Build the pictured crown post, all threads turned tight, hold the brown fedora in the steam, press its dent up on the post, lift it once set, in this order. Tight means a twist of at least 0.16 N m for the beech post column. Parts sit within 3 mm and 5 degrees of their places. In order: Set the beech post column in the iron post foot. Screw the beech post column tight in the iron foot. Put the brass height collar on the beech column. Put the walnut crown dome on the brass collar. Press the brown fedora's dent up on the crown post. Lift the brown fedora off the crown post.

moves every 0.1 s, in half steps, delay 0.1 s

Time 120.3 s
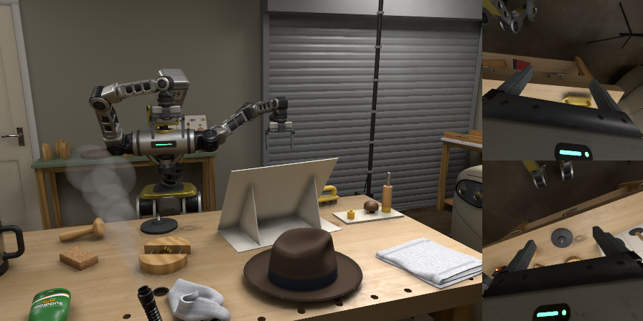C513 R426559618500600500599500515110e356518631 L548584682500600500599500515110e512545742

hold
R500496500 L500496500
R500484500e500484500 L500484500e500484500
R500468500e500466500 L500468500e500466500
R500454500e500456500 L500456500e500456500
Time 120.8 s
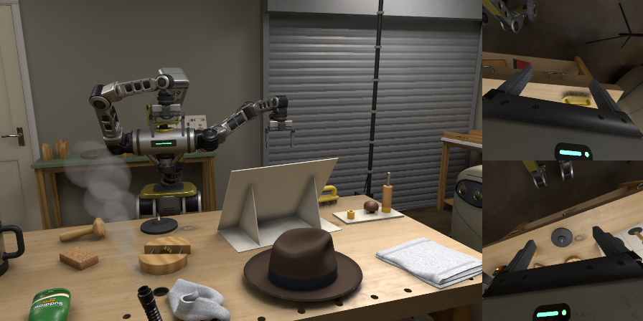C513 R426555618500600500599500515110e356515631 L548580682500600500599500515110e512541742

R500448500e502456501 L500448500e499454498
R500454500e501458502 L500452500e499458498
R500458500e501460502 L500458500e500460500
R500462500e500460500 L500462500e500462500
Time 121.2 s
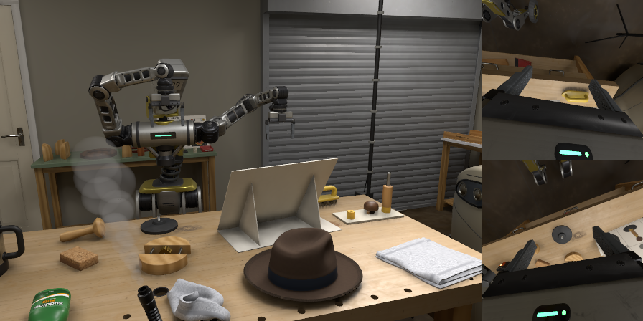C513 R426544618500600500599500515110e357505632 L548570682500600500599500515110e512532742

R500460500e500460500 L500460500e500460500
R500460500e499460498 L500460500e500460500
R500462500e499460498 L500462500e500460500
R500472500e497462497 L500472500e501464502
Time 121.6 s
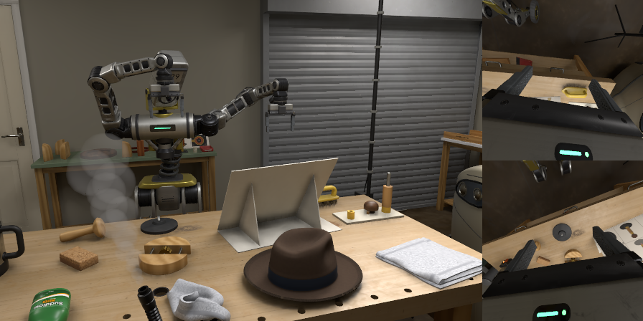C513 R426536618500600500599500515110e357496632 L548561682500600500599500515110e512523742

Re497476497 Le501478502
R500498500 L500498500
hold
hold
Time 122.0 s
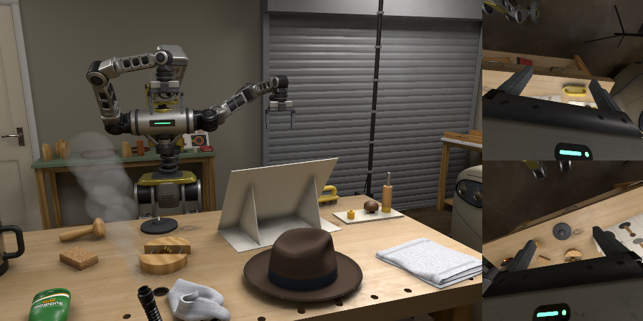C513 R426534618500600500599500515110e356493631 L548559682500600500599500515110e512520743

hold
hold
B500500497
B500500492
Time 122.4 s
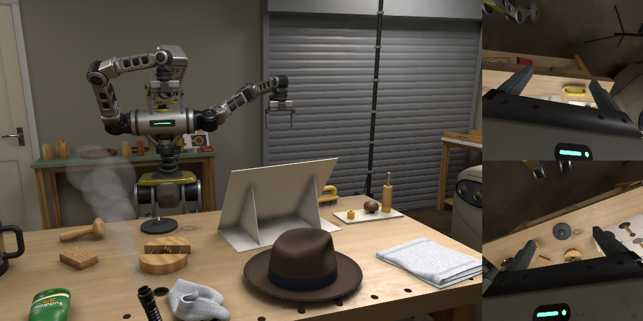C513 R426534618500600500599500515110e356493631 L548559681500600500599500515110e512520742

B500500486
B500500479
L499500498 B500500472
B500500466
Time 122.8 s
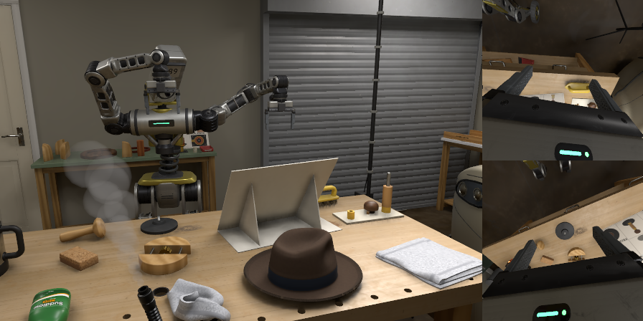C513 R420534617500600500600500509110e352493635 L546559672500600500600500509110e514520735

B500500460
B500500454
R498500499 L499500498 B500500449
B500500444
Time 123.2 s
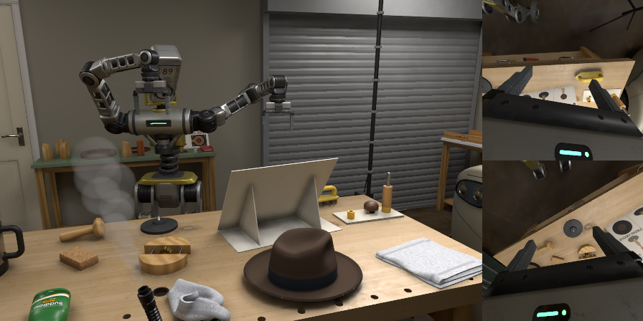C513 R409534615500600500600500495110e343493643 L541559653500600500600500495110e518520720

B500500439
B500500435
B500500431
B500500427
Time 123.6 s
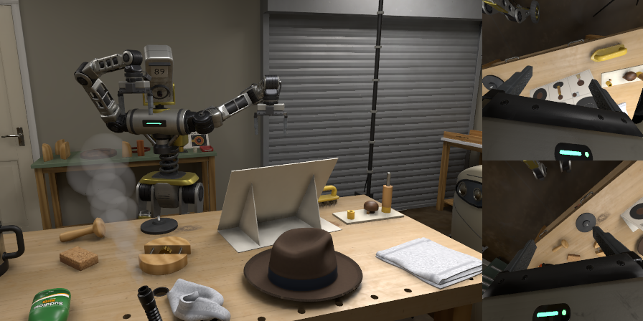C513 R391534616500600500597500475110e333493656 L529559627500600500597500475110e520520697

B500500424
L498498499 B500500422
B500500420
L500500500 B500500419
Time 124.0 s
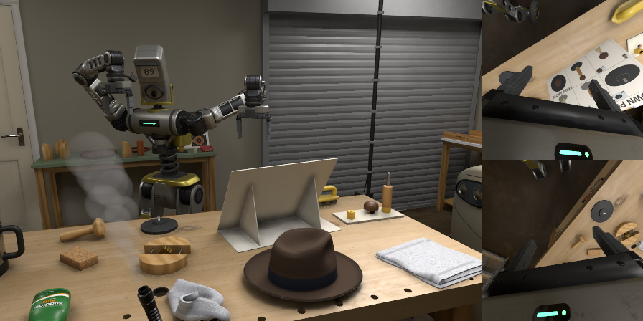C513 R372534622500600500588500453110e324493674 L507559599500600500588500453110e516520669

B500500418
B500500417
B500500417
B500500418
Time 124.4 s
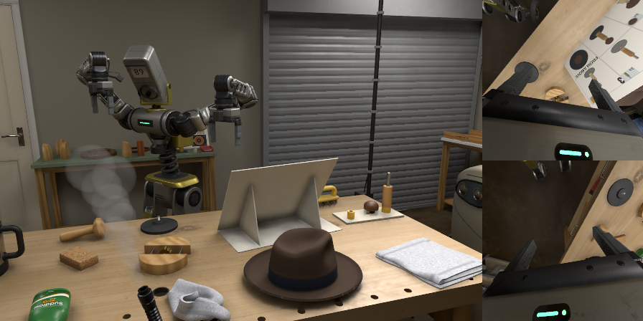C513 R353534633500600500573500432110e320493696 L478559576500600500573500432110e504520642

B500500419
R501500502 B500500420
B500500423
B500500426
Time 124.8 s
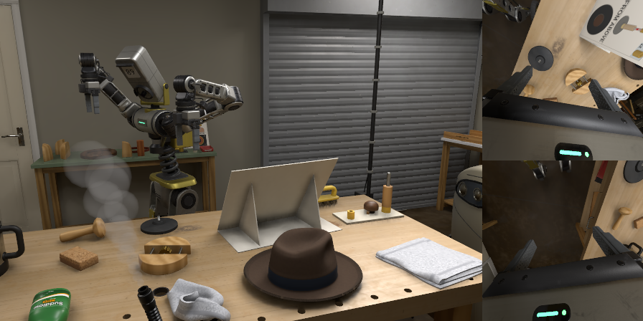C513 R338534648500600500554500416110e321493717 L445559562500600500554500416110e487520619

B500500429
B500500432
B500500436
B500500441
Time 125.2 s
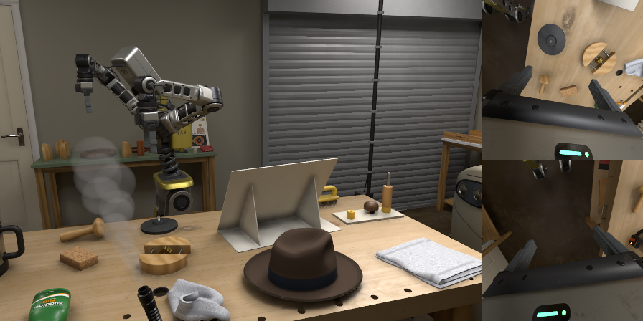C513 R328534663500600500535500406110e327493734 L415559557500600500535500406110e468520604

B500500446
L502500499 B500500452
B500500457
R499500498 B500500463
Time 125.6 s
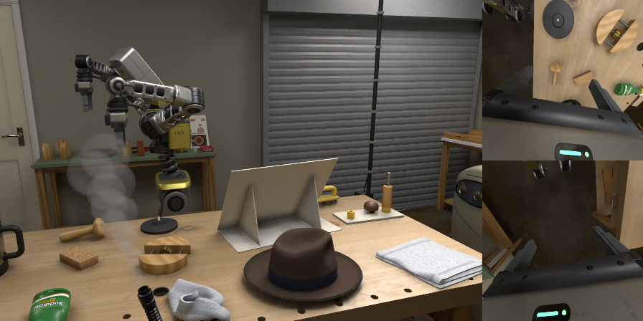C513 R323534675500600500521500402110e333493745 L393559557500600500521500402110e452520595

L502500499 B500500469
B500500475
R502500499 B500500481
B500500488
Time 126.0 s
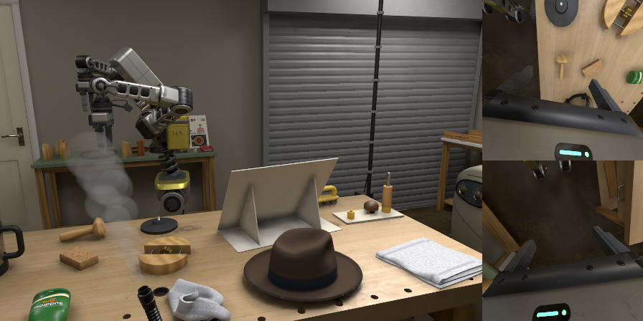C513 R321534681500600500513500401110e337493751 L382559558500600500513500401110e444520592

L502500501
B496500499
B487500500
R502498499 L502500499 B476500500
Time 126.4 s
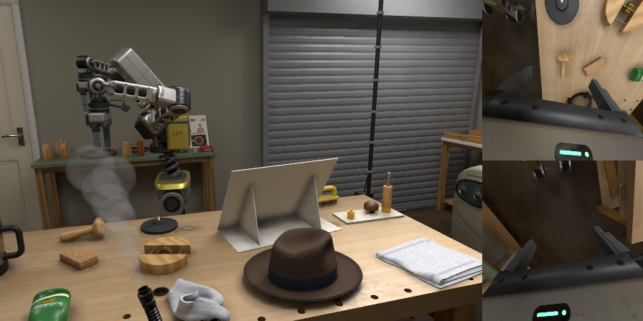C513 R323534682500600500512500401110e339493751 L383559559500600500512500401110e445520592

B466500500
B457500500
B450500501
B443500501
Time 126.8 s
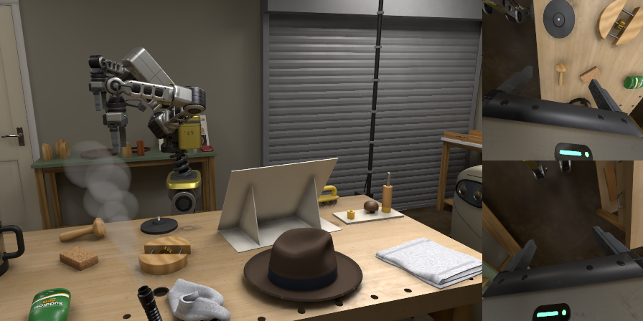C513 R341534684500600500512500401110e357493753 L401559561500600500512500401110e463520594

B438500500
B435500500
B435500500
R500500500 B435500501
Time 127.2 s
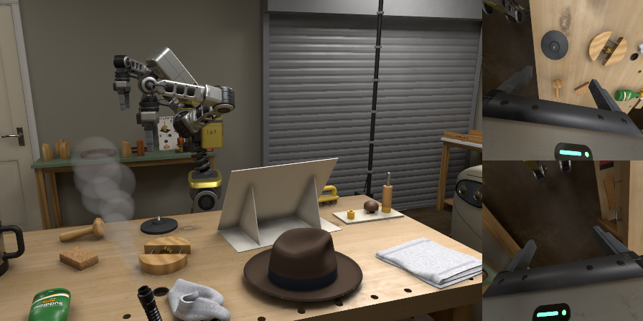C513 R370534688500600500512500401110e385493757 L430559564500600500512500401110e492520598

B437500501
B440500500
B446500500
B453500500
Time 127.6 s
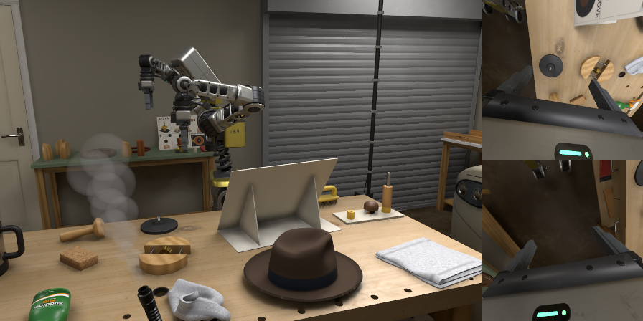C513 R397534691500600500512500401110e412493760 L457559567500600500512500401110e518520601

B461500500
B470500500
B480500501
B491500501
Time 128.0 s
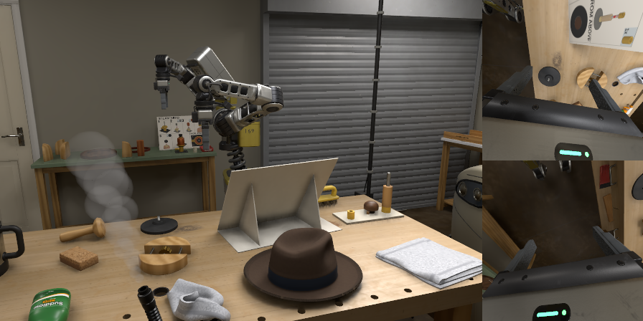C513 R411534692500600500512500401110e426493761 L471559569500600500512500401110e532520603

B498500504
B501500513
B500500526
L504500499 B500500539
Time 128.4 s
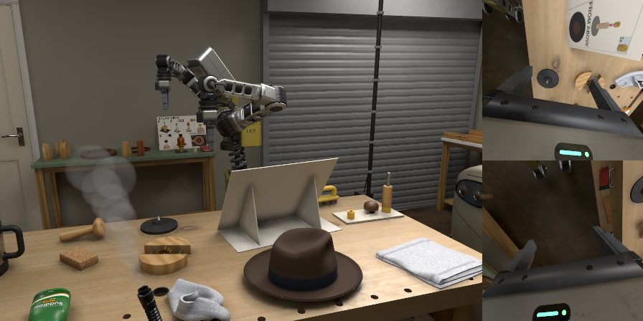C513 R411534689500600500516500401110e424493759 L476559568500600500516500401110e537520604

R503500497 B499500550
L502500499 B499500559
B500500566
B500500571
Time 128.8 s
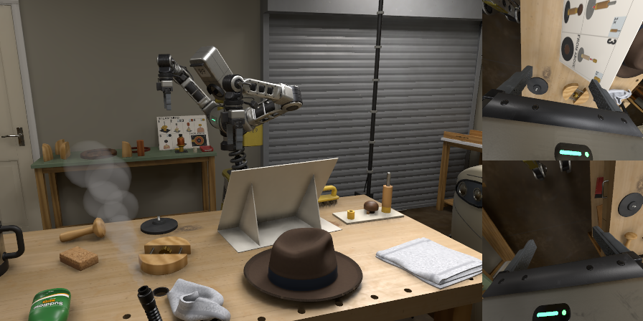C513 R417534675500600500533500406110e417493745 L502559567500600500533500406110e555520614

L500500500 B500500574
B500500575
B500500574
B500500570
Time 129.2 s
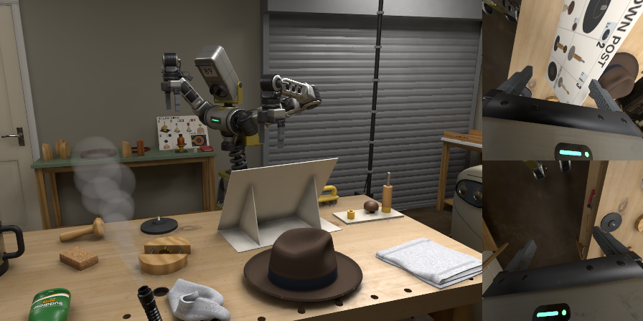C513 R427534658500600500554500416110e411493727 L535559573500600500554500416110e576520631

B500500564
B500500557
B500500548
B500500537
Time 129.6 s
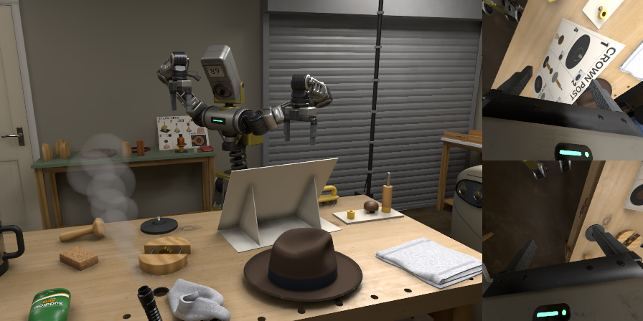C513 R438534647500600500568500427110e410493712 L559559583500600500568500427110e589520647

B500500525
R498500501 L498500499 B500500512
hold
L498500499
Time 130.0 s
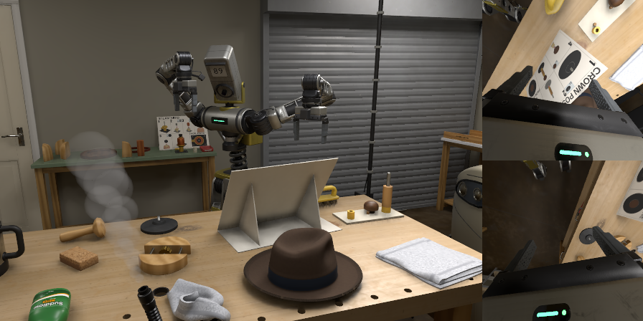C513 R441534644500600500572500430110e410493708 L565559586500600500572500430110e592520651

hold
hold
R500502500499502498500 L502500501500500500460
R501506502499508490500 L516504504500498500460
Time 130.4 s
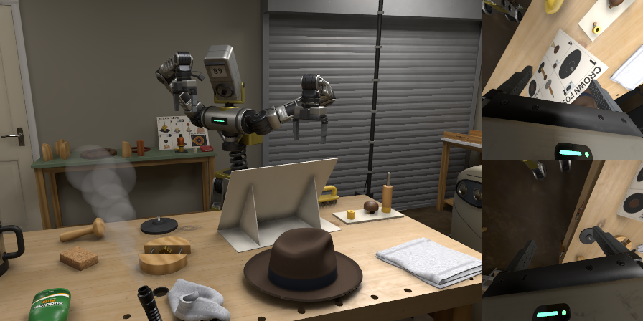C513 R441534644501600500571499430110e409493708 L565559586500600500571500430099e592520651

R501512504499514480500 L535510507500496500465
R502518506499518473500 L564520515500492500500
R502518508499518471500 L590526522500488500500
R503512505499520471500 L604528525500486500500
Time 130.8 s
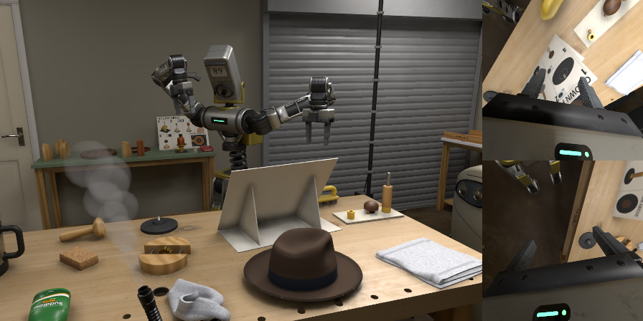C513 R441538646519598498561487421110e402497711 L578563589500600500576500435064e594522658

R503504503499522471500 L605530524500486500500
R501502502499522471500 L605532524499486498500
R501500502497522472500 L605530524499486498500
R499496502497522474500 L606530526500486500500
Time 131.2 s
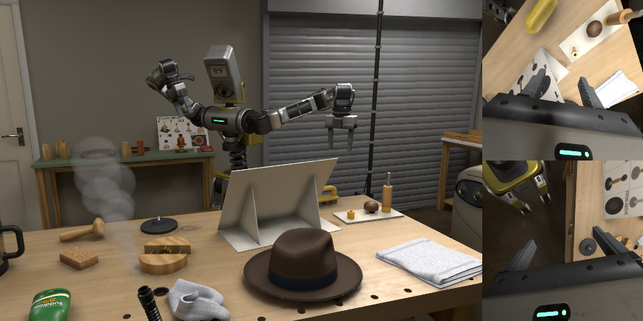C513 R441538646539592492542474413110e394502716 L602570594499600500582500443064e596526665

R499492502499522473500e475514529 L608530526499486498500
R496490501499522471500e475514531 L607532524499486498500
R494486500497522472500 L607532522499486498500
R492484500497524474500 L604536519499486498500
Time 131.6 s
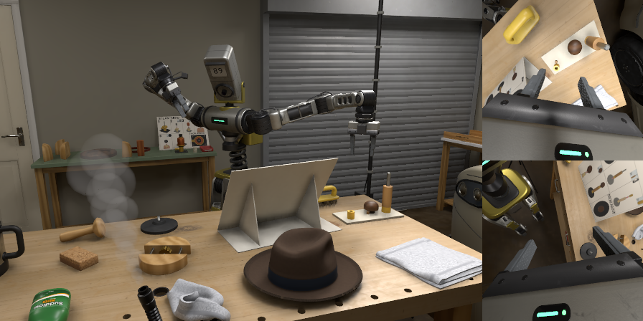C513 R440536646555582482520466408110e388506723 L625577600499600500588501452064e597531666

R492482500499524473500 L601542513499488498500
R491484498499522473500 L591552501499492498500
R489482499499522473500 L576556491501496498500
R485478500499522471500 L554548486
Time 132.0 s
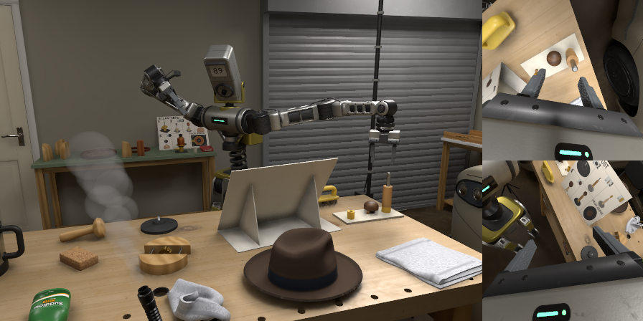C513 R438532646566569471496464407110e383510730 L645588601499600500591501458064e598538655

R482476501499522471500 L534532487
R480474501499522473500 L514516492
R478472502497522474500
R478472504497522472500
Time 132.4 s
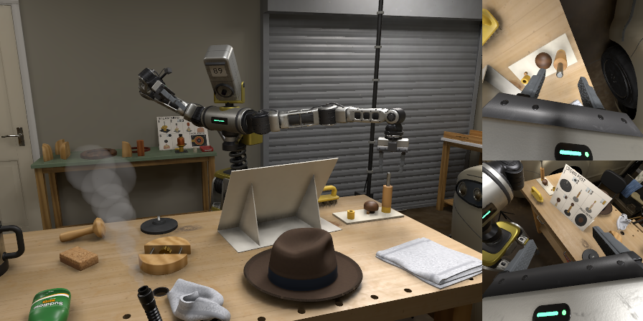C513 R434526646573554458473466410110e379515738 L649593599500600500591500458064e598541650

R476474504499522471500
R476474502499522473500
R474472503499522473500e496514540
R469470506499522471500e498514542
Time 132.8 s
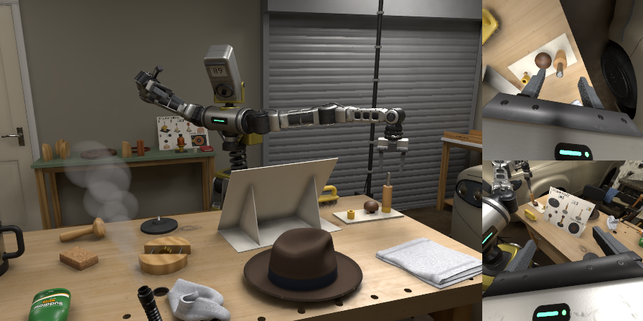C513 R429520647574538445451474417110e378519746 L649593599500600500591500458064e598541650

R465470509499520471500
R463472510499520471500
R461470510497520472500
R462470512497520472500
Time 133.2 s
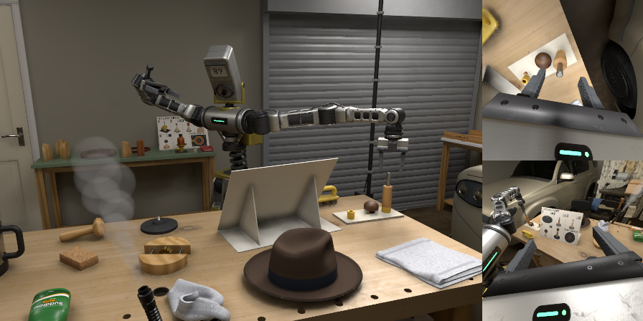C513 R420514649571520433434485426110e377524755 L649593599500600500591500458064e598541650

R463472510499520471500
R467474509499518473500
R471478508498516478500
R483488505499510488500
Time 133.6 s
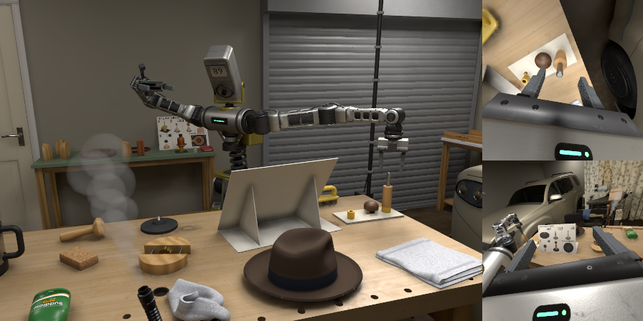C513 R413508651563506423423499436110e377528762 L649593599500600500591500458064e598541650

hold
hold
R500500500
hold
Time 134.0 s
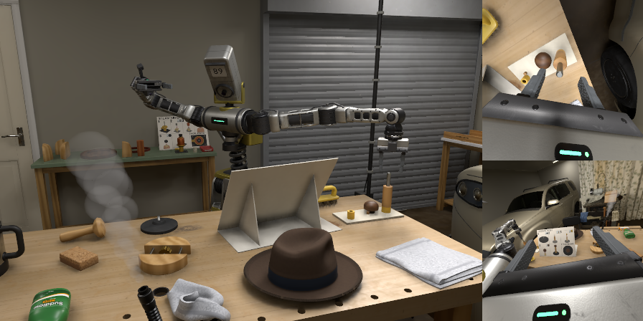C513 R412508651562505422422500437110e377528763 L649593599500600500591500458064e598541650

L500506500
L500518500
L496538501
L495560503
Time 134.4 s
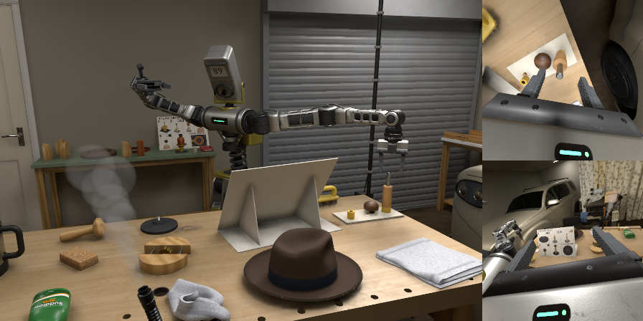C513 R412508652562505422422500437110e377528763 L649597599500600500591500458064e598543651

L495568503
L497560503
L497546503
L498532501e499510498
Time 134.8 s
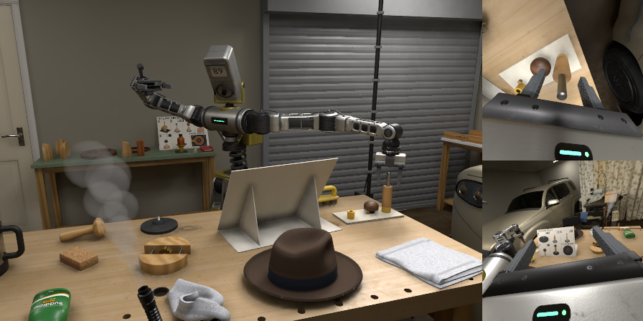C513 R412508652563505422422500437110e377528763 L648610600500600500591500458064e599549653

L500518500e501502496
L500506500
L500502500500500500460
R500500500 L500500500500500500460
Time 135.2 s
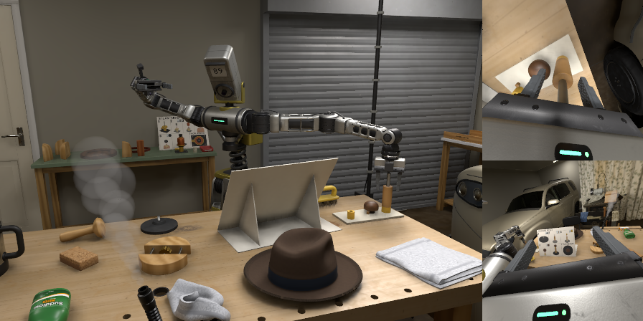C513 R412508652563505422422500437110e377528763 L648613600500600500591500458059e599550652

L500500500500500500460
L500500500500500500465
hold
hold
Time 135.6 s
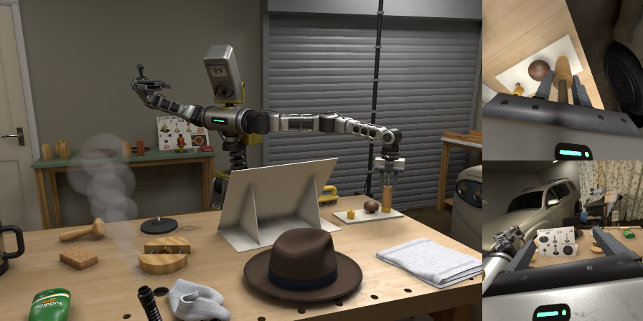C513 R412508652562505422422500437110e377528763 L648613600500600500591500458035e599550652

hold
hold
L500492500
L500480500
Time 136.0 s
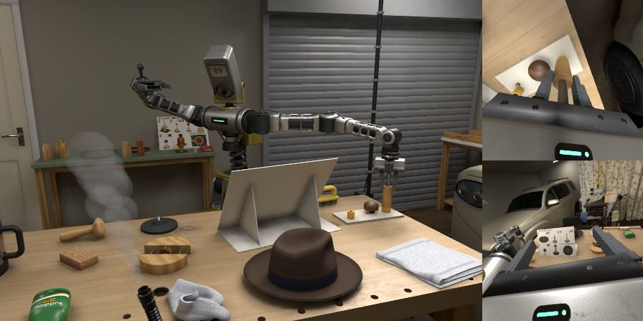C513 R412508651563505422422500437110e377528763 L648612600500600500591500458035e599549652

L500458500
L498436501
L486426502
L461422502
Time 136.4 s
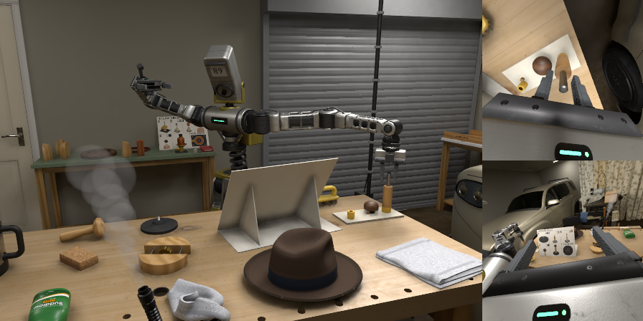C513 R412508651562505422422500437110e377528763 L647600600500600500591500458028e598543654

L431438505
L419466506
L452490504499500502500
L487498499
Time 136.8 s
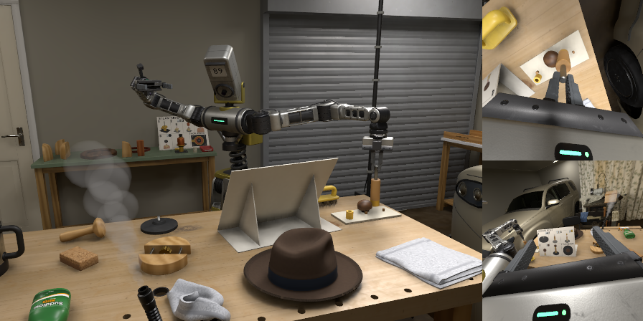C513 R412508652563505422422500437110e377528763 L634591601501600500591499458014e598538664

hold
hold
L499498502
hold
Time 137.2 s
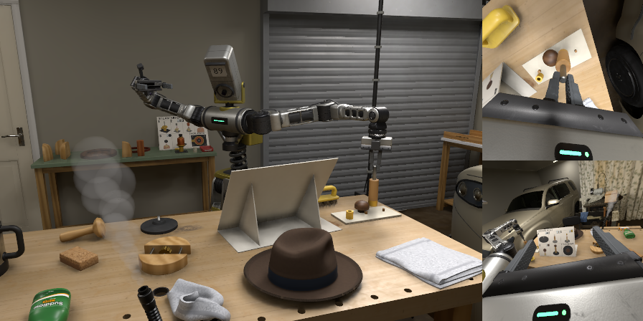C513 R412508651563505422422500437110e377528763 L634592601500600500591500458014e598538664

hold
L502500499
L507506496498500501500
L514512490
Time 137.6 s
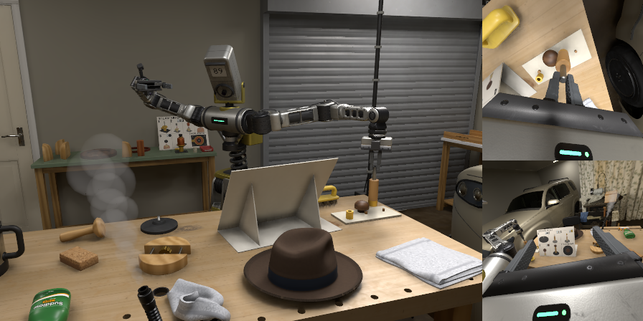C513 R412508651563505422422500437110e377528763 L634592601499600499591500458014e599538664

L517518487498500501500
L516522490498500501500
L511520495498500501500
L503516497
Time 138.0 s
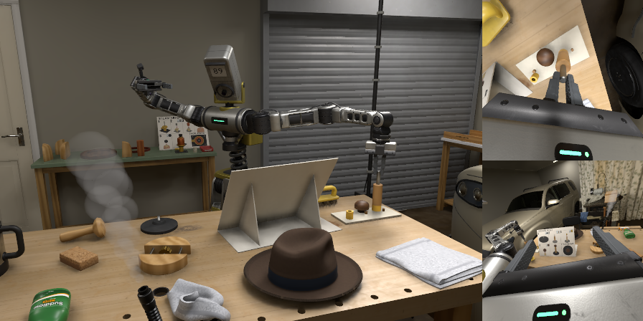C513 R412508651563505422422500437110e377528763 L638597599499600498591500458014e599541661

hold
L500502500500500500540
hold
hold
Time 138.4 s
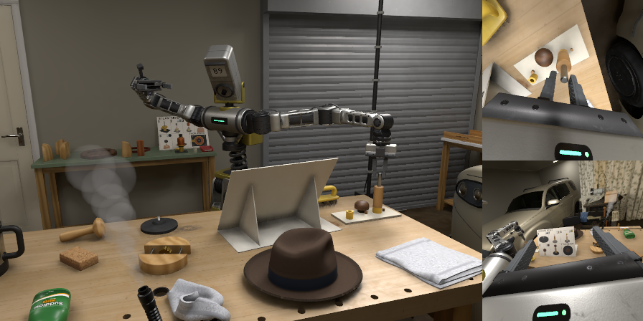C513 R412508652563505422422500437110e377528763 L638598598499600497591500458054e599542661

hold
L498502501
L501516502
L501532504502500499500
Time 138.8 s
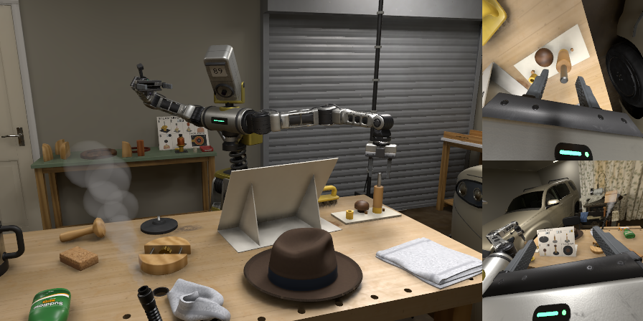C513 R412508652563505422422500437110e377528763 L638600599499600497591500458054e599543661

L501550502504500499500
L501560502504500499500
L502548501
L501530502
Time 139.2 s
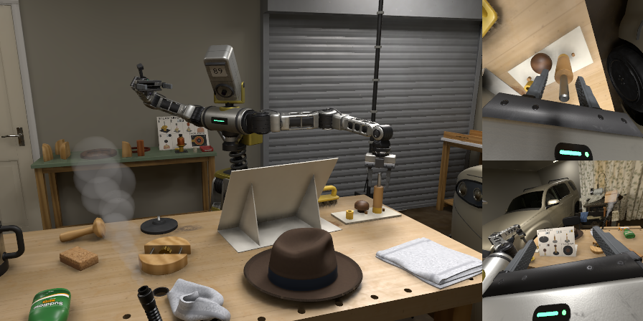C513 R412508651563505422422500437110e377528763 L638611599499600500591501458054e599548660

L500516500
hold
hold
L500498500499500498460
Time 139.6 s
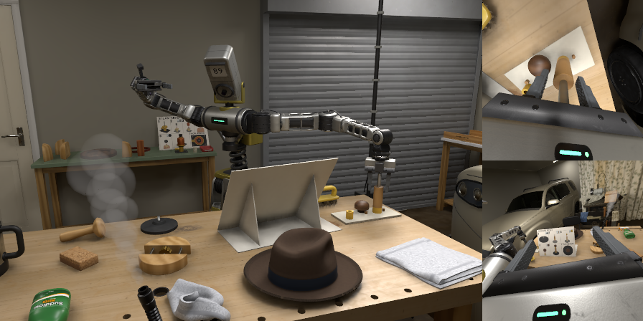C513 R412508651563505422422500437110e377528763 L638613599499600500591500458054e599549659

L500498500499500498460
L500500500500500500460
L500500500501500502490
L500500500500500500490
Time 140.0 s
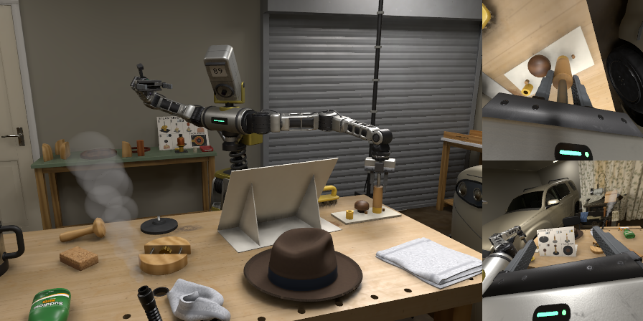C513 R412508652563505422422500437110e377528763 L638613599500600500591500458035e599548660

L498500501500500500490
hold
hold
L500484500
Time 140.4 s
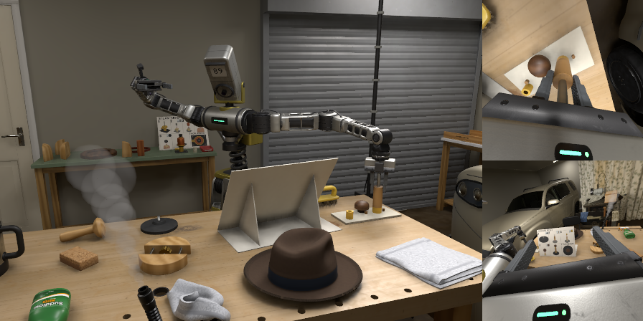C513 R412508652563505422422500437110e377528763 L638613599500600500591500458035e599548660

L500464500
L500436500
L494414502
L468412504
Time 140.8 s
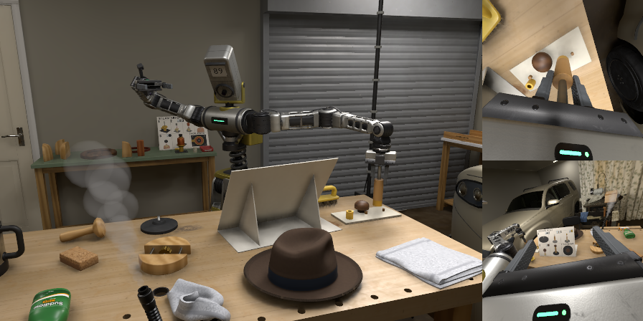C513 R412507651562505422422500437110e377528763 L638600599500600500591500458035e599543660

L437426506
L401456509
L377484511
L377498513501502502500
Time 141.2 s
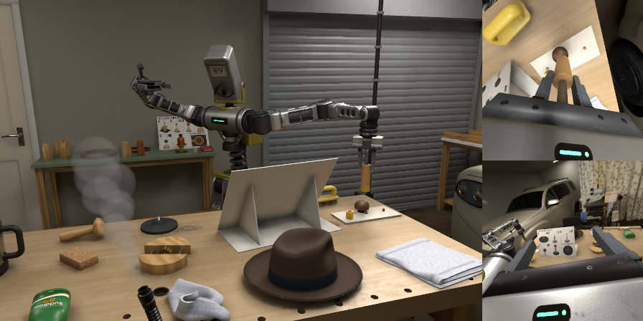C513 R412508651562505422422500437110e377528763 L618590601501600500591499458035e598536671

L387502511e503546528
L388500508e507572513
L379498504e504542499
L368498499e503512481
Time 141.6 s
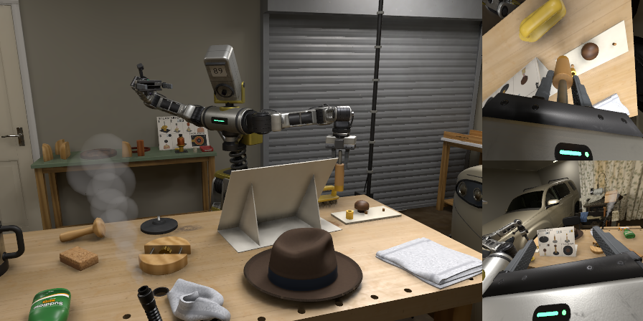C513 R413508651563505422422500437110e377528763 L593590603500600500590500457035e598545675

L360500495501502502500
L362500486
L364500479
L365500473e496496396
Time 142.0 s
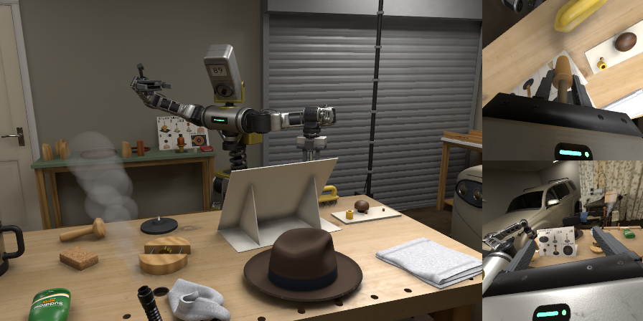C513 R412508652562505422422500437110e377528763 L563590601500600500590499457035e599543663

L364500469e484502376
L365500465501502502500e471506363
L366500462
L366500462
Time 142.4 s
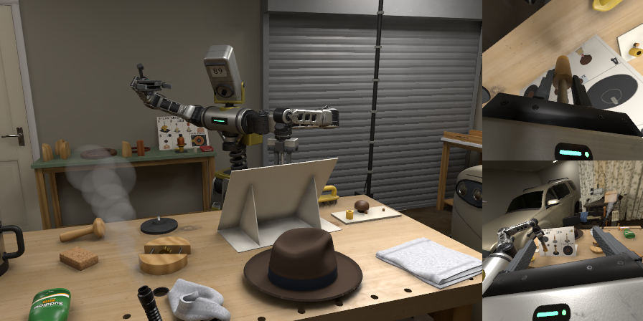C513 R412507651562505422422500437110e377528763 L534590593500600500590500456035e593544634

L367500464
L367500464
L367500464500502500500
L367500464
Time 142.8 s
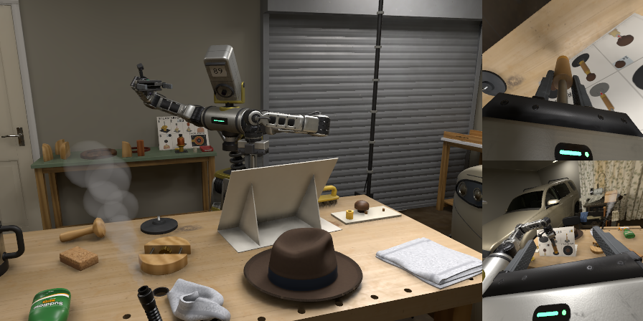C513 R412508651562505422422500437110e377528763 L505590586501600501589500455035e572549606

L367500466e381522421
L368500470
L369500474499502502500
L370502478
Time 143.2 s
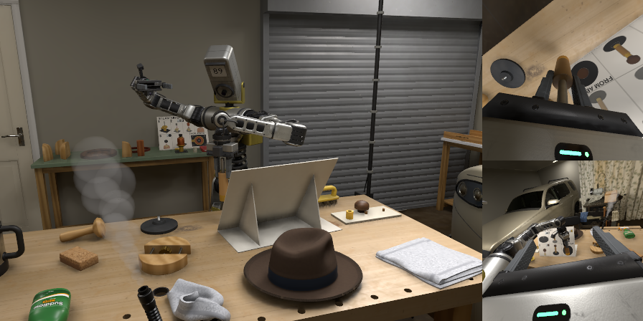C513 R412508651562505422422500437110e377528763 L476591579501600501589500455035e545554592

L373504481
L374504483
L374502485e379490502
L374502485e374486514
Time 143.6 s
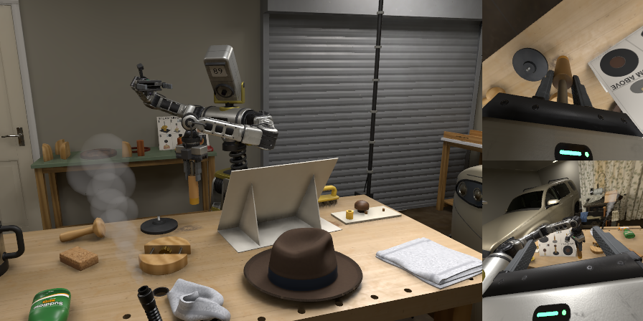C513 R412508651562505422422500437110e377528763 L448592576501600501589500454035e517554589

L374504485e371484527
L387510488498502501500
L415520489
L449530493
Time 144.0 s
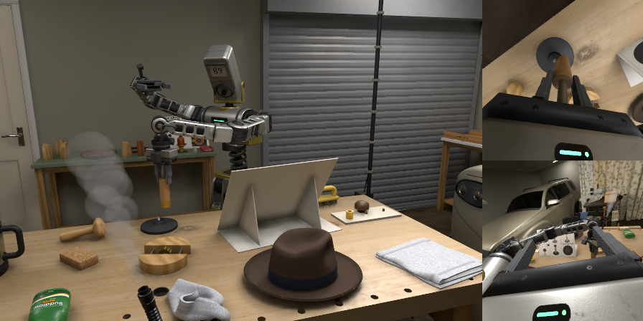C513 R412508651562505422422500437110e377528763 L424595574501600501589500454035e491552597

L476536494
L493528496
L499512496
L499500498
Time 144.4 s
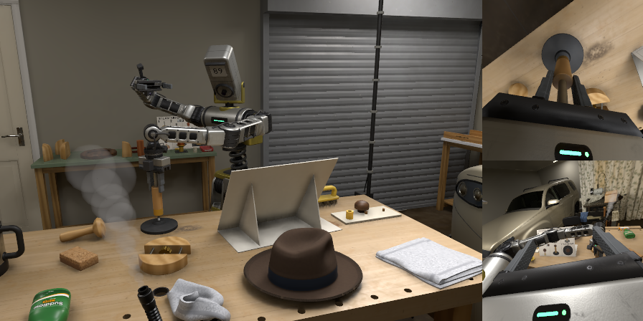C513 R412508651563505422422500437110e377528763 L421601573500600501589500454035e488554599

hold
hold
hold
L501506502
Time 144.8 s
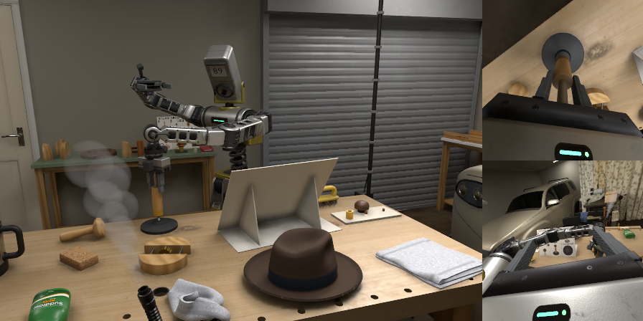C513 R412508651563505422422500437110e377528763 L421601573500600500589500454035e488554599

L501514502
L501518502
L502520499
L500512500
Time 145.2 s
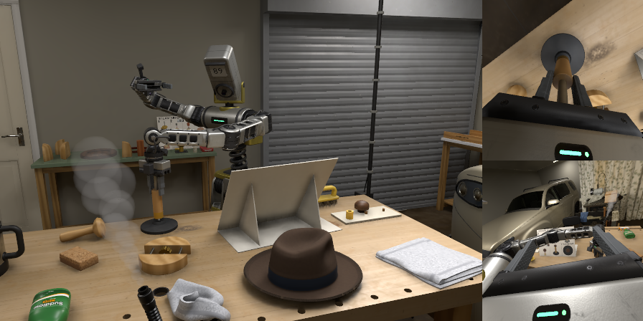C513 R412508651563505422422500437110e377528763 L421606573500600500589500454035e488556599

L500502500498506501500
L499500498498534501500
L499500498498564501500
L499500498499590502500
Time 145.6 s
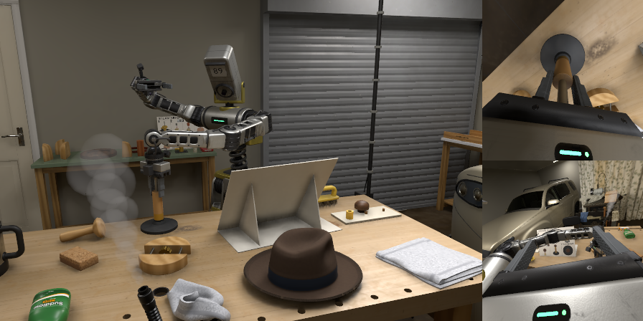C513 R412508652563505422422500437110e377528763 L421606574500600500574500433035e489557599

L499500498499604502500e501494496
L499500498500610500500
L499500498500612500500
L500500500501612502500
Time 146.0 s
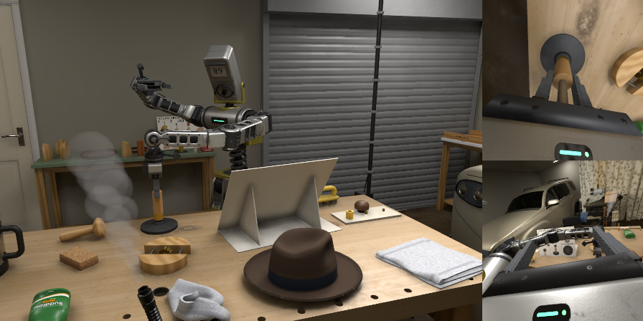C513 R412508652562505422422500437110e377528763 L421606574500600500501500400035e489556599

L500500500501612502500e503494497
L500500500500612500500
L500500500500612500500
L500500500500612500500
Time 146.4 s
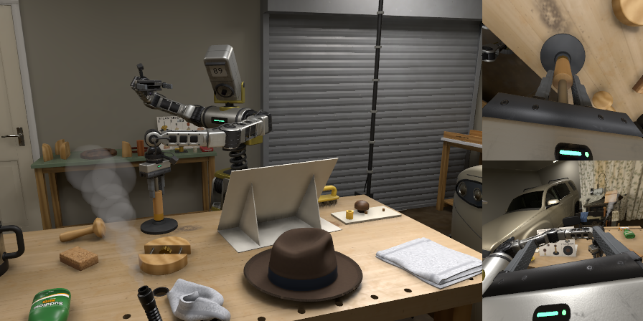C513 R412508652563505422422500437110e377528763 L421606574500600500426500433035e489555598

L502500499500612500500
L501500498500610500500e504494499
L501500498500610500500
L501500498500612500500
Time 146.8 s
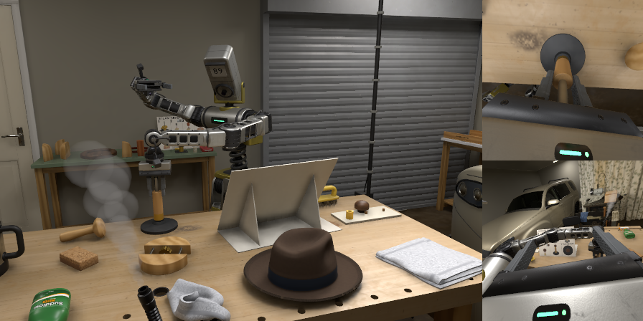C513 R412508652562505422422500437110e377528763 L421606574500600500401500511035e489555598

L501500498500610500500
L501500498500598500500e504492499
L501500498500580500500
L501500498500546500500
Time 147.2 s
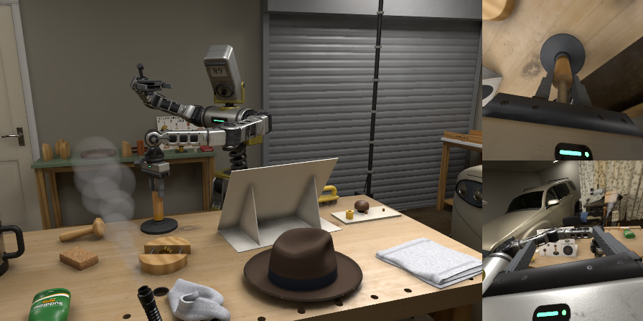C513 R412507652563505422422500437110e377528763 L421606574500600500434501575035e489554598

hold
hold
L501502498500500500511
hold
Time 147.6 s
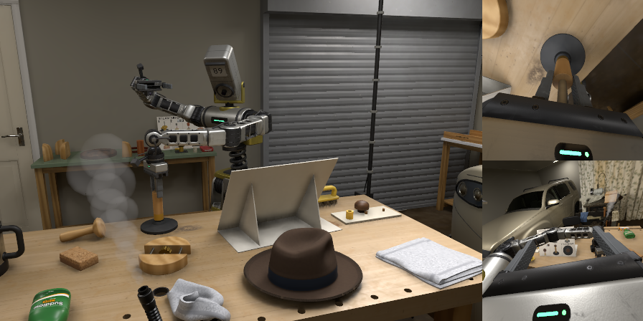C513 R412508652563505422422500437110e377528763 L421606573500600499440501580047e489554598

hold
hold
L498500501500492500500
L498500501500464500500
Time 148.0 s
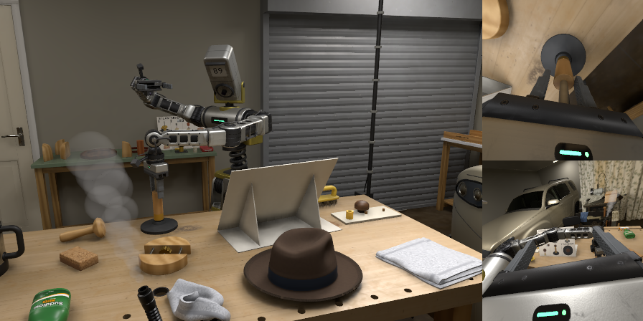C513 R412508652563505422422500437110e377528763 L421606573500600500438501578046e489554598

L498500501500432500500
L500500500500406500500
L500500500500390500500
L500500500500384500500e500500500
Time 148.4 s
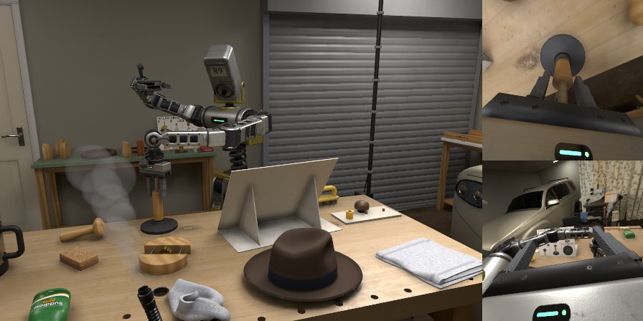C513 R412508652562505422422500437110e377528763 L421606573500600500403500523046e489555598

L501500502500382500500
L500500500500382500500
L500500500500382500500e500500500
L500500500500382500500
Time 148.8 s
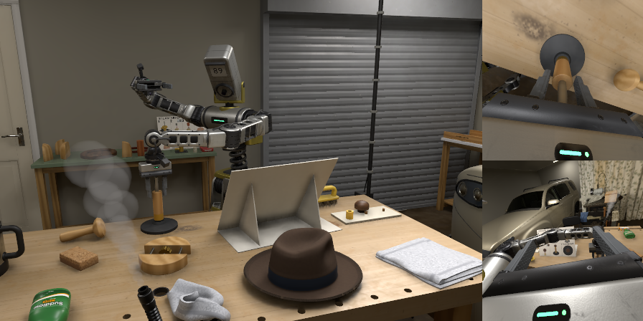C513 R412508651563505422422500437110e377528763 L421606573500600500421500438046e489555598

L500500500500382500500
L500502500502382499500
L500500500500382500500e500502500
L500498500500382500500
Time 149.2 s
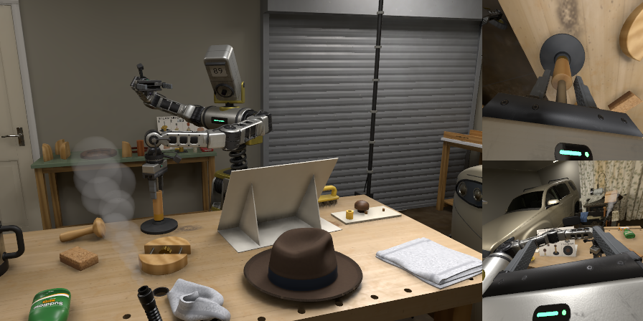C513 R412508651562505422422500437110e377528763 L421606573500600500500500400046e489556598

L500498500500382500500
L500502500500382500500e500502500
L500502500500384500500
L500500500500384500500
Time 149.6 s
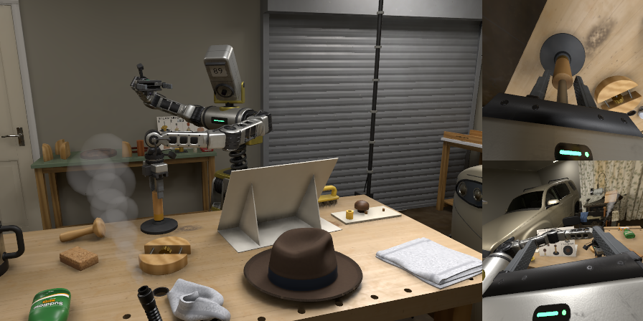C513 R412508652563505422422500437110e377528763 L421606573500600500578500437046e489557598

L500500500502382499500
L500500500500382500500e500500500
L500500500500382500500
L500498500500382500500
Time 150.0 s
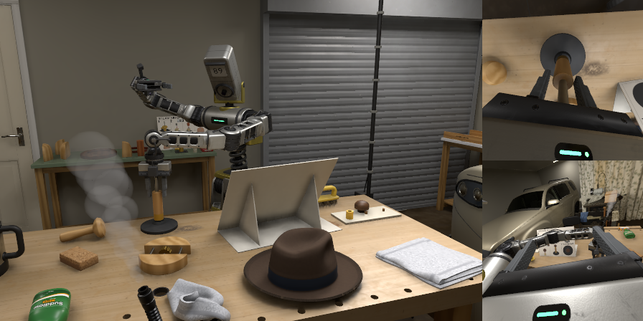C513 R412507652563505422422500437110e377528763 L421606573500600500598500522046e489557599

L500500500500382500500
L500500500500382500500e502500499
L501500502500386500500
L500500500500398500500
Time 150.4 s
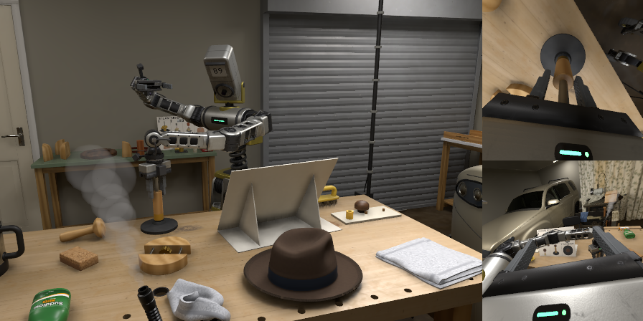C513 R412508652563505422422500437110e377528763 L421606573500600500544500590046e489558599

L500500500500416500500
L500500500500450500500
L500500500500484500460
L500502500500498500460
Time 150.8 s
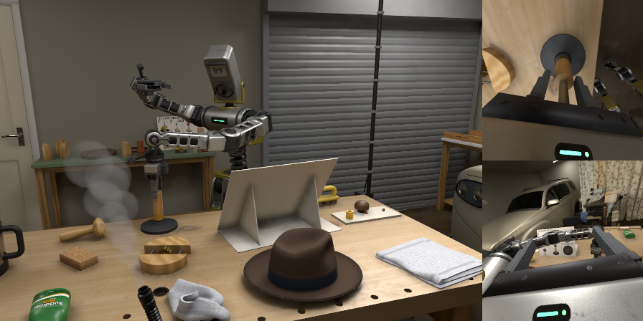C513 R412508652562505422422500437110e377528763 L421606574500600500506500600035e488559599

L499500498500500500465
hold
hold
hold
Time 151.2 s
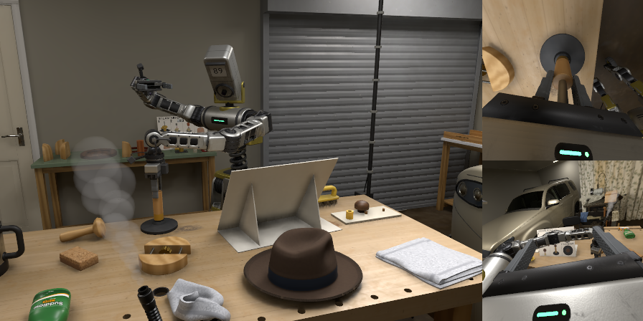C513 R412508652562505422422500437110e377528763 L421606574500600500505500600035e488559599

L499502498500536500500
L499502498500574500500
L499502498500598500500e504492499
L499502498500610500500
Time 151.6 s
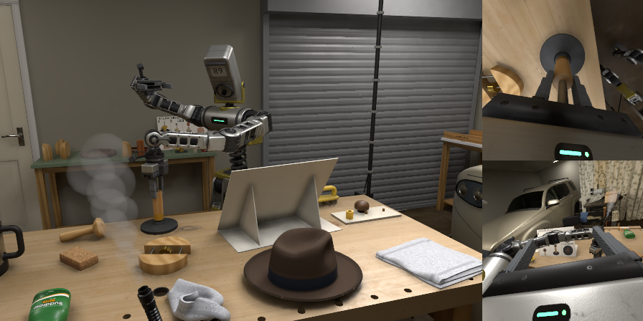C513 R412508652562505422422500437110e377528763 L421606574500600500550500587035e488558599

L499502498500618500500
L499502498501618502500
L499502498501618502500
L499502498501618502500e503492497
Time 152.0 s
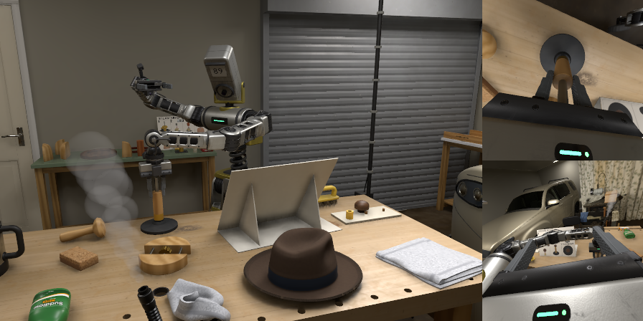C513 R412507652562505422422500437110e377528763 L421606574500600500599500516035e488558599

L499502498501618502500
L499502498501618502500
L499502498501618502500
L499502498501618502500
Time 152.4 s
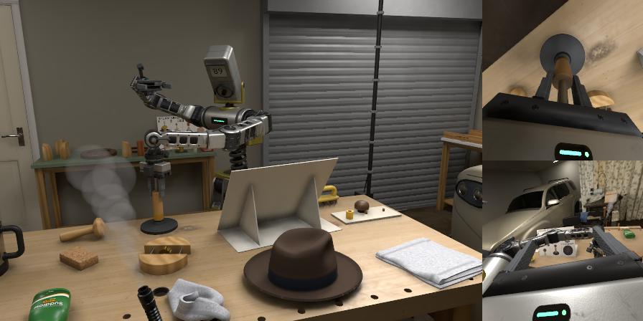C513 R412507652563505422422500437110e377528763 L421606574501600500574500432035e488557599

L499502498501618502500e503490497
L499502498501618502500
L499502498501618502500
L499502498501618502500
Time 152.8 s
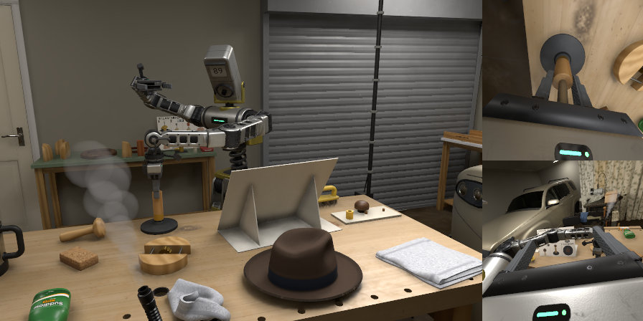C513 R412507652563505422422500437110e377528763 L421606574500600500493500400035e489555598

L499502498501618502500
L499502498500618500500
L499502498500618500500e500494500
L499502498500618500500
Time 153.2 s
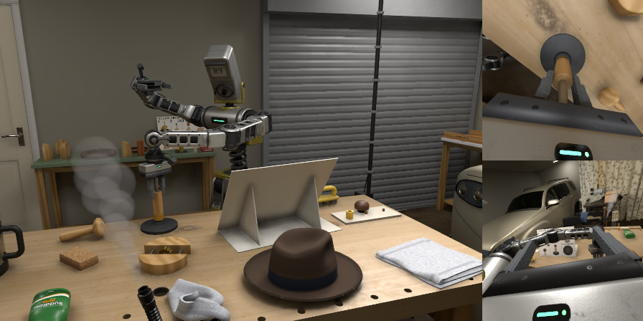C513 R412507652563505422422500437110e377528763 L421606574500600500417500444035e489555598

L499502498500618500500
L499502498500618500500
L499502498500618500500
L499502498500614500500e502492499
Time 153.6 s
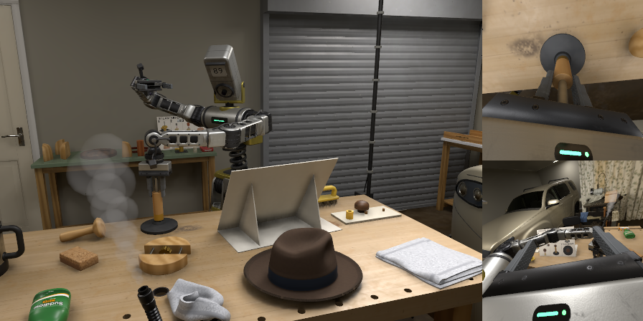C513 R412507652562505422422500437110e377528763 L421606574500600500404500530035e489555598

L499502498500602500500
L499502498500584500500
L499502498500550500500
L499502498500516500511
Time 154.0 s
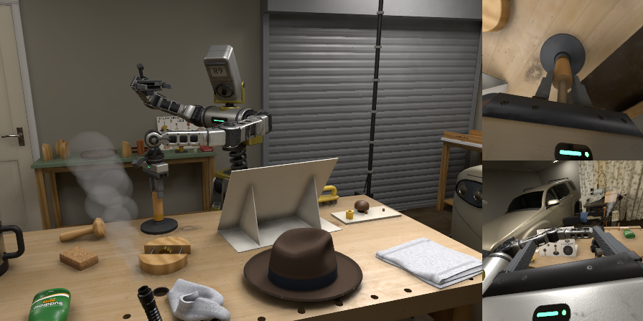C513 R412507652562505422422500437110e377528763 L421606574500600500438500579035e489554598

hold
hold
hold
L501498502500494500500
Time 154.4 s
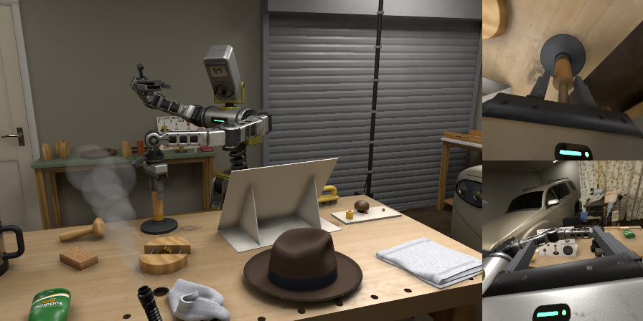C513 R412508651563505422422500437110e377528763 L421607573500600500439500579046e489554598

L500498500500466500500
L500500500500432500500
L500500500500406500500
L500500500500390500500e502496499
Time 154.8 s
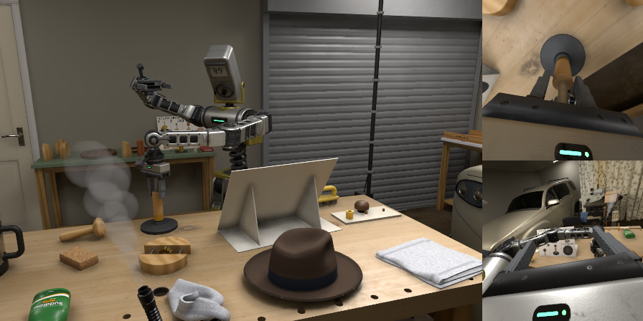C513 R412508651563505422422500437110e377528763 L421606573500600500410500544046e489555598

L500500500500384500500
L500500500500382500500
L500500500500382500500
L500500500500382500500
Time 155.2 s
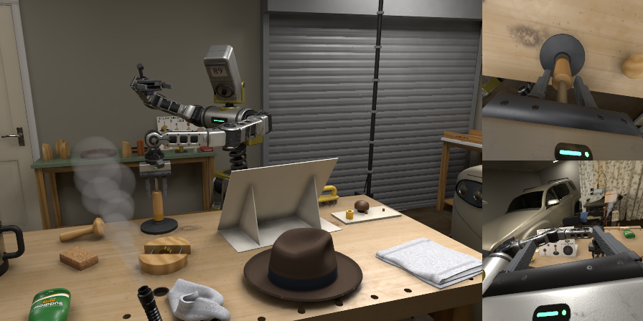C513 R412508652563505422422500437110e377528763 L421606573500600500410500457046e489555598

L501500502502382499500
L500502500502382499500e498498501
L500500500500382500500
L500498500500382500500
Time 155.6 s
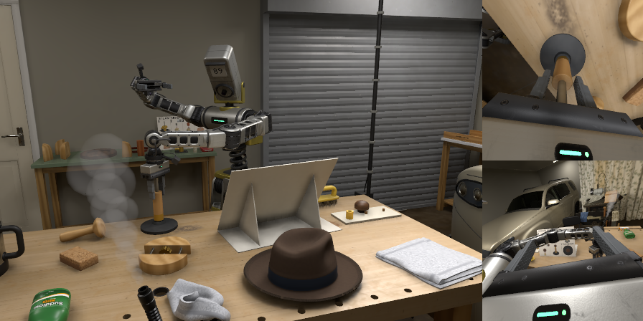C513 R412507651563505422422500437110e377528763 L421606573500600500477500403046e489555598

L500500500500382500500
L499500498499382498500
L500500500502382499500e498500501
L500502500500382500500
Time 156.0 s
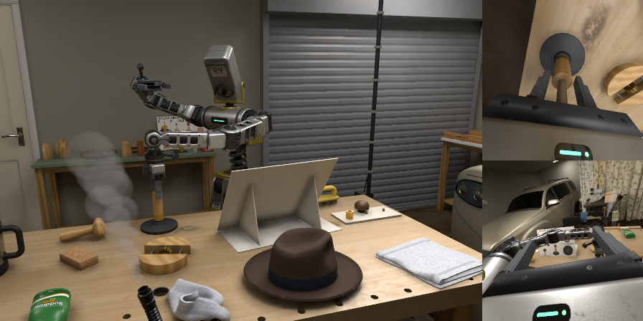C513 R412508652563505422422500437110e377528763 L421607573500600500562500422046e489556598

L500500500500384500500
L501500502500384500500
L500500500500382500500e502500499
L500500500500382500500
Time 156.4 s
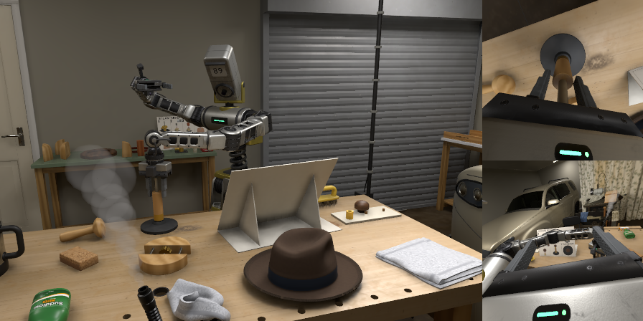C513 R412508652563505422422500437110e377528763 L421607573500600500600500499046e489557599

L500500500500382500500
L500502500500382500500
L500500500500382500500
L500500500500384500500e500500500
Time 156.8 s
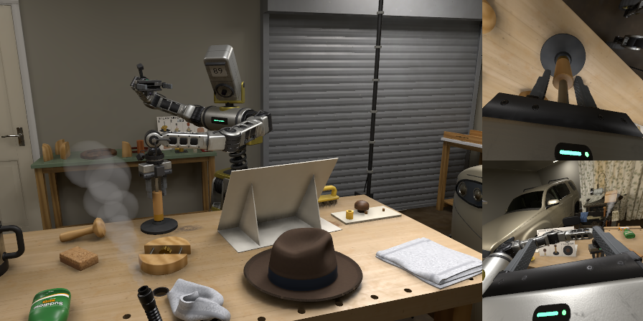C513 R412508652562505422422500437110e377528763 L421607573500600500562500578046e489559599

L500500500500398500500
L500498500500416500500
L500500500500452500500
L500502500500484500460
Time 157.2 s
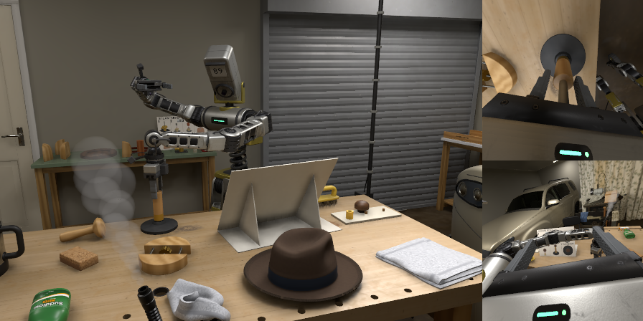C513 R412508652563505422422500437110e377528763 L421606573500600500507500600046e488559599

L500500500500498500460
L499500498500500500465
hold
hold
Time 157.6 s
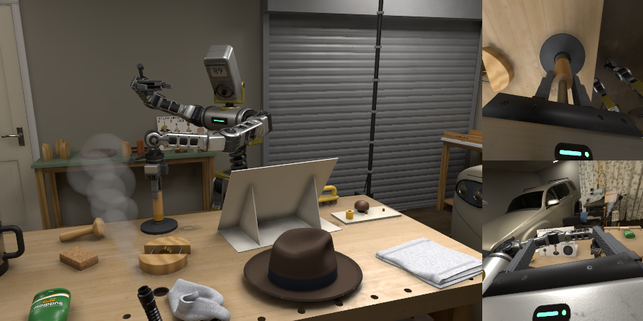C513 R412507652563505422422500437110e377528763 L421607574500600500505500600035e488559599

hold
L499500498500536500500
L499500498500574500500
L499500498500598500500
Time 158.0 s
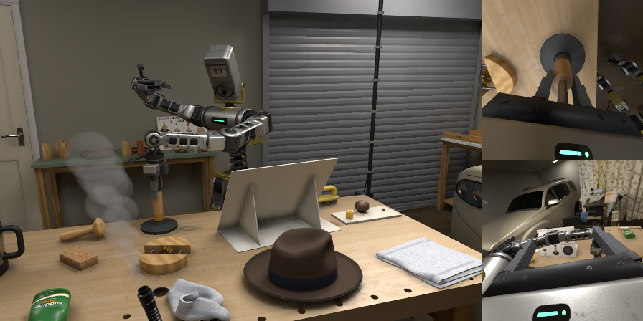C513 R412507652563505422422500437110e377528763 L421607574500600500532500595035e488559599

L499500498501612502500e505490497
L499500498501618502500
L499500498500618500500
L499500498500618500500
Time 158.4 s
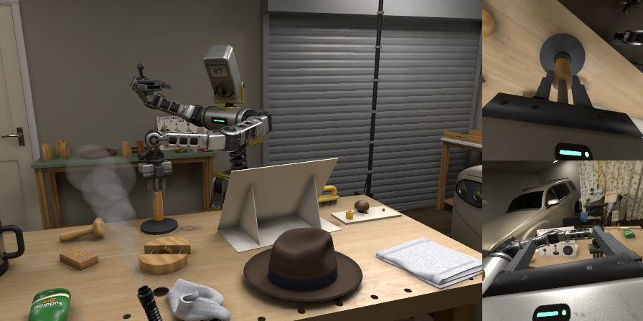C513 R412508652563505422422500437110e377528763 L421607574500600500593500538035e489558599

L499500498501618502500
L499500498501618502500e503492497
L499500498501620502500
L499500498501618502500
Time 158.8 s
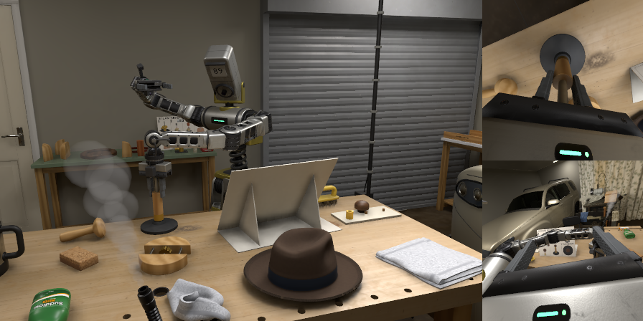C513 R412508652563505422422500437110e377528763 L421607574500600500587500450035e489557599

L499500498501618502500
L499500498501618502500
L499500498501618502500e501494498
L499500498501618502500
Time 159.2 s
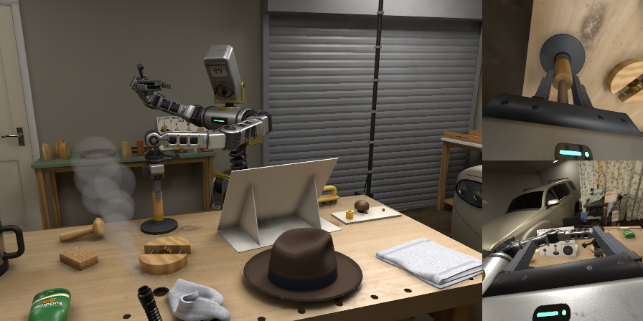C513 R412508652562505422422500437110e377528763 L421607574500600500515500401035e489556598

L499500498501618502500
L499500498501618502500
L499500498500618500500e502492499
L499500498500618500500
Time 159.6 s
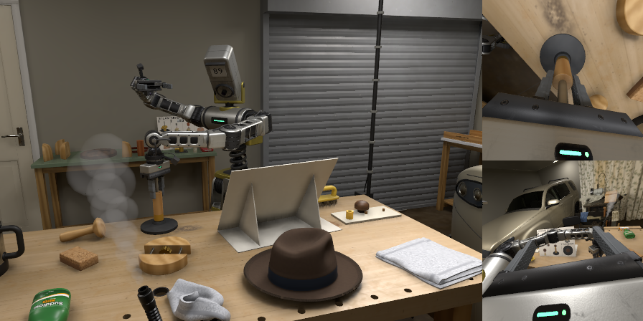C513 R412508652563505422422500437110e377528763 L421607574500600500432500427035e489555598

L499500498500618500500
L499500498500618500500
L499500498500618500500
L499500498500618500500e500494500
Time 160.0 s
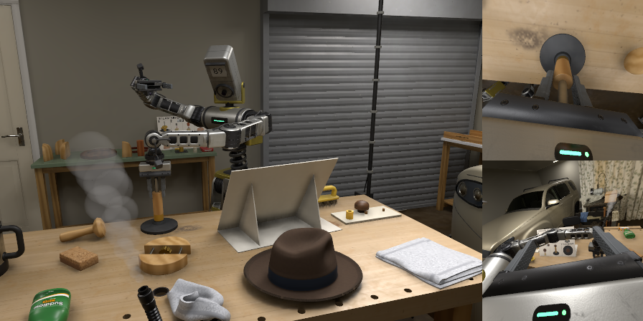C513 R412507652563505422422500437110e377528763 L421607574500600500400500508035e489555598

L499500498500614500500
L499500498500602500500
L499500498500584500500
L499500498500548500500
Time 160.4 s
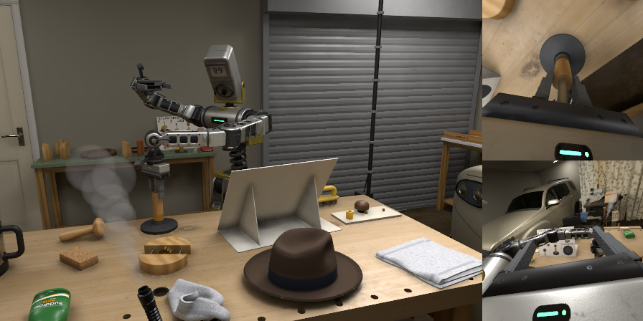C513 R412507652563505422422500437110e377528763 L421607574500600500434500575035e489555598

L499500498500516500511
hold
hold
hold
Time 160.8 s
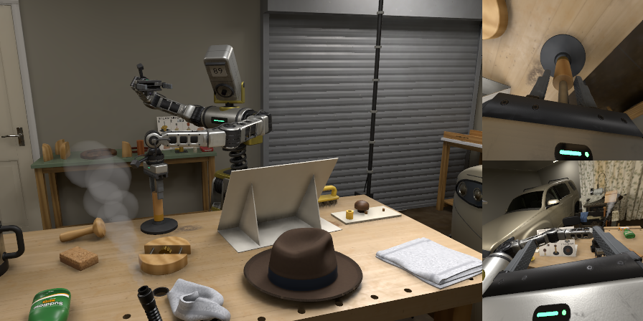C513 R412508651563505422422500437110e377528763 L421607573500600500439500579046e489555598

L501500502500494500500
L500500500500466500500
L502500499500432500500e499498498
L500500500500404500500
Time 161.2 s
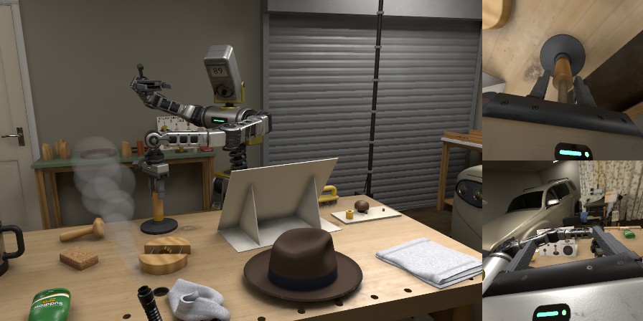C513 R412508651562505422422500437110e377528763 L421607573500600500420500560046e489555598

L500500500500390500500
L500500500502384499500e496500501
L500502500502382499500
L500500500500382500500
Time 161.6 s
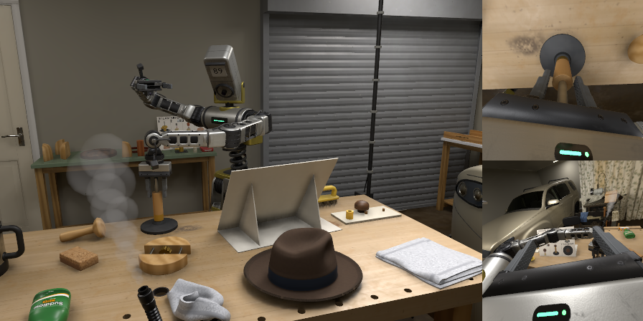C513 R412507652563505422422500437110e377528763 L421607573500600500402500478046e489555598

L501500502499382498500
L500500500500382500500e498498499
L500500500500382500500
L502498499500382500500
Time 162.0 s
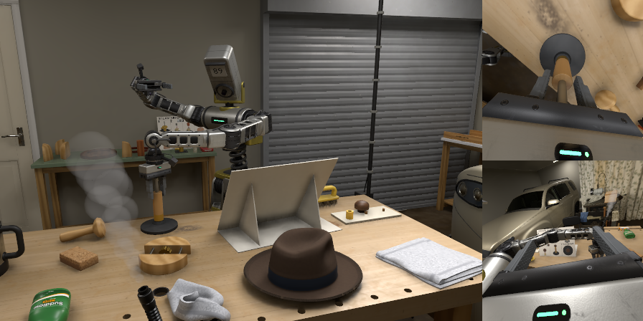C513 R412508652563505422422500437110e377528763 L421607573500600500456500410046e489555598

L500500500500382500500
L500500500500382500500
L498500501502384499500e499500502
L500502500502384499500
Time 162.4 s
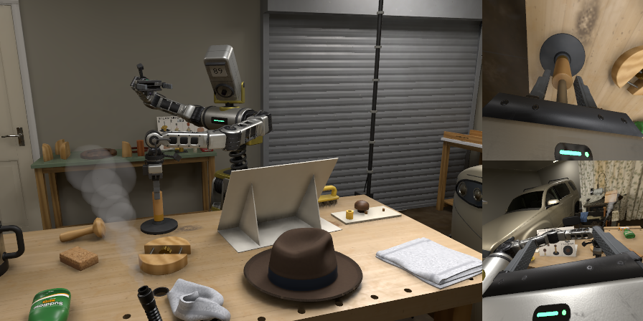C513 R412508652563505422422500437110e377528763 L421607573500600500543500410046e489557598

L500500500500382500500
L500500500500382500500e498500499
L500500500500382500500
L500500500500382500500
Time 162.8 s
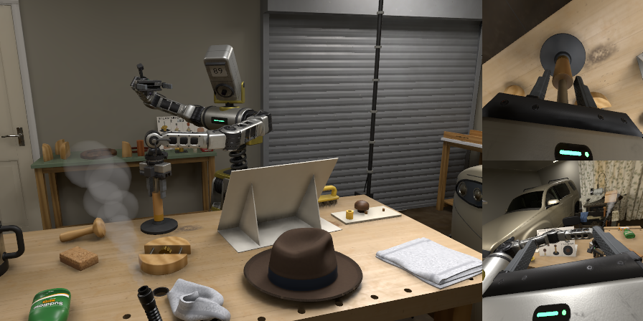C513 R412508652563505422422500437110e377528763 L421607573500600500597500477046e489557598

L500500500502382499500
L500500500500382500500
L500500500500382500500e502502499
L500500500500382500500
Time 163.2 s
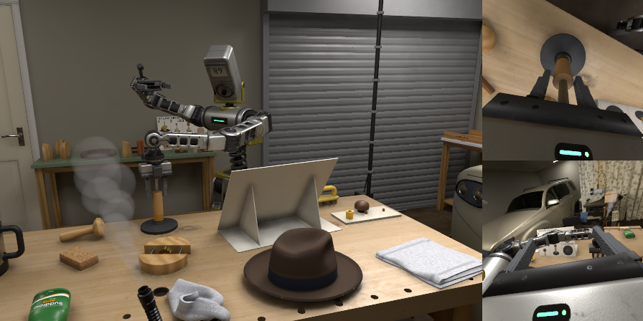C513 R412508652562505422422500437110e377528763 L421607573500600500578500562046e489558599

L500500500500386500500
L500500500500398500500
L500500500500416500500e502498499
L500500500500452500500
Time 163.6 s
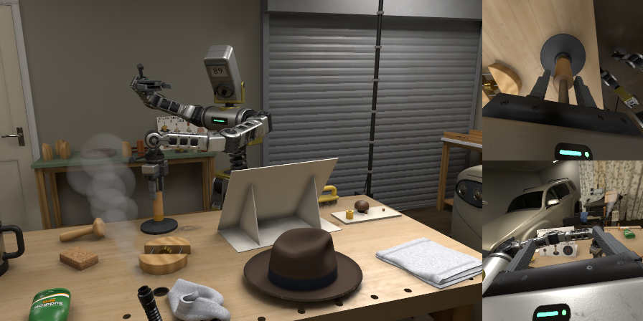C513 R412508651563505422422500437110e377528763 L421607573500600500513500599046e489559599

L500500500500484500460
L500500500500498500460
L499500498500500500465
hold
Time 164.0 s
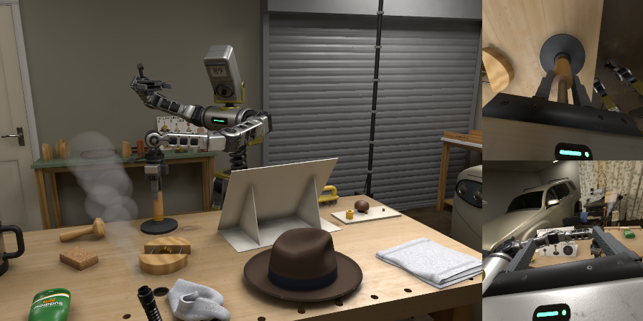C513 R412508652563505422422500437110e377528763 L421607574500600500506500600035e489559599

hold
hold
L499500498500536500500
L499500498500572500500
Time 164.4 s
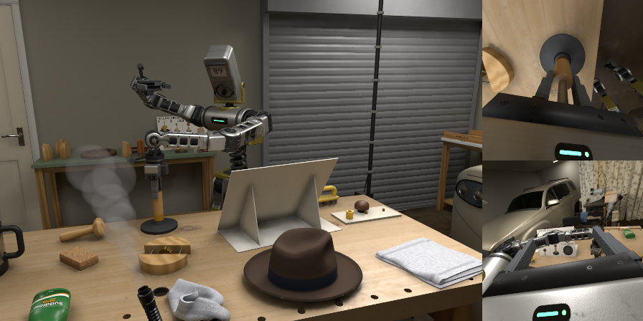C513 R412508652563505422422500437110e377528763 L421607574500600500516500599035e489559599

L499500498500596500500
L499502498500612500500
L499502498500620500500
L499502498500620500500e504490499
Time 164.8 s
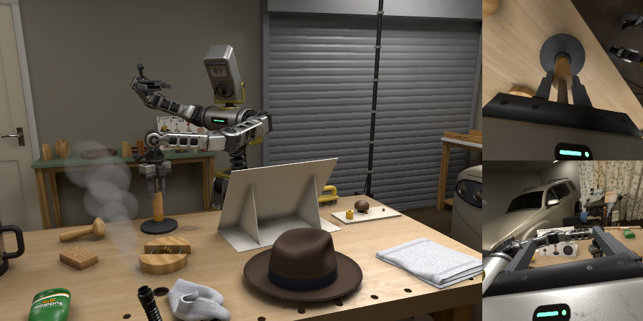C513 R412507652563505422422500437110e377528763 L421607574500600500582500557035e488559599

L499502498500620500500
L499502498500620500500
L499502498501618502500
L499502498501618502500
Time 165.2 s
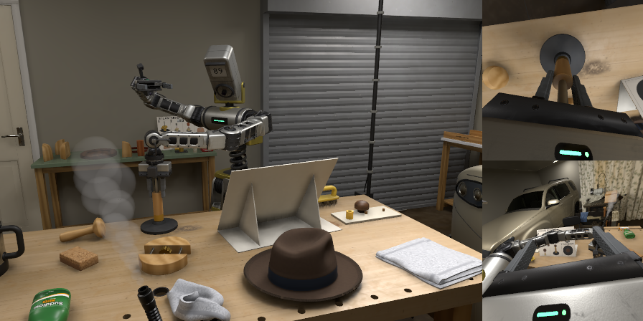C513 R412508652563505422422500437110e377528763 L421607574500600500596500471035e489557599

L499500498501618502500e501492498
L499500498501618502500
L499500498501618502500
L499500498501618502500
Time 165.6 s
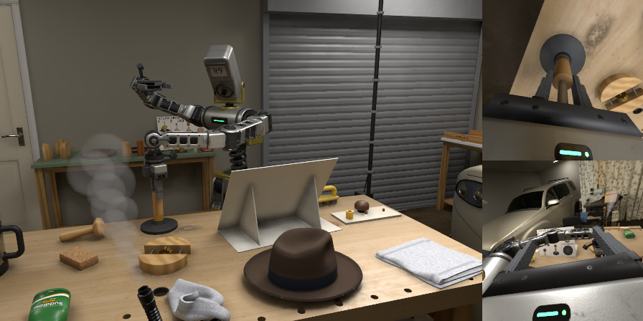C513 R412508652563505422422500437110e377528763 L421607574500600500537500407035e489556598

L499500498501618502500
L499500498501618502500e501492498
L499500498501618502500
L499500498500618500500
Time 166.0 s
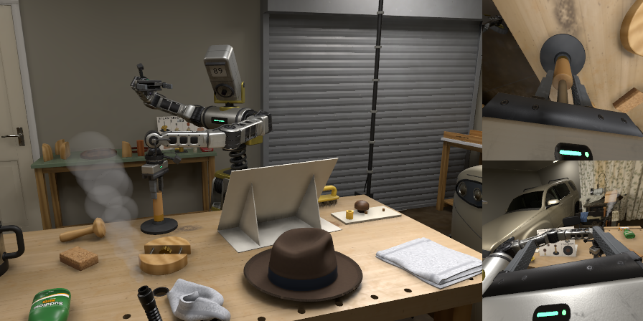C513 R412507652563505422422500437110e377528763 L421607574500600500450500413035e489555598

L499500498500618500500
L499500498500618500500
L499500498500618500500e500494500
L499500498500618500500
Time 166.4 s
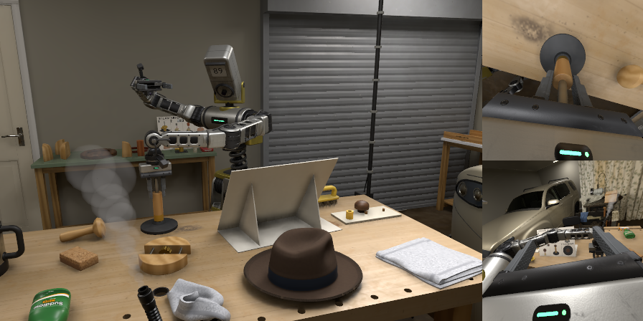C513 R412508652563505422422500437110e377528763 L421607574500600500401500485035e489555598

L499500498500618500500
L499500498500616500500
L499500498500602500500
L499500498501584502500e501494498
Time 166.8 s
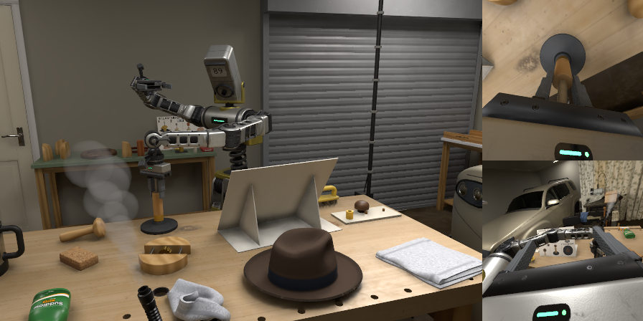C513 R412507652562505422422500437110e377528763 L421607574500600500423500564035e489555598

L499500498500548500500
L499500498500516500511
hold
hold
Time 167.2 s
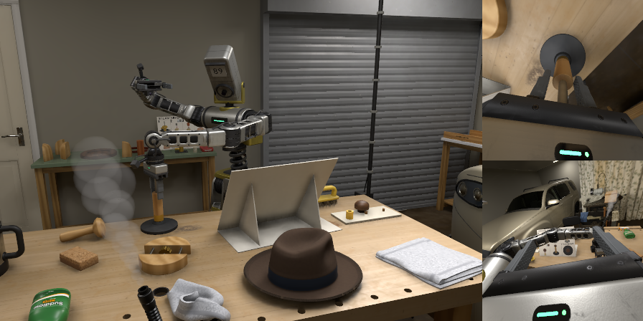C513 R412508651563505422422500437110e377528763 L421607573500600500439500579046e489554598

hold
L501500502500494500500
L500500500500464500500
L500500500500432500500
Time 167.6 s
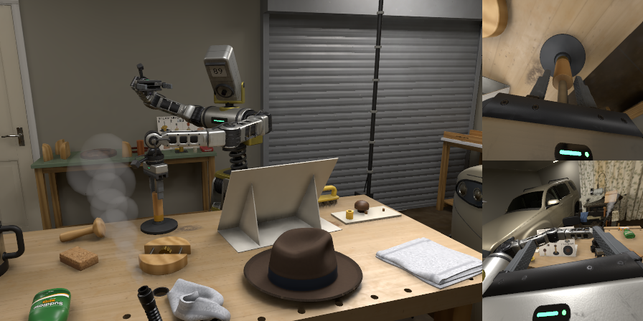C513 R412508652563505422422500437110e377528763 L421607573500600500430500572046e489554598

L500500500500406500500
L500500500500390500500e500502500
L500502500500384500500
L500502500500382500500
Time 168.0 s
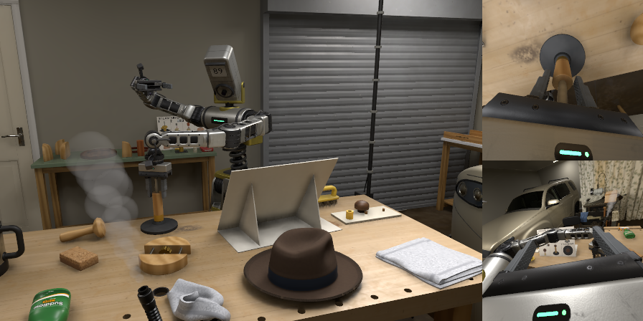C513 R412507652563505422422500437110e377528763 L421607573500600500400500501046e489555598

L502500499502382499500e502498499
L500500500500382500500
L500500500500382500500
L501500502502382499500
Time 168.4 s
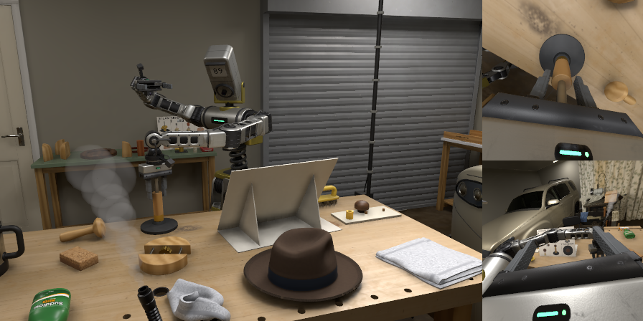C513 R412508652563505422422500437110e377528763 L421607573500600500437500422046e489556598

L500498500502382499500
L500500500499382498500e496496501
L500500500499382498500
L500500500500382500500
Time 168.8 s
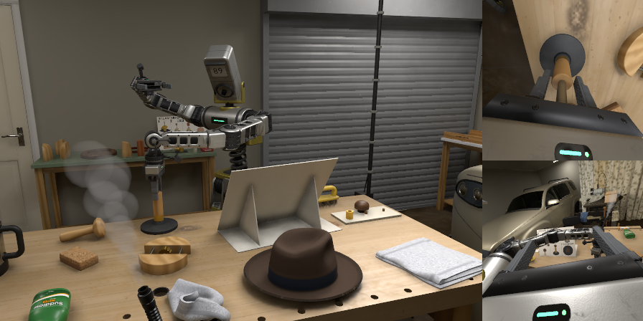C513 R412507652563505422422500437110e377528763 L421607573500600500522500402046e489556598

L500502500500382500500
L500500500500382500500
L500500500500384500500e502500499
L500500500500384500500
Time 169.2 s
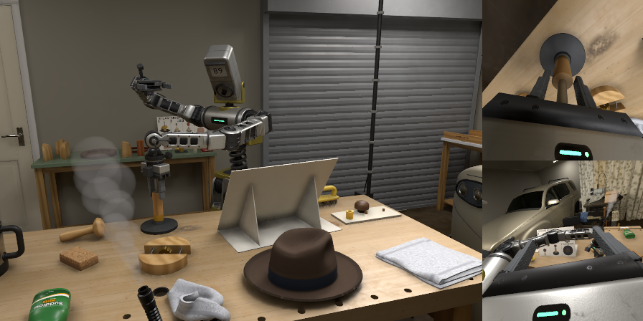C513 R412508652562505422422500437110e377528763 L421607573500600500590500456046e489557598

L500500500500382500500
L501500502500382500500
L500500500500382500500
L500500500500382500500e502496499
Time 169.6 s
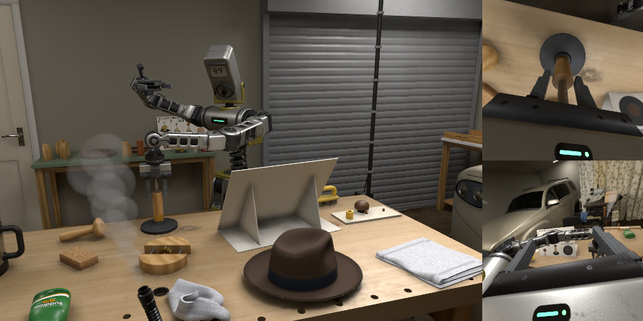C513 R412508652562505422422500437110e377528763 L421607573500600500590500543046e489559599

L500500500500382500500
L499498498500384500500
L500500500500398500500
L500500500500416500500
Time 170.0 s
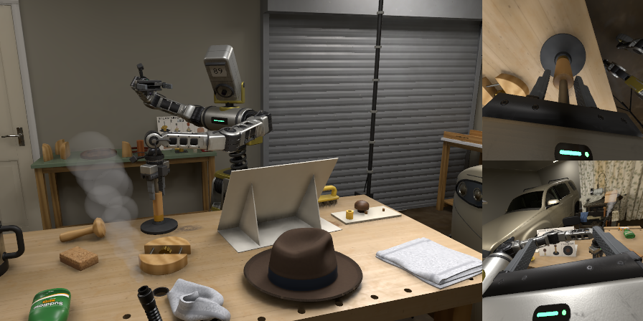C513 R412508651563505422422500437110e377528763 L421607573500600500527500596046e488559599

L500500500500452500500
L500502500500484500460
L500502500500498500460
L499500498500500500464
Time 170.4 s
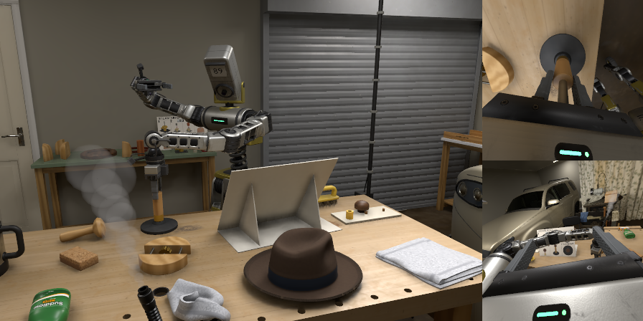C513 R412507652563505422422500437110e377528763 L421607574500600500505500600035e488559599

L499500498
hold
hold
L499500498500536500500
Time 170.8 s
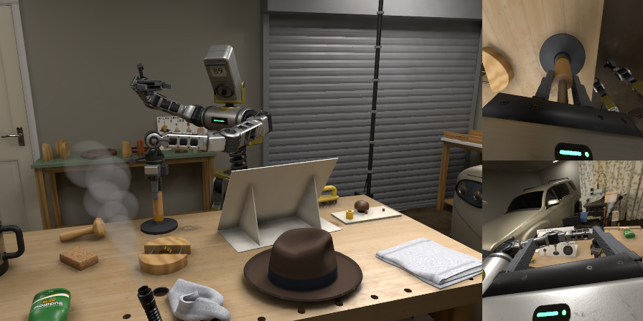C513 R412508652563505422422500437110e377528763 L421607574500600500505500600035e488559599

L499500498500574500500
L499500498500598500500
L499500498501612502500e503492497
L499500498501618502500
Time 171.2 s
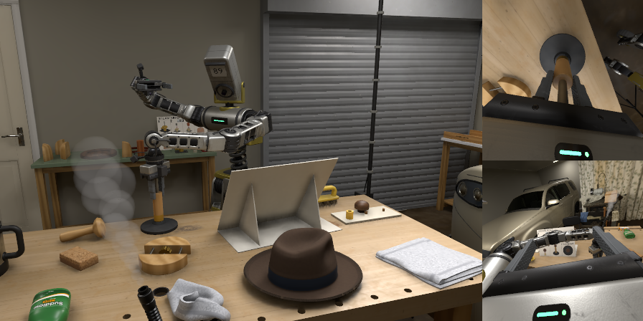C513 R412507652563505422422500437110e377528763 L421607574500600500567500574035e488559599

L499500498501620502500
L499500498501618502500
L499500498501618502500e501492498
L499500498501618502500
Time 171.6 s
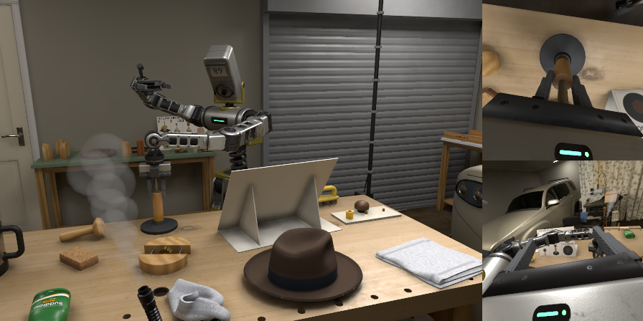C513 R412508652563505422422500437110e377528763 L421607574500600500600500493035e489557599

L499500498501618502500
L499500498501618502500
L499500498501618502500e506494498
L499500498501616502500
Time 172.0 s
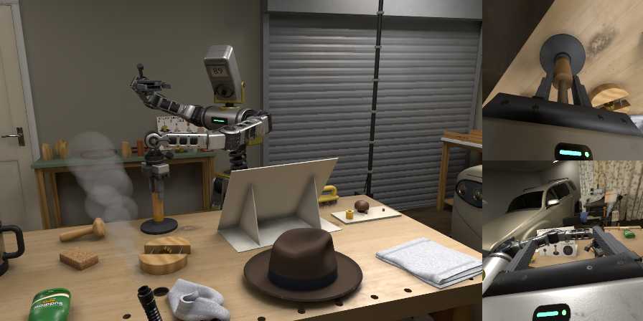C513 R412507652563505422422500437110e377528763 L421607574501600500556500417035e489557599

L499500498501616502500
L499500498501618502500
L499500498501618502500
L499500498501618502500e503492497
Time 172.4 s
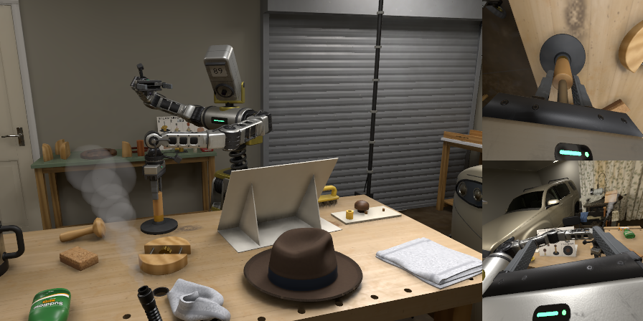C513 R412508652563505422422500437110e377528763 L421607574501600500471500404035e489556599

L499500498501618502500
L499500498500618500500
L499500498500616500500
L499500498500602500500
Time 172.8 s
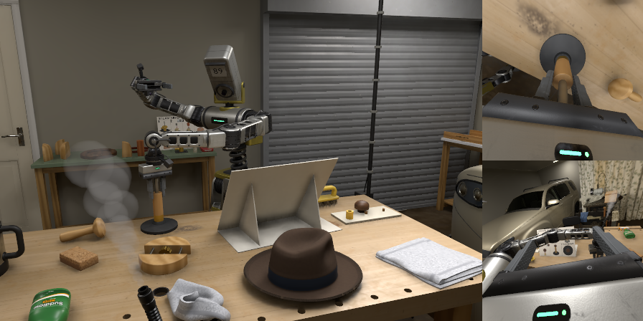C513 R412507652563505422422500437110e377528763 L421607574500600500407500463035e489556598

L499500498500586500500
L499500498500570500500e502492499
L499500498500558500500
L499500498500560500500
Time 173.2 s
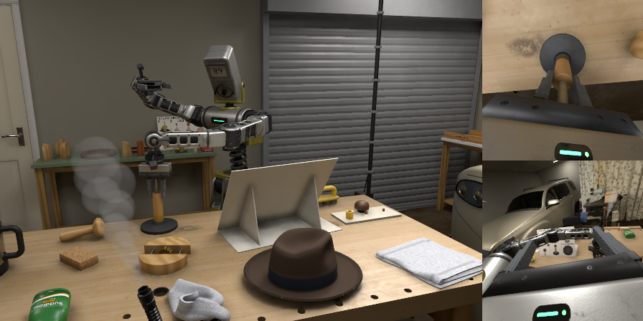C513 R412507652563505422422500437110e377528763 L421607574500600500401500516035e489555598

L499500498500568500500
L500500500500572500500
L501500502500570500500
L500500500500564500500
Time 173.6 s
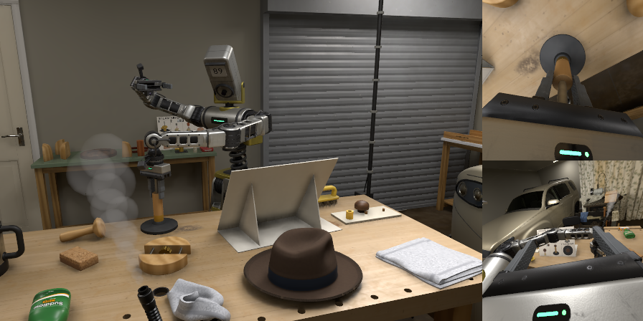C513 R412508652563505422422500437110e377528763 L421607573500600500421500562036e489555598

L502500499500554500500
L502500499500530500500
L502500499500512500500
hold
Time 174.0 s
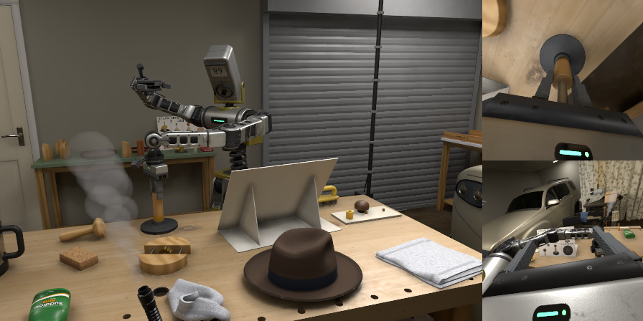C513 R412508652563505422422500437110e377528763 L421607573500600500438500578036e489555598

hold
L502500499500504500515
hold
hold
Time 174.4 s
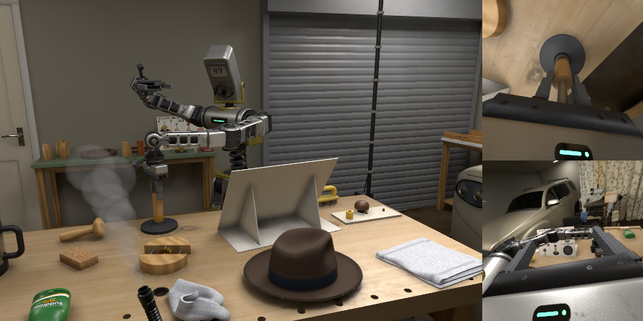C513 R412508652563505422422500437110e377528763 L421607573500600500439500579050e489555598

hold
L498490501
L501470502
Re499500498 L503438503e501464498
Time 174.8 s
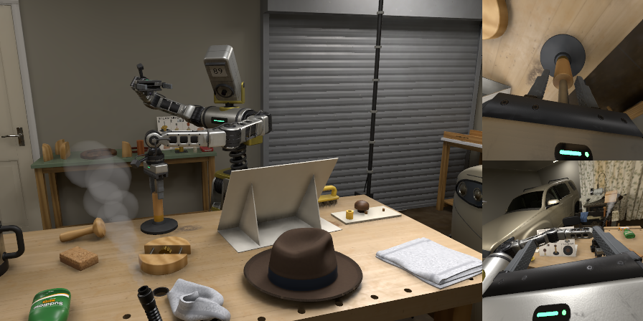C513 R412508651563505422422500437110e377528763 L421605573500600500439500580050e489554598

L505404503e499444498
L526404506500486500500e524452488
L566436508502460499500e571478469
L603472508502438499500
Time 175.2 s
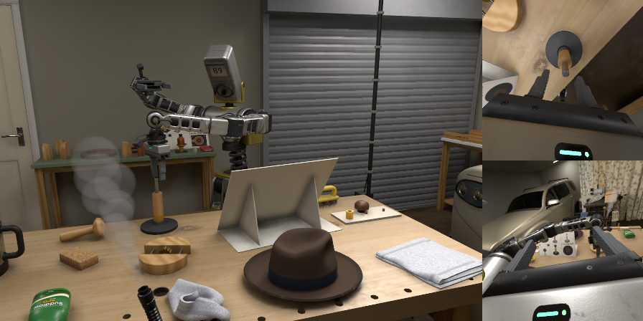C513 R412508652562505422422500437110e377528763 L428587575500600500429500570050e497545594

L624492509502426499500
L633502511501420498500
L636506514501418498500
L634506515502418499500
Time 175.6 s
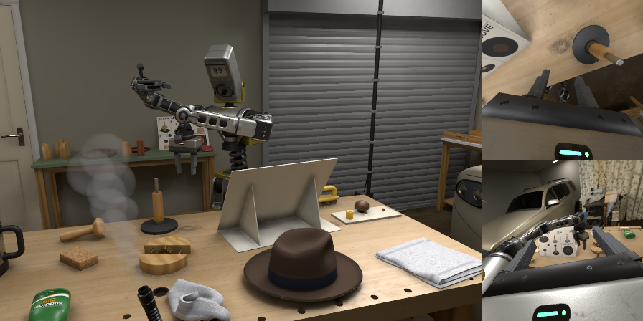C513 R412508652563505422422500437110e377528763 L456586577500600499402500519050e526548589

L635506517502418499500
L635506519501422498500
L634504521501430498500
L634504523502436499500
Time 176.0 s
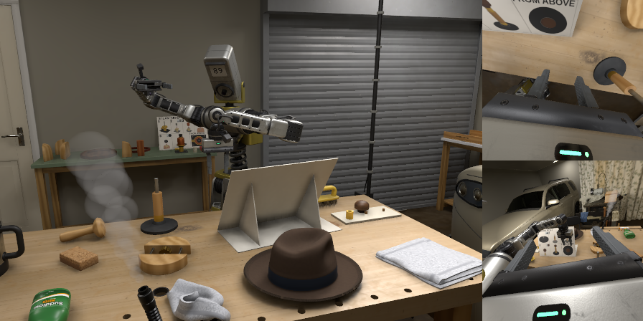C513 R412508652563505422422500437110e377528763 L485587581500600499407499463050e555549595

L633506526502438499500
L633506528502440499500
L633504528501440498500e607494596
L631504528501438498500e593502604
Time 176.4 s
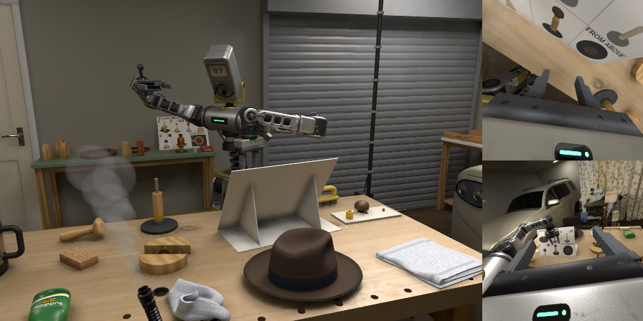C513 R412508652563505422422500437110e377528763 L515588586500600499434499425050e580548614

L631504528502438499500
L633504528502440499500
L631506528502440499500e554484631
L629504529501440498500
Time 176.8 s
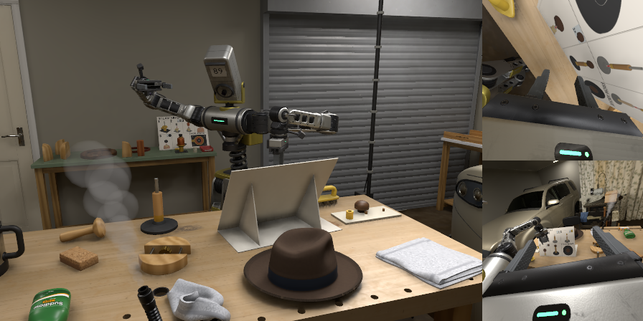C513 R412508652563505422422500437110e377528763 L544589592499600500475500403050e596547641

L631502528501440498500
L632506522500440500500
L632512515499440498500e505504583
L627524504499450498500
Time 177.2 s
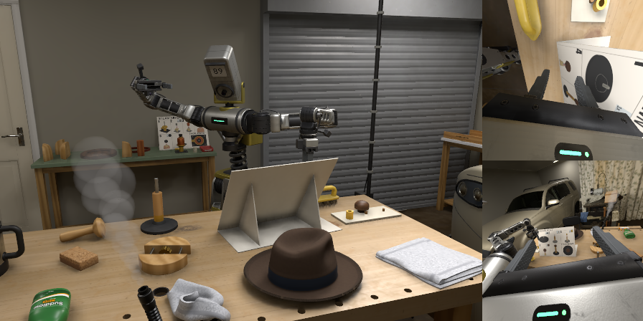C513 R412507652563505422422500437110e377528763 L573590597499600500521500402050e599546664

L618538486499472498500
L610550470499490498500
L601560457
L581572452
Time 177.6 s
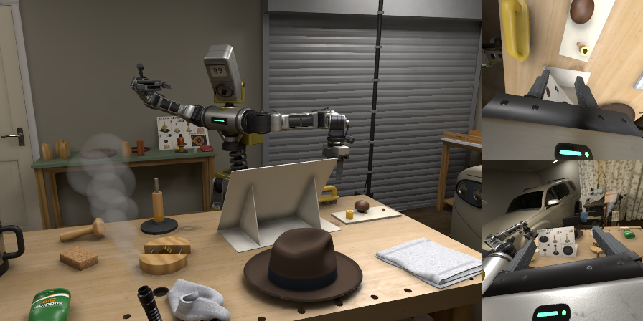C513 R412508652563505422422500437110e377528763 L597601592499600500534500406050e599548665

L555586451e497530449
L531582459499502498500e497534455
L509564471e496522470
L498540484
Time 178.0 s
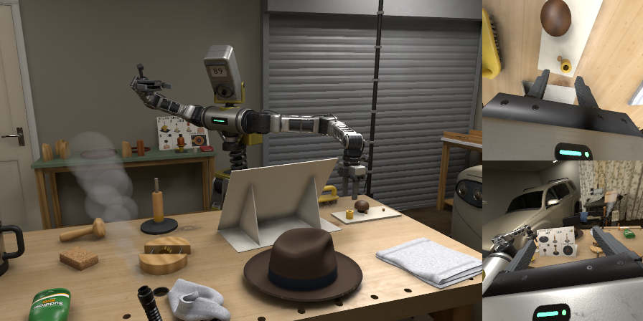C513 R412507651562505422422500437110e377528763 L606617584499600500534501406050e599554656

L498516492
hold
hold
hold
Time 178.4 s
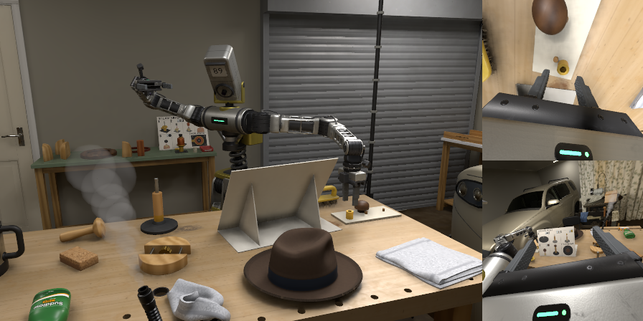C513 R412508652563505422422500437110e377528763 L605620583500600500533500406050e599554655

hold
L500514500
L500528500
L499540498
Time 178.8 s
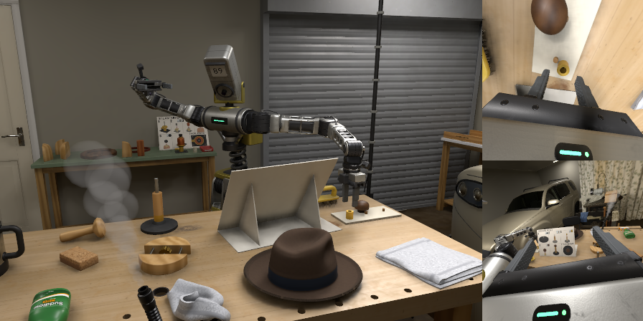C513 R412508652563505422422500437110e377528763 L605623583500600500533500406050e599555654

L499546498
L500540500
L500528500
L500514500
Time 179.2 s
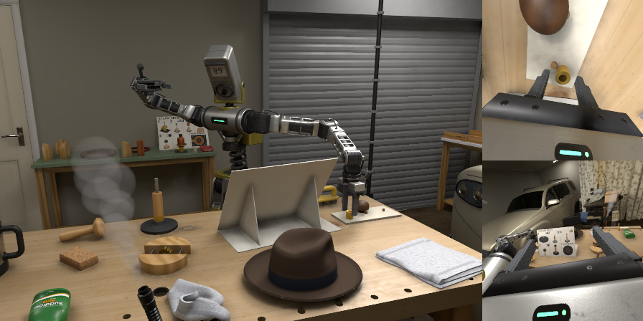C513 R412508651563505422422500437110e377528763 L605631583500600500533500406050e598557653

L500504500500500500460
L500500500500500500460
L500498500500500500461
hold
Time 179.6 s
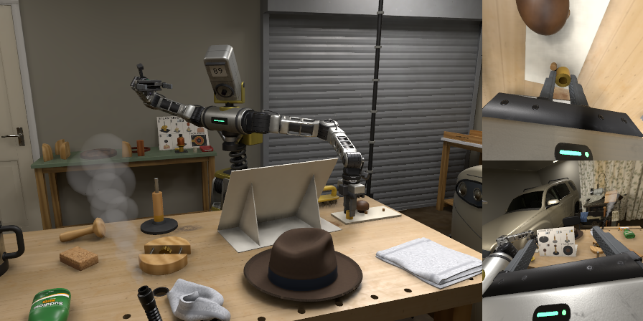C513 R412508652562505422422500437110e377528763 L605632583500600500533500406026e598558653

hold
hold
L500498500
L500486500
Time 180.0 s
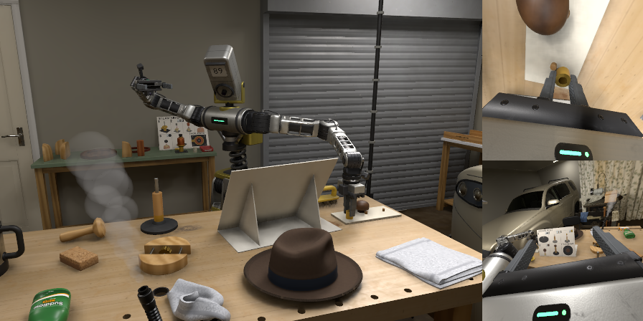C513 R412508651562505422422500437110e377528763 L605631583500600500533500406026e598558653

L501468502
L502446508
L501426512e504480524
L495406520e504476532
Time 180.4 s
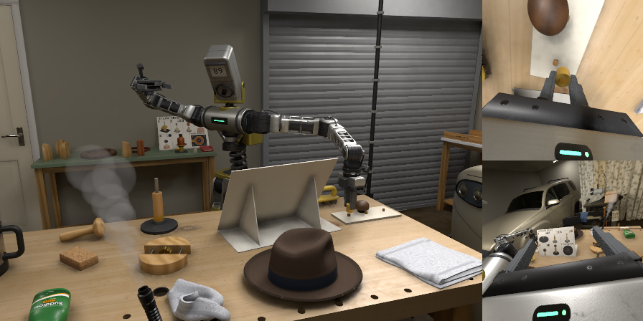C513 R412508651563505422422500437110e377528763 L606620584500600500533500406026e599554656

L480394528e505470534
L452400539e502472541
L423416545
L404432543
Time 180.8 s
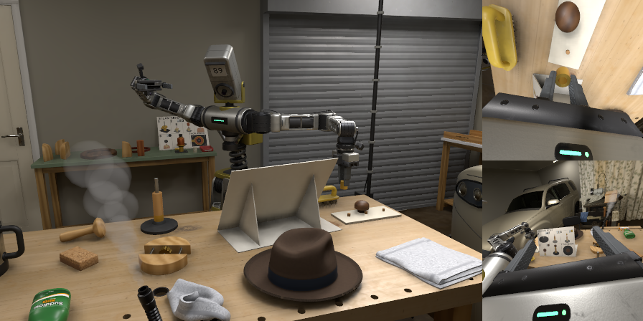C513 R412507652563505422422500437110e377527763 L596599592501600499533499406026e599548665

L392444536
L381456520
L373468506e499492455
L371480488e497500426
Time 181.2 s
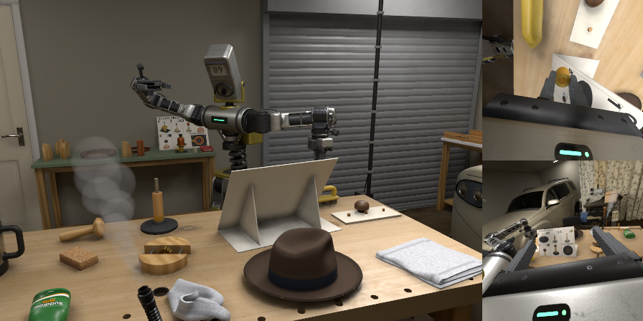C513 R412508652562505422422500437110e377528763 L571588597501600499533499406026e599545663

L370488478
L369490474
L371490473
L371490473
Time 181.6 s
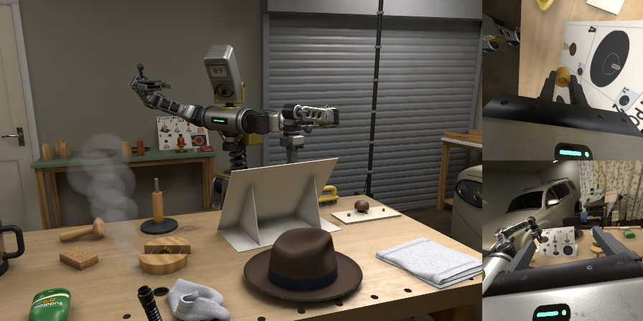C513 R412507651562505422422500437110e377528763 L543586592501600500533500406026e595543640

L373490471
L373490471
L373490473
L374490475
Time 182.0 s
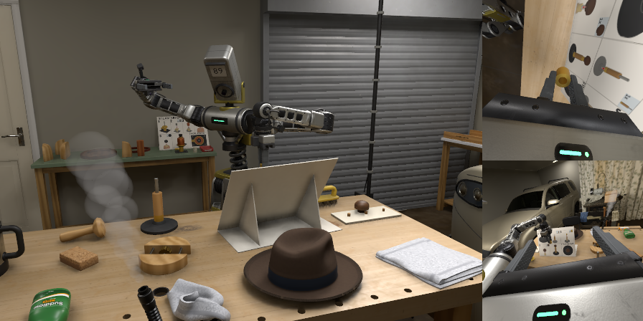C513 R412508651562505422422500437110e377528763 L514583586500600500533500406026e579547612

L374490475
L372490475e380518419
L372490477e378506436
L375492479e382492452
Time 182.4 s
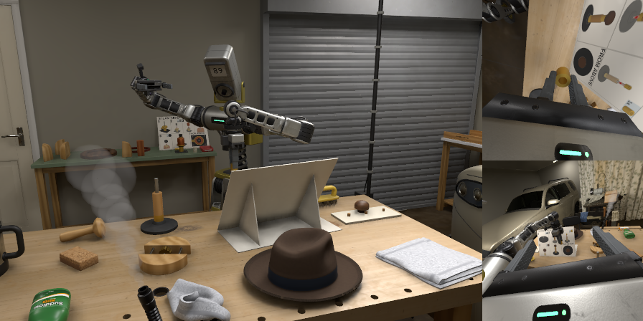C513 R412508651562505422422500437110e377528763 L486581581500600500533500406026e553551594

Re500502500 L377492480501500502500e388474467
L378492482e389468479
L381494485e390466489
L381494485e386472498
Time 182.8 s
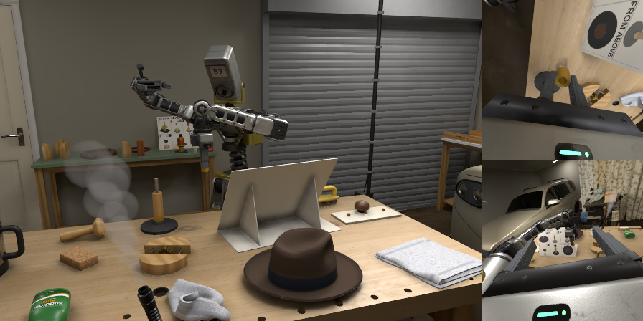C513 R412508651562505422422500437110e377528763 L459580577501600501534501406026e527545589

L379494486e385480509
L379496488e379482521
L383496487
L398502489
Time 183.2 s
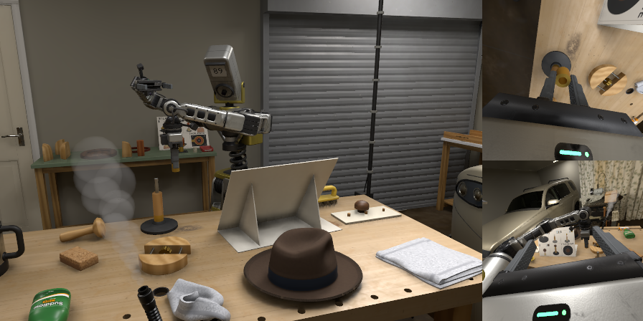C513 R412508651562505422422500437110e377528763 L433579575501600501534501406026e500541594

L421508489
L454518491
L482524494
L497518495
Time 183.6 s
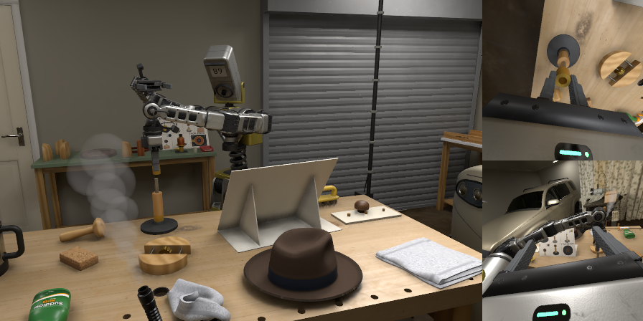C513 R412508652562505422422500437110e377528763 L421582574500600501534501406026e487542600

hold
hold
L500500500
hold
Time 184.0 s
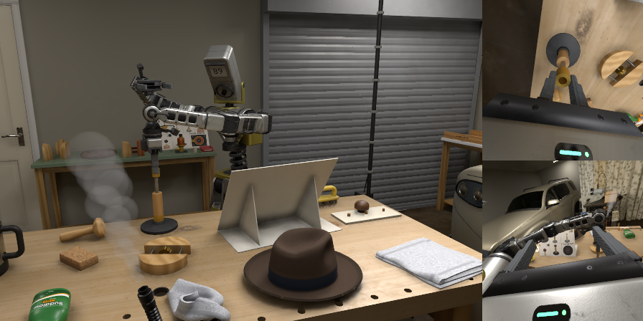C513 R412508652563505422422500437110e377528763 L421583574500600500533501406026e487542599

hold
hold
L500506500
L499512498
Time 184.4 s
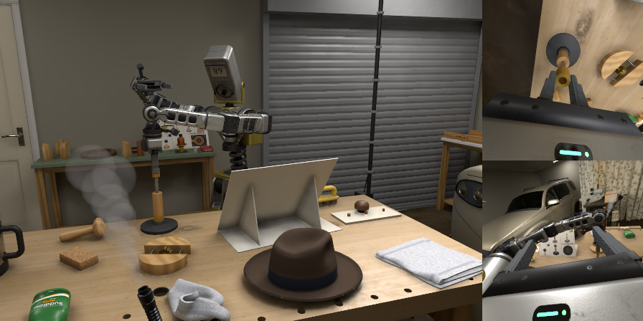C513 R412508652563505422422500437110e377528763 L421584574500600501533501406026e487542599

L499518498
L500522500
L501532502
L500542500
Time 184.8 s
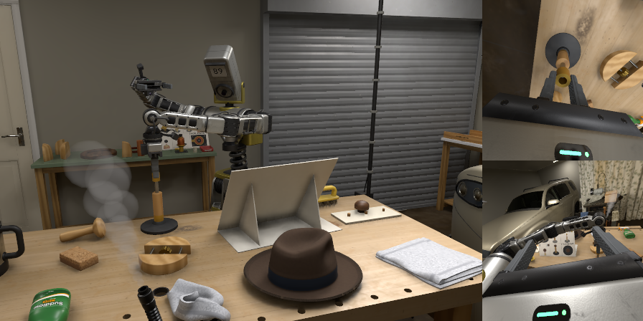C513 R412508652563505422422500437110e377528763 L421589574500600501533501406026e488545599

L500544500
L500540500
L500528500
L500518500
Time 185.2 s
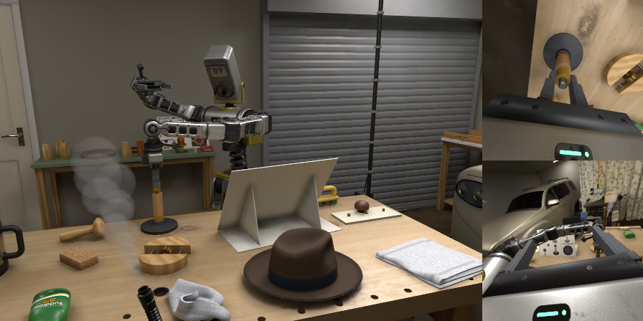C513 R412508651562505422422500437110e377528763 L421598573500600501533501406026e489550598

L500508500
hold
hold
L500502500500500500519
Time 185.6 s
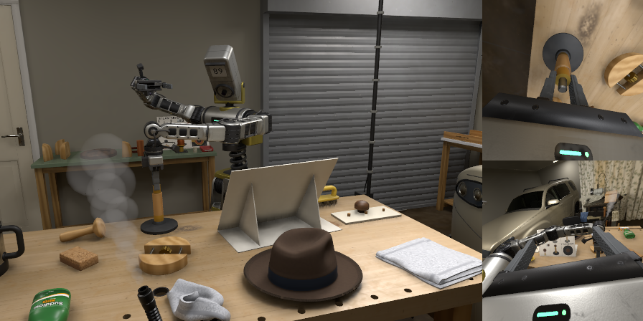C513 R412508652563505422422500437110e377528763 L421599573500600500533500406026e489550598

hold
hold
hold
L501488502
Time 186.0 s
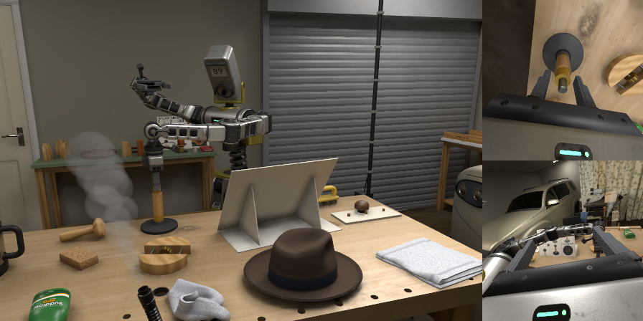C513 R412508652563505422422500437110e377528763 L421599573500600500533500406045e489551598

L502470501
L517450504500500500536e520472491
L543434507500498500500e548466477
L577444509500494500500e584478466
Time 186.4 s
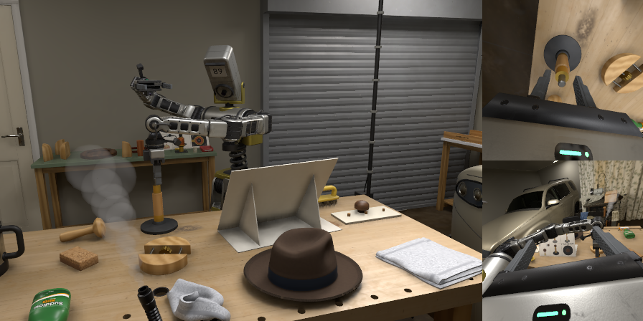C513 R412508652563505422422500437110e377528763 L425589574500600500534500406074e494545596

L610474509500490500500
L629498510502488499500
L633504511501488498500
L632504513501490498500
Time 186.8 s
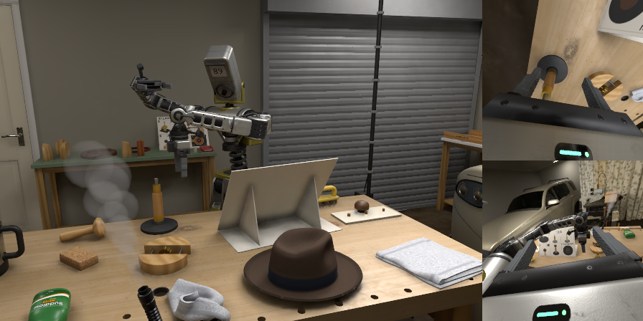C513 R412508651563505422422500437110e377528763 L451586576499600499542500409081e521547589

L633506517502490499500
L633508519502488499500
L631508520502488499500
L630510522501490498500
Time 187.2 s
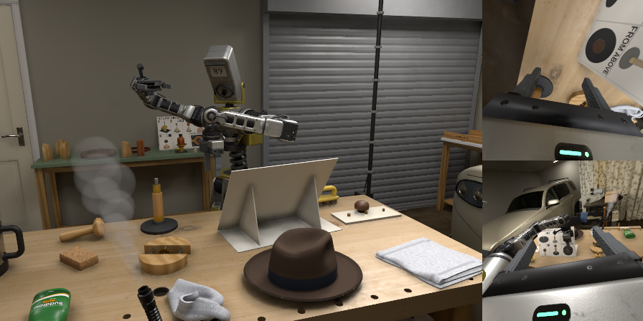C513 R412508651563505422422500437110e377528763 L480587580499600499549500413081e550549593

L631510526501492498500
L631510528501492498500
L630510530502492499500
L628512533502492499500
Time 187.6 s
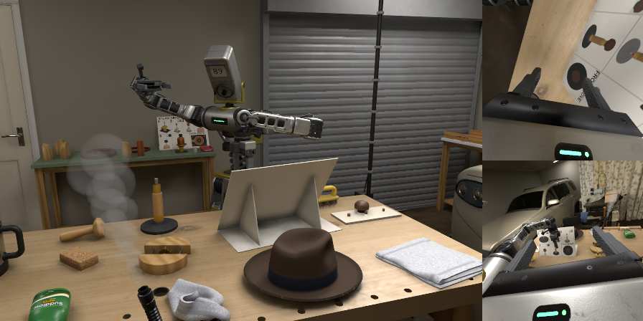C513 R412508651563505422422500437110e377528763 L509589586499600500555500416081e576549609

L628512533499492498500e593500612
L628512531499492498500e579506620
L626512531502490499500e566508626
L626512531502490499500e552506629
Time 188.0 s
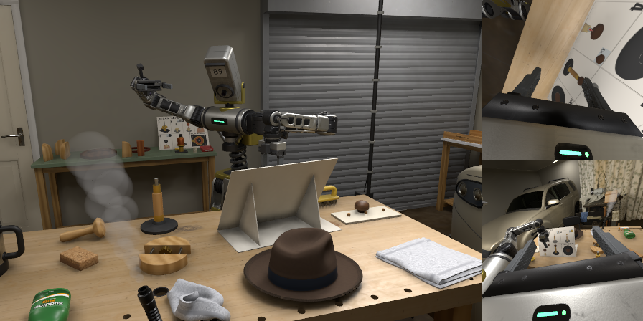C513 R412507651563505422422500437110e377528762 L537592593500600500560500420081e594549636

L628512531500492500500e531506628
L627512529499492498500e518506619
L627514527499492498500e509506607
Re498504501 L626518523499492498500e500508589
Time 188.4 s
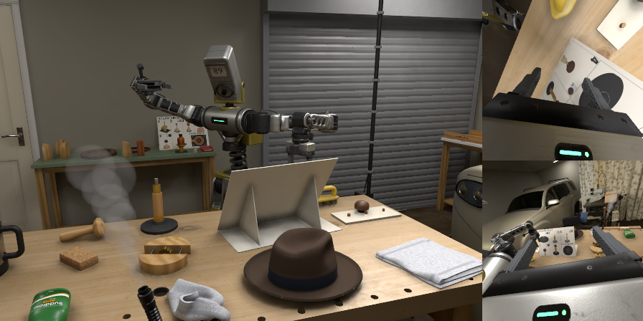C513 R412508652563505422422500437110e377528763 L565595600499600500565500424081e599551663

L626522517499494498500e495510569
L622528510e495506545
L620534502501498498500e497510521
Re502496501 L617536499e500520508
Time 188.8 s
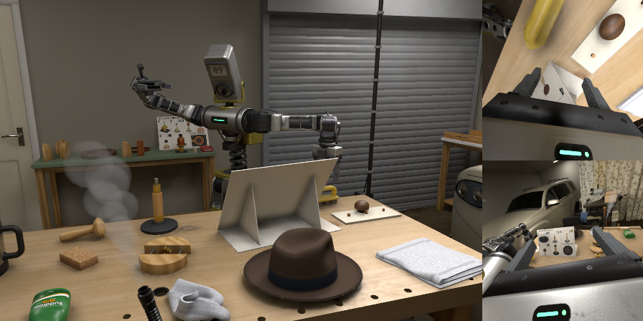C513 R412508652562505422422500437110e377529762 L592602603499600500567501426081e598553674

L616538495e499518496
L610548492
L597560491
L577560493
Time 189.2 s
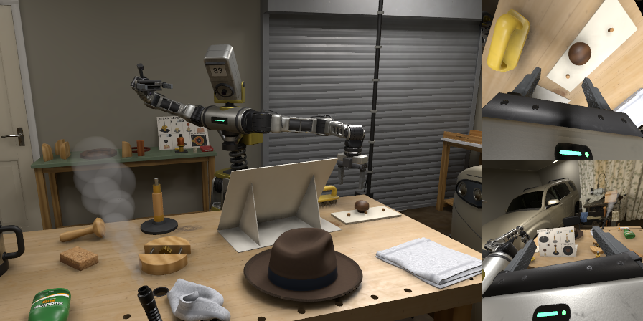C513 R412508652562505422422500437110e377528763 L616612602499600501567501426081e598557672

L548550494
L523532494
L507512494
hold
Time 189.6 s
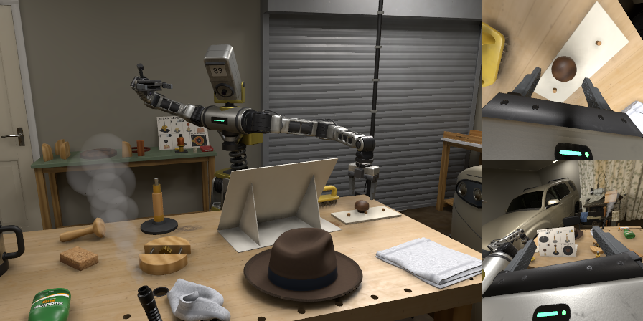C513 R412508651562505422422500437110e377528763 L623620601500600501567501426081e598560669

hold
hold
hold
hold
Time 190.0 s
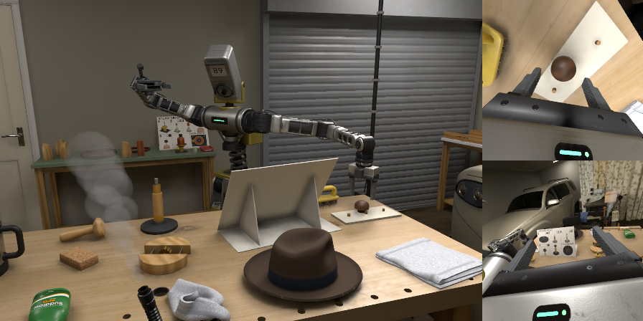C513 R412508652562505422422500437110e377528763 L623620601500600500567500426081e598560669

L501514498
L501528498
L501542498
L501548498
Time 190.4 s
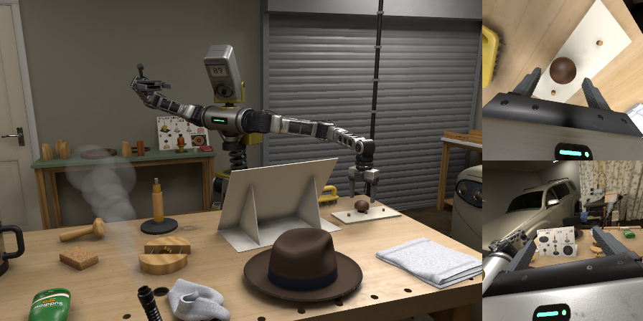C513 R412508652563505422422500437110e377528763 L623625601500600500567500426081e598562668

L499540498
L499528498
L501514502
L500504500498500501460
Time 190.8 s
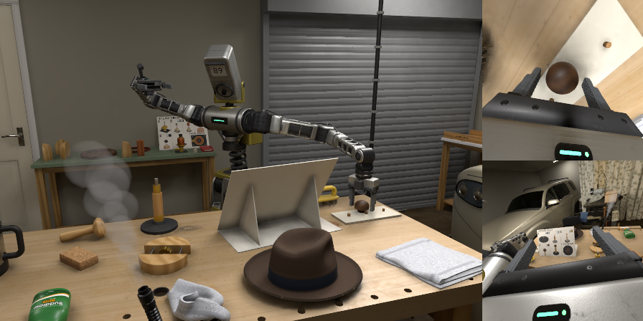C513 R412508651563505422422500437110e377528763 L623632600500600500567500426081e598564667

L500500500500500500460
L500498500500500500460
L500500500500500500490
L500500500500500500490
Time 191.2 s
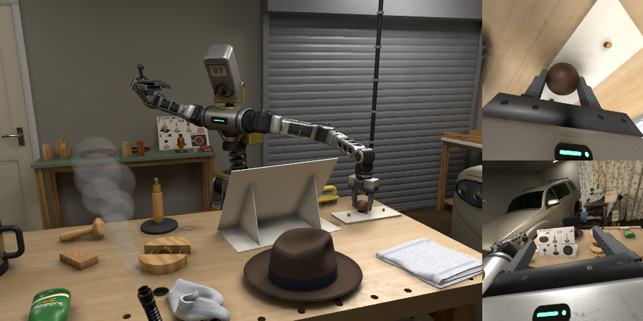C513 R412508651563505422422500437110e377528763 L623632601500600500567500426057e598564667

L500500500500500500490
L500496500
L500484500
L498468501
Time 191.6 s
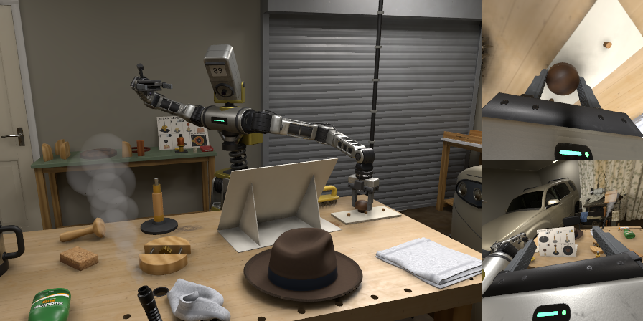C513 R412508651563505422422500437110e377528763 L623630600500600500567500426057e598564667

L492446500e503484510
L480424503
L453414504
L425414505500502500500
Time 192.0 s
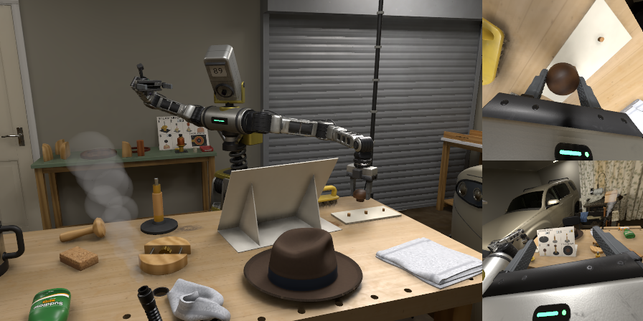C513 R412508651563505422422500437110e377528763 L618615601500600500567500426057e598558671

L400428505501504502500
L384444505501504502500e499488513
L377452503501504502500e501492502
L374454502501504502500e502492485
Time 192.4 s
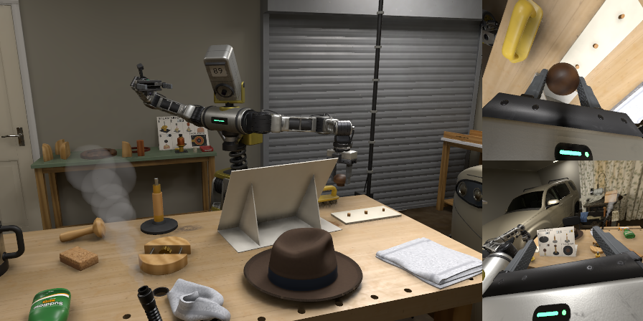C513 R412508651562505422422500437110e377528763 L594601602501600499565499424057e598554674

L373460496502504501500e505492464
L371466488502504501500e505492441
L371472480501504502500
Re499500498 L370476476501504502500e497466410
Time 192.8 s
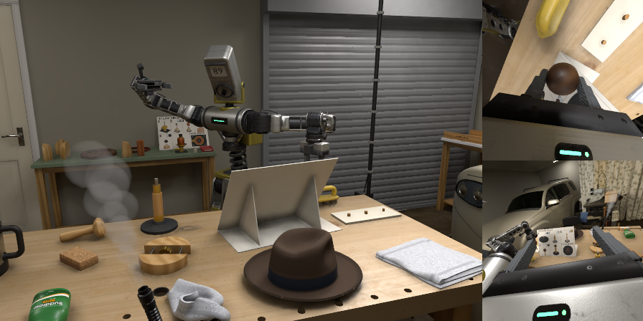C513 R412507651563505422422500437110e377528763 L566593600501600500563499422057e599552663

L369480472501504502500e488466391
L370482468501504502500
L369482466501504502500
L370484468501504502500
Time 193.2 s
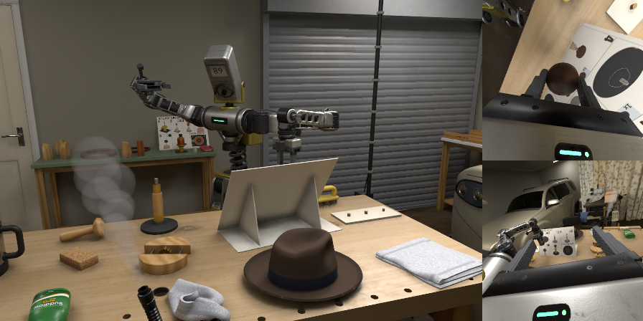C513 R412508651562505422422500437110e377528763 L538589593501600500560500420057e594546636

L370484468501504502500
L372482467499504502500
L372482467499504502500
L372482469
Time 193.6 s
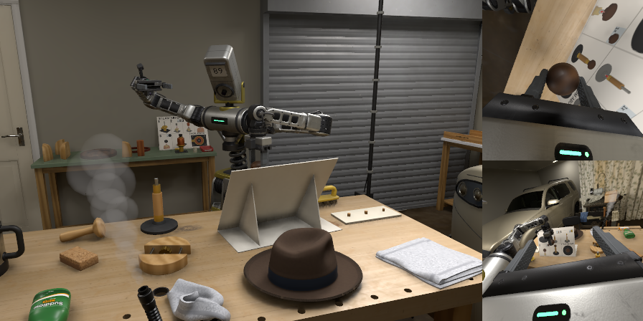C513 R412508651562505422422500437110e377528763 L509585586500600500558500419057e576548609

Re501500502 L373484471500504500500e383504417
L373484473
L372484475498504501500
L374490477499504502500
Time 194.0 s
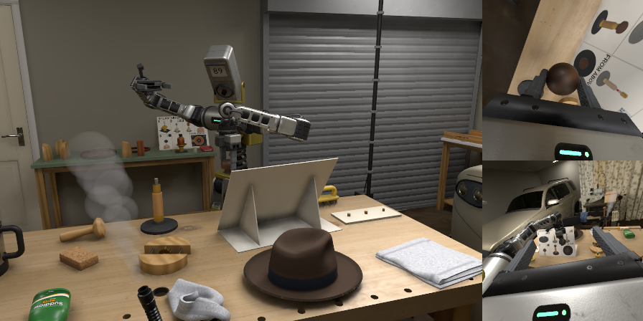C513 R412508651562505422422500437110e377528763 L481581580501600501556500417057e548549593

L375492481499504502500
L378492482499504502500e381478485
L378494484498504501500e384474497
L377494486498504501500
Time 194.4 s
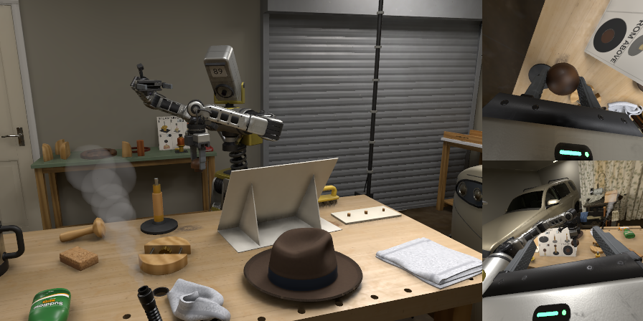C513 R412508651562505422422500437110e377528763 L454580577501600501554500416057e522545589

L377496486499504502500
L381496485
L396502488499502502500
L415508491498504501500
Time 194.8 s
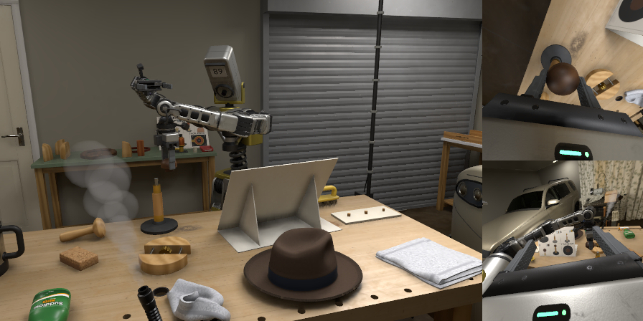C513 R412508651562505422422500437110e377528763 L428579575501600501552501415057e495542596

L450518492
L480526493
L498520494499500502500
hold
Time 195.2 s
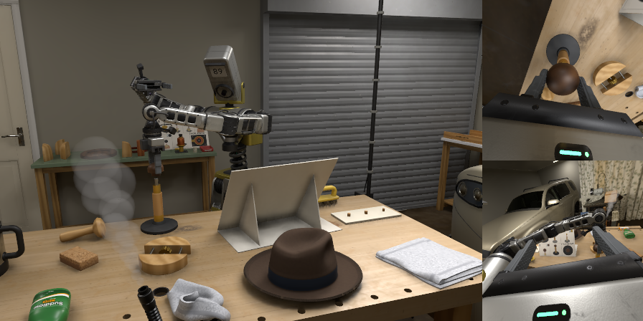C513 R412508651563505422422500437110e377528763 L421583574500600500551500414057e487543600

hold
hold
L499500498
hold
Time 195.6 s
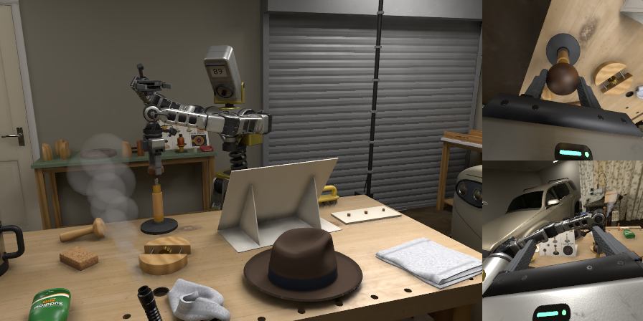C513 R412508652563505422422500437110e377528763 L421583574500600500551500414057e487543599

hold
hold
L500508500
L499516498
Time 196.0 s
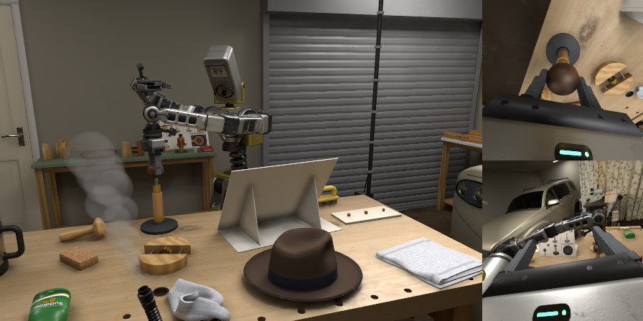C513 R412508652563505422422500437110e377528763 L421584574500600500551500414057e487544599

L499526498
L499532498
L500530500
L500522500
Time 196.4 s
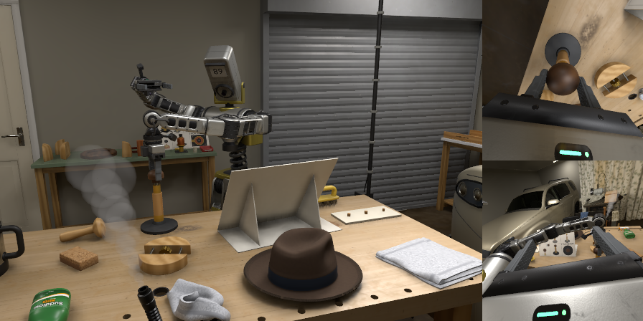C513 R412508652562505422422500437110e377528763 L421590573500600500551500414057e488547599

L500512500
hold
hold
L500502500500500500524
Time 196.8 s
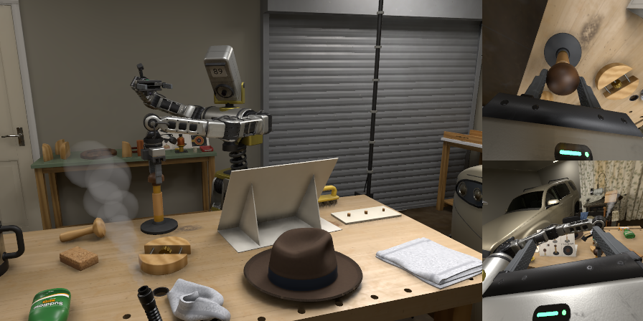C513 R412508652563505422422500437110e377528763 L421592573500600500551500414057e488548599

hold
hold
hold
L500488500
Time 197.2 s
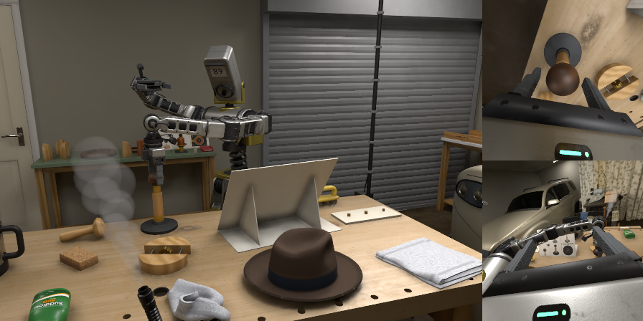C513 R412508652563505422422500437110e377528763 L421592573500600500551500414081e488548599

L502470501e500480500
L506448500500500500530e504466501
L512426497
L519422470496502509500
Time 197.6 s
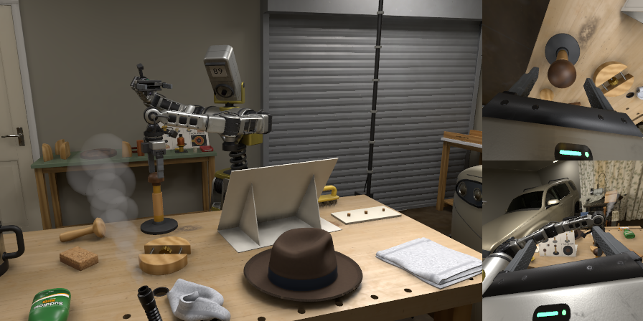C513 R412508652563505422422500437110e377528763 L422581573500600500552500414110e488542599

L530436430493506520500
L544452400489508530500
L553460393488510532500
L567466400486510524500
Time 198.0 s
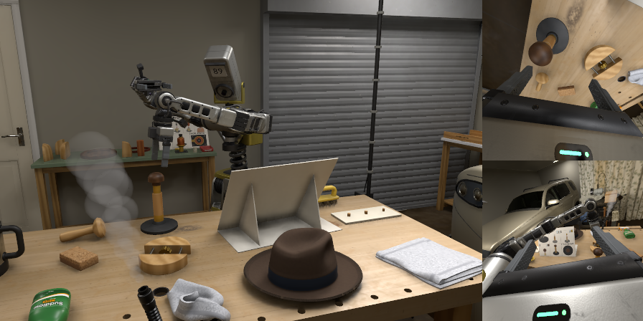C513 R412508651563505422422500437110e377528763 L431569554480598493546503411110e501539594

L587474411480508511500e581494479
L602480422478508504500
L611486432479506499500
L614490437479506497500
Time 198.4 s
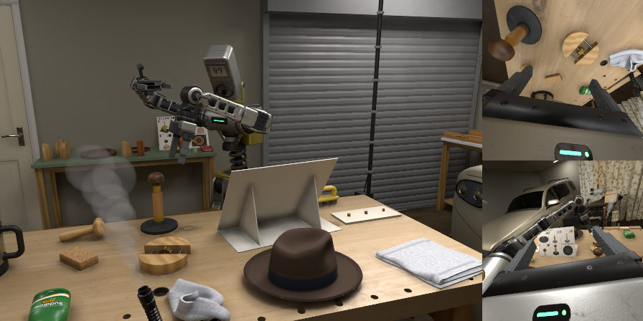C513 R412508652563505422422500437110e377528763 L453564536474595480540492409110e519539590

L613490440479506497500
L612490438479506499500
L614490437481506499500
L617490441481506497500e572504514
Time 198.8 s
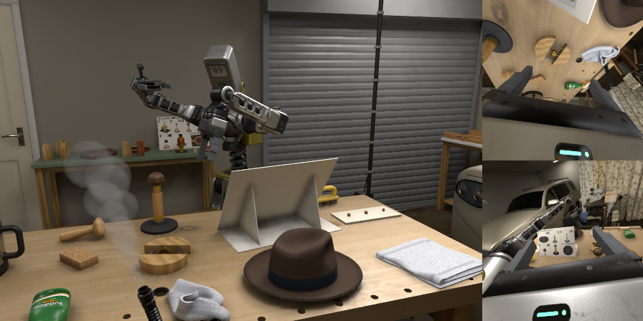C513 R412508652563505422422500437110e377528763 L478562523474591467536477409110e537541590

L616490445479506497500e573504518
L618490453479506499500
L622494460479506499500
L626496467480506493500
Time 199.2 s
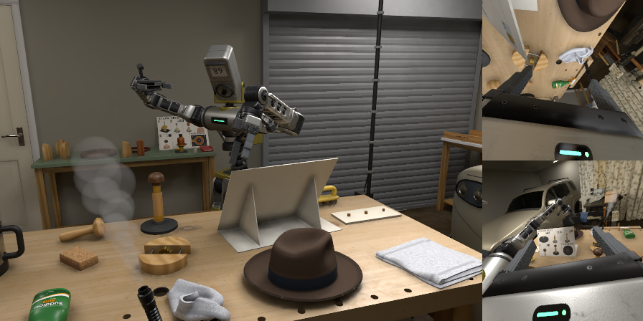C513 R412508652563505422422500437110e377528763 L504560512473585454531463413110e553543595

L630498477479506483500
L631500489481506474500
L631502497482506470500
L632506505483506467500
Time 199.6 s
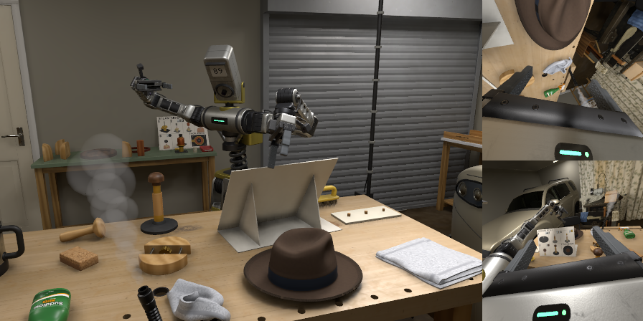C513 R412508652563505422422500437110e377528763 L534560509484581443518446418110e566546602

L632508513483506467500
L631506520483506467500
L632506522484506469500
Re500500500 L630508522484506469500e555518560
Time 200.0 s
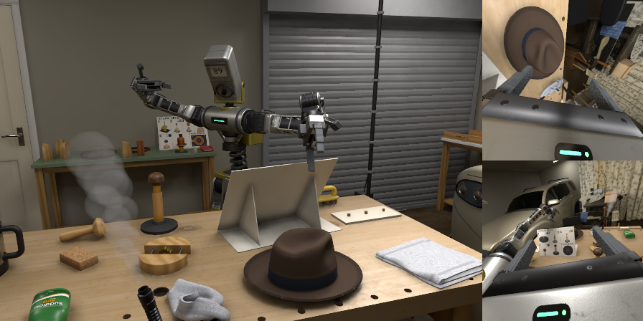C513 R412508652563505422422500437110e377528763 L563562513501574433499433426110e580549614

L630506522484504469500
L628506523484504469500
L628506523484506469500
L627506521484506469500
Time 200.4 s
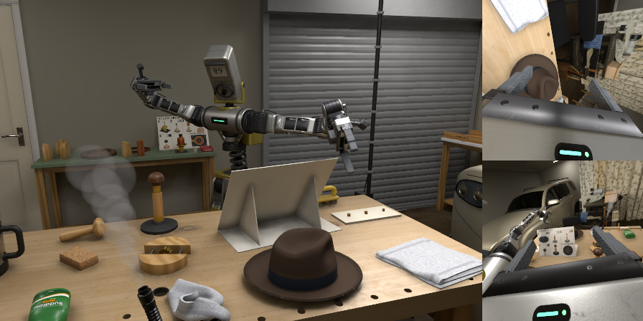C513 R412508652563505422422500437110e377528763 L592563517514563424479427435110e590552627

L623506522484506469500e525514549
L604502519485504475500e516520539
L571500513490502484500
L539502506496502491500
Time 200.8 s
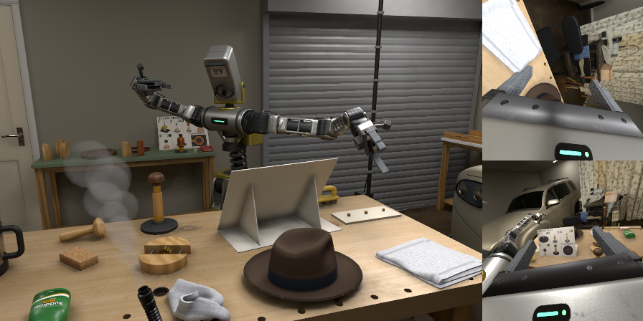C513 R413507652563505422422500437110e377528763 L614564521522552417463426444110e594555636

L516502504
hold
hold
hold
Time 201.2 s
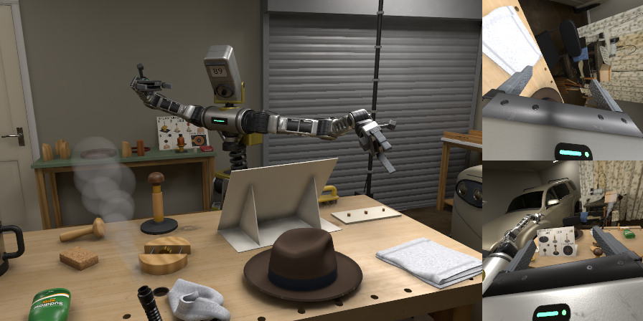C513 R412508652563505422422500437110e377528763 L616564522523551417462426444110e594555637

L499500498499500498500
L499502498499500496500
L503504497498500494500
L510506497497502490500e503488505
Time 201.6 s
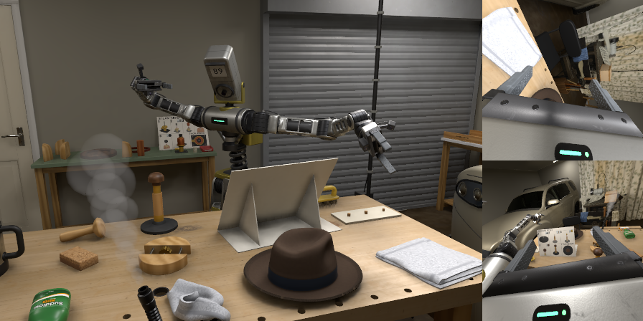C513 R412508652562505422422500437110e377528763 L616564521524550417460427445110e594555637

L512508497498504484500e505478511
L514508496497506480500e504480509
L515510496496508478500e504480509
L516512498495508474500e504472514
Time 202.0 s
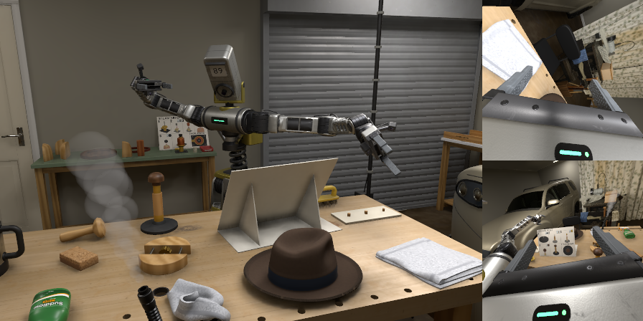C513 R412508652562505422422500437110e377528763 L619566520527544414447432449110e595550639

L515512500494512470500e504464514
L513510503496516468500e503464510
L512510507498518468500e500458508
L509512510500522467500e498454507
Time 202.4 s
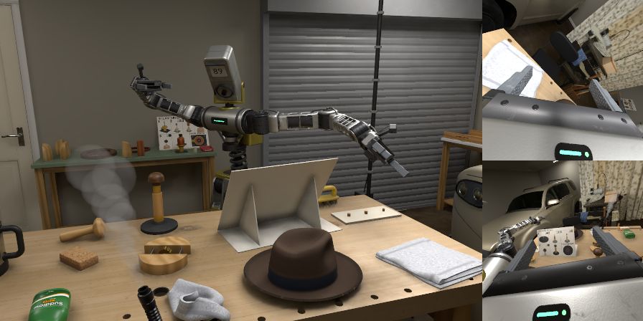C513 R412507651563505422422500437110e377528763 L622569521526535410427446458110e596542641

L506512515500524467500e495454505
L503510520500528467500
L496510524504530468500
L495508530505530470500
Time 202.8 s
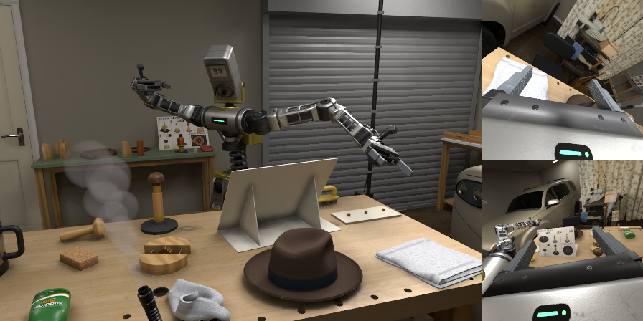C513 R412508651562505422422500437110e377528763 L623572525516531406409468474110e594531642

L491508535507534471500e479444491
L489506538510534475500e474442486
L486504541511532479500e474450486
L484504541511532481500e474456486
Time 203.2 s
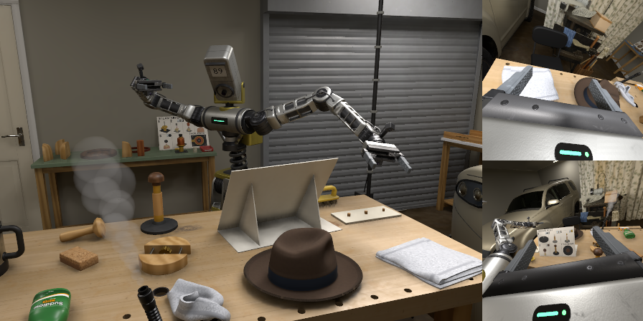C513 R412508651562505422422500437110e377528763 L620573534498535407401487497110e589520641

L484500543512530484500e473460484
L484500541513526486500e473464484
L483498539512524489500e475470484
L484496535513522493500e477476483
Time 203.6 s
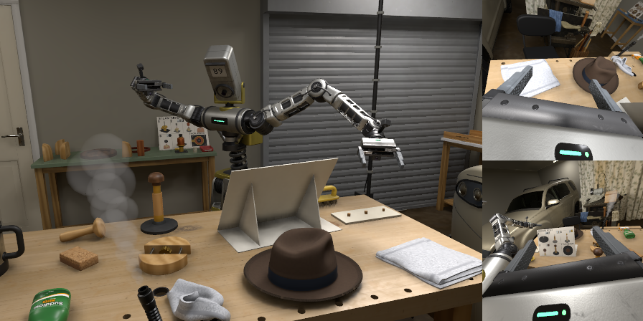C513 R412508651562505422422500437110e377528763 L617573543484545412401498517110e583512637

L489498530511518495500e480480485
L492496525509514496500e484484488
L492496518505510497500e488488493
L495498512503506497500e493494496
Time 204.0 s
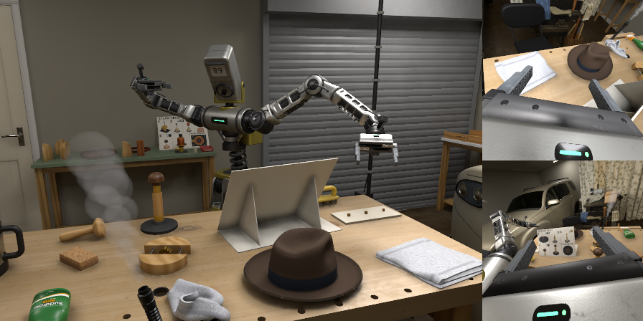C513 R412508652562505422422500437110e377528763 L615572549476551418404500528110e580508635

Le495498497
hold
L500500500
hold
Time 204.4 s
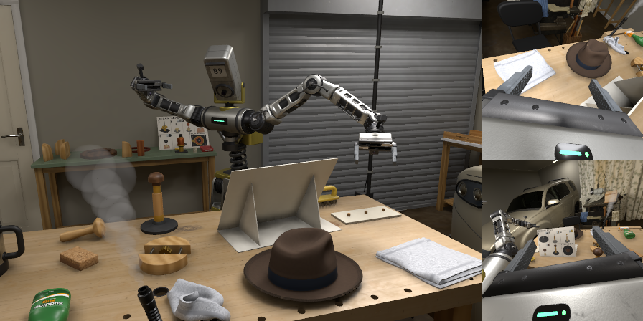C513 R412508651563505422422500437110e377528763 L615572549476552418404500529110e579508634

hold
B505500500
B518500500
B534500500
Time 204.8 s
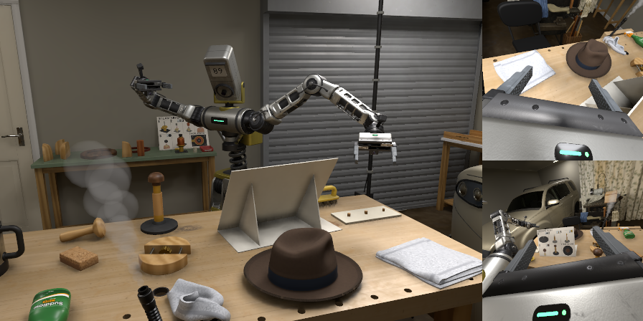C513 R411507650562505422422499437110e375528760 L613572548475552418404500529110e577508632

B543500500
B543500500
B534500500
B517500500
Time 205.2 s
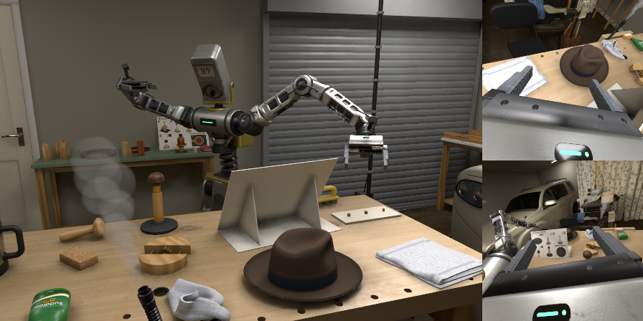C513 R397508636563505422422500437110e363528748 L600572534476552418404500529110e565508619

B506500495
B508500484
B517499470
R490504494 L492500492 B526499456
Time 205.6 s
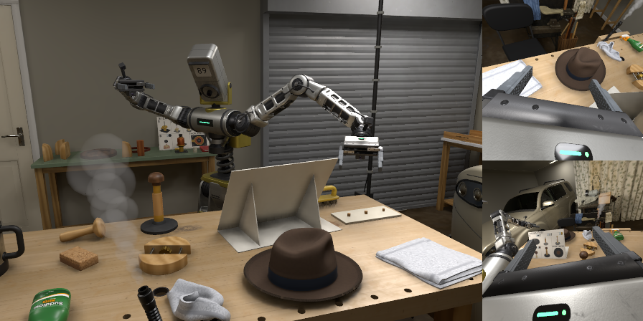C513 R392507638559505419419500441110e362528750 L589572526472552419406500533110e557508612

L490500494 B534499445
R499500502 B539498436
B542497431
B544497429
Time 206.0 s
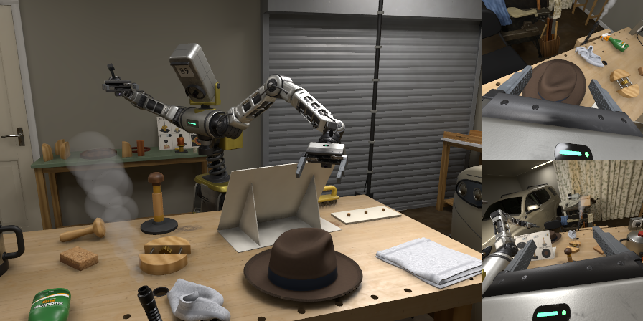C513 R370507644542505410409500458110e362528761 L542572497457552426414500551110e527508588

L498498501 B543497430
B540498434
B535498441
B529498451
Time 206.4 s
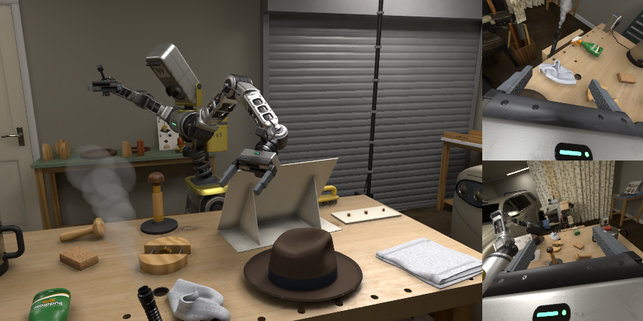C513 R347508656523505403403500477110e364528771 L486572477443552437426500567110e491508569

L504500501 B522499463
B514500477
R503498497 L506502500 B506500491
L506500500
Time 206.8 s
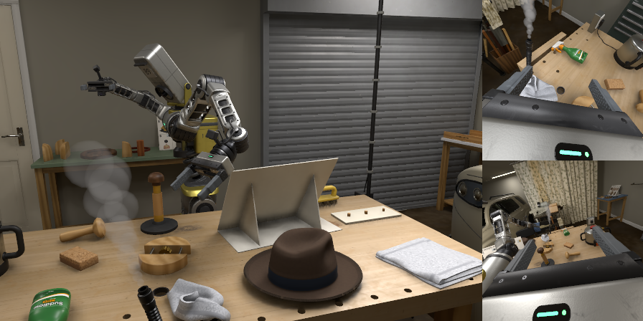C513 R339508662516505401401500484110e365528775 L464572472438552441431500573110e476508564

hold
hold
hold
B500500500
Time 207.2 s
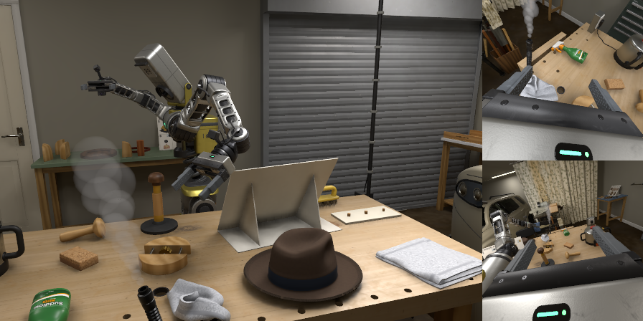C513 R340507661516505401401500484110e365528775 L465572472438552441431500572110e476508564

B495500500
B487500500
B477500499
B468500499
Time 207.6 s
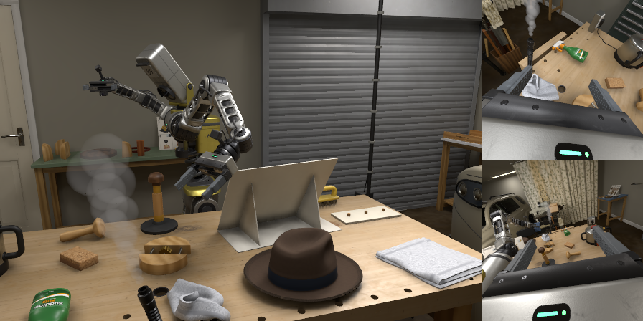C513 R344508663516505401401500484110e370528777 L469572474438552441431500572110e481508565

B459500499
B452500499
B446500499
B440500498
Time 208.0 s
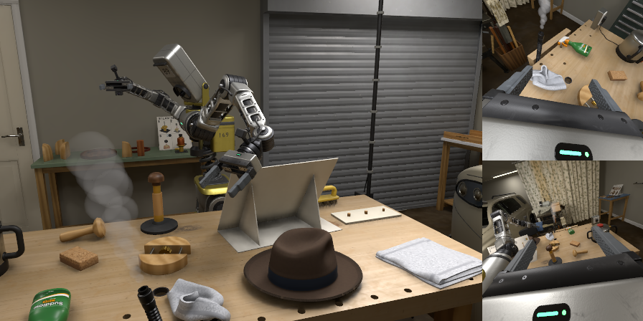C513 R365508669515505401401500485110e390528783 L489572479438552441431500573110e501508571

B436500498
B434500498
B433500499
B433500499
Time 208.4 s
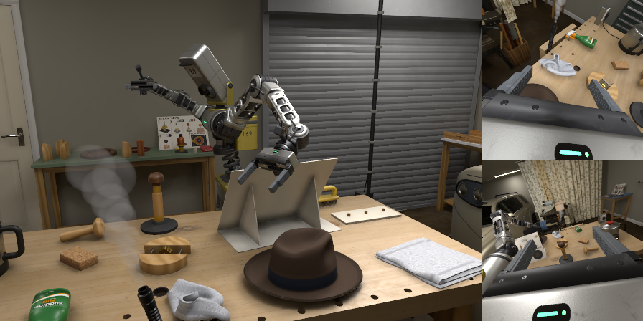C513 R393507677515505401401500485110e419528791 L516572487438552442432500573110e528508578

B434500498
B437500498
B441500498
B447501499
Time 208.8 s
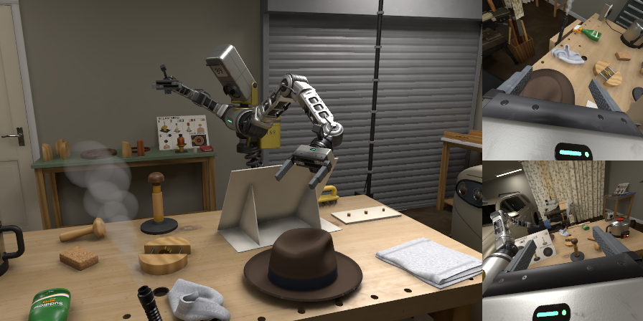C513 R420507685514505401401500486110e446528799 L542572495437552442432500573110e555508586

B453501499
B461500499
B469499499
B478500500
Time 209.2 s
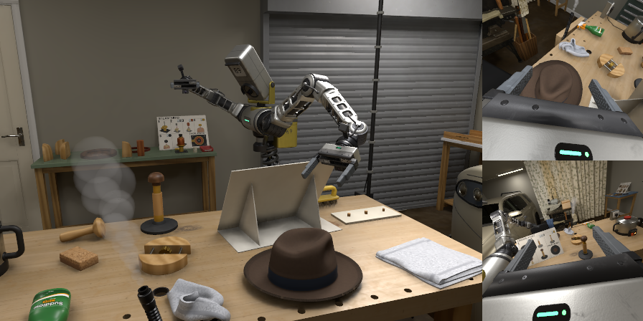C513 R438507690514505401401500486110e464528804 L559572499437552442432500574110e572508590

B487500500
hold
hold
hold
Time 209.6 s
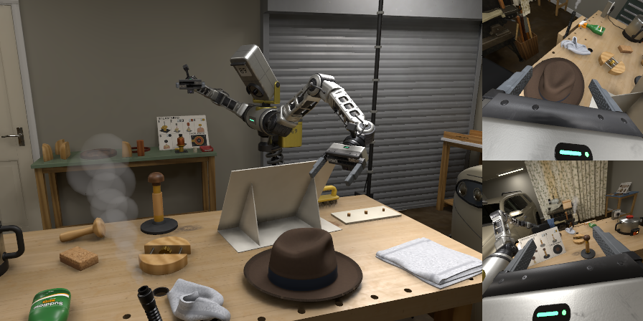C513 R440507691514505401401500486110e467528804 L562572500437552442432500574110e575508591

hold
hold
L500518500
L499540498
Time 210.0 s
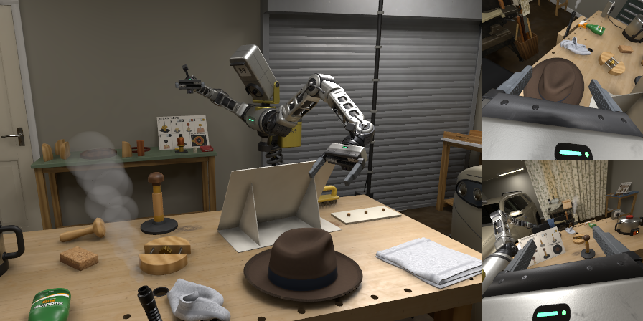C513 R440507691514505401401500486110e467528804 L562574500437552442432500574110e575509591

L499568496
L500590494
L498600494
L496598493e502564468
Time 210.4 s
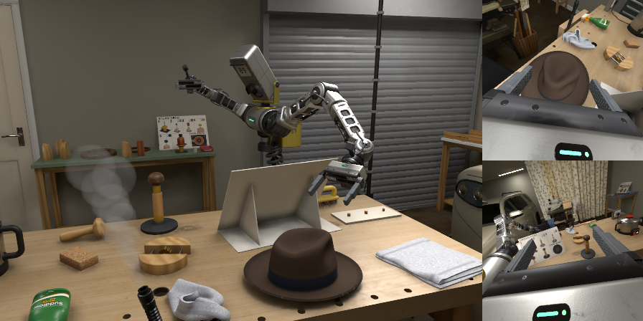C513 R441507691514505401401500486110e467528804 L562592499437552442433500574110e579519586

L491588490e494562469
L486574485e488558470
L481558482
L479544481
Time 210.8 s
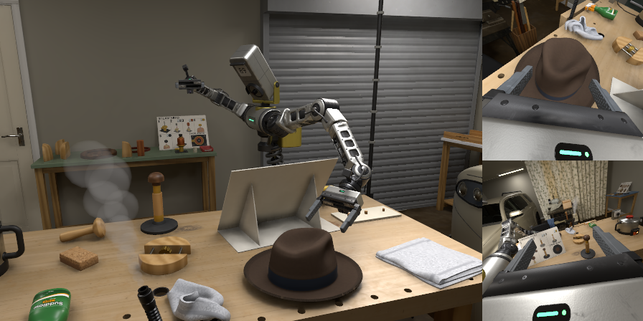C513 R441507691514505401401500486110e467528804 L558608496437552443433500574110e576532579

L477536477
L475532475
L476528477
L480522480
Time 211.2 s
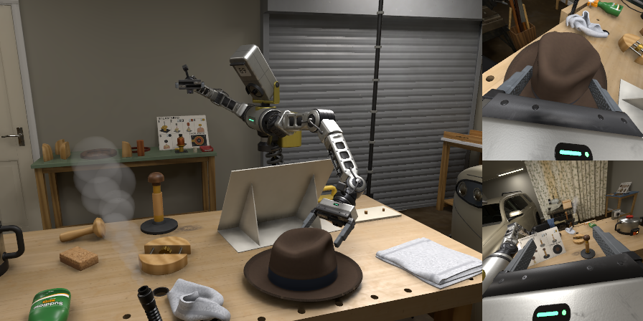C513 R440507691514505401401500486110e467528804 L553616491437552443433500574110e572540576

L489512488
hold
hold
L500500500500500500460
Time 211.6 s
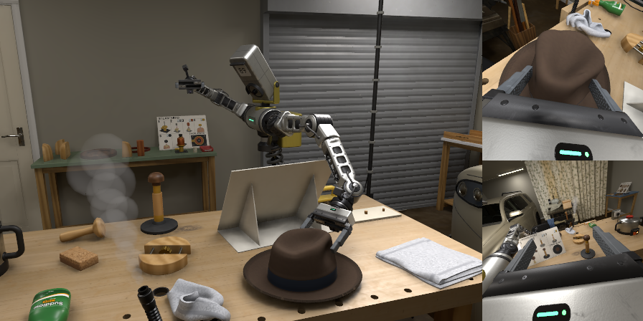C513 R440507691514505401401500486110e467528804 L552617489437552442433500574110e571543575

L500500500500500500460
L500500500500500500460
hold
hold
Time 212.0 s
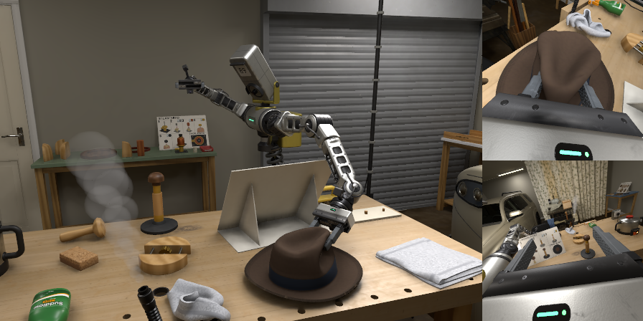C513 R440507691514505401401500486110e467528804 L552617489437552443433500574062e571543575

hold
hold
hold
hold
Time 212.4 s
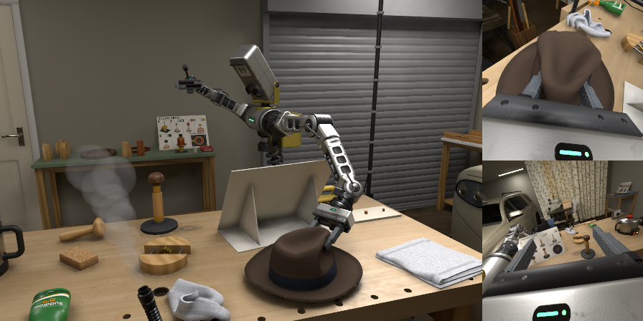C513 R440507691514505401401500486110e467528804 L552617489437552443433500574062e571543575

hold
L500482500
L500462500
L500440500
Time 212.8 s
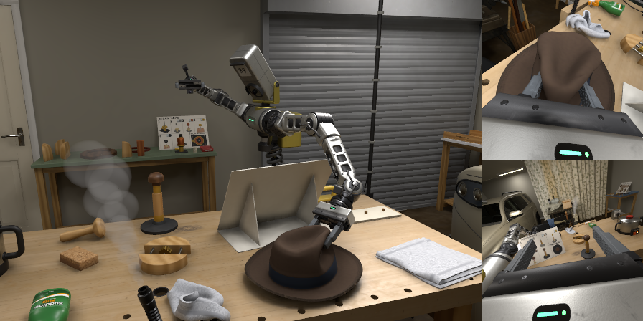C513 R440507691514505401401500486110e467528804 L552613489437552442433500574062e572540576

L501422502
L500404500
L500394500
L506392498
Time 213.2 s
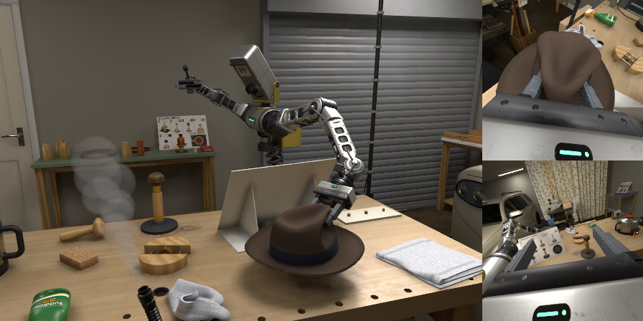C513 R441507691514505401401500486110e467528804 L552594489437552442432500574062e575526581

L515396496
L530412488499492502500
L543430483499484502500
L554446478497474503500
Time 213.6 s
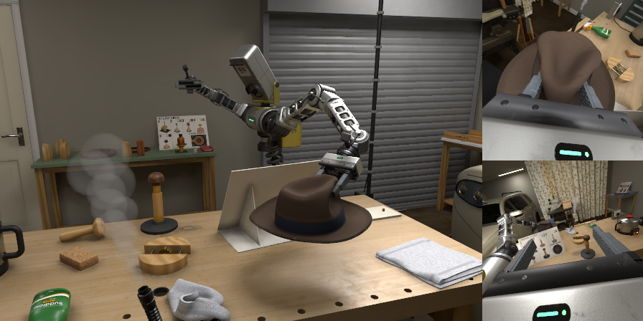C513 R440507691514505401401500486110e467528804 L558574487441552438428500569062e575516585

L564460475494466502500e502478514
L574470473494464502500e501486510
L579474471495464503500
L583478468495462503500
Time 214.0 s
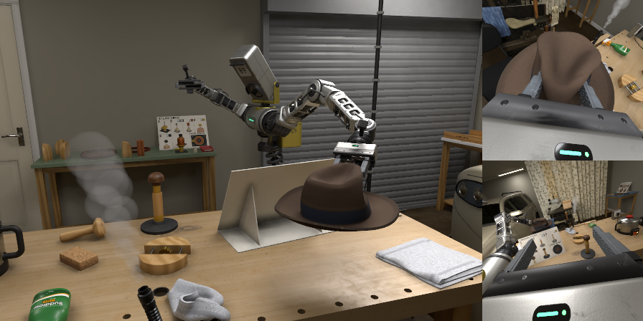C513 R440507691514505401401500486110e467528804 L574567481458548423412501548062e576513587

L587480469494462502500
L588480471494462502500
L588478471494462502500
L587478469494462502500
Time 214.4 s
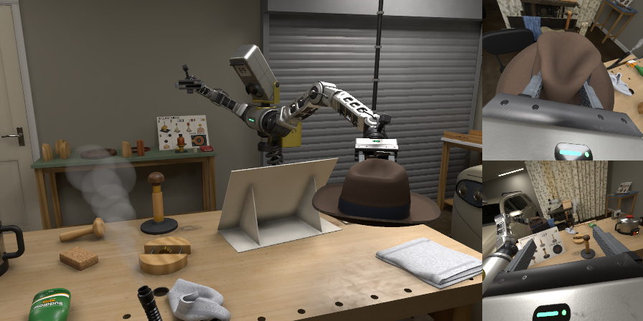C513 R440507691514505401401500486110e467528804 L593562474482545413402501521062e576516586

L584480472494464502500
L571484478494470502500
L554488484496478501500
L529492491498488501500
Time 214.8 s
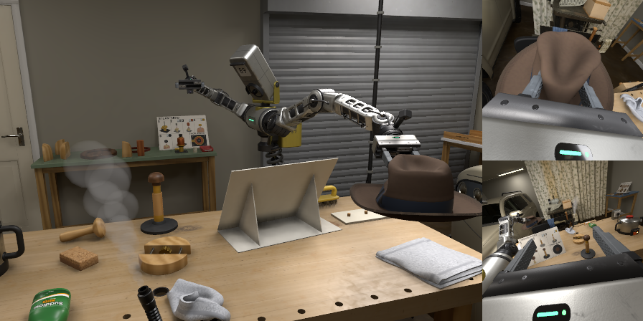C513 R441507691514505401401500486110e467528804 L609559469501542409400500499062e575522582

hold
hold
hold
hold
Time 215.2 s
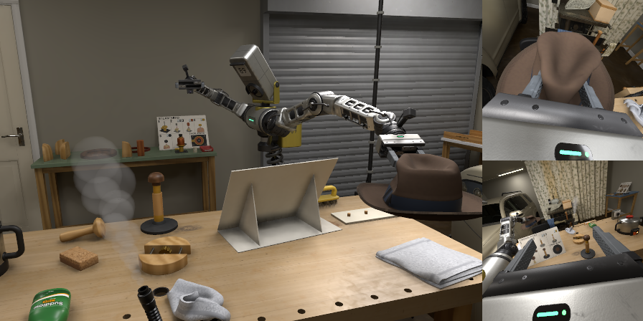C513 R440507691514505401401500486110e467528804 L610559469503542409400500497062e575523582

hold
hold
hold
hold
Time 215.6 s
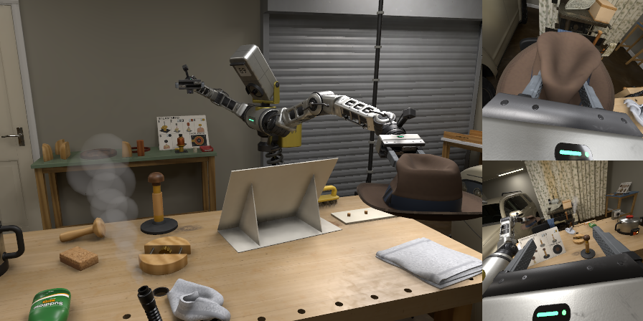C513 R440507691514505401401500486110e467528804 L610559469503542409400500497062e575523582

hold
B501500500
B505500500
B511500500
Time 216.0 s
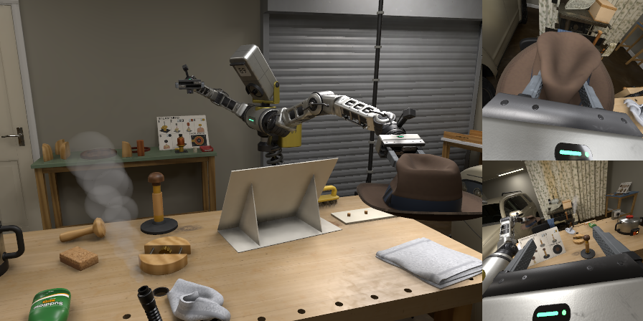C513 R440507691514505401401500486110e466528804 L609559469503542409400500497062e574523582

B519500501
B527500501
B534500501
B541500501
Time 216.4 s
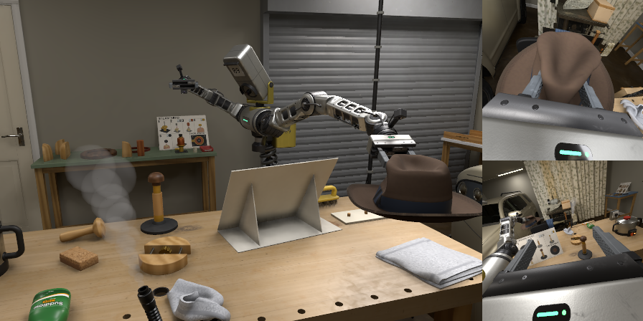C513 R429507688514505401401500486110e456528801 L599559466503542409400500497062e564523579

B547500501
B552500501
B557500502
B561500502
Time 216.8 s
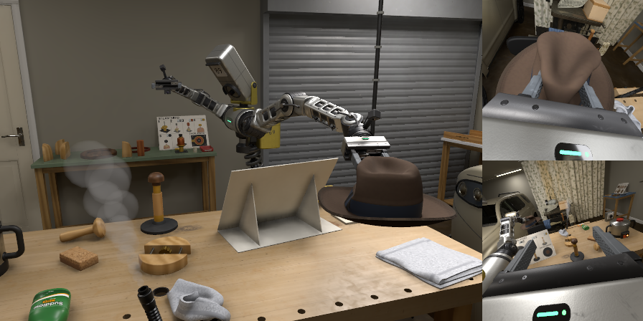C513 R407507681515505401401500485110e433528795 L578559460503542409400500496062e542523573

B565500502
B568500502
B569500502
B569500501
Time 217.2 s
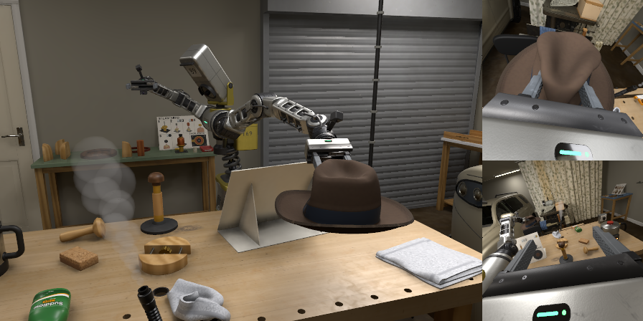C513 R378507673515505401401500485110e404528787 L550559453504542409400500496062e514523565

B569500502
B569500502
B567500502
B564500501
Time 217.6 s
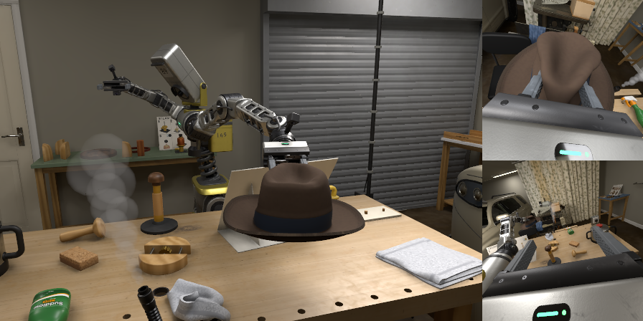C513 R349508664516505401401500484110e374528778 L522559445504542409400500495062e485523557

B560501502
B556501502
B551500501
B545500501
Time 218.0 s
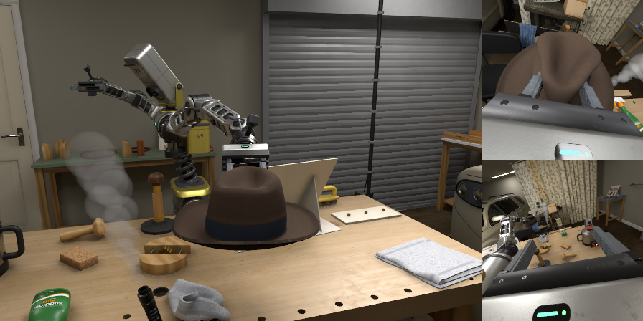C513 R325508656516505401401500484110e349528770 L499559438505542409400500495062e462523550

B539500501
B532500501
B524500501
B517500501
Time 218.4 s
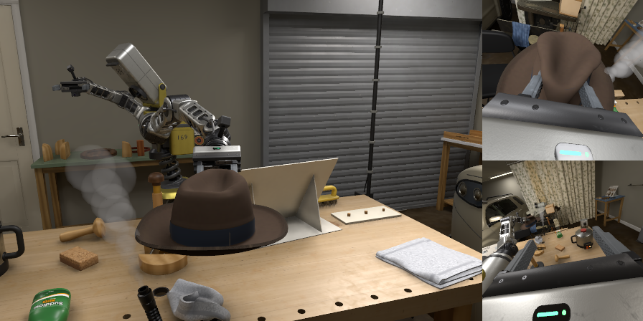C513 R310508652517505402401500483110e335528766 L485559434505542409400500494062e448523546

B509500500
hold
hold
hold
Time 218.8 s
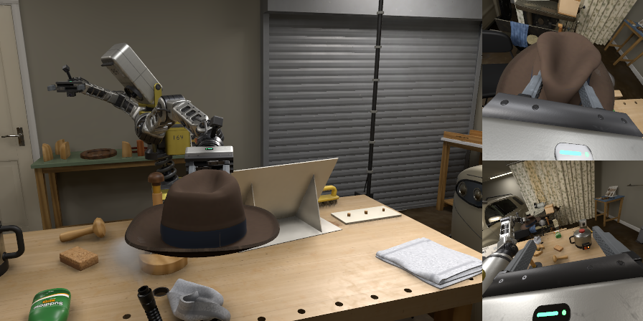C513 R309507651517505402401500483110e333528765 L484559434505542409400500494062e446523546

hold
hold
hold
hold
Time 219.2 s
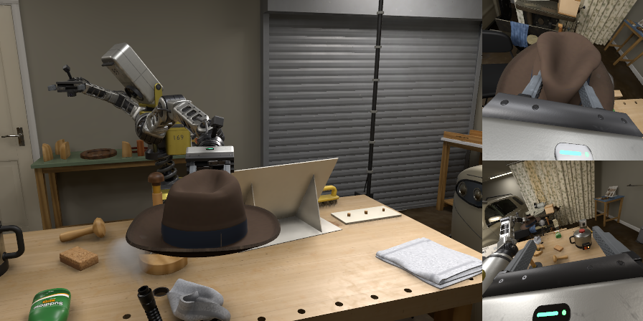C513 R309507651516505402401500483110e333528765 L484559434505542409400500494062e446523546

L478500495497504497500
L453502487496508493500
L424502476495514489500
L401502470493518487500
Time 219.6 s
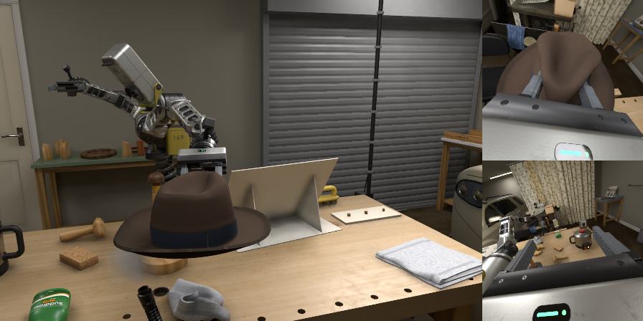C513 R309507651516505402401500484110e333528765 L474559431502540408400505500062e444521546

L388504467490520486500
L393504468492520486500
L415504476493516489500
L444502483494512493500
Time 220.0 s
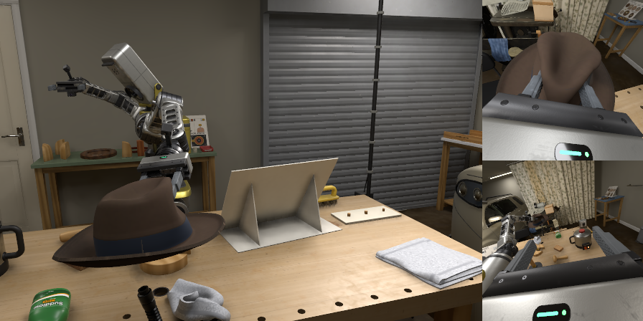C513 R309508651516505402401500484110e333528765 L452560424493535407402515513062e442522544

L471500493
hold
hold
hold
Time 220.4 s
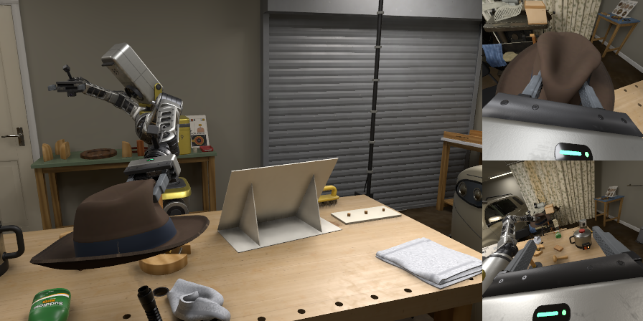C513 R309507651516505402401500483110e333528765 L448560423491534406403517516062e442523544

hold
hold
hold
hold
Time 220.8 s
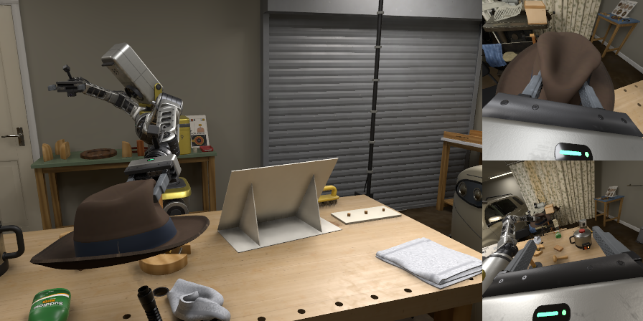C513 R309507651517505402401500483110e333528765 L448560423491534406403517516062e442523544

hold
hold
hold
hold
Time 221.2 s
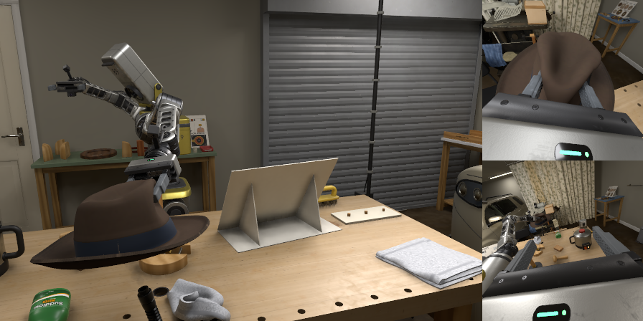C513 R309507651517505402401500483110e333528765 L448560423491534406403516516062e442523544

hold
hold
hold
hold
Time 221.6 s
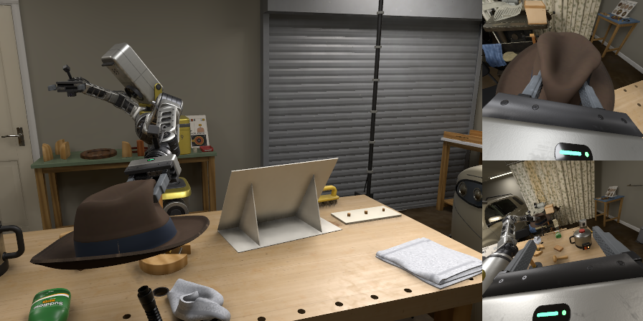C513 R309507651517505402401500483110e333528765 L448560423491534406403516516062e442523544

hold
hold
hold
hold
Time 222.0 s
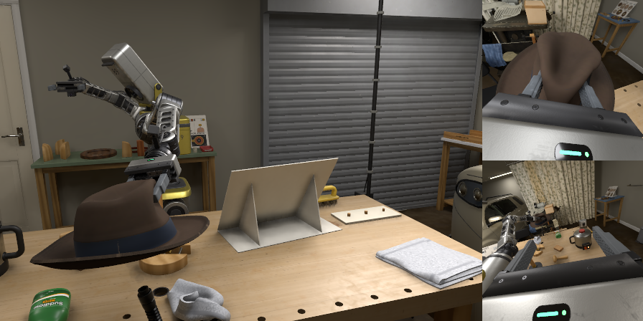C513 R309507651517505402401500483110e333528765 L448560423491534406403516516062e442523544

hold
hold
hold
hold
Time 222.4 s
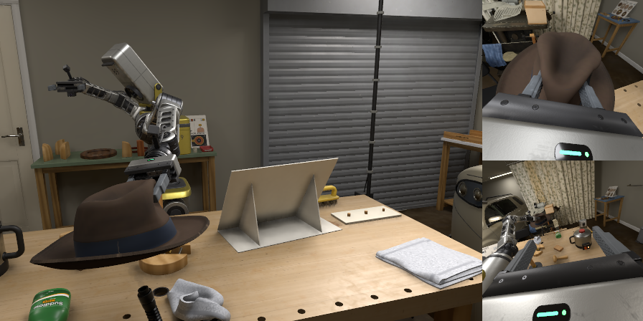C513 R309507651516505402401500483110e333528765 L448560423491534406403516516062e442523544

hold
hold
hold
hold
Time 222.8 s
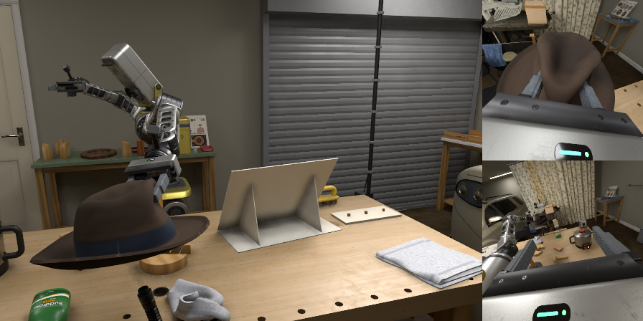C513 R309507651516505402401500483110e333528765 L448560423491534406403516516061e442523544

hold
hold
hold
hold
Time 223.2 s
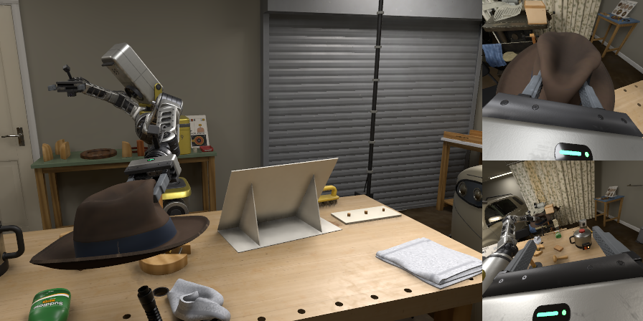C513 R309507651517505402401500483110e333528765 L448560423491534406403516516061e442523544

L499498498
L498498494
L496498491
L495496489499500498500
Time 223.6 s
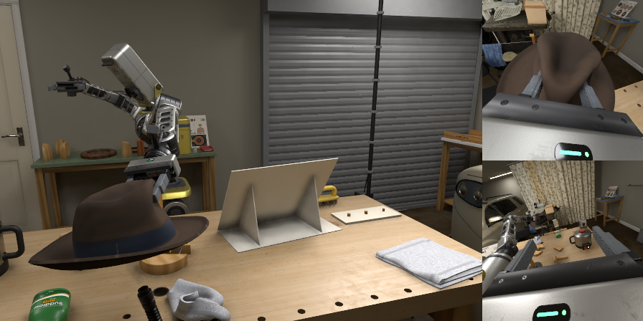C513 R309507651516505402401500483110e333528765 L448560422491534406403516516061e440523543

L495498489
L495498489
L497496488
L497496488
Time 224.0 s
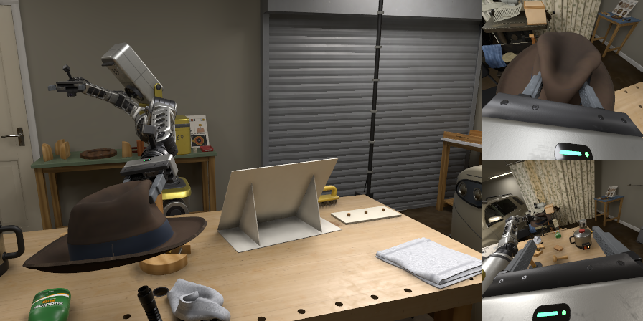C513 R309507651516505402401500483110e333528765 L447560420491534406403517516061e437526541

L495496489
L495496489
L496498491
hold
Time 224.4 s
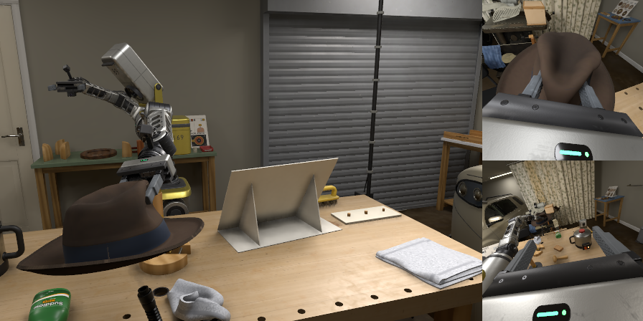C513 R309507651516505402401500483110e333528765 L446559418491534406403517516061e434529539

hold
hold
hold
hold
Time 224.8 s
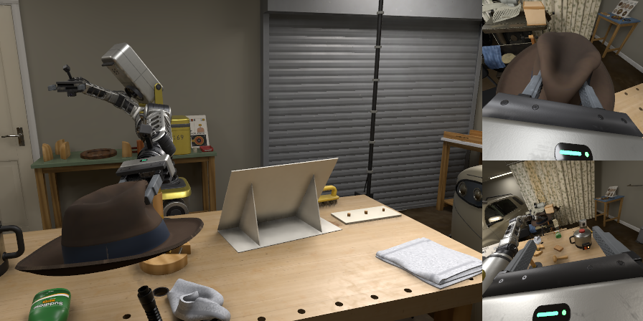C513 R309507651516505402401500483110e333528765 L446559417491534406403517516061e434529538

L501496498
hold
hold
hold
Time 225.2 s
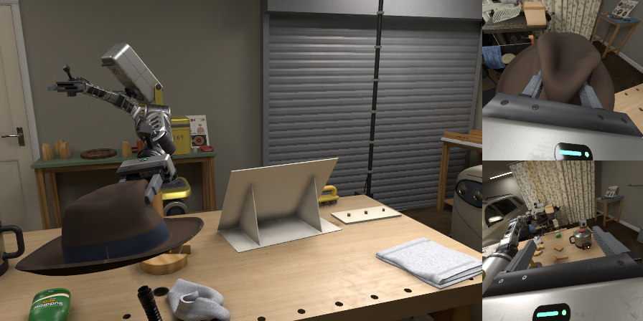C513 R309507651516505402401500483110e333528765 L446559417491534406403517516061e434530538

hold
hold
hold
hold
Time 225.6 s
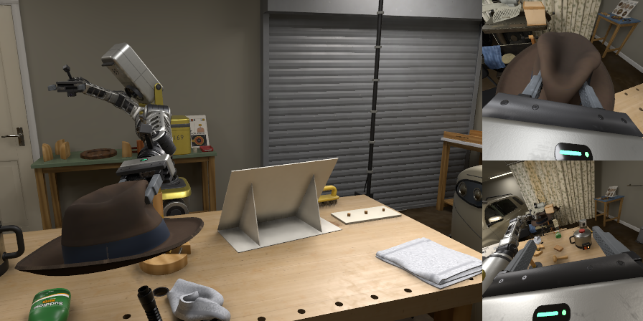C513 R309507651517505402401500483110e333528765 L446559417491534406403517516061e434530538

hold
hold
hold
hold
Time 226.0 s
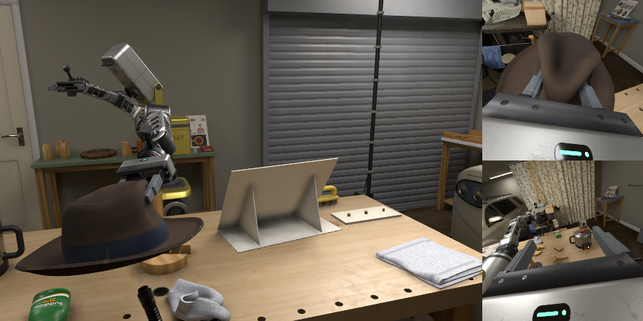C513 R309507651517505402401500483110e333528765 L446559417491534406403517516061e434530538

hold
hold
hold
hold
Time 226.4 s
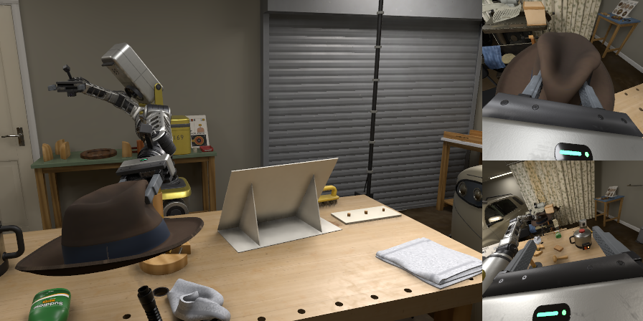C513 R309507651517505402401500483110e333528765 L446559417491534406403517516061e434530538

hold
hold
hold
hold
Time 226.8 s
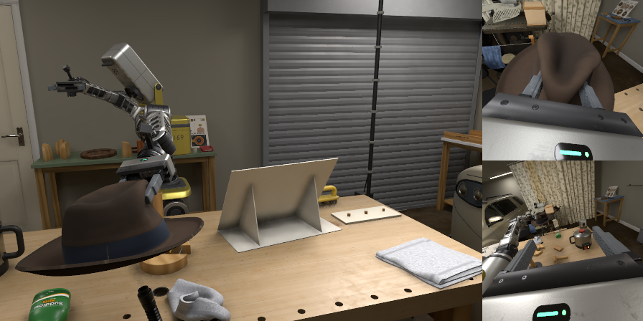C513 R309507651517505402401500483110e333528765 L446559417491534406403517516061e434530538

hold
hold
R499502498500500500460
R496516491502498499460
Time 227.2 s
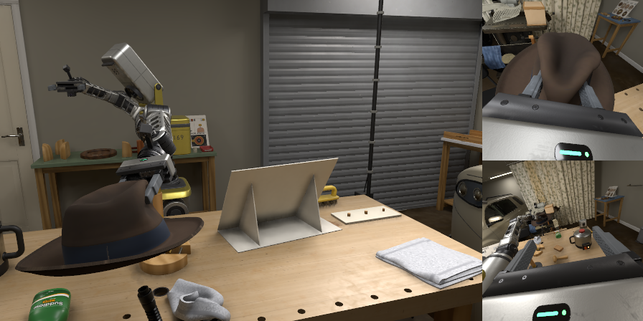C513 R309508651516505402401500484105e333528765 L446559417491534406403517516061e434530538

R491532482504496501460
R483556467507492502460
R480576454509490504460
R476584448511490503478
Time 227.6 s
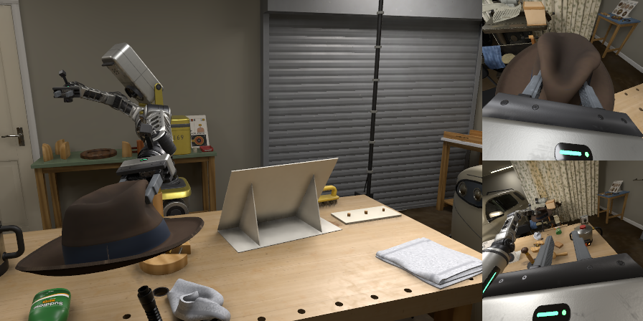C513 R306519644522511403402499478025e327530760 L446559417491534406403517516061e434530538

R476584448511490503500e460508450
R477584450511490503500e461508446
R477586450513490503500e460516442
R477586450511490503500e461520438
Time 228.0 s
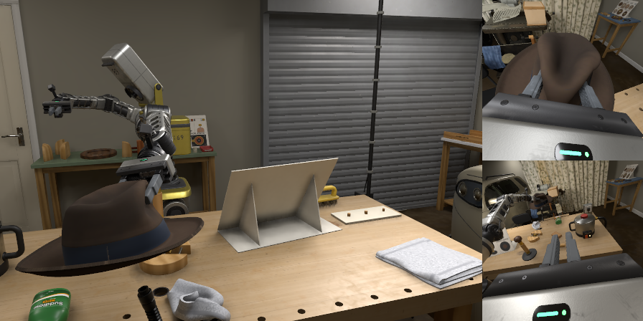C513 R300538633529520407405500470014e318532748 L446559417491534406403517516061e434530538

R477580452511490503500e468516440 L497500503500502500500
R482562463509492502500 L480496518500510500500
R488542476504496501500 L460488535502520499500
R496520491502498501500 L426480565504534499500e526422543
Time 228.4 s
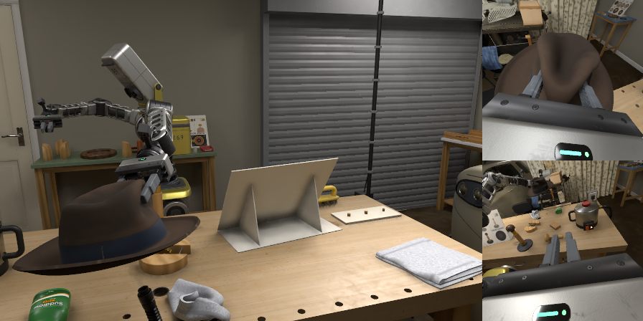C513 R296552624535526410407500464014e312536737 L442558421484535408404517523061e437524541

R498504499 L395474591507548496500e527412555
L377472608507556496500e522418560
L370472618509562496500e508430556
R500500500 L369474623509564496500e498440550
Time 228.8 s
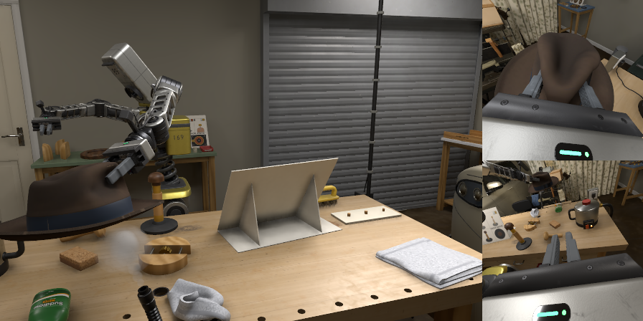C513 R296553624535527410407500464014e312536737 L416552443451540423422518559061e441506554

L372476628511564495500e491448544
L378482635512564497500e488456540
L385486639512562497500e489462536
L391488646509560496500e493468535
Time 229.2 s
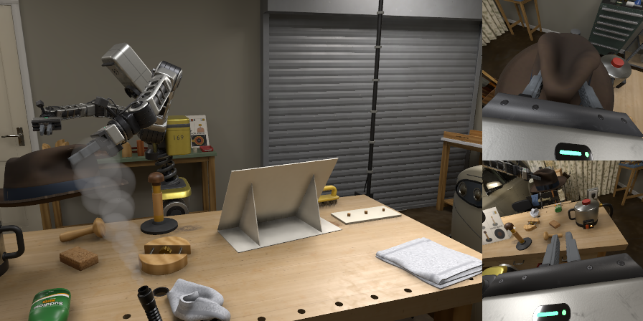C513 R296553624535527410407500464014e312536737 L389548472423547456457515589061e440495563

L398492650509560496500e514484531
L403496653512560497500e540508521
L410496654512560497500e551524505
L414498654511560495500e547536490
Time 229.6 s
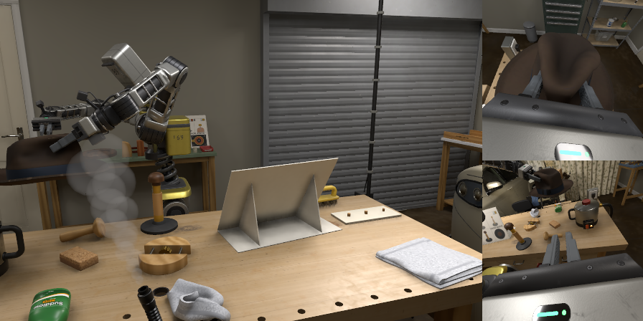C513 R296553624535527410407500464014e312536737 L368546506414551496501509600061e446495569

L414498654509560496500e536546470
L417498650509558496500e521554453
L424496639509554496500e493540450
L443498608508540498500e476518463
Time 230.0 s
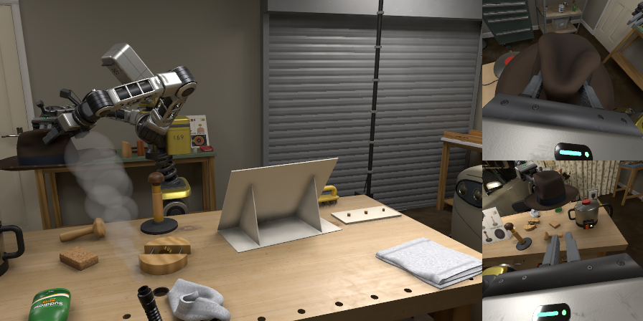C513 R296553624535527410407500464014e312536737 L350545538423553535543503590061e450504561

L463500572506526498500
L482498534504514499500
L494498508
hold
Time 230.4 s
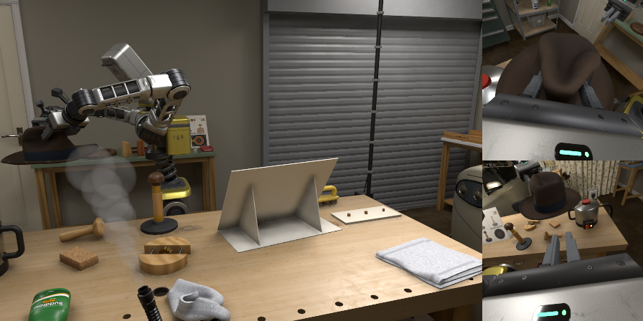C513 R296553624535527410407500464014e312536737 L345545548428553545554501584061e446504558

L500500500
L500500500502500501500
B499500500
B494500503
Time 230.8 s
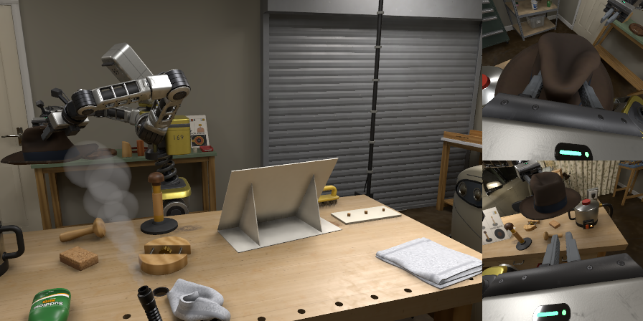C513 R296553624535527410407500464014e312536737 L345545548428552546554500584061e447505558

B483500509
B471500516
B459499523
L506498500 B450498528
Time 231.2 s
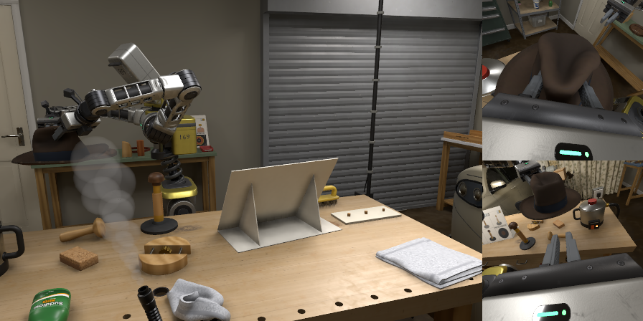C513 R309553622539527412409500459014e320536736 L361545548426552543550500587061e463505563

B443498531
R502498499 B439499533
B438498534
B439498533
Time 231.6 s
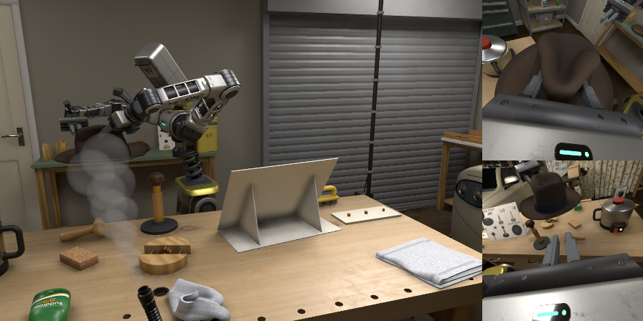C513 R339553621548527416413500450014e338536735 L399545553422552535541500591061e498505578

B443498531
B451499527
R498502501 B460499523
B470499517
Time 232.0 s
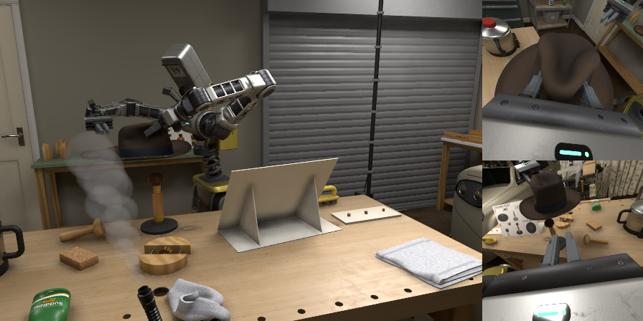C513 R365553623555527421418500443014e353536736 L430545560419552528533500594061e526505593

R496502501 B482500510
hold
hold
hold
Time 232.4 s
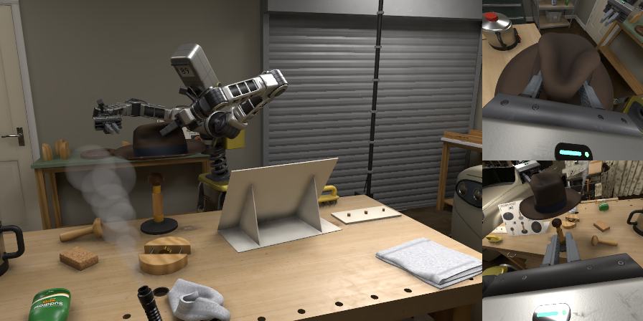C513 R369553623556527422419500442014e356536736 L435545561419552527531500595061e531505596

hold
R502498501
hold
hold
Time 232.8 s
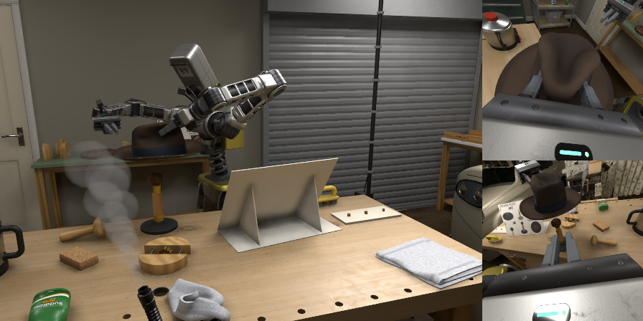C513 R369553623556527422419500442014e356536736 L435545561419552527531500595061e531505596

hold
hold
L484506517
R501504498 L465516534
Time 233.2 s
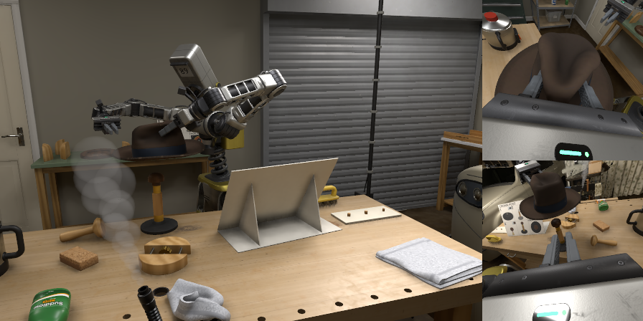C513 R369553623556527422419500442014e356536736 L434545563419552527531500595061e531505596

R512518482505500503500 L456542546
R525540462512500507500 L458570546
R545568435520500513500 L481596523e494526469
R560590414526500520500 L508610500
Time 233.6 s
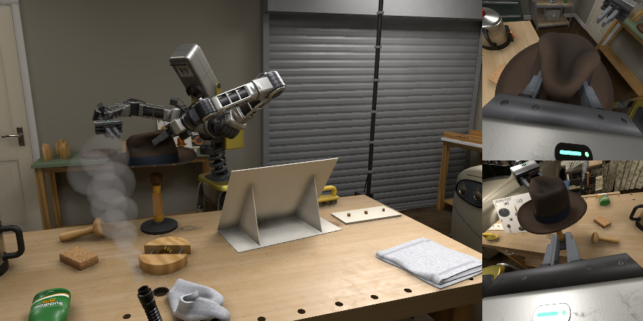C513 R375562615555536424419500442014e357535727 L426560571419552527531500595061e530508591

R568600404528500522500 L522612490
R569604406528502522500e540474368 L526606487
R561608416525502518500 L518592491
R549610427520502515500 L511574495
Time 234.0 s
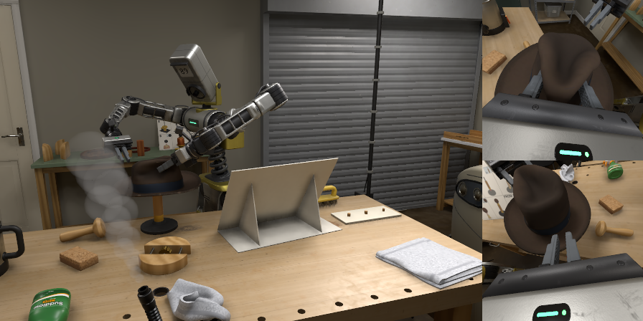C513 R389584595547559434419500441014e364531700 L431583569419552527531500595061e531520584

R536616447513502509500 L504564499
R526614464 L502560499
R517602477 L501556502
R509586485 L500546500
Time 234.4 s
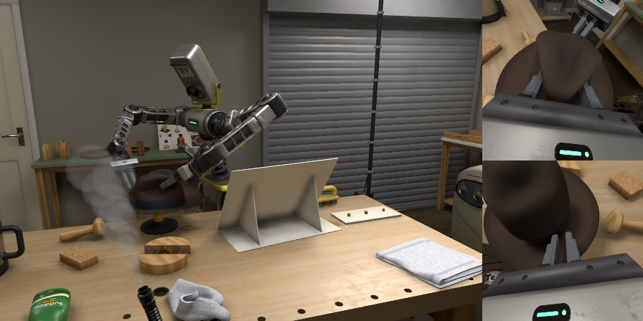C513 R396609586545564438419500442014e370545687 L431597569419552527531500595061e530528579

R504566493 L500526500
R501548498
R500528500
hold
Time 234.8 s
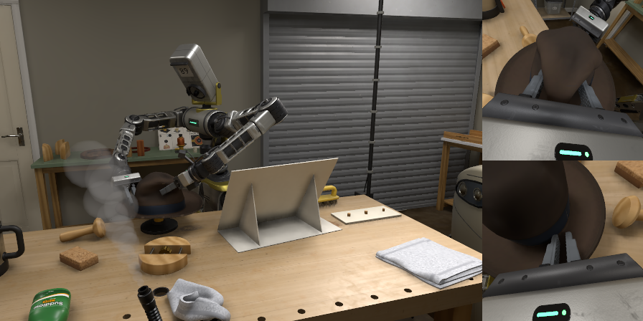C513 R397619585545564437418500442014e371554685 L431599569418551527531501595060e530530578

hold
hold
hold
hold
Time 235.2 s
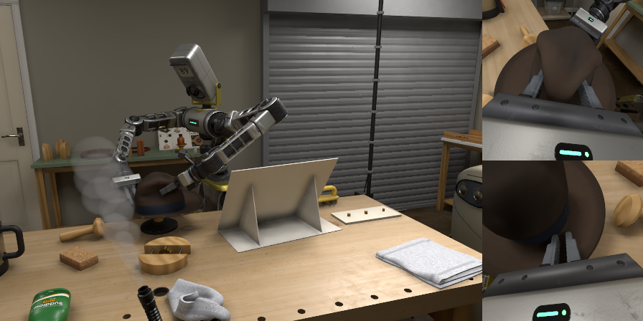C513 R397619585545564437418500442014e371554685 L431599569418551527531501595060e530530578

hold
hold
hold
hold
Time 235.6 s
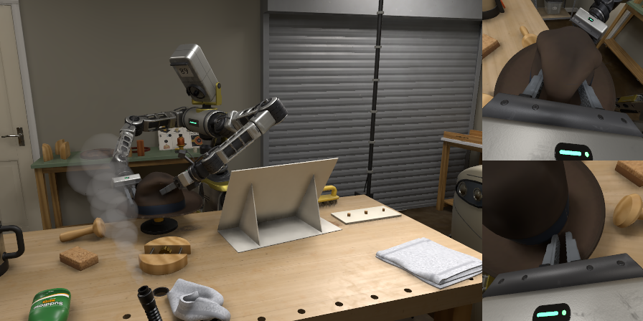C513 R397619585545564437418500442014e371554685 L431599569419551527531501595060e530530578

hold
hold
hold
hold
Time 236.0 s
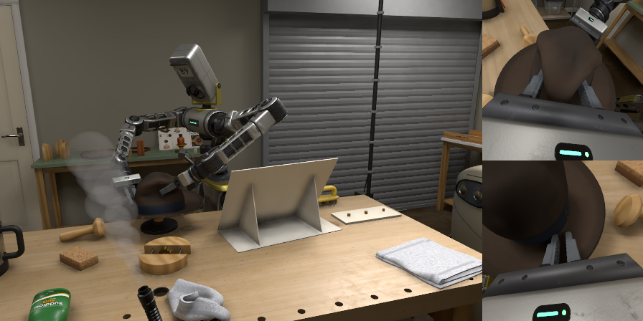C513 R397619585545564437418500442014e371554685 L431599569419551527531501595060e530530578

hold
hold
hold
hold
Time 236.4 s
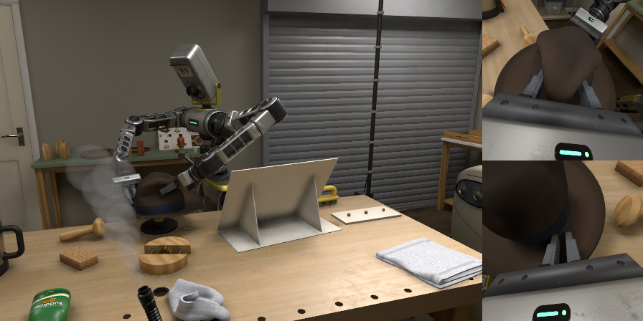C513 R397619585545564437418500442014e371554685 L431599569419551527531501595060e530530578

hold
hold
hold
hold
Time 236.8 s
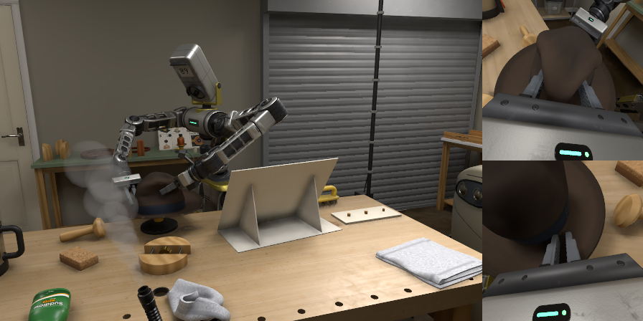C513 R397619585545564437418500442014e371554685 L431599569419551527531501595060e530530578

hold
hold
hold
hold
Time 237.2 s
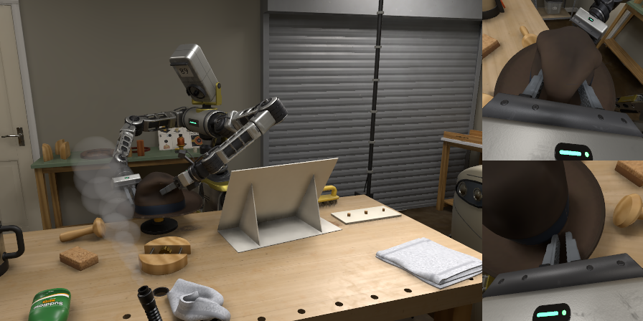C513 R397619585545564437418500442014e371554685 L431599569419551527531501595060e530530578

hold
hold
hold
hold
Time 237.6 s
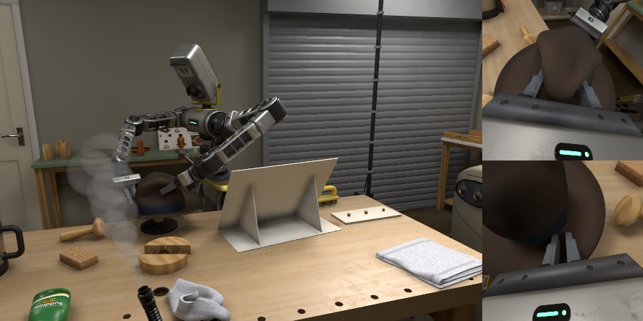C513 R397619585545564437418500442014e371554685 L431599569419551527531501595060e530530578

hold
hold
hold
hold
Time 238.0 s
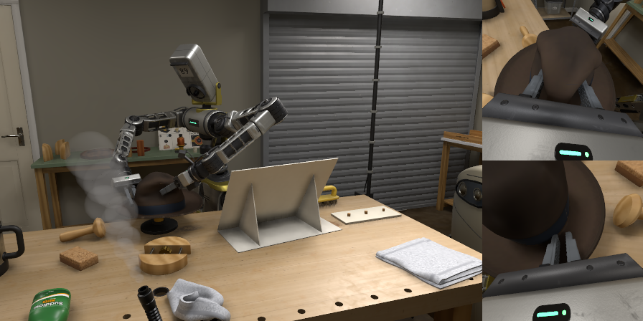C513 R397619585545564437418500442014e371554685 L431599569419551527531501595060e530530578

hold
hold
hold
hold
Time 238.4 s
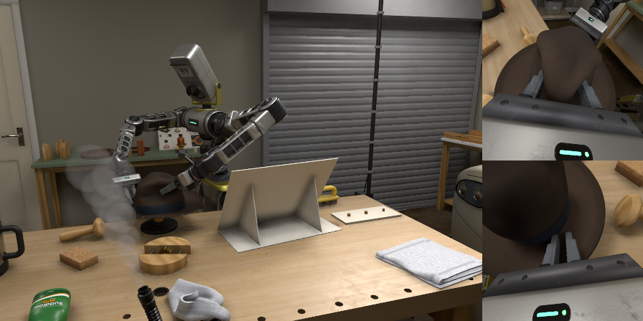C513 R397619585545564437418500442014e371554685 L431599569419551527531500595060e530530578

hold
hold
hold
hold
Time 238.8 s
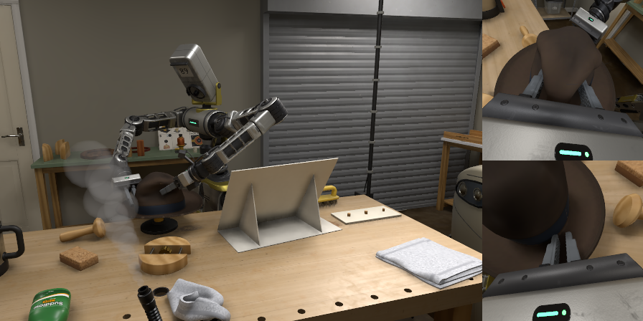C513 R397619585545564437418500442014e371554685 L431599569419551527531501595060e530530578

hold
hold
hold
hold
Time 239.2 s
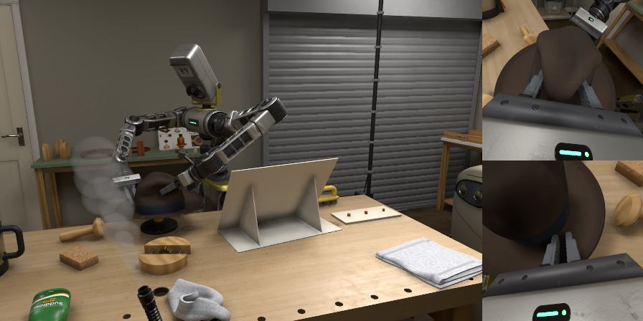C513 R397619585545564437418500442014e371554685 L431599569419551527531500595060e530530578

hold
hold
hold
hold
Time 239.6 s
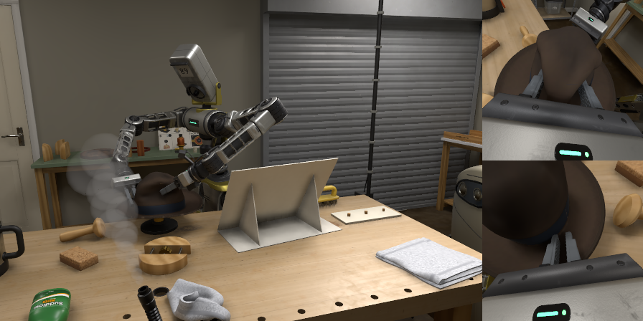C513 R397619585545564437418500442014e371554685 L431599569419551527531500595060e530530578

hold
L502504499
hold
hold
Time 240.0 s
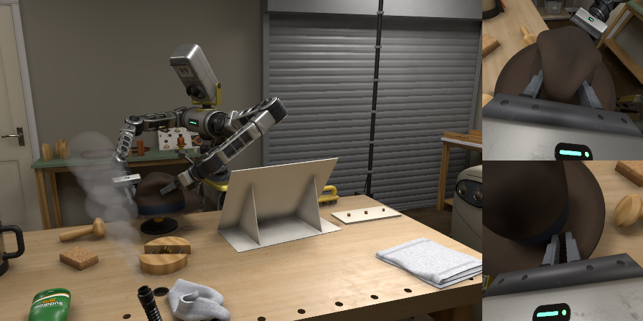C513 R397619585545564437418500442014e371554685 L431599569419551527531500595060e530530578

hold
hold
hold
hold
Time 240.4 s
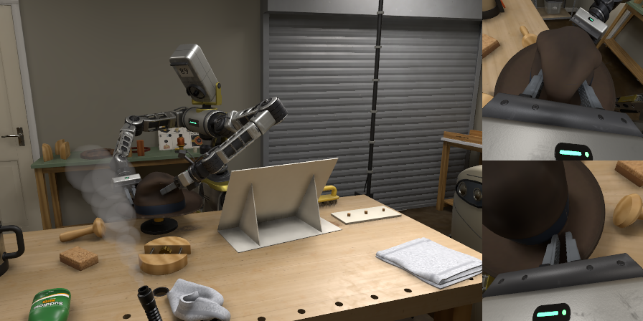C513 R397619585545564437418500442014e371554685 L431599569419551527531500595060e530530578

hold
hold
hold
hold
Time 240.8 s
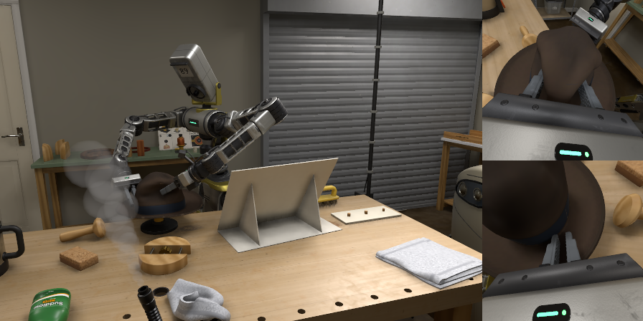C513 R397619585545564437418500442014e371554685 L431599569419551527531500595060e530530578

hold
hold
hold
hold
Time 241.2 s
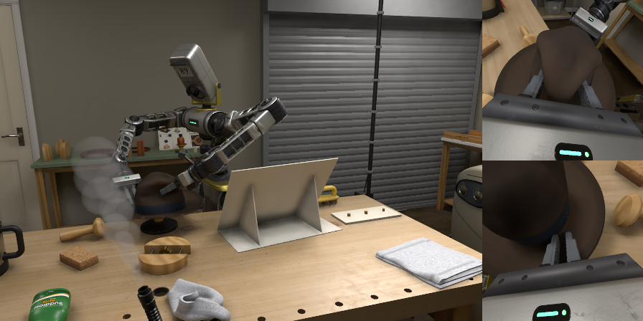C513 R397619585545564437418500442014e371554685 L431599569419551527531500595060e530530578

hold
hold
hold
hold
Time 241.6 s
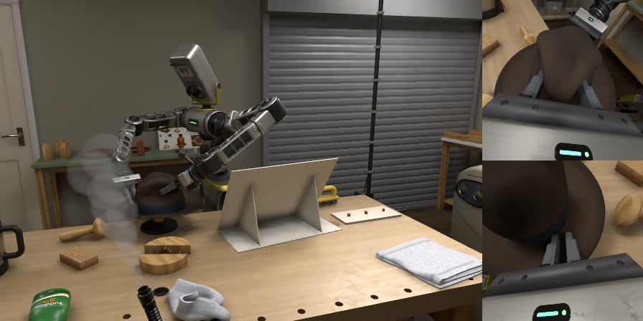C513 R397619585545564437418500442014e371554685 L431599569419551527531500595060e530530578

hold
hold
hold
hold
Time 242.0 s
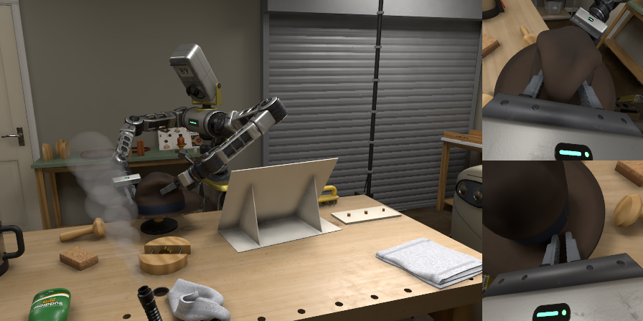C513 R397619585545564437418500442014e371554685 L431599569419551527531500595060e530530578

hold
hold
hold
hold
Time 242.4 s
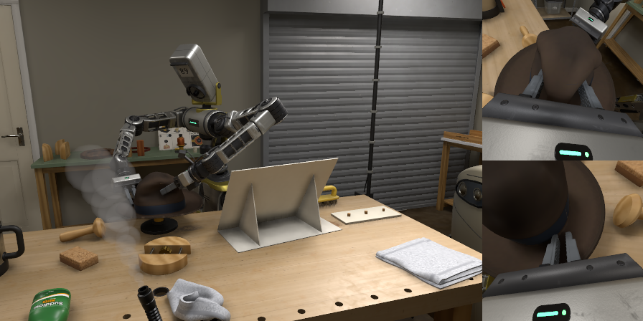C513 R397619585545564437418500442014e371554685 L431599569419551527531500595060e530530578

hold
hold
hold
hold
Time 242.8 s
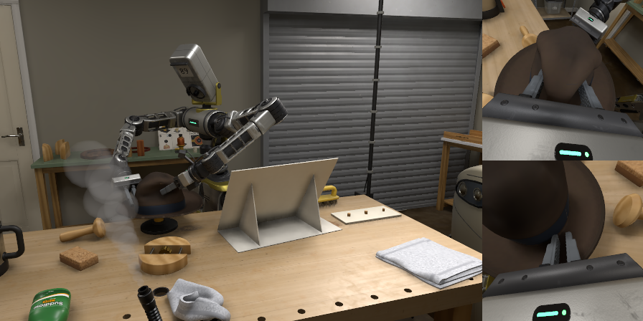C513 R397619585545564437418500442014e371554685 L431599569419551527531500595060e530530578

hold
hold
hold
hold
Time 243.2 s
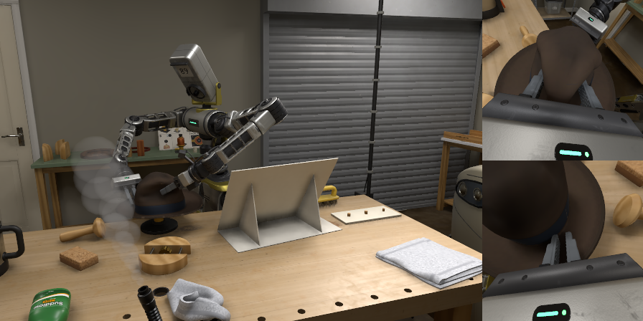C513 R397619585545564437418500442014e371554685 L431599569419551527531500595060e530530578

hold
hold
hold
hold
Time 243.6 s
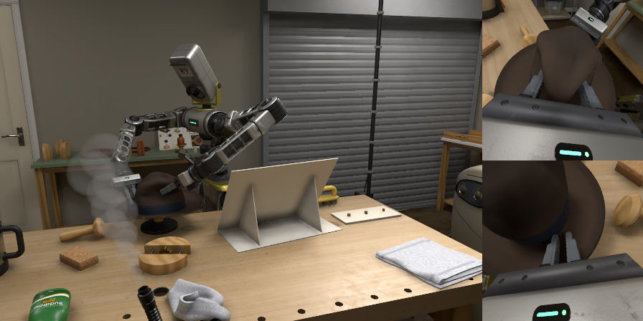C513 R397619585545564437418500442014e371554685 L431599569419551527531500595060e530530578

hold
hold
hold
hold
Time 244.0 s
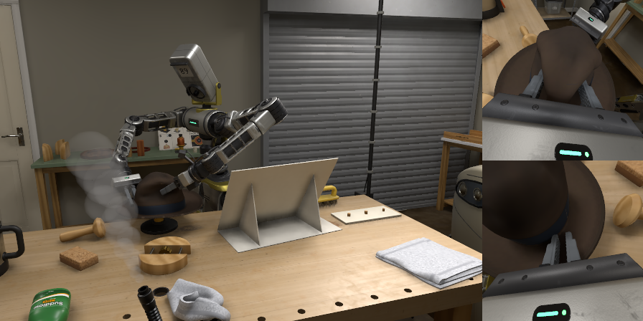C513 R397619585545564437418500442014e371554685 L431599569419551527531500595060e530530578

hold
hold
hold
hold
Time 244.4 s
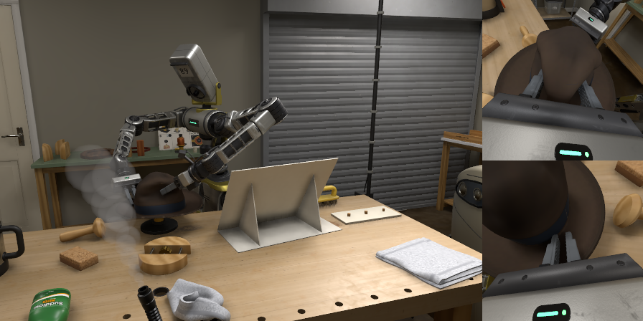C513 R397619585545564437418500442014e371554685 L431599569419551527531500595060e530530578

hold
hold
hold
hold
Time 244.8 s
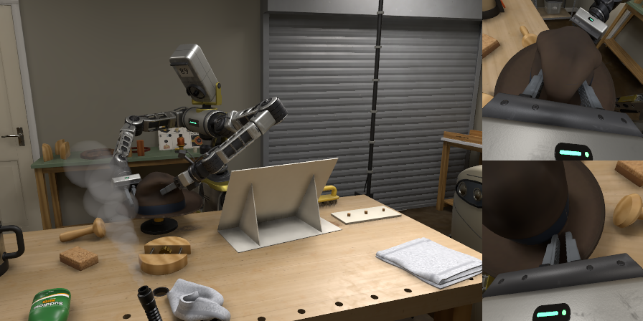C513 R397619585545564437418500442014e371554685 L431599569419552527531500595060e530530578

hold
hold
hold
hold
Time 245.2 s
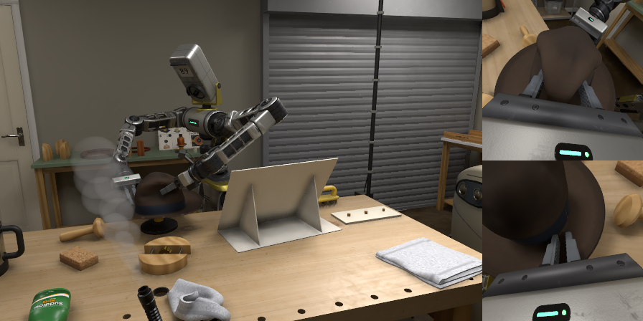C513 R397619585545564437418500442014e371554685 L431599569419552527531500595060e530530578

hold
hold
hold
hold
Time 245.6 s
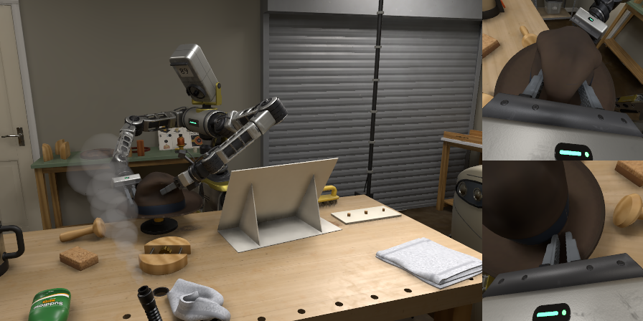C513 R397619585545564437418500442014e371554685 L431599569419552527531500595060e530530578

hold
hold
hold
hold
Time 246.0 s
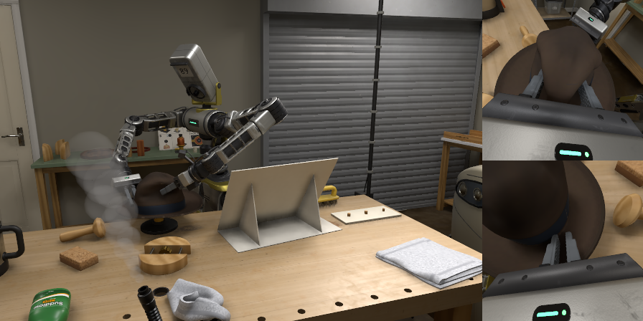C513 R397619585545564437418500442014e371554685 L431599569419552527531500595060e530530578

hold
hold
hold
hold
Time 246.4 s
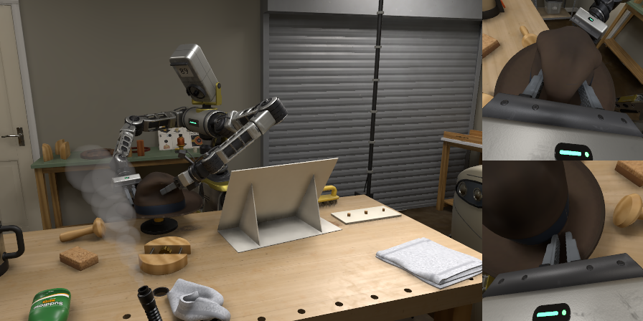C513 R397619585545564437418500442014e371554685 L431599569419552527531500595060e530530578

hold
hold
hold
hold
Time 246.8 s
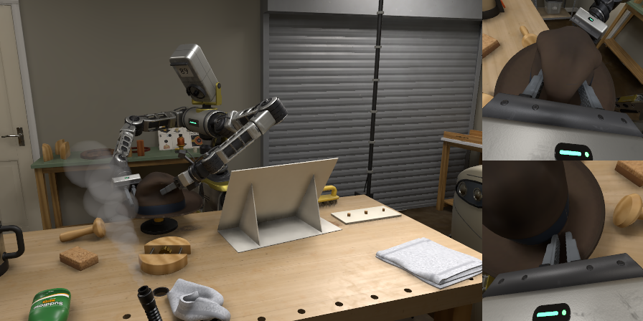C513 R397619585545564437418500442014e371554685 L431599569419552527531500595060e530530578

hold
hold
hold
hold
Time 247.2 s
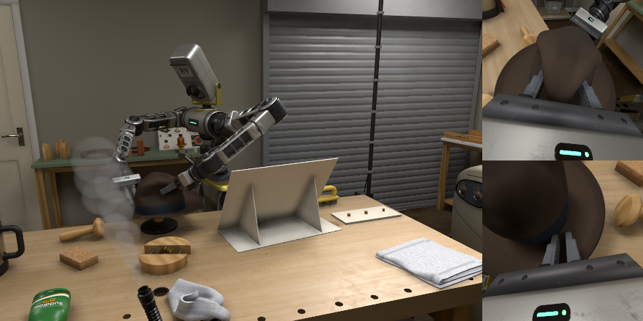C513 R397619585545564437418500442014e371554685 L431599569419552527531500595060e530530578

hold
hold
hold
hold
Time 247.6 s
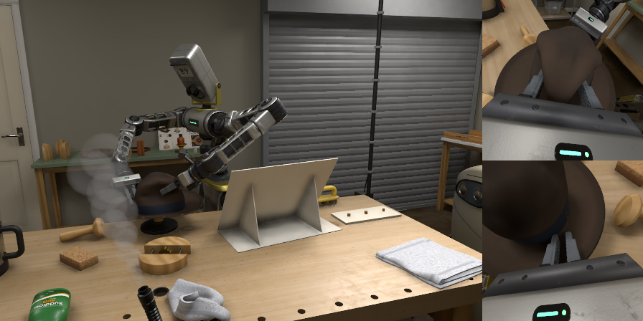C513 R397619585545564437418500442014e371554685 L431599569419552527531500595060e530530578

hold
hold
hold
hold
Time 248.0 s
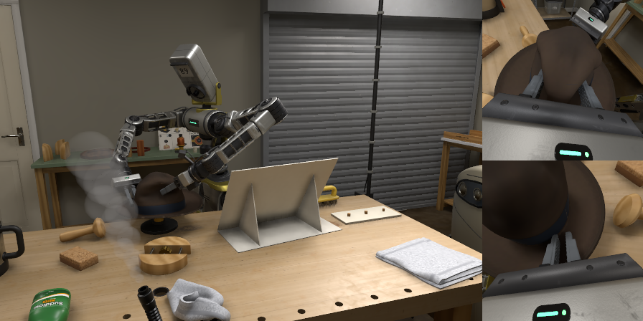C513 R397619585545564437418500442014e371554685 L431599569419552527531500595060e530530578

hold
hold
hold
hold
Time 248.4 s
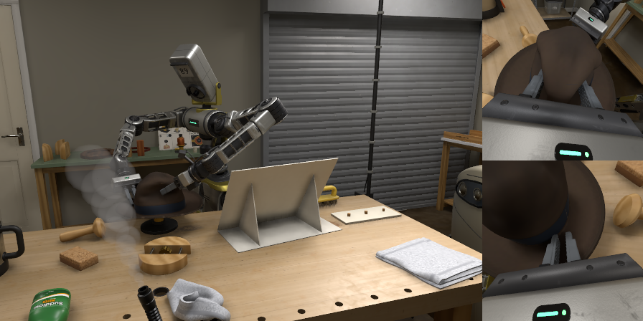C513 R397619585545564437418500442014e371554685 L431599569419552527531500595060e530530578

hold
hold
hold
hold
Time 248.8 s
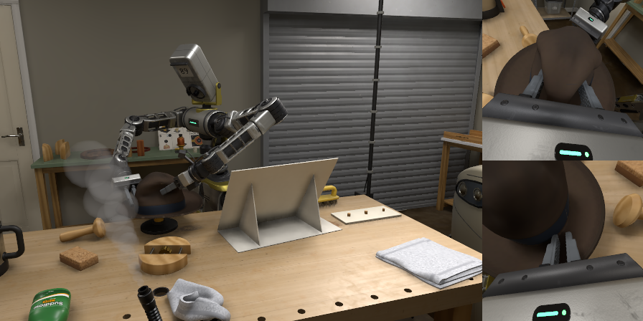C513 R397619585545564437418500442014e371554685 L431599569419552527531500595060e530530578

hold
hold
hold
hold
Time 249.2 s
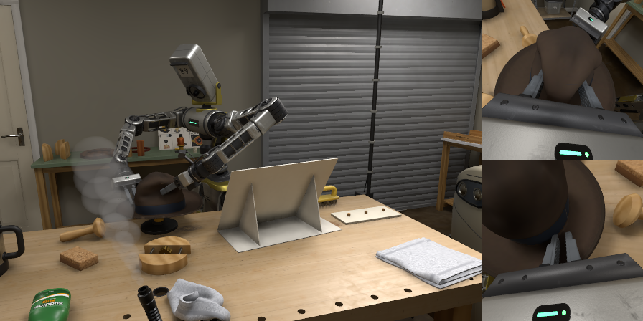C513 R397619585545564437418500442014e371554685 L431599569419552527531500595060e530530578

hold
hold
hold
hold
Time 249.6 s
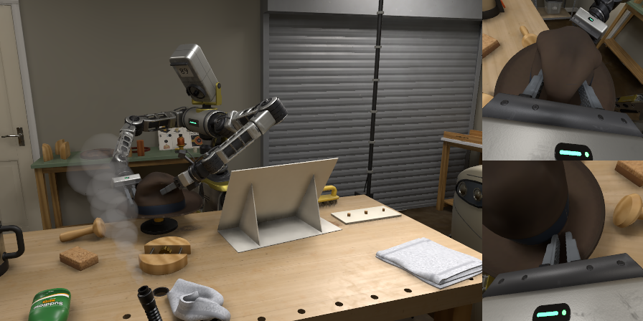C513 R397619585545564437418500442014e371554685 L431599569419552527531500595060e530530578

hold
hold
hold
hold
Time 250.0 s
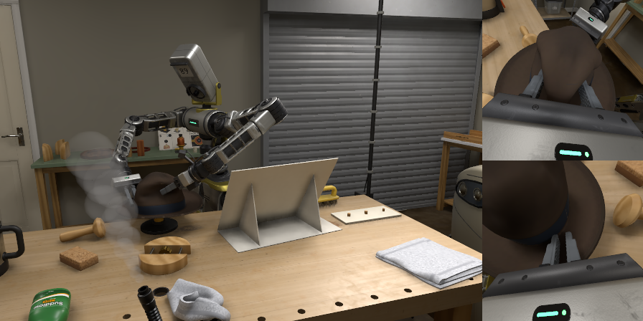C513 R397619585545564437418500442014e371554685 L431599569419552527531500595060e530530578

hold
hold
hold
hold
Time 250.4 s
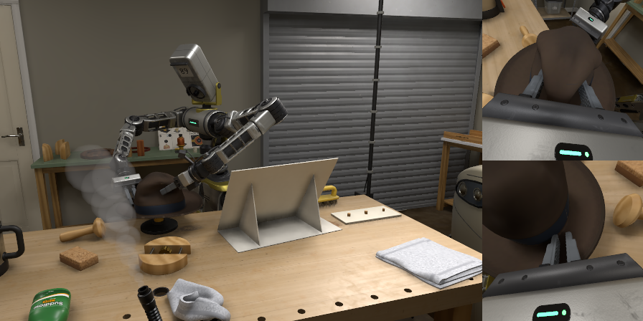C513 R397619585545564437418500442014e371554685 L431599569419552527531500595060e530530578

hold
hold
hold
hold
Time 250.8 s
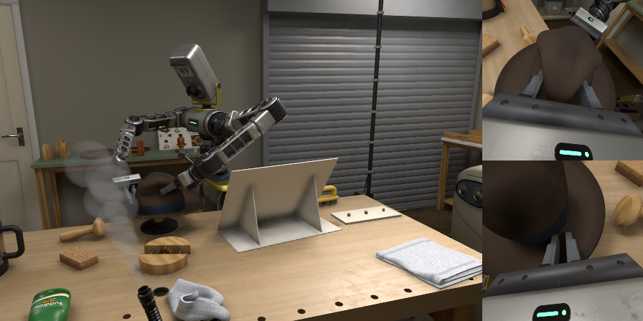C513 R397619585545564437418500442014e371554685 L431599569419552527531500595060e530530578

hold
hold
hold
hold
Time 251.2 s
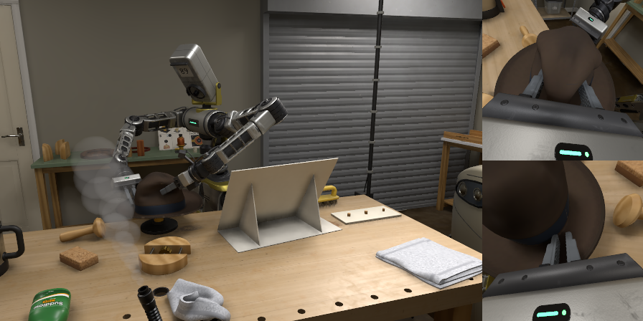C513 R397619585545564437418500442014e371554685 L431599569419552527531500595060e530530578

hold
hold
hold
hold
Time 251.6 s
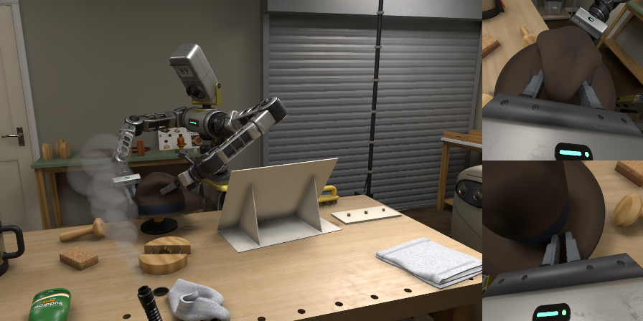C513 R397619585545564437418500442014e371554685 L431599569419552527531500595060e530530578

hold
hold
hold
hold
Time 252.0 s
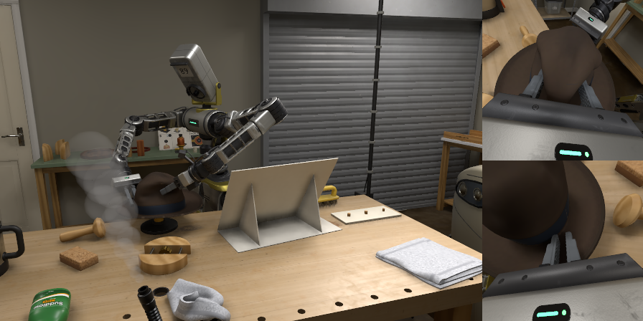C513 R397619585545564437418500442014e371554685 L431599569419552527531500595060e530530578

hold
hold
hold
hold
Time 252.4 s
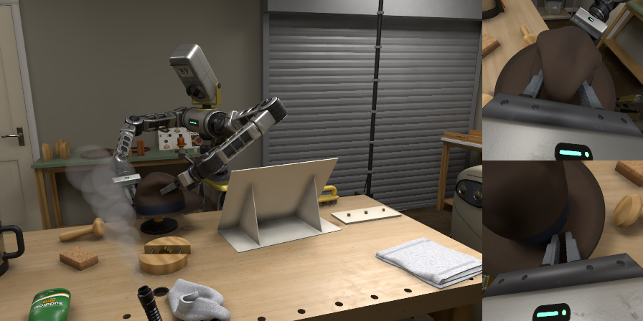C513 R397619585545564437418500442014e371554685 L431599569419552527531500595060e530530578

hold
hold
hold
hold
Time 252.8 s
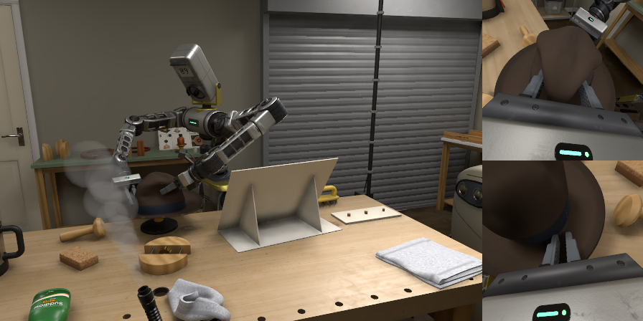C513 R397619585545564437418500442014e371554685 L431599569419552527531500595060e530530578

hold
hold
hold
hold
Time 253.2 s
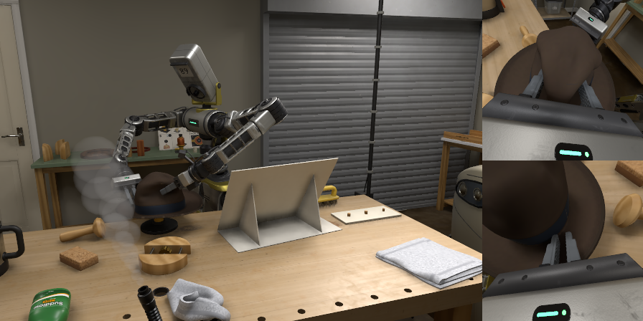C513 R397619585545564437418500442014e371554685 L431599569419552527531500595060e530530578

hold
hold
hold
hold
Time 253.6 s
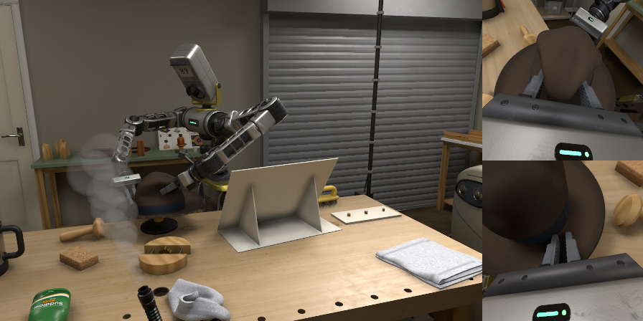C513 R397619585545564437418500442014e371554685 L431599569419552527531500595060e530530578

hold
hold
hold
hold
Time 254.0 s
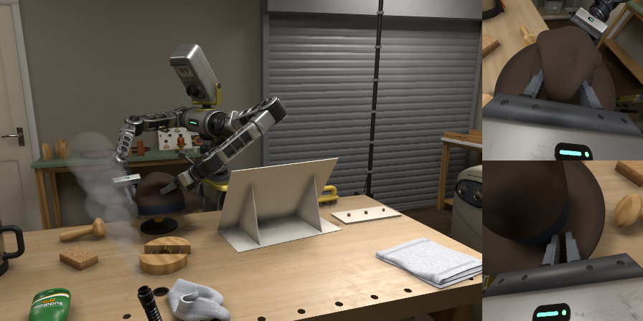C513 R397619585545564437418500442014e371554685 L431599569419552527531500595060e530530578

hold
hold
hold
hold
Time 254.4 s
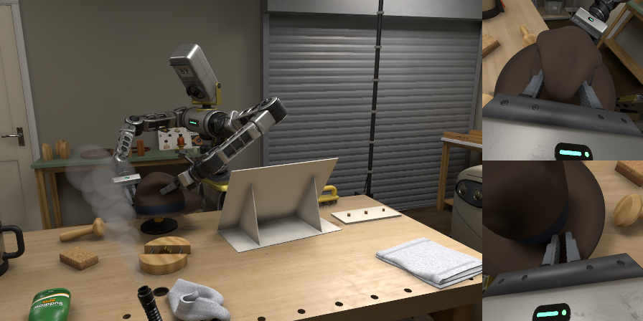C513 R397619585545564437418500442014e371554685 L431599569419552527531500595060e530530578

hold
hold
hold
hold
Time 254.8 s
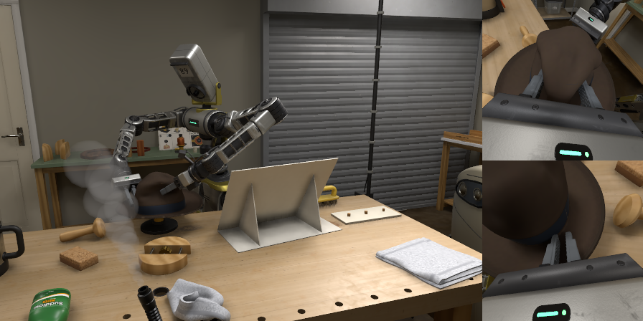C513 R397619585545564437418500442014e371554685 L431599569419552527531500595060e530530578

hold
hold
hold
hold
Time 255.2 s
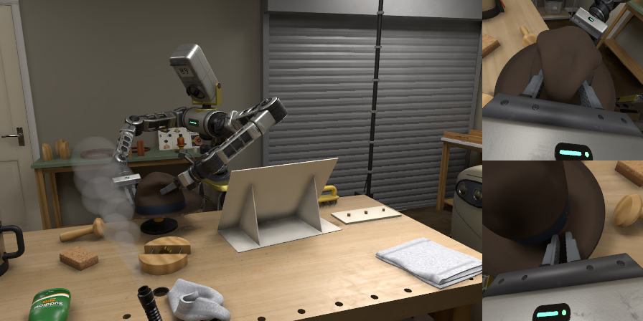C513 R397619585545564437418500442014e371554685 L431599569419552527531500595060e530530578

hold
hold
hold
hold
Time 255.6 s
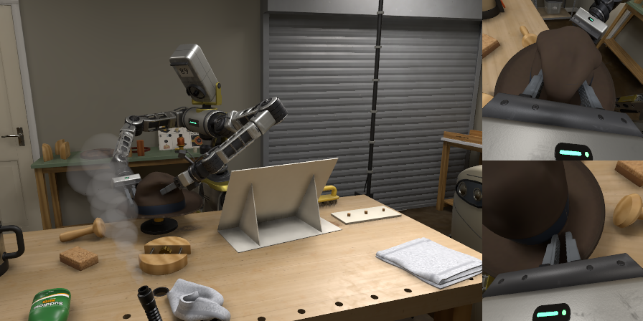C513 R397619585545564437418500442014e371554685 L431599569419552527531500595060e530530578

hold
hold
hold
hold
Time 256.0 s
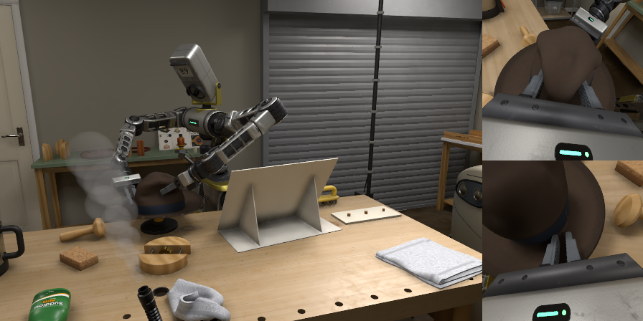C513 R397619585545564437418500442014e371554685 L431599569419552527531500595060e530530578

hold
hold
hold
hold
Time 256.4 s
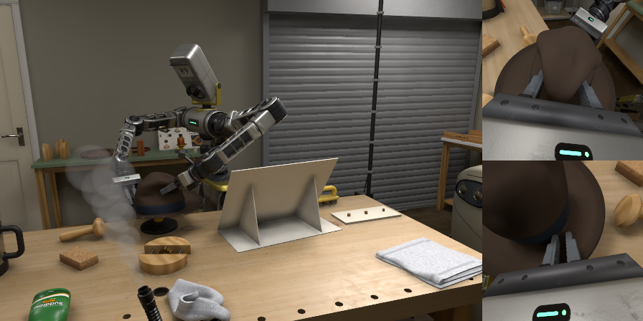C513 R397619585545564437418500442014e371554685 L431599569419552527531500595060e530530578

hold
hold
hold
hold
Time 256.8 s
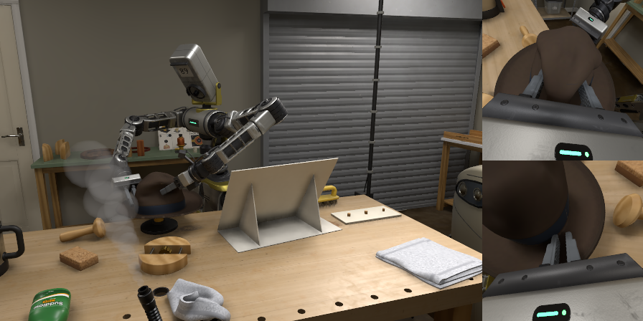C513 R397619585545564437418500442014e371554685 L431599569419552527531500595060e530530578

hold
hold
hold
hold
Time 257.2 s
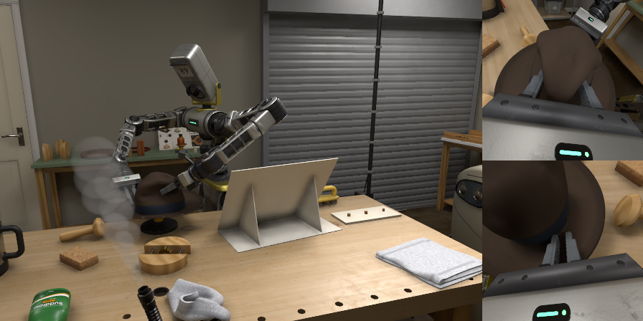C513 R397619585545564437418500442014e371554685 L431599569419552527531500595060e530530578

hold
hold
hold
hold
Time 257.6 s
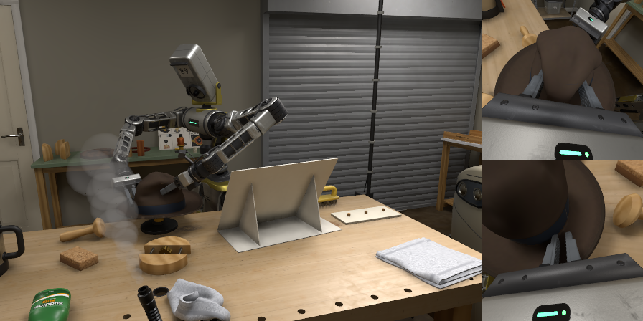C513 R397619585545564437418500442014e371554685 L431599569419552527531500595060e530530578

hold
hold
hold
hold
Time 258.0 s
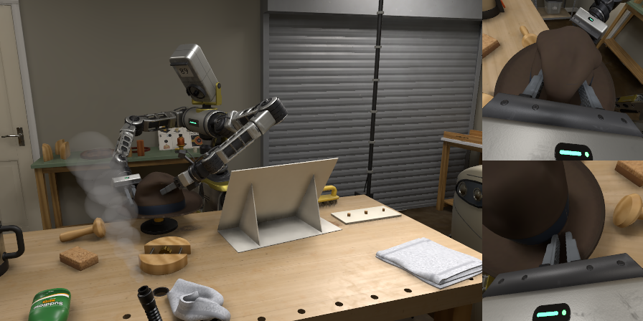C513 R397619585545564437418500442014e371554685 L431599569419552527531500595060e530530578

hold
hold
hold
hold
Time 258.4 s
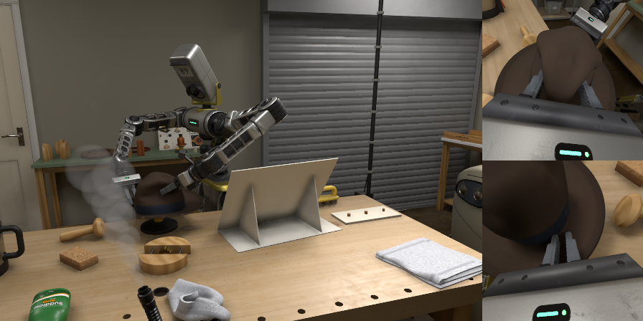C513 R397619585545564437418500442014e371554685 L431599569419552527531500595060e530530578

hold
hold
hold
hold
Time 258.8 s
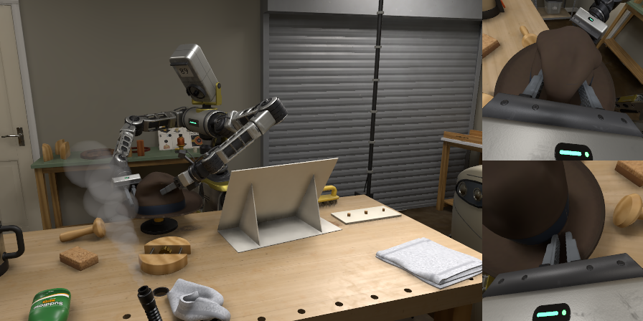C513 R397619585545564437418500442014e371554685 L431599569419552527531500595060e530530578

hold
hold
hold
hold
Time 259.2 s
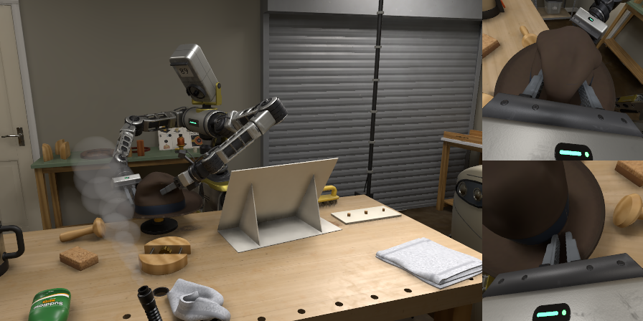C513 R397619585545564437418500442014e371554685 L431599569419552527531500595060e530530578

hold
hold
hold
hold
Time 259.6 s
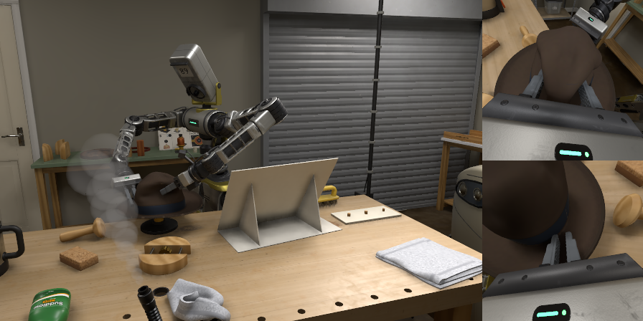C513 R397619585545564437418500442014e371554685 L431599569419552527531500595060e530530578

hold
hold
hold
hold
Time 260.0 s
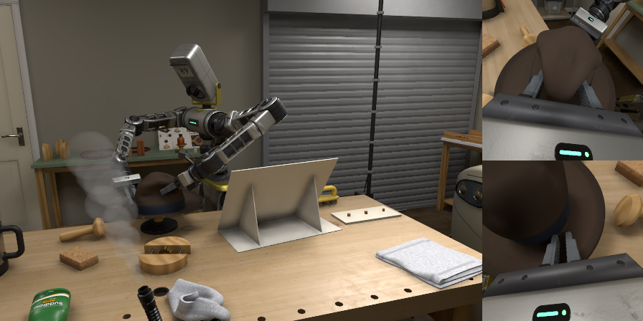C513 R397619585545564437418500442014e371554685 L431599569419552527531500595060e530530578

hold
hold
hold
hold
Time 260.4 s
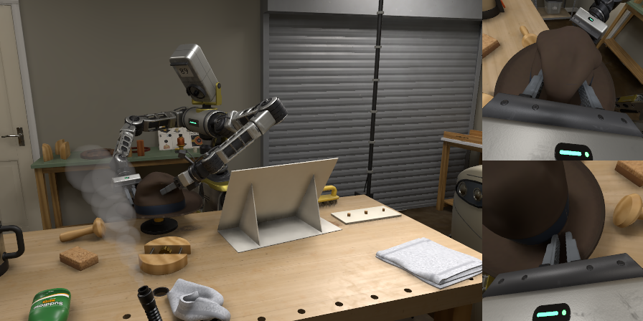C513 R397619585545564437418500442014e371554685 L431599569419552527531500595060e530530578

hold
hold
hold
hold
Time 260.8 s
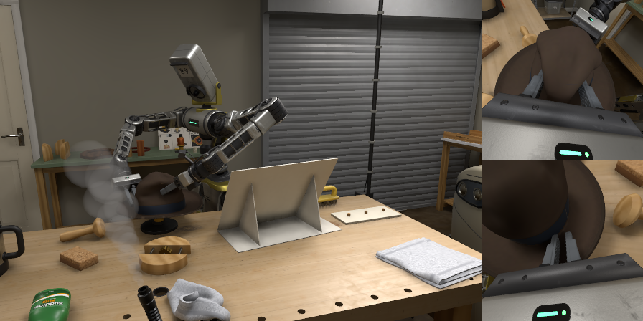C513 R397619585545564437418500442014e371554685 L431599569419552527531500595060e530530578

hold
hold
hold
hold
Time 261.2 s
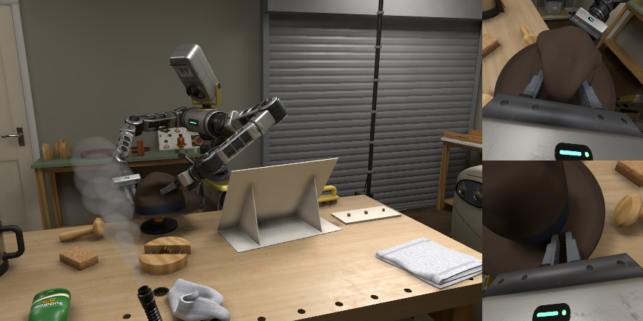C513 R397619585545564437418500442014e371554685 L431599569419552527531500595060e530530578

hold
hold
hold
hold
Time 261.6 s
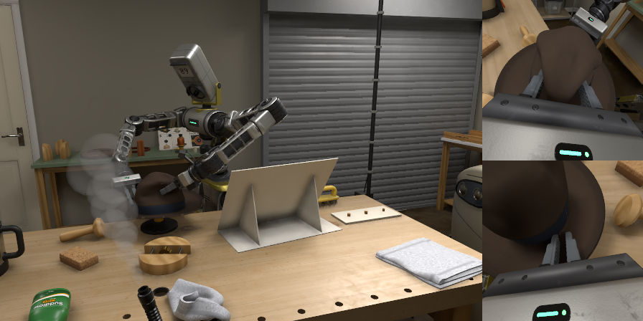C513 R397619585545564437418500442014e371554685 L431599569419552527531500595060e530530578

hold
R485492512
R469478525
R450458540e471460539 Le500500500
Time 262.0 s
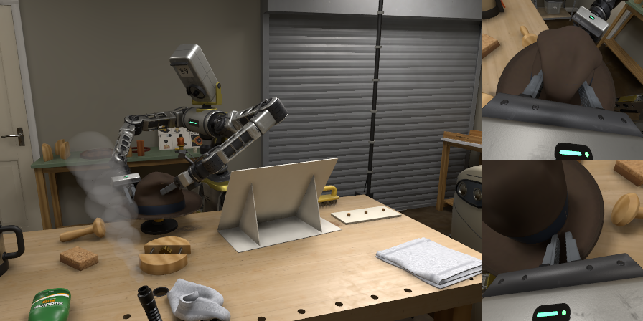C513 R393617587544564437418500442014e369552687 L431599569419551527531500595061e530530578

R436444550 L502500499
R434434556 L502486499
R442428556499498498500 L502468499
R456416553492498494500 L502450499e500462516
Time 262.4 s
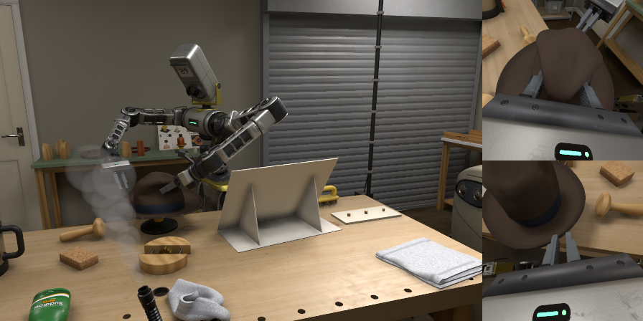C513 R380603599545564437418500442014e362542701 L431596569419552527531500595061e530528580

R467408550482500488500 L500438500
R475404548480500485500 L497428503
R481400546480498485500 L493416504
R485398545480498485500e490488573 L491408504
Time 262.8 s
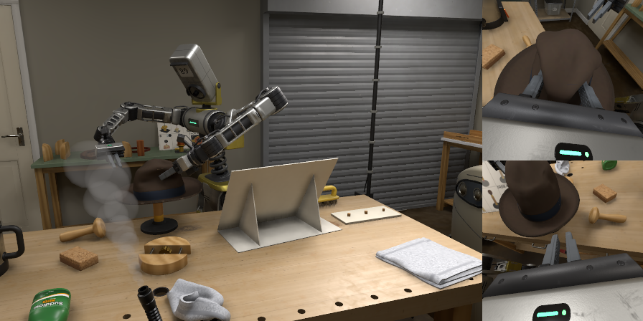C513 R374582610550550429419500442014e357538718 L430581569419552526531500595061e531518585

R485400545480500485500e495486567 L489402505
R485400545480500485500 L489400505
R485404545480500487500 L489398505
R487424536485498489500 L491398504e492458533
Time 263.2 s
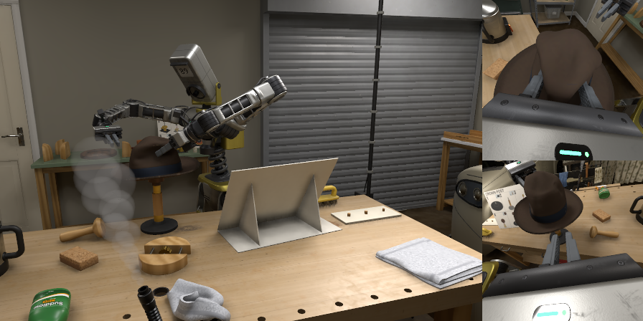C513 R370560620554532423418500442014e356536733 L428558570419552526531500595061e531508593

R492448525490498492500 L491404504
R494474510495500495500 L490428503
L494452502
L498476501500500500500e502502501
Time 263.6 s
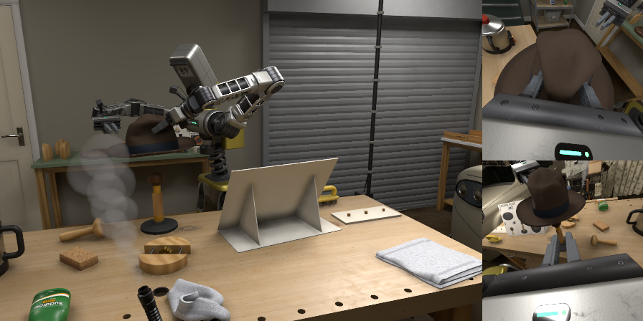C513 R369553623556527422419500442014e356536736 L427542571419552527531500595061e529502598

L500492500
hold
hold
hold
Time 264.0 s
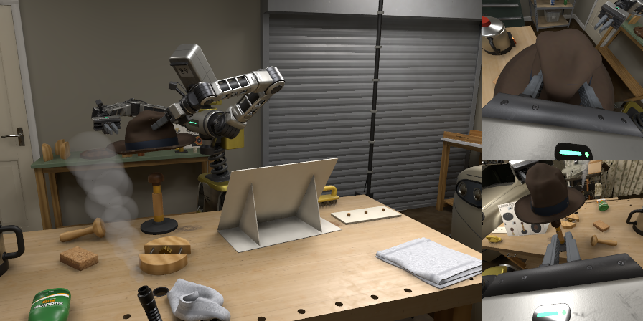C513 R369553623556527422419500442014e356536736 L427541571419553527531500595061e530502597

hold
hold
L498502501
hold
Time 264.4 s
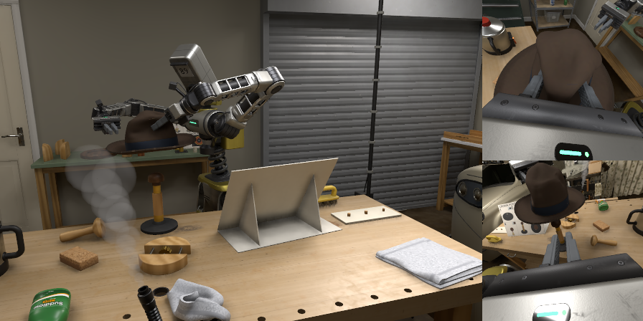C513 R369553623556527422419500442014e356536736 L426541571419553526531500595061e530502597

hold
hold
hold
B505500500
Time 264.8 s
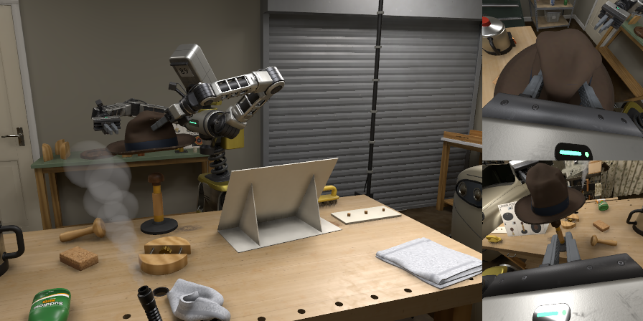C513 R369553623556527422419500442014e356536736 L426541571419553527531500595061e530502597

B517500500
B532500500
R493504498 B541500500
B540500500
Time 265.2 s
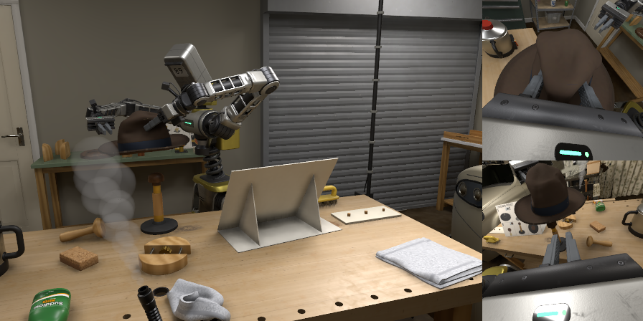C513 R359553617556527421419500442014e346536730 L416541565419553526531500595061e519502591

B528500500
B512500499
L507496504501500502500 B507500489
B514500471
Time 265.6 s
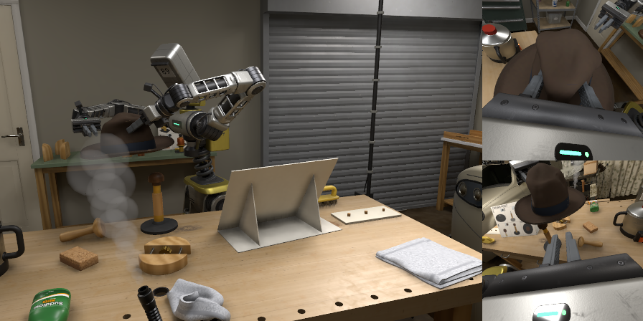C513 R351552614555527421418500443014e339536727 L408541561419552528532500595061e511503586

B525499454
R489506499 B532498444
L494500502 B535498441
B532499445
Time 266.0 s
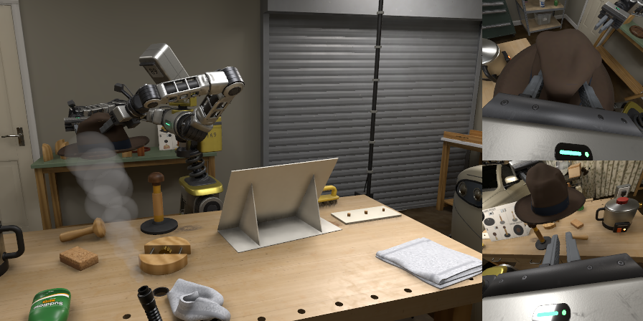C513 R330553626542527413410500457014e337536739 L377542564425552540547500588061e484503572

B525499456
B516499473
B505500490
R506498498 L506498498 B494500500
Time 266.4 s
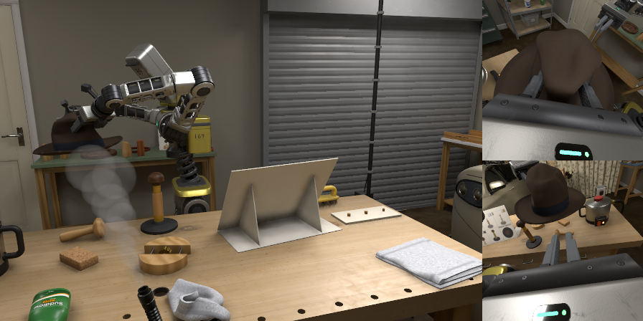C513 R318553634534526410406500465014e336536746 L359542568429553547555500583061e467502566

B484500502
B475500501
B467500500
B460500500
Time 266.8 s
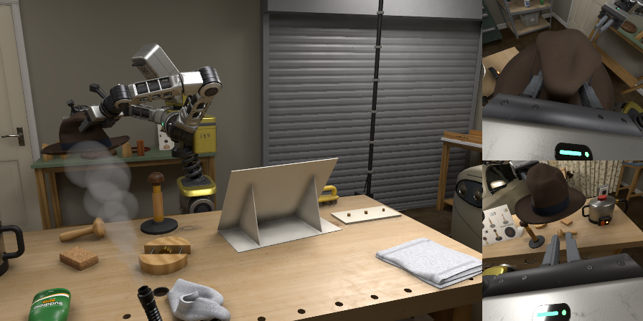C513 R328553636534526410406500465014e346537748 L370542570429552547555500584061e477503569

B453500500
B447500500
B441500500
B437500500
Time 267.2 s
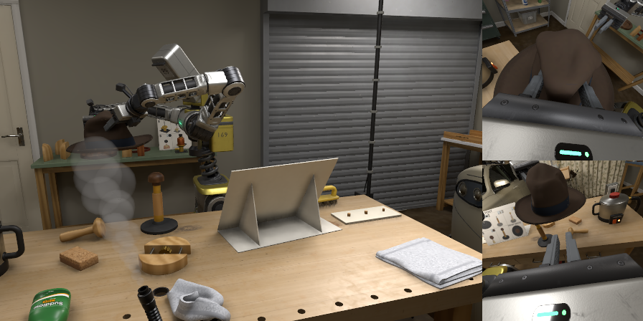C513 R351553642534527410406500465014e368537754 L393542577429552547555500584061e499503575

B434500501
B433500501
B432500501
B433500500
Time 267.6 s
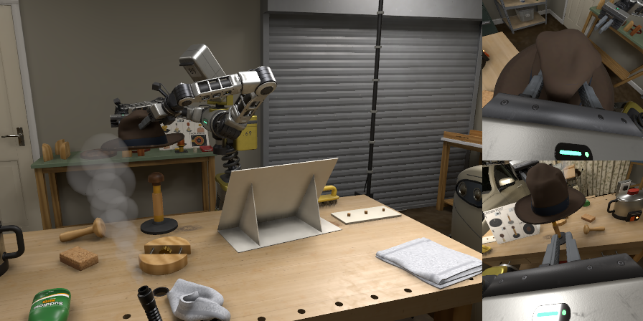C513 R380553650534527410407500465014e396536762 L422541585429552546554500584061e528503583

B435500500
B438500500
B442500501
B448500501
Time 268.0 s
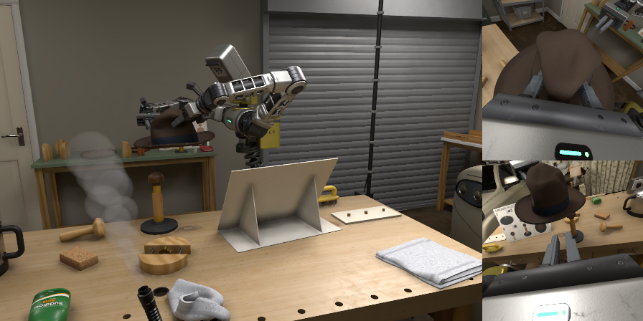C513 R407553657534527410407500464014e423536770 L449541592428552546554500584061e555503591

B454500500
B461500500
B469500500
B478500500
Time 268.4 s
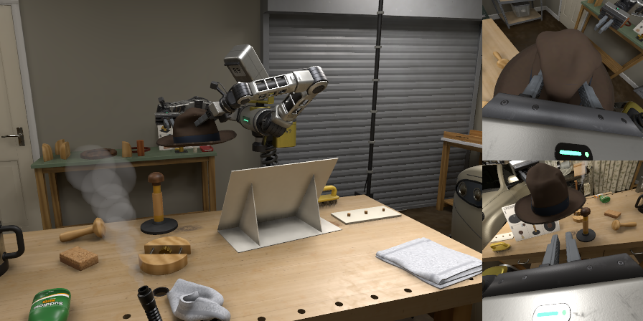C513 R424553662534527410407500464014e440536775 L466541597428552546554500584061e572503596

L498500499 B487500500
hold
hold
hold
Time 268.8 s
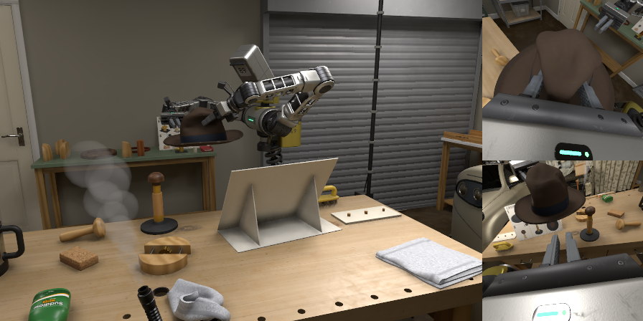C513 R427553663534527410407500464014e443536776 L469541598428552546554500584061e576503597

hold
hold
hold
hold
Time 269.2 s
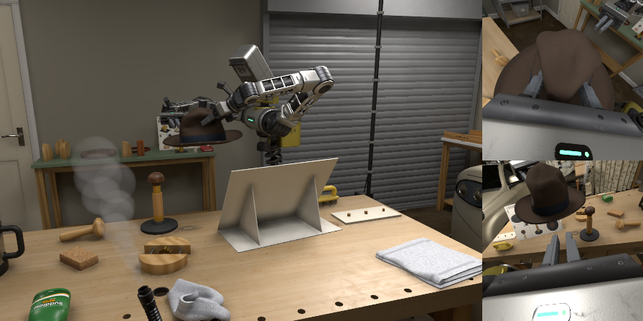C513 R427553663534527410407500464014e443536776 L469541598428552546554500584061e575503597

hold
L499500490500496500500
L499502465499490502500
L503504431499480502500e500494506
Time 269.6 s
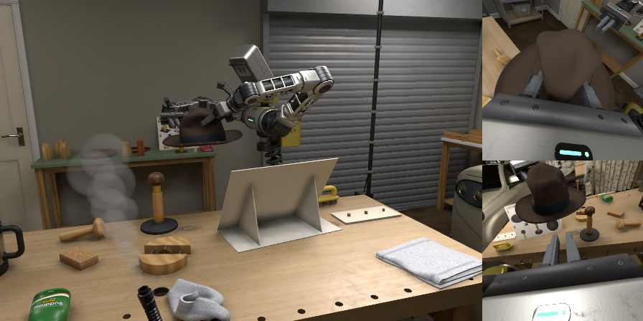C513 R427553663534527410407500464014e443536776 L469542594427552543551501586061e576503597

L509508399497470503500e499486513
L518510371495460503500e499488513
L535512346495452503500e501492510
L560514323495446503500e501492510
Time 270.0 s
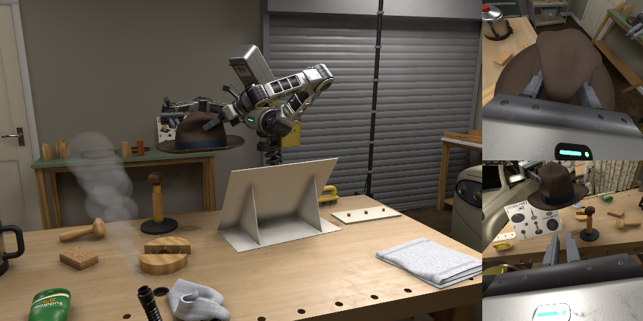C513 R427553663534527410407500464014e443537776 L473544567416552519525504597061e575501599

L587514310492440502500e500490508
L619508304490436501500e500490508
L651496308490434501500e496490509
L676482324489434499500e494490510
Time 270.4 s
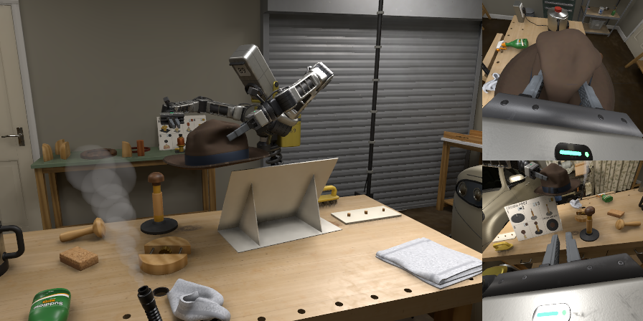C513 R427553663534527410407500464014e443536776 L499546525417551476478510597061e575499601

L685466351489438499500e489488507
L677452384491446498500e485488504
L656446416493454496500e484490502
L628446442495464497500e485492500
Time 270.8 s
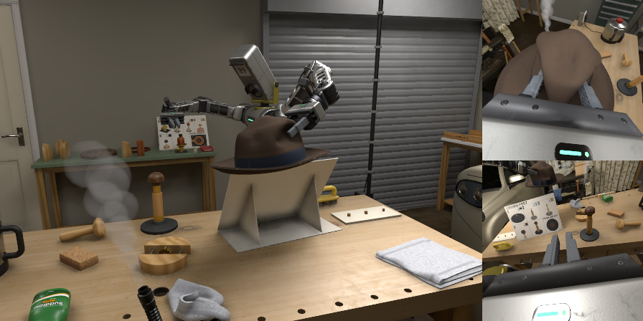C513 R427553663534527410407500464014e443537776 L537537498435550442442516580061e572497601

L600450462495472497500e487494497
L574458475496480499500e489498497
L550468485498486499500e493500498
L529480492498492499500e498500499
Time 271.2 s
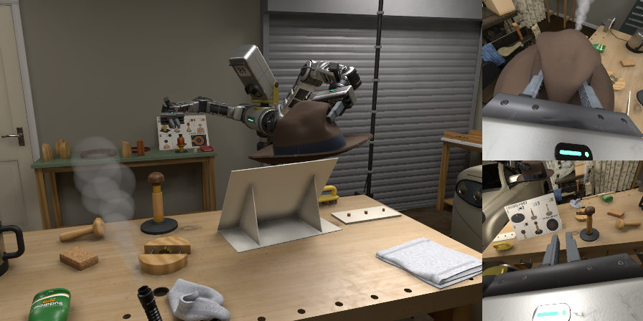C513 R427553663534527410407500464014e443537776 L555528492446549432430519569061e570496600

L512492497
hold
hold
hold
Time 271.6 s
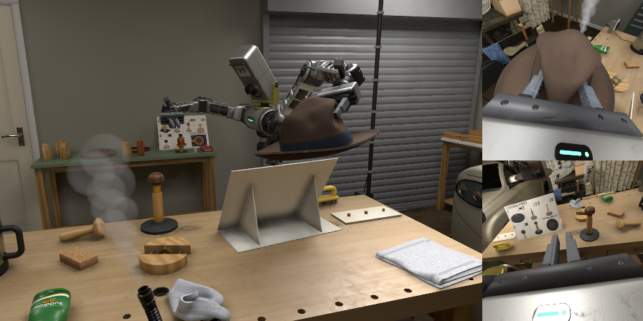C513 R427553663534527410407500464014e443537776 L556527491447549431429520568061e570496600

hold
hold
L500500500
L501518496501500502500
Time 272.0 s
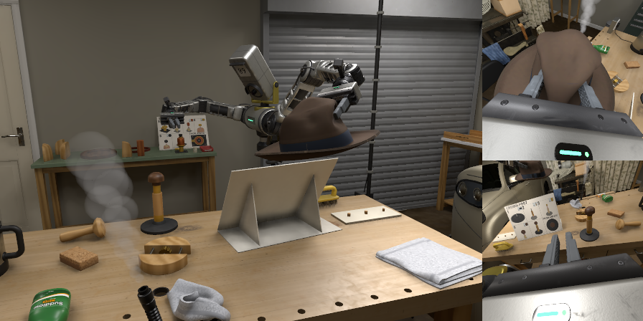C513 R427553663534527410407500464014e443537776 L556527491447549431429520568061e570496600

L503554489503502503500e503518479
L504598483505502505500e499532463
L503634479508502506500e503548454
L504662483508500508500e505562447
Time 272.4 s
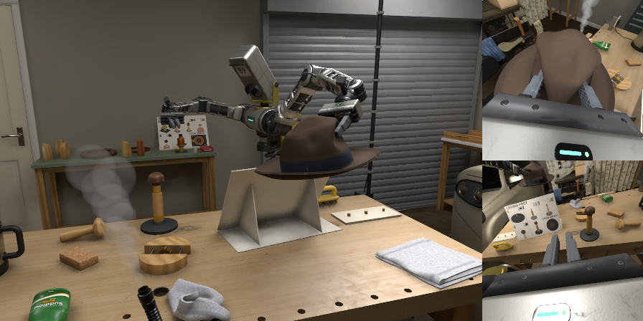C513 R427553663534527410407500464014e443537776 L557547488445550433430514569061e570503593

L506678490508498508500e502572446
L504682499510496508500e502578450
L501672510510494508500e501578456
L501652518508494506500e502572467
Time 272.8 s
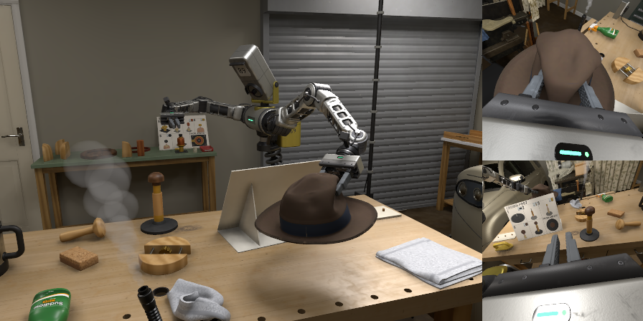C513 R427553663534527410407500464014e443536776 L557587488443552436427505569061e571520582

L501620520505494505500e500560475
L500582516503496505500e494542485
L499546511e496524493
L499516504
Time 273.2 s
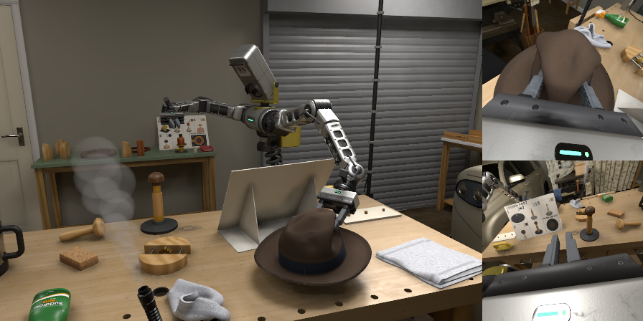C513 R427553663534527410407500464014e443536776 L557607491443552436425500567061e570531578

hold
L500498500502498499500
L500498500
L500498500500500500500
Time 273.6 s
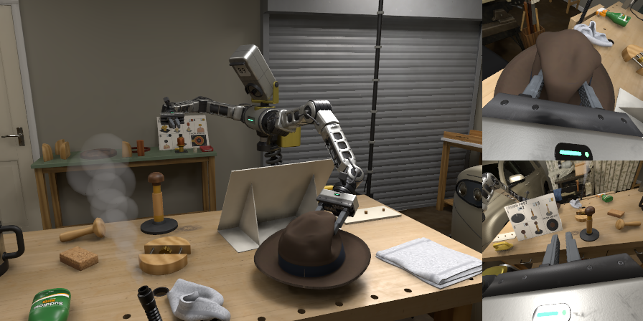C513 R427553663534527410407500464014e443536776 L557607491444553436425500566061e570530578

hold
hold
hold
hold
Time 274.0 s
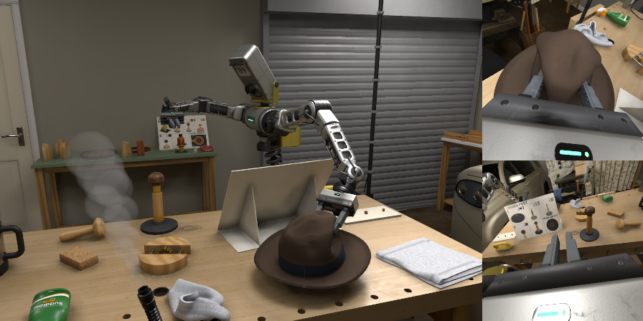C513 R427553663534527410407500464014e443536776 L557607491444552436425500566061e570530578

hold
hold
L500508500
L500518500
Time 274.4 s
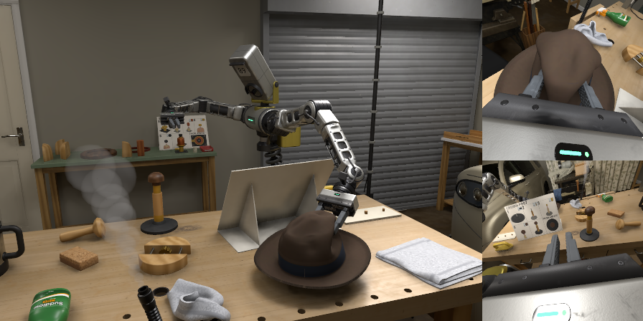C513 R427553663534527410407500464014e443536776 L557608491444553436425500566061e570531578

L500524500
L500526500
L500528500
L500528500
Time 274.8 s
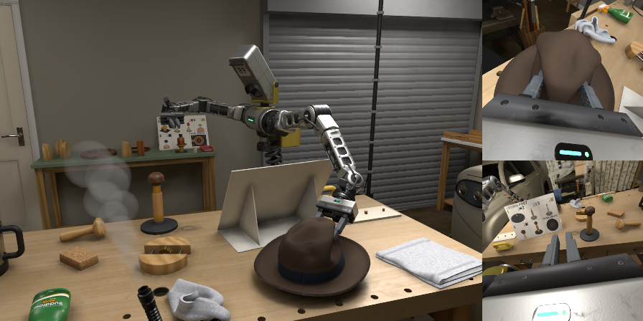C513 R427553663534527410407500464014e443536776 L557614491444552436425500566061e570536577

L500526500
L501522502
hold
L500504500
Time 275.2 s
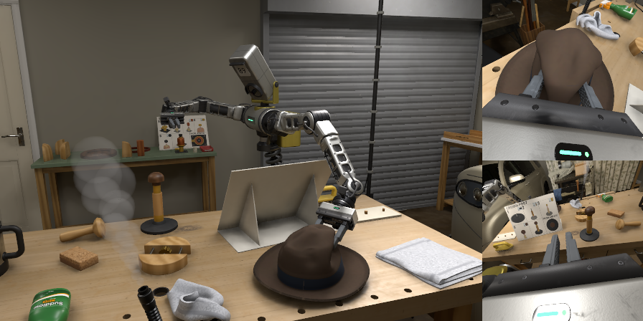C513 R427553663534527410407500464014e443536776 L557618492444552436425500566061e569539576

hold
hold
hold
L500500500502500499540
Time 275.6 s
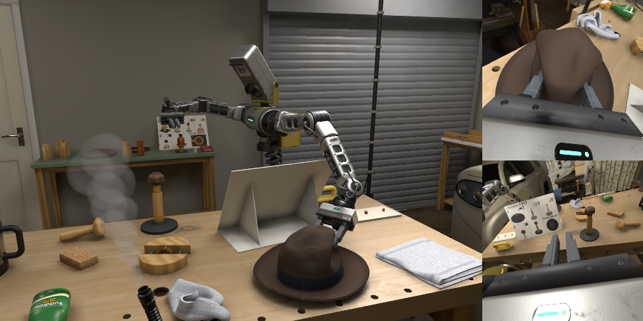C513 R427553663534527410407500464014e443536776 L557618491444552436425500566061e569540576

L500500500502500499540
L500498500500500500540
L500500500500500500514
hold
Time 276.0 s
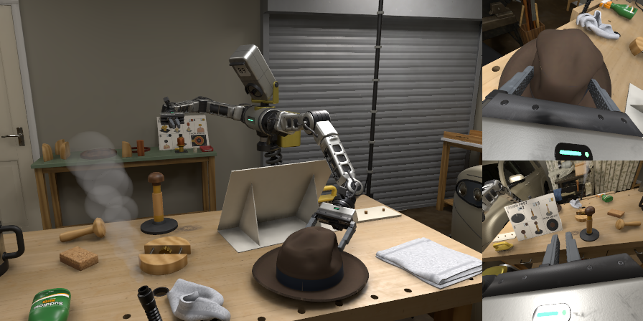C513 R427553663534527410407500464014e443536776 L557618491444553436425500566110e569540576

hold
hold
hold
L503494505
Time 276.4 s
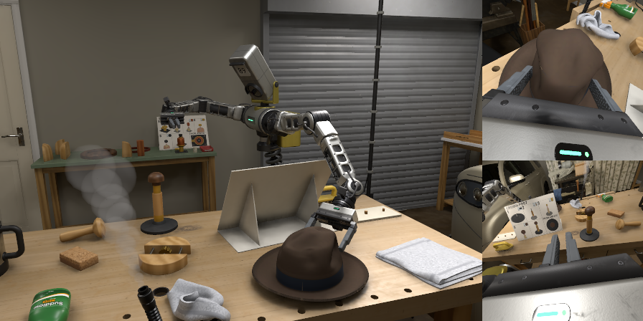C513 R427553663534527410407500464014e443536776 L557618491444553436425500566110e569540576

L512484515
L521472524
L528464530
L529458532
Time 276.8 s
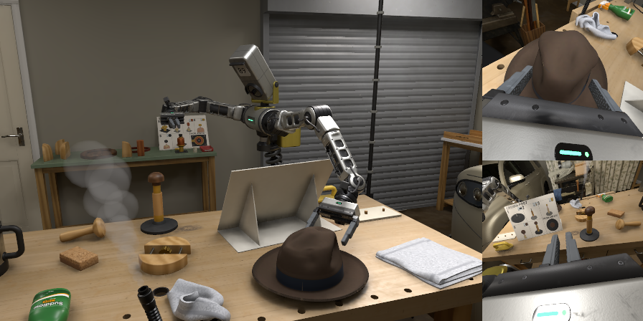C513 R427553663534527410407500464014e443536776 L561613496444553436425500566110e571533578

L524452529
L518438522
L515420517
L509406512
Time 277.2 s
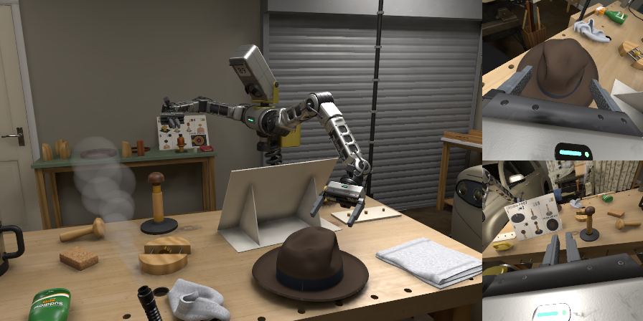C513 R427553663534527410407500464014e443536776 L566599501444553436425500566110e572520583

L504400507
L501400502e480442528
L501402502e476448527
L501416502e479458524
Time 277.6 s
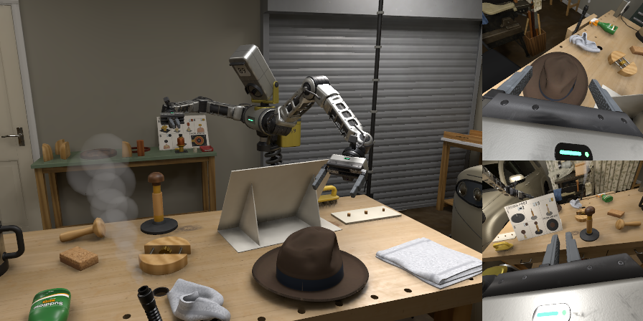C513 R427553663534527410407500464014e443537776 L567577502444553436425500566110e569507590

L501438502e486472516
L500464500
L502486499
hold
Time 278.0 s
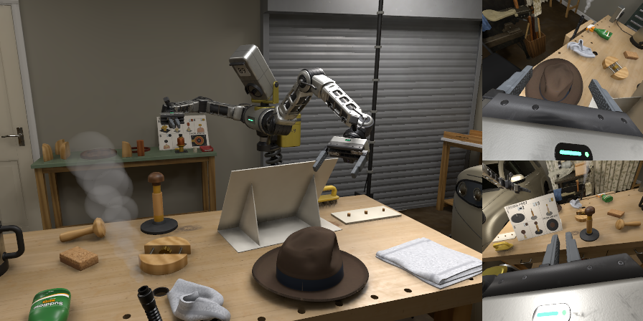C513 R427553663534527410407500464014e443536776 L567568503444553436425500566110e566502592

L500500500
hold
hold
hold
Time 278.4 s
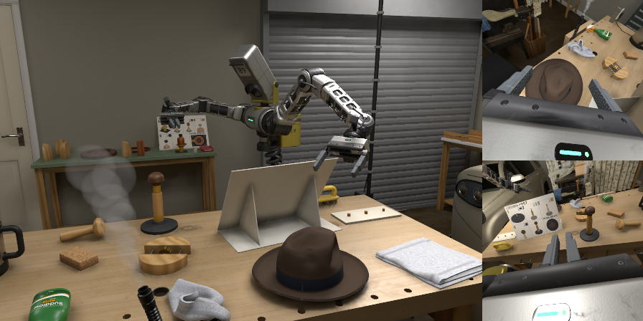C513 R427553663534527410407500464014e443536776 L567568503444553436425500566110e567502592

hold
hold
hold
hold
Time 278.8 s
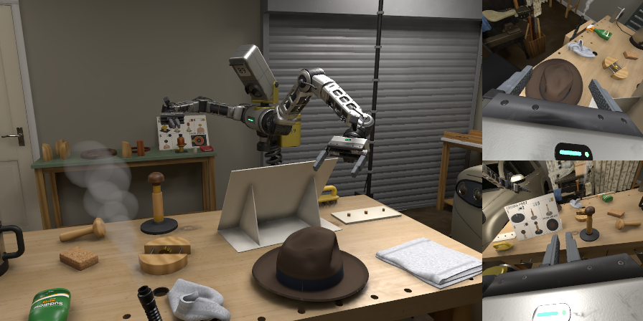C513 R427553663534527410407500464014e443536776 L567568503444553436425500566110e567502592

hold
hold
hold
hold
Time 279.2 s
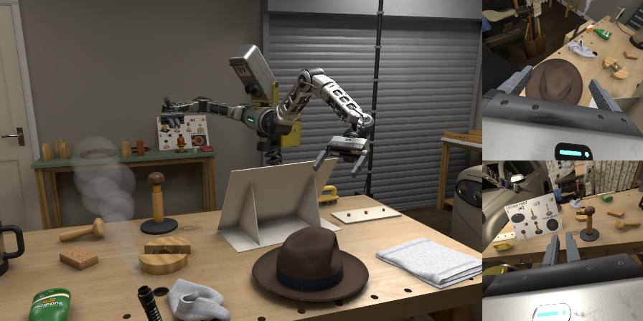C513 R427553663534527410407500464014e443536776 L567568503444553436425500566110e567502592

hold
hold
hold
hold
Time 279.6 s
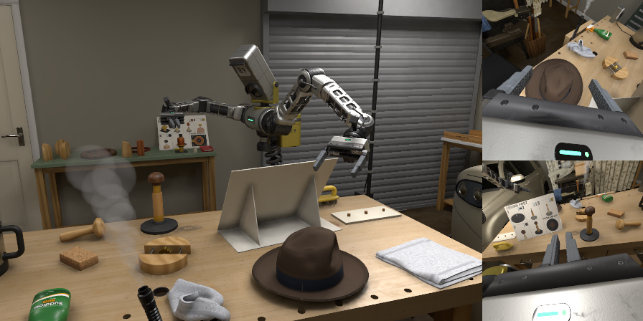C513 R427553663534527410407500464014e443536776 L567568503444553436425500566110e567502592

done
